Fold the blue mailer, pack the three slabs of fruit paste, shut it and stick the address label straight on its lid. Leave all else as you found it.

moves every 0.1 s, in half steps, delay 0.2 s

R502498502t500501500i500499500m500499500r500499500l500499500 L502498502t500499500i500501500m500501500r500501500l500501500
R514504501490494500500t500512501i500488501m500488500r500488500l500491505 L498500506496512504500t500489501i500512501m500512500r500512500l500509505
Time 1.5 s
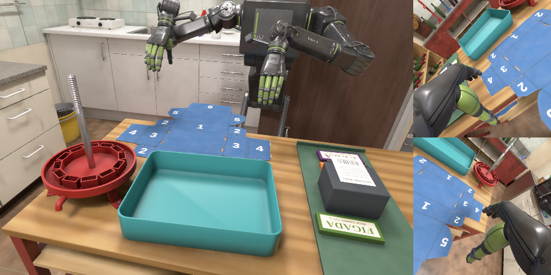C529 R462564502501600501468501405096t515488623i521606624m504606625r487607622l472604602e455552590 L553577463500600500533500595096t515512623i521394624m504394625r487393622l472396602e636549482

R534516500476486503500t500512501i500486501l500492504 L491502512491530510500t500488501i500514501r500512500l500508504
R548522502468482504500t500514500i500487500m500488500r500489500 L487504517489542515500t500486501i500513500m500512500r500511500
R550524502466480504500t500513500i500488500m500488500r500488500l501489503 L487504517487546515500t500487500i500512500m500512500r500512500l501511503
R550524500466478504500t500512500i500489500m500488500r500488500l500489502 L487506515487544515500t500488500i500511500m500512500r500512500l500511502
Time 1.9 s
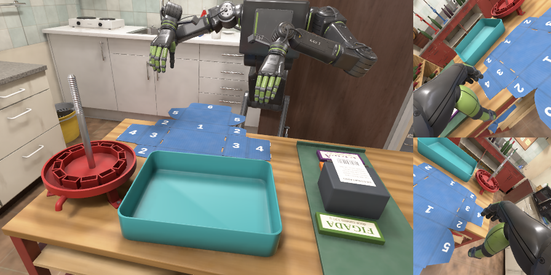C529 R468568502500599486476486404076t515501624i521591625m504594625r488594622l472594607e456555600 L550578465493600496550507586076t515499624i521409625m504406625r488406622l472406607e641551484

R548526498466480504500t500507500i500495500m500494500r500495500l500495501 L487506515489544517500t500495500i500505500m500505500r500505500l500505501
R548528498464480504500t500504500i500497500m500495500r500495500 L485506515489546517500t500496500i500503500m500505500r500505500
R548528500464480502500t500504500i500498500m500499500l500499499 L487504513487544517500t500496500i500502500m500501500l500501499
R546528502466480502500t501511499i500494499m500497499 L487506515487544517500t500487499i500507500m500503500e532498508
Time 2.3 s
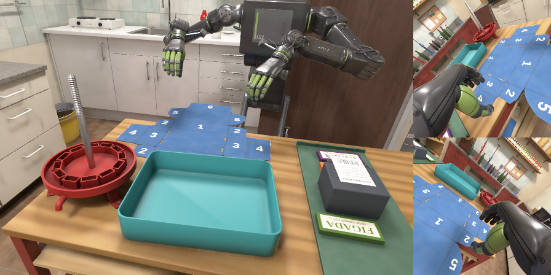C529 R477573501501593463490464407055t515512624i521581625m504583625r488584622l473585610e460561609 L547579468481598491572520566057t515489625i521419625m504416625r488416622l473415610e648554486

R546528500466480504500t500503500i500497500m500498500 L485506515489546515500t500496500i500503500
R548528498466478504500t500496500i500502500m500499500 L485504515489546515500t500503500i500498500
R546528498466478504500 L485504515487544517500
R532518500474486501500 L490502508491532512500
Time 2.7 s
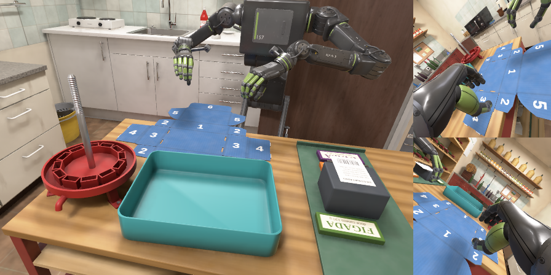C529 R487579500507580441505440420045t515519624i521577625m504580625r488581622l473583609e470571619 L542581471467594491587534535045t515481624i521423625m504419625r488419622l473417609e655554487

R516506501488494501500 L496500502496514506500
hold
hold
hold
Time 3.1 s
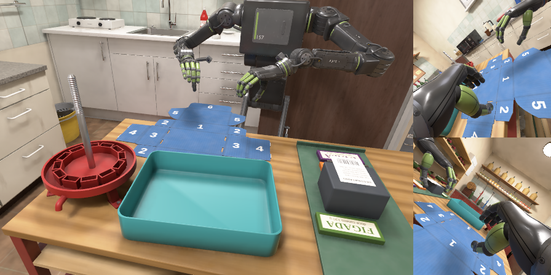C529 R493582499512571430512429430052t515513624i521580625m504580625r488581622l473583609e471570624 L540582472459591492589542517051t515486624i521420625m504420625r488419622l473417609e657551487

hold
L504496504
R504494502
L504496502
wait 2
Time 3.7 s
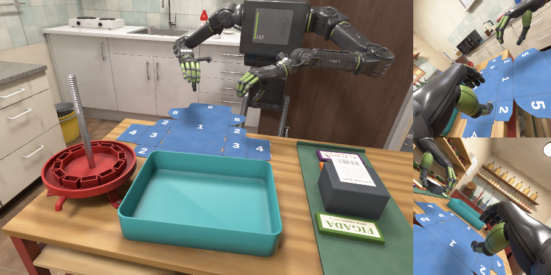C529 R493582499512571431512430430052t515513624i521580625m504580625r488581622l473583609e472570623 L540581472458591492589542517051t515486624i521420625m504420625r488419622l473417609e658551487

L502498502
B501497502
B502489506
B504477513
B507466519
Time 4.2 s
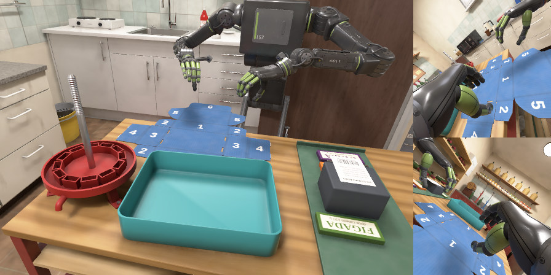C529 R493581499512571431513430430052t515513624i521580625m504580625r488581622l473583609e469570623 L540581472458591492589542517051t515486624i521420625m504420625r488419622l473417609e656551488

B509458524
B511451528
B512446531
B513443533
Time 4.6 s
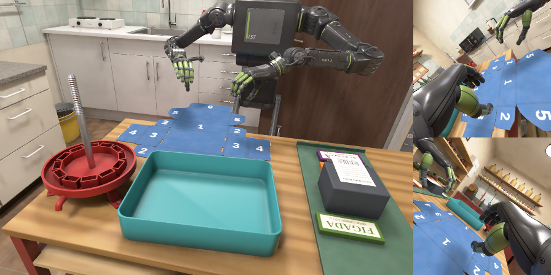C529 R482581495516571431517429431052t515513624i521580625m504580625r488581622l473583609e449570617 L531581472459591490588542523052t515486624i521420625m504420625r488419622l473417609e645551495

B513443533
B512445531
B511450529
B510456525
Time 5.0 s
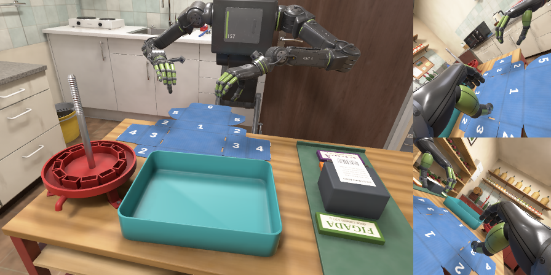C529 R466582488523571433524430433052t515513624i521580625m504580625r488581622l473583609e421570605 L517581469460591485585542532052t515486624i521420625m504420625r488419622l473417609e628551504

B508464521
B505474515
B503485509
hold
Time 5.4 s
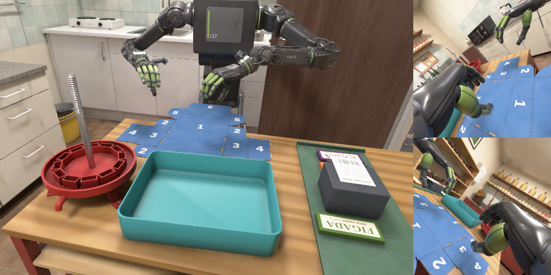C529 R454582481528571435528430435052t515513624i521580625m504580625r488581622l473583609e403570596 L506581466462591483583542538052t515486624i521420625m504420625r488419622l473417609e617551509

hold
hold
hold
hold
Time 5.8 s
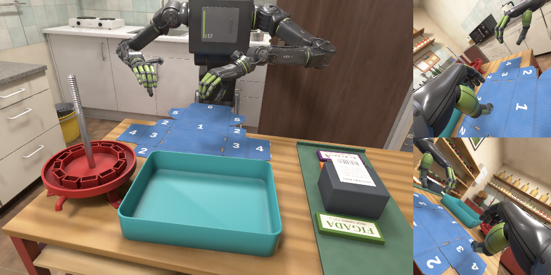C529 R454581480529571436529429435052t515513624i521580625m504580625r488581622l473583609e402570595 L506581466462591482582542539052t515486624i521420625m504420625r488419622l473417609e616551510

hold
hold
hold
R502518496 L502520496
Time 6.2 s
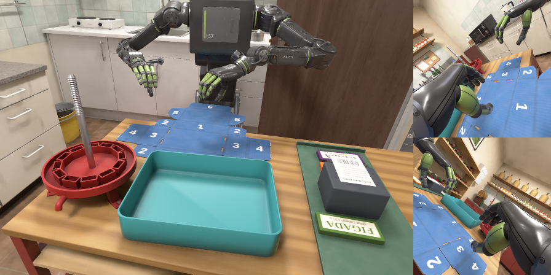C529 R453582480529571436529430435052t515513624i521580625m504580625r488581622l473583609e402570595 L505581466462591482582542538052t515486624i521420625m504420625r488419622l473417609e616551509

R498542490 L497542488
R495550486 L495550486
R495546488500502500500 L495544486
R498526494 L498526494
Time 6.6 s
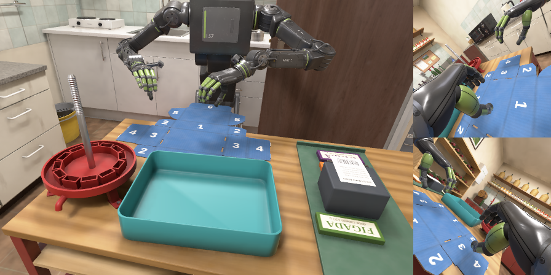C529 R453588478529571436529430435052t515513624i521580625m504580625r488581622l473583609e401570593 L505587464462591482582542539052t515486624i521420625m504420625r488419622l473417609e614554509

L502508500
R502498502
hold
R502506500 L502504502500502500500
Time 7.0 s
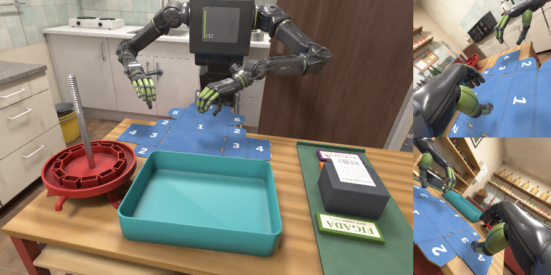C529 R452593477528571435528429435052t515513624i521580625m504580625r488581622l473583609e402571593 L504593462462591482582542538052t515486624i521420625m504420625r488419622l473417609e613556510

R506542500 L500536502
R512576499 L500570502
R510570500 L500574504
R508546502 L502558502
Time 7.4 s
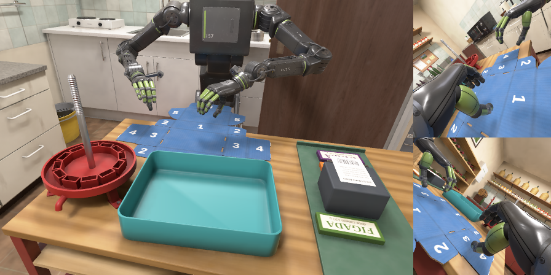C529 R453600477528571436528430435052t515513624i521580625m504580625r488581622l473583609e403573591 L504598462462591483582542538052t515486624i521420625m504420625r488419622l473417609e612559510

R514522499 L502544502
R520506499 L502534504
R522502497 L502532504
R522500493t501497501 Lt500507501
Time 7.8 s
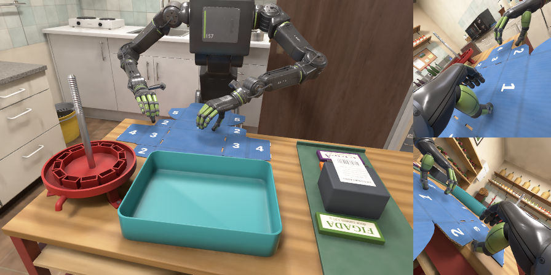C529 R455608476528571435528429435050t514516624i521580625m504580625r488581622l473583609e405576590 L504609462461590482582543538048t515483624i521420625m504420625r488419622l473417609e610562511

R520492493t504497501 Lt500511502
R520482493t507499501 Lt500514502
R520472493t510501501 Lt500515502
R520468495t513505501 L502526502t500517502
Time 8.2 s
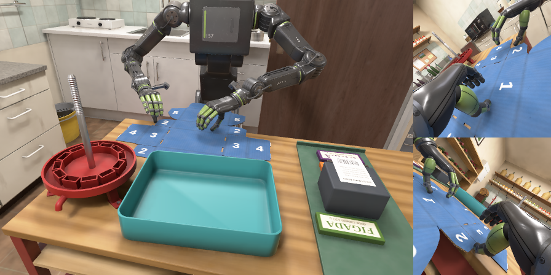C529 R459607476527571435529430435056t507510624i521580625m504580625r488581622l473583609e409580590 L504609463462591482582542538043t515478623i521420625m504420625r488419622l473417609e610562511

R524470497t515508501 Lt500518502
R530470495502500496500t517511501 Lt500519502
R541474488512500499500t520512501 Lt500520501
R551482483520500501500t523514501 Lt500521501
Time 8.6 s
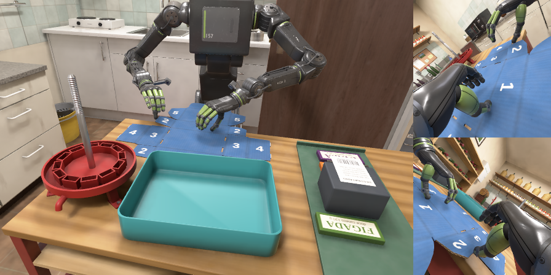C529 R460601475527571435530430435060t505505623i521580625m504580625r488581622l473583609e411582591 L504609462462591482582542537045t515480623i521420625m504420625r488419622l473417609e610562511

R559494479526498499500t524515500e554546453 Lt502521500
R563508475530494495500t526515500e543534440 Lt504520500
R567522475530492491500t528513500 Lt507518500
R567538475529492489500t528508500 Lt511516500
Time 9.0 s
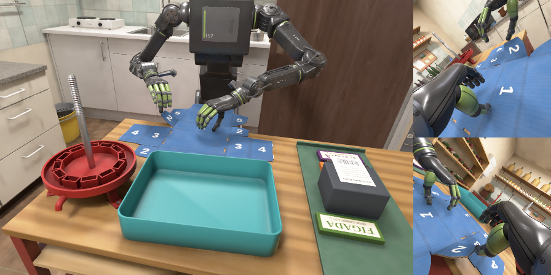C529 R469595473524581447534442426053t505513623i521580625m504580625r488581622l473583609e420590580 L504608462462591481583542537052t508487624i521420625m504420625r488419622l473417609e610561511

R555546475526492491500t515490502 Lt513515500
R541538484520494491500t507486502 Lt512515499
R532538490512496491500t502488501 Lt511515499
R522534495506496492500t498489501 Lt511515499
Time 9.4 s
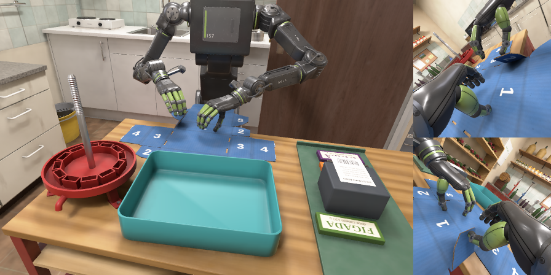C529 R482602469531589466537456418041t534524623i521580625m504580625r488581622l473583609e427593569 L505608461462591482583542537052t512487625i521420625m504420625r488419622l473417609e610561511

R500498500500500498500t494491501 Lt512515500
R478460505496504506500t493493501
R460450510491506510500t492496501 Lt513514501
R451456512487508511500t492498500 L497530512t514513501
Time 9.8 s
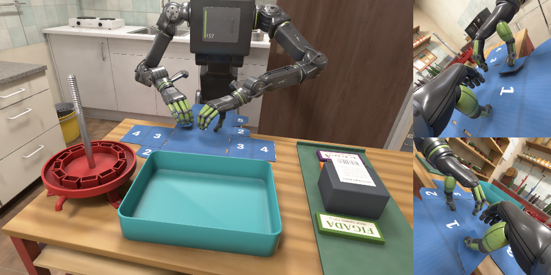C529 R485604469534589470536458417054t531512624i521580625m504580625r488581622l473583609e427593568 L505608461463591481583542537053t512488623i521420625m504420625r488419622l473417609e610561511

R445464517485508511500t488502500 L497506512t514512500
R443466517480508509500t490504500 L498478510502498504500t515512500
R443460519478506503500 L514454501498492508500t510509499
R455454518480502501500 L534440494495488512500t496496500
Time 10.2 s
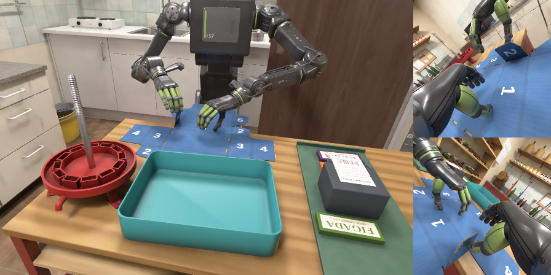C529 R473595471524588458535452420055t519510625i521580625m504580625r488581622l473583609e420590576 L504608462463591483583541537058t521493624i521420625m504420625r488419622l473417609e610561511

R502468502494488502500 L557448487491480514500t490490501
R553488479508476506500e491488432 L573454478487474519500t490490501
R575498468512470509500e505494406 L581460474487472519500
R579500470512470509500 L579462478489474519500
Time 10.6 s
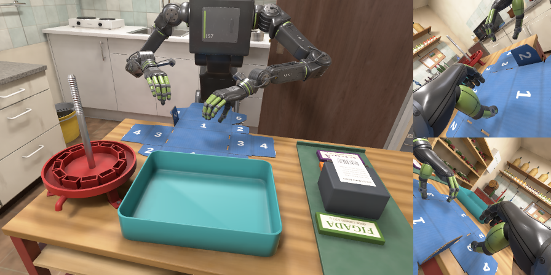C529 R469588472525584452539446426052t515513625i521580625m504580625r488581622l473583609e415585573 L513596460458587473574550545056t519491625i521420625m504420625r488419622l473417609e620564520

R571506474512472507500 L576476488489478519500
R559516479510476505500 L572492502487482517500
R534544490506486504500 L567520521487490515500
R510564500 L560540533489498511500
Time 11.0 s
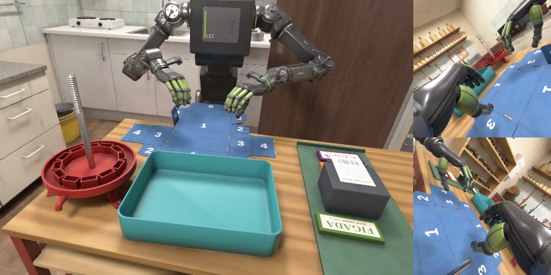C529 R485590466528590466558456432052t515513625i521580625m504580625r488581622l473583609e418584555 L531590455453577457557564552052t515487625i521420625m504420625r488419622l473417609e629569536

R498546504 L537530524494500506500
R498514502 L510510509
hold
hold
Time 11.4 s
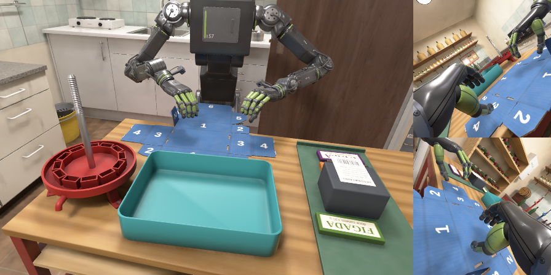C529 R488600466529591469562458434052t515513625i521580625m504580625r488581622l473583609e420586557 L541595460449571451551571549052t515487625i521420625m504420625r488419622l473417609e633570545

hold
hold
hold
R498498502 L498498502
hold
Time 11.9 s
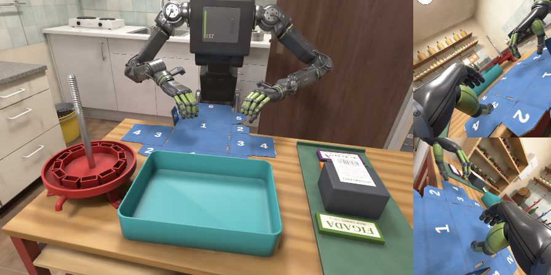C529 R488600466529591469562458433052t515513625i521580625m504580625r488581622l473583609e420586557 L541595460449571451551571549052t515487625i521420625m504420625r488419622l473417609e633571545

hold
R498498502
hold
R506512500500498500500 L504514510500498500500
R516540495500494500500 L517546527500494500500
R518552495500492500500 L518560531498492500500
R510542498 L507548518
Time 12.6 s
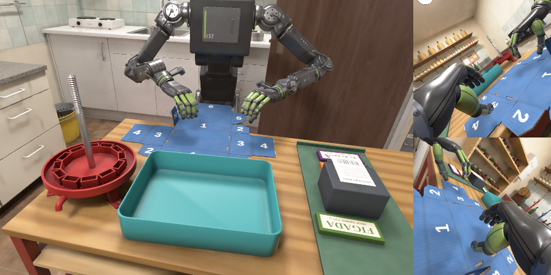C529 R488601465529591469562458434052t515513625i521580625m504580625r488581622l473583609e420586557 L541597460449571451551571549052t515487625i521420625m504420625r488419622l473417609e633571546

R502530500 L494530506
R498530502 L484512505
R498534502 L478502503
L476502501t503499500
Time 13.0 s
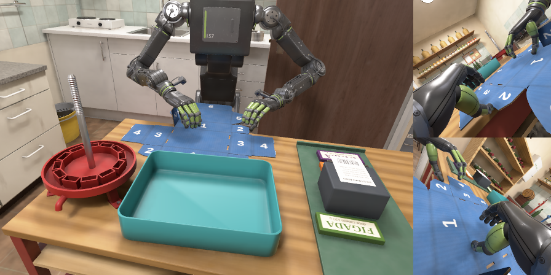C529 R491609465530590470564457436050t515515624i521580625m504580625r488581622l473583609e422587557 L543607464451570448549571550052t514487625i521420625m504420625r488419622l473417609e629579554

Rt500494501 L474498501t507498500
R504530496t500492501 L476488501t510497500
Rt500492501 L476478501t514495500
Rt500492501 L476470501t517493501
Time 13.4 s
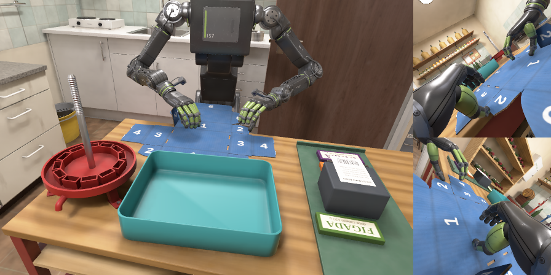C529 R490610465529591470564458436047t515518623i521580625m504580625r488581622l473583609e422587557 L540607465452571448550571550055t506490624i521420625m504420625r488419622l473417609e628580554

Rt500491501 L472468503t519490501
Rt500491502 L468470506504500504500t522487501
Rt500491502 L458472504508500500500t524486501
Rt500491502 L446480503514500495500t526485501
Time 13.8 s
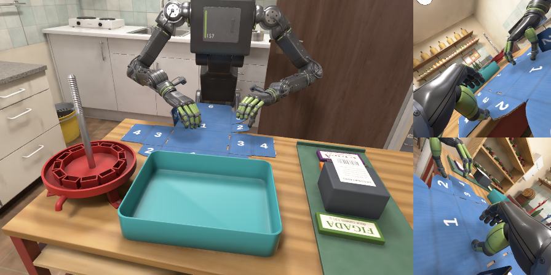C529 R491609465529591470564459436050t515516623i521580625m504580625r488581622l473583609e422587556 L537600465453571448551570550059t503494623i521420625m504420625r488419622l473417609e627581553

Rt501490501 L436492501522502493500t527485500
L430508499530504495500t529485500
Rt503489501 L430526497532506496500t526494499
Rt503488501 L442516495526508499500t511500500
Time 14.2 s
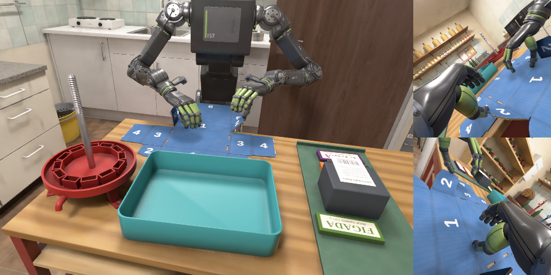C529 R491609465529591470564458436049t513516624i521580625m504580625r488581622l473583609e422587556 L529594467458580457557560556042t518476623i521420625m504420625r488419622l473417609e621581543

Rt501486500 L452514500524508497500t506503500
L458522500522508497500t501505501
Rt500485500 L464532500518506501500t497507501
Rt500484501 L470542499512504503500t494507501
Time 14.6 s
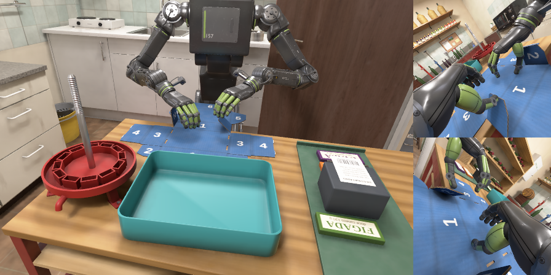C529 R490609464529591470564458436049t516517624i521580625m504580625r488581622l473583609e422587556 L516600467459588477562546564043t536478623i521420625m504420625r488419622l473417609e613581532

L486522499t492507501
Rt501484501 L510480498496498498500t492506501
Rt501483500 L532452492490496495500t492504501
L546452492488494493500t492503500
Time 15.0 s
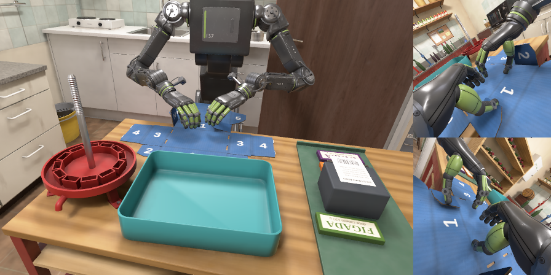C529 R490609464529591470564458436049t515516624i521580625m504580625r488581622l473583609e422587556 L511605468457589484563542565051t528486624i521420625m504420625r488419622l473417609e611582532

Rt501482500 L554460491484492495500t490500500
L558470493480490499500t493498500
L560468493478492503500
L562456493478494507500
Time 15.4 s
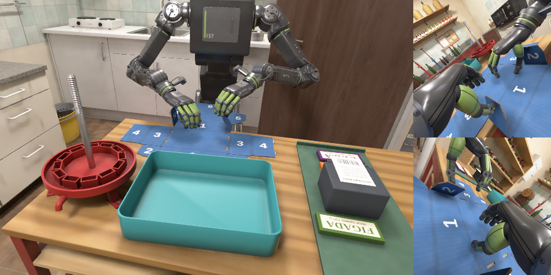C529 R490609464529591470564458436050t515515624i521580625m504580625r488581622l473583609e422587556 L522595467462588472561547564054t517489625i521420625m504420625r488419622l473417609e619579536

Rt501482499 L546462494486498507500
L520482495494500502500
Rt502482499
hold
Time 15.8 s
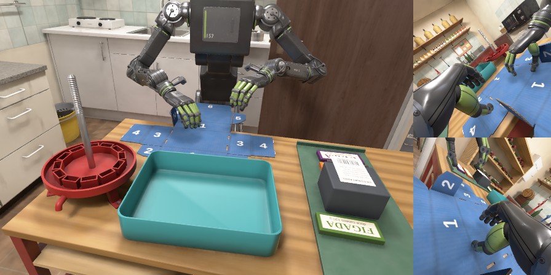C529 R491609464529591470564458436051t514515624i521580625m504580625r488581622l473583609e422587556 L533587466460582459557557559052t515487625i521420625m504420625r488419622l473417609e628575542

hold
Rt502483500
Rt502484500
L500504494
Rt503485500 L500504492
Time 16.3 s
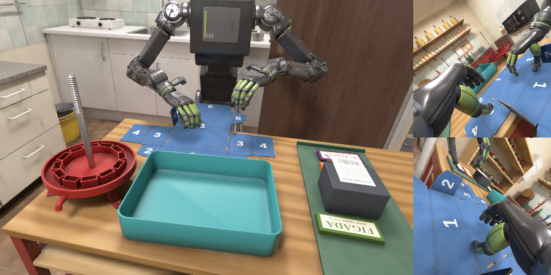C529 R491609464529591470564458436051t515514623i521580625m504580625r488581622l473583609e422587556 L533587465460582459557557559052t515487625i521420625m504420625r488419622l473417609e627575542

hold
Rt503486501 L500500496
Rt503487501
hold
R502522496500494498500t503474499i500511500m500512500r500512500l500508500 L503506512500508502500
R499494476502480498500t504463497i500523500m500523500r500520500l500517496 L507514552498528506500
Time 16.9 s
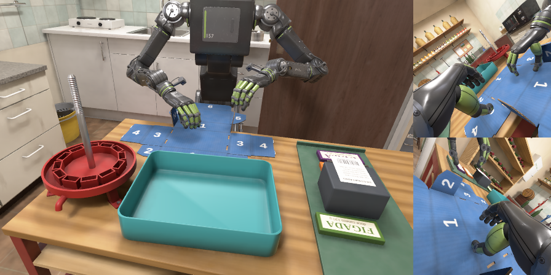C529 R490609464529591470564458436050t515515623i521580625m504580625r488581622l473583609e422587556 L533587465460582459557557559052t515487625i521420625m504420625r488419622l473417609e627575541

R496476464502474500500t504460494m500523500r500522500l500516494 L512518574498536508500
R493476470498480500500t501466490l499512494 L513514555498526506500
R495476484498488496500t498490496i500504499r500507499 L506506536498518504500
R496476490498490498500t495508503 L501502530500514502500
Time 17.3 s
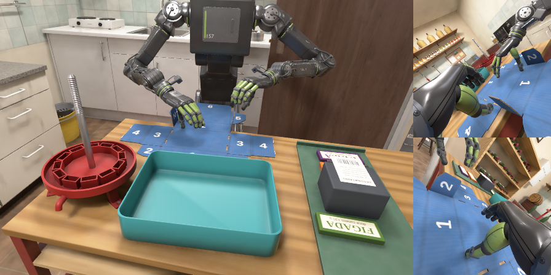C529 R491607460532591475572459443096t520485622i521602625m504602626r487600622l473598606e421583549 L534590474451580465564560548052t515487625i521420625m504420625r488419622l473417609e636566544

R498478490498492500500t495513505r500501500 L501502530500514502500
R499480488500492500500 L501504528500514502500
R499480488500490500500t499505502 L503506524500512502500
R497480488500490500500 L503506526500512504500e504432464
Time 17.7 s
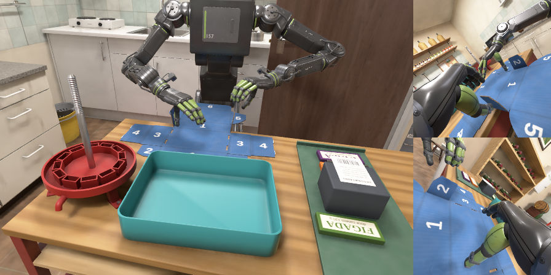C529 R490602456535591477576458451096t516485622i521605625m504606625r487607622l472604602e421579543 L535591482445578471568562539052t515487625i521420625m504420625r488419622l473417609e642551540

R495474484500490498500 L506506534498516504500e502430466
R495466480500486498500 L508510546498522504500e499440472
R497462476500482500500 L509514556500526504500e497456480
R497464474500480502500 L507514560500528504500e495468482
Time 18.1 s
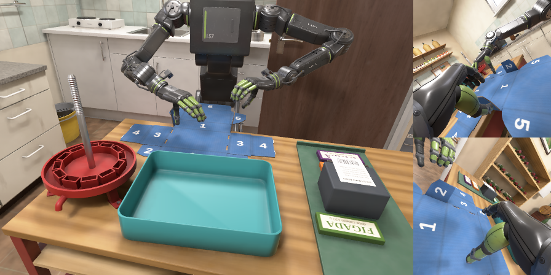C529 R489597452538591480580458457096t515488623i521605625m504606625r487607622l472605602e423576537 L536592488440576476570565530052t515487625i521420625m504420625r488419622l473417609e643537534

R497484476500482500500 L508518574498536506500
R497508480500486500500 L510524590496544508500
R498540490500492500500 L506532590498542506500
R498566498 L498544578498534504500
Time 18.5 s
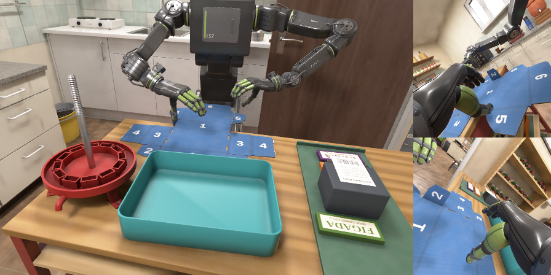C529 R489592447540591486585458469096t515488623i521605625m504606625r487607622l472605602e428571528 L538596503432573491572568511052t515487625i521420625m504420625r488419622l473417609e642532531

R498562502 L483566559500522502500
R500540502 L466576540
R498528500498500500500 L435546527
R498526502 L417502518500498498500
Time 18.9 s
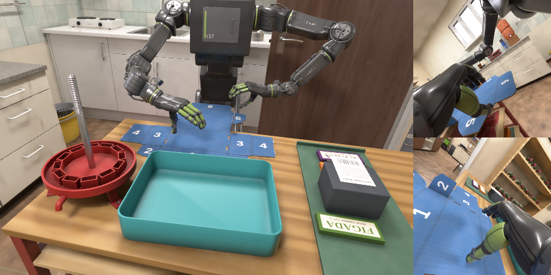C529 R489604446540591487586458471096t515488623i521605625m504606625r487607622l472605602e431575529 L536608519430571505571571495052t515487625i521420625m504420625r488419622l473417609e636541525

R498516504 L438452503505490490500e491496488
L473416489513484483500
L489404477517480481500t500499499
R500514502 L490406468519478481500
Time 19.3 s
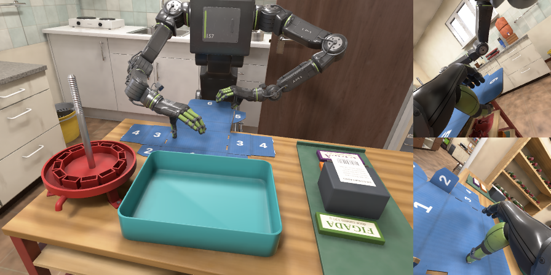C529 R489607446540591486586458471096t515488623i521605625m504606625r487607622l472605602e432575529 L522605521433574504574567501053t515488625i521420625m504420625r488419622l473417609e634542522

L490410462521480483500
Rt499500500 L488412457521480483500t500498500
Rt499500500 L487418447523478485500
L487426439525478489500
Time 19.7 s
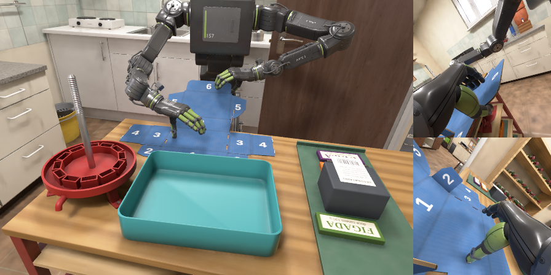C529 R489607446539591486586459471096t516488623i521605625m504606625r487607622l472605602e432575528 L521586513443582507581554523053t515488624i521420625m504420625r488419622l473417609e637530523

L489434434524478491500t500497500
L489440434522478491500e467404480
Rt498500500 L491454444520482493500e467418486
L492468458514488495500t501497500e486476493
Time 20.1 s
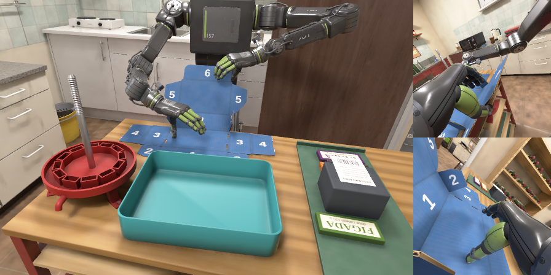C529 R489607445539591487586459471096t516487623i521605625m504606625r487607622l472605602e432575528 L519571500449585514579541545053t515488624i521420625m504420625r488419622l473417609e631511518

L494476462512488497500e506526498
L498480464512488497500
Rt497500500 L498480460512488497500t501497501
L493474444518484499500
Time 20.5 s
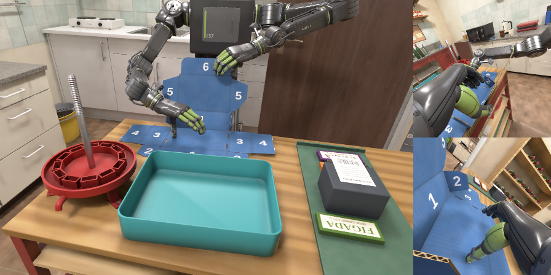C529 R489607445539591487586459471096t516488623i521605625m504606625r487607622l472605602e432575528 L518564491450585518575532557052t515487624i521420625m504420625r488419622l473417609e630510517

L490468422524478499500t501497500
L490472410526474499500
L491478406528472501500
Rt497501500 L493488406526472503500e463496472
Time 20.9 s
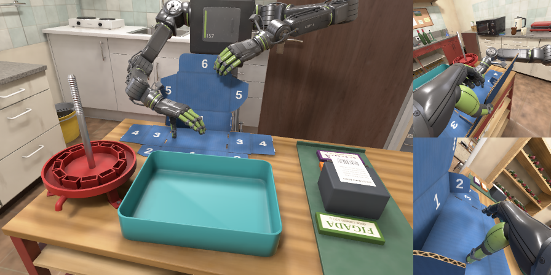C529 R489607446539591487586459470096t515487623i521605625m504606625r487607622l472605602e432575528 L517559477448582524567522571051t515486625i521420625m504420625r488419622l473417609e626511512

L493498406526472505500
L493502406524472505500t499499500
L494506416520474505500
L501500480504492502500
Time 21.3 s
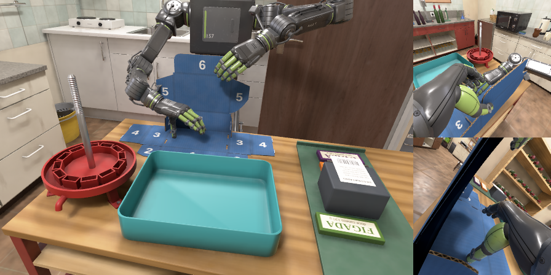C529 R489607446539591487586459470096t516488623i521605625m504606625r487607622l472605602e432575528 L516557456440574529550506587051t516485624i521420625m504420625r488419622l473417609e617513506

L511494554486514497500t499499500
L517492591474526493500e546484534
Rt496500500 L517498597472528493500e546486536
L513508595472528495500t499500500e544500534
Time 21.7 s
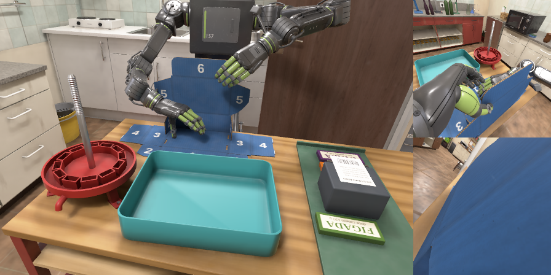C529 R489607445539591487586459470096t516488623i521605625m504606625r487607622l472605602e432575528 L517557456440575528550507587051t515486625i521420625m504420625r488419622l473417609e621512508

L511516594472528499500e540508532
L511522596472528499500e538512532
L513524595472528499500e534512532
L520534589474528501500
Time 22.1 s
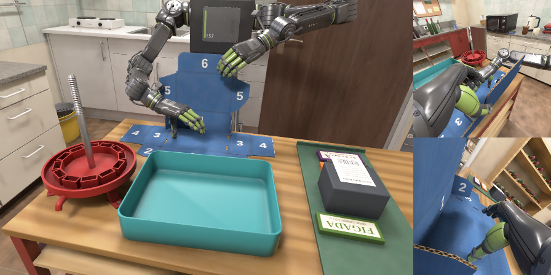C529 R489607445539591487586459471096t514489623i521605625m504606625r487607622l472605602e432575528 L520559477447582522566523571051t515486625i521420625m504420625r488419622l473417609e630512516

Rt499499500 L528544579474526505500
L534550574474524507500t500501500
L538550572474524507500
L555540549482518505500
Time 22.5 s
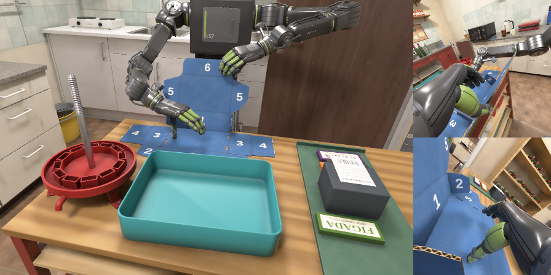C529 R489607445539591486586459471096t514488623i521605625m504606625r487607622l472605602e432575528 L525568495449585515578538550051t514486625i521420625m504420625r488419622l473417609e639522526

L573528522488512503500
Rt500499500 L584520508492510502500
L588520506492508504500
L558512503
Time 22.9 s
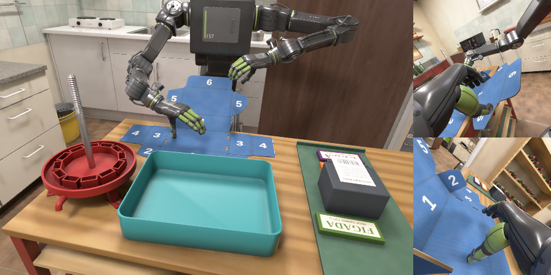C529 R489607445539591486586459471096t514488623i521605625m504606625r487607622l472605602e432575528 L537575504448585510581546537052t515487625i521420625m504420625r488419622l473417609e647531540

L520504501498502500500
Rt501499500
hold
Rt501499500
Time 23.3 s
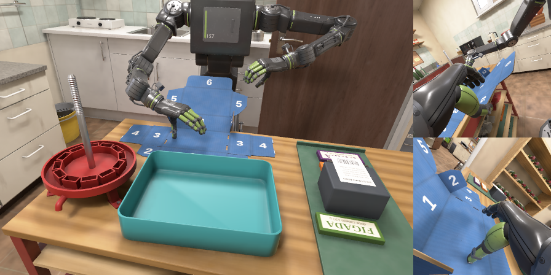C529 R489607446539591486586459471096t514488623i521605625m504606625r487607622l472605602e432575528 L550578505446584509581549532052t515487625i521420625m504420625r488419622l473417609e651530552

Rt501499500 L498498500
Rt502498500 L498498502
L496496504
hold
hold
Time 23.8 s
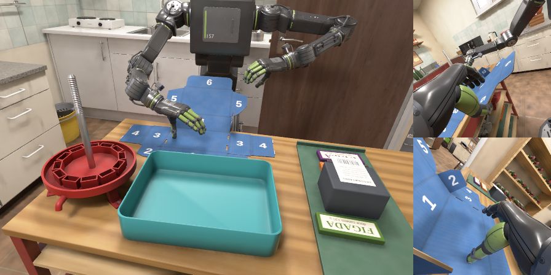C529 R489607445539591486586459471096t514488623i521605625m504606625r487607622l472605602e432575528 L550578505447584509581548532052t515487625i521420625m504420625r488419622l473417609e651530552

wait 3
Rt502498500
Le498512504
hold
L498500502e498514506
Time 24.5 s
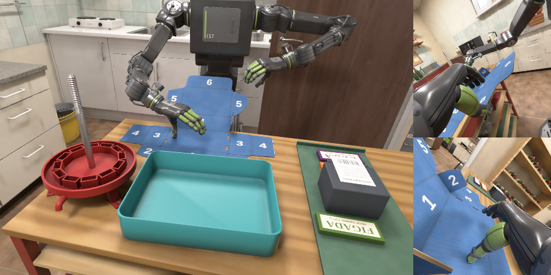C529 R489607445539591486586459471096t515487623i521605625m504606625r487607622l472605602e432575528 L549578505447584509581548532052t515487625i521420625m504420625r488419622l473417609e651531552

Le498516506
Rt502499500
Le498514504
Rt502499500 Le498518506
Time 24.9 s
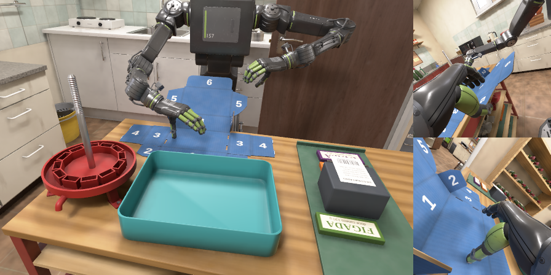C529 R489607445539591486586459471096t515487623i521605625m504606625r487607622l472605602e432575528 L549578505446584509581548532052t515487625i521420625m504420625r488419622l473417609e651534553

Le498522508
L496498500500502500500
Le496524504
L498498500e498524510
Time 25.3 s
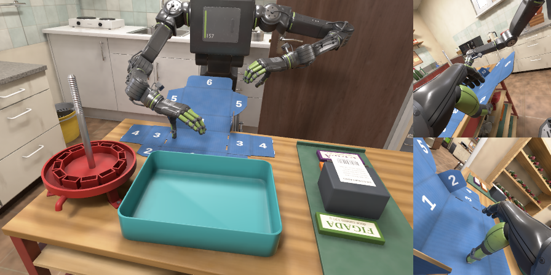C529 R489607445539591486586459471096t515487623i521605625m504606625r487607622l472605602e432575528 L549578505446584509581549532052t515487625i521420625m504420625r488419622l473417609e651538554

Rt502499500 Le497526510
Le495532510
Le493538512
Le489542513
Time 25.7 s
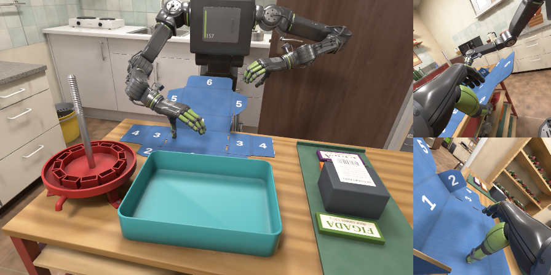C529 R489607445539591486586459471096t515487623i521605625m504606625r487607622l472605602e432575528 L549578505446584509581549532052t515487625i521420625m504420625r488419622l473417609e650544557

Le487548515
Le481554513
Le477558513
R498504506t501510501i500490501m500491500r500490500l501493504 L508498492498496498500e477556519
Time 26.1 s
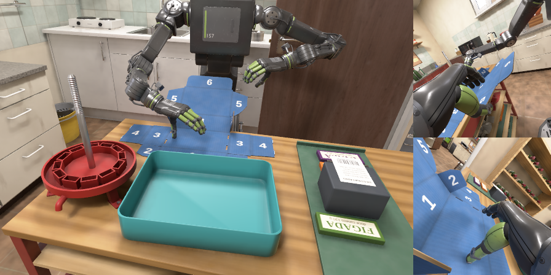C529 R489607445539591486586459471096t515487623i521605625m504606625r487607622l472605602e432575528 L549578505446584509581549532052t515487625i521420625m504420625r488419622l473417609e647555560

R498482506t500513502i500488501m500488500r500488500l501491505 L534500466494484496500e491528528
R500454504t500514501i500488500m500488500r500489500 L557502447490474497500e504500532
R500436502i500490500m500488500r500489500l500491504 L567502443488472499500e508490532
R500438504i500489500m500488500r500489500l500489503 L567500443488472499500e505494526
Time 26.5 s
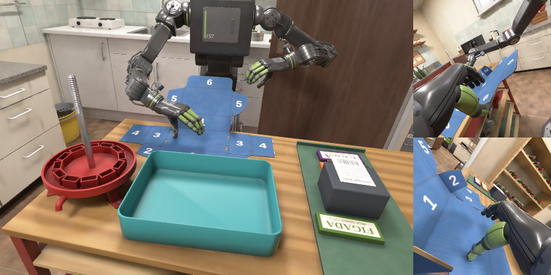C529 R489605446539591487586458471083t516497625i521593626m504596625r487596622l472597606e431574528 L555578499447585502579549537052t515487625i521420625m504420625r488419622l473417609e644561565

R500440502t500504499i500489500m500488500r500489500l500489502 L565500443488470497500
R500442502t500510500i500490500m500488500r500489500l500488500 L563502441488470497500
R502442504500500502500t500511500i500495500m500493500r500489500l500490500 L563502439488472497500
R517452511502498506500t500510500i500495500m500495500r500495500l500496500 L563502441488472497500
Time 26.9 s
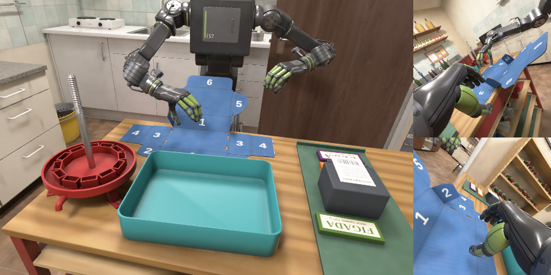C529 R489593446540591486586458471063t515504625i521581626m504583625r488584622l473585610e428571527 L569579487449585486571551548052t515487625i521420625m504420625r488419622l473417609e645561570

R551472525505492516500t500501500m500499500r500497500l500498500 L565500441488470497500
R578488536505488524500t501511498i500491498m500494499 L565500441488470497500
R588492540505488526500t500504500i500499500m500498500 L565502441488470497500e498502496
R588494542507490526500t500505500i500499500m500499500 L554502451490476498500e500500494
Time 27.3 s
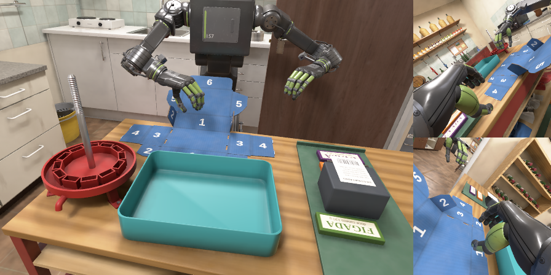C529 R497584450532594490590466474044t515515625i521573626m504575625r488575622l472576609e430567522 L586580471458584465559554560052t515487625i521420625m504420625r488419622l473417609e643563571

R586494542507490526500t499499500i500503500 L527500475494488498500e500502496
R584494544507488526500i500502500
R584492544507488526500
R572494536505490522500
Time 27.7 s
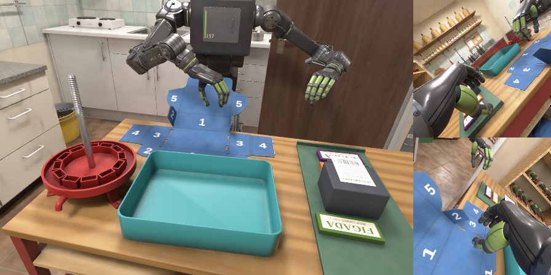C529 R515583459513599497597487480036t515521624i521572625m504573625r488574622l472576609e440562514 L596581462464582455551557564052t515487625i521420625m504420625r488419622l473417609e643563570

R537496518503496512500
R506498506
hold
hold
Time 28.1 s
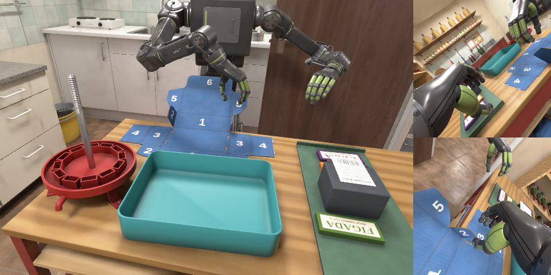C529 R527582465499600500599501485038t515520624i521573625m504573625r488574622l472576609e448559510 L596581462464582455551557564052t515487625i521420625m504420625r488419622l473417609e643563570

hold
hold
L500496504
L500496504
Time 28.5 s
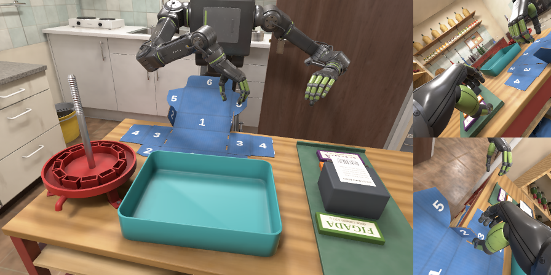C529 R527582465500600500599500485038t515520624i521573625m504573625r488574622l472576609e448559510 L595580462464582455551557564052t515487625i521420625m504420625r488419622l473417609e643563570

hold
hold
R498522502
R498546502
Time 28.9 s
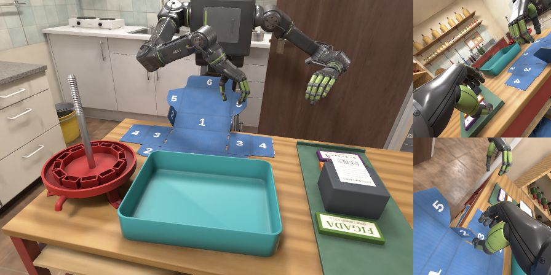C529 R527582465500600500599500485038t515520624i521573625m504573625r488574622l472576609e448559510 L595580463464582455551557564052t515487625i521420625m504420625r488419622l473417609e643563571

R498556502
R498554502
R498554504
R498550502
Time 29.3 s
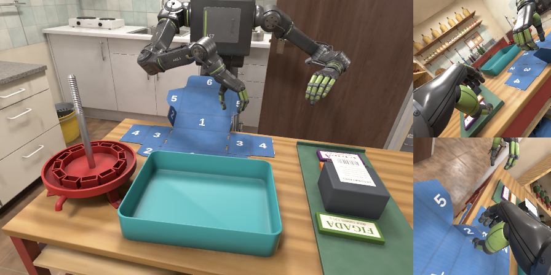C529 R527592465500600500599500485038t515520624i521573625m504573625r488574622l472576609e448563512 L595580463464582455551557564052t515487625i521420625m504420625r488419622l473417609e643563571

R498530502
hold
hold
hold
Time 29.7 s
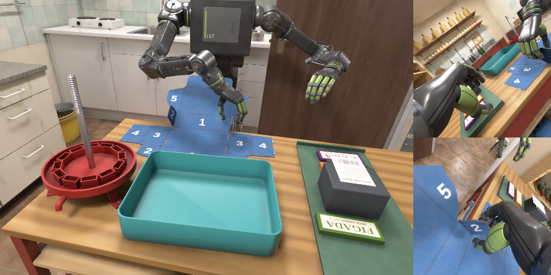C529 R527601465500600500599500485038t515520624i521573625m504573625r488574622l472576609e448567515 L595580463464582455551557564052t515487625i521420625m504420625r488419622l473417609e643563571

hold
R498498500
hold
R498498502
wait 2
Rt500504500i500495500m500495500r500494500l500495500
hold
Rt500504500i500495500m500495500r500494500l500495500
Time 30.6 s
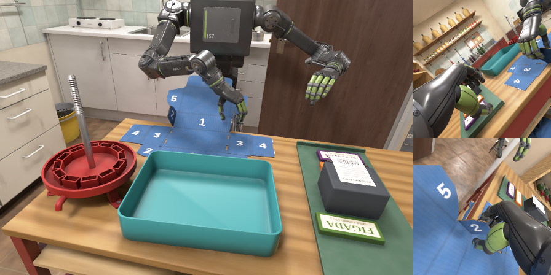C529 R527601465500600500599500485037t515520624i521573625m504572625r488574622l472576609e448567515 L595580463464582455551557564052t515487625i521420625m504420625r488419622l473417609e643563571

Rt500503500i500495500m500495500r500494500l500495500
Rt500503500i500495500m500495500r500494500l500495500
Rt500503500i500495500m500495500r500494499l500494500
Rt500503500i500495500m500495500r500494499l500494500
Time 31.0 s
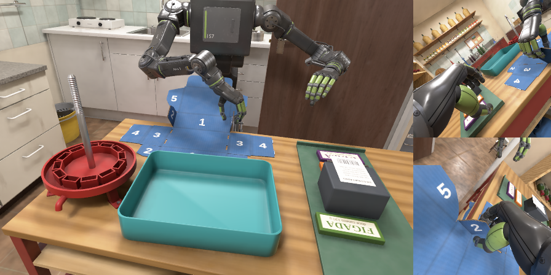C529 R527601465500600500599500485025t515525624i521566625m504565625r488565622l472568609e448567515 L595580463464582455551557564052t515487625i521420625m504420625r488419622l473417609e643563571

Rt500504500i500495500m500495500r500494500l500494500
Rt500504500i500495500m500495500r500495500l500494500
Rt500504500i500495500m500495500r500495500l501494500
Rt500504500i500494500m500495500r500495500l501494500
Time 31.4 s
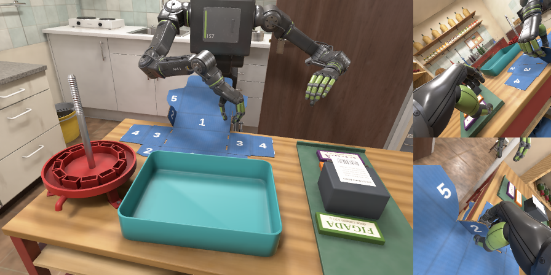C529 R527601465500600500599500485015t515529624i521559626m504559625r487558622l472561609e448567515 L595580463464582455551557564052t515487625i521420625m504420625r488419622l473417609e643563571

Rt500504500i500494500m500495500r500495500l500495500
Rt500504501i500495500m500495500
Rt500504500
Rt500505500
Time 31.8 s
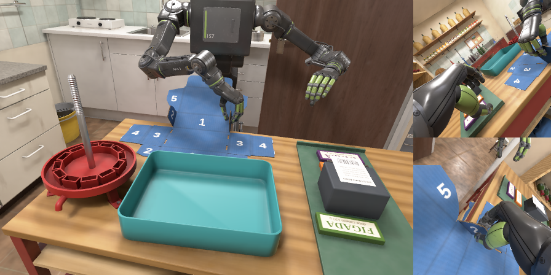C529 R527601465500600500599500485004t515534624i521553626m504553626r487552622l472553610e448567515 L595580463464582455551557564052t515487625i521420625m504420625r488419622l473417609e643563571

Rt500505499i500496499m500498499r500496500l500496500
Rt501510497i499492497m500497498
Rt501516494i499489496m500495497
R498496502t502518493i499489496r501497498
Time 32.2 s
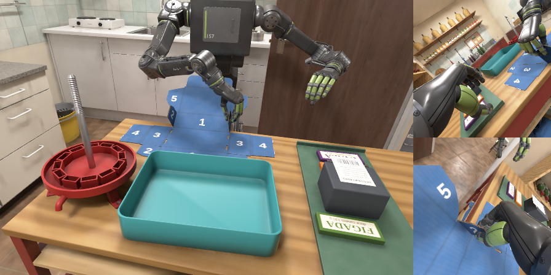C529 R527601465500600500599500485000t515536625i521551626m504551626r487549622l472551610e448567515 L595580463464582455551557564052t515487625i521420625m504420625r488419622l473417609e643563571

R498490502t502519493m501495498r501496498
R502488490500512500500r501497499
R510492467500530500500
R514496453500544500500t501519493
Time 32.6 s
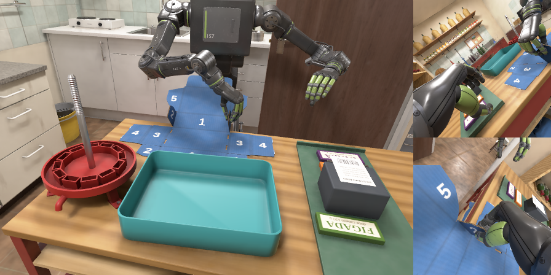C529 R527600465500600500599500484000t515537625i521550625m504550625r487548622l472549610e448567515 L595580463464582455551557564052t515487625i521420625m504420625r488419622l473417609e643563571

R512496451500548500500
R510496459498550500500
R507498472498550500500e514498497
R503498484498550498500
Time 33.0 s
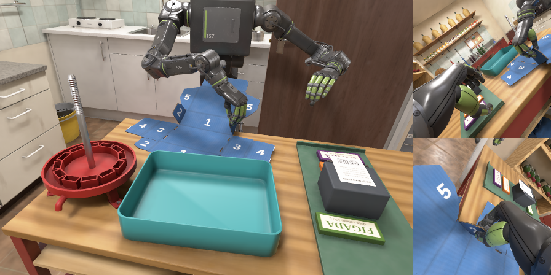C529 R530600455500600501588501453000t515536625i521550625m505549625r488548622l472549610e453566513 L596580463464582455551557564052t515487625i521420625m504420625r488419622l473417609e643563571

R500496492500548498500
R496498500500548500500
R494498504500550500500
R486498503500550500500
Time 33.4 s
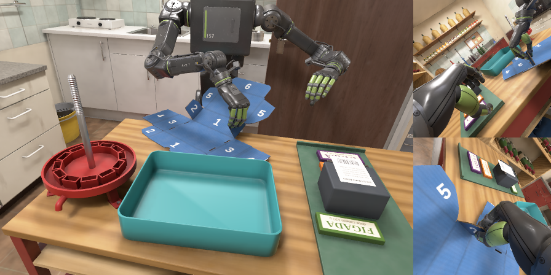C529 R530600451500600500565500424000t515536625i521550625m505549625r488548622l472549610e455568514 L595580463464582455551557564052t515487625i521420625m504420625r488419622l473417609e643563571

R478498497500550500500
R471498489500548500500
R467498482500548500500
R461498476500548500500
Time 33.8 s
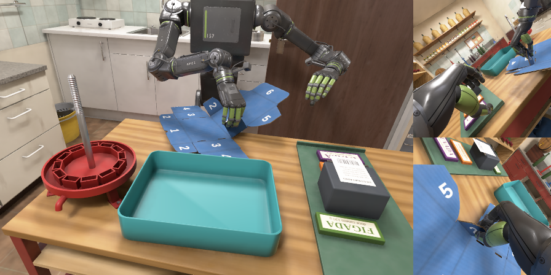C529 R527600450500600500532500405000t516537625i521550625m505549625r488547622l472549610e457570516 L595580463464582455551557564052t515487625i521420625m504420625r488419622l473417609e643563571

R455500472500548500500
R450498470500548500500
R447498473500548500500e509488490
R443498479500550500500e506490492
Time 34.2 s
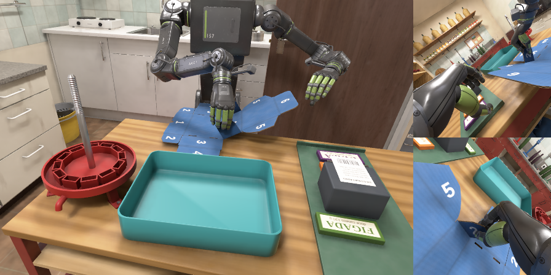C529 R518600444500600500495500400000t516537625i521550625m505549625r488548622l472549610e460570515 L595580463464582455551557564052t515487625i521420625m504420625r488419622l473417609e643563571

R441498487500550500500t502519493r500497498e506494494
R443496491498548500500
R441496489498548502500
R437498485500548502500
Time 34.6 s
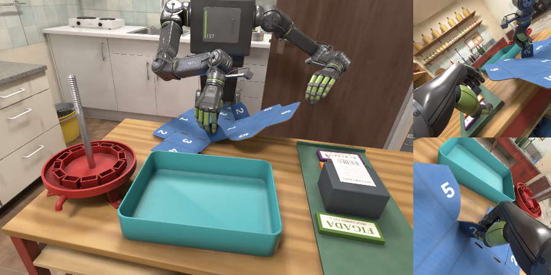C529 R506600440501600500458501409000t516537625i521550625m505549625r487547622l472549610e461569514 L595580463464582455551557564052t515487625i521420625m504420625r488419622l473417609e643563571

R435498481500548500500
R435498485500548500500
R438496497500548500500
R440498511500548500500
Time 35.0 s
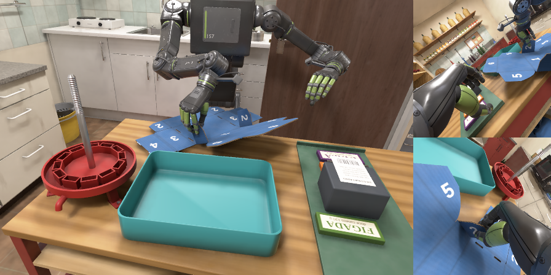C529 R492600435500600500428500431000t516537625i521550625m505549625r487547621l472549610e463566512 L595580463464582455551557564052t515487625i521420625m504420625r488419622l473417609e643563571

R443498521500548500500
R445498523500548500500
R447498521500548500500
R449498515500550500500
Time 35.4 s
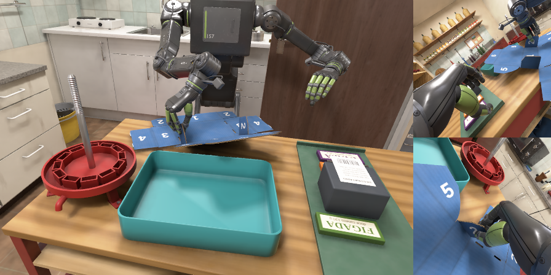C529 R480600437500600500408500461000t516537625i521550625m505549625r487547621l472549610e462565512 L595580463464582455551557564052t515487625i521420625m504420625r488419622l473417609e643563571

R452498508500548500500e501470482
R454498502500548500500e493452474
R454500498500548500500e501446472
R464502498500538500500
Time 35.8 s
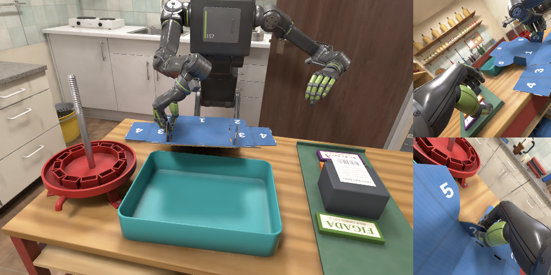C529 R469600439500600500400500498000t516537625i521550625m505549625r487547621l472549610e462560509 L596580463464582455551557564052t515487625i521420625m504420625r488419622l473417609e643563571

R484500501500518500500
hold
hold
hold
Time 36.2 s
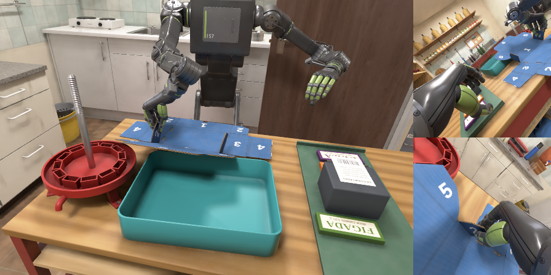C529 R463601439500600500402500520000t516537625i521550625m505549625r487548622l472549610e463554506 L595580463464582455551557564052t515487625i521420625m504420625r488419622l473417609e643563571

hold
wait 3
Rt500510497i499495498m500498499r501498499
Rt500499500i500501500m500499500r500500501
Rt500498500i500502501m500502500r500502500l500502500 L498496502
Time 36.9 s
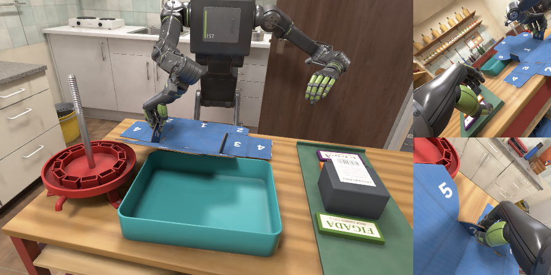C529 R463601439500600500402500520000t516536625i521550625m505549625r487548622l472549610e463555506 L595580463464582455551557564052t515487625i521420625m504420625r488419622l473417609e643563571

Rt500497500i500506502m500505500r500503499l499504500
Rt500492499i501516500m500512500r499516500l500512500
Rt500480499i500524500m500523500r500524501l500523500
Rt500480499i500526498m500524500r500526500l500527500
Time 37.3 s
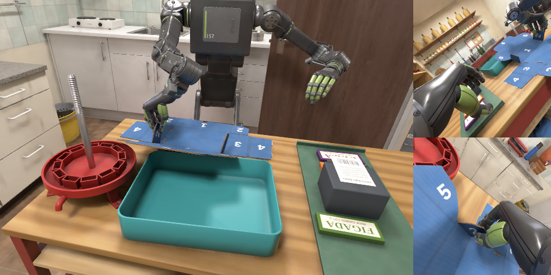C529 R463601439500600500402500520009t515531625i521555627m505555625r487554621l471554610e463555506 L595580463464582455551557564052t515487625i521420625m504420625r488419622l473417609e643563571

Rt500488500i499517499m500517500r501517499
Rl501510499
Ri500501500
Rm499501500r500501500
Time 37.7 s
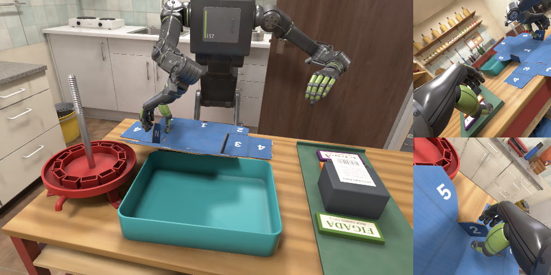C529 R463601439500600500402500520052t515513624i521580625m505579625r487580621l472581609e463555506 L595580463464582455551557564052t515487625i521420625m504420625r488419622l473417609e643563571

hold
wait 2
R498488502e492486494
R500468502e473462487
R498454502e463440482
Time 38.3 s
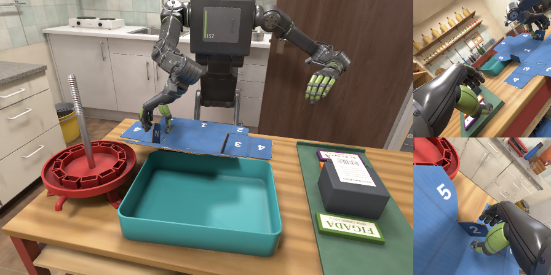C529 R463601439500600500402500520052t515513624i521580625m504580625r487580621l472582609e463555506 L595580463464582455551557564052t515487625i521420625m504420625r488419622l473417609e643563571

R498452504500498500500e465438486
R500446504498490500500e463442490
R504444504496476500500e456450494
R510462503492454504500e440462505
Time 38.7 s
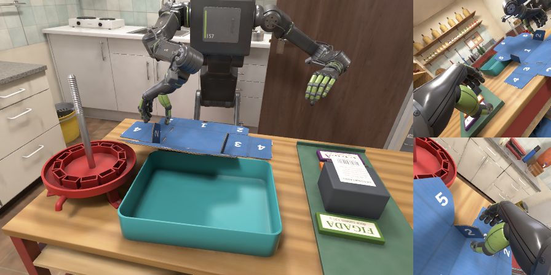C529 R464590439499600499401499517052t515513624i521580625m504580625r487580621l472582609e454541503 L595580463464582455551557564052t515487625i521420625m504420625r488419622l473417609e643563571

R518486507486432507500e427484516
R520494509484420509500e421492524
R522492507483414511500e421492530 L498498502
R524490507483412511500e422492536
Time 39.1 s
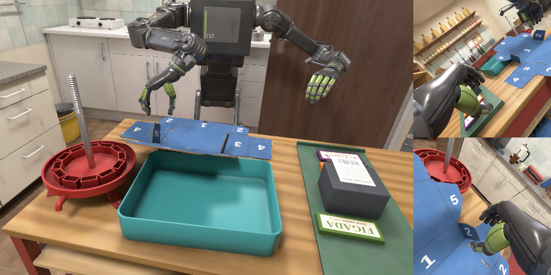C529 R467585439497599489405493471052t515513624i521580625m504580625r487580621l472582609e438536506 L595580463464582455551557564052t515487625i521420625m504420625r488419622l473417609e643563571

R524490507482412509500e424492540
R522490507482412509500e424492546
R522492507482412509500e428492550
R520490505482412509500e433492553
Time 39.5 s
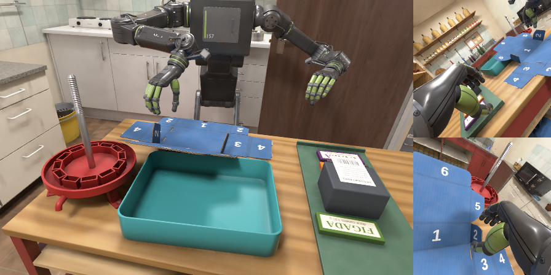C529 R472583440502597475445480419052t515513624i521580625m504580625r487580621l472582609e421534515 L595580463464582455551557564052t515487625i521420625m504420625r488419622l473417609e643564571

R520490505480412509500e441494553
R520492503480410509500e450484547
R520492503482412509500e468474532
R516492501484426507500e483462515
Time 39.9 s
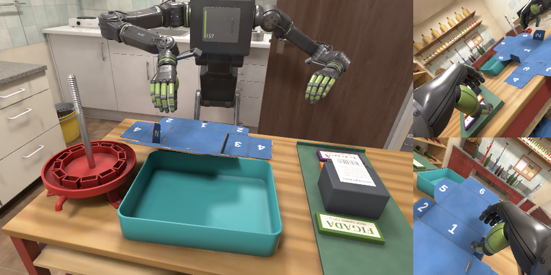C529 R478582441515593467509466406052t515513624i521580625m504580625r487580621l472582609e408531525 L595580463464582455551557564052t515487625i521420625m504420625r488419622l473417609e643564571

R512490499486442505500
R512494499490452504500
R512488497490458502500
R502492500494474502500
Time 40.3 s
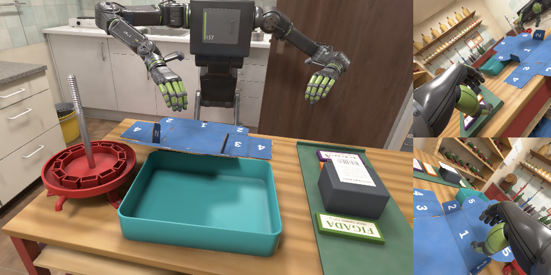C529 R482581441526591468553459426052t515513624i521580625m504580625r487580621l472582609e407520525 L595580463464582455551557564052t515487625i521420625m504420625r488419622l473417609e644564570

hold
R498498502
hold
hold
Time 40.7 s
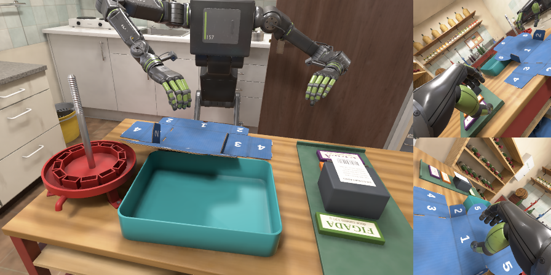C529 R482581441528591469561458433052t515513624i521580625m504580625r487580621l472582609e411512523 L596580463464582455551557564052t515487625i521420625m504420625r488419622l473417609e644564570

hold
R500498502
R504498500
R510498500498500498500
R516498497496500498500
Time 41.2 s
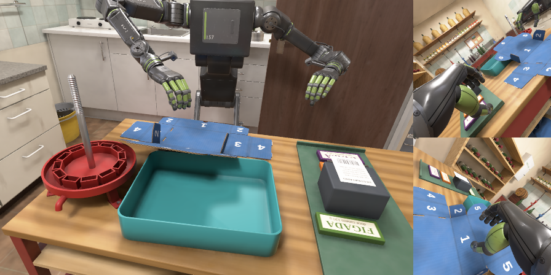C529 R483581441528591469561458433052t515513624i521580625m504580625r487580621l472582609e411512523 L595580463464582455551557564052t515487625i521420625m504420625r488419622l473417609e644564570

R518498495496502500500
R520496493496502500500e498542496
R520496493496502498500e496552498
R516496493496504498500e494554500
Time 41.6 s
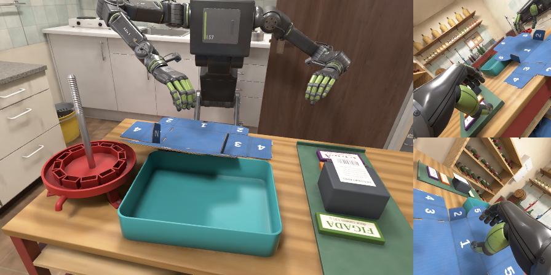C529 R487580439529590466561456434052t515513624i521580625m504580625r487580621l472582609e411519522 L595580463464582455551557564052t515487625i521420625m504420625r488419622l473417609e644564570

R510494494e496558504
R504496496500504500500e496556506
R496496498e497558510
R490500500e497556512
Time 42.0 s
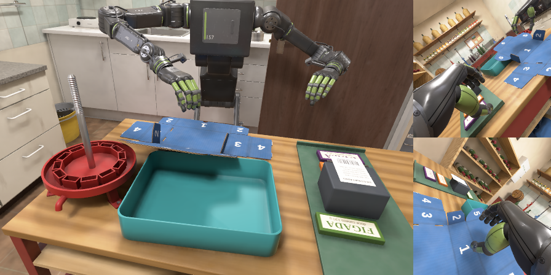C529 R490580437528589465559455433052t515513624i521580625m504580625r487580621l472582609e410531523 L595580463464582455551557564052t515487625i521420625m504420625r488419622l473417609e644564570

R484498503502502500500e497550514
R480500505e497548516
R478500505502500500500e497540516
R478502507504498500500e499534514
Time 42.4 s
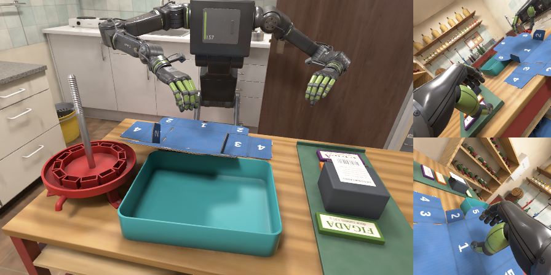C529 R487580437528590466558456432052t515513624i521580625m504580625r487580621l472582609e409542526 L595580463464582455551557564052t515487625i521420625m504420625r488419622l473417609e644564570

R480500507e499526512
R484500507e498520510
R492498504e500514506
R496498502500500502500
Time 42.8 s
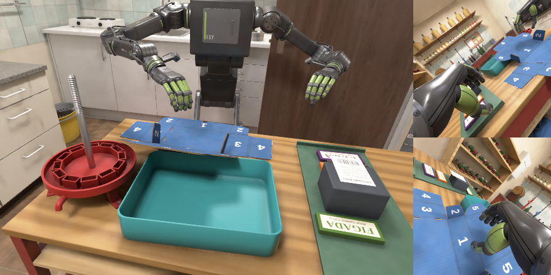C529 R483581438528590468559457431052t515513624i521580625m504580625r487580621l472582609e408548529 L595580463464582455551557564052t515487625i521420625m504420625r488419622l473417609e644564570

hold
R500498502
hold
hold
hold
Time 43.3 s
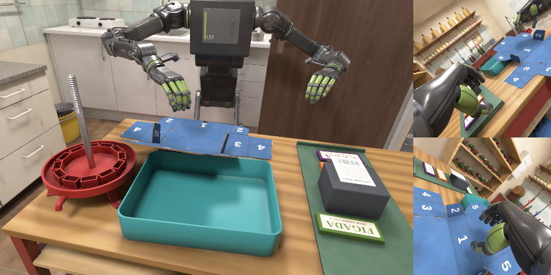C529 R483581439527591468559458431052t515513624i521580625m504580625r487580621l472582609e408549530 L595580463464582455551557564052t515487625i521420625m504420625r488419622l473417609e644564570

L448502495502506498500
R498500502 L395508487504514496500
R498504500 L377510484504516496500
R498504500 L377510484504516496500
R498502502 L377508486502516496500
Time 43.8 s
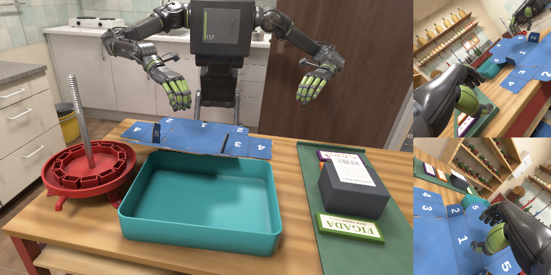C529 R483581439527591468559458431052t515513624i521580625m504580625r487580621l472582609e408549529 L581582460463584460556555562052t515487625i521420625m504420625r488419622l473417609e643563560

R498502504 L377508486502518496500
L377510486504518496500
R498500502 L380510494502514498500
R500502502 L391518527498508502500e437552479
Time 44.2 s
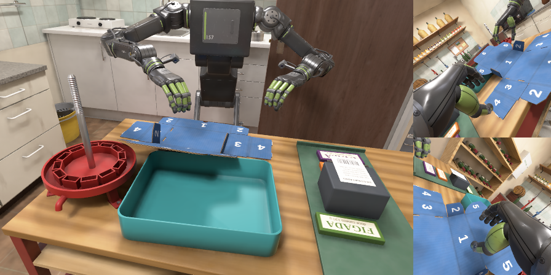C529 R483582438527591468559458431052t515513624i521580625m504580625r487580621l472582609e408550530 L554585457461586467566551555052t515487625i521420625m504420625r488419622l473417609e630573542

R500502504 L403526565494500506500e447562523
R502500504 L408528581494496508500e444568547
R500500504 L410528581492496508500e435570555
R500502502 L412534576492496508500e425568566
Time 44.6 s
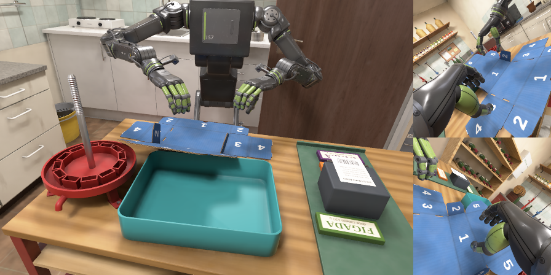C529 R483583438527591468559458431052t515513624i521580625m504580625r487580621l472582609e408550530 L530590464458585467567553551052t515487625i521420625m504420625r488419622l473417609e617586543

R500504500 L413544572493496510500e418564580
R500502500 L415556568493492510500e415554594
R500502502 L423560562492492508500e419540594
R502500502 L454536538494496504500e451520561
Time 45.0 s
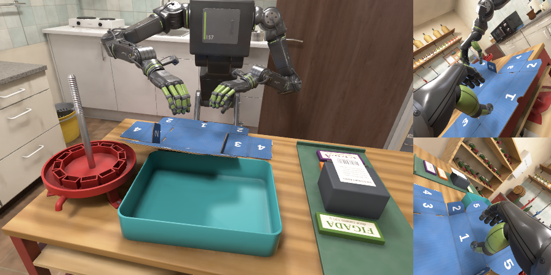C529 R483584438527591468559458431052t515513624i521580625m504580625r487580621l472582609e408550530 L510598480453579461561561551052t515487625i521420625m504420625r488419622l473417609e599600561

L487512513e485506519
hold
L504498500500500500500
hold
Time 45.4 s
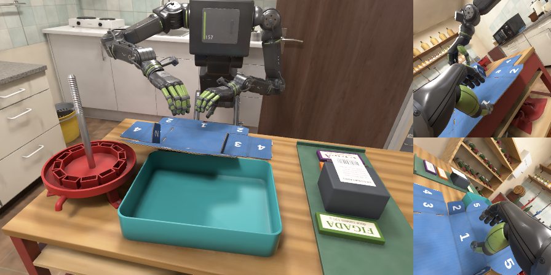C529 R482584439527591468559458431052t515513624i521580625m504580625r487580621l472582609e409551530 L501605486452577457558564551052t515487625i521420625m504420625r488419622l473417609e592603568

hold
hold
R502496502 L504498500
hold
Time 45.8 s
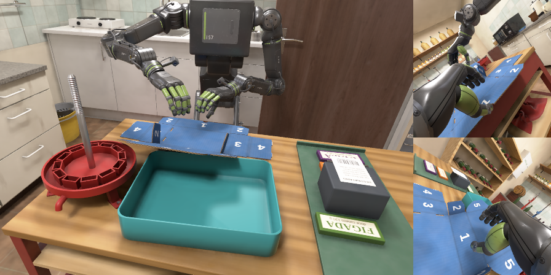C529 R483584438527591468559458431052t515513624i521580625m504580625r487580621l472582609e409551530 L501605486452577457558564551052t515487625i521420625m504420625r488419622l473417609e592603569

hold
hold
R502538502 L492510504
R502580502 L482520505
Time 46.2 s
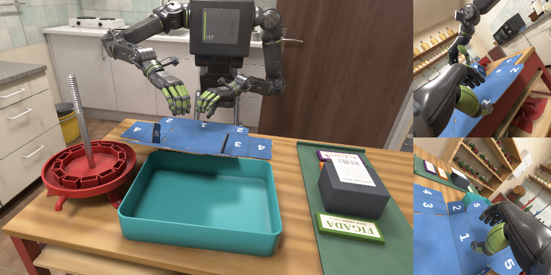C529 R483584438527591468559458431052t515513624i521580625m504580625r487580621l472582609e409551530 L502605486452577457558564551052t515487625i521420625m504420625r488419622l473417609e593603568

R502596502 L476524505
R500590502 L476522505
R500570502 L480522505
R500546502500500500500 L482518501
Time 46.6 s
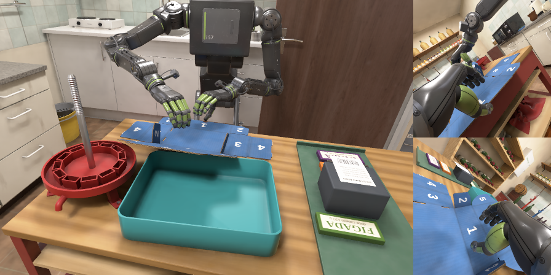C529 R483601438527591468559458431052t515513624i521580625m504580625r487580621l472582609e412559531 L497610487452577458558564551052t515487625i521420625m504420625r488419622l473417609e589604570

R502534502 L488508493
R502532502 L493500484
R502534504t499499500
L502500494
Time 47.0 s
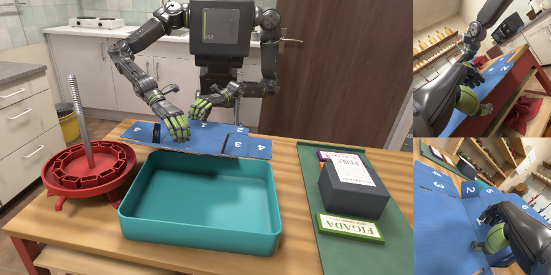C529 R482609439528590468559457431050t516515624i521580625m504580625r487580621l472582609e413561531 L494613486452577457558564551052t515487625i521420625m504420625r488419622l473417609e586604568

R506530500t498495501 L502500494
Rt498493502
Rt497492502
hold
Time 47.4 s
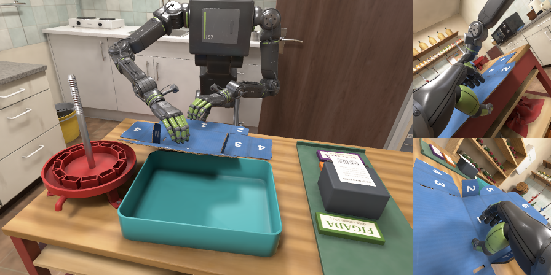C529 R482610439527591468559458431047t517518623i521580625m504580625r487580621l472582609e414561531 L494613485452577457558564551052t515487625i521420625m504420625r488419622l473417609e586604567

Rt496491501 L502500494
Rt496491501 L502502490
Rt496490501
hold
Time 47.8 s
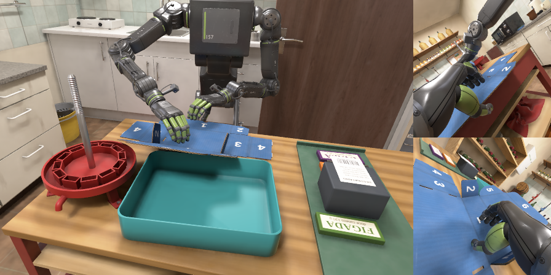C529 R482609439527591468559458431049t516517624i521580625m504580625r487580621l472582609e414561530 L494613485452577457558564551052t515487625i521420625m504420625r488419622l473417609e586604567

Rt496490500
Rt495490500
Rt495489500
R504536502 L497500484
R504538502t495489500 L495496474
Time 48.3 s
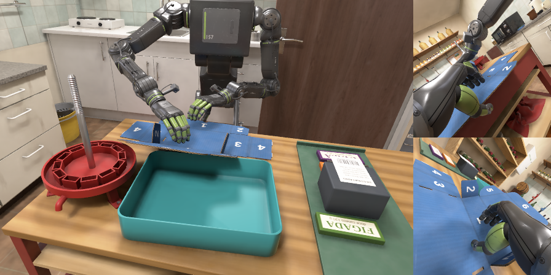C529 R482609438527591468559458431050t516515624i521580625m504580625r487580621l472582609e414561530 L494613484452577457558564551052t515487625i521420625m504420625r488419622l473417609e586604567

Rt495489500 L495478476500496500500
Rt494488500 L499458484500492500500
R504538504 L499448482504490498500
L495446470506488496500t499496500e465500476
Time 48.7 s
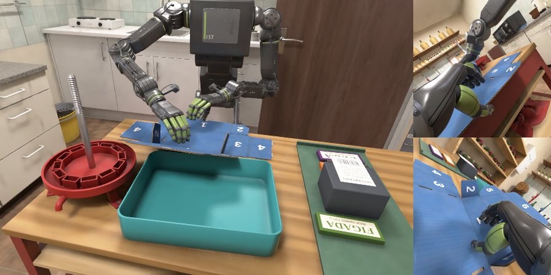C529 R482609438527591468559458431050t516515624i521580625m504580625r487580621l472582609e414561530 L493608481453577456556564552055t516490625i521420625m504420625r488419622l473417609e582604565

Rt494487501 L490450460508488494500t499494500e475494447
L490458452510488492500t499492500e480488429
L491468444511488489500t499491499e484482417
Rt494486500 L493478440511488489500t500490499e490476412
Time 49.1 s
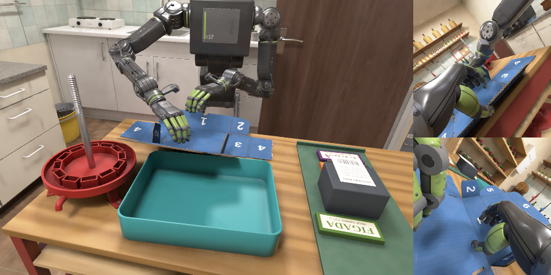C529 R483609438527591468559458431050t515515625i521580625m504580625r487580621l472582609e414561530 L492598474461581457554558561057t515492625i521420625m504420625r488419622l473417609e576603555

Rt494485499 L493490436511488489500t499489499e496470414
Rt495484499 L493502434510488492500e500466420
L495514438508490494500t499490499e505468434
Rt495483500 L497524442506494494500t498490499e507470446
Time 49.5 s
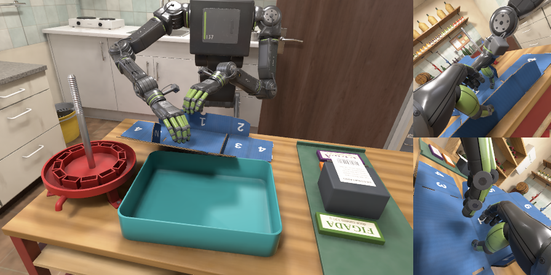C529 R483609438527591468559458431049t514516624i521580625m504580625r487580621l472582609e414561530 L490596462470587461552549570054t516489624i521420625m504420625r488419622l473417609e574597537

L499536448e510474457
Rt496482500 L500544454e507484476
L500534468t496494500
Rt499479499 L503530482t496495500
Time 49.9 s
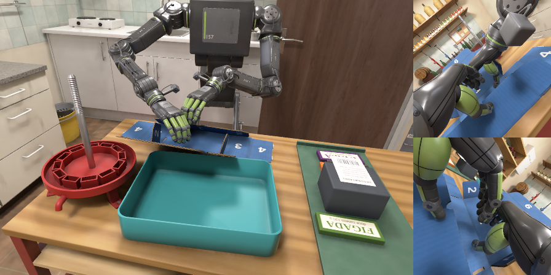C529 R483609438527591468559458431047t511518624i521580625m504580625r487580621l472582609e414561530 L489600453473589463551546572050t517484623i521420625m504420625r488419622l473417609e575592528

Rt502478499 Lt495495501
Rt503477500 Lt495496501
Rt505477500 Lt495497501m500499500
Rt506477500 Lt495497500
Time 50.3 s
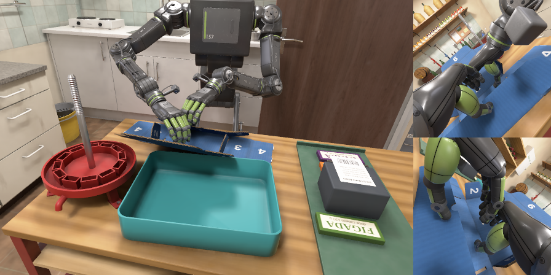C529 R483610438527590467559457431047t510518623i521580625m504580625r487580621l472582609e414561530 L489601452473589463551546573049t517484624i521420625m504420625r488419622l473417609e575591527

Rt507477500 Lt494497500
Rt507477500 L505528488t494498500
Rt508477500 L508506506t494498500
Rt509477499 L511482527
L510468550496504502500t495500500
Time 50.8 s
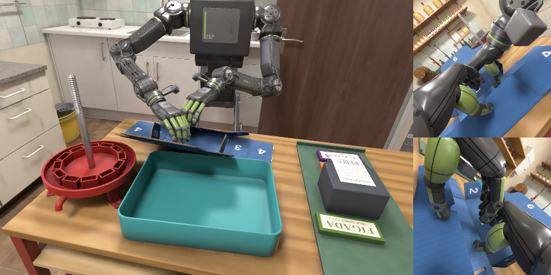C529 R482609438527590467559457432048t512517624i521580625m504580625r487580621l472582609e414561530 L489600453474589464552545573048t515483624i521420625m504419625r488419622l473417609e575591527

Rt507477499 L511464564496510502500t498501500
Rt506478499 L511464570498512502500e534504508
Rt507479499 L511464566500512500500t501501500e542492492
L508478542500508500500t503502500e529490489
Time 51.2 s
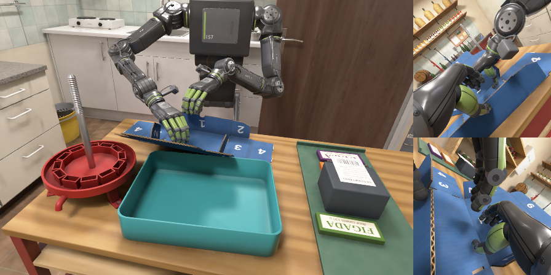C529 R482610437527590467559457431049t515516623i521580625m504580625r487580621l472582609e414561530 L490592466471588463555547569050t511484625i521420625m504419625r488419622l473417609e580593531

Rt509480500 L505492514t504502500e514494493
Rt508482500
Rt508484500 L502500500
Rt507485500
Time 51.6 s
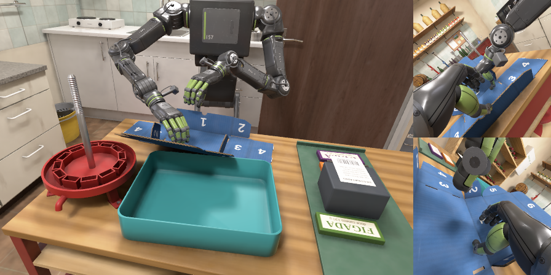C529 R482610437527590467559457432049t515516622i521580625m504580625r487580621l472582609e414561530 L491589471470588464557547567052t514486625i521420625m504419625r488419622l473417609e584592529

hold
Rt506484501 L502500502
L502500504
L502498504
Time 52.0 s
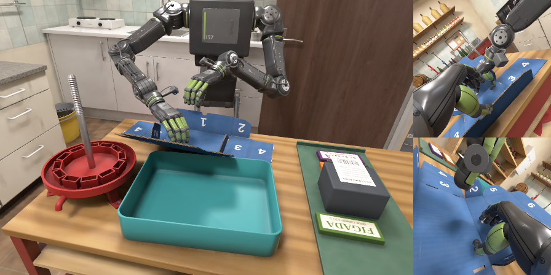C529 R482610437527590467559457431048t514517620i521580625m504580625r487580621l472582609e414561531 L491589472470588464557547567052t515487625i521420625m504419625r488419622l473417609e584592529

hold
hold
Rt506484501 L530498493500512500500t500502500i500498500m500498500r500498500l500498500
L557496485500524500500t500514500i500486500m500486500r500486500l499487498
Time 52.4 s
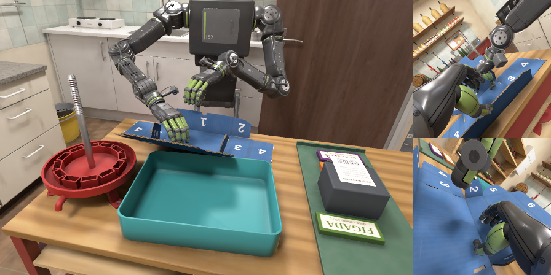C529 R482611437527590467559457431048t514517620i521580625m504580625r487580621l472582609e414561531 L491589472470588464557547567052t515487625i521420625m504419625r488419622l473417609e584592530

L571494480500526500500t500518500i500483500m500483500r500482500l499485496
Rt505484502 L569494481502526500500i500487500
L567494481502528500500
L565494483500528500500m500498500
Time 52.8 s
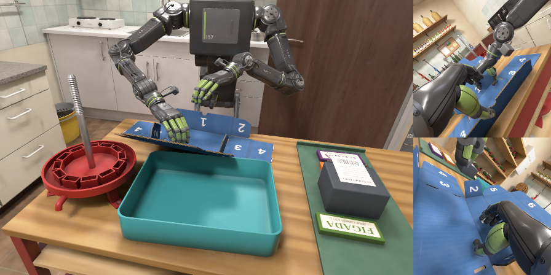C529 R482611437527590467559457431048t514517619i521580625m504580625r487580621l472582609e414562531 L504588469464588470569547556085t515503625i521403626m504403626r488402622l472404607e604584526

L565494485500528500500
L565494483502528500500
L565494481502526502500
L561500483502526502500
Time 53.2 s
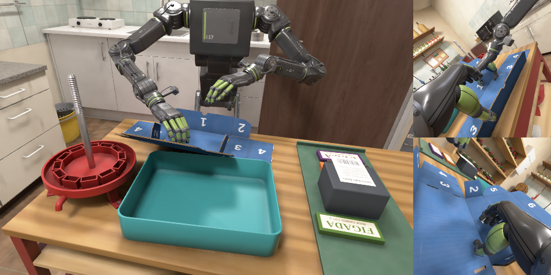C529 R482611437527590467559457431048t513517619i521580625m504580625r487580621l472582609e414562531 L519587466459589478579546539088t515505625i521402626m504402626r488401622l473405607e621569524

L544526490502520500500
L524554493500512500500
L507576486
Rt505485502 L499580470
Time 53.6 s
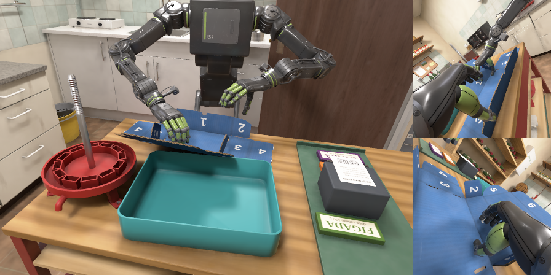C529 R482611437527591467559458431048t513517620i521580625m504580625r487580621l472582609e414562531 L529593463456588485584547528088t515505625i521402626m504401626r488401622l473405607e625566526

L496552456502502500500
L497520448504502500500
L489500446508502498500
L477494449514504493500
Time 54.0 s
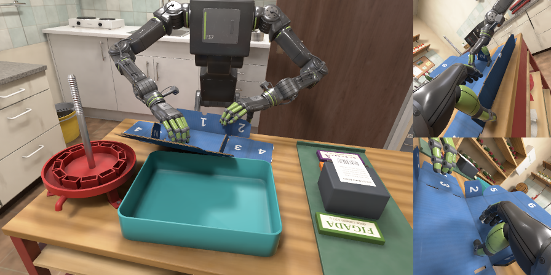C529 R482611437527591467559458431048t513517620i521580625m504580625r487580621l472582609e414562531 L528605454455588487584547528088t515505625i521402626m504401626r488401622l473405607e617572523

L468498454517506487500
L458502460517506481500
L450508470515504477500
L447510481513500475500
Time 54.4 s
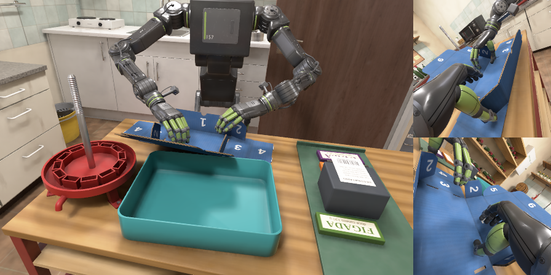C529 R482611437527591467559458431048t513517620i521580625m504580625r487580621l472582609e414561531 L522605444463593500589536529089t516506624i521402626m504401626r488401622l473405607e604567511

L445512491511500471500t499498500
L444514501508500468500e434460463
L447514515502498464500t500497500
L453512526496498464500
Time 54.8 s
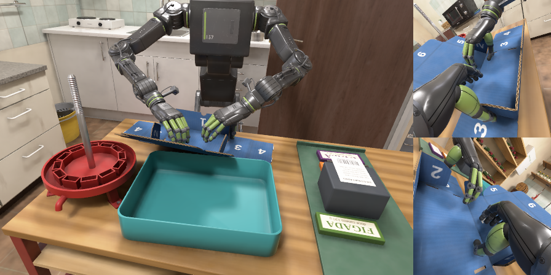C529 R482611437527591467559458431048t514517620i521580625m504580625r487580621l472582609e414561531 L510608442484598509594513531089t514506624i521402626m504401626r488401622l473405607e588560501

L462506538493500472500
L470500542493500482500
Rt504485502 L480494539505500490500
L488490533520500493500t502499501
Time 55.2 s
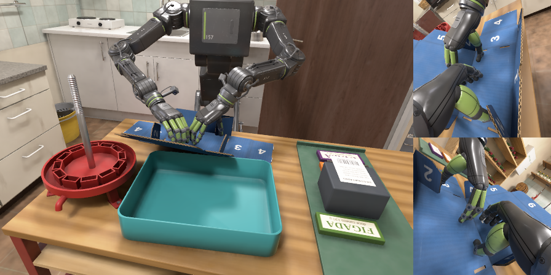C529 R482611437527591467559457431048t514517620i521580625m504580625r487580621l472582609e414561531 L502610449506600506595493531087t514504624i521402626m504401626r488401622l473405607e582555498

L495492518516500495500
hold
Lt502501500
Rt504485502 L504498498498500502500
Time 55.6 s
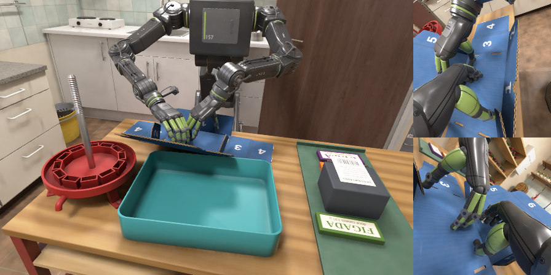C529 R482611437527590467559457431048t514517619i521580625m504580625r487580621l472582609e414561531 L500609454509598515594486530086t514503625i521402626m504401626r488401622l473405607e579554497

L513500479485500511500
L524504459471500519500t502502500
L538504452479500513500
L546500458492500504500t501501500
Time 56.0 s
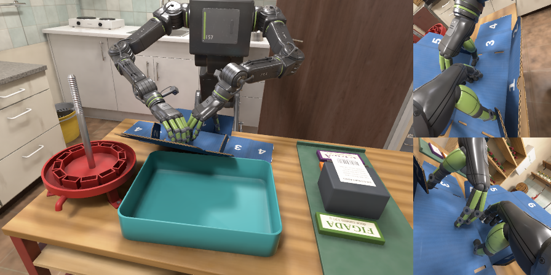C529 R482611437527590467559457431048t514517619i521580625m504580625r487580621l472582609e414562531 L503609449502600503595497531088t516505625i521402626m504401626r488401622l473405607e584556499

L553498469t499500500
Rt504486502 L555492483
L538460492e532476496
L514426499
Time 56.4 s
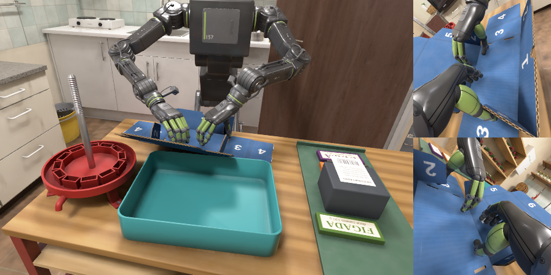C529 R482611437527591467559457431048t513517619i521580625m504580625r487580621l472582609e414561531 L514609442500600500595500531089t516505625i521402626m504401626r488401622l473405607e590556500

L502410502
L502416500
L502448500
hold
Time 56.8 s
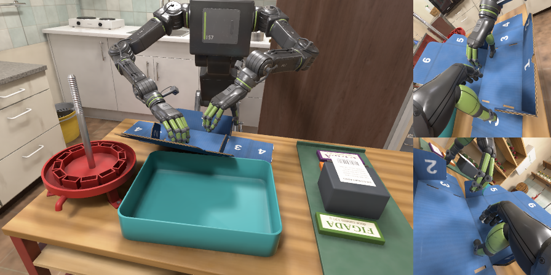C529 R482611438527591467559458431048t513517619i521580625m504580625r487580621l472582609e414562531 L515591442500600500595500531089t515505625i521402626m504401626r488401622l473405607e594548498

L500498502
Rt504486502
L506498498498498504500t500495500i500505500m500505500r500506500l500507502
R506530510 L533496488493494516500t500489500i500511500m500511500r500512500l500512502
R506534510 L563494477488490531500t500490500i500510500m500512500r500512500l500506501
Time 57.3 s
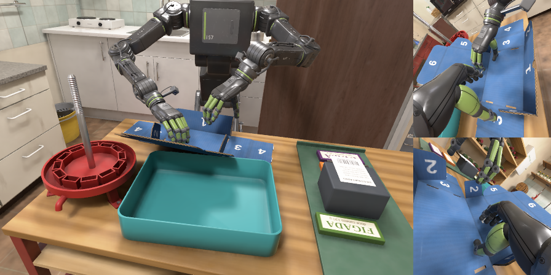C529 R482611438527591467559458431048t513517619i521580625m504580625r487580621l472582609e414562531 L515589442500600500595500531088t515505625i521402626m504402626r488401622l473405607e595547498

L577492474486488539500t499491500i500510500m500512500r500512500l500503500
Rt503486503 L577492472484486539500t499491500i500508500m500505500r500505500l500502500
R508534510 L573492472484486539500i500503500m500505500r500504500l500503500e563534551
Rt504486503 L571496472484488539500t500499500i500503500
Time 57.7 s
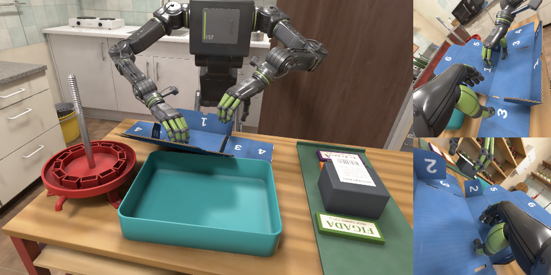C529 R482611438527591467559458431047t514518619i521580625m504580625r487580621l472582609e414562531 L528587437477597489589525538061t515492625i521416626m504416626r488417622l473415609e611555507

Rt504486503 L569510475486492535500t500503500i500500499m500501500
L567526481487496529500t501495499i500505499m500502499
Rt504486503 L567538483487498527500t500497500i500501500m500501500
Rt504487503 L563544485487500525500t501494499i500504500m500502499
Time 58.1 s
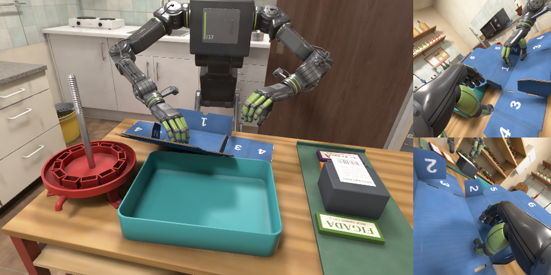C529 R482611438527591467559458431046t514519619i521580625m504580625r487580621l472582609e414562531 L543588431454585475575552540055t515490625i521419625m504419626r488419622l473417609e617565518

L555546485489500521500t500501500i500498500m500499500
L545546488491500518500i500498500m500499500
Rt504487503 L526550493495500510500
Rt504488503 L506550498
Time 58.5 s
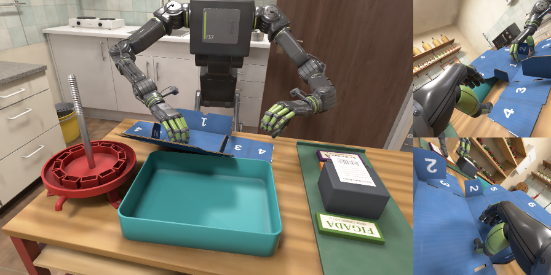C529 R482611438527591467559458431046t514519619i521580625m504580625r487580621l472582609e414562531 L556596428440573467564568535049t515485624i521421625m504420625r488419622l473417609e613574522

L496544498
R510532509t504489503 L494536498
L488522501
Rt504489504 L482508505
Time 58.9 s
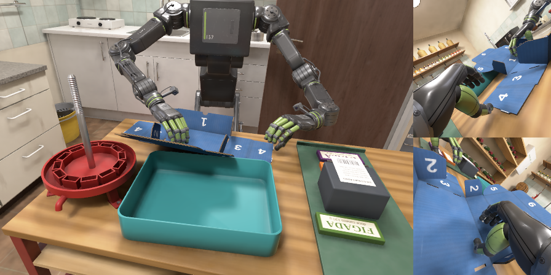C529 R482611438527591467559458431046t514519619i521580625m504580625r487580621l472582609e414562531 L557606428438571466562571534052t515486625i521420625m504420625r488419622l473417609e608577521

Rt504490504 L478506507
L476504507t502503500
L478496505e506500504
L480488503t507500501
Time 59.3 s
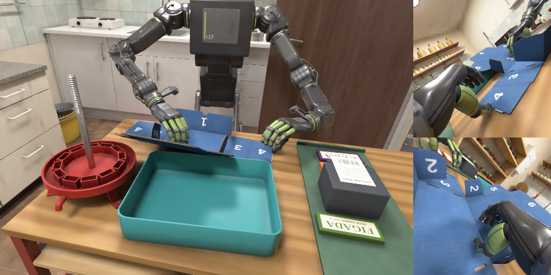C529 R482611438527591467559458431045t514520620i521580625m504580625r487580621l472582609e414562531 L554607429438571465562571534052t510487624i521420625m504420625r488419622l473417609e608578523

Rt504489504 L478474503t510498501
Rt504489504 L474464507t512494501
L467460512t514490501
Rt504489503 L459462512t516488501
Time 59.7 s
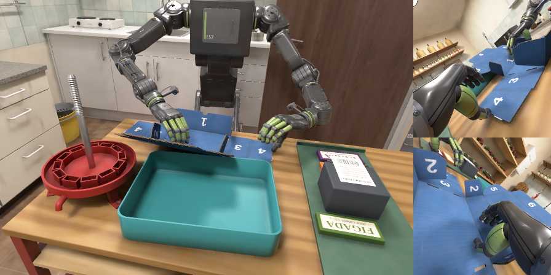C529 R482611438527591468559458431045t514520621i521580625m504580625r487580621l472582609e414561531 L552603429439571465563570534060t506495623i521420625m504420625r488419622l473417609e611577523

Rt504488503 L449462515504504502500t519486501
L437458517506506498500t520484500
Rt504487503 L427456518510508494500t521484500e509470480
Rt504486503 L427456516511508487500t516492499
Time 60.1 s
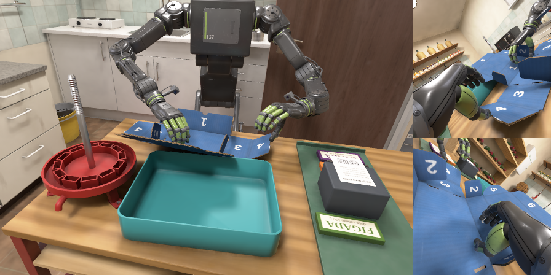C529 R482610438526591468559458431045t513520621i521580625m504580625r487580621l472582609e414561531 L546593431440572466565569533055t508490624i521420625m504420625r488419622l473417609e614574522

Rt504484503 L431454515509508484500t507497500
Rt503483503 L429458518509510482500t503500500
Rt503482503 L427470518509510482500t496503501
Rt503481503 L425480518509510482500t490507501
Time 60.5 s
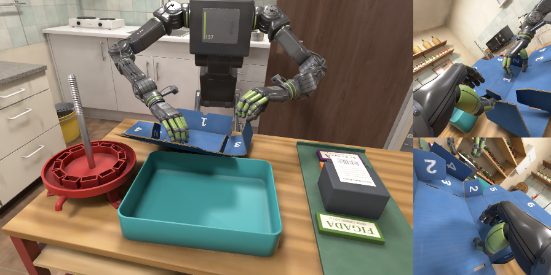C529 R482610438527591467559458431044t514521622i521580625m504580625r487580621l472582609e414561531 L530583435447581476574559532044t527479624i521420625m504420625r488419622l473417609e613564514

Rt503480502 L421492518507510482500t489507500e460464458
Rt503480501 L427500516505510482500t493505500
Rt503479501 L456502508503506490500
Rt503478500 L492496500t499501500
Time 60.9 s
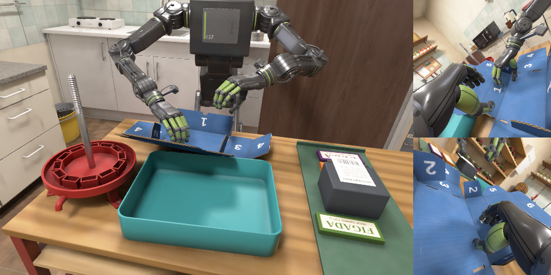C529 R482610438527591467559458431046t514519624i521580625m504580625r487580621l472582609e414561530 L513580440457589485584545529051t517485624i521420625m504420625r488419622l473417609e605556505

L535476486502500500500
Rt503477500 L567458477
Rt503477500 L587470470502506494500
Rt503476500 L587492470503510490500
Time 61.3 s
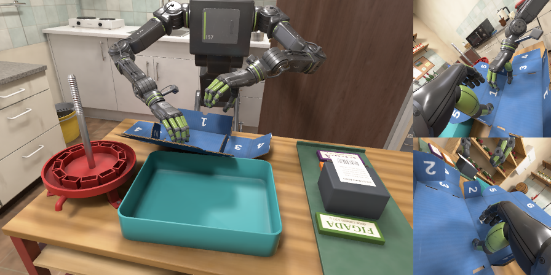C529 R482610437527591467559458431047t514518624i521580625m504580625r487580621l472582609e414561530 L515576440460591487586542529052t516487624i521420625m504420625r488419622l473417609e607553505

L553500481504508494500
Rt504476500
Rt504475499 L500502496
hold
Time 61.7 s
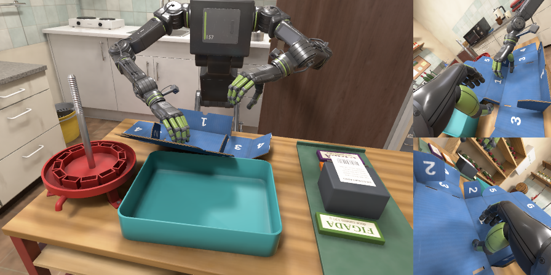C529 R482609437527591467559458431048t514517624i521580625m504580625r487580621l472582609e414561530 L529574436464593490589538525052t515487624i521420625m504420625r488419622l473417609e609551505

Rt504475499 L506504496498496502500
L533520486495482510500
L565538477493468520500e557536551
L581546476490470531500
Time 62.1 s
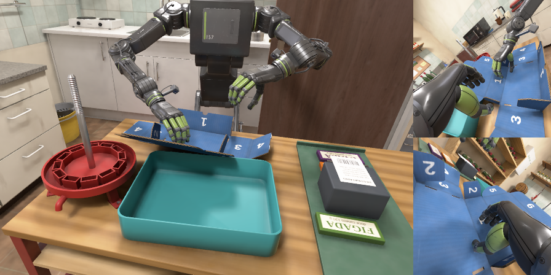C529 R482609437527590467559457431049t514516624i521580625m504580625r487580621l472582609e414561530 L531574435462592488588540527052t515487624i521420625m504420625r488419622l473417609e612553507

Rt504477499 L585546478486480535500
Rt504477499 L583548480484490535500
Rt504478499 L573548480484498531500
Rt504479500 L539554488489500519500
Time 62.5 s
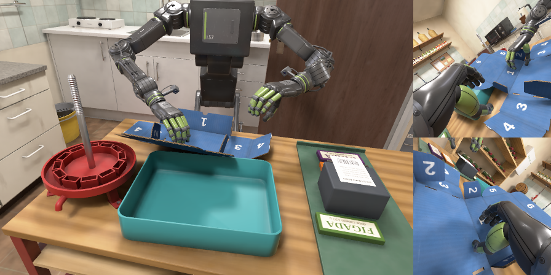C529 R482610437527591467559458431049t514516623i521580625m504580625r487580621l472582609e414561530 L548584430446579471570561538052t515487624i521420625m504420625r488419622l473417609e619566520

Rt504480500 L510560496496500506500
Rt504481500 L496562500
Rt504482500 L494558500500500500500
Rt503482500 L490548500498500504500
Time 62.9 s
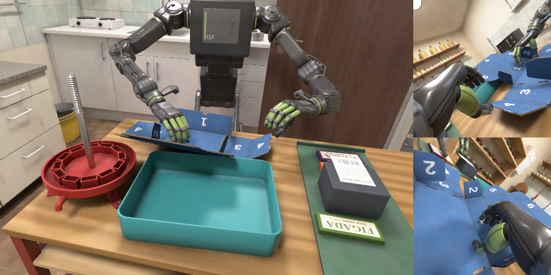C529 R482610437527591467559458431049t514516622i521580625m504580625r487580621l472582609e414561530 L556596428437570466562571534052t515487624i521420625m504420625r488419622l473417609e613574522

Rt503483500 L486534503496500508500
Rt504484501 L478518507e488510505
Rt504485501 L474506507e498504506
Rt504486502 L472500507e500506506
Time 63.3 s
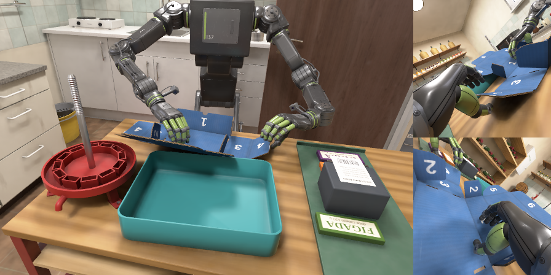C529 R482611437527591467559458431048t514517620i521580625m504580625r487580621l472582609e414561530 L553605429435567465559574532052t515487624i521420625m504420625r488419622l473417609e609578523

Rt504487502 L472498507
L476484505
Rt504486502 L482470503500500498500
L482456503502500494500
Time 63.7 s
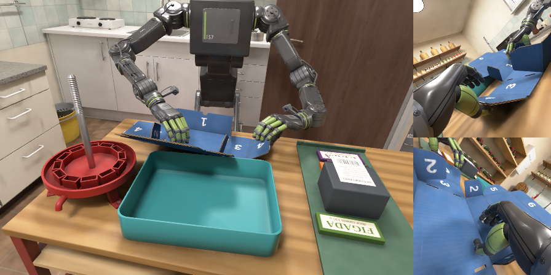C529 R482611438527591467559458431046t514519619i521580625m504580625r487580621l472582609e414562531 L547604431435567465559574532052t515487624i521420625m504420625r488419622l473417609e609579524

L476446503506502492500
Rt504487503 L466442506507504488500
L458444510507506486500e523454473
L451450512507508486500t500498500e514450467
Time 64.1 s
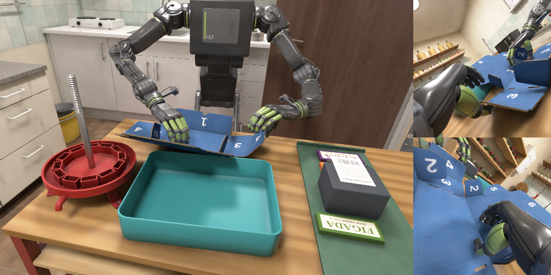C529 R482611438527591467559458431047t514518618i521580625m504580625r487580621l472582609e414562531 L542594432438571467563570533053t515488624i521420625m504420625r488419622l473417609e614574522

Rt504488503 L445456513507508484500
L439462513507510482500t501497500
L437470515509510482500
Rt504489504 L435478517509508484500t501497500
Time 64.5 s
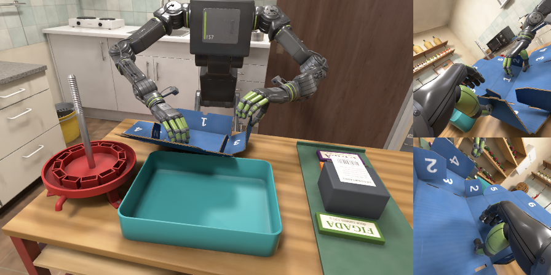C529 R482611438527591467559458431046t514519618i521580625m504580625r487580621l472582609e414562531 L531584435446580475573560533053t514488624i521420625m504420625r488419622l473417609e615563514

L431486517507508484500
Rt504490504 L429496518505510484500
L435502517505508486500t502497500e460474468
L462504510504504492500
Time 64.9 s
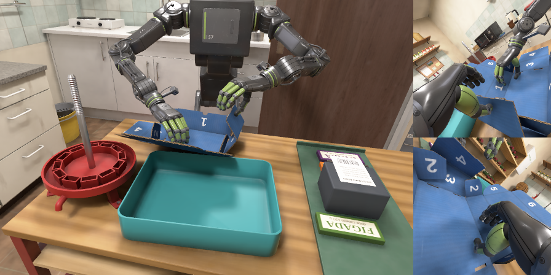C529 R482611438527591467559458431045t514520619i521580625m504580625r487580621l472582609e414562531 L516580439456588483583547530052t514487624i521420625m504420625r488419622l473417609e607556506

L496496500
L535474488t501499500
L569454477
Rt503488504 L589466472502506496500t501500500
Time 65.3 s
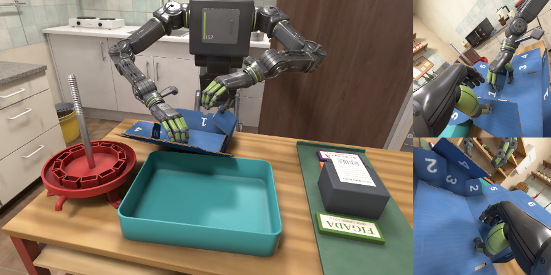C529 R481611438527591468559458431044t515521619i521580625m504580625r487580621l472582609e414562531 L510580441460591487586542528050t515485624i521420625m504420625r488419622l473417609e606553504

L591490471503510490500
L557500481504508494500t499501500
Rt504487504 L520502491t499502500
Rt503486504
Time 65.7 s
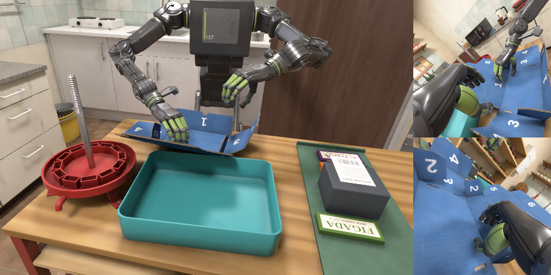C529 R482611438527591467559458431044t514521620i521580625m504580625r487580621l472582609e414562531 L527574436463592489589538526050t516485624i521420625m504420625r488419622l473417609e610550505

Rt503485504
Rt503484503
Rt503483503
Rt503482503 L500502494
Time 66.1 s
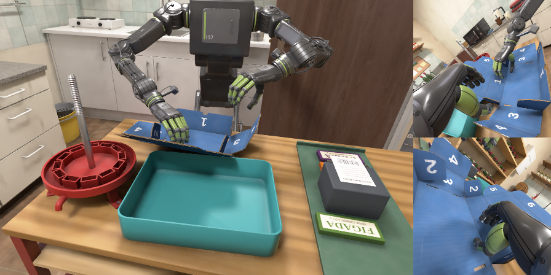C529 R482610438527591467559458431044t514521622i521580625m504580625r487580621l472582609e414561531 L529574436463593490589538525052t515487624i521420625m504420625r488419622l473417609e610550505

Rt503482502
Rt502481502 L500502494
Rt502480501
Rt503480501
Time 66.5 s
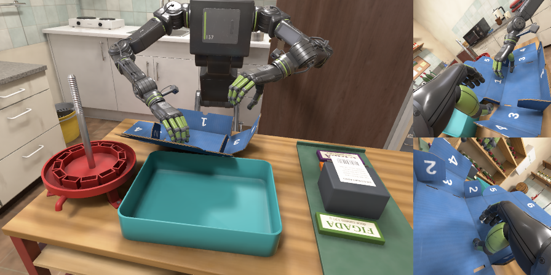C529 R482610438527591467559458431045t514520623i521580625m504580625r487580621l472582609e414561530 L529574435463593490589538525052t515487624i521420625m504420625r488419622l473417609e610550504

Rt503479501
R506528510t503469499i500509500m500509500r500509500l500508500 L488506495
R504490508502502498500t503457495i500518500m500519500r500519500l500516497 L453520490500496502500e476504491
R498452508502504498500t503457493r500516500 L425530490498494504500
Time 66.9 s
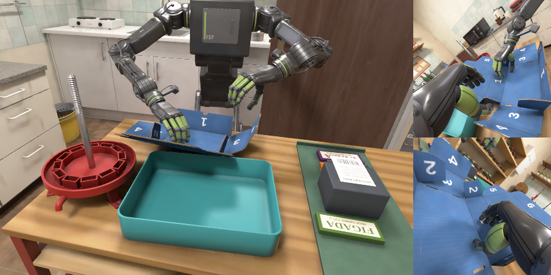C529 R482610438527591467559458431050t513518624i521582625m504582626r487583622l472586609e414561530 L528575435463592490589538525052t515487624i521420625m504420625r488419622l473417609e609550504

R490424506498506498500t502468492l500507497 L414528492496494504500
R490402506496506498500t499502501e476466505 L416528496498494504500
R493410516498504500500t499516506i500501500e476464505 L424532498498494504500
R494432532t499517505 L440546497498494502500
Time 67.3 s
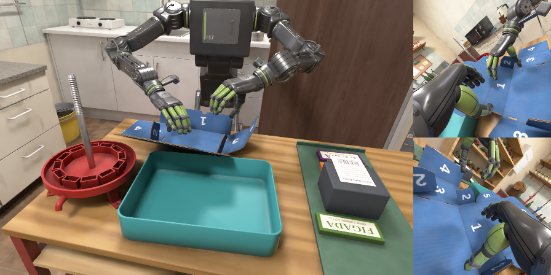C529 R481596438526591467556458429096t516477619i521598625m504599625r487599622l472598606e409556532 L510582432461591488587541528052t515487624i521420625m504420625r488419622l473417609e598553501

R493466562498502498500 L462566500
R492490586498500498500t500504501 L480580505498500502500
R493500594498498498500 L486586509
R495500594498498498500 L488576509
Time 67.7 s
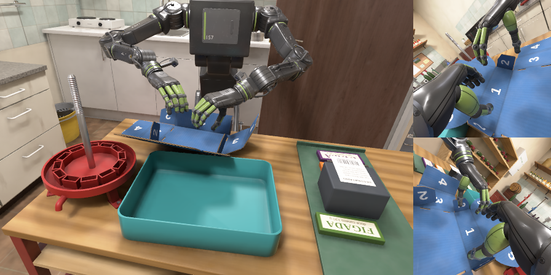C529 R479587450526590465555457429089t515494624i521599625m504599625r487599622l472599605e401553541 L501596431460591486586542530052t515487624i521420625m504420625r488419622l473417609e588560501

R495500596498498498500 L494556504e474520507
R493500594498498498500 L502538502
R495500592498498498500 L504532502
R496500578 L504536504
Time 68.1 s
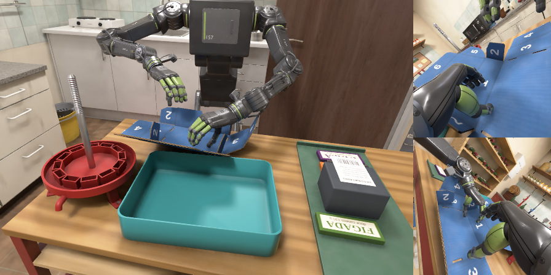C529 R477586468528589464555454430089t515495625i521599625m504599625r487599622l472599605e395552553 L499608432460590486585543530051t515486624i521420625m504420625r488419622l473417609e584565503

R498500540 L500536504
Lt498506501
Lt498509502
Lt498510502
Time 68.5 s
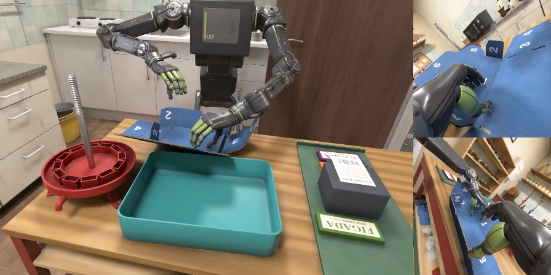C529 R476586482529588463555453431089t515495625i521599625m504599625r487599622l472599605e391549565 L500609432461591486586542530046t516480623i521420625m504420625r488419622l473417609e583566503

Lt497511502
Lt496512502
R498504494 Lt496513502
R498506490500500498500 Lt496513501
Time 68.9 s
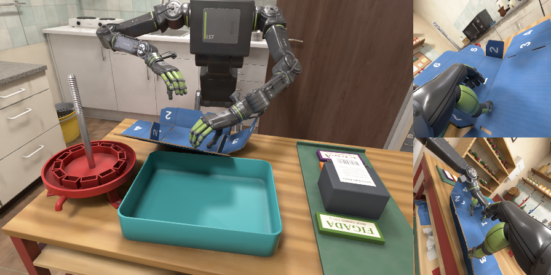C529 R476586482529588463555453431089t515495625i521599625m504599625r487599622l472599605e391549565 L500609432461591486586542530047t517482624i521420625m504420625r488419622l473417609e582565503

R498506490 Lt496514501
Lt496514500
Lt496515500
Lt495515500
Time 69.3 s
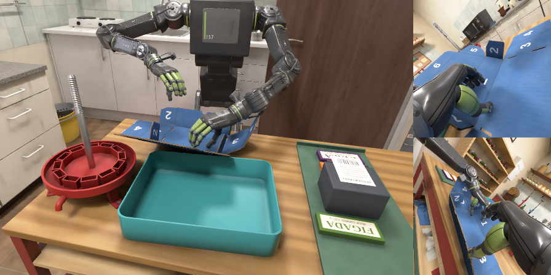C529 R475587481529588463555453431089t515495625i521599625m504599625r487599622l472599605e391549565 L499609432461591486586542530048t516483624i521420625m504420625r488419622l473417609e582565503

Lt496516500
R498530500 Lt495516500
R496570506
R488588493 Lt495517500
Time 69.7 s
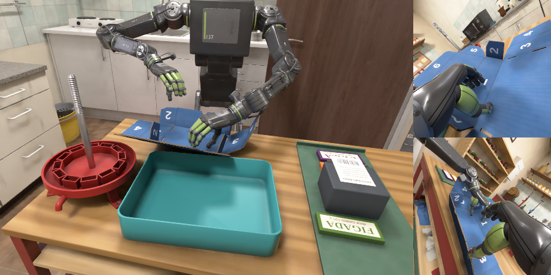C529 R475589482529588463555453431089t515495625i521599625m504599625r487599622l472599605e391550565 L499609432461591486586542530049t516484624i521420625m504420625r488419622l473417609e582565503

R478582465
R473554449502500500500
R473516447504500500500 Lt496517500
R482496451506498498500 Lt496517500
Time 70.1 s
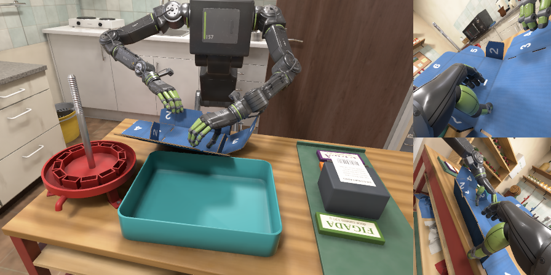C529 R471606477530588463555453431089t515495625i521599625m504599625r487599622l472599605e393555563 L499608432461591486586542530050t515485624i521420625m504420625r488419622l473417609e582565503

R490492456510496498500
R496492460512496497500
R504496460514496499500e511434433
R504500458516498503500t499501500 Lt496518499
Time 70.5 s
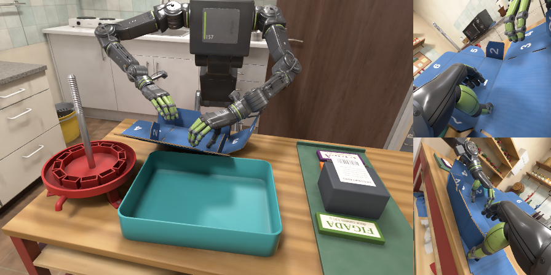C529 R468605468532590470556456429089t516494625i521599625m504599625r487599622l472599605e393544551 L499608432461591486586542530050t515485625i521420625m504420625r488419622l473417609e582565503

R502502454518498505500e521468445
R514506453520498507500t498502500e527492449
R530512452524496509500e541496434
R540514454525498515500t499503500
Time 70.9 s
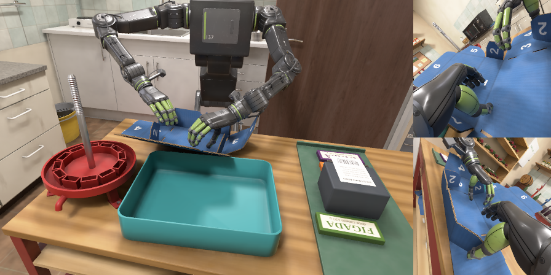C529 R470606460529594482558468425090t515494624i521599625m504599625r487599622l472599605e398536538 L499608432461591486586542530051t515486624i521420625m504420625r488419622l473417609e582565503

R546520462527500519500
R551518471525500525500
R555516485520500531500
R556510497513502529500 Lt495517499
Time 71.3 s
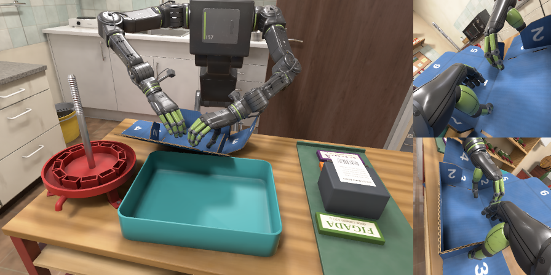C529 R479609453515599502562492422089t514495624i521599625m504599625r487599622l472599605e411532521 L499608432461591486586542530051t516486624i521420625m504420625r488419622l473417609e582565503

R553504509507502522500t501502500
R543498516509500512500
R533494518518500499500t502501501e521492485 Lt494518499
R521494513518500495500e510498492
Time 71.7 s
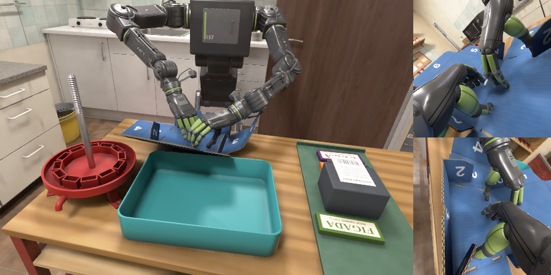C529 R489610455498600509562508422087t514496624i521599625m504599625r487599622l472599605e423525512 L499609432461591486586542531050t516485624i521420625m504420625r488419622l473417609e582565503

Rt502500501e506498498 Lt494518499
R502500500502500498500t502500500
Rt502499500 Lt494517499
R486502491488500501500 L502536504t494516500
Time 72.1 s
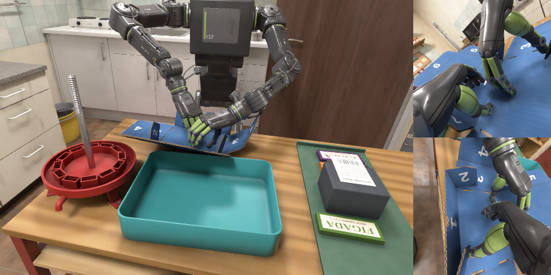C529 R492609457500599517562513423087t514497625i521599625m504599625r487599622l472599605e425525511 L499609432461591486586542531051t516485623i521420625m504420625r488419622l473417609e582565503

R463504480470502501500t502499500 Lt494515500
R447504479470502501500 Lt494514500
R443502485 Lt494514500
R442500497e473490521 Lt495513500
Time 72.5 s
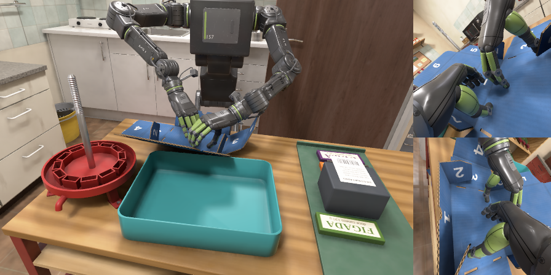C529 R485610454500600501561501421088t516495625i521599625m504599625r487599622l472599605e420524515 L499609432461591486586542531050t516485623i521420625m504420625r488419622l473417609e582565503

R442496509t499500500e467484528 Lt495512500
R457474514 Lt495511500
R480438507 Lt495510501
R496416502 Lt495509501
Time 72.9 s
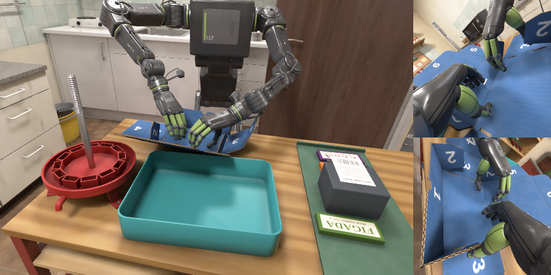C529 R474607455500600500561500421088t515495625i521599625m504599625r487599622l472599605e412521520 L499609432461591486586541531050t516485621i521420625m504420625r488419622l473417609e582566503

R500414502e487458519 Lt495508501
R500436500500498500500e493468512 Lt495508502
R500472498 Lt495508502
Lt495507502
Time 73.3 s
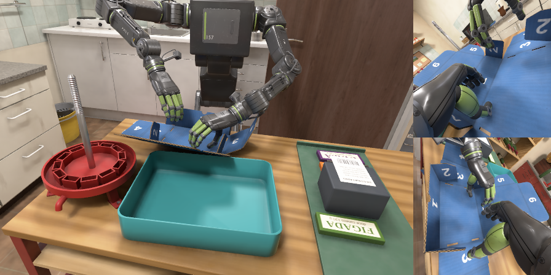C529 R473590455500600499562499421088t515495625i521599625m504599625r487599622l472599605e409513525 L499610432461591486586542530049t516483621i521420625m504420625r488419622l473417609e582565503

hold
Ri500498500m500499500r500499500l500499500
R478500501492504494500t500511500i500487500m500488500r500488500l501490504 L498532502t495508502
R444496509477510485500l500492503 L498536502
R425494516467514478500t500509499i500488500m500488500r500488500l500490503 L496538504t494509503
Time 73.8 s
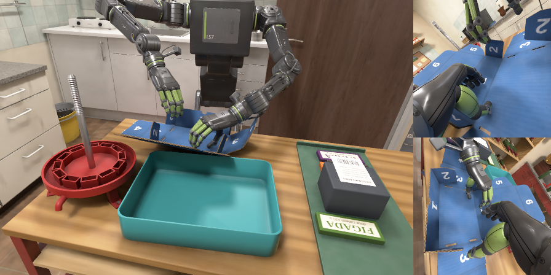C529 R473589455501600499562499421086t515496625i521597625m504598625r487598622l472598606e407513527 L500610432461591486586541530047t516482621i521420625m504420625r488419622l473417609e582565503

R421494520465514476500t500509499i500495500m500495500r500495500l500492501 Lt493510503
R423494518467512478500t500503500i500495500m500495500r500495500l500494500 Lt493510503
R425496514467512480500t500504500m500496500 Lt493511503
R436502511471510483500t500503500m500499500 Lt493511503
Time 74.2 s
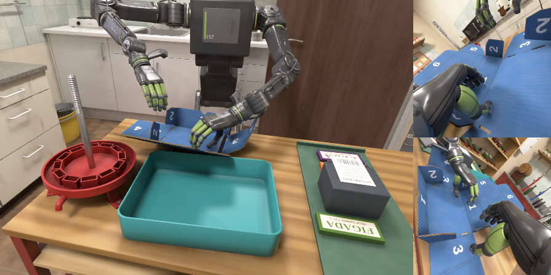C529 R458587459515595474551470419058t515510624i521583625m504584626r487584622l472584609e392523548 L500610432461591486586541531046t516481621i521420625m504420625r488419622l473417609e582565503

R454510508481506489500t500509500i500496500m500498500r500499500 Lt493512502
R466514504488502493500t500502500i500498500 Lt493513502
R472516501488500493500t500499500i500501500
R472518505488500493500 Lt493514501
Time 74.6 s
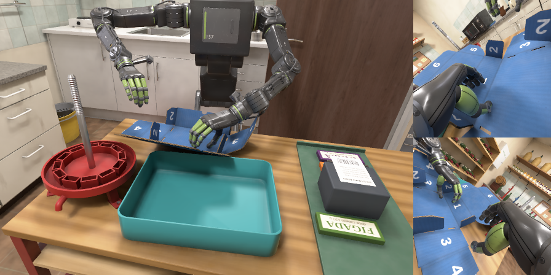C529 R446587461524586456541450424049t515516624i521578625m504581626r487581622l472583609e388534562 L500609432461591486586541531047t516481623i521420625m504420625r488419622l473417609e582565503

R468522508490502495500
R466526508490502495500 Lt492514501
R466528508488500493500 Lt492514501
R464530508486500493500 Lt492515501
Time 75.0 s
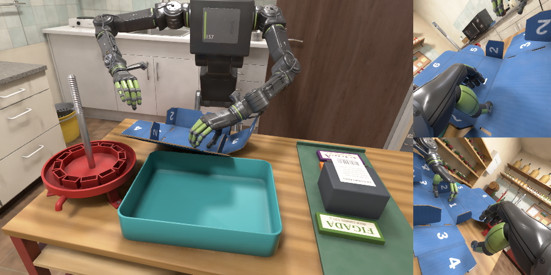C529 R439591463528581448538441429052t515514624i521580625m504580626r487581622l472583609e388542570 L499609432461591486586541531048t516483623i521420625m504420625r488419622l473417609e582565503

R460538510484500493500
R464546510486500493500 Lt493515500
R480550503494500494500 Lt493516500
R496550496
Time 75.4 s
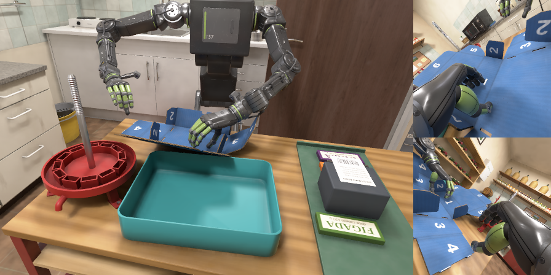C529 R431598466532572439535431437052t515514624i521580625m504580626r487581622l472583609e389548574 L499609432461591486586541531049t515483624i521420625m504420625r488419622l473417609e582565503

R506546492 Lt493516500
R510536492 Lt494516500
R514520491 Lt494517500
R520508491
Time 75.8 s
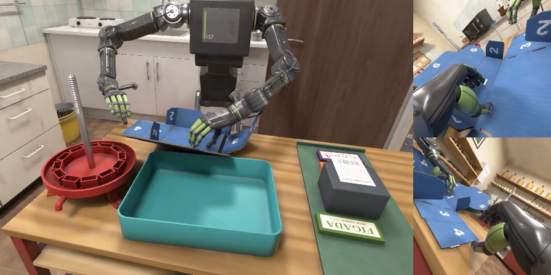C529 R430608467534570438533429438052t515514624i521580625m504580626r487581622l472583609e391554572 L499609432461591486586541531049t515484624i521420625m504420625r488419622l473417609e581565503

R523506489
R521502489t501496501 Lt494517500
R518492491 Lt494518500
R517482489t504497501
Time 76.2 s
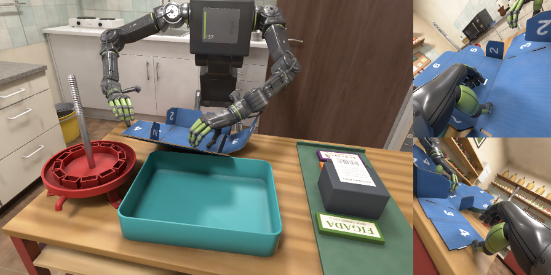C529 R434608466533571437534429438051t513515624i521580625m504580626r487581622l472583609e392555572 L499609432461591486586541530049t515484624i521420625m504420625r488419622l473417609e581565503

R519470489t506500500 Lt495518500
R525460489t508503500
R533460488t510507500
R541460484t513510501
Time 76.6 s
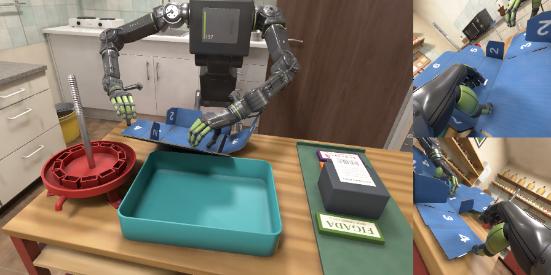C529 R436603465533571438534430437060t508506624i521580625m504580626r487581622l472583609e391553572 L499609432461591486586541531051t516485624i521420625m504420625r488419622l473417609e581565503

R549458482502498498500t515513501
R557454477506496500500t518515501
R561458473512494499500t519516500
R559460473514492501500t514509500
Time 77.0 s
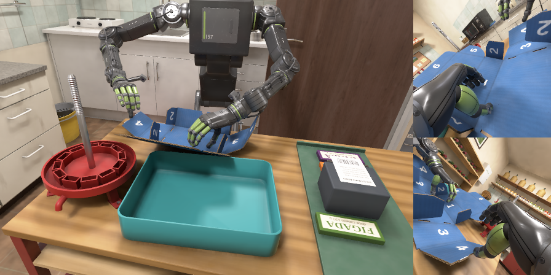C529 R442593463532572439536431437056t508509624i521580625m504580626r487581622l472583609e390551570 L498608432461591486586541530051t515486624i521420625m504420625r488419622l473417609e581565503

R553460475514492505500t507504500 Lt495518499
R553464475514492507500t504500500e501460448
R559470473516492509500t502499500
R569478473519490511500t498497500
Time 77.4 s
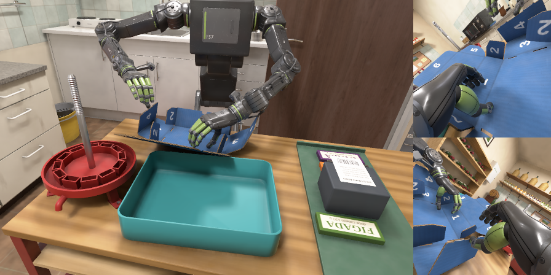C529 R455585458532580448542439433045t524520624i521580625m504580626r487581622l472583609e390543559 L499609431461591486586541531049t517484624i521420625m504420625r488419622l473417609e582565503

R575484468517490511500t492495500
R579494468517490511500t491495500
R567502473515492511500
R533502482508496506500t497498500
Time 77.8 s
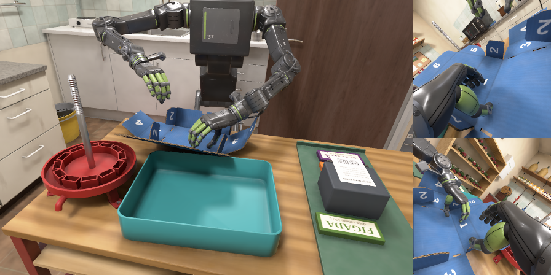C529 R471580454528588461552452429049t520516624i521580625m504580626r487581622l472583609e396540543 L499609432461591486586541530050t516485623i521420625m504420625r488419622l473417609e582565503

R494494496 Lt495517500
R454470510
R427462520502498502500 Lt495517501
R413478522506492504500
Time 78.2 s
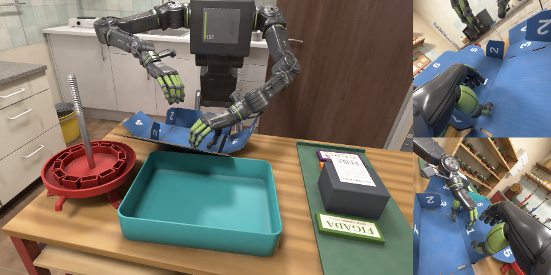C529 R475579453526591467556458429051t515514624i521580625m504580626r487581622l472583609e396537542 L499609431461591486586541531050t517484623i521420625m504420625r488419622l473417609e582565503

R421496518508490506500 Lt495516501
R456502508
R490504498
hold
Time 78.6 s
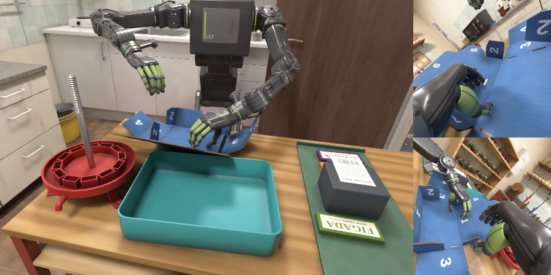C529 R458574458524593471560462430051t515514624i521580625m504580626r487581622l472583609e391533551 L499609432461591486586541530050t516484623i521420625m504420625r488419622l473417609e582565503

hold
hold
hold
R502502494
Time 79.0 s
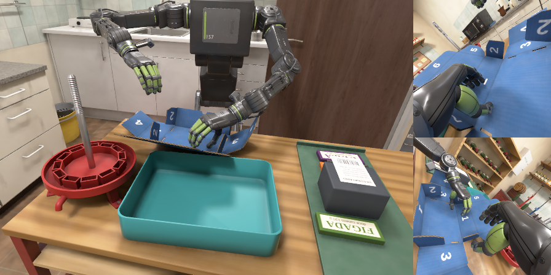C529 R458575458524593472561463430051t515514624i521580625m504580626r487581622l472583609e391533551 L499609432461591486586541530049t516484623i521420625m504420625r488419622l473417609e582565503

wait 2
R474518501494514494500
R446534509486528491500
R441536515483528489500 Lt495517501
R453526514483516489500
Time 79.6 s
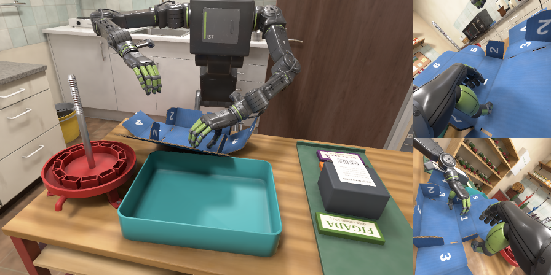C529 R454577458524591466554458427051t515514624i521580625m504580626r487581622l472583609e389533557 L499609431461591486586541531049t517484623i521420625m504420625r488419622l473417609e582565503

R458522510484510491500e492492536 Le491524512
R460522506486508491500e493480524 Lt496517500e491524510
R462520508486506491500e495484522
R455528514479502489500 Lt496518500
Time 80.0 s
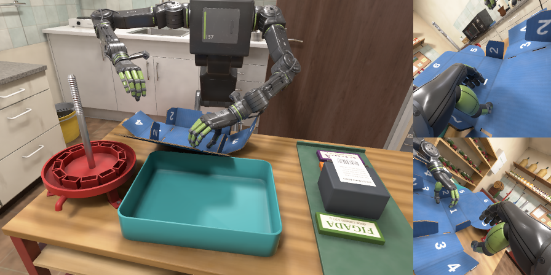C529 R444582462527583452541445427051t515514624i521580625m504580626r487581622l472583609e387532565 L499609432461591486586541530049t516484624i521420625m504420625r488419622l473417609e582565503

R447540521475500485500
R461552514481500489500
R486560501
R502564494
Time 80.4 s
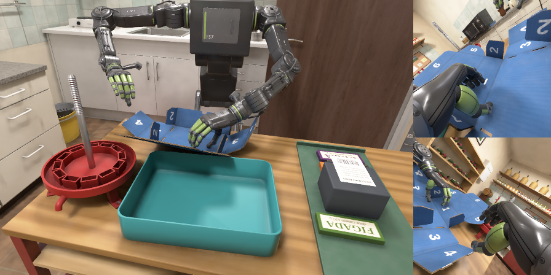C529 R433589466533572439534430437051t515514624i521580625m504580626r487581622l472583609e387533568 L499609432461591486586541530049t516484623i521420625m504420625r488419622l473417609e582565503

R506562494500500500500
R508552494496500498500
R512540493492500496500
R520524491
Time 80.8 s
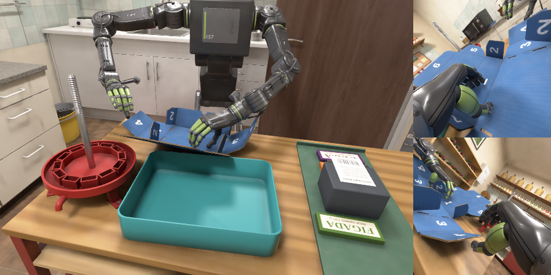C529 R433602466534570437533428439051t515514624i521580625m504580626r487581622l472583609e389539562 L499609431461591486586541530049t517484623i521420625m504420625r488419622l473417609e582565503

R525510487
R529502487e505502482
R529498487e503502488
R521488487e500498498
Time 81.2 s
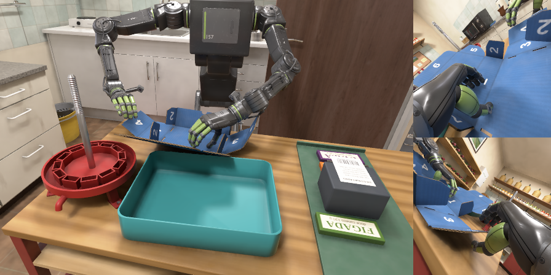C529 R437606465535567435532426441051t515514624i521580625m504580626r487581622l472583609e390542559 L499609432461591486586541530050t516484623i521420625m504420625r488419622l473417609e582565503

R514474491502500500500 Lt495518501
R513458489506500502500
R521448487510500505500
R531444482512498507500 Lt495518500
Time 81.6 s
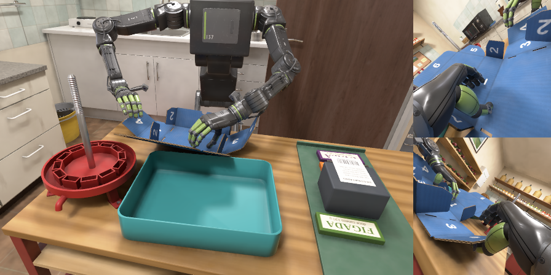C529 R442602463535567435532426441052t515514624i521580625m504580626r487581622l472583609e390541558 L499609431461591486586541530050t517484623i521420625m504420625r488419622l473417609e582565503

R541446478512494507500
R545452476514492507500e501480484
R549460476514492507500e505476472
R553466477514492507500e510462455 Lt495519499
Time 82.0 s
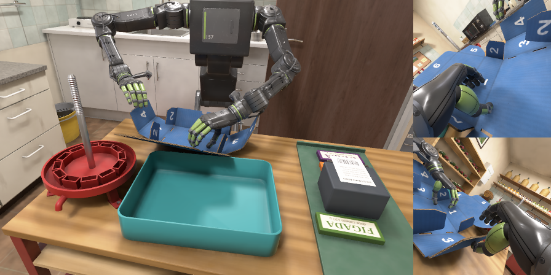C529 R449590460533575442538434435053t515512624i521580625m504580626r487581622l472583609e389535559 L499609432461591486586541530050t516484624i521420625m504420625r488419622l473417609e582565503

R557472477516490507500
R559478475516490509500t501502501
R563484473514492509500t502502501
R565490471515492511500
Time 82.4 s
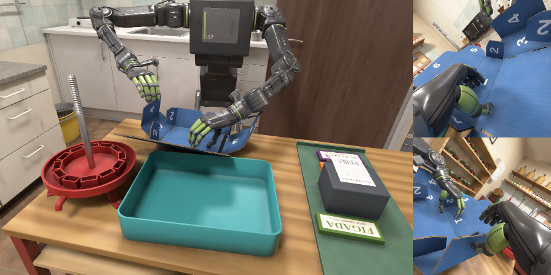C529 R461582457532583454546444431053t514512624i521580625m504580626r487581622l472583609e393523546 L499609432461591486586541530050t516485624i521420625m504420625r488419622l473417609e581565503

R565498469515492511500t502502500 Lt495518500
R559504473512494509500t502502500
R533504482 Lt495517500
R500494494
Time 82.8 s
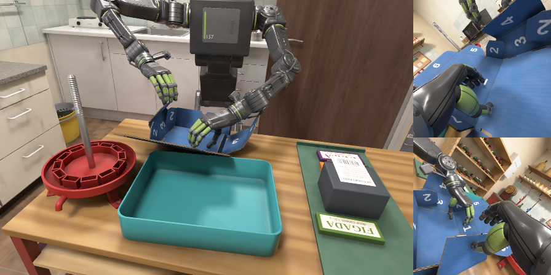C529 R475581452527590465555456429052t515513625i521580625m504580626r487581622l472583609e405508530 L499609432461591486586541530050t516485623i521420625m504420625r488419622l473417609e582565503

R458470508t501502499 Lt495517500
R427456520502498500500
R413474524506492504500t501501499
R417496522508490506500e449548571
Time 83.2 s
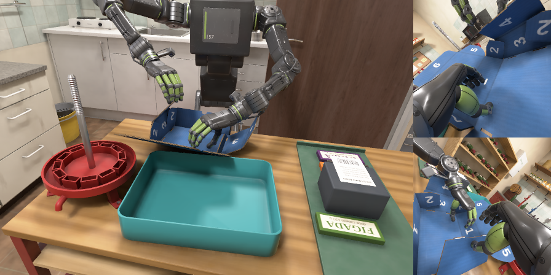C529 R472576453526591466556458429051t516515624i521580625m504580626r487581622l472583609e401506537 L499609431461591486586541530049t517484623i521420625m504420625r488419622l473417609e582565503

R450504510506494504500t499498500e470540542 Lt496517500
R484504499 Lt496516501
Lt497515501
hold
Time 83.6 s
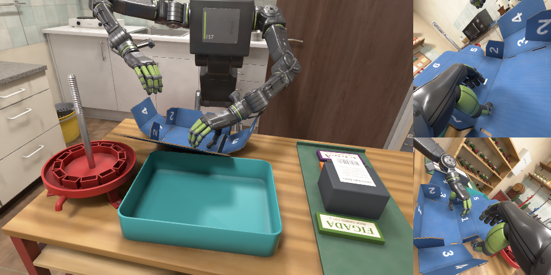C529 R458575458525592471561462430051t516514624i521580625m504580626r487581622l472583609e394512546 L499609432461591486586541530050t516485622i521420625m504420625r488419622l473417609e582565503

hold
R503508486498492510500t500502501i500498500m500497500r500498500l500496500 L500514506
R509514478495482520500t500505501i500495500m500495500r500495500l500494500e513502473 L498490508500500502500t496515501
R513516477495480524500t500505500m500495500r500495500l500494500e516504467 L499478520500498498500
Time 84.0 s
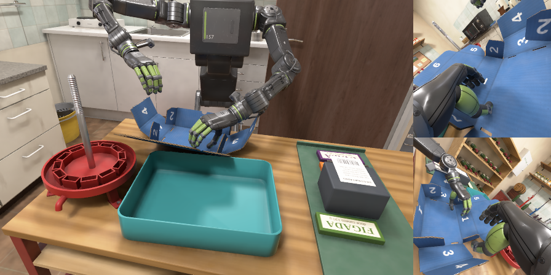C529 R458575458524593471562463431051t515514624i521580625m504580626r487581622l472583609e395512545 L499609432461591486586541530049t516483623i521420625m504420625r488419622l473417609e582565503

R515512483493480526500t500505500i500495500m500496500r500495500 L504476542502496494500
R517508487493480524500t500504500i500498500m500498500 L501478562504494492500t501498500
R515508487493480524500t500502500i500498500r500498500 L499488568503492490500t502491501
R511512485493480524500t500505499i500497500m500498500 L499500558503494490500t502490501e528478497
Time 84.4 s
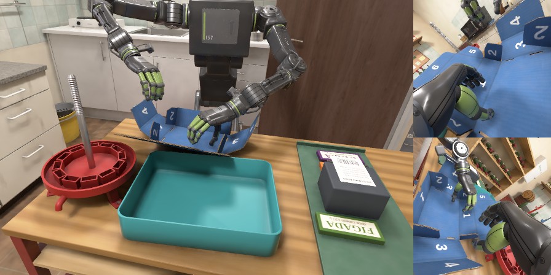C529 R460579452511595470578473443040t515519625i521574625m504574626r487575622l472576609e398512538 L499606437466593487587537533063t513498624i521420625m504420625r488419622l473417609e592562503

R511514481493482524500t499500500i500499500m500499500 L498510542504496492500
R511516481493482524500 L499522522504498494500
R513514483493480524500 L500530508
R513512483493480524500t500499500 L502532504
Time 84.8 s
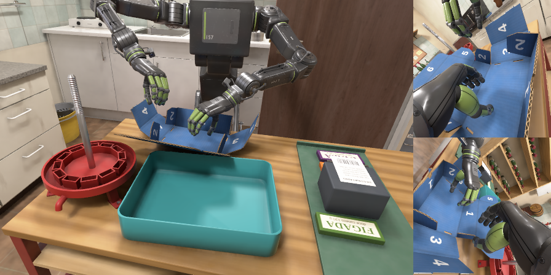C529 R462582448499594466589486457035t515522624i521572625m504573625r487574622l472576609e404511531 L498607449473595488588530537053t515488625i521420625m504420625r488419622l473417609e596559503

R513512485493482522500 L502536504500500500500
R507508490497488512500 L502538504
R502504494500496504500
hold
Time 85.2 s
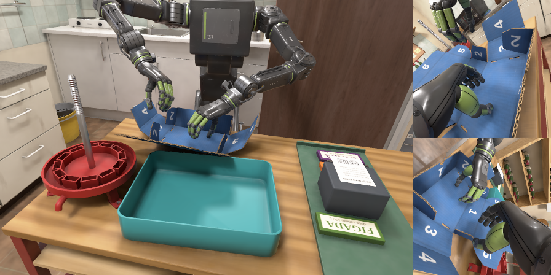C529 R464585445488591460596500471037t515521625i521573625m504573625r487574622l472576609e408511526 L498609449473596488588529538051t515486624i521420625m504420625r488419622l473417609e595560503

hold
Lt499502501
hold
R498500500
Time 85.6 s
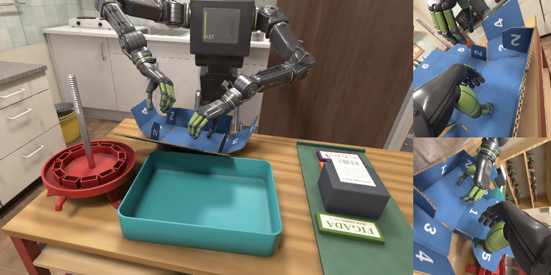C529 R464585444488591460596500471037t515521625i521573625m504573625r487574622l472576609e408511526 L498610448475596489588528538051t516486624i521420625m504420625r488419622l473417609e594560503

R498500502 Lt498502501
Lt498503501
hold
R498500498
Lt498503501
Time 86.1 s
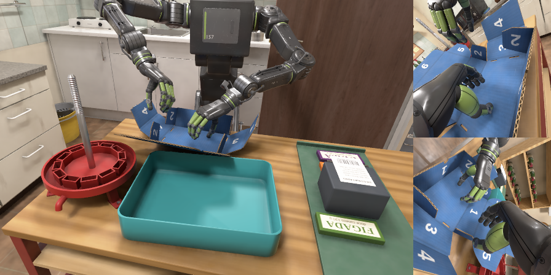C529 R464585445488591460596500471037t515521625i521573625m504573625r487574622l472576609e408511526 L498609449475596489588528538051t515486624i521420625m504420625r488419622l473417609e594560503

R500510498
R500532498
R500548498e507518488 Lt498503501
R500552496 Lt498504501
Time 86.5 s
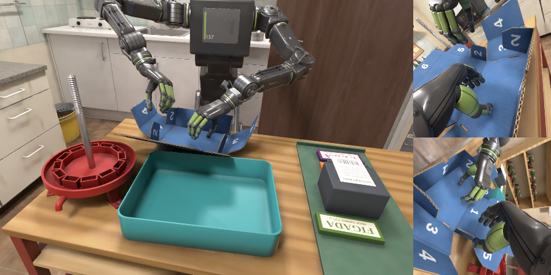C529 R464588445488591461596500471037t515521625i521573625m504573625r487574622l472576609e408513526 L498609449475596489588528538051t515486624i521420625m504420625r488419622l473417609e594560503

R500554496
R500554498
R500542498
R500520498
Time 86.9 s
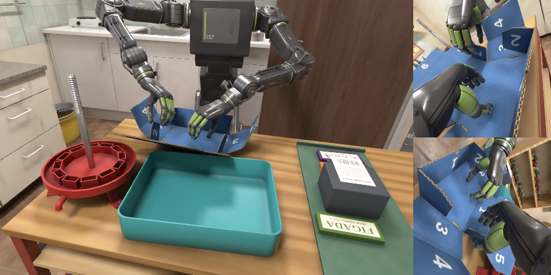C529 R464600445488591461596500471037t515521625i521573625m504573625r487574622l472576609e410519523 L498609448475596489588528538051t515486624i521420625m504420625r488419622l473417609e594560503

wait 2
Lt497504501
Rt500505500i500495500m500495500r500495500l500494500
hold
Rt500505500i500495500m500494500r500495500l500494500
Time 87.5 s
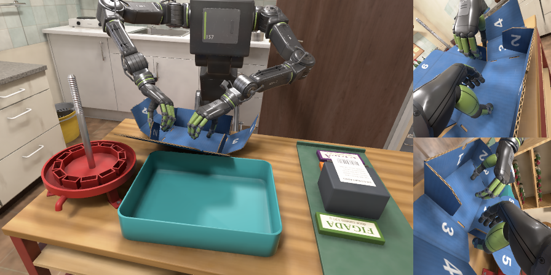C529 R464602445488591460596500471037t515521625i521572625m504572626r487574622l472576609e410520523 L498609449475596489588528538052t515486624i521420625m504420625r488419622l473417609e594560503

Rt500505500i500495500m500494500r500495500l501495500 L502538504
Rt500505500i500495500m500494500r500495500l501495500
Rt500505500i500495500m500494500r500495500l500495500
Rt500505500i500495500m500494500r500495500l500496500
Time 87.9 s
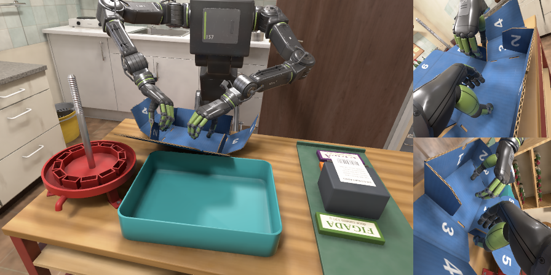C529 R464602445488591460596500471022t515528625i521565625m504564626r487566622l472567609e410520523 L498609449475596489588528538052t515486625i521420625m504420625r488419622l473417609e594560503

Rt500505500i500495500m500494500r500495500l500496500
R500502498t500505500i500495500m500494500r500495500l500496500
Rt500505500i500495500m500494500r500495500l500496500 Lt497505500
Rt500505500i500494500m500495500r500495500l500496500
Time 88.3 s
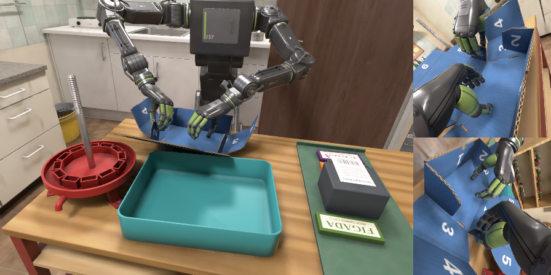C529 R464602445488591460596500471009t515534625i521559626m504557626r487560622l472562609e410520523 L498609449475596489588528538051t515486625i521420625m504420625r488419622l473417609e594560503

Rt500505500i500494500r500494500l500495500
Rt500505498i500497499m500497499r500492500l500491500
Rt502517493i499493496m501494496e494514504
Rt503527487i499488494m501492495r501495498e489526511
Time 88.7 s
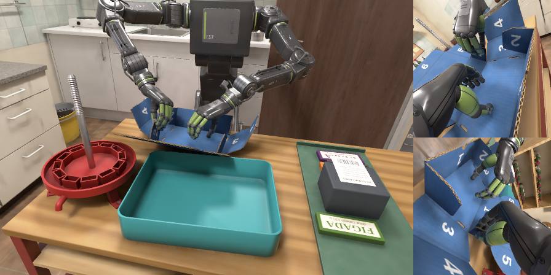C529 R464602445488591460596500471000t515537625i521553626m504553626r487553622l472556609e410520523 L498609449475596489588528538052t515487624i521420625m504420625r488419622l473417609e594560503

Rt504531485i499488494m501491495r501494497e487530511
Ri499487494l501499500e489534513 Lt497504501e501522512
Re489536515
Ri498488494l501498499e493536510
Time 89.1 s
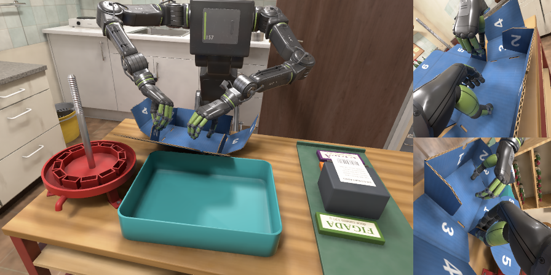C529 R464602445488591460596500472000t515539624i522551624m504552625r487551622l472550609e407527525 L498609449475596489588528538052t515486624i521420625m504420625r488419622l473417609e594560503

Rm500491495e493536512 Lt497504501
R498502496e496530508
R498506496e498520506
R500512502494502502500r502493497l501499500e496510506
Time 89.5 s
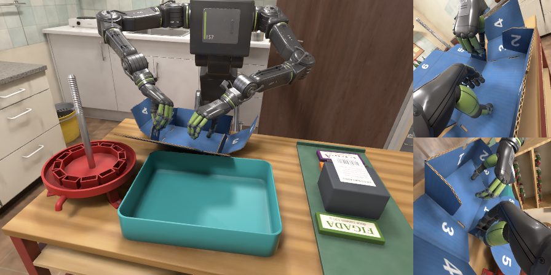C529 R464602445488591460596500472000t515539624i521551624m504552625r487551622l472550609e406535527 L498609449475596489588528538051t515486624i521420625m504420625r488419622l473417609e594560503

R503520512486502505500
R505528522480502507500
R507534530478502507500
R508540532478500507500
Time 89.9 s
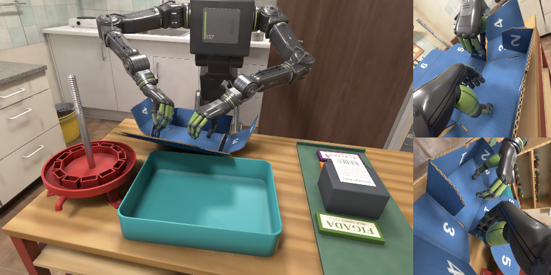C529 R465603446486587453596500471000t515539624i521551624m503551625r487551622l471550609e404536530 L498609449475596489588528538051t515486625i521420625m504420625r488419622l473417609e594560503

R507544528478500505500 Lt498506500
R503546522480502505500i499489496m501492497l501497499
R501550516482502505500
R496542508488502503500
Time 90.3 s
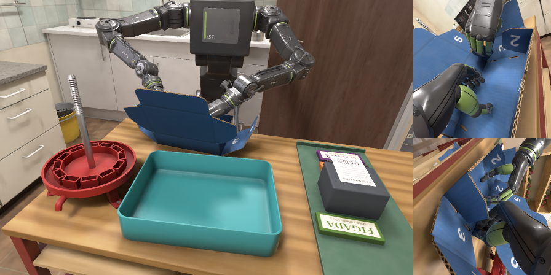C529 R467607452482575436596500472000t513539624i521551624m503551625r487551622l472550610e401546537 L498609449474596489588528538051t514485624i521420625m504420625r488419622l473417609e594560503

R494530500 Lt499506501
Ri500487493m502491495r501495498l500498499
hold
R492526498 Lt499507501
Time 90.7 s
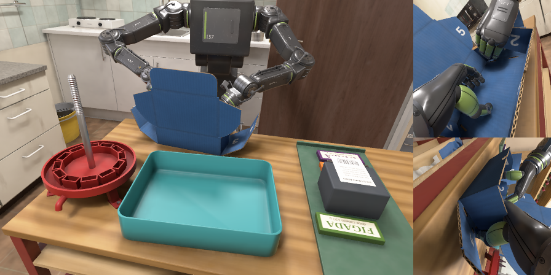C529 R468610453480569431596500472000t513539624i520551625m503551625r487551622l472551610e401551540 L498609449474596488588528538051t514485624i521420625m504420625r488419622l473417609e594560503

Lt500507501
L500512502t500500501i500502500m500501500r500502500l500502500
L500470502t501492500i500505500m500502500
L498424498t502486498i500509499m500505499e519464489
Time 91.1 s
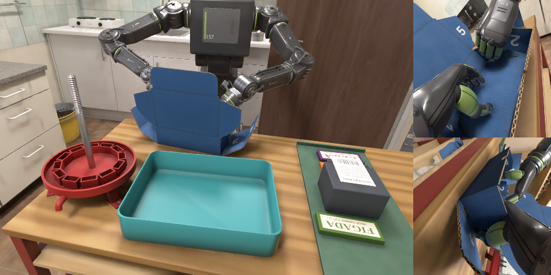C529 R467610453480569431596500472000t513538624i524550624m505551625r488551622l473550609e401551540 L498609449475596489588528538050t514485624i521420625m504420625r488419622l473417609e594560503

L500394498t501501500i501500500m500501500e519450483
R494524500498502502500 L512416499484508497500i500497500e526456491
L534460496457520488500
L550490492439530481500
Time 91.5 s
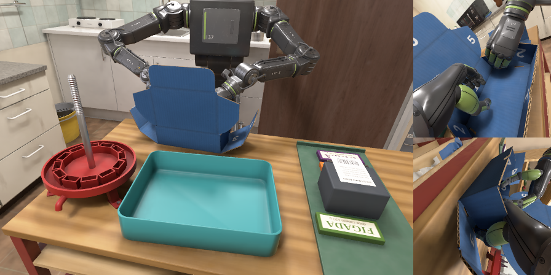C529 R467610453480570431596499472000t514538624i524550624m505550624r488550622l473550609e401551540 L498593449474596487589529536040t515479624i521424625m504423625r488421622l473419609e599552501

L556502491433536479500
L558506491431536477500t500501500
L558508491431536477500
L550514492439532481500
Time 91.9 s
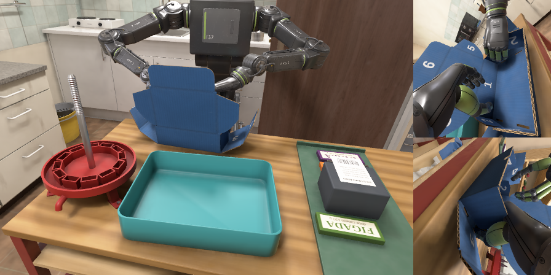C529 R467610453480570431596499472000t514538624i524550624m505550624r488550622l473550609e401551540 L510590446480584450597524502047t515484625i521422625m504422625r488421622l473419609e611549505

L538526492455524486500
L522540493473514489500
L508552494488506495500
L498556492
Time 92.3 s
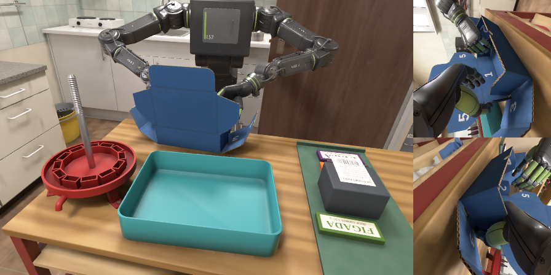C529 R467610453480570431596499472000t514538624i524550624m505550624r488550622l473550609e401551540 L520594444477561424597506475047t515484625i521422625m504422625r488421622l473419609e618549509

L495552484
L493540480
L491526478
L489518479
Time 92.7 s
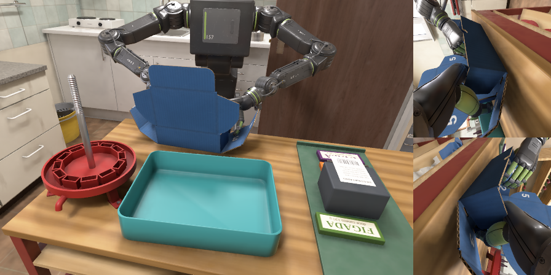C529 R467610453480570431596499472000t514538624i524550624m505550624r488550622l473550609e401551540 L519605442476558422596504473047t515484625i521422625m504422625r488421622l473419609e614552508

L491516478502500500500
L489518479
L489522477
L493524480
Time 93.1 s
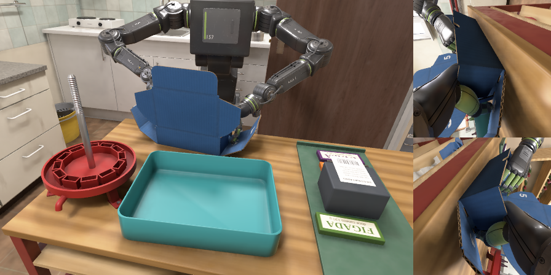C529 R467610453480570432596500472000t514538624i524550624m505550624r488551622l473550609e401551540 L517608437476559423596504473047t515484625i521422625m504422625r488421622l473419609e608545502

L500520490498500500500
hold
hold
hold
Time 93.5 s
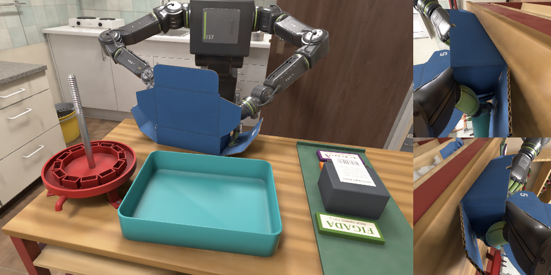C529 R467611453480569431596500472000t513538624i524550624m505550624r488551622l473550609e401552541 L516609435477560424596504474047t515485625i521422625m504422625r488421622l473419609e603540499

Ri496489495 Li500502500m500502500r500503500l500502500
Li500505500m500505500r500505500l500505500
Rt505529487m499493497 L502516496r500505500l500505500
Li500504500m500505500r500505500l500505500
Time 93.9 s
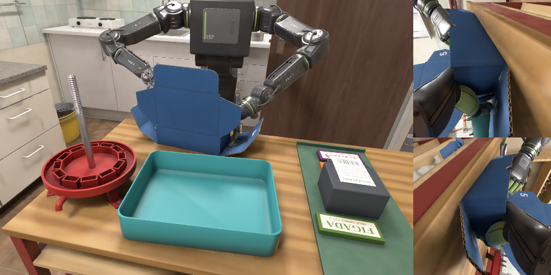C529 R467611453480569431596500472000t513539624i522551624m505551624r488551622l472550609e401552540 L516609435477561424596504474046t515484625i521423625m504423625r488423622l473421609e603540499

Li500504500m500504500r500505500l500505500
Li500504500m500504500r500505500l500505500
Li500504500m500504500r500505500l500505500
Li500504500m500504500r500505500l500505500
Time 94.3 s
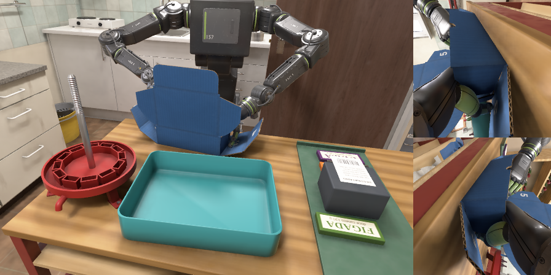C529 R467611454480569431596500472000t512539624i520551624m503551625r487551622l472550609e401552540 L516609434477561424596504474040t515485625i521429625m504429625r488429622l473428609e603540499

Li500504500m500504500r500505500l500505500
Rt506527487m501492496 Li500504500m500504500r500506500l500505500
Li500504500m500504500r500506500l500505500
Li500504500m500504500r500506500l500505500
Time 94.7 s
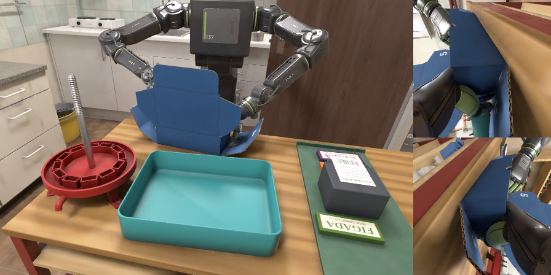C529 R467611454480569431596500472000t512539624i520551624m503551625r487551622l472550609e401552540 L516609434477560424596504474035t515484625i521434625m504434625r488436622l472434609e603540499

Li500504500m500504500r500506500l500505500
Li500504500m500505500r500506500l500505500
Li500504500m500505500r500506500l500505500
Li500504500m500505500l500505500
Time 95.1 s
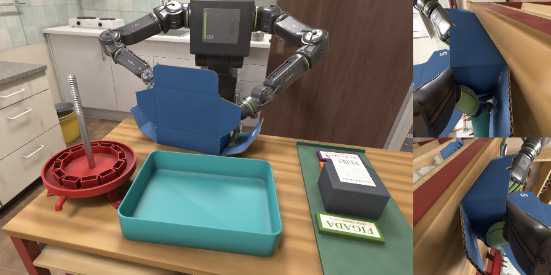C529 R467611454480569431596500472000t512538624i520551624m503551624r487551622l472550609e401552540 L516609434477561424596504474030t515484625i521439625m504439625r488444622l472440609e603540499

Li500504500m500505500l500504500
Li500505500m500505500
Rt505527488l500499500 Li500505500m500504500
Lt500493500i500503500m499500500r500503500l500503500
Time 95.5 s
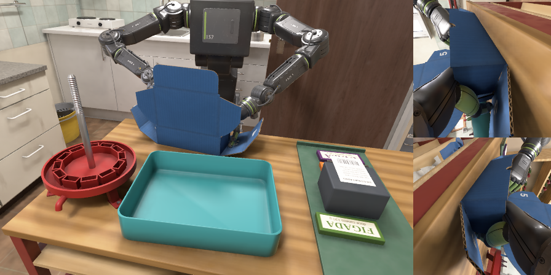C529 R467611453480569431596500472000t512538624i520551624m503551624r487551622l472550609e401552540 L516609434477561424596504474024t515484625i521444625m504446625r488448622l472446609e603540499

Lt501485498i500503498m500501499
Lt501476495i499507496m500503498
Lt502472491i499510494m501506496
Rr500496498l500498499 Lt502479493
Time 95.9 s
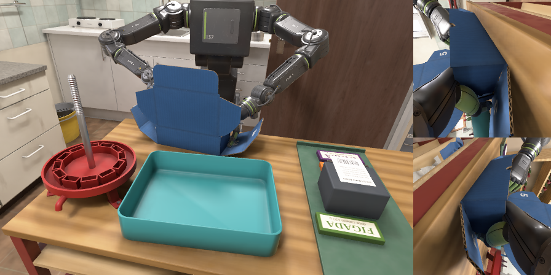C529 R467611454480570431596500472000t512538624i520551624m503551624r487551622l471551610e401552540 L516609434477561424596504474010t516474624i521450624m504448625r488451622l472449609e603540499

Lt502481493i499511496m500507498r501506497l501502500
Lt502482494
L504516496i501513496
Lt502481493l500502499
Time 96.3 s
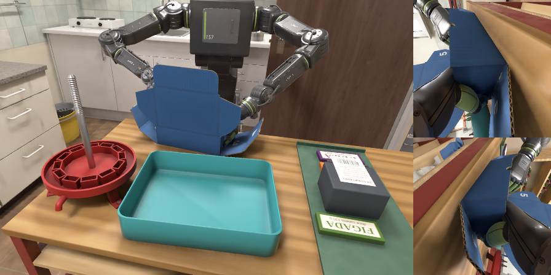C529 R467611454480570431596500472000t512538624i520551624m503551624r487551622l471551609e401552540 L515609434477561424596504474000t516465622i517453623m504452624r487451622l472450610e603540499

L504518494i502511495r501504498
Lt502479492l499500500
L502518494
hold
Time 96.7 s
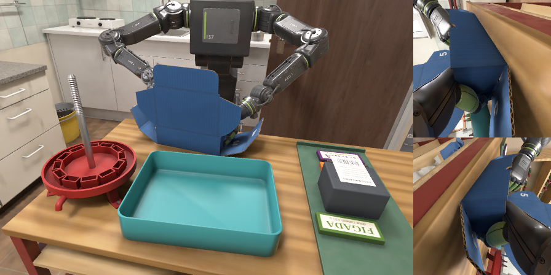C529 R467611454480570431596500472000t512538624i520551624m503551624r487551622l471550609e401552540 L515609435477561424596504473000t515466622i518454623m503453624r488452622l472451609e602539498

L502518494r500503499l501501499
L502518494
L500518494
hold
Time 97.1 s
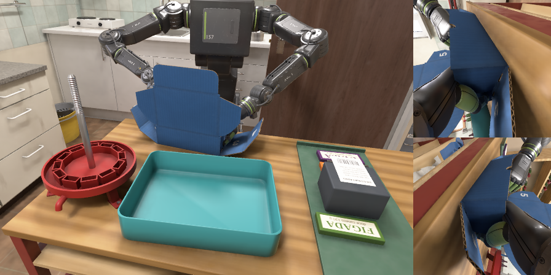C529 R467611454480570431596500472000t512538624i520551624m503551624r487551622l471550609e401552540 L515609435477561424596504473000t515466622i518454623m503453624r487453622l472452609e602540499

L502518494i502512494r501503499
L500518494l499499501
hold
Rt505527489r501497499l499498500 L502520496l501501500
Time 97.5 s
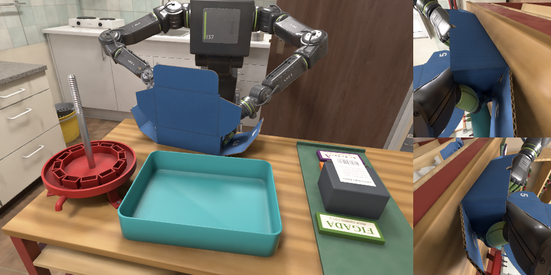C529 R467611454480570431596500472000t512538624i520551624m503551624r487551622l471550609e401552540 L514609435477561424596504473000t515466622i519453624m503453624r488453622l472451609e602541499

hold
hold
Lt501483494i500511495m501504498r500502499
Lt500493498i500505498m501502499r500501500
L504518494t500501500i500499500m500499500r500499500l500499500
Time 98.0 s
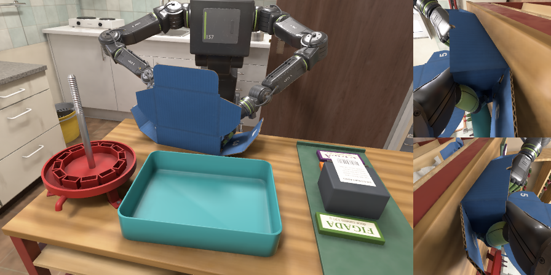C529 R467611454480570431596500472000t512538624i520550624m503551624r487551622l470550610e401552540 L514609435477560424596504474000t516466622i519453624m503453624r488453622l473452609e603542499

R494518496 Lt500503500i500497500m499497500r500497500l500498500
L502518496t500504500i500495500m499495500r500495500l499495500
Lt500505501i500488501m499487501r500488500l499486501
Lt500505502i501489501m500489501r501491500l499489501
Lt500505502m501493501r500492500l500494500
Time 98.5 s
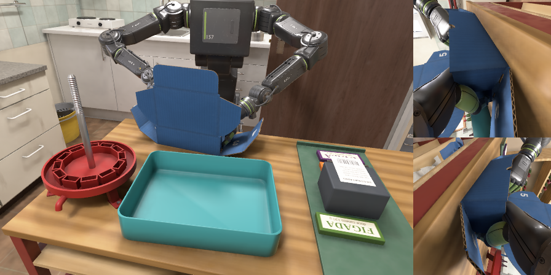C529 R468611454480570431596500472000t512538624i520551624m503551624r487551622l470550610e401552540 L514609435477561424596504474006t515470622i519449624m503448624r487449622l472448609e603542499

Lr500495500l501496499
L502518494m501499500
L502518492i501499500
L502518492t499500500
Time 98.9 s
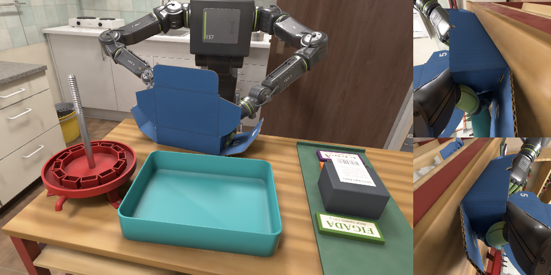C529 R468611454480570431596500472000t512538624i520551624m503551624r487551622l470550610e401552540 L514609434477561424596504474022t515476625i520439625m503439625r488438622l472438609e602542499

L502518492t499499500
L500518492
L500518492t500498500
hold
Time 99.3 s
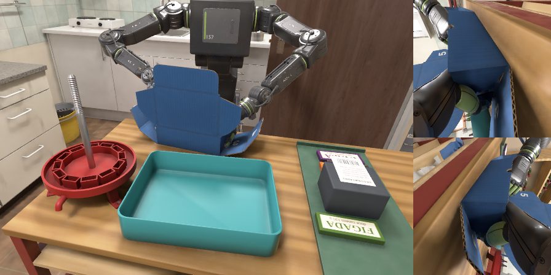C529 R468611454480569431596500472000t512538624i520551624m503551624r487551622l470550610e401552540 L514610433477561424596504474022t515476625i521438625m504438625r488438622l473436609e600540498

L502516494
Lt500498499
hold
hold
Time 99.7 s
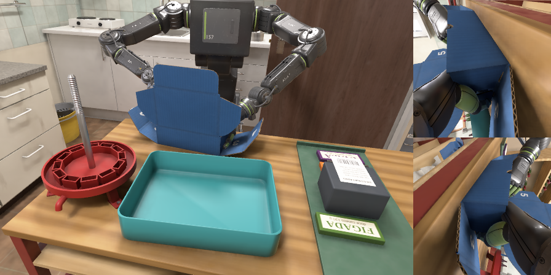C529 R468611454479569431596500471000t512538624i520551624m503551624r487551622l470550610e401552540 L513610433477561424596504474021t515475625i521438625m504438625r488438622l473436609e599539497

Rt504526489i500489495r500498499l500498499 Lt500499500i500503500m500504500r500506500l500504500
hold
Li500504500m500505500r500506500l500504500
Ri498492496r500499500 Li500504500m500505500r500506500l500504500
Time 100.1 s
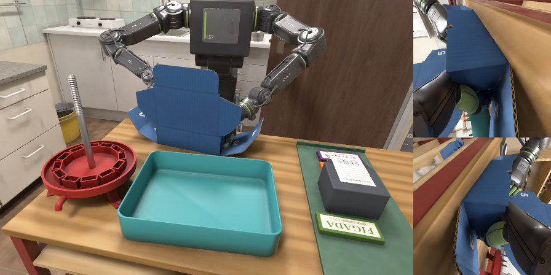C529 R468611454480569431596500471000t512538624i521550624m503550624r487551622l471550610e401552540 L513610433477561424596504474019t515474624i521440625m504441625r488441622l473438609e599539497

Li500504500m500505500r500506500l500504500
Li500504500m500505500l500504500
Ri500489495r501497499 Li500504500l500504500
Li500504500m500502500l500503500
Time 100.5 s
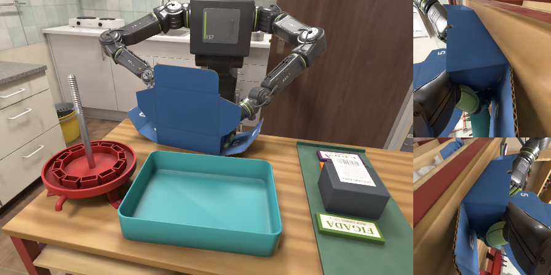C529 R468611454479569431596500471000t512538624i520551624m503551624r486552623l471550610e401552540 L513610433477561424596504474013t515474624i521445625m504447625r488448622l472443609e599539497

Lt500494500i500500499r500503500l500505500
Ri498492497 Lt501486497i499503498m500502499
Lt502477493i499508496m501504497
Lt503474490i499511495m501506496
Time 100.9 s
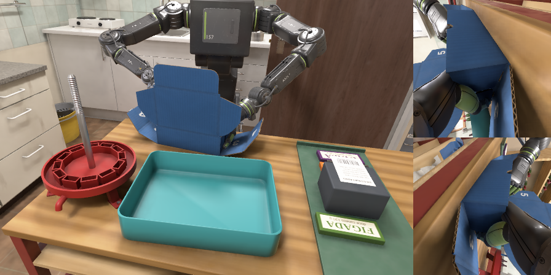C529 R468611453479569431596500471000t512538624i523550624m503551624r487551623l471550610e401552540 L513610433477561424596504474007t515471624i521448624m504449625r488451622l472448609e599539497

Ri498491496 Lt502479491r500501499
Lt502479491i499512495m500507497r501506497l500501500
Ri499490495 Lt502480492
Li499513495r501505498
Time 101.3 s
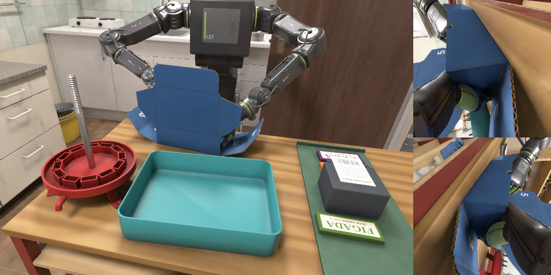C529 R468611454480570431596500472000t512538624i521551624m503551624r487551623l471550610e401552540 L513610432477561424596504474000t516463622i521450624m505451624r487452622l472450609e599539497

hold
hold
hold
Re503520512
Re505536520
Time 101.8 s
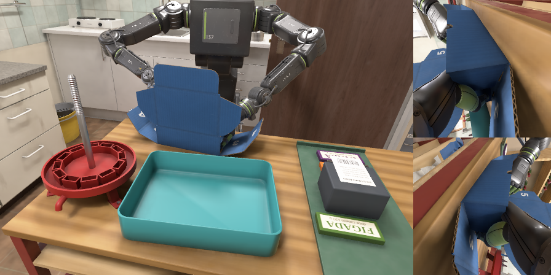C529 R468611454479570431596500471000t512538624i521551624m503551624r487551623l471550610e401552540 L513610433477561424596504474000t515463623i518450624m504452624r487453622l472451609e599538497

Re507544524
Re509548526
R492516496e513548525
Re515548525
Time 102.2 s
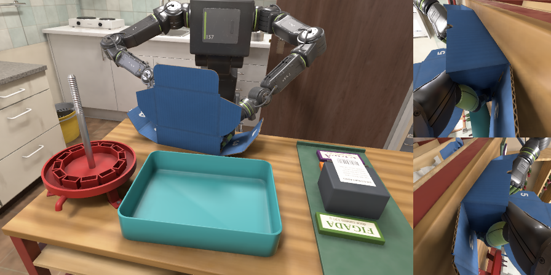C529 R468611454480570431596500471000t512538624i521551624m503551624r487551623l471550610e403560544 L513610433477561424596504474000t515463623i518450624m504452624r487453622l472451609e599538497

Re519548525
Re521550527
Re525552527 Lt502479491i501513493
Re529552527
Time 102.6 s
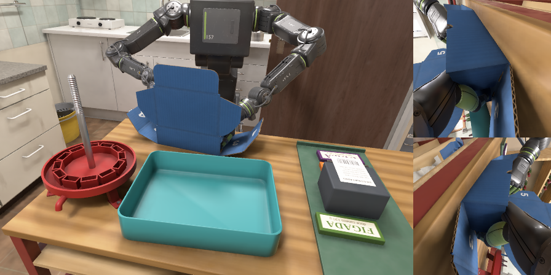C529 R468611454480570431596500471000t512538624i521551624m503551624r487551623l471550610e406569549 L513610433477561424596504474000t515463623i518451624m504452624r487453622l472451609e599538497

Re533552526 Li500512494
R492516496t503521492i499492497m501494498e537550524 Lt501479491i497510495
Rt501508498i500497499m501498499r500499500l500499500e527534517
Rt500499500i500501500m500501500r500501500l500501500
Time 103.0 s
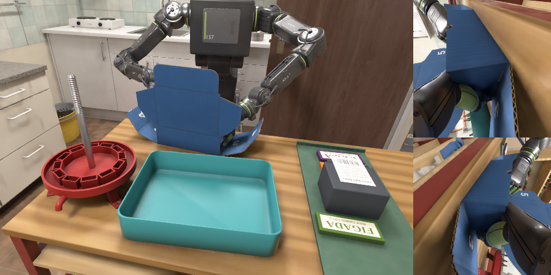C529 R468611454480570431596500471000t512538624i521551624m503551624r487551623l471550610e413580554 L513610432477560424596504474000t516464623i522451624m504452624r487453622l472451609e599539497

Rt500497500i500503500m500503500r500503500l500502500 Li500512494m501505497
Rt500496500i500506500m499505500r500504499l500504500
Rt502486500i500517501m500515500r500519500l500525499
Rt503475499i500523501m500525500r499528500l501530499 Li495510496
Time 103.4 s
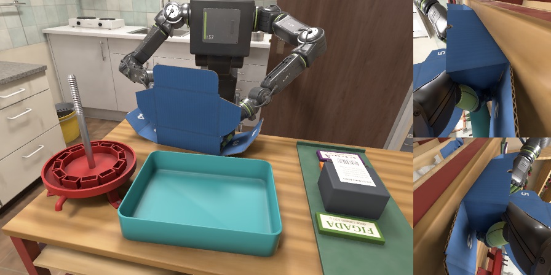C529 R467612453479570432595500470003t511535624i521553624m503553625r486553623l471552610e415582554 L513610432477560424596504474000t516464622i523451624m504452624r487453622l472451609e599539497

Rt503480500i500523501r501521499l502524499
Ri500519500m501515500r502510499
Rt502494500i500514499r501505499l501504500 Lt502480492i500513493m500506497l501501500
Ri500509499
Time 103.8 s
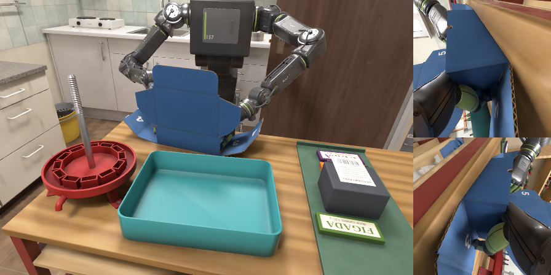C529 R467612453479570432595500470049t514513624i521578625m503578625r487579622l472583609e415582554 L513610432477560424596504474000t515463622i519450625m505451624r487453622l472451609e599539497

Rt501497500i500501500l500501500
Rt501498500i500496501r500501500 Li494510495m500505498
Ri500495501
R498508502t501500500
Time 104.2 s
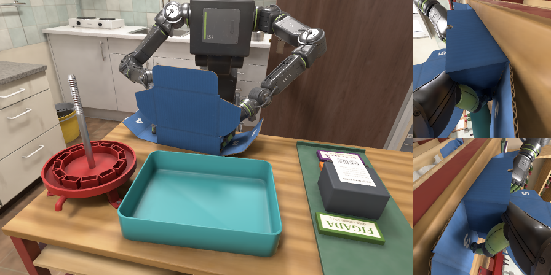C529 R467612453479571432595500470061t515509624i521587625m504582625r487583622l472585609e415582554 L513610432477560423596504474000t516464622i526452624m505452624r487453622l473451609e599540497

R498480502i500497500 Li496512494l501501499
R500444502t500501500
R504418500496498500500t500502500
R502416502498500500500i500501500 Li502514494l502501500
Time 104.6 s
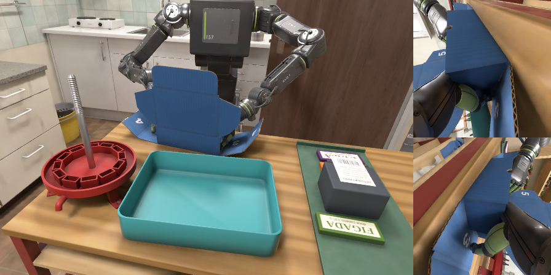C529 R466609453479571432596500470059t516509624i521583625m504582625r487583622l472585609e413580554 L513610432477560424596504474000t515463622i518450624m504452625r487453622l472451609e599539497

R492424506502504492500i500501500
R481436515507510484500
R461452526515520471500t499500500
R446466535520528461500 Li493511494l499501500
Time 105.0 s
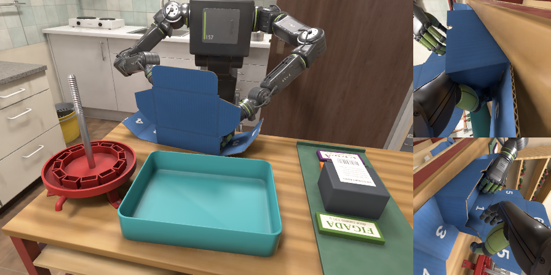C529 R465592454480572433595497468057t516510624i521583625m504582625r487583622l472585609e409574552 L513610432477560423596504474000t516464622i526452624m504452624r488453622l474451609e599540497

R438474539522530457500
R438476539522530455500e471482556
R438476539522530455500 Li502513494l502501499
R438478539522530457500
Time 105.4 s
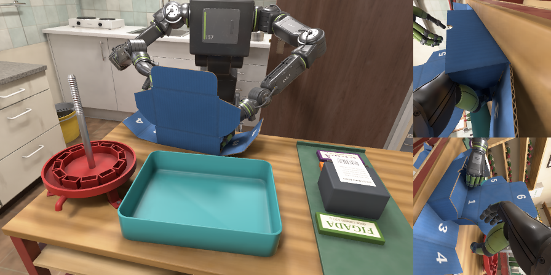C529 R453585462491585448582477448057t515510624i521583625m504582625r487583622l472585609e401570562 L513610432477560424596504474000t514464622i517451624m504452625r487453622l472451610e599539497

R436494537514526461500
R434514535504522468500e490494579
R429534532493516476500e500502582
R431548527487514483500e520526575
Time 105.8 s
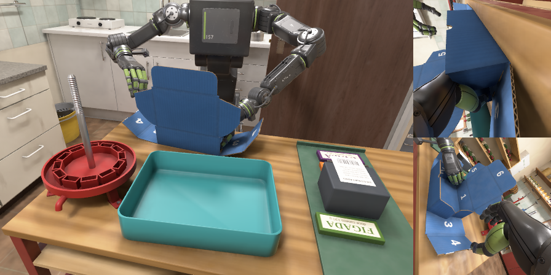C529 R439583471510591460559462429057t515510624i521583625m504582625r487583622l472585609e397566578 L513610432477560424596504474000t515463622i520451624m504452625r487453622l473451609e599539497

R455558518483506489500e543554550
R484566505482494493500
R500568496482490495500
R508564494482488495500 Lt503480493i500514493l500501500
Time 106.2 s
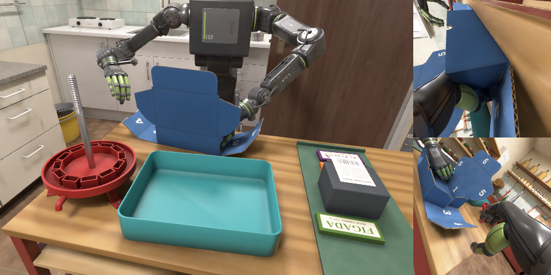C529 R427594476519584450548447430057t515510624i521583625m504582625r487583622l472585609e404576589 L513610432477560423596503474000t515463622i520451624m504452625r487453622l473451609e599539497

R531540486486490497500
R557512479492494498500
R569498475494496500500
R571496474494494500500
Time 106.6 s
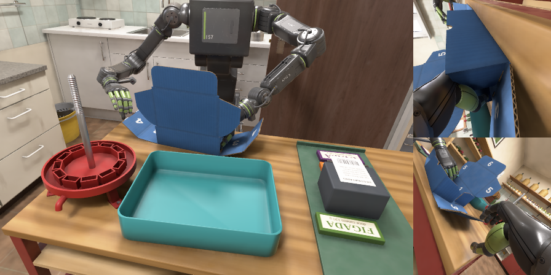C529 R431605473527577442550438440057t515510624i521583625m504582625r487583622l472585609e414586586 L513610432477560424596503474000t515463623i519451624m504452625r487453622l472451609e599539497

R569498475490492498500
R567500475486490495500
R567494473484490495500
R567488473486490499500
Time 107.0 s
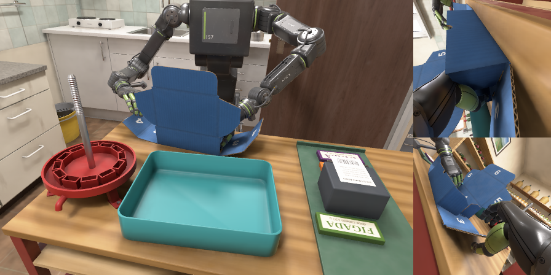C529 R447604467531573438553433447057t515510624i521583625m504582625r487583622l472585609e421591581 L513610432477560424596503474000t515463623i518451624m504452625r487453622l472451609e599539497

R563474475488490503500t501502500
R561460477488488503500t504507501
R565464475490486504500t507511501 Lt503477490i501511495m500505497
R569478473492484504500t511513501
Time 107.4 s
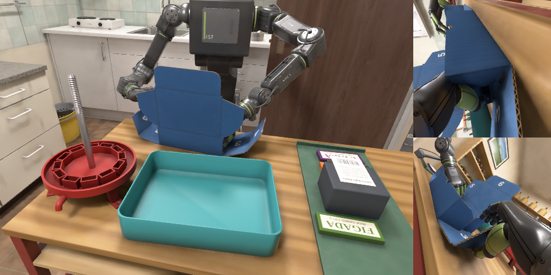C529 R458601462535567434556429457065t509503623i521583625m504582625r487583622l472585609e425594576 L514610431478560423597503474000t514465623i518451624m504453624r488454621l473452609e599539497

R551494479496488500500t515514501
R520498491t507507500i500499500r500498500e501500488
Rt501510500i500496500m500499500r500494500e500500498
Rt501516500i500493500m500497500l500498500
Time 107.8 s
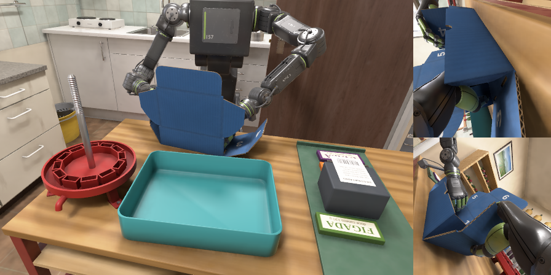C529 R470594458539564434562429467062t514506624i521583625m504582625r487583622l473586609e425593568 L514610432477560423597503474000t514466623i518451624m504454624r488455621l473452609e599539497

R502506500t501518500m500496500
R488502507502502500500t502515500i500498500m500498500
R471496513504506500500t502511500i500502500l499498501
R461486518504508498500t501505500i500503500m500502500
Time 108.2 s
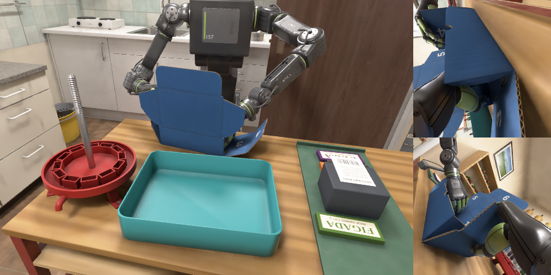C529 R469594458539565435562429466055t513508624i521577625m504579625r487578622l473585609e424592568 L514610432477560423597503474000t514466623i518451624m504454624r488455621l473452609e599539497

R457478520506510498500t501505500i500497500m500497500r500495500
R459476522508510500500t501496500i500504500m500503500r500505500l500501500 L502516506
R457474522510510500500t501495500r500507500 L502518506
R461470518512512501500 L504520506
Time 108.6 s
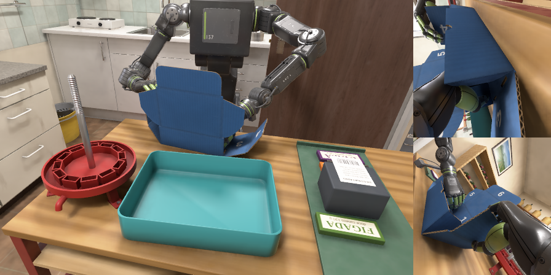C529 R461591462535568435559431459048t515515624i521578625m504578625r487575622l472584610e418589574 L513610432477560423597504474000t514465623i518451624m504453624r488455621l473452609e599539497

R479480511
hold
hold
Rt500501500 L502500500500500500500
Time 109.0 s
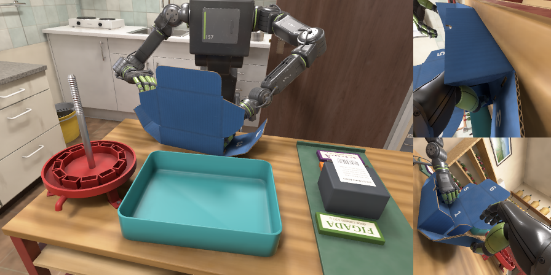C529 R454587465530572438557434451058t515510624i521583625m504582625r487583622l472585610e413585577 L514610432477560423597503474000t514465623i518451624m504453624r488455621l473452609e599539497

hold
hold
hold
hold
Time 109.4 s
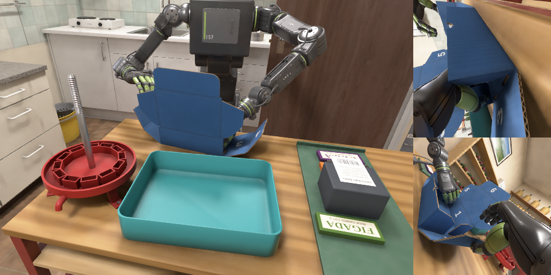C529 R454587465530572438557434451057t515511624i521583625m504582625r487583622l472585610e413585577 L514610431478561424597503474000t514465623i518451624m504453624r488454621l473452609e599538497

R492494506502502500500
R451480526516514503500 L504516504498500502500
R412470544530526505500 L506526506496502504500
R412492542526522503500 L508528508
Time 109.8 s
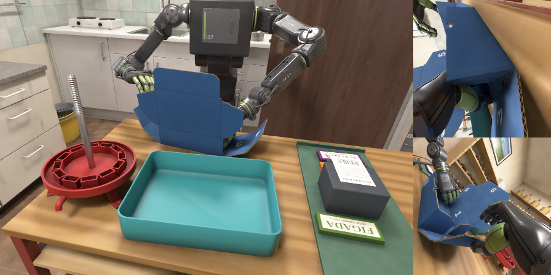C529 R452587466529574439556435449057t515511624i521583625m504582625r487583622l472585610e409582579 L514610431478560424597503474000t514465623i518451624m504453624r488454621l473452609e599539497

R435524527514514501500 L508530506
R465526512506508500500
R492510502502502500500
hold
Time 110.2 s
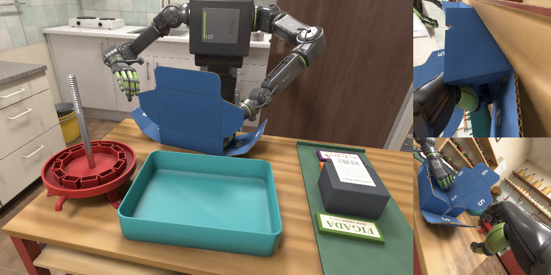C529 R434588474519583448549446431057t515511624i521583625m504582625r487583622l472585610e403575587 L514610431477560424597504474000t514464623i518450624m504453624r488454621l473452609e598538497

hold
hold
hold
R504498498
hold
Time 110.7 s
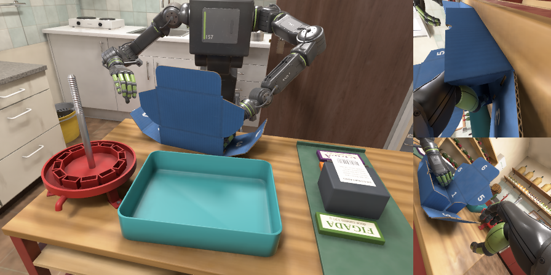C529 R433588474519583448548446431057t515511624i521583625m504582625r487583622l472585610e403575587 L514610432478561424597503474000t514464623i518450624m504453624r488454621l473452609e598537497

R504498498
hold
hold
R500534500494498498500
R500572500488496495500
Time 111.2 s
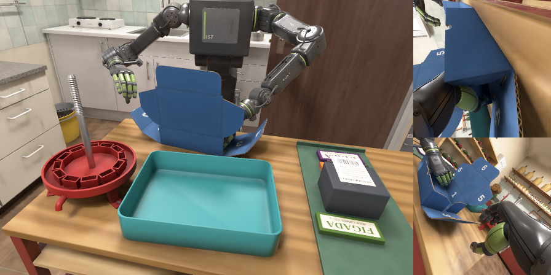C529 R434588474519583448548446431057t515511624i521583625m504582625r487583622l472585610e403575587 L514610432478561424597503474000t514464623i518450624m504453624r488454621l473452609e598537497

R502582500486494493500
R510568496486494495500
R529540487484494495500
R549514480484492495500
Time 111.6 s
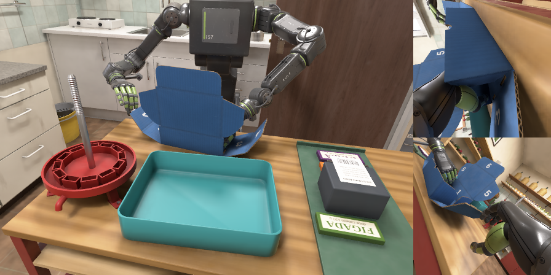C529 R435603474525577441548437439057t515511624i521583625m504583625r487583622l472585610e414586589 L514610432478561424597503474000t514464623i518450624m504453624r488454621l473452609e598537497

R557504475486492495500
R557502475486494493500
R557502475486494491500
R557500475486494491500
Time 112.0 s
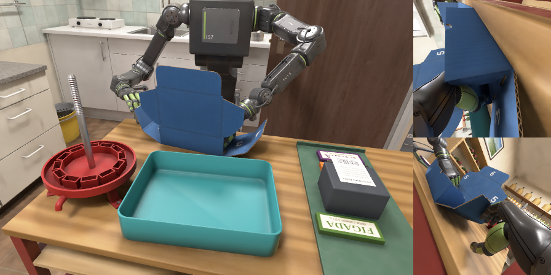C529 R445605470532569434548429449057t515511624i521583625m504583625r487583622l472585610e422592586 L514610432478561424597503474000t514464623i518450624m504453624r488454621l473452609e598537497

R557498475486492493500
R557490475490492497500
R553478477494492500500
R545470482496494504500
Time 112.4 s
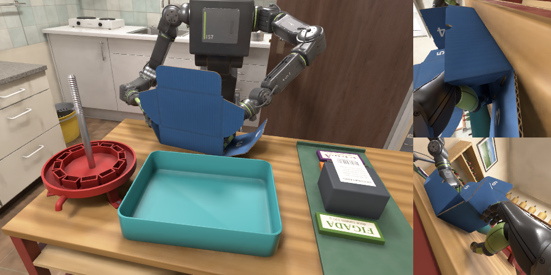C529 R459604464540558429545420460057t515511624i521582625m504583625r487583622l472585610e434599579 L514610432478561424597503474000t514464623i518450624m504453624r488454621l473452609e598537497

R527478489i501502500
R512492495
Ri502506501
R506502498500498502500i502507501
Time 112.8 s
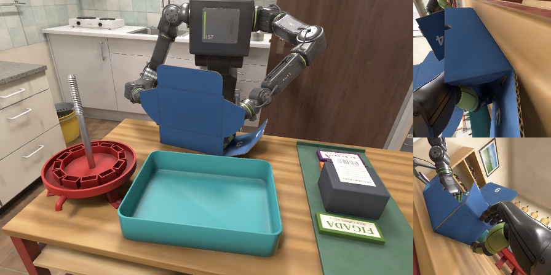C529 R464600461541557429548420463054t515511624i520578625m504583625r487583622l472585610e434599576 L514610432478561424597503474000t514464623i518450624m504453624r488455621l473452609e598537497

Ri502508501
Ri502509500
R510500498502498502500i502510500
R524484491507496512500i502510500
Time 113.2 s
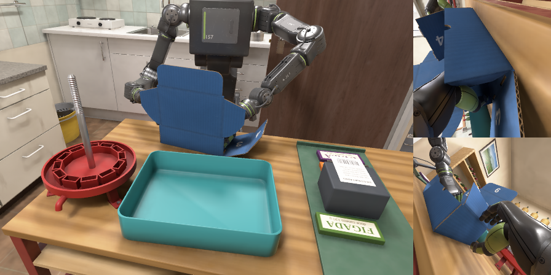C529 R464600461541557429548420464055t515511624i520579625m504583625r487583622l472585610e434599576 L514610432477561424597503474000t514464623i518450624m504453624r488455621l473452609e598537497

R539470482509494522500i502511500
R551476477505490520500i503513501
R555492477501488512500i504516501
R545504482500490506500i504522502
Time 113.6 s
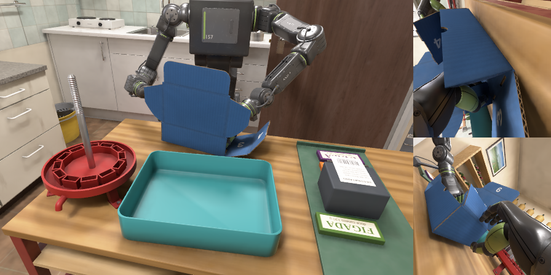C529 R468594459537563432558427463051t515511624i519572624m504583625r487583622l472585610e428595571 L515610431478560423597503475000t514465623i518450624m504453624r488456620l473452609e599537497

Ri503515500
R502502498
Ri499498500
Ri499496500
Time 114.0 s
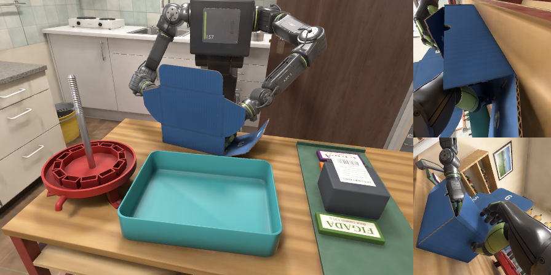C529 R475595457538564433561428466062t515511624i523593625m504583625r487583622l472585610e429595567 L515611432477561424597504474000t514464622i518450624m504453624r488455621l473452609e599538497

Ri499494500
R498502498i499493500
R496502498i499493500
Ri499494500
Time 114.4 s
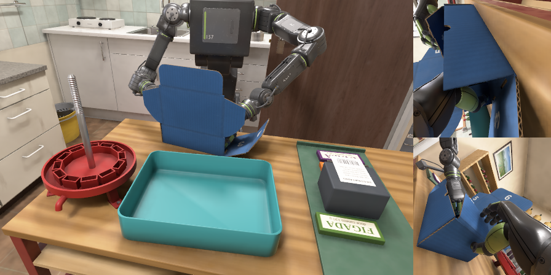C529 R474595457538564433561428466059t515511624i522588625m504583625r487583622l472585610e429595567 L515611432477560424597503474000t514464622i518450624m504453624r488455621l473452609e599538497

R500502498i499495500
Ri500496500
Ri500496500
R502502498502498504500t500507500i500492500m500493501r500493500l500494500
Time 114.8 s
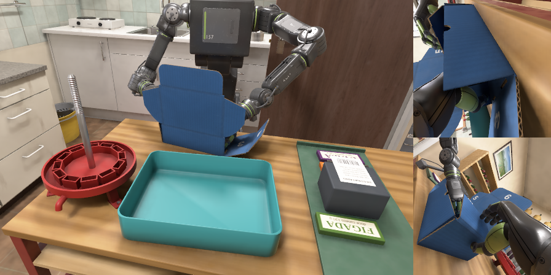C529 R474595457538564433561428466057t515511624i521584625m504583625r487583622l472585610e429595568 L515611432477560424597503474000t514464623i518450624m504453624r488455621l473452609e599538497

R506506500511494517500t500508500i500491500m500492500r500492500
R510508500518490531500i500497500m500499500r500496500
R510510496520490539500m500504500
R508510492522492543500t501507499i500495500m500499500r500495500l500495500
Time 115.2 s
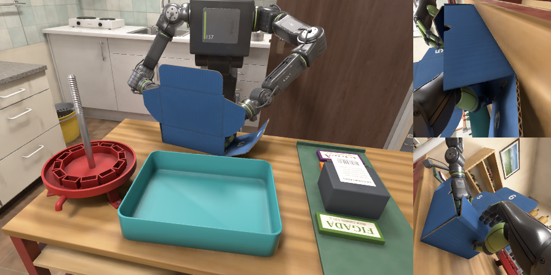C529 R475596458532573439571439465045t515517624i521578626m504577625r487577622l472579610e424592564 L514611432477560424597503474000t514464623i518450624m504453624r488455621l473452609e599538497

R505510490524492545500r500495500
R503512488526494545500t500504499
R501516486526498543500t500504499i500494499m500496499r500497500l500497500
R501518484528500541500r500497500l500497500
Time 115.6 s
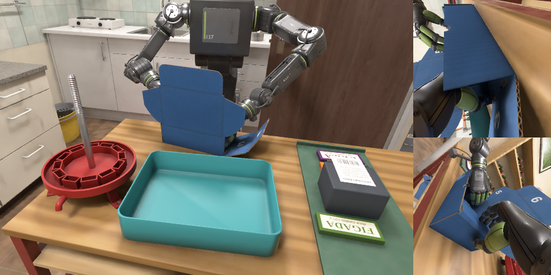C529 R475599457508589455588473462037t516523624i521576626m504576625r487572622l473574610e420584550 L515611432477560424597503474000t514464622i518450624m504453624r488455621l473452609e599538497

R501522484530502541500t500503500m500497500r500497500
R501526484532504540500i500498500l500498500
R503532484534506536500t500502500i500497500m500498500r500498500l500498500
R503532486530506531500t500502500i500496500r500498500l500498500
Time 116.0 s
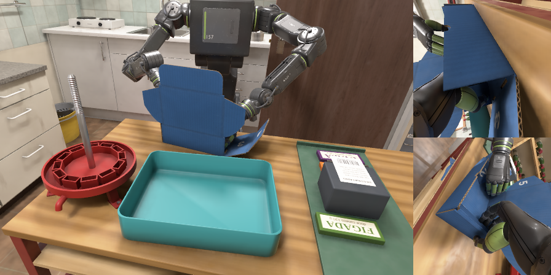C529 R474604454478594476590510459031t516527623i521572625m504572625r487569622l473571610e425577534 L515611432477560424597503474000t514464622i518450624m504453624r488455621l473452609e599538497

R502520492517504517500t500503500m500498500r500498500l500498500
Rm500498500r500498500l500498500
R500502500500500500500t500502500l500498500
Rm500499500r500498500l500498500
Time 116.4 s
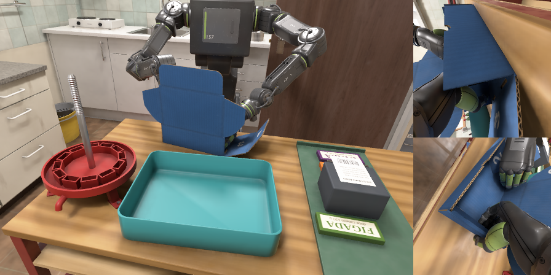C529 R474609453464593490586529459027t516527624i521569625m504570625r487567622l473569610e431574526 L515611432477561424597504474000t514464622i518450624m504453624r488455621l473452609e599538497

Rt500503499i500497500m500499500
R496500500t500509498i500495499m500497500
R494498502t501510498i500495499
R494496502t501511498i500493499m500497500r500499500l500498500
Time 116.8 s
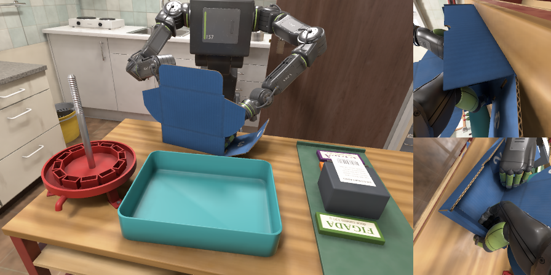C529 R474609453464593489586529459025t516529623i520569625m504568625r487565622l473567610e431574527 L515611432477561424597503474000t514464622i518450624m504453624r488455621l473452609e599538497

R494496502i500491499m500495499r500498500
R494496502t501510497i500490498m500494498r500497499l500498500
R494494502t501511497i500488497m500493498r500496499l500498500
R494494502t501512496i500488497m500493498l500498500
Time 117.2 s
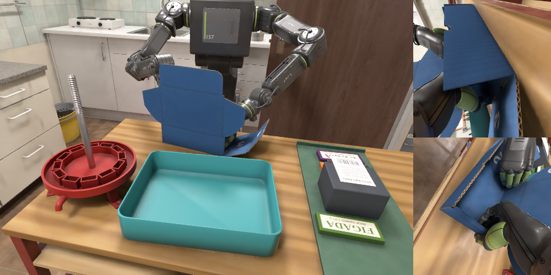C529 R473608454464593489586529459019t516533623i521568626m504567625r487564622l473565610e430574527 L514611432477561424597504474000t514464622i518450624m504453624r488455621l473452609e599538497

R494494502t501512496i500488497
R494496500t501513496i499487497m501493498r501496499l500498500
R494498500t501514495i499487496
Rt501515495i499486496m500492498
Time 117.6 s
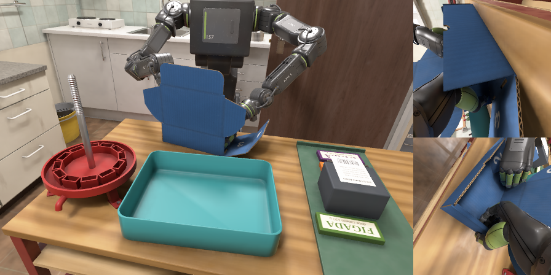C529 R472608454464593489587529459015t516536623i521566626m504566625r487563622l473563610e430574527 L515611432477561424596504474000t514464622i518450624m504453624r488455621l473452609e599538497

Rt501516494i499485495m500491497r500496499
Rt501517494i499485495l500499500
Rt501518493i500484495m500491496r500496499
hold
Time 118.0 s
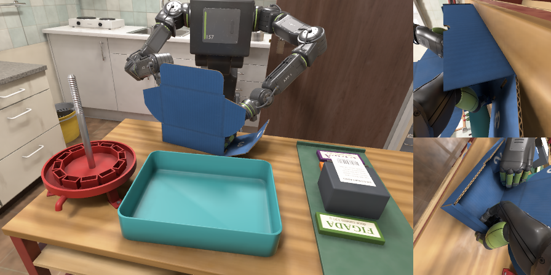C529 R472608454464593489587529459013t516537623i520565625m504565625r487562622l473562610e430574527 L514611432477561424596504474000t514464622i518450624m504453624r488455621l473452609e599538497

R496494500t502520492i500483494m501490496r501495498l500499500
R496490500
R496490500t502522491i499482494m501490497
R496490498t502523490i498481493m500489496
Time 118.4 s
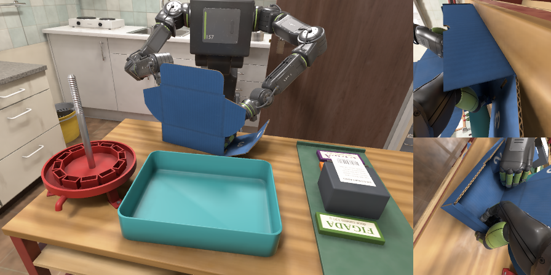C529 R472607454464593489587529459012t516537623i522564625m504564625r488562621l473560610e430573527 L514611432477561424596504474000t514464622i518450624m504453624r488455621l473452609e599538497

hold
Rt502525489i498480493m500488496l500499500
Rt502526487i499479492m500488495
Rt503527487i500479492m501487495l500499500
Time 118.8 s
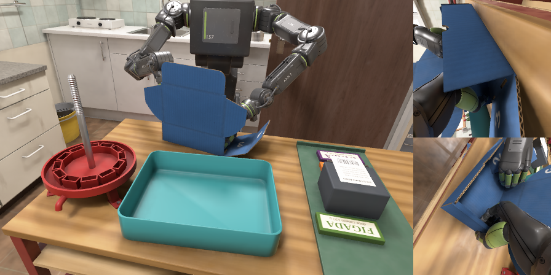C529 R472606454464593490587529459011t516538623i520563625m504563625r488561621l473560610e430573527 L515611432477561424596504474000t514464622i518450624m504453624r488455621l473452609e599537497

hold
R496498500486498499500t502524489i500481493m501488495l500499500
R496502502470494497500t501519493i499484495m500490496r500497499
R494504504460492496500t500516494i499486495m500491496r500498500
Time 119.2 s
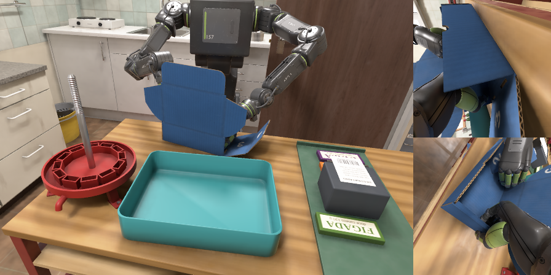C529 R472606454465593486587527459009t517538623i522562625m505562625r488561621l473559610e428574529 L515611432477561424596504474000t514464622i518450624m504453624r488455621l473452609e599537497

R494504504456492494500t500513495i499487496m500492497r500499500
R496506504456490494500t500511496i499488496m500493497
R496506502456490494500t500510496r500498500
R496508502460492494500t500510497i499489497m500494498
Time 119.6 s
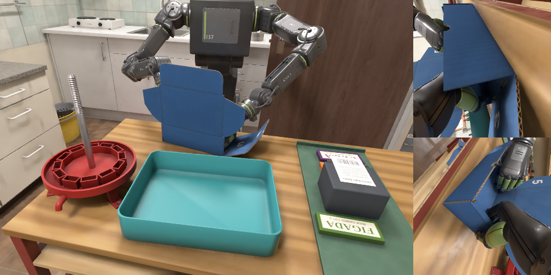C529 R472608455471585456591510460009t516537623i522562625m505561625r488560621l473558610e421580542 L514611432477561424596504474000t514464622i518450624m504453624r488455621l473452609e599538497

R496512502466492496500t500510497i499490497m500495498
R496518500478496499500t501509497i499491497r500498499
R498526498490498500500i499492497m500496498
R498534498
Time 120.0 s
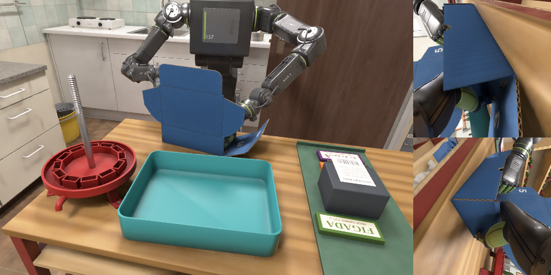C529 R472609455477572435593497464008t515537623i521560625m504560625r488560622l473559610e418583553 L514611432477561424597503474000t514464622i518450624m504453624r488455621l473452609e599538497

R496542498t502511497i500495499m500498500
R496544498
hold
hold
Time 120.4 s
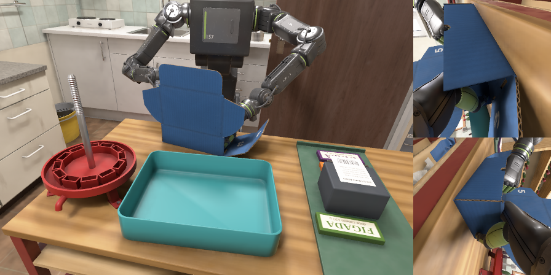C529 R472610455478573435593496463006t513535623i521556624m504557624r488558621l473559610e418584553 L514611432478561424597503474000t514464622i518450624m504452624r488454621l473452609e598538497

hold
R494538498
R494540498
R494542498
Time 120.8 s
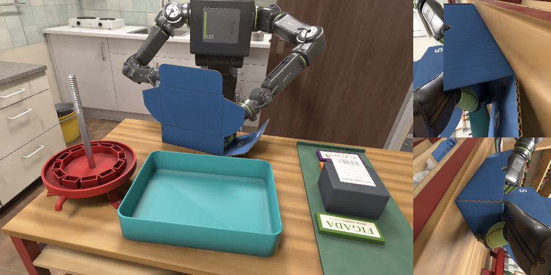C529 R472611455477573436593496463006t512535624i521556624m504557624r488558621l473559610e418584553 L514611432478561424597503474000t514464622i518450624m504452624r488454621l473452609e598538497

R494544498
hold
hold
hold
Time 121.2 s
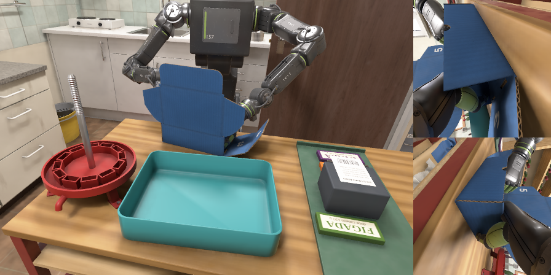C529 R472611455477574436593496462006t512535624i521556624m504557624r488558621l473559610e418584553 L514611432478561424597503474000t514464622i518450624m504452624r488454621l473452609e598538497

hold
hold
hold
hold
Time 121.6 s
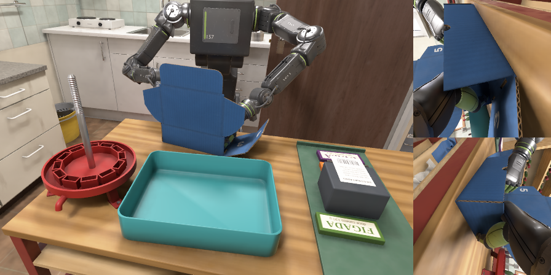C529 R472611455477574436593496462006t512535624i521556624m504557624r488558621l473559610e418584553 L514611432478561424597503474000t514464622i518450624m504452624r488455621l473452609e598538497

R496530498 L502520500
R496518498 L500516500
R492512496494494502500 L498514502494500504500
R490510495494492502500 L494512506494496504500
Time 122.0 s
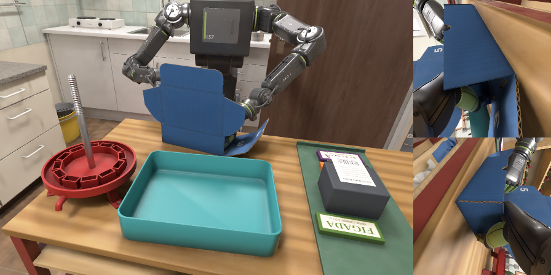C529 R472611455477574437593497463006t512536624i521556624m504558624r488558621l473559610e418584553 L514611432478561424597503474000t514464622i518450624m504453624r488455621l473452609e599538497

R488510491494490502500t503511496 L485512515496496504500
R488510491494488500500 L491512512496494504500e517614553
R488510491494486500500 L498512510494492502500e507604554
R486510491496486500500t501511496 L501512512494490502500
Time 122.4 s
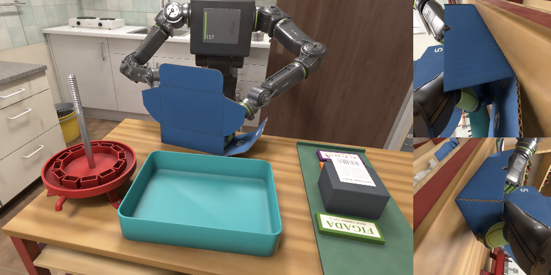C529 R471611453480573435595497468006t514536624i521556624m504558624r488558621l473559610e415581552 L514611433481561423598504479000t514464623i518450624m504453624r488455621l473452609e604557505

R485512489496486500500 L499512512494488502500
R485512489496486500500t500512497i500496499m500499500l500498500 L497512510494488502500
R484512491496486500500 L495512512494488502500
R484512491496486500500m500498499 L495512512494488502500
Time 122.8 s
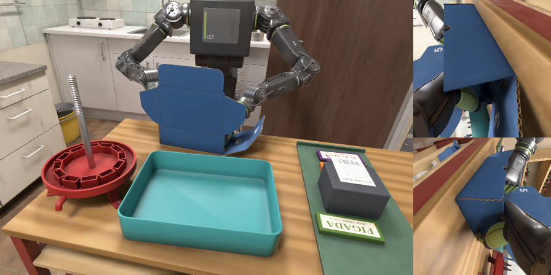C529 R469611451486573433597497476006t515536623i521556624m504558624r488558621l473558610e412577550 L513611435488561421599503487000t514464622i518450624m504453624r488455621l473452609e603569512

R486512493496488500500t499512496 L496512508494492502500
hold
R494512496
Rt499511496
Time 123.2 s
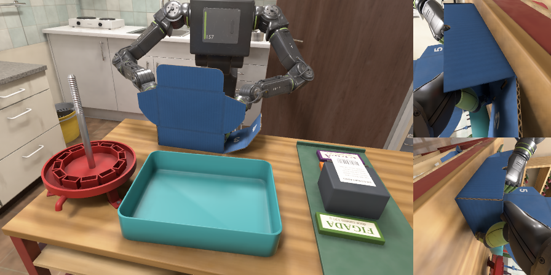C529 R467611450490573432598497481005t515537624i521557625m504557624r488558621l473558610e410574549 L513611436492561421600504493000t514464622i518450624m504453624r488455621l473452609e601574515

Lt503479492r500501499
R498508502496498500500t499505498i500498499m500499499 Lt501489497i501505498m501502499r500501500
R504504510496502500500t500499500i500501500m500501500l500501500 Lt500501500i500499500m500499500r501500500
R511498515496506498500t500498500i500502500m500502500r500503500l500503500 Lt500502500i499498500m500498500r500498500l500497500
R517494517496506498500t500496500i500504500m500505500r500505500l500504500 Lt500504500i499496500m499496500r500497499l499495500
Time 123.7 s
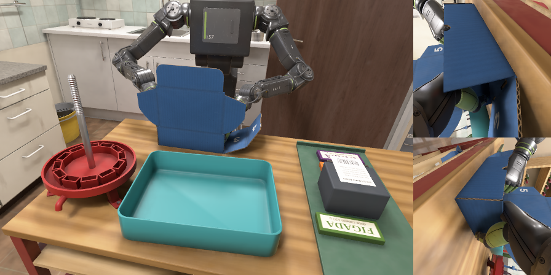C529 R467611450489573433598497481006t514536624i521557625m504558624r488558621l473558610e410574549 L513611436492561421600504493000t514465623i519449625m504452624r488454621l473452609e601575515

R517494513504506500500t501490500i500510501m500510501r500510501l500513500 L502494502t500511501i500487500m500487500r499484500l499487501
R510500507516506501500t501490500i500510501m500509501r500509501 L504464502t501526501i501480501m500476501r499468501l499472501
R506508502526504501500t502492500m500506501 L502434500t502532500i502476501m500473501l500472500
R504512502530504501500t501495500i500503500l500503499 L502422502t501522499i502482500r501484500
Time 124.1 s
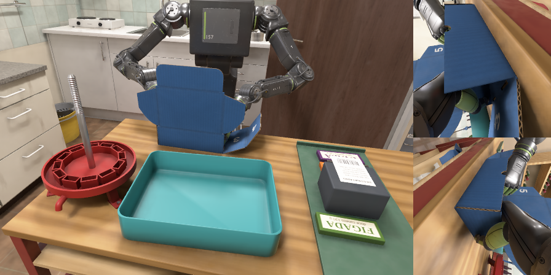C529 R469610453485575436597498475023t514527624i521565625m504566625r488566621l473567610e412576549 L512610436492560421600504492017t514474624i518440625m503442624r487443621l472442610e602574515

R506512502530504503500t501498500 L502424502t500502500m500489500r501491500l501490499
R504518502532504502500i500502500 L502428500t501492501i501496500
R502520504526502503500t500501500i501503501 L502446500t501492501
Ri502503501m500499500r500496500l500495500 L502476500t500495500
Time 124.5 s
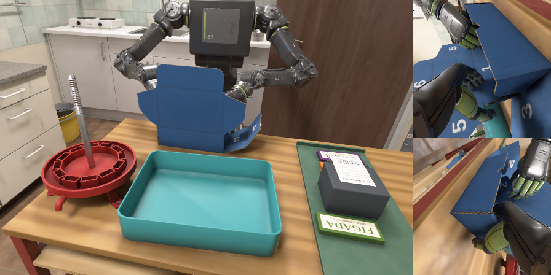C529 R470612453483587453596504473033t516521624i520567625m504569625r488570622l473572609e415574541 L513593436492559419600504493063t515496624i520418625m503418625r488419622l472416609e604569512

R500522508t500507499i502500500m500498499r500494500l500494500 Lt499498500
Rt500508499 L500498502
Ri502500501
L499496514518496503500
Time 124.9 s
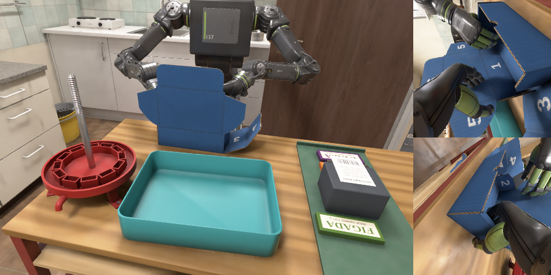C529 R470612453483590459596506472028t516524624i519566624m504568625r488565622l473567609e416573540 L513589436492559419600504493057t515490624i521417625m503417625r488417622l472415609e604568511

L496492532544490506500
L492486544558488507500
Rt500501500i502501501 L492488546564488507500
Rt499500500m500501501 L492494540564484507500
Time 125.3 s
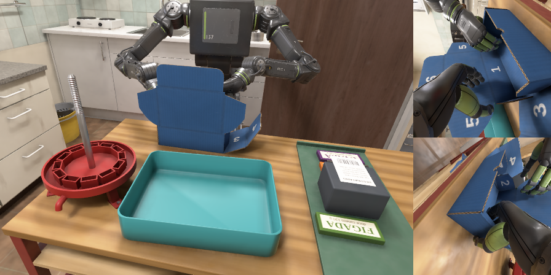C529 R470612453483590459596505473026t516526624i519566624m504567624r488564622l473567609e416573540 L512588441493574433600508499057t515490625i521417625m503417625r488417622l472415609e603565509

Rt500499500i502502501 L490504533560478503500
Rt500499500 L489514527558472499500
Rt500499500 L485520521558470495500
Ri502503501 L489526517544478496500
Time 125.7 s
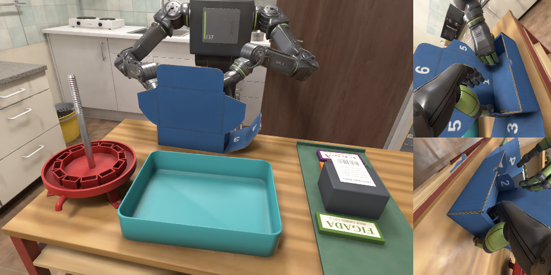C529 R470612453483590459596505473028t515524624i519566624m504568625r488564622l473567609e416573540 L510589451496597474598509517057t515490625i521417625m503417625r488417622l472415609e596562504

Rt500499500 L495534512520490497500
L501534514506496500500
L503524514500498500500
Rt500502500i502502501 L503514516
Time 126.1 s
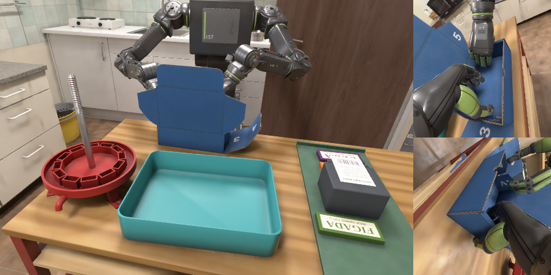C529 R470612453483590459596505472030t515523624i519566624m504569625r488564622l473567609e416573540 L508596455500600500595500531057t515489625i521417625m503417625r488417622l472415609e592564504

Rt500503500 L503504518
Rt500504500i502501501 L505500514
Rt500502500
Ri502502501
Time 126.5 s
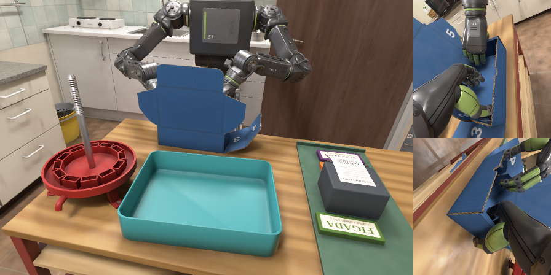C529 R470612453483590459596505472028t515524624i519566624m504569625r488564622l473567609e416573540 L508599459500600500595500532057t514489624i521417625m503417625r488417622l472415609e593565506

Rt500499500
Ri502503501
Rt500499500 L504486492t502502500
Rt500499500 L507466476498498500500
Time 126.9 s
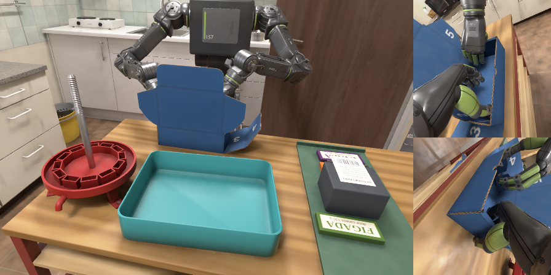C529 R470612453483590459596505472029t515524624i519566624m504569625r488564622l473567609e416573540 L509599459500600500595500532056t514488624i521417625m503417625r488417622l472415609e594565506

L514450469496496502500t501501500
L523446473492494504500
Rt500502500i502502501 L547452476488494509500t499500500
Rt500503500 L577462478487496515500
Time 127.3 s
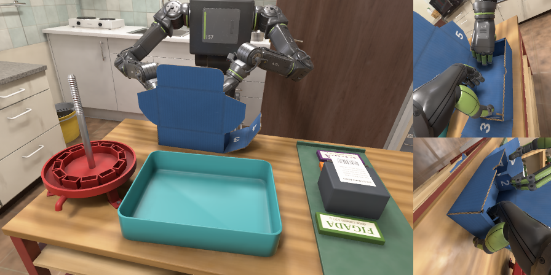C529 R470612453483590459596505472030t515522624i519566624m504569625r488564622l473567609e416573540 L512590453499600497594502534058t516490624i521417625m503417625r488417622l472415609e595561504

L597472479485496519500
L601474481483496521500
Rt501500500 L601472481483498521500
Rt500499500 L599472479483498521500
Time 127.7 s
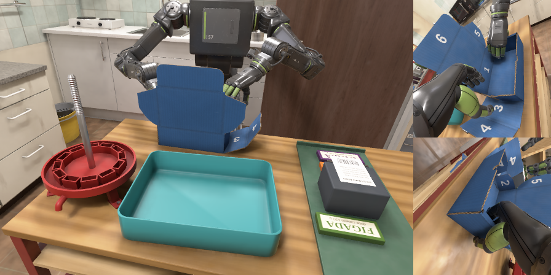C529 R470612453483590459596506472028t515524624i519566624m504569625r488564622l473567609e416573540 L530582448486598485591519536058t515490624i521417625m503417625r488417622l472415609e612562512

L595488479485496521500
Ri502503501 L591512481487496523500
L583536484487496525500
L577556484489496527500
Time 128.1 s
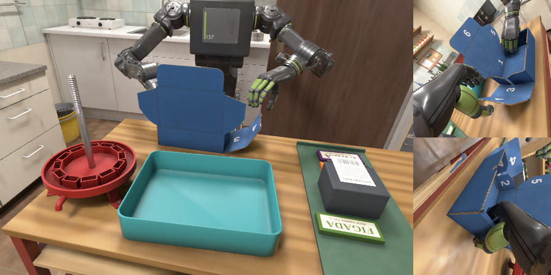C529 R470612453483590459596506472030t515523624i519566624m504569625r488564622l473567609e416573540 L551580443471592473586538535058t515490624i521417625m503417625r488417622l472415609e625564524

Rt500501500i502502501 L554570489489500525500
Rt500502500 L522578495489504521500
L496574500489506517500
L482564503489506517500
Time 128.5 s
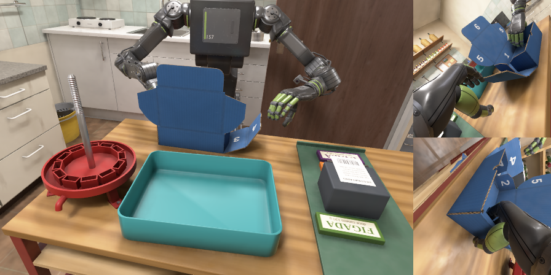C529 R470612453483590459596506472029t515523624i519566624m504569625r488564622l473567609e416573540 L563594441454582465576556532058t515490624i521417625m503417625r488417622l472415609e624574534

Rt500501500 L468546506489506517500
L452524508489506515500
Rr500499500l500499500 L444508509489508515500e466524500
L442504511491508514500
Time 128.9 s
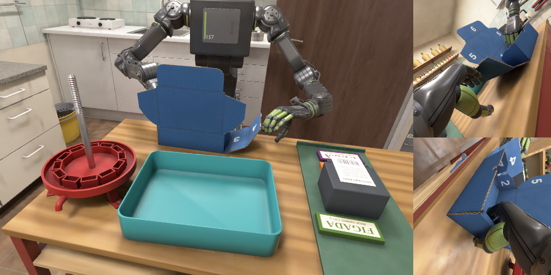C529 R470612453483590459596506472028t515524624i519566624m504569625r488564622l473567609e416573540 L556605441443572460570568523058t515490624i521417625m503417625r488417622l472415609e614584536

Rm500499500 L442502511493506514500
L442500511493506514500
Rt500500501 L442496511493508512500
L440492511493508510500i501499500
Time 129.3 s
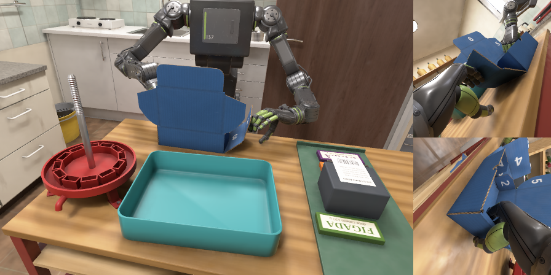C529 R470612453483590460596506473028t515524624i519566624m504568625r488563622l473566609e416573539 L543605443433562459562577515057t515490624i521418625m503417625r488417622l472415609e606589536

L446480509494506504500
Rt500501500 L452466508496506496500
L468468508498504494500
L488484505
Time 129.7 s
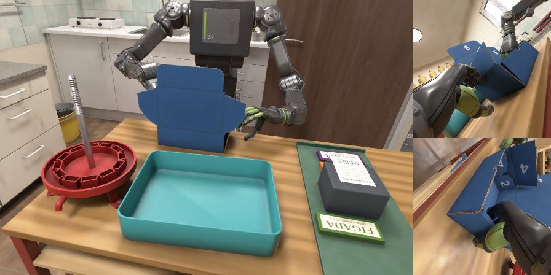C529 R470612453483590460596505473030t515522625i519566624m504568625r488563622l473566609e416573539 L531601445429558460561579508056t515490624i521419625m503417625r488417622l472415609e601590534

Li501492500
Li501490500
Li501490500
L486488505498502494500i501489501
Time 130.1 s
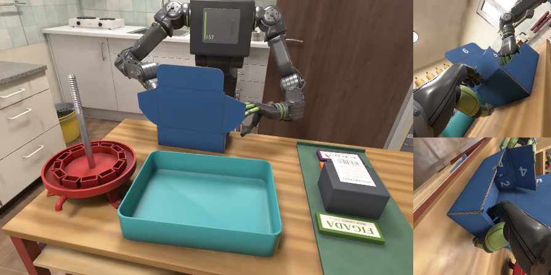C529 R470612453483590460596505473030t515522625i519566624m504568625r488563622l473566609e416573540 L530599445430559460562578508055t515490624i521423625m503417625r488417622l472415609e601590534

L468474508495506484500i501488501e515480481
L452474510493510482500i502486501e509478474
L443484513494514490500i503481501
R504522508 L445494515496512496500i503475501
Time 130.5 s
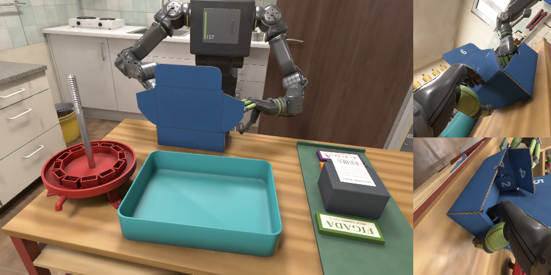C529 R470612453484590459596505473031t514521625i519566624m504568625r488563622l473566609e415573540 L527595445434564460568573504051t515490624i519431624m503417625r488417622l472415609e604587531

L461500512498508498500i504467501
L471502511i505461501
Li501494499
Lt501494500i498507501m501501500r500503500l500503500
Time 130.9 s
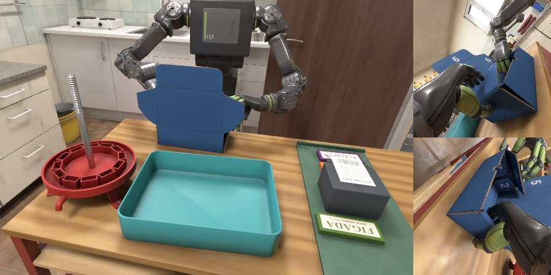C529 R470612453485590459596504473030t514522625i520566624m504568625r488563622l473566609e415573540 L519595447433564462570572498065t515490624i523404624m503417625r488417622l472415609e601587528

Lt501491500i498512502m501502500
Li499509501
L504498502i499506500m500502499
L504496504t500494499i500504500m500502499r500502500l500502500
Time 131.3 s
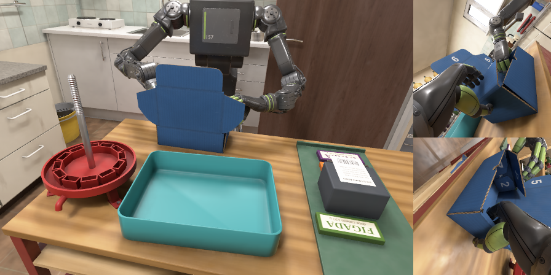C529 R470612453484590460596505473030t514522625i520566624m504568625r488563622l473566609e415573540 L520595447433564462570571498055t515486625i521413626m504418625r488419622l473418609e601587528

Lt500494499i500504500m500503500r500503500l500503500
Li500504500m500503500r500503500l500503500
Lm500503500r500503500l500503500
L500500500500500498500t501496500i500503500m500503500r500503500
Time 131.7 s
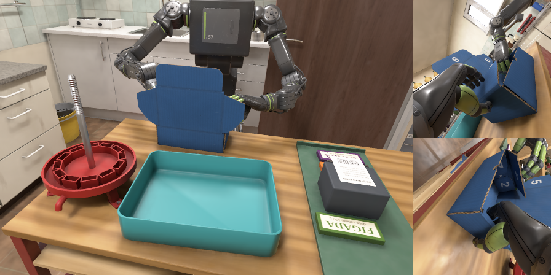C529 R470612453484590460596505473030t514522625i520566624m504568625r488563622l473566609e415573540 L520595447433564462570571498047t514481624i521418625m504422625r488422622l472421609e601587529

L498504502499504484500t501495500
L496508504498510468500t501495500i500503500m500502500r500502500l500502500
L494508502496510458500t501495499i500504499m500503500r500503500l500503500
L492510500496508452500t501496499l500503500
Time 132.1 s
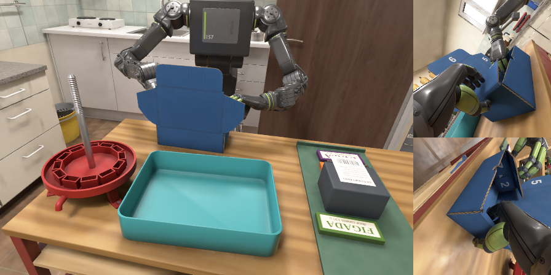C529 R470612453484590460596505473030t514522625i520566624m504568625r488563622l473566609e415573540 L520596448440572464578562495040t515478624i521419626m504425625r488425622l472423609e603583525

L492510496498508450500t501496500i500504500m500502500r500503500l500503500
L492512494498508450500m500502500
L494514490500504450500t500497500i500503500m500502500r500502500l500502500
L493516488502502450500t500496499i500503500m500503500r500502500l500502500
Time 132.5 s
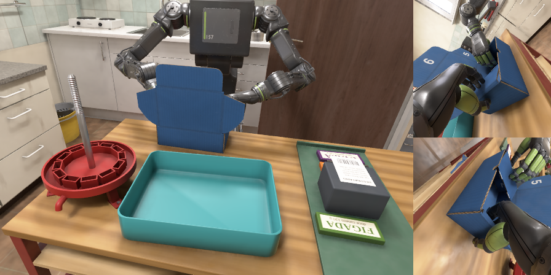C529 R470612453484590460596505473030t514522625i520566624m504568625r488563622l473566609e415573540 L519599447468588465595529488034t515474624i521423625m504427625r488429622l472427609e604573515

L493520488503498448500i500503500l500502500
L493524488505496448500
L493530488508494452500
L493534488508492458500t500497500i500502500m500503500r499502500l500502500
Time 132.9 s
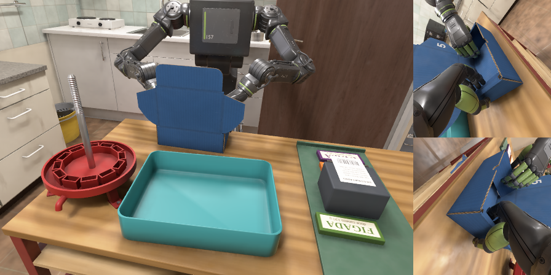C529 R470612453484590460596505473030t514522625i520566624m504568625r488563622l473566609e416573540 L518603445505595468599491489029t515472623i521426625m504429625r488430622l472429609e594563505

L496522492505494474500t500498500i500501500m500502500
L500506498502498490500t500499500
Lm500501500r500502500l500501500
hold
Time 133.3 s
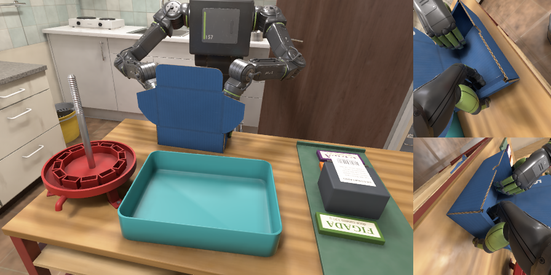C529 R470612453484590460596505473030t514522625i520566624m504568625r488563622l473566609e416573540 L518608443526592473595470492027t515472623i521428625m504430625r487432622l472431609e584560500

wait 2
L500500502t500501500i500499500
L498498502
hold
Lt501500500
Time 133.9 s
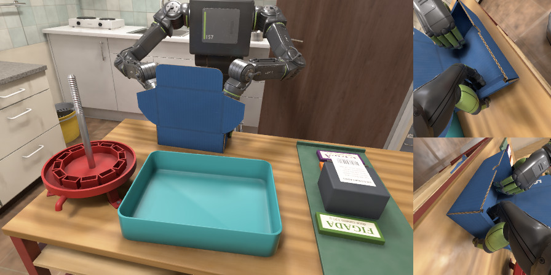C529 R470612453484590460596505473030t514522625i520566624m504568625r488563622l473566609e416573540 L518608444526593472595471492029t515473623i521427625m504431625r487433622l472431609e584560500

Li500499500
hold
Lt500494499i500502500m500501500
L506498502t501484497i500508499m500504500
L508496502t502475492i500513497m500507498r500502499
L508494500m500508498
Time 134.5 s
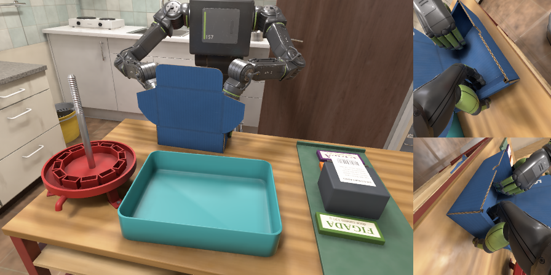C529 R470612453484590460596505473030t514522625i520566624m504568625r488563622l473566609e415573540 L518608444526593472595471492028t515472623i521428625m504431625r487433622l472431609e584560500

L504494500t503479492i500509498m500509497r501504499l500503500
L500494502t503482493m500507498l500504500
L498492504t503482493i500506499m500507499l500504500
L500492502t503481492i500507498m500507498r500502500l500503500
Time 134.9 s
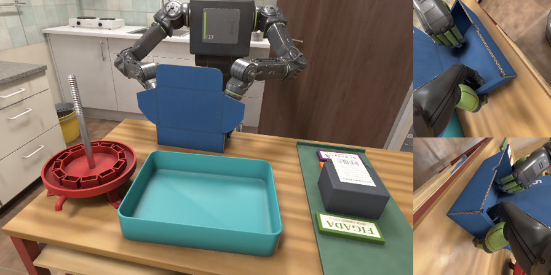C529 R470612453484590460596505473030t514521625i520565624m504568625r488563622l473566609e415573540 L520608443527592473595470492007t515461621i521439623m504438624r488437621l472433609e586560501

L500492502t503479490i499509497m500509497l500503500
L500492502t503477490i499510497m500510497r500503499l500503500
Lt503476489m501511496r500503499
Lt504475488i500511497m501512496r500503499l501502500
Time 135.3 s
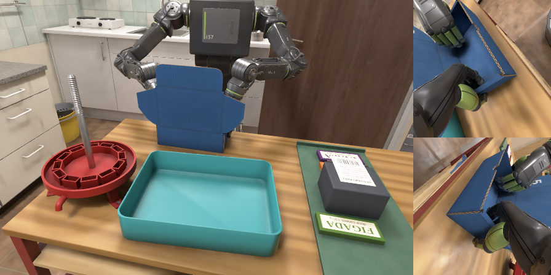C529 R470612453484590460596505473030t514521625i520566624m504568625r488563622l473566609e415573540 L520607443526593473595471492006t515460622i521440623m504438625r488438621l472437609e586559501

Lt504473487i500513496m501513495l501502500
Lt504472486i500514495r500503499
Lt504470484i499514494m500514494r500503499l500502500
R502518506498502506500t501505499i501501501 L502496502494502504500t503473487i499512496m500513495
R500512508488500507500t501509498i501500501m500499499 L502498504481506515500t502479491i499509497m500512496r500502500e543514516
R496508508482498505500 L504502506469508526500t502482493i500507498m501510496
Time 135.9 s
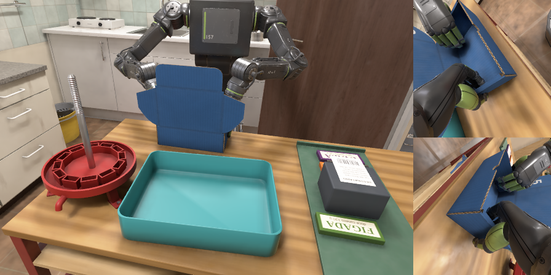C529 R470612453484590459596505473030t514522625i520566624m504568625r488563622l473566609e415573540 L520607443525593472595471491005t515460623i521440624m504439625r488439621l473441609e587560501

R496502508476498503500 L506504508467508528500t502484494i500505498r500501500
R494496506474498503500t501506499i501497500m500498500r500499500l500499500 L506504508467508528500t502486495i500504499m500509496
R494490504474498501500t501507499l500498500 L504506506467510528500t502488495i500503499m500508496
R496488504476498501500t501507499i500496500m500497500r500499500 L504508506469510526500l500501499
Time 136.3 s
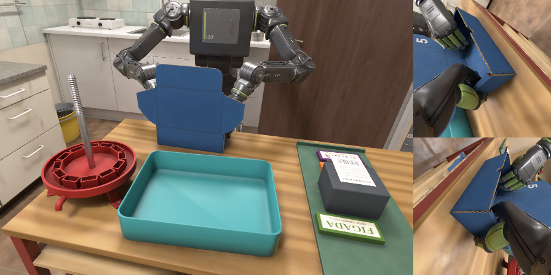C529 R469612454485583446597501474024t515527623i521566625m504566624r488563622l473566609e412575547 L520607443507587451599487490005t514460623i521441624m504440626r487439621l472441610e601567509

R498494504478498501500t501508498i500496499r500498500l500498500 L504512506473508523500t503489496i500502500m501507497
R498502502484498499500t501509498i500496499m500497500l500498500 L504516504481506517500i500501500m500506497
R500512502t500510497i500496499m500497499r500497500l500497500 L502524504
R500514502m500497499 L502524502t503490497
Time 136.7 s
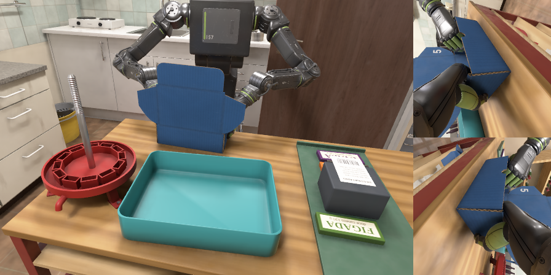C529 R468610454486573433597497476016t516531623i521561624m504563624r488561622l473563609e410576553 L520608443488574433599502485005t514461623i521441624m504441625r487439621l472440609e608572517

R502510502t500510498i500497500m500497500 L502522502m501505498l502502500
R502498500l499499500 L500498500500500500500
Rt501510497i500498500m500498500r500498500l499498500 Lt504489496
Rt501511497i500498500m500498500r500497500l500497500
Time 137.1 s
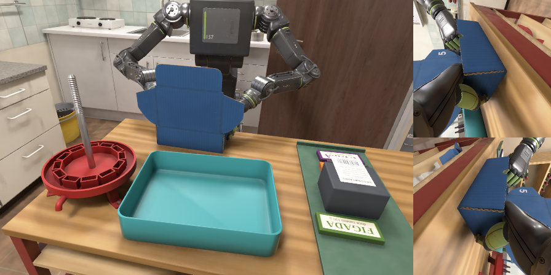C529 R468611454486573433597497476010t515533623i521557624m504559624r488559622l473561609e410576552 L520609444486571431599504484005t514462623i521441624m504441625r487439621l472440609e608573518

R502500502i500497500m500498500 Lt503488496
Ri500497499m500498500r500498499l500498500 Li499500500l500502499
R502508502t500512497m500498500r500498499l500498500 L500512502
R504524502 L500534502502500500500
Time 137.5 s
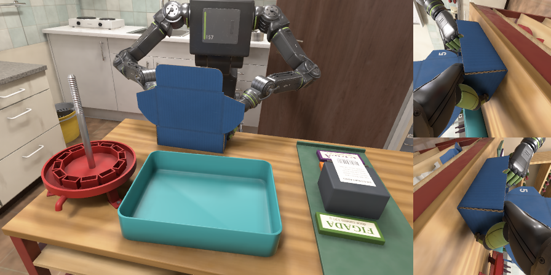C529 R468611453486572433597497476007t516534623i521555624m504557624r488557622l473558609e410576553 L520608443486571431599504484005t515462623i521441624m505441625r487439621l473440610e609573518

R504532504 L502544504t503489496i500502499l500501500
R502534504 L502544502504500498500t502488496m500503499
R502532502i500498500 Lt503488496
hold
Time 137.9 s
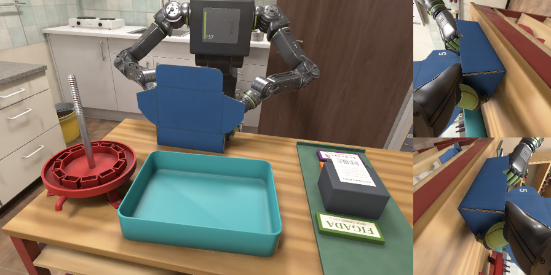C529 R468611453486572433597496475006t514534624i521554623m504556624r488556621l472557609e411576552 L520610443486571431599505484006t513463624i520442624m505442624r487440621l472440609e608573518

hold
R502534500 L504538500
R502538500 L504540500
R502542502 L502542500
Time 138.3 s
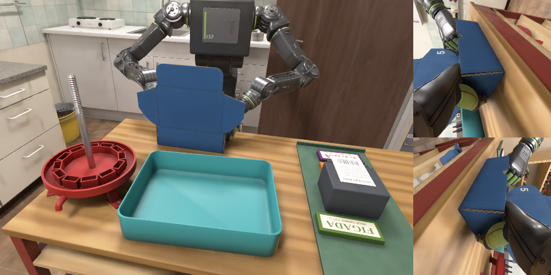C529 R468612454486573434597496475006t513534624i521554624m504556624r488556621l472556609e411576552 L520610444486573433599505485005t512463623i520442623m505442624r488440621l472441609e607573517

R500546502 L502544500
hold
hold
Rt504513496
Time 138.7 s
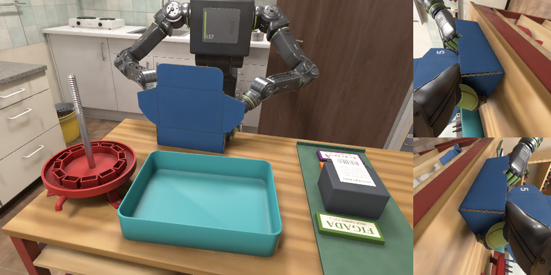C529 R468612454486574434597496475006t512533624i521554624m504556624r488556621l472556609e411576551 L520610444486573433599505485006t511463623i520442623m505442624r488440621l472441609e607573517

hold
hold
R502528500t503510497 L498528500t504491497m500502499
R504512500t501503499i500499500 L496514500t501497499m500501500
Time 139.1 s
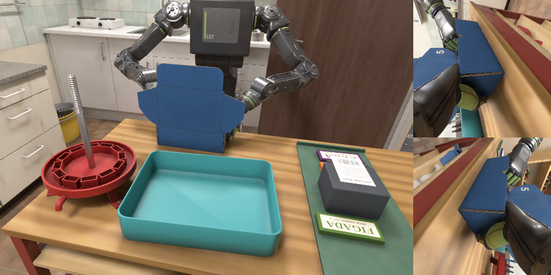C529 R468612454486574434597496475006t512533624i521554624m504556624r488556621l472556609e411576551 L520611444486573433599505485006t511463623i520442623m505442624r488440621l472441609e607573517

R506496498t500499500i500501500m500501500r500501500l500501500 L492500500t500501500i500499500m500499500r500499500l500499500
R506478500t500497500i500504500m500504500r500504500l500504500 L490484500t500502500i500496500m500496500r500496500l500496500
R506448506t500497500i500506500m500506500r500506500l500506500 L492456506t500503499i500494500m500494500r500494500l500494500
R507422516496500498500t501487500i500517502m500515501r500518500l500515501 L497430516498500502500t502517500i500482502m500485501r500489500l500486501
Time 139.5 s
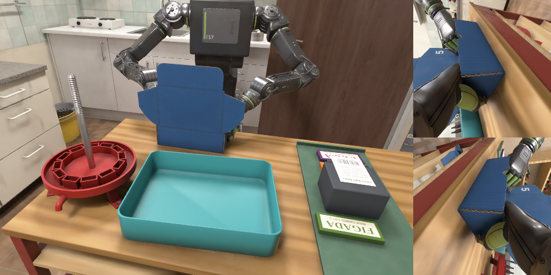C529 R469611453486574434597497476010t513530624i521554624m504556624r488556621l473557609e410576551 L519610443487573433599504484010t511467624i520442623m505442624r487439621l472440609e607573517

R505412524507504486500t502487499i500517501m500515501l500516500 L505418522510498507500t504530499i500472502m500480501r500476501l498474500
R497416528519506475500t502491500i500512501m500511501r500511500l500513500 L515420519525494513500i500480502m500483501
R478432537521510473500t501499500i500505500 L532436508529484517500t502511500i501490500m500486500r500487500l501488498
R460450548519512475500t501503500 L554452493529472517500
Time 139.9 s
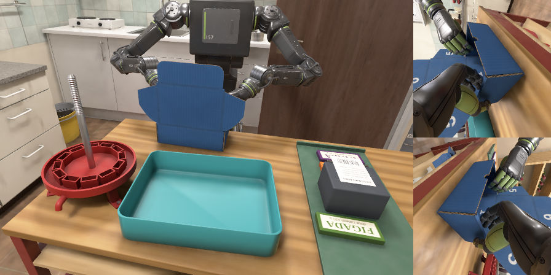C529 R470597456489575435596492475036t513519624i521569625m504570625r488572621l472571610e407572551 L518597446485574435599507485044t513484624i520423625m505427625r487425622l471423611e610570516

R443464559519514479500i500501500 L581472480527460513500t500497501l502498500
R431472565517516483500 L603486469525450511500l501500500
R427478568517516485500 L612494462524446509500t500499500l500500501
R431480565517516485500 L610496460522448509500l500499500
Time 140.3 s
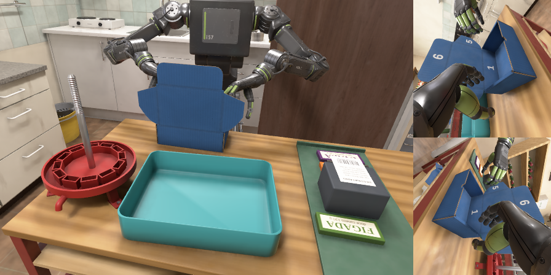C529 R459585468499586449590479462041t515518624i521574625m504574625r488575621l472577610e395559563 L533587444488586450597520513067t515495625i521413626m505413625r487412622l472410609e619565519

R441482557515514487500e465412570 L594496465518456507500
R450484549511510489500 L577496472514462505500
R458486544511508489500 L571496474514466505500
R462486540512508491500e495344520 L569496477514468505500
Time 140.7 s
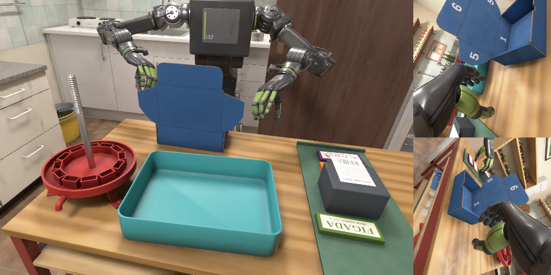C529 R445581482504591460583475450041t515519624i521574625m504574625r488575621l472577610e386538579 L556586437498593463584521550066t515494624i521413626m505413625r487412622l473410609e625562522

R460486538510510492500e507372522 L567496477512468505500
R454486538510512492500 L565498479512470505500
R450486545511512489500 L573496476514466505500
R439480559515514487500 L592492467518456505500
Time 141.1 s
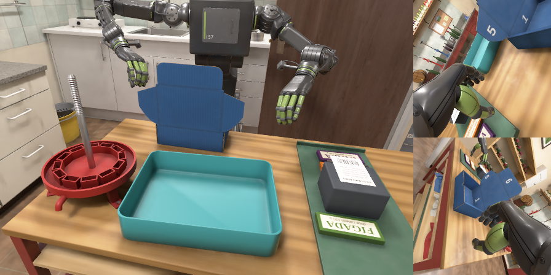C529 R435579490507594466577473442041t515519624i521574625m504574625r488575621l472577610e387511585 L571586432502596473568518571066t515494624i521413626m505413625r487412622l473410609e627560523

R429478568517516485500e519472569 L608494461520450507500
R427478570517516483500e520492571 L614494460522446509500
R441484559515512485500e515502557 L604502465520450507500
R470492534510506494500 L577524474516464505500
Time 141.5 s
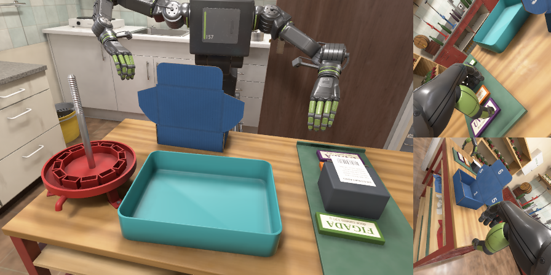C529 R421575503513596476567473431041t515519624i521574625m504574625r488575621l472577610e391505600 L592586425503599489539509592066t515494624i521413626m505413625r487412622l473410609e627556520

L547536484510478503500
L522522491
hold
hold
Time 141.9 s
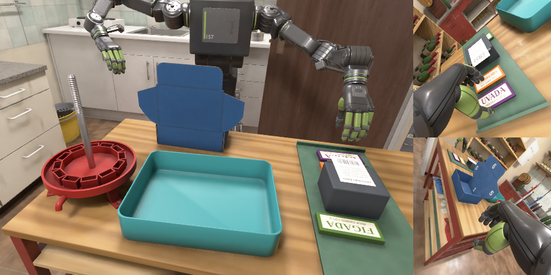C529 R415573509517597480563474427041t515519624i521574625m504574625r488575621l472577610e392505603 L607591420499600501515499599066t515494624i521413626m505413625r487412622l473410609e625554517

L500498504
hold
hold
R502496504
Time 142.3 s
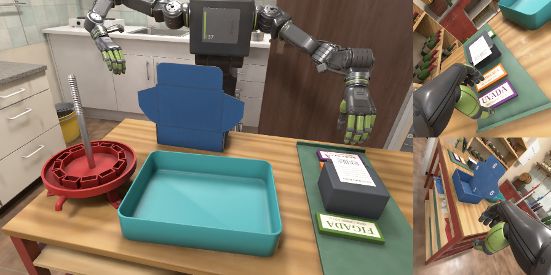C529 R415573509517597480563474427041t515519624i521574625m504574625r488575621l472577610e392505603 L607591420500600500515500599066t515494624i521413626m505413625r487412622l473410609e625554518

hold
hold
hold
L504504500
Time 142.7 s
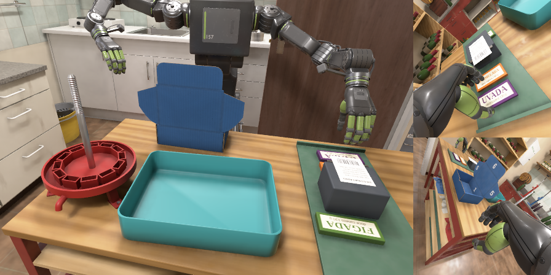C529 R415573509517597480563474427041t515519624i521574625m504574625r488575621l472577610e392505604 L607591420500600500515500599066t515494624i521413626m505413625r487412622l473410609e625554518

L508514498
L506538500
L502560502
L502564502
L502552500
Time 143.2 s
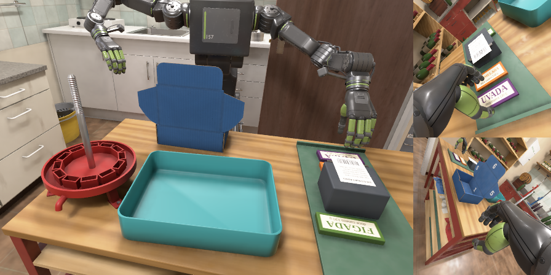C529 R415573509517597480563474427041t515519624i521574625m504574625r488575621l472577610e392505604 L608597420500600500515500599066t515494624i521413626m505413625r487412622l473410609e623557518

L502542502
L500534502
L500518502
hold
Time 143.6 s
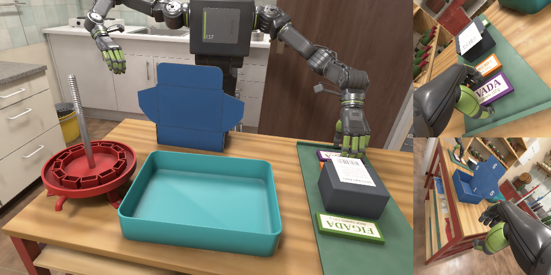C529 R415573509517597480563474427041t515519624i521574625m504574625r488575621l472577610e392505604 L608609420500600500515500599066t515494624i521413626m505413625r487412622l473410609e621561518

L502504502m499498500
R502498500
Lt500494500i500506500m500505501r500506500l500505500
Lt500488500i500512500m500511501r500512500l500512500
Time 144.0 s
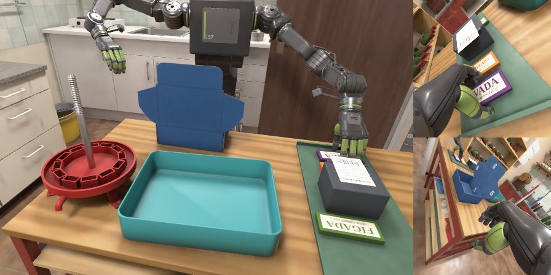C529 R415573509517597480563474427041t515519624i521574625m504574625r488575621l472577610e392505604 L608610420500600499515501599065t515494624i521413626m504414625r487412622l473410609e621561519

Lt500488500i500512500m500508501r500512500l500511500
Lt500489500i500497500m500497500r500511500l500511500
Lt500497500i499500500m500500499r500501500l500502500
Lt500493499i499503499m500502499r500501499
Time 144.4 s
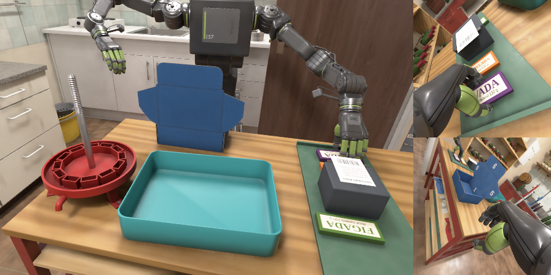C529 R415573509517597480563474427041t515519624i521574625m504574625r488575621l472577610e392505604 L608610420500600500515500599051t515487625i521421626m504421626r487422622l473422609e621561519

L502494502t501490498i500507499m500505499r501503499l500498500
L500470502m500504499r500502499
L500440500t500488499i500507500m500505500l500502500
L502412500
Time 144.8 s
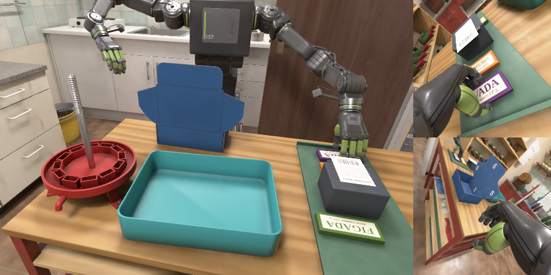C529 R415573509517597481563474427041t515519624i521574625m504574625r488575621l472577610e392505604 L608610420500600501515499599050t516486624i521421625m504421625r487421622l473423609e622561519

L496400504
L477410511i500506499m500504499
L451436518e510480498
L419466530e502498500
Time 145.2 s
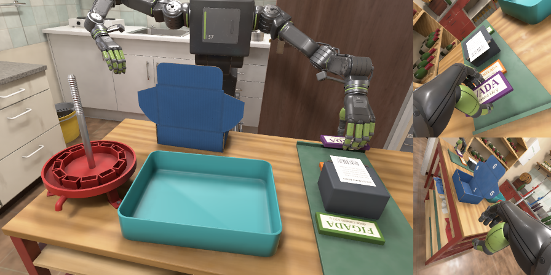C529 R416573509517597480563474427041t515519624i521574625m504574625r488575621l472577610e392505604 L607591420500600500515500599049t516486625i521421626m504421626r487421621l473425609e625555518

L396488539500502500500e492514500
L384498542
L384498542500502500500
L384498544
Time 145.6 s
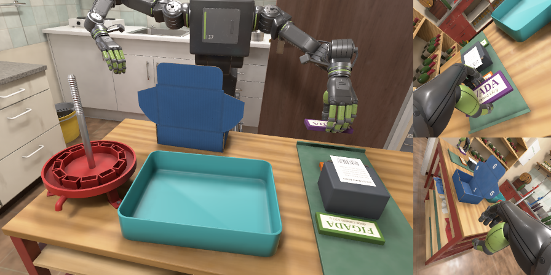C529 R416573509517597480563474427041t515519624i521574625m504574625r488575621l472577610e392505604 L588585427500600500516500599049t516486625i521421625m504421626r487422621l473425609e623556517

L386498544
L386496542500502500500
L386496542
L386496542502502502500
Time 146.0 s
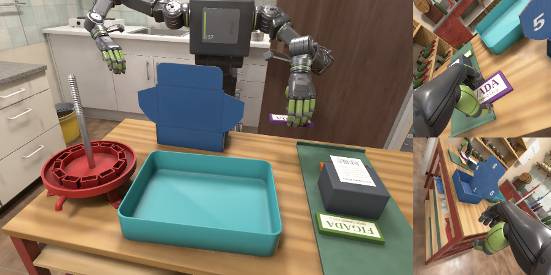C529 R415573509517597481563474427041t515519624i521574625m504574625r488575621l472577610e392505604 L562585436500600500517500599049t516486625i521421625m504421626r487422621l473425609e614561513

L386498544502504502500e435510473
L388498544e431506473
L388496542t499488498r501501500
L386496542500502500500
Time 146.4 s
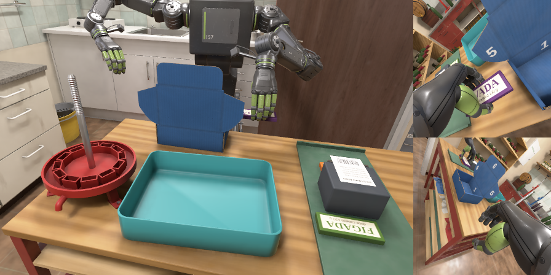C529 R415573509517597481563474427041t515519624i521574625m504574625r488575621l472577610e392505604 L536585445500600500519500598049t516486625i521421625m504422626r487422621l473425609e600564507

L388498542
L394502533498502500500
L403510523
L422528512
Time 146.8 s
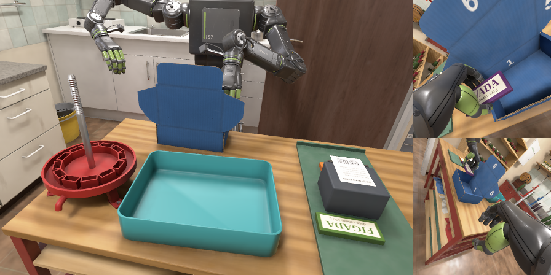C529 R415573509517597480563474427041t515519624i521574625m504574625r488575621l472577610e392505604 L510585453500600500520499598049t515486624i521421625m504421626r488421621l473425609e580565503

L444544503e454506504
L468564500
L486576501
L496572504
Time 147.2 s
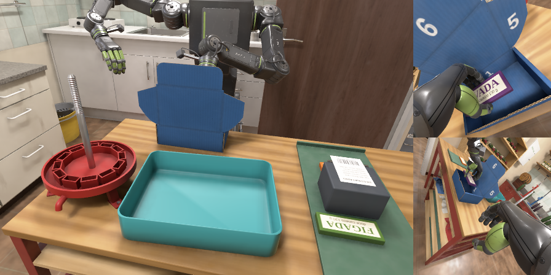C529 R415573509517597480563474427041t515519624i521574625m504574625r488575621l472577610e392505604 L494593454501600500520500598049t515486624i521421625m504421626r488421621l473425609e569567504

L498558504
L500544502
L502532502
L502518502
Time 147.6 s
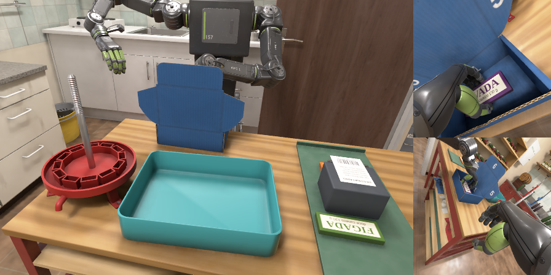C529 R415573509517597480563474427041t515519624i521574625m504574625r488575621l472577610e392505604 L493608455500600500520500598049t515486624i521421625m504421626r488421621l473425609e569573508

hold
hold
hold
Lt500494500i500503500m500502500r500501500
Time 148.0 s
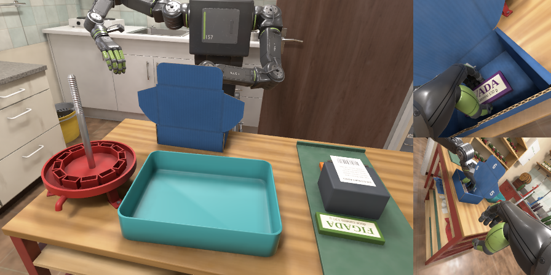C529 R415573509517597480563474427041t515519624i521574625m504574625r488575621l472577610e392505604 L492612455500600500520500598049t515486624i521421625m504421625r488421621l473425609e569574508

Lt500501500i500501500m500500501r500500501
Lt500502500i500498500m500498500r500498500l500498500
Lt500504500i500496500m500496500r500496500l500495500
Lt500509500i500489500m500489500r500490500l500487500
Lt500516500i500481500m500481500r500484500l500482497
Lt500513500i500481499m500479499r500487500
Lt500507500i500493499m500482498
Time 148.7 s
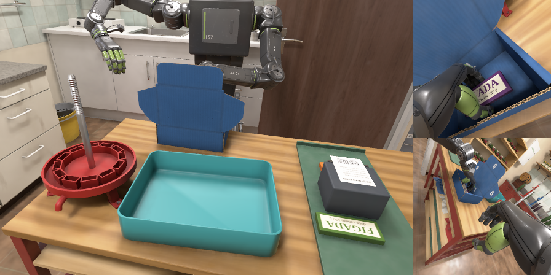C529 R415573509517597480563474427041t515519624i521574625m504574625r488575621l472577610e392505604 L492612455500600500520500598072t515497625i521408626m504411626r488410622l472411609e569574508

Lt500501500i500501500m501490498
Li500504500m501499500
L502496500m500506501
Lt501496501i500502501m500504502l500497499
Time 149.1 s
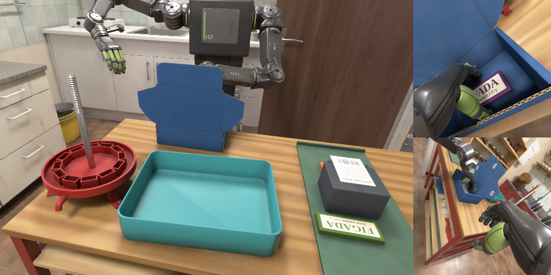C529 R415573509517597480563474427041t515519624i521574625m504574625r488575621l472577610e392505604 L493612455500600500520500598090t515504624i521402625m504395624r488403622l472405606e569574509

L502482502t501491501i500504501m500504501
L502454502t501489501i500506501m500504501
L504424500t500491500e499468478
L506398500t499508499i500496499m500502500e499456470
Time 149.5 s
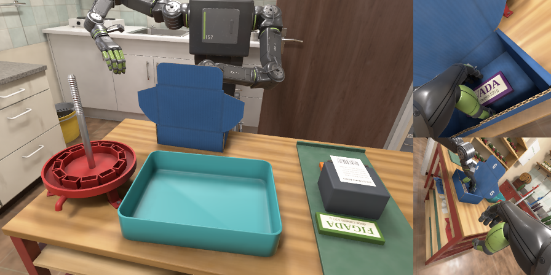C529 R415573509517597480563474427041t515519624i521574625m504574625r488575621l472577610e392505604 L493608455500600500520500598077t516496625i521407626m504401626r488403622l472402605e569572507

L528396503
L562420507
L596448499502500500500
L619474486
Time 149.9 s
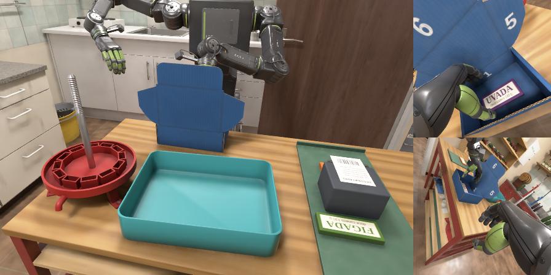C529 R415573509517597480563474427041t515519624i521574625m504574625r488575621l472577610e392505604 L499588455500600499520500598084t515503625i521404625m504403626r488403622l472402605e574565503

L631490475504500500500
L633496471e603490519
L631496471504500500500
L633494471
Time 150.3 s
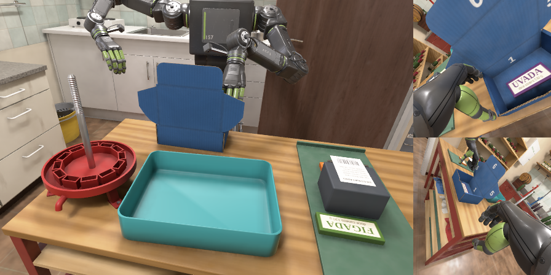C529 R416573509517597480563474427041t515519624i521574625m504574625r488575621l472577610e392505604 L527584451500600501520499598085t515503625i521403625m504403626r488403622l472402605e596565506

L633496473502498498500
L631496475502492498500
L627498480502488500500
L627500482500484500500
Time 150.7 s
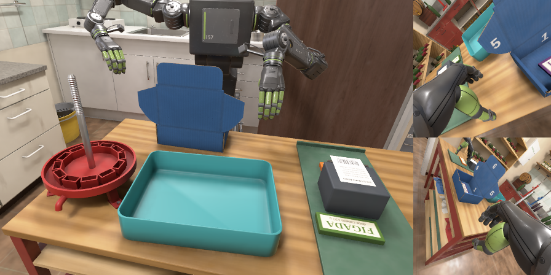C529 R415573509517597480563474427041t515519624i521574625m504574625r488575621l472577610e392505604 L556584445501600503518496598085t515503625i521403625m504403626r488403622l472402605e615562514

L627502482500482500500
L627500482500482500500
L625500484500482500500e548476536
L625500484498482500500e544474534
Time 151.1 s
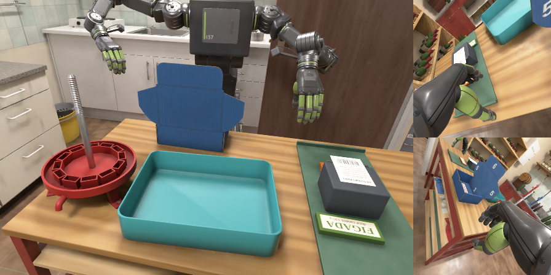C529 R415573509517597480563474427041t515519624i521574625m504574625r488575621l472577610e392505604 L584584441500600504505496600085t515503625i521403625m504403626r488403622l472402605e628558523

L595500487498486500500
L544500494
L510498500
L498498502500500498500
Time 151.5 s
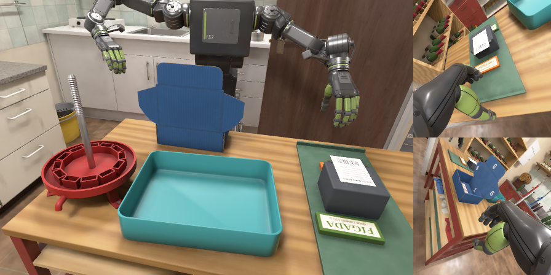C529 R416573509517597480563474427041t515519624i521574625m504574625r488575621l472577610e392505604 L604585438499600503496497600085t515503625i521403625m504403626r488403622l472402605e634555528

L498498502
B502501497
B506506486
B513512472
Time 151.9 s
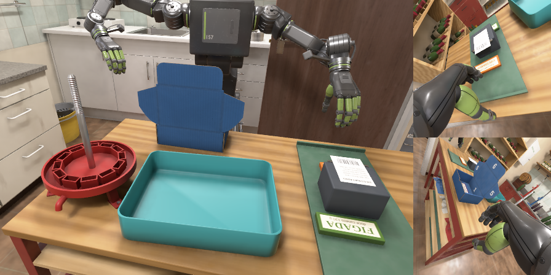C529 R415573509517597480563474427041t515519624i521574625m504574625r488575621l472577610e392505604 L603584438500600503496497600085t515503625i521403625m504403626r488403622l472402605e634554527

B521517458
B527521447
B531525438
B534527432
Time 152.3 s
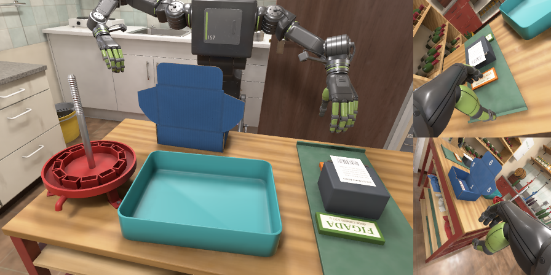C529 R413573514514597478554474420041t515519624i521574625m504574625r488575621l472577610e401505610 L591584420500600503508497600085t515503625i521403625m504403626r488403622l472402605e632555505

B535527429
B535527429
B533525434
B529523441
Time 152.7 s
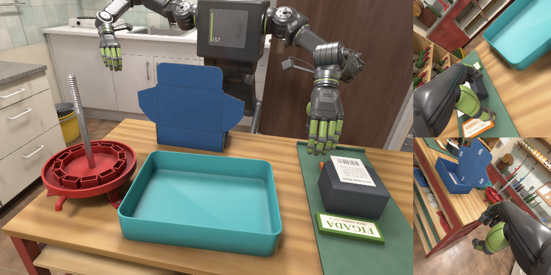C529 R411573521509597476535474410041t515519624i521574625m504574625r488575621l472577610e419505618 L564585392501600503529497596085t515503625i521403625m504403626r488403622l472402605e623555466

B524519451
B518515462
B511509476
B504504491
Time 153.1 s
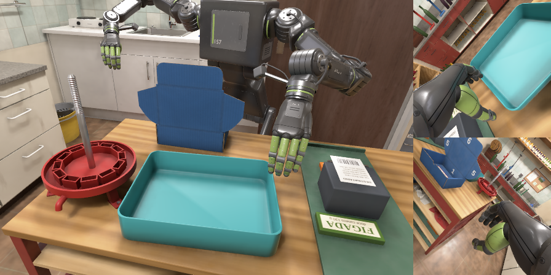C529 R409573527505597475521474406041t515519624i521574625m504574625r488575621l472577610e433505622 L541585375502600503544496590085t515503625i521403625m504403626r488403622l472402605e610554440

hold
hold
L500498500
hold
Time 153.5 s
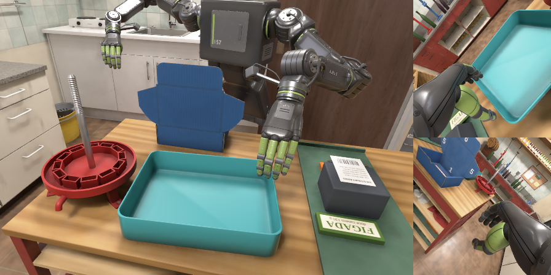C529 R409573528505597475519474405041t515519624i521574625m504574625r488575621l472577610e435505622 L539584374502600503545497589085t515503625i521403625m504403626r488403622l472402605e609554438

hold
hold
hold
hold
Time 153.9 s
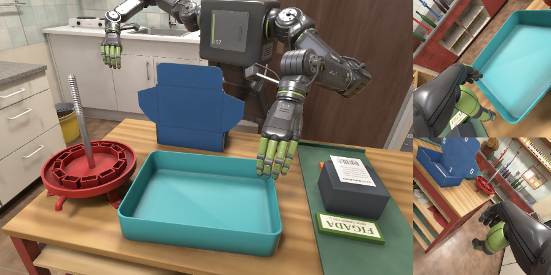C529 R409573528505597475519474405041t515519624i521574625m504574625r488575621l472577610e435505622 L538585374502600503545497589085t515503625i521403625m504403626r488403622l472402605e609554438

L537498472500494500500
L573500444500488500500
L589500434500484500500
L587500434500484500500
L585498434500484500500
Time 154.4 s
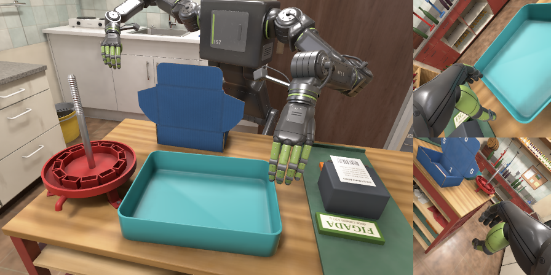C529 R409573528505597475519474405041t515519624i521574625m504574625r488575621l472577610e435505622 L548585366502600503539496592085t515503625i521403625m504403626r488403622l472402605e612552438

L583498436500486500500
L583500436498486500500
L579504438498486500500
L560520453498488500500
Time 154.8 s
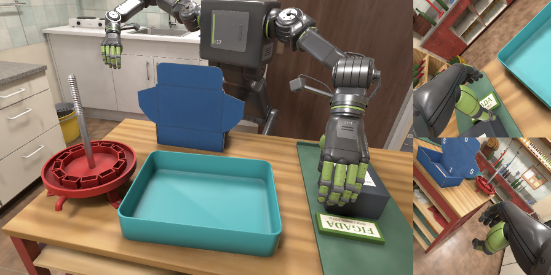C529 R409573528505597475519474405041t515519624i521574625m504574625r488575621l472577610e435505622 L567585351501600504529496596085t515503625i521403625m504403626r488403622l472402605e611550437

L537534472
L517526489500496498500
hold
L500498500
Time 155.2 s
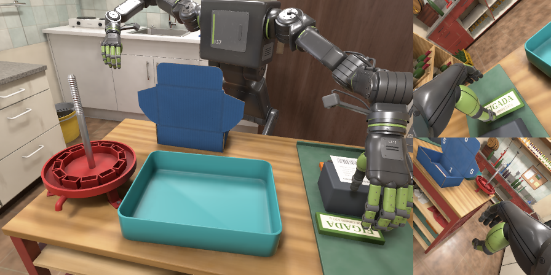C529 R409573528505597475519474405041t515519624i521574625m504574625r488575621l472577610e435505622 L578590343500600504522496597085t515503625i521403625m504403626r488403622l472402605e609549436

hold
hold
hold
hold
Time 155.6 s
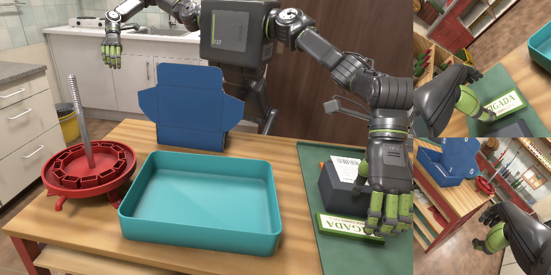C529 R409573528505597475519474405041t515519624i521574625m504574625r488575621l472577610e435505622 L579591342501600504521496598085t515503625i521403625m504403626r488403622l472402605e608550435

hold
L500496504
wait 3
L500504500t501509499i500491499m500491500r500492500l500495497
L498514498498502500500
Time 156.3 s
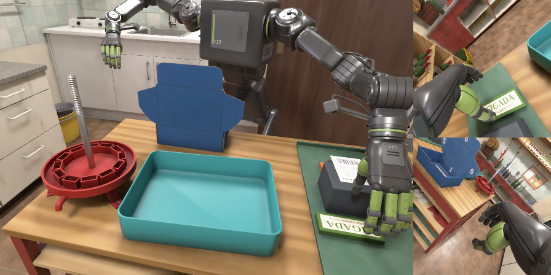C529 R409573528505597475519474405041t515519624i521574625m504574625r488575621l472577610e435505622 L579591343501600504521496598085t515503625i521403625m504403626r488403622l472402605e609550436

L498538500t500506499r500493500l500496498
L502560502l500499500
L502564506
L502552510l500499500
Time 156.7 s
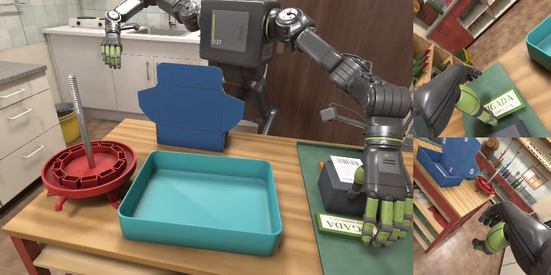C529 R409573528505597475519474405041t515519624i521574625m504574625r488575621l472577610e435505622 L579599342501600503522497598096t515512623i521394624m504394626r488394622l472396603e608553436

L502540508
L502532504
L500518504
L500504502
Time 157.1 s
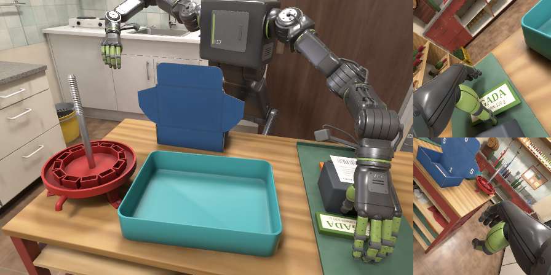C529 R409573528505597475519474405041t515519624i521574625m504574625r488575621l472577610e435505622 L579609344501600503522497598096t515512623i521394624m504394626r488394622l472397603e607557438

hold
hold
Lt500492502i500508502m500506500r500506500l500505503
Lt500486501i500516501m500512499r500512500l500510505
Lt500490502m500511500l500510505
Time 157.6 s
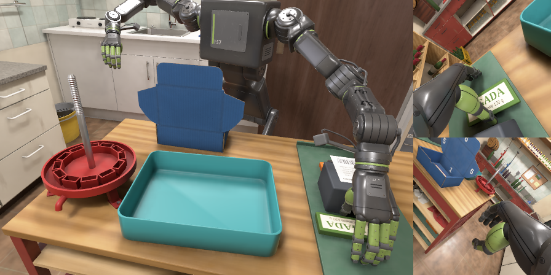C529 R409573528505597475519474405041t515519624i521574625m504574625r488575621l472577610e435505622 L579610344501600503522497598096t515512623i521395624m504394626r488394622l472397603e607557438

Lt501500501i500509499m500512500r500510500l500511503
L500500500t501504500i500511500m500512500r500511500l500511502
Li500513500m500512500r500511500l500513500
Li500512500m500512500r500511500l500512500
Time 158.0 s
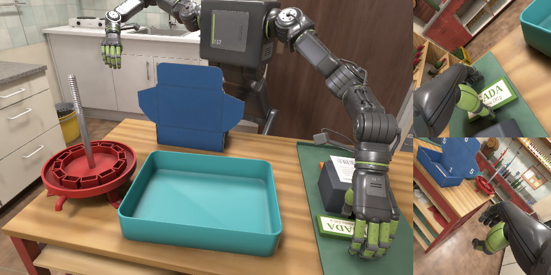C529 R409573528505597475519474405041t515519624i521574625m504574625r488575621l472577610e435505622 L579610344501600503522497598079t515504625i521411625m504408625r488407622l472410609e607557438

Li500512500m500512500r500512500l500511500
Li500512500m500512500r500512500
Li500505500m500511500r500513499l500505500
Li500504500m500505500r500506499l500504500
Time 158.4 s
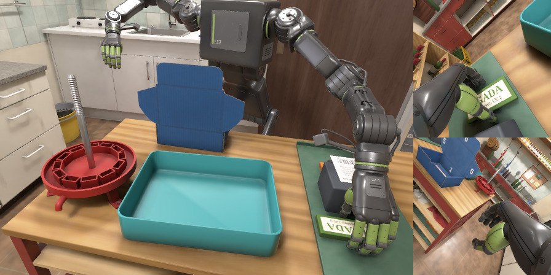C529 R409573528505597475519474405041t515519624i521574625m504574625r488575621l472577610e435505622 L579610344501600503522497598066t515508624i521429625m504426625r488424622l472428609e607557438

Lt500498501i500501500m499500500r500505500
Lt500493501i500504499m500500499
Lt500495500i500501500m500502500
Lt499490499
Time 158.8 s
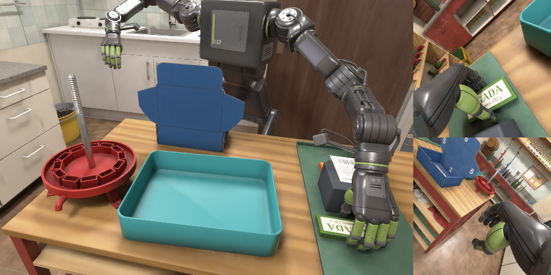C529 R409573528505597475519474405041t515519624i521574625m504574625r488575621l472577610e435505622 L579610344501600503522497598059t515507625i521434625m504432625r488434622l472432609e607557438

Lt499500500i500501500m500499500r500504500l500504500
Lt500497501i500505498m500500499
Lt500493502i500507498m500501499r500503499
L500494500t501490502i500505499r500502499
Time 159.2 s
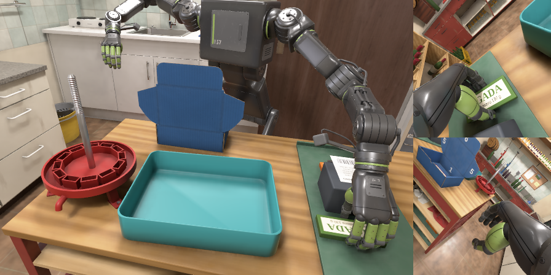C529 R409573528505597475519474405041t515519624i521574625m504574625r488575621l472577610e435505622 L579610344501600503522497598054t515503624i521435625m504433625r488436622l472435609e607557438

L500476496t500489502i500505499m500502500l500501500
L498454492t500491501
L500430494
L500416498e512464491
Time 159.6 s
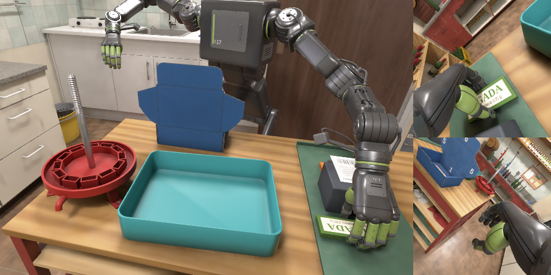C529 R409573528505597475519474405041t515519624i521574625m504574625r488575621l472577610e435505622 L579607343501600503522497598051t516501626i521436625m504435625r488436622l472437609e607555437

L502408502i499507499
L500414504
L502446502t499491501i500507498m500502500l500501500
hold
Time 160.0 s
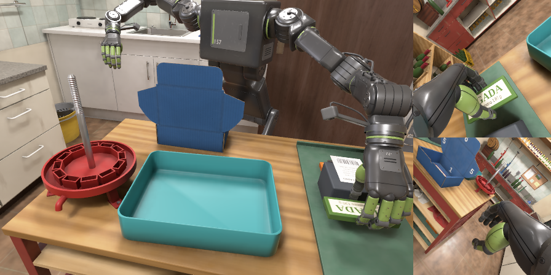C529 R409573528505597475519474405041t515519624i521574625m504574625r488575621l472577610e435505622 L579589342501600503522497598051t516501625i521436626m504435625r488437622l472437609e609548435

L500498500
hold
hold
hold
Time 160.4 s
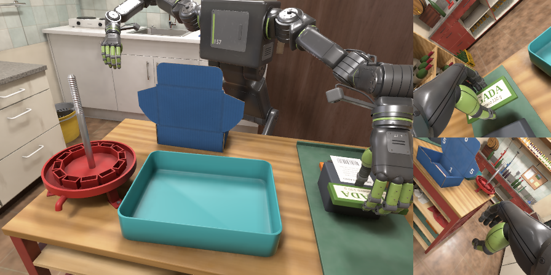C529 R409573528505597475519474405041t515519624i521574625m504574625r488575621l472577610e435505622 L579585342501600503522497598050t515502625i521437625m504436625r488437622l472438609e609547435

B497498503
B488491512
B476482525
B466474536
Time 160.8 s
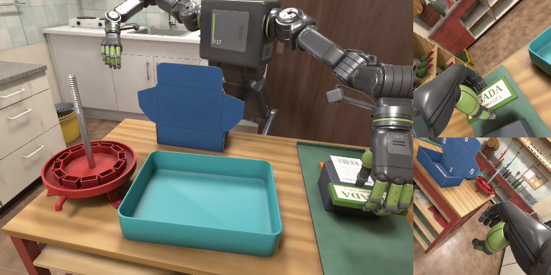C529 R409573527505597475521475405041t515519624i521574625m504574625r488575621l472577610e434505623 L581586344501600504520496598050t515502625i521437625m504436625r488437622l472438609e610547439

B459468544
B455465547
B456466547
B461470542
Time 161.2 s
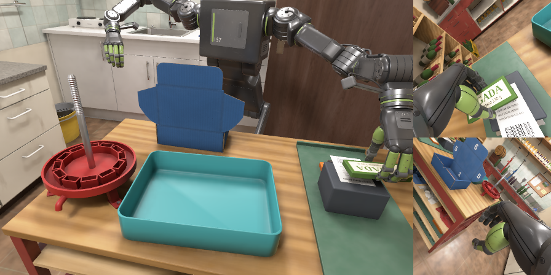C529 R411572535508597475533474409041t515519624i521574625m504574625r488575621l472577610e423505631 L605585375501600503508497600050t515502625i521437625m504436625r488437622l472438609e622547471

B469476533
Lt501490501 B479484522
B491493510
hold
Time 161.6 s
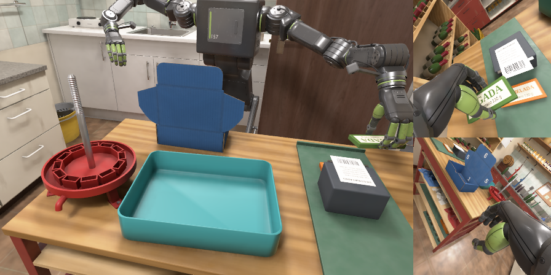C529 R410573540511597476542474413041t515519624i521574625m504574625r488575621l472577610e412505636 L620584401500600503497497600050t515502625i521437625m504436625r488437622l472438609e627547497

hold
L502500498502500500500
hold
hold
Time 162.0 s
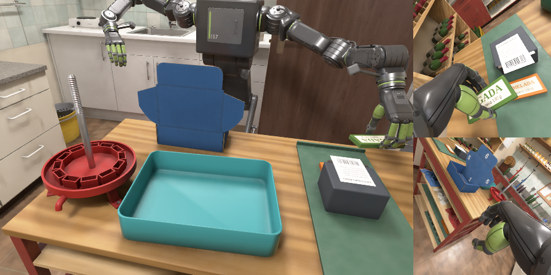C529 R411573538511597477542475413041t515519624i521574625m504574625r488575621l472577610e412505636 L621586400500600504497496600050t516501625i521436625m504436625r488437622l472438609e627547498

hold
hold
hold
hold
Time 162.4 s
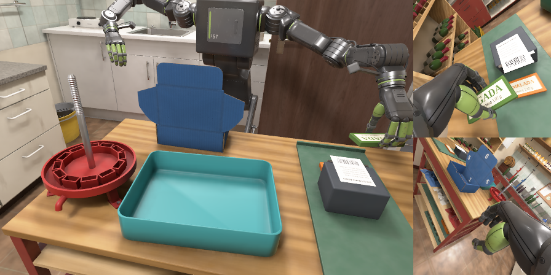C529 R410573539511597477542474413041t515519624i521574625m504574625r488575621l472577610e412505636 L620585401500600504497496600050t516501625i521436625m504436625r488437622l472438609e627547498

L454496532500506500500
L403496565500510500500t499490501m500502499
L386496580500512500500
L388494578500512500500
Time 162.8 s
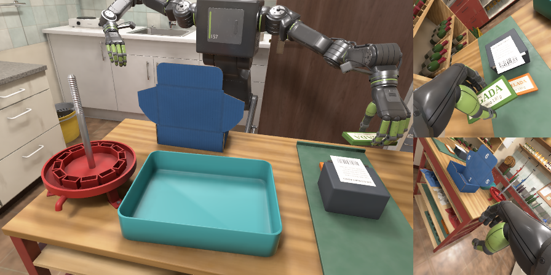C529 R411573538511597477542474413041t515519624i521574625m504574625r488575621l472577610e412505636 L610585407501600504501496600050t516501625i521436625m504436625r488437622l472438609e630550502

L388496576500512500500
L388498576502512502500
L388498576502512502500
L388496576502512500500e479516489
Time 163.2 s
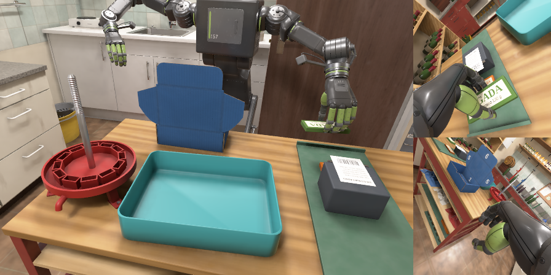C529 R410573539511597477542474413041t515519624i521574625m504574625r488575621l472577610e412505636 L585585424501600503510497599050t516501625i521437625m504436625r488437622l472438609e633553506

L388496574500512500500e469518482
L387496572500512502500e459524478
L385498562502508502500
L384496546
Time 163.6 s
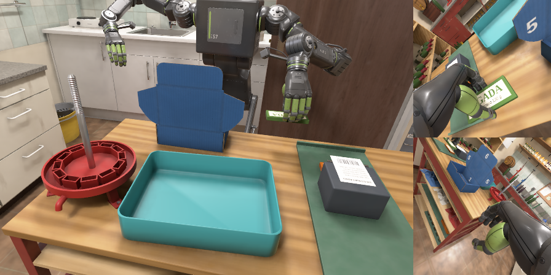C529 R410573539511597477542474413041t515519624i521574625m504574625r488575621l472577610e412505636 L560585440501600503519497598050t516501625i521437625m504436625r488437622l472438609e626558502

L382498534500502500500
L379498528
L379498528
L381498528
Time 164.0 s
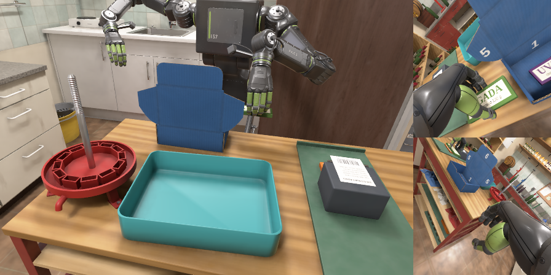C529 R410573538511597477542474413041t515519624i521574625m504574625r488575621l472577610e412505636 L533585448501600503521497598050t516501625i521437625m504436625r488437622l472438609e606564494

L381498528e389500479
L383500526e393494487
L399510513500500502500e408496497
L418526500
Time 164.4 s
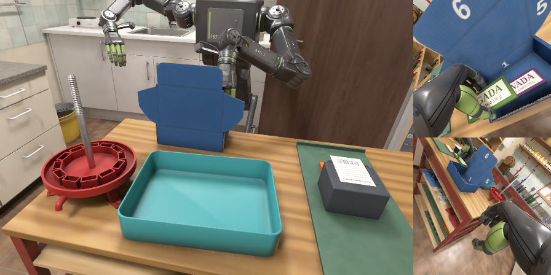C529 R410573539511597477542474413041t515519624i521574625m504574625r488575621l472577610e412505636 L506585453501600503521496598050t516501625i521437625m504436625r488437622l472438609e581565489

L450552496
L478572499
L494574502
L498560502
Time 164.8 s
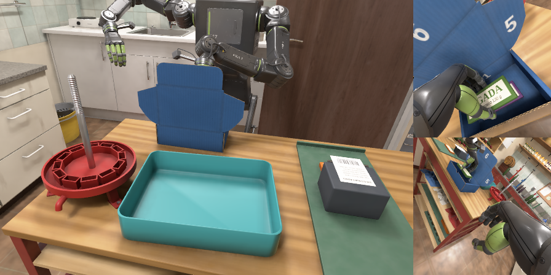C529 R410573539511597477542474413041t515519624i521574625m504574625r488575621l472577610e412505636 L493596453501600504520496598050t516501625i521437625m504436625r488437622l472438609e571568491

L500546502
L502534502
L502518502
hold
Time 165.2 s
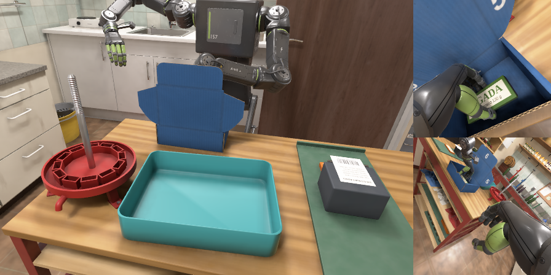C529 R410573539511597477542474413041t515519624i521574625m504574625r488575621l472577610e412505636 L492607453501600504521496598050t516501625i521437625m504436625r488437622l472438609e571572494

hold
Lt500495500i499503499m500501499r500501500
Lt500501500i500501500m500501500r500501500
Lt500502500i500498500m500498500r500498500l500498500
Lt500503500i500496500m500495500r500495500l500495500
Lt500506499i500483500m500485500r500488500l500486500
Lt500506499i500468500m500470501r500472500l500471498
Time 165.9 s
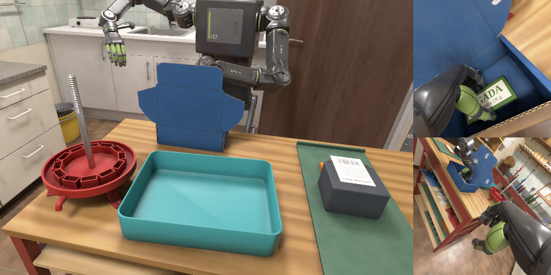C529 R410573539511597477542474413041t515519624i521574625m504574625r488575621l472577610e412505636 L492608453501600504521496598054t516504625i521435625m504435625r487436622l472437609e571573494

L502498500t500505499m500475501r500475501l498472497
Li500486499m500484500r500483500l501484497
Lt500499500r500492499l501495498
Lt500496501l501497499
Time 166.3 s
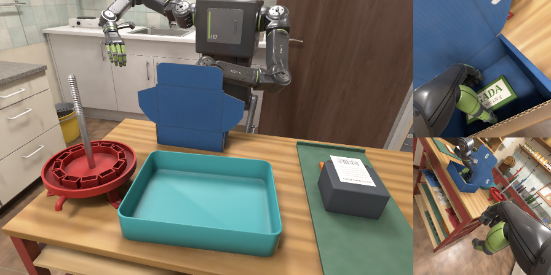C529 R410573539511597477542474413041t515519624i521574625m504574625r488575621l472577610e412505636 L492608453501600504521496598091t515511623i521404626m504406626r487408623l471406607e571573494

Lt499494501
Lt499494501
hold
Lt500498500
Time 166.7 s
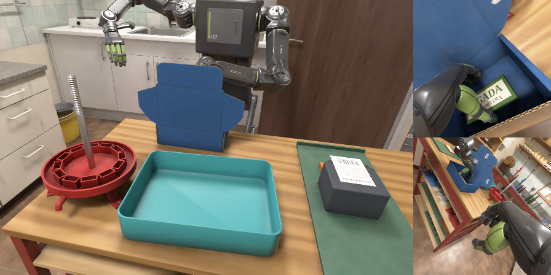C529 R410573539511597477542474413041t515519624i521574625m504574625r488575621l472577610e412505636 L492608453501600504521496598088t515506624i521403625m504403626r487403622l472403606e571573494

L502482502
L502456502e495480486
L506428500e495468480
L510406498e493460476
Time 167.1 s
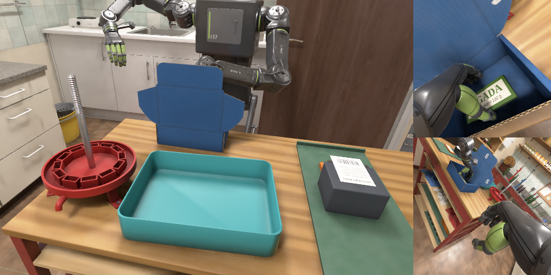C529 R410573539511597477542474413041t515519624i521574625m504574625r488575621l472577610e412505636 L492605453500600504521496598085t515503625i521403625m504403626r487403622l472403606e571571493

L534408500
L572434504
L606464499
L623486486500498500500
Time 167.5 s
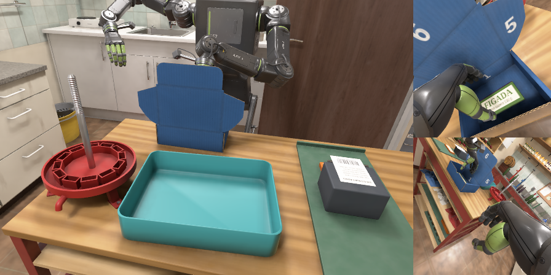C529 R410573539511597477542474413041t515519624i521574625m504574625r488575621l472577610e412505636 L497587453500600503521497598085t515503625i521403625m504403626r487403622l472403606e576565489

L629496478498498500500
L629498478e617490520
L629500478498500500500e620482528
L629498478
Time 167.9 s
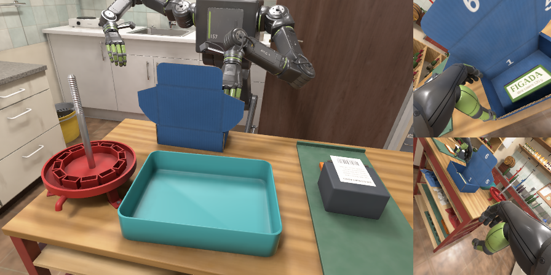C529 R410573538511597477542474413041t515519624i521574625m504574625r488575621l472577610e412505636 L524584450500600502520498598085t515503625i521403625m504403626r487403622l472403606e601565492

L627498474498498500500
L625498468
L616500460
L607500445
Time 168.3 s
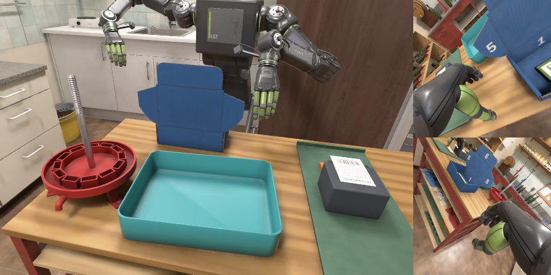C529 R410573539511597477542474413041t515519624i521574625m504574625r488575621l472577610e412505636 L552584445500600500519500598085t515503625i521403625m504403626r487403622l472403606e625559502

L603500435
L601498433
L601498435498498500500
L601500435
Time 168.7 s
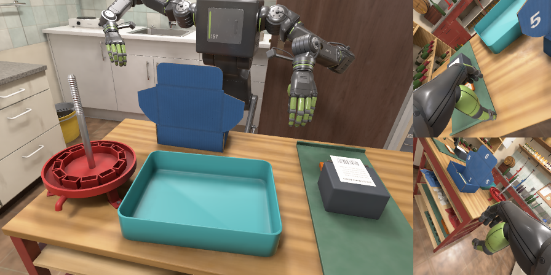C529 R410573539511597477542474413041t515519624i521574625m504574625r488575621l472577610e412505636 L576585432500600501519499598085t515503625i521403625m504403626r487403622l472403606e635552508

L601500435500498500500
L601498435
L587510442
L564532459
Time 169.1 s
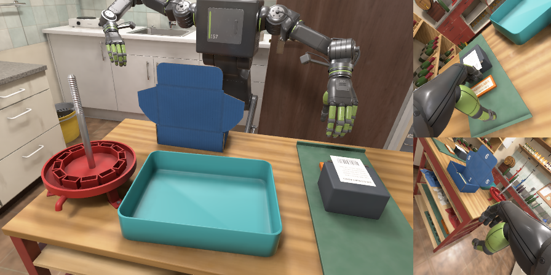C529 R410573539511597477542474413041t515519624i521574625m504574625r488575621l472577610e412505636 L599585418499600501518499598085t515503625i521403625m504403626r487403622l472403606e636550508

L537534476
L514518493
hold
hold
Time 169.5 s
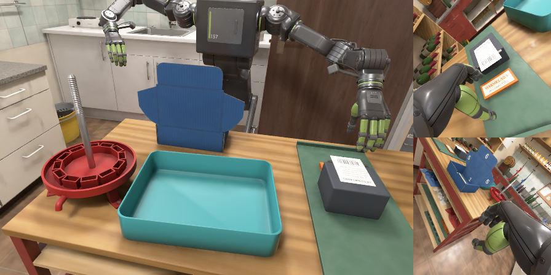C529 R410573538511597477542474413041t515519624i521574625m504574625r488575621l472577610e412505636 L611590410499600501518499598085t515503625i521403625m504403626r487403622l472403606e634551506

hold
L500498500
Lt500506499i500494500m500494500r500494500l500494497
L500506502t500509499m500491500r500490500l500493496
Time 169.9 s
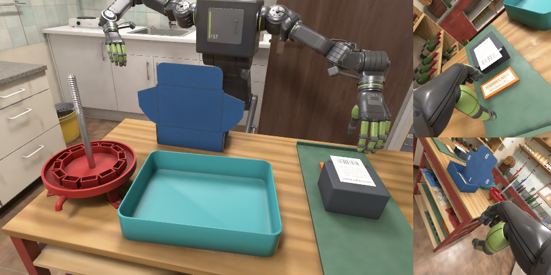C529 R410573539511597477542474413041t515519624i521574625m504574625r488575621l472577610e412505636 L611591410500600500518500598085t515503625i521403625m504403626r487403622l472403606e634551506

L500516502i500494499r500493500l500494497
L500538502i500497499r500497500e500508504
L500558500e496514504
L498554490
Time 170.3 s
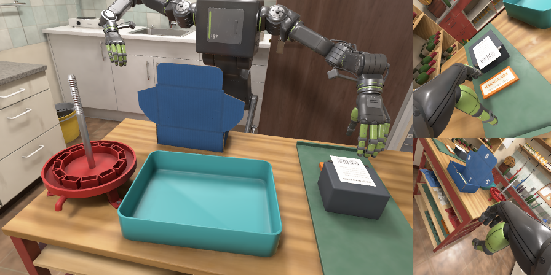C529 R410573539511597477542474413041t515519624i521574625m504574625r488575621l472577610e412505636 L611595410500600500518500598096t515512623i521395625m504394626r487394622l472397603e634552507

L495536482i500499500
L495524478
L497522480
L499526488
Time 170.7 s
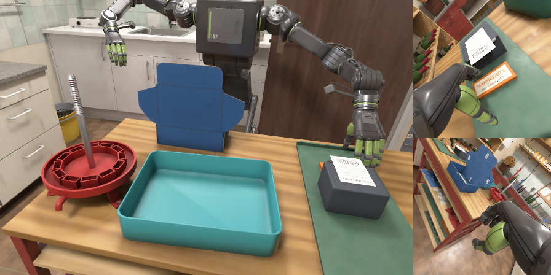C529 R410573538511597477542474413041t515519624i521574625m504574625r488575621l472577610e412505636 L610605407500600501518500598096t515512623i521394624m504394626r487393622l472396603e630556504

L500528498
L500518502
L500504502
hold
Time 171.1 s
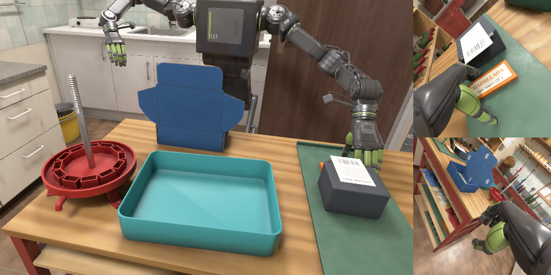C529 R410573538511597477542474413041t515519624i521574625m504574625r488575621l472577610e412505636 L610610405500600500518500598096t515512623i521394624m504394626r487393622l472396603e627558503

L500498502
Lt500490501i500505501m500505499r500506500l500504502
Lt500484501i500512501m500511499r500512500l500509505
Lt500485501i500512501m500512500r500511500
Lt500488500i500498500m500513500r500511500l500506503
Lt500487500m500513500r500511500l500508503
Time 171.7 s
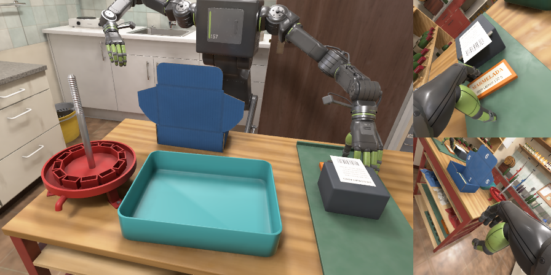C529 R410573538511597477542474413041t515519624i521574625m504574625r488575621l472577610e412505636 L610611405500600500518500598082t515499624i521403625m504402625r487403622l472403606e627558503

Lt500487500m500499500r500511500l500509502
Lt500488500r500511500l500511501
Lt500490500r500512500l500512500
Lt500499500i500501500m500501500r500493500l500509500
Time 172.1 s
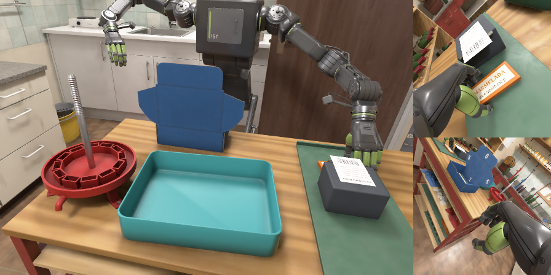C529 R410573538511597477542474413041t515519624i521574625m504574625r488575621l472577610e412505636 L610611405500600500517500598065t515484624i521398625m504410625r487416622l472414609e627558503

Li500503501m500503500r500490499l500488499
Lt500495498i500505501m500504500
Lt501491498i500507501m500505500r500498500l501490498
Lr501502500
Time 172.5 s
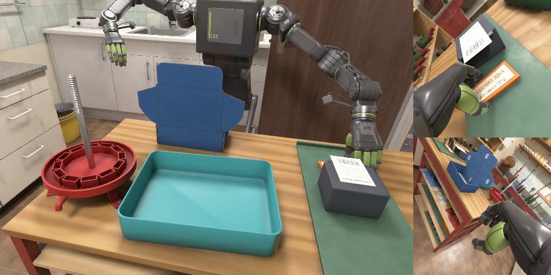C529 R410573539511597477542474413041t515519624i521574625m504574625r488575621l472577610e412505636 L610610405500600500518500598062t515481625i521400626m504409625r487411622l472413610e627558503

Lt500493499i500504500m500504500l500501501
L500494502
L503478516i500502500m500505500r500502500l500502501
L505458528m500506500
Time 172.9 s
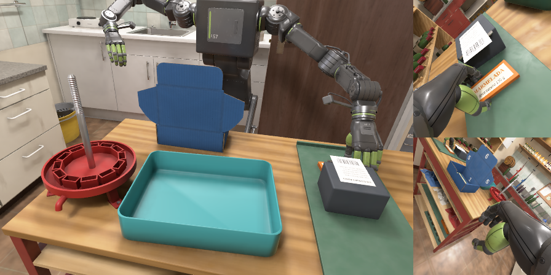C529 R410573538511597477542474413041t515519624i521574625m504574625r488575621l472577610e412505636 L610610405500600500518500598052t516476623i521408626m504411625r488412622l472408608e627558503

L507436526i500502500
L505418516t499494499
L502408508r500501500l500501500
L500408502m501506499
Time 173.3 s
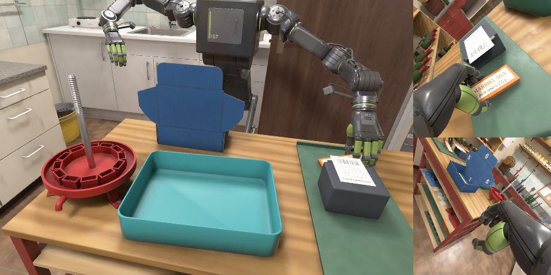C529 R410573539511597477542474413041t515519624i521574625m504574625r488575621l472577610e412505636 L611600410500600500517500598051t516476624i521409626m504412626r488413622l472411609e634553507

L498442500i500501500
L500478502r500502500
Lt500493499
hold
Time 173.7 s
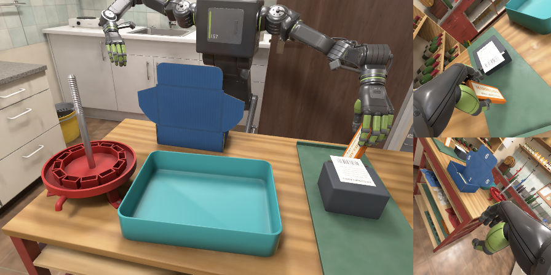C529 R410573539511597477542474413041t515519624i521574625m504574625r488575621l472577610e412505636 L611585410500600500518500598050t515476624i521410626m504412625r488413622l473412609e635549506

L492498506l500501500
L456498532
L415496560
L396496573500502500500
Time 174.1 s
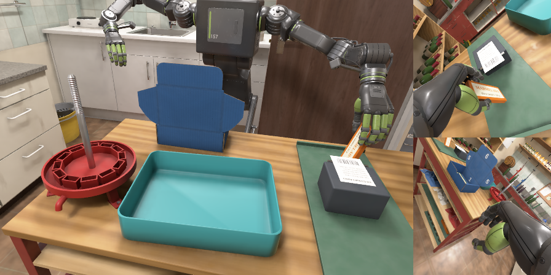C529 R410573538511597477542474413041t515519624i521574625m504574625r488575621l472577610e412505636 L609585411500600500517500598050t515476624i521410626m504412625r488414622l473413609e636549507

L394496575e508500510
L396498573500502500500e496510500
L398496573e484518491
L396498573
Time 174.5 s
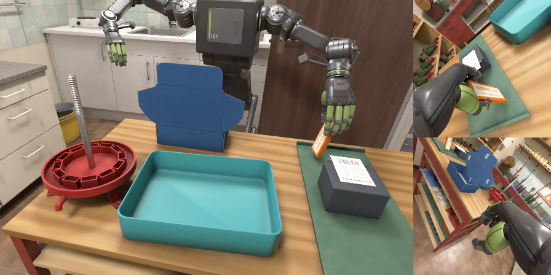C529 R410573539511597477542474413041t515519624i521574625m504574625r488575621l472577610e412505636 L586585427500600500518500598050t515476624i521410626m504412625r488414622l473413609e638551510

L395496569
L393496559
L390498546
L386498534500502500500
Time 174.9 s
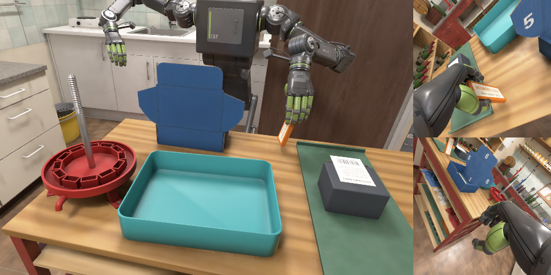C529 R410573539511597477542474413041t515519624i521574625m504574625r488575621l472577610e412505636 L563585442500600500519500598050t515476624i521410626m504412625r488414622l473413609e629558505

L385498528
L385498526
L385498526e396514465
L385498526e394506471
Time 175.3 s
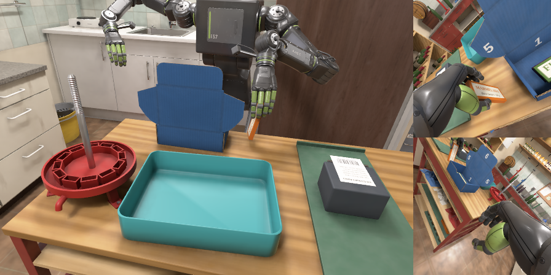C529 R410573539511597477542474413041t515519624i521574625m504574625r488575621l472577610e412505636 L537585449500600500520500598050t515476624i521410626m504412625r488414622l473413609e607565495

L389500524500502500500
L401508515
L416520504
L440542501t500496499i500502500m500503500r500502500l500502500
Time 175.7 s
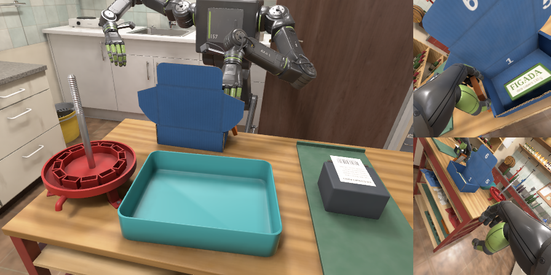C529 R410573539511597477542474413041t515519624i521574625m504574625r488575621l472577610e412505636 L512585454501600500521500598045t515473623i521410626m504415625r488415622l473413609e585566490

L462560500t500497499i500503499
L482562501t500504502i500499499m499504501r500504500l500504500
L496542502t500504502i500508499m499511500r500512500l500512500
L502518502i500511500m500512501r500512500
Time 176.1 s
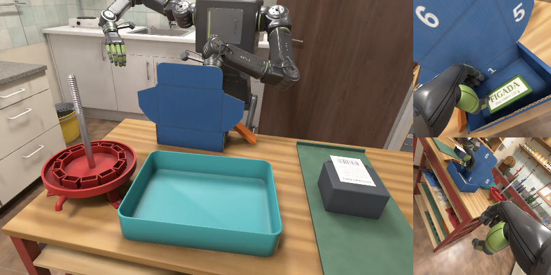C529 R410573539511597477542474413041t515519624i521574625m504574625r488575621l472577610e412505636 L499596454501600500521499598037t515468622i521413626m504419625r488416622l473415609e577570492

Lt500500501i500512500m500512500r500512500l500511500
Lt500499500i500512500m500505500r500505500l500504500
Li500512500m500504500r500505500l500505500
Lt500497499i500501499m500502499
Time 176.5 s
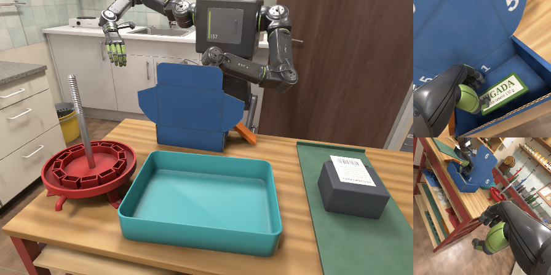C529 R410573539511597477542474413041t515519624i521574625m504574625r488575621l472577610e412505636 L499600454500600500521500598028t515472625i521424626m504433626r488431622l472429609e577571493

L504490502t500496499
L510458505t500505501i500491501m500493501r499494501l500494501
L518426507t500520501i500485501m500482501r500483501l500482501
L534424502500500506500t500528500i500482500m500477500r500477500l500480499
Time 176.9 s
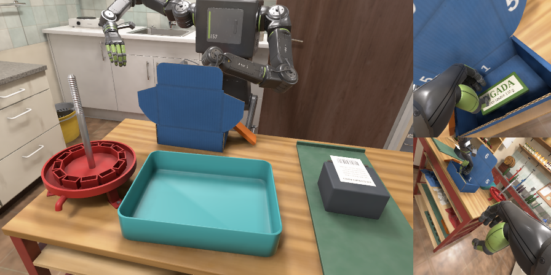C529 R410573539511597477542474413041t515519624i521574625m504574625r488575621l472577610e412505636 L499598454500600500521500598022t515469624i521428625m504435625r488434622l472432609e577570493

L552440499503500512500m500482499l500484497
L580464492505500522500m500490499r500490499
L599482485507500530500t500504500
L607490483508500534500m500498500l500498499e628508538
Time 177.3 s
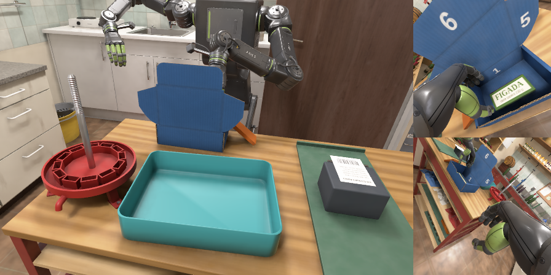C529 R410573539511597477542474413041t515519624i521574625m504574625r488575621l472577610e412505636 L507584454493600501521500598070t515496624i521409625m504411625r488411622l472410609e588569492

L605494483508500534500
L597502483508500536500
L589516486510500540500
L579538486510500546500
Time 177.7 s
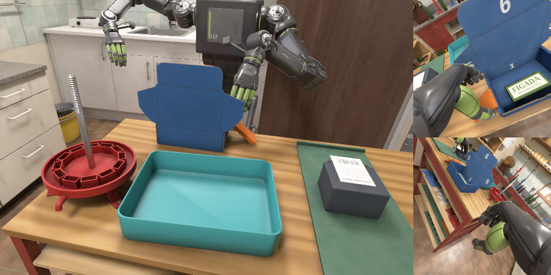C529 R410573539511597477542474413041t515519624i521574625m504574625r488575621l472577610e412505636 L529582451469595506520500598075t515498624i521409625m504408625r487408622l473409609e616570503

L565548487510500546500
L538530490505498528500
L512508495
L498500500500500502500
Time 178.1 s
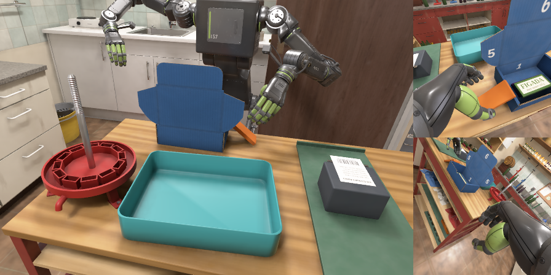C529 R410573539511597477542474413041t515519624i521574625m504574625r488575621l472577610e412505636 L544589448441580512520500598075t515498624i521409625m504408625r487408622l473410609e632571519

hold
hold
L486518503
L472536505
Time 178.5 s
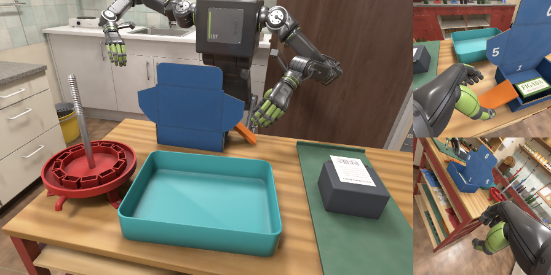C529 R410573539511597477542474413041t515519624i521574625m504574625r488575621l472577610e412505636 L544590448439578512520500598075t515498624i521409625m504408625r487408622l473410609e632571519

L466542506
L470538505
L476530505
L482522505
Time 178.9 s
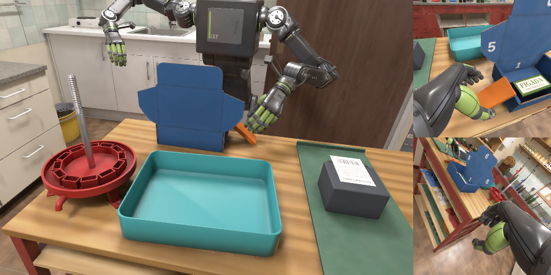C529 R410573539511597477542474413041t515519624i521574625m504574625r488575621l472577610e412505636 L538597449439578512520500598075t515498624i521409625m504408625r487408622l473410609e627576519

L486520505
L488518505
L492510502
hold
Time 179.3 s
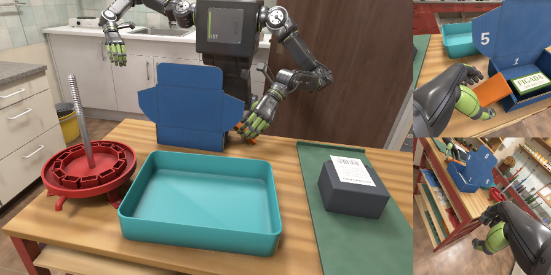C529 R410573539511597477542474413041t515519624i521574625m504574625r488575621l472577610e412505636 L534602450439578512520500598075t515498624i521409625m504408625r487408622l473410609e623579520

L502500500
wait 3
L502500498
L504500498
hold
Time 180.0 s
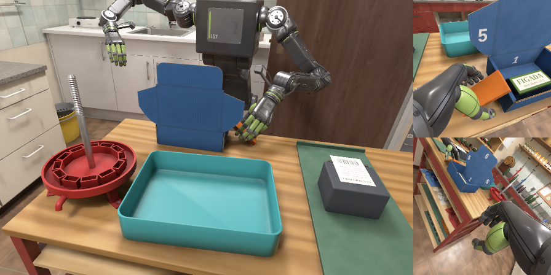C529 R410573539511597477542474413041t515519624i521574625m504574625r488575621l472577610e412505636 L533603450439578512520500598075t515498624i521409625m504408625r487408622l473410609e623580520

hold
hold
Lt500488500i500513500m500512500r500512500l500511500
hold
Lt500489500i500512500m500512500r500511500l500510500
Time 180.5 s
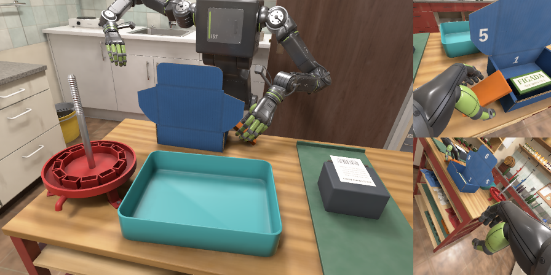C529 R410573539511597477542474413041t515519624i521574625m504574625r488575621l472577610e412505636 L534604450439578512520500598074t515498624i521409625m504409625r488408622l473410609e623580520

Lt500490500i500511500m500512500r500512500l499504500
Lt500499500i500501500m500499500r500505500l500502500
Lt500494500i500501500m500498500r500501500
Lt500488498i500502499m500498499r500501499
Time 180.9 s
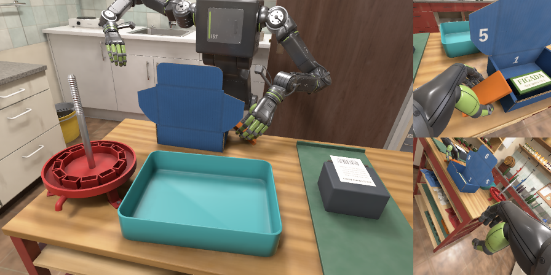C529 R410573539511597477542474413041t515519624i521574625m504574625r488575621l472577610e412505636 L534603450439578512520500598050t515489625i521423626m504423626r487423622l472423609e623580520

Lt500487498m500501499r500501499
L502488500t500487498i500507499m500504499l500502500
L506468498i500508499r500502500
L504454498498500494500t500489499
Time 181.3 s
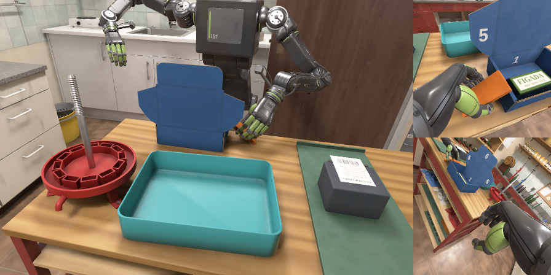C529 R410573539511597477542474413041t515519624i521574625m504574625r488575621l472577610e412505636 L534603450439578512520500598050t516486624i521421625m504420625r487421622l473423609e623580520

L498452500497500482500
L492458502495500470500l500501500
L486462501490500460500
L484464501490500454500
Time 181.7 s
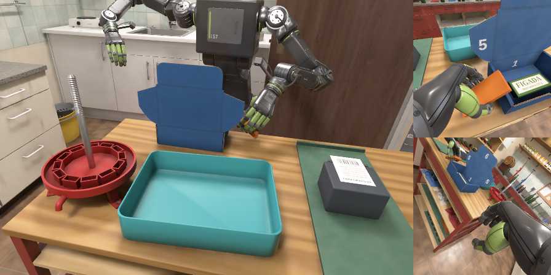C529 R410573539511597477542474413041t515519624i521574625m504574625r488575621l472577610e412505636 L534595450447584511520500598050t515486624i521422625m504421625r487422622l473425609e622576513

L484464501490500452500
L484464501490500452500
L484466503490502452500
L488474503492500464500
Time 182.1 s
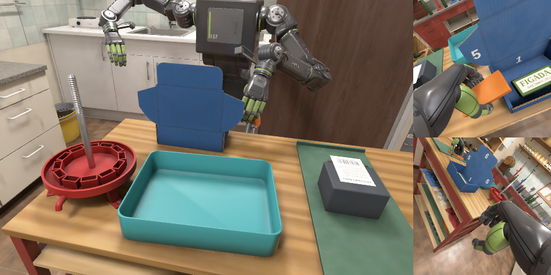C529 R410573539511597477542474413041t515519624i521574625m504574625r488575621l472577610e412505636 L531588450479598504520500598050t515486624i521422625m504421625r487422622l473425609e609571500

L496486502497500482500
hold
hold
L502498500
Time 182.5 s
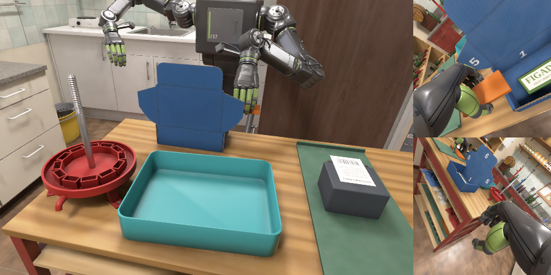C529 R410573539511597477542474413041t515519624i521574625m504574625r488575621l472577610e412505636 L530584450500600500520500598050t515486624i521422625m504421625r487422622l473425609e602567494

L478498505
L437500515
L409500521
L403502523
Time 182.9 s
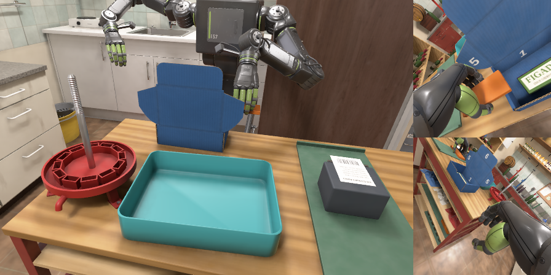C529 R410573539511597477542474413041t515519624i521574625m504574625r488575621l472577610e412505636 L526584450500600500520500598050t515486624i521422625m504421625r487422622l473425609e596568493

L405506519e416496492
L412512510e422494496
L428526502e436502503
L444546501e455512512
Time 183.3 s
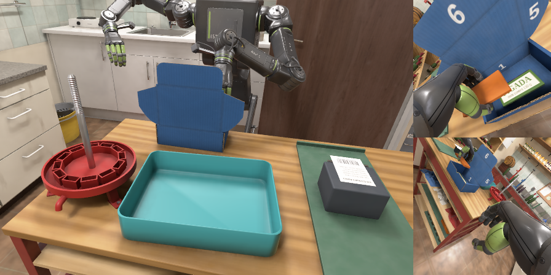C529 R410573539511597477542474413041t515519624i521574625m504574625r488575621l472577610e412505636 L504586454500600500521500598050t515486624i521422625m504421625r487422622l473425609e577568491

L466556502e477518515
L484558503
L494552502
L500542502
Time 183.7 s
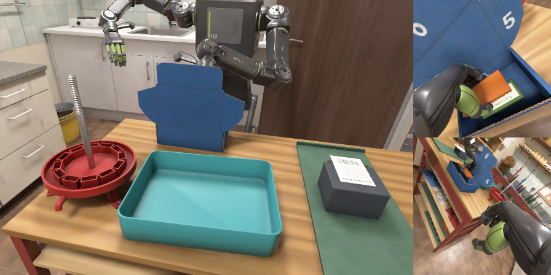C529 R410573538511597477542474413041t515519624i521574625m504574625r488575621l472577610e412505636 L493596454500600500520499598050t515486624i521422625m504421625r487422622l473425609e571571494

L502526500
L504510500498500500500
hold
hold
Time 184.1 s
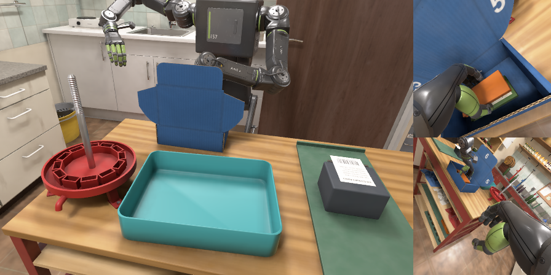C529 R410573539511597477542474413041t515519624i521574625m504574625r488575621l472577610e412505636 L492605454500600500520500598050t515486624i521422625m504421625r487422622l473425609e571574496

hold
hold
L502496502
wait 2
R516492459504506492500t500504500i500496500m500496500r500496500l500497500e479520477 Lt499494500i500504500m500501500r501501500
R530486416509514486500e459534450 Lt499500500i500501500m500501500r500501500
R533484400511516483500t500504500i500496500r500496500l500497500 Lt500502500i500498500m500498500r500498500l500498500
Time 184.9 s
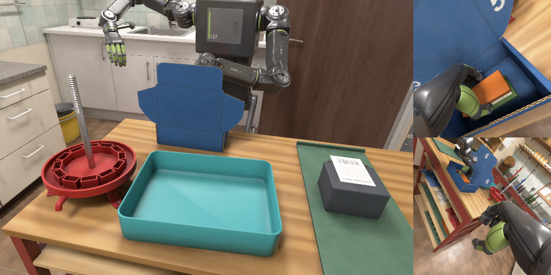C529 R410573538512597477541474413041t515519624i521574625m504574625r488575621l472577610e410506634 L492605454500600500520500598050t515486624i521422625m504421625r487422622l473425609e571574496

R533484400511516481500t500503500i500499500l500497500 L502494500t500503500i500495500m500496500r500495500l500495500
R535482404509516482500t500501500i500499500 L502468502t500509500i500489500m500489500r500488500l500487500
R533482406509518482500t500503500i500498500m500498500 L506440504m500491500l500487500
R529482404509518482500t500499500i500501500m499500500 L520420503t500505500
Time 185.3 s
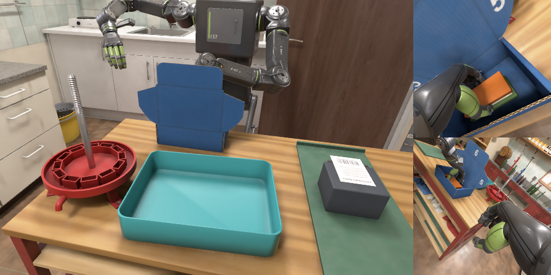C529 R418570516523596484528478407032t515523624i521570625m504571625r488570621l472573610e400522618 L493604454500600500520500598057t515490624i521418625m504418625r487418622l473421609e571573495

R531482402509518482500t500500501i500501500 L542416498502500502500t500501500e523470477
R535482402509518482500t500499500i500501500 L566428491502500508500l500498499e551478481
R535484402509518484500 L583444480505498514500t500499500e574490490
R535484404509516484500 L582452462507498524500
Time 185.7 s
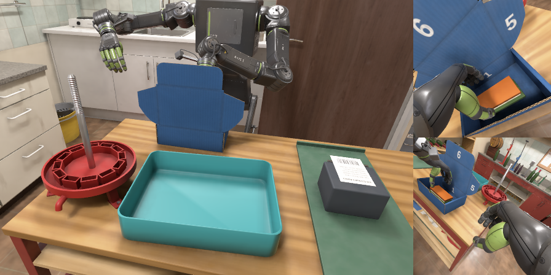C529 R425567495535593488513483402032t515524625i521570625m504570625r488570621l472572610e399545594 L498587454499600500521500598071t515497624i521410625m504411625r487409622l473410609e577568491

R533484406509516482500 L573448446510498534500
R533486406509516482500 L569446439510498538500
R531486406509516484500 L567446439510498538500
R531486406509516484500 L567448439510496538500
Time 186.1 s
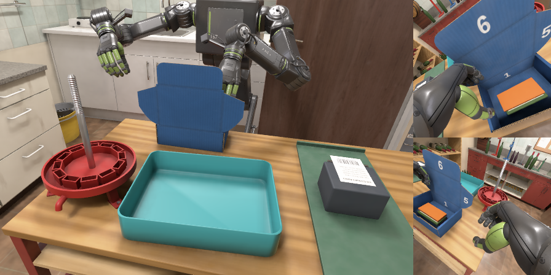C529 R433564473546588490498490401032t515523624i521570625m503570625r488570621l472572610e405550570 L515576445478597505519499598071t515496624i521410625m504411625r487409622l472408608e594567492

R533486406509516482500e541484408 L567448437510496538500m501499500
R533486404509518482500e546476412 L569448439510496538500
R530486412507516484500 L563454445508498536500
R519490449503510490500 L538472466505498522500
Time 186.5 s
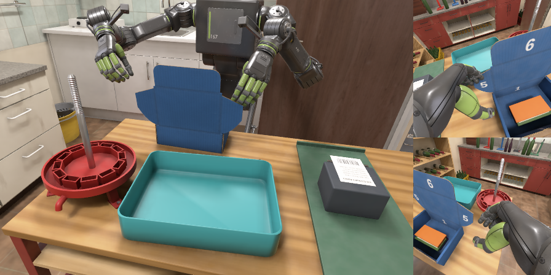C529 R441561452557582492486500401032t515523624i521570625m503570625r488570621l472572610e414547549 L529564431451586511517497598071t515496624i521410625m504411625r487409622l472408608e603565493

L512488491
R496498504
Lm499500500
hold
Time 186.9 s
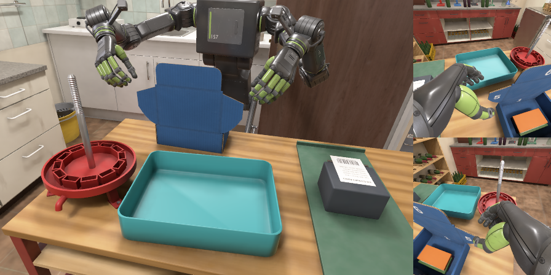C529 R445559442561579491480504402032t515523624i521570625m503571625r488570621l472572610e419545543 L535559424440579513517496599071t515496624i521410625m505410625r487409622l472408608e605564493

R500498502
L500500500
R498496502 L498500502
hold
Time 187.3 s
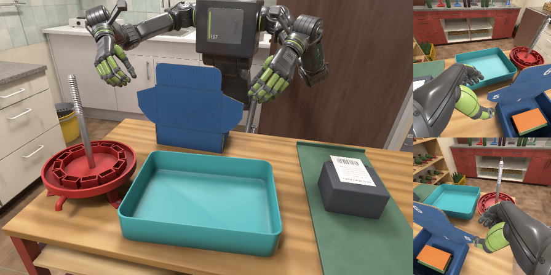C529 R445559442561579490480504402032t515523624i521570625m503570625r488570621l472572610e419545543 L535559425440579513517496599071t515496624i521410625m504410625r487409622l472408608e605564493

hold
hold
R512516503498502502500 L492506496498504500500t500494500i500507500m500506500r500505500l500508501
R526534505496504502500 L484514493498508500500t500488500i500513500m500512500r500511500l500516501
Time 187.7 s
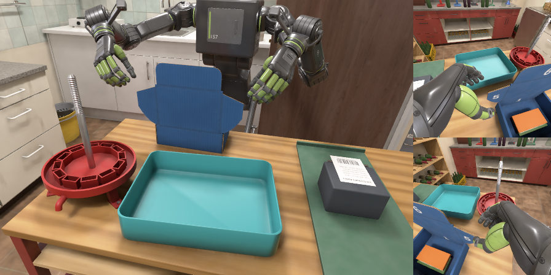C529 R444559442561578490480504402032t515523624i521570625m503570625r488570621l472572610e419545543 L535559425440579513517496599071t515496624i521410625m504410625r487409622l472408608e605564493

R530542503498504500500 L480516495498508502500t500488500i500512500m500512500r500511500l500514501
R530540497 L482516497498506502500t500489500i500512500m500512500r500512500l500506500
R532538494 L482518501498504500500t500490500i500505500m500505500r500507500l500505500
R530534497 L484518505t500498500i500505500m500505500r500506499
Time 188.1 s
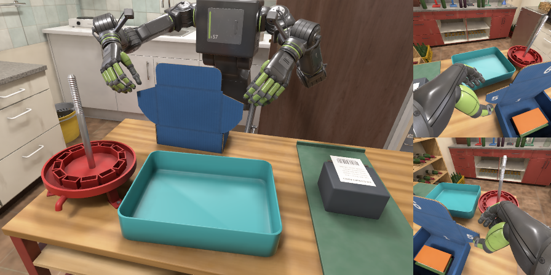C529 R449567442560579488477502403032t515523624i521570625m503570625r488570621l472572610e419551545 L531562423440579515521497598047t515485625i521423625m504422625r487420622l472424609e602565493

R518522499 L484520509t500497500m500504500r500504499
R506504502 L484520509m500501500r500503500
L482518507t501492499i500504500m500501500
L482518507t500498500i500501500
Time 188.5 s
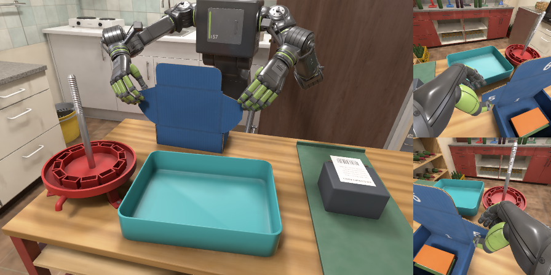C529 R454573441560579488478502403032t515523624i521570625m503571625r488570621l472572610e421554545 L528567424440579515523498597034t515479625i521429625m504429625r487428621l472427609e600568494

L484520507
L486518505
L490510504i500499500
hold
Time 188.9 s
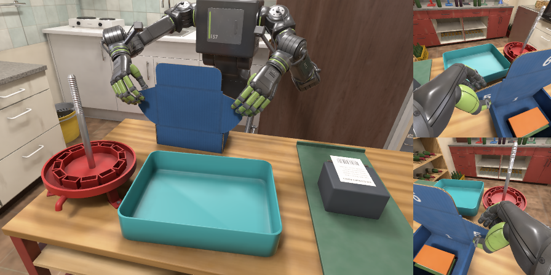C529 R454573441560579488478502403032t515523624i521570625m503570625r488570621l472572610e421554545 L524572425440579515523498597030t515475624i521431625m504430625r487429622l472428609e599570495

hold
hold
hold
R500498502
L502496502
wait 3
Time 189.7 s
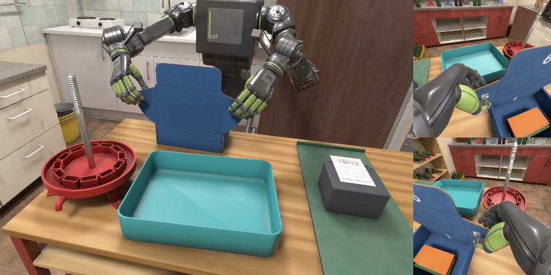C529 R454573441560579488477502403032t515523624i521570625m503571625r488570621l472572610e421554545 L523573425440579515523498597031t515476625i521430625m504430625r487429622l472428609e599571495

Rt500504500i500496500m501495500r500496500l500495500 Lt500494500i500505500m500505500r500505500l500505500
hold
Rt500504500i500496500m500495500r500496500l500495500 Lt500495500i500505500m500505500r500506500l500505500
Rt500503500i500496500m500495500r500496500l500494500 Lt500495500i500505500m500505500r500506500l500505500
Rt500503500i500496500m500495500r500496500l500494500 Lt500496500i500505500m500505500r500506500l500505500
Rt500503500i500496500m500494500r500496500l500494500 Lt500495500i500505500m500505500r500506500l500505500
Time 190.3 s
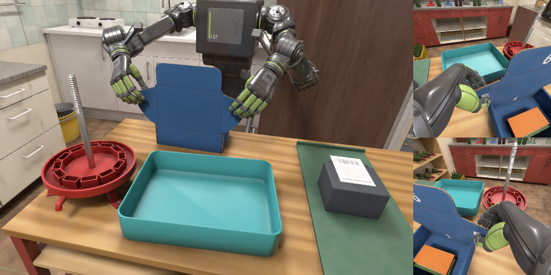C529 R454573441560579488477502403023t515528624i521566625m504565626r488566621l472566610e421554545 L523573425440579515523498597019t515470625i521436625m504435625r487436622l472433609e599571495

Rt500504500i500496500m500494500r500496500l500494500 Lt500495500i500505500m500505500r500506500l500505500
Ri500495500m500494500r500496500l500494500 Lt500495500i500505500m500505500r500506500l500505500
Rt500504500i500495500m500494499r500496500l500494499 Lt500495500i500506500m500505500r500506500l500506500
Rt499504500i500495500m500494499r500496500 Lt500495500i500506500m500505500r500505500l500506500
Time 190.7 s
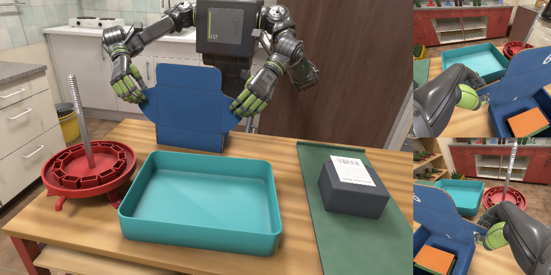C529 R454573441560579488477502403012t515532624i521561625m504557626r488560621l472558610e421554545 L523573425440579515523498597007t515464625i521442626m504442625r487443622l472440609e599571495

Rt499504500i500495500m500496500r500496500 Lt500498500i500505500m500505500r500501499
Rt500504500i500495500r500496500 Lt500493497i499503498m500501499r501503499l500505500
Ri500495500m500501500r500496500 Lt501486494i499506497m501501498
Rt501506498i500498499m500498499r500493500l500496500 Lt502480492i499508496m501503498
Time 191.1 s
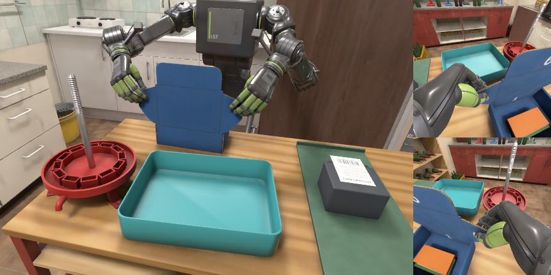C529 R454573441560579488477502403002t515536624i521554626m504552626r488555621l472553609e421554545 L523573425440579515523498597000t515462625i522447626m504447626r487447622l472447609e599571495

Rt501511496i499495497m500496498 Lt502482493r500503499
Rt501516494i499493496m500494497r500496499 Lm500504498r500504498
R502498506498510500500 L502496508498492500500i499509496
R505498514496524500500t501516494i499492497m501494497 L503496516496476502500
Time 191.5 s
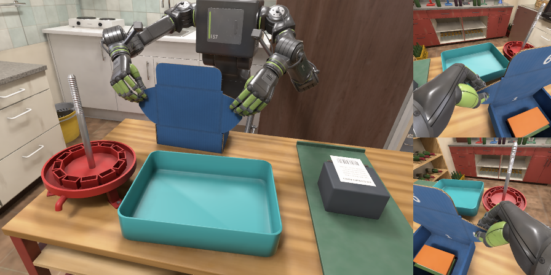C529 R454573441560579488478502403000t515538624i521552625m504551625r487550622l472550609e421554545 L523573425440579515523498597000t515460624i521447626m504447625r487448622l472450609e599571495

R507498522496534500500 L503496522496464502500
R507498524496538500500 L503498524496462502500
R509500522494538500500i500493497 L501498522496462500500
R509500520494538500500 L501498520496462500500
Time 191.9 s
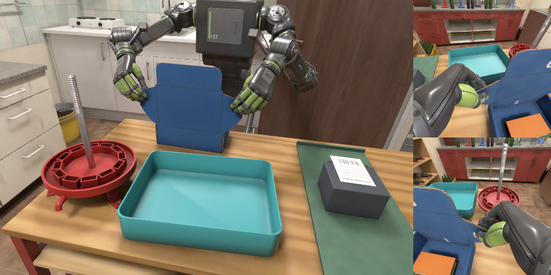C529 R455573443556579475459500409000t515538624i520551625m504551625r487550622l472550609e418557551 L524573427438579502503501600000t515460624i521447625m504447625r487448622l472450609e600576500

R511500519494538498500 L499500522494462502500
R513502521492538498500 L499502526490462506500
R515504523490538498500 L499504528490464506500
R515506523490538498500e520530501 L497504528490464506500
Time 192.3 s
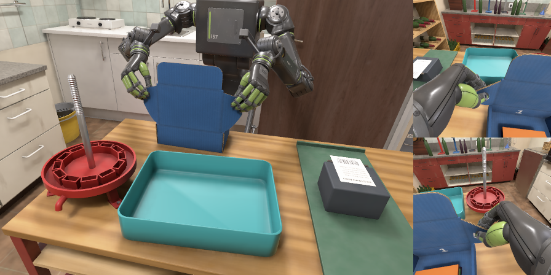C529 R456573446547577458438496422000t515538624i521551625m504551625r487551622l472550609e418561553 L524573430439578483478504598000t515460624i521447625m504446625r487447622l472450609e598580503

R521506523488536499500i499495498r501495498 L491504530490464506500
R531508522488536499500 L484506535490464506500
R541510522490534497500 L474508537492466508500
R549510518492532494500 L466508538494468508500e439518521
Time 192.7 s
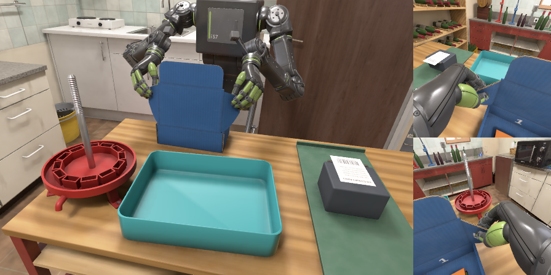C529 R460574451531572438417489446000t515538624i521551625m504551625r487551622l472550609e425570553 L523574436445572458449510585000t515460624i521446625m504447625r487448622l472450609e589589511

R549514516494528494500t501514495i500491497 L466512538494474506500t501485494i500513495m500503499r500501500e451514520
R539522520492516498500 L476520537492484504500t500486495i500513496e477516527
R527532527486504503500t499514495i500490496m500496498 L488530539488496505500e510522536
R519542529482494505500 L494540538482508503500t497487495m500501500r501501500
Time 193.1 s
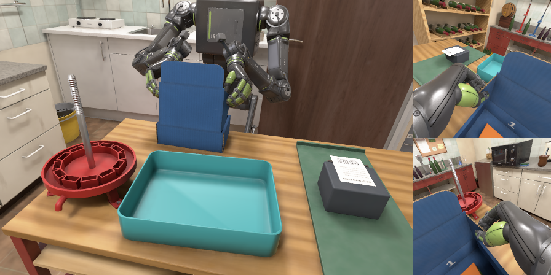C529 R467576455517566427406489468000t517539624i521555626m505550625r488547620l472550609e435577551 L518575443453566442430512570000t518458624i521442627m504448624r487451621l472450609e580592516

R513550529482488509500t497513495m500497499r500501500 L500550534480514501500
R509554526485482511500e473514559 L503554528482520499500t496489495i498517494m500503498
R507546518490482508500e474506545 L501546518488518497500
Re489502521 L494528508496512496500
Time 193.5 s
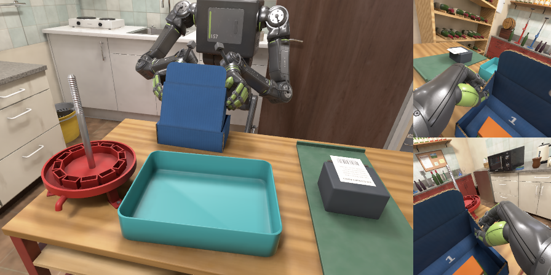C529 R469583462516556418408479468000t517539624i521556626m504550625r488547620l472550609e431582562 L520582451450555433431521569000t518457624i522439628m504446625r488451621l472450609e591597526

R504514498t496513495
R504508496502496500500 L492510498m501501500
hold
hold
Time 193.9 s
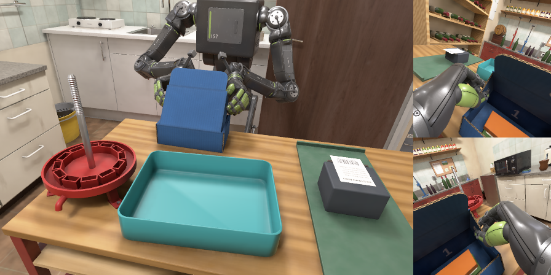C529 R470586464518553417410475464000t517539624i521557626m504550625r488548620l472550609e430583565 L520586452447552433434525571000t517458624i520439627m504447624r488452621l472450609e595597528

Rt497507498i500494498m500498499 Lt496488496i500518494m500502499
R502506500504494500500t500501500i500499500m500500501
R500498508504492502500t500498500i500502500m500502500r500502500l500502500
R501488516506488504500t500496500i500504500m500505500r500505500l499505500
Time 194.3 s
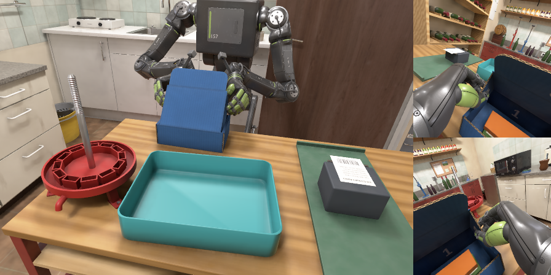C529 R470586465519552417410476464002t517538624i521558626m504550625r488548620l472550609e429583566 L520586452447552433434525571001t517459624i522439627m504447625r488452621l472450609e595597528

R499472528506484506500t499490500i500509499m500512499r500512501l499514500
R492460538508478510500t498475499i500522498m500523500r500522501l500525501
R458462540523464521500t498481500i499518498m500518500r500524501l500522501e410414539 Lt495488495
R430462534538450532500t499490500i500509499m500514500e388370548
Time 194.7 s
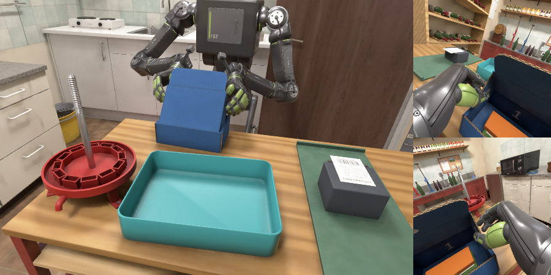C529 R469581471526557422416474452027t517525624i521570626m504564625r488561621l471565610e422578570 L520586452447552433435525572000t517459624i522440627m504447624r488452621l472450609e594597528

R446438511544450538500t499499500r500508500l501507499e420368506 Lm500500501
R485412485542456540500i500498501r500503500e463386448
R512398469542458542500
R528402465540460542500
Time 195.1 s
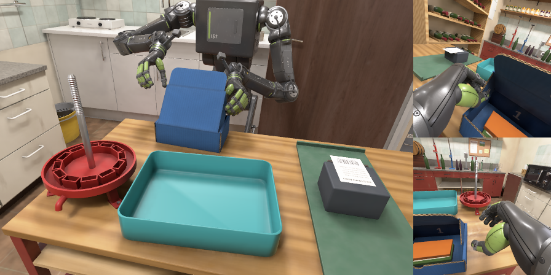C529 R459569474529584454447474420048t515515624i521579625m504578625r488578621l472580609e406552569 L519586452447553434435525572000t517459624i522440627m504447625r488452621l472450609e594597528

R554424461534470534500
R578454460525480527500 Lt494489496m500503498
R592472457521488523500
R588478458517492519500e580454408
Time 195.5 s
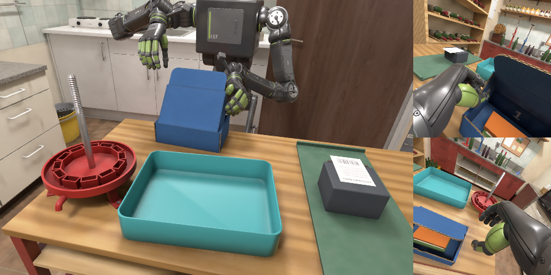C529 R470554466512598482473486405048t515515624i521578626m504578625r488578621l472581609e414535545 L519586452447553434435525572000t517459624i522440627m504448625r488452621l472450609e594597528

R557486475509494512500 Lt494487495m500501499
R518494493
hold
hold
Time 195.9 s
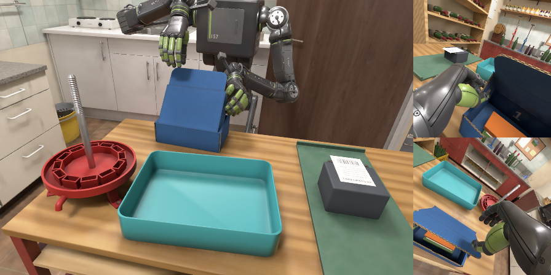C529 R482551461503600491478492403048t515515624i521578626m504578625r488578621l472581609e426529533 L519586452446552434435524572000t517460624i522441627m504449624r488452621l472450609e594597528

R527508489500504502500
R557516475502508504500
R571518470502508506500
R565516475500508506500
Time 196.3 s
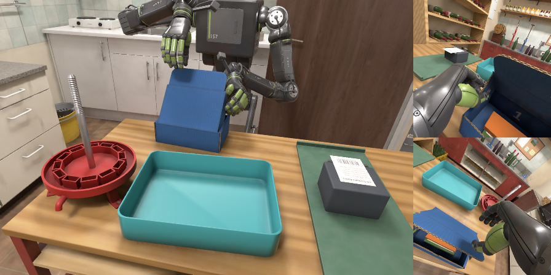C529 R487553458501600491476492403048t515515624i521578626m504578625r488578621l472581609e432529528 L519586452447553434435525572000t517460624i522441627m504449624r488452621l472450609e594597528

R548516492
R528514509500502502500 Li498517493m500500501
R511508511
hold
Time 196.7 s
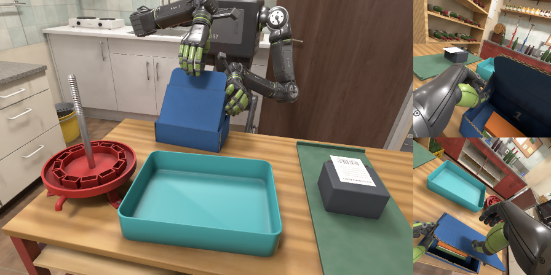C529 R498557456498600492472491404048t515515624i521578626m504578625r488578621l472581609e442530523 L519586452446553434435524572000t517460624i522441627m504448624r488452621l472450609e594597528

hold
R500498502
Lt496490496i499513495
Lt498497499i500505499
Lt500501500i500499500m500499500r500499500l500499500
L498504500t500503500i500497500m500496500r500496500l500496500
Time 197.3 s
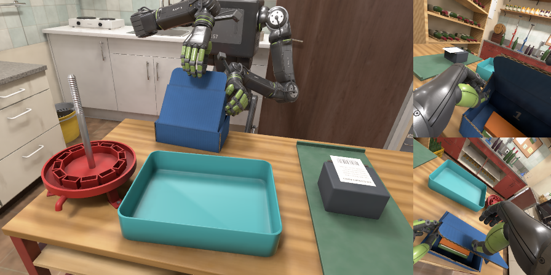C529 R498558456498600492472491404048t515515624i521578626m504578625r488578621l472581609e442530523 L519586452446553434435524572001t517460624i522440627m504448625r488452621l472450609e594597528

Lt499505500i500496499m500494500r500494500l499495500
Lt499517500i499487498m500487500r500480501l500480500
L500498502t499524500i499477497m500476500r500477501l500473500
Lt499519500i499484499
Li500494500m500487500r500489500l501488499
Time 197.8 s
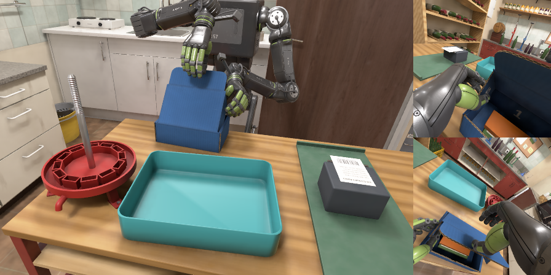C529 R498558456498600492472492404047t515516624i521578626m504578625r488578621l472581609e442530523 L519587452446554435436524573023t516472625i521430626m504437625r488437622l471435610e595597528

Lr499492500
Rt500499500
Li500501500l500499500
hold
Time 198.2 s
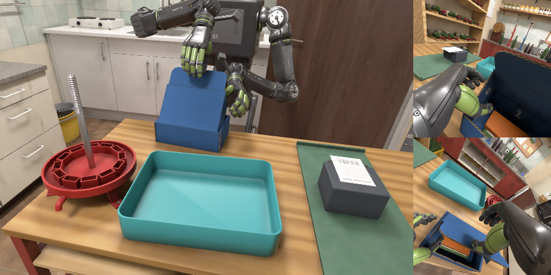C529 R498558456498600492472491404047t515516624i521578626m504578625r488578621l472581609e442530523 L519587452446554435436524573052t515486625i521419625m504420625r488421622l472418609e595597528

Rt500498501
L502500502500502502500
L508514500504516504500
L516528499510532505500
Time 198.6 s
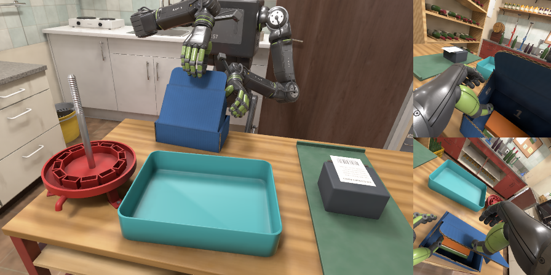C529 R498558456498600492472492404047t515516625i521578626m504578625r488578621l472581609e442530523 L519587452445553435437524574052t515487625i521419625m504420625r487419622l472417609e595597528

L518526497511540513500
Rt499498500 L512518491509540522500e592456489
L507514488509542528500
L503510486508542532500
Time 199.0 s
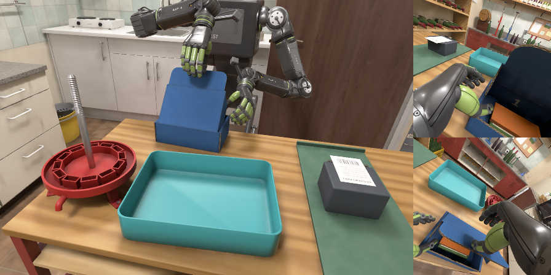C529 R499558456498600492472491404047t515516625i521578626m504578625r488578621l472581609e442530523 L521593452425551457457513589052t515487625i521419625m504420625r487419622l472417609e613590527

Rt500498499 L503510486508538532500
R498500506 L501512488507532526500
R503514518 L502514494503518516500
R508528532 L500516500
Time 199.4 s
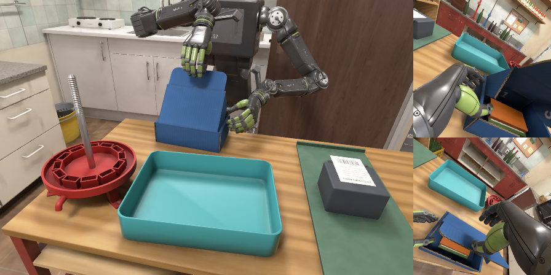C529 R499558456498600492472492404047t515516624i521578626m504578625r488578621l472581609e442530523 L521595449407533483483501598052t515487625i521419625m504420625r487419622l472417609e624581524

R508536536e490516506 L498512504
R508540532498500500500
R507540526494500502500 Lt496501499
R505538522486500505500t500498501 Lt495501499
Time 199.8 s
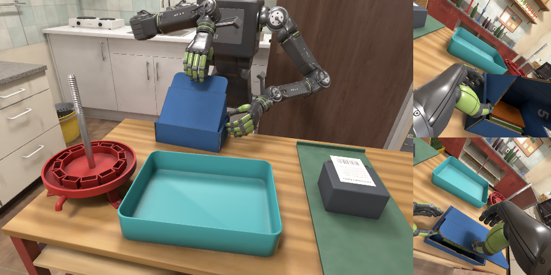C529 R500565463498600491472491404048t515515624i521578626m504578625r488578621l472581609e440534524 L522597449406530486485500599051t518486625i521419625m504420625r487419622l472417609e624582525

R503536520474500509500
R503534516465502512500t500499501 Lt495500500
R503526512459500512500 Lt494500500
R500518508459500512500
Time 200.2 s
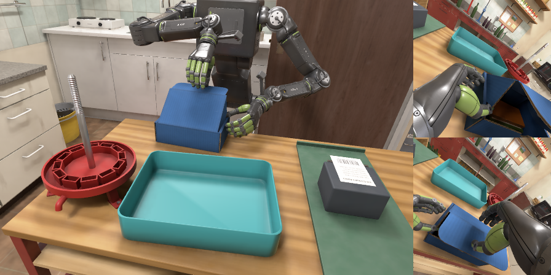C529 R501572466492596473473472408047t515515624i521578626m504578625r488578621l472581609e439539526 L521597449406530486485500599052t517487624i521419625m504420625r487419622l472417609e624582525

R500516506459500514500e504518502 Lt494500500
R500516504459500514500e508516500 Lt494500500
R498516502457500512500e510518500 Lt493500500
R498514502457500512500
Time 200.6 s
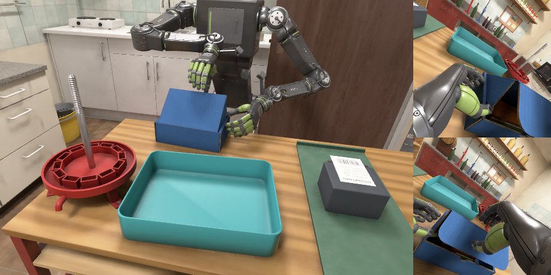C529 R502575466484582446477443421047t515516625i521578626m504578625r488578621l472581609e439544526 L521597449406530486485500599052t517487625i521419625m504420625r487419622l472417609e624582525

R498514500457500514500t500498500
R498516496461502514500e514548509 L500504502500500498500t493500499
R493518486466502510500e509556518 Lt493500499
R491520476478500507500e503548520
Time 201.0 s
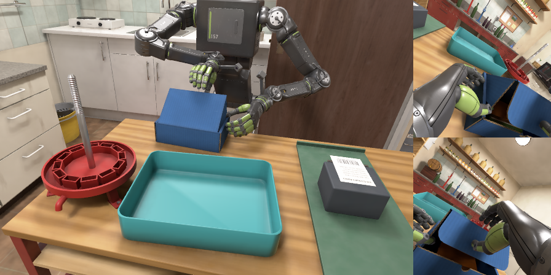C529 R501577466478560423483420442048t515515625i521578626m504578625r488578621l472581609e442551527 L521597449406530486485500599052t516486625i521419625m504420625r487419622l472417609e624581524

R491514474504500500500e493536520 L500506500t493501499
R489508477526500493500e485518517
R489504477535500488500
R489502477539500488500
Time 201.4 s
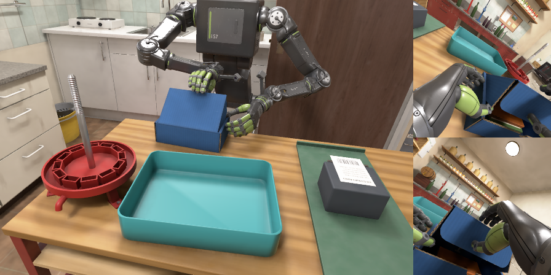C529 R500580461478561424483421441049t515514625i521578626m504578625r488578621l472581609e441558531 L521597449406530486485499599052t516487624i521419625m504420625r487419622l472417609e624581524

R491502478539500488500t500501500 Lt492501499
R491504478539500488500
R491504478539500488500e499474488
R491502478537500488500 Lt492501500
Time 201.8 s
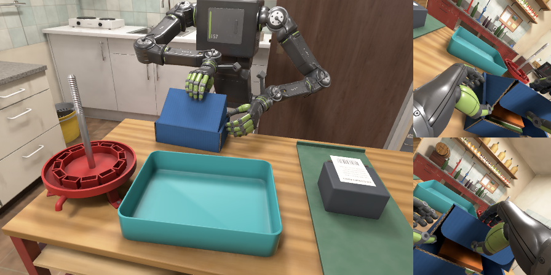C529 R499582458485583446477444420050t515513624i521578626m504578625r488578621l472581609e439555530 L521597449406530486485499599052t516487624i521419625m504420625r487419622l472417609e624581524

R493500486522500493500t500503500
Rt500504500
R498498498500502500500t500505500
Lt492500499
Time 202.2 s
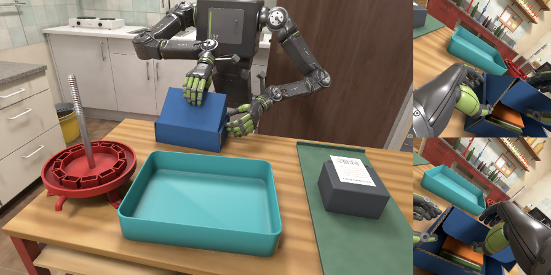C529 R498583455490592462475461411051t515512624i521578626m504578625r488578621l472581609e440552529 L521597449406530486485499599053t515487625i521419625m504420625r487419622l472417609e624581524

Rt501506499
R496500500 Lt496494499i500506500m500506500r500506500l500506500
R498500502 Lt499498500i500501500m501500500
R498500506t501504500 L504504502t499492499i500504500m500501500r500505500l500505500
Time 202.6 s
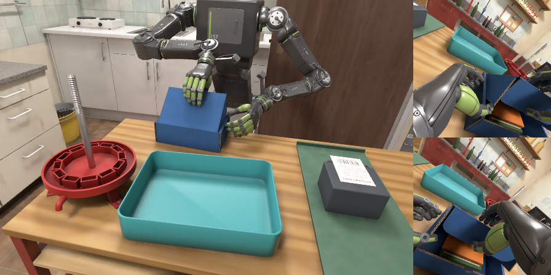C529 R498583456490592463474461412048t515515624i521578626m504578625r488578621l472581609e440552529 L521597449406530486485499599050t516486624i521421625m504421625r487421622l472419609e625581524

R500500508 L518490503t499485498i500506499m500503499r500503500l500503500
R500504510498498502500 L532476506t499482497i500509499m500505499
R503520512496498502500 L538470508498500496500t499485497i500508499m500505499r500503500l500503500
R503534514496500502500 L535466510496502490500t500490498i500507499m500506500r500503500l500503500
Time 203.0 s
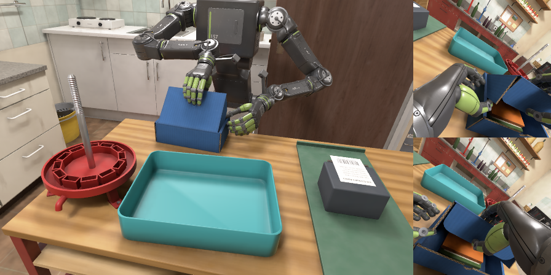C529 R499584457489592462475461412047t516517624i521579626m504579625r488578621l472581609e439552529 L525595450406531486485500599031t516473623i521428624m504425624r487426622l472425609e628579525

R503532516504500498500t500501500 L527468513495508476500t500493499i500506499m500506500
R501520516518500495500t500502500 L521470513492512462500t499510503i500496501m500498501
R501510514530500491500i500497499e502488494 L519472511490514454500t498513503i500495502m500500501
R501504514537500488500i500498499m500499500r500497500l500496500 L519474513492514454500
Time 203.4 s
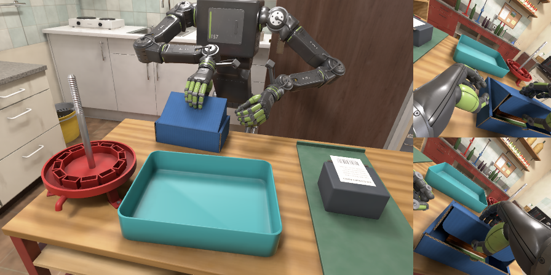C529 R500589460490593466474464410051t515514624i521580626m504581625r488579621l472581609e440555530 L532589452412546489490506599018t516465622i521434624m504430624r487429622l472427609e637565520

R501508514537500488500t500508500i500496500m500497500r500496500 L519474515492514454500
R501520514534500490500t500509499m500494499 L517472517492514456500
R501530512526500493500t500508499i500495500m500494499 L513458515494512464500e505450480
R500528508520500495500t500508499 L510446509495510472500
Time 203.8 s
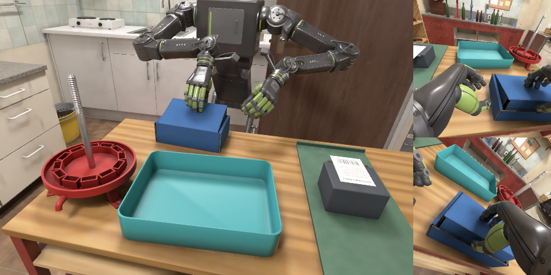C529 R500591463498600491473490404050t515517624i521580626m504583625r488575622l472577609e440553529 L537584455432573493504513599031t515476624i521430626m504430625r487429622l472427609e641550514

R500492504512500497500i500494499m500496500r500499500l500499500 L514436497493504482500
R498450504t500493501i500499500m500499501r500504500l500504500 L521438485492500490500
R487434511498498500500 L540462464484496491500
R469444522496494500500i500503500 L559488445477494487500
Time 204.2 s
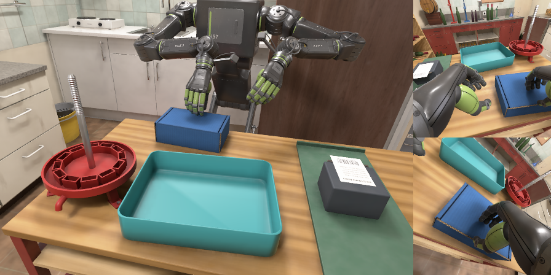C529 R500590464500600500473500404039t515522624i521575625m504578625r488575622l472578609e441552528 L541573454444582492510517598031t515476624i521430626m504430625r487429622l472427609e642541512

R444464535494486500500e432482537 L567502439475494485500
R422480548492480498500i500501500 L567502439473494485500
R413486554490478498500 L565502441473494483500
R413486554490478500500 L567502439473492483500
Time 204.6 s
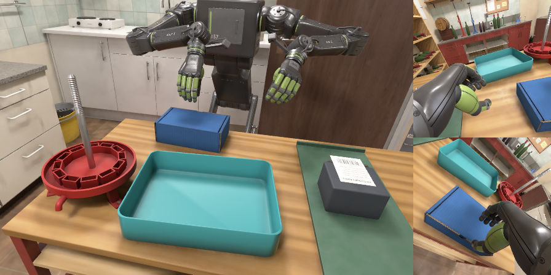C529 R489581470500600495482495402047t515516625i521578625m504578626r488579621l472581609e427548536 L556572440453585474508533594031t515476624i521430626m504430625r487429622l472427609e646538516

R415488554490480500500 L569504439473492485500
R415488554490480500500e423478612 L571504436475492485500
R415488554492478500500 L569504437475492485500
R413486554492478500500 L567504439473492483500
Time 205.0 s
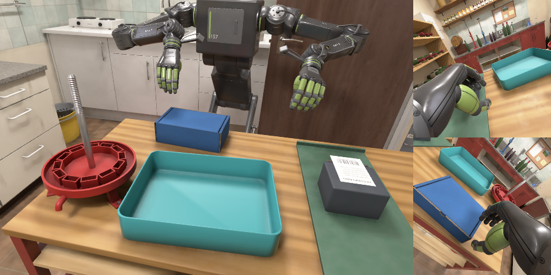C529 R470579482502599487498487401048t515515625i521578625m504578626r488579621l472581609e408546559 L572573425466583456509550586031t515476624i521430626m504430625r487429622l472427609e648537519

R413488554490480498500 L567504439473494483500
R413488554490480498500 L567504437473494485500
R415488554492478500500 L567504437473492485500e488528491
R415488554490478500500 L563504441475492485500
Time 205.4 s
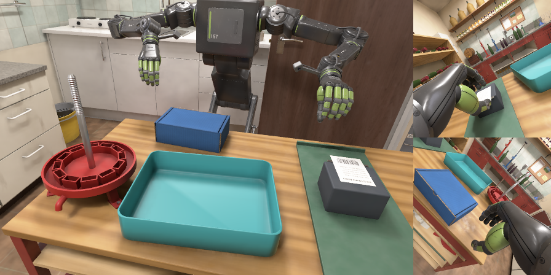C529 R451576493505598481514480403048t515515625i521578625m504578626r488579621l472581609e398539587 L588574410478576439512565575031t515476624i521430626m504430625r487429622l472427609e647540519

R412488552490478498500 L540500466484496491500
R418488550492480500500 L514500491494498496500
R449490531494488500500
R483496511
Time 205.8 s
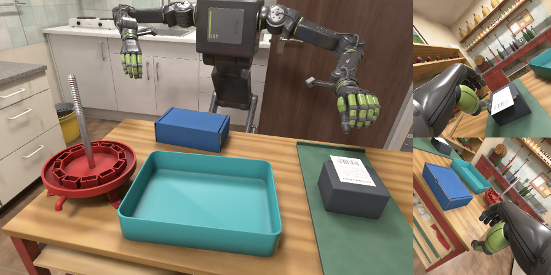C529 R432574504508596475530474408048t515515625i521578625m504578626r488579621l472581609e398529610 L598575402485569429514572568031t515476624i521430626m504430625r487429622l472427609e645545517

hold
R502500500500500500500
hold
hold
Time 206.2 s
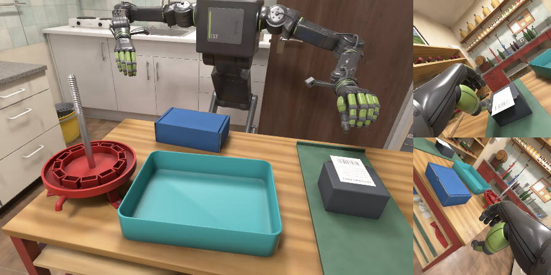C529 R430574504509596474531472409048t515515625i521578625m504578626r488579621l472581609e399528612 L597575402486569429514572568031t515476624i521430626m504430625r487429622l472427609e645545517

hold
hold
L500528502
L500552502
L500540502
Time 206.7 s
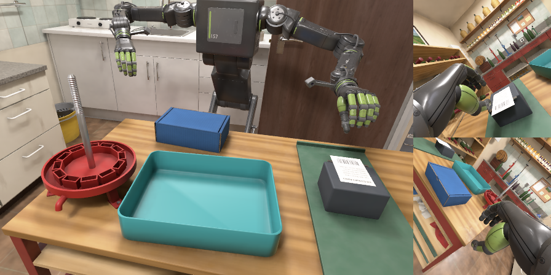C529 R430574505509596474531472409048t515515625i521578625m504578626r488579621l472581609e399528612 L597577402486569429514572568031t515476624i521430626m504430625r487429622l472427609e644547517

hold
hold
hold
hold
hold
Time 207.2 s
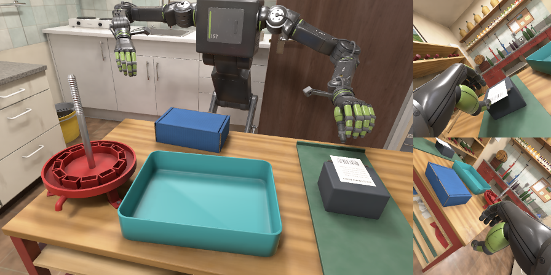C529 R430574505509596474531472409048t515515625i521578625m504578626r488579621l472581609e399528612 L597583402486569429514572568031t515476624i521430626m504430625r487429622l472427609e643551518

L500496500
hold
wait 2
L498524498
L498548492500502500500
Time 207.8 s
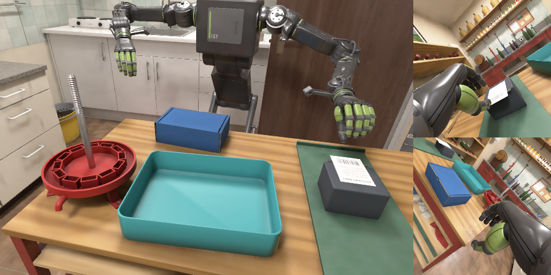C529 R430574505509596474531472409048t515515625i521578625m504578626r488579621l472581609e399528612 L597583402486569429514572568031t515476624i521430626m504430625r487429622l472427609e643551518

L497552488
L499540482
L497522476
L493508472
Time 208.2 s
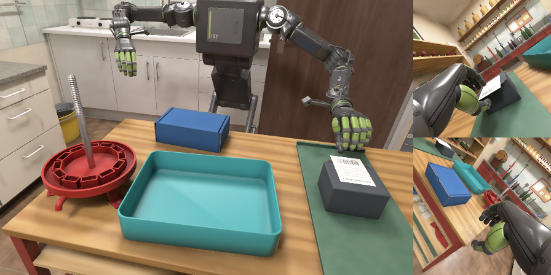C529 R430574505509596474531472409048t515515625i521578625m504578626r488579621l472581609e399528612 L597593399485569430514572568031t515476624i521430626m504430625r487429622l472427609e637561517

L493500470
L493500472
L497498484
L500498496
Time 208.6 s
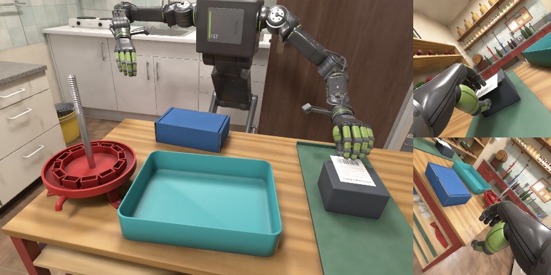C529 R430574505509596474531472409048t515515625i521578625m504578626r488579621l472581609e399528612 L595595392485569430514572568031t515476624i521430626m504430625r487429622l472427609e631565512

hold
hold
Rt500506499i500495500m500494499r500495500l500494500 Lt500496500i500506500m500505500r500506500l500505500
hold
Rt500505500i500495500m500495500r500495500l500494500 Li500506500m500505500r500506500l500505500
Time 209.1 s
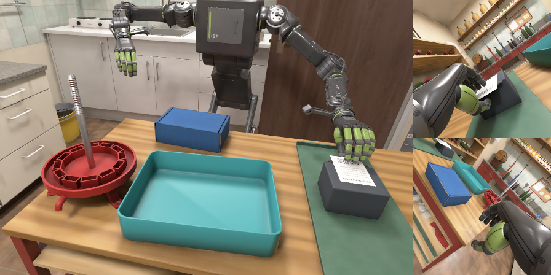C529 R430574505509596474531472409047t515516625i521578625m504578626r488578621l472581609e399528612 L595595391485569430514572568031t515476624i521430626m504430625r487430622l472428609e630565512

Rt500503500i500495500m500496500r500495500l500494500 Lt500497500i500506500m500505500r500506500l500505500
Rt500503500i500496500m500496500r500495500l500494500 Lt500497500i500506500m500505500r500506500l500505500
Rt500503500i500495500m500495500r500495500l500495500 Lt500497500i500506499m500505500r500506500l500505500
Rt500503500i500496500m500496500r500495500l500495500 Lt500496500i500506499m500505500r500506500l500505500
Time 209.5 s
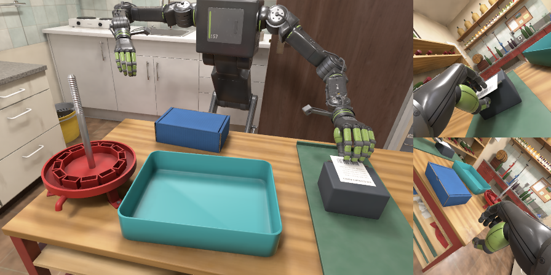C529 R430574505509596474531472409034t515522624i521571625m504570625r488571622l472572609e399528612 L595595391485569430514572568018t515472624i521439626m504438625r487438622l472435609e630565512

Rt500503500i500496500m500495500r500495500l500495500 L500498502t500496500i500505500m500505500r500506500l501505500
Rt500504500i500496500m500495500r500495500l500495500 Lt500496500i500502500m500505500r500506500l501505500
Rt500504500i500496500m500495500r500495500l500495500 Lt500499500m500501500l500506500
Rt500504500i500495500m500495500r500495500l500495500 Lt501495499i500502499m500501499
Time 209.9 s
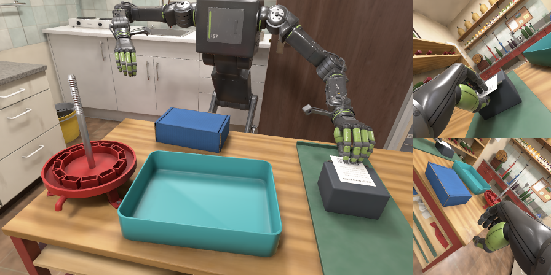C529 R430574505509596474531472409025t515525624i521566625m504564625r488565622l472565609e399528612 L595594391485569429514572568009t515468624i521445626m504443626r487446622l473441609e630565512

Rt499504500i500495500m500495500r500495500l500495500 Lt501494498i500503499m500502498r500502499
Rt499504500i500495500m500495500r500495500l501495500 Lt501492498i500505499m500503499r501503499l500502500
Rt500504500i500495500m500495500r500495500l501495500 Lt501492498m500503499l500502500
Rt500504500i500495500m500495500r500495500l500495500 Li499505498r501504498
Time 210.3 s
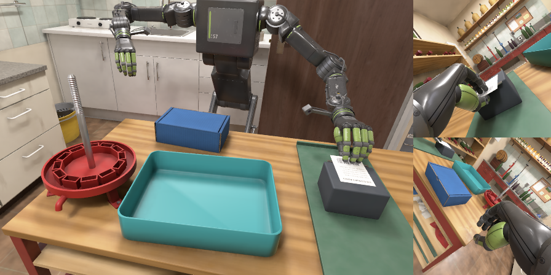C529 R430574505509596474531472409013t515530624i521560625m504558625r488558622l472559609e399528612 L595594391485569429514572568007t515466624i521445625m504444625r487448622l472447609e630565512

Rt500505500i500495500m500495500r500495500
Rt500505500i500495500 Lt500495499
Rt500505500i500496500
Rt500505500 L500502502
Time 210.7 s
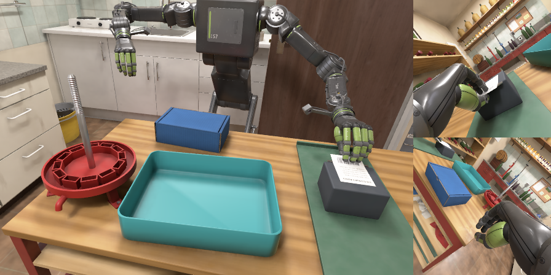C529 R430574505509596474531472409002t515536624i521554626m504552625r488552622l472553609e399528612 L595594391485569429514572567004t515465624i521446625m504444625r488448622l472448609e630565512

Rt500505500 L502500510
Rt500503499i500497499m500499500 L505496518
Rt501507497i499495498m500498499 L505490524t501495498i500506498m500503499l500501500e529474511
Rt501504498i499496498 L505482530
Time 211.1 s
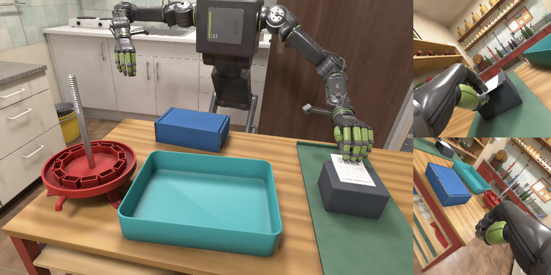C529 R430574504509596474531472409000t515540625i521552626m504551625r488551622l472553609e399528612 L595594392485569429514572567002t515463624i521446625m504444625r488448622l472448609e632564513

Ri500497499 L508466536
Ri500497499 L508454532t500496499i500504499m500502499
L503448522m500501500r500499500
R500500498 L503442516
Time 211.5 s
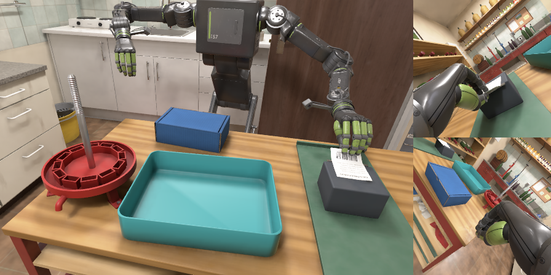C529 R430573505509596474531472409000t515541624i521551626m504550625r488551622l472553609e399528612 L597589398485569429514572568000t515461623i521449624m504447624r488451621l472449609e640556516

L503430516l500501500
L499424518500502500500m501502499
L477440525500512502500i500503499r500499500
L452466532498524502500
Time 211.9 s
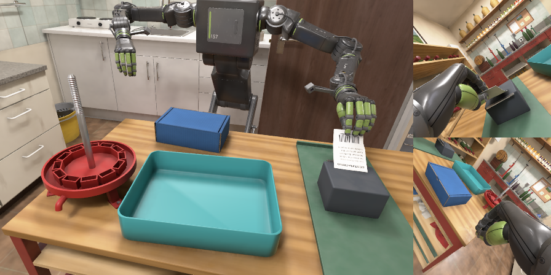C529 R430574504509596474531472409000t515541624i521551626m504550625r488551622l472553609e399528612 L597575401485569429514572568000t515461623i521449624m504447625r488450621l472450609e645543517

L430486540498534502500
L418496542498540504500
L414500542498540506500r500499500
L414502542498540504500m500502499
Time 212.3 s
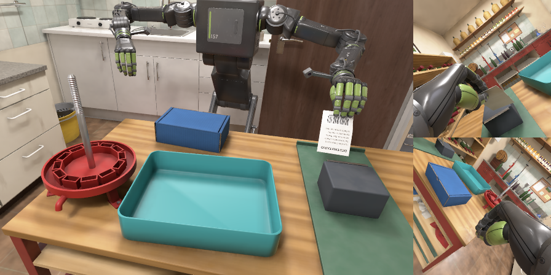C529 R430574505509596474531472409000t515541624i521551626m504550625r488551622l472553609e399528612 L585569409470568433526573563000t515461623i521450624m505447624r488449621l472450609e646543519

L414500542496540504500
L414500542496540504500
L414500542498540504500r500499500e471540483
L414498542498540504500e465540480
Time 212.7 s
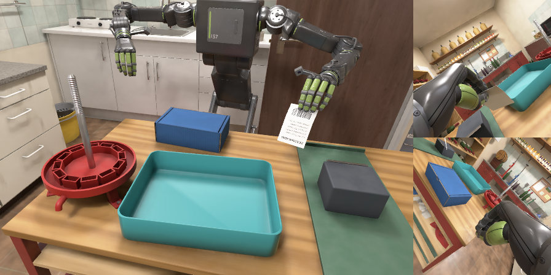C529 R430574505509596474531472409000t515541624i521551626m504550625r488551622l472553609e399528612 L564569418449566444542575551000t515461623i521450625m505448624r488448621l472450609e642552517

L414500542498540504500
L414500542498540504500
L414500540498540504500r500499500
L412500540498540506500m500502499
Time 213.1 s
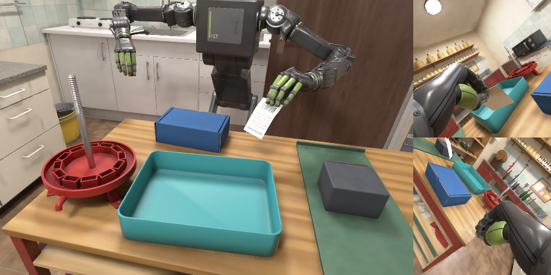C529 R430574505509596474531472409000t515541624i521551626m504550625r488551622l472553609e399528612 L544569428433563462553577535000t515461623i521450625m505448624r488447621l472450609e634559512

L412500542498540506500
L414500542498540504500
Rt500503499i500498499 L414500540496538504500r500499500
L412500540496540504500
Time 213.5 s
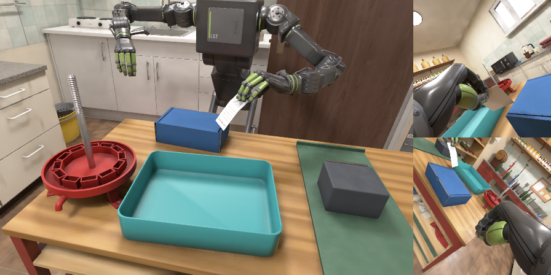C529 R430574505509596474531472409000t515541624i521551626m504550625r488551622l472553609e399528612 L524570437422560483558580517000t515461623i521450625m505448624r488446621l472450609e621565503

L412500540498540504500
Rt501504499i500497499 L412498540498538504500
L412500542498538504500m500503499r500499500
L418500540498536502500
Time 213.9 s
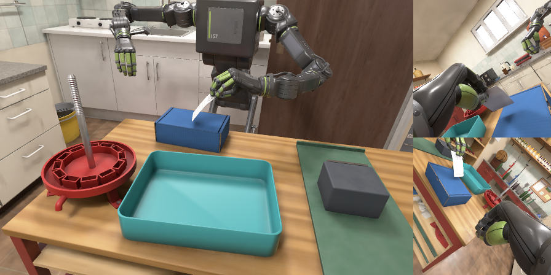C529 R430574505509596474531472409000t515541624i521551625m504550625r488551622l472553609e399528612 L504570447418557507557582497000t515461623i521450625m505448624r488445621l472450609e603567495

Ri499497499 L451498524498524502500
L486496509
hold
Lt501496499r500499500
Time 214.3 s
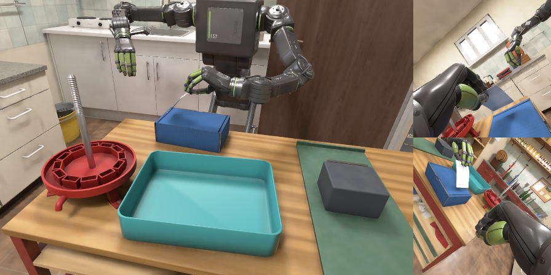C529 R430574505509596474531472409000t515541624i521551626m504550625r488551622l472553609e399527612 L489570453421556524554583484000t515461623i521449625m504449624r488444621l472450609e589566490

L504498500
hold
R515498481 L508506498
R544498450 L522518495
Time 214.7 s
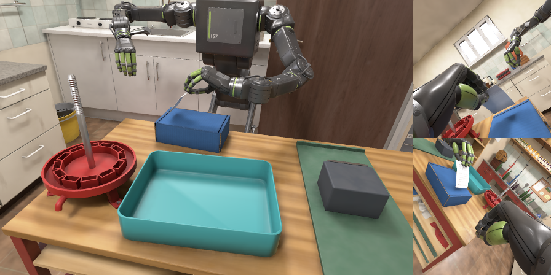C529 R430574505509596474531472409000t515541624i521551626m504550625r488551622l472553609e399527612 L490570453420556524553583484000t515462623i521449625m504449624r488444621l472450609e590566490

R564496425 L532530490
R570496418 L532536490
R568498421e505534394 L526536495
R566496423e511528397 L524536497
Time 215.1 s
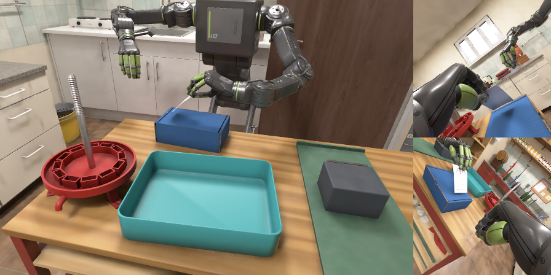C529 R440574493509596474531473409000t515541624i521551626m504550625r488551622l472553609e397536594 L494575452420556523553583484000t515462623i521449625m504449624r488444621l472450609e591567492

R566496423e521528395 L524538497
R568498423500502500500e529524394 L526536495
R568498421 L526534493
R566496421 L528534493
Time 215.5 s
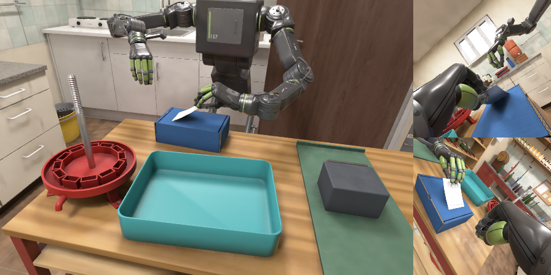C529 R454574475509596474531473409000t515541624i521551626m504550625r488551622l472553609e402541570 L499584451420556523553583484000t515462623i521449625m504449624r488444621l472450609e591570493

R551496441 L522526497
R525498475 L512510499
hold
L500496504
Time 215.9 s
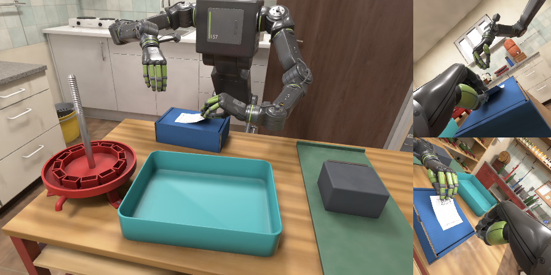C529 R467574460509596475531473409000t515541624i521551626m504550625r488551622l472553609e409544555 L504591449420555524553583484000t516462623i521449625m504449624r488444621l472450609e591570494

R500498504498500500500
hold
hold
hold
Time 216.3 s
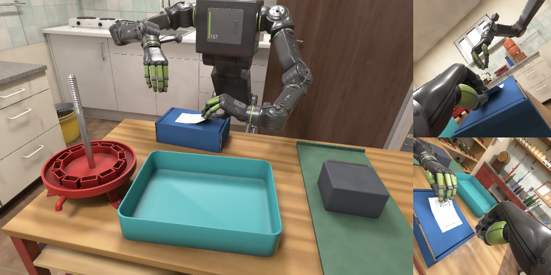C529 R467574460509596474530472409000t515541624i521551626m504550625r488551622l472553609e409544556 L504591449420556523553583484000t515462623i521449625m504449624r488444621l472450609e591570493

hold
hold
hold
R530518493 L504498506500504500500
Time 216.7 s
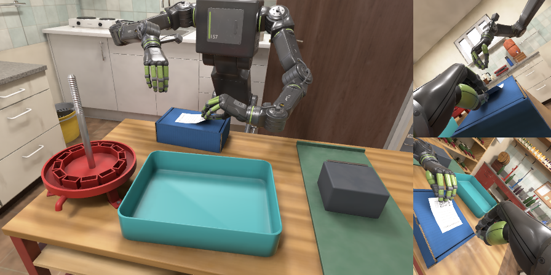C529 R467574460509596474530472409000t515541624i521551626m504550625r488551622l472553609e409544556 L504591449420556523553583484000t515462623i521449625m504449624r488444621l472450609e591570493

R559540483 L504498510500506500500
R571550478 L504498506500504500500
R569548481 L502498504
R555542485
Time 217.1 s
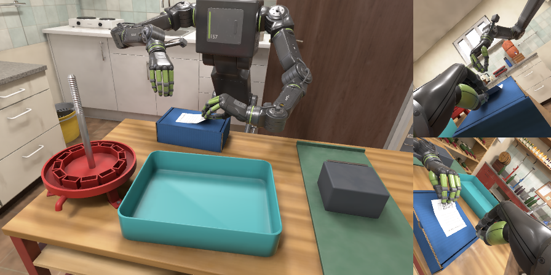C529 R475580458509596474531472409000t515541624i521551626m504550625r488551622l472553609e415549549 L505591450421556526553583483000t515462623i521449625m504449624r488444621l472450609e590570493

R540538490
R522532497e517514489
R508530500
R502528500
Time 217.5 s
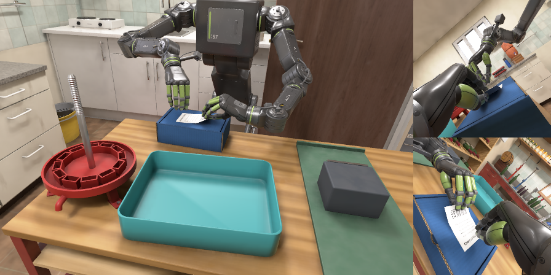C529 R486589455509596474531473409000t515541624i521551626m504550625r488551622l472553609e421555545 L505591450421556526553583482000t515462623i521449625m504449624r488444621l472450609e590570493

R502526502
R502514502
R500510502t501507498i500495498
Ri500494498m500498499
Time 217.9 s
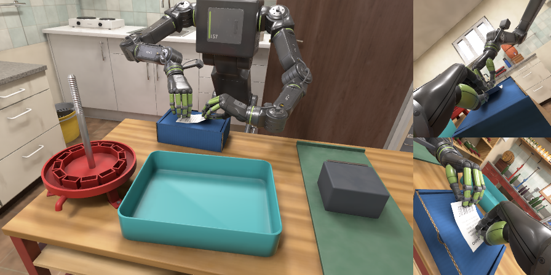C529 R487594454509596473531472409000t514542624i521551626m504550625r488551622l472553609e422557545 L505591450421556526553583482000t515462623i521449625m504449624r488444621l472450609e590570493

Ri500495498
Lt500497499i500502499m500501499
Lt500499500i500501500m500501500
Rt501505498 L500496500t500501500i500499500m500499500r500499500l500499500
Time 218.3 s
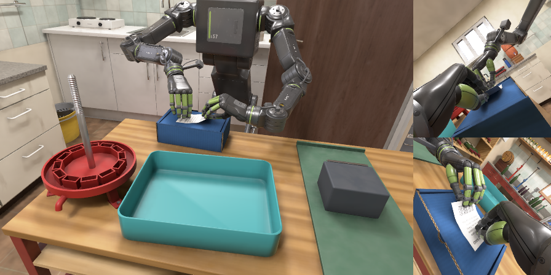C529 R487594454509596473531472409000t514543623i522551626m504550625r488551622l472553609e422557545 L505591450421556526553583482000t515462623i521449625m504449624r488444621l472450609e590570493

L502494500t500503500i500497500m500496500r500496500l500496500
L502494502t500505500i500494500m500494500r500494500l499495500
L502494502t500516500i500483500m500487500r500490500l499480500
Ri499496498 L502492500t500518500i500485501m500485501r500490501l500483500
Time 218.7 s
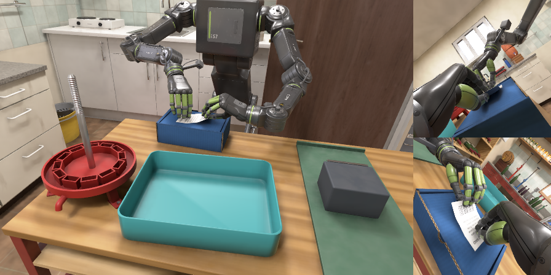C529 R487595454509596473531472409000t515543623i522551625m504550625r488551622l472553609e422557545 L505590450421556526553583482002t515464624i521447625m504447624r488441621l472448609e590570493

L506490500t500516500i500489501
Rt500504498 L508490500t500511499l501494500
Rt500503498 L510492498t500507500l501497500
Ri500495499 L512492497m500499500
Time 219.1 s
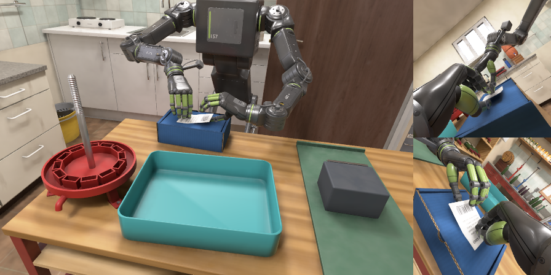C529 R487595454509596473531472409000t516544622i522553626m504550625r488551622l472553609e423558545 L504589450421556526553583482034t515481624i522431626m504431625r488430622l472430609e591570493

L522492495500500498500t500503501
Rt500503499i499494498 L530494493t500501501
L532496492t500497501
R500500502 L536492490t500492500
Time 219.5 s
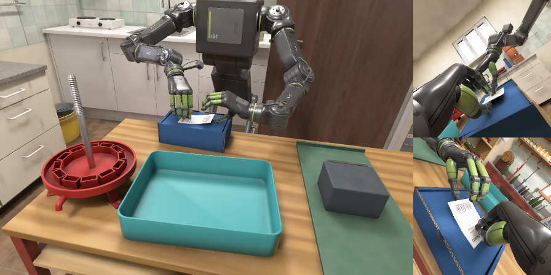C529 R487595454509596473531472409000t515544622i523552626m504549625r488551622l472553609e423558545 L508588449421556526553583482040t515486624i522431626m504430625r488430622l473428609e593569493

R506486502t500504499 L549474486t500492500
R516472497i499494498 L563452485t500494500
R530476493t501506499 L568442503
R538494492 L563442525
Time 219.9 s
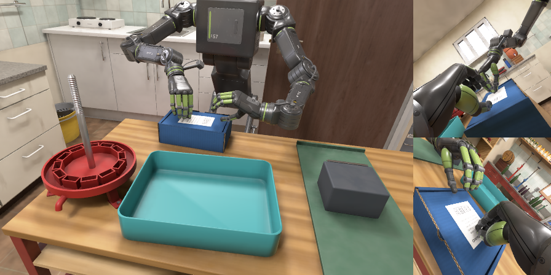C529 R488593454509596474530472409000t515543622i522551626m504549625r488551622l472553609e423557544 L518585446421556526553583482033t515478625i522431626m504430625r488430622l473428609e599565492

R528514495 L556444543
R514522499 L549446550e572496534
R510500500 L528466535
R516476497t501501500i499496499m500499500 L507488514
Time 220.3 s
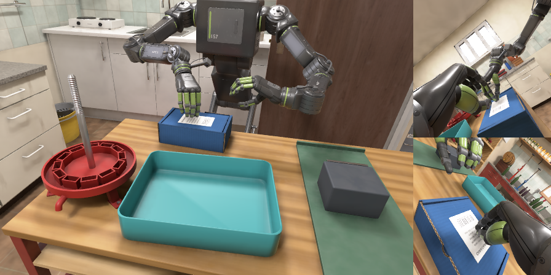C529 R495594452509596474531473409000t515543623i522552626m504549625r488551622l472553609e428559541 L531572452422556526554583482031t515476625i522430626m504430625r488430622l473428609e617563499

R528478491i499497499m500499500
R533496488
R526514495
R514522501t500502499
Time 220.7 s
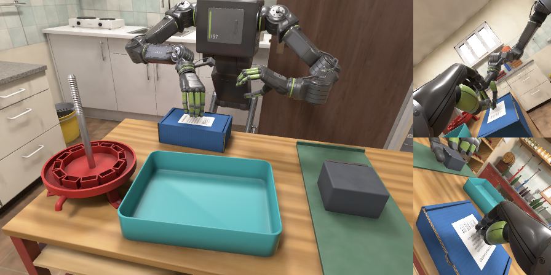C529 R499592450509596474531472409000t515542624i521552626m504549625r488551622l472553609e432558537 L534570455422556526553583482031t515476625i522430626m504430625r488430622l473428609e618563500

R500494504e500492496
R492466504i500497499
R492468502
hold
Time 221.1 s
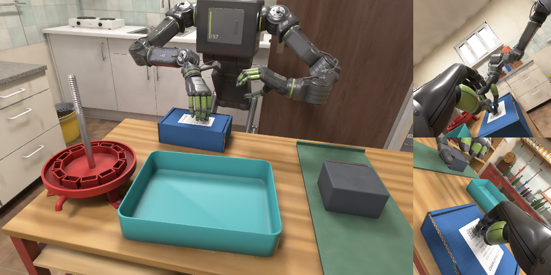C529 R502592450509596474531472409000t514542623i521552626m504549625r488551622l472553609e432557536 L534570455421556526553583482031t515476625i522430626m504430625r488430622l473428609e618563500

hold
hold
hold
hold
L498496502
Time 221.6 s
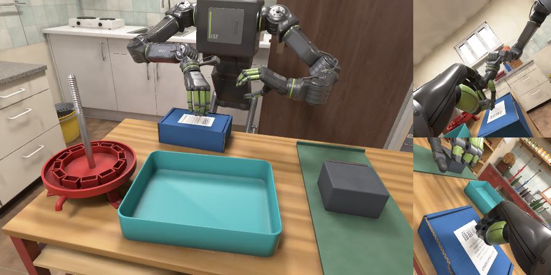C529 R501590450509596474531472409000t514542623i522552626m504549625r488551622l472553609e432557536 L534570455421556526553583482031t515476625i522430626m504430625r488430622l473428609e618563500

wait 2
L498498504
hold
R494492504t501501500m500500499
R471468515t500496500i500502500m500505500r499505500l500505501
R443444527t500488501i500512502m500514501r499511500l499511501
R422446540t500483501i501517500m500517501r500514500l499516500
R414460548t500486501i499513499m500514500l500510499
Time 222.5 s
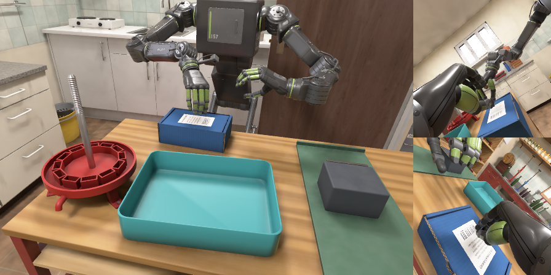C529 R497585452509596474530472409000t515540623i522553626m504553625r487554622l472556610e426554539 L534570455421556526553583482031t515476625i522430626m504430625r488430622l473428609e618563500

R410468553i499508498r500509500l501508499
R412468550r500506500l501505500e439466567
R412468550i500502500
R418470546m500501500
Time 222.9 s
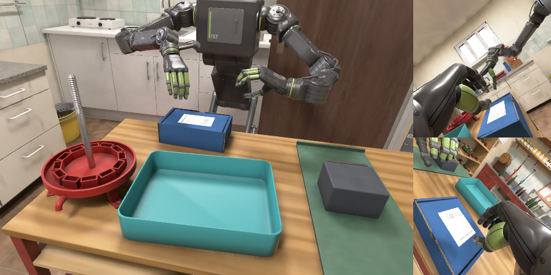C529 R478577462509596473530472409030t515524625i521569625m504569625r487568622l472570609e412548553 L533570455421556526553583482031t515476625i522430626m504430625r488430622l473428609e618563500

R449480529
R485494511
hold
hold
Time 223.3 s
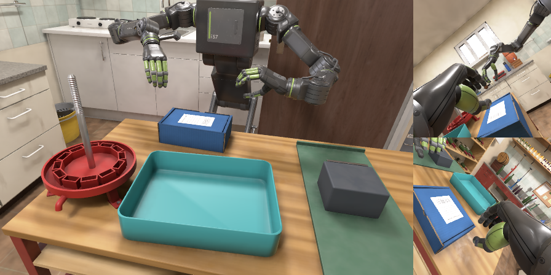C529 R464572469509596473530472409032t515524625i521570625m504570625r487571622l472572609e405544563 L533570455421556526553583482031t515476625i522430626m504430625r488430622l473428609e618563500

hold
hold
hold
hold
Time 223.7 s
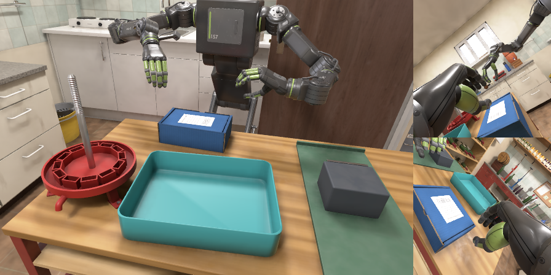C529 R464572469509596474530472409032t515524625i521570625m504570625r487571622l472572609e405544563 L533570455421556526553583482031t515476625i522430626m504430625r488430622l473428609e618563500

R500498502
hold
hold
hold
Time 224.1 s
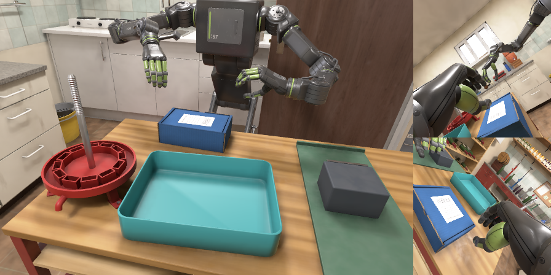C529 R464572469509596474531472409032t515524625i521570625m504570625r487571622l472572609e405544563 L533570455421556526553583482031t515476625i522430626m504430625r488430622l473428609e618563500

hold
hold
hold
hold
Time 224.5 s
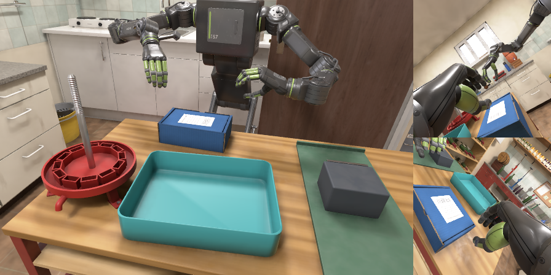C529 R464572469509596474531472409032t515524625i521570625m504570625r487571622l472572609e405544563 L533570455421556526553583482031t515476625i522430626m504430625r488430622l473428609e618563500

done
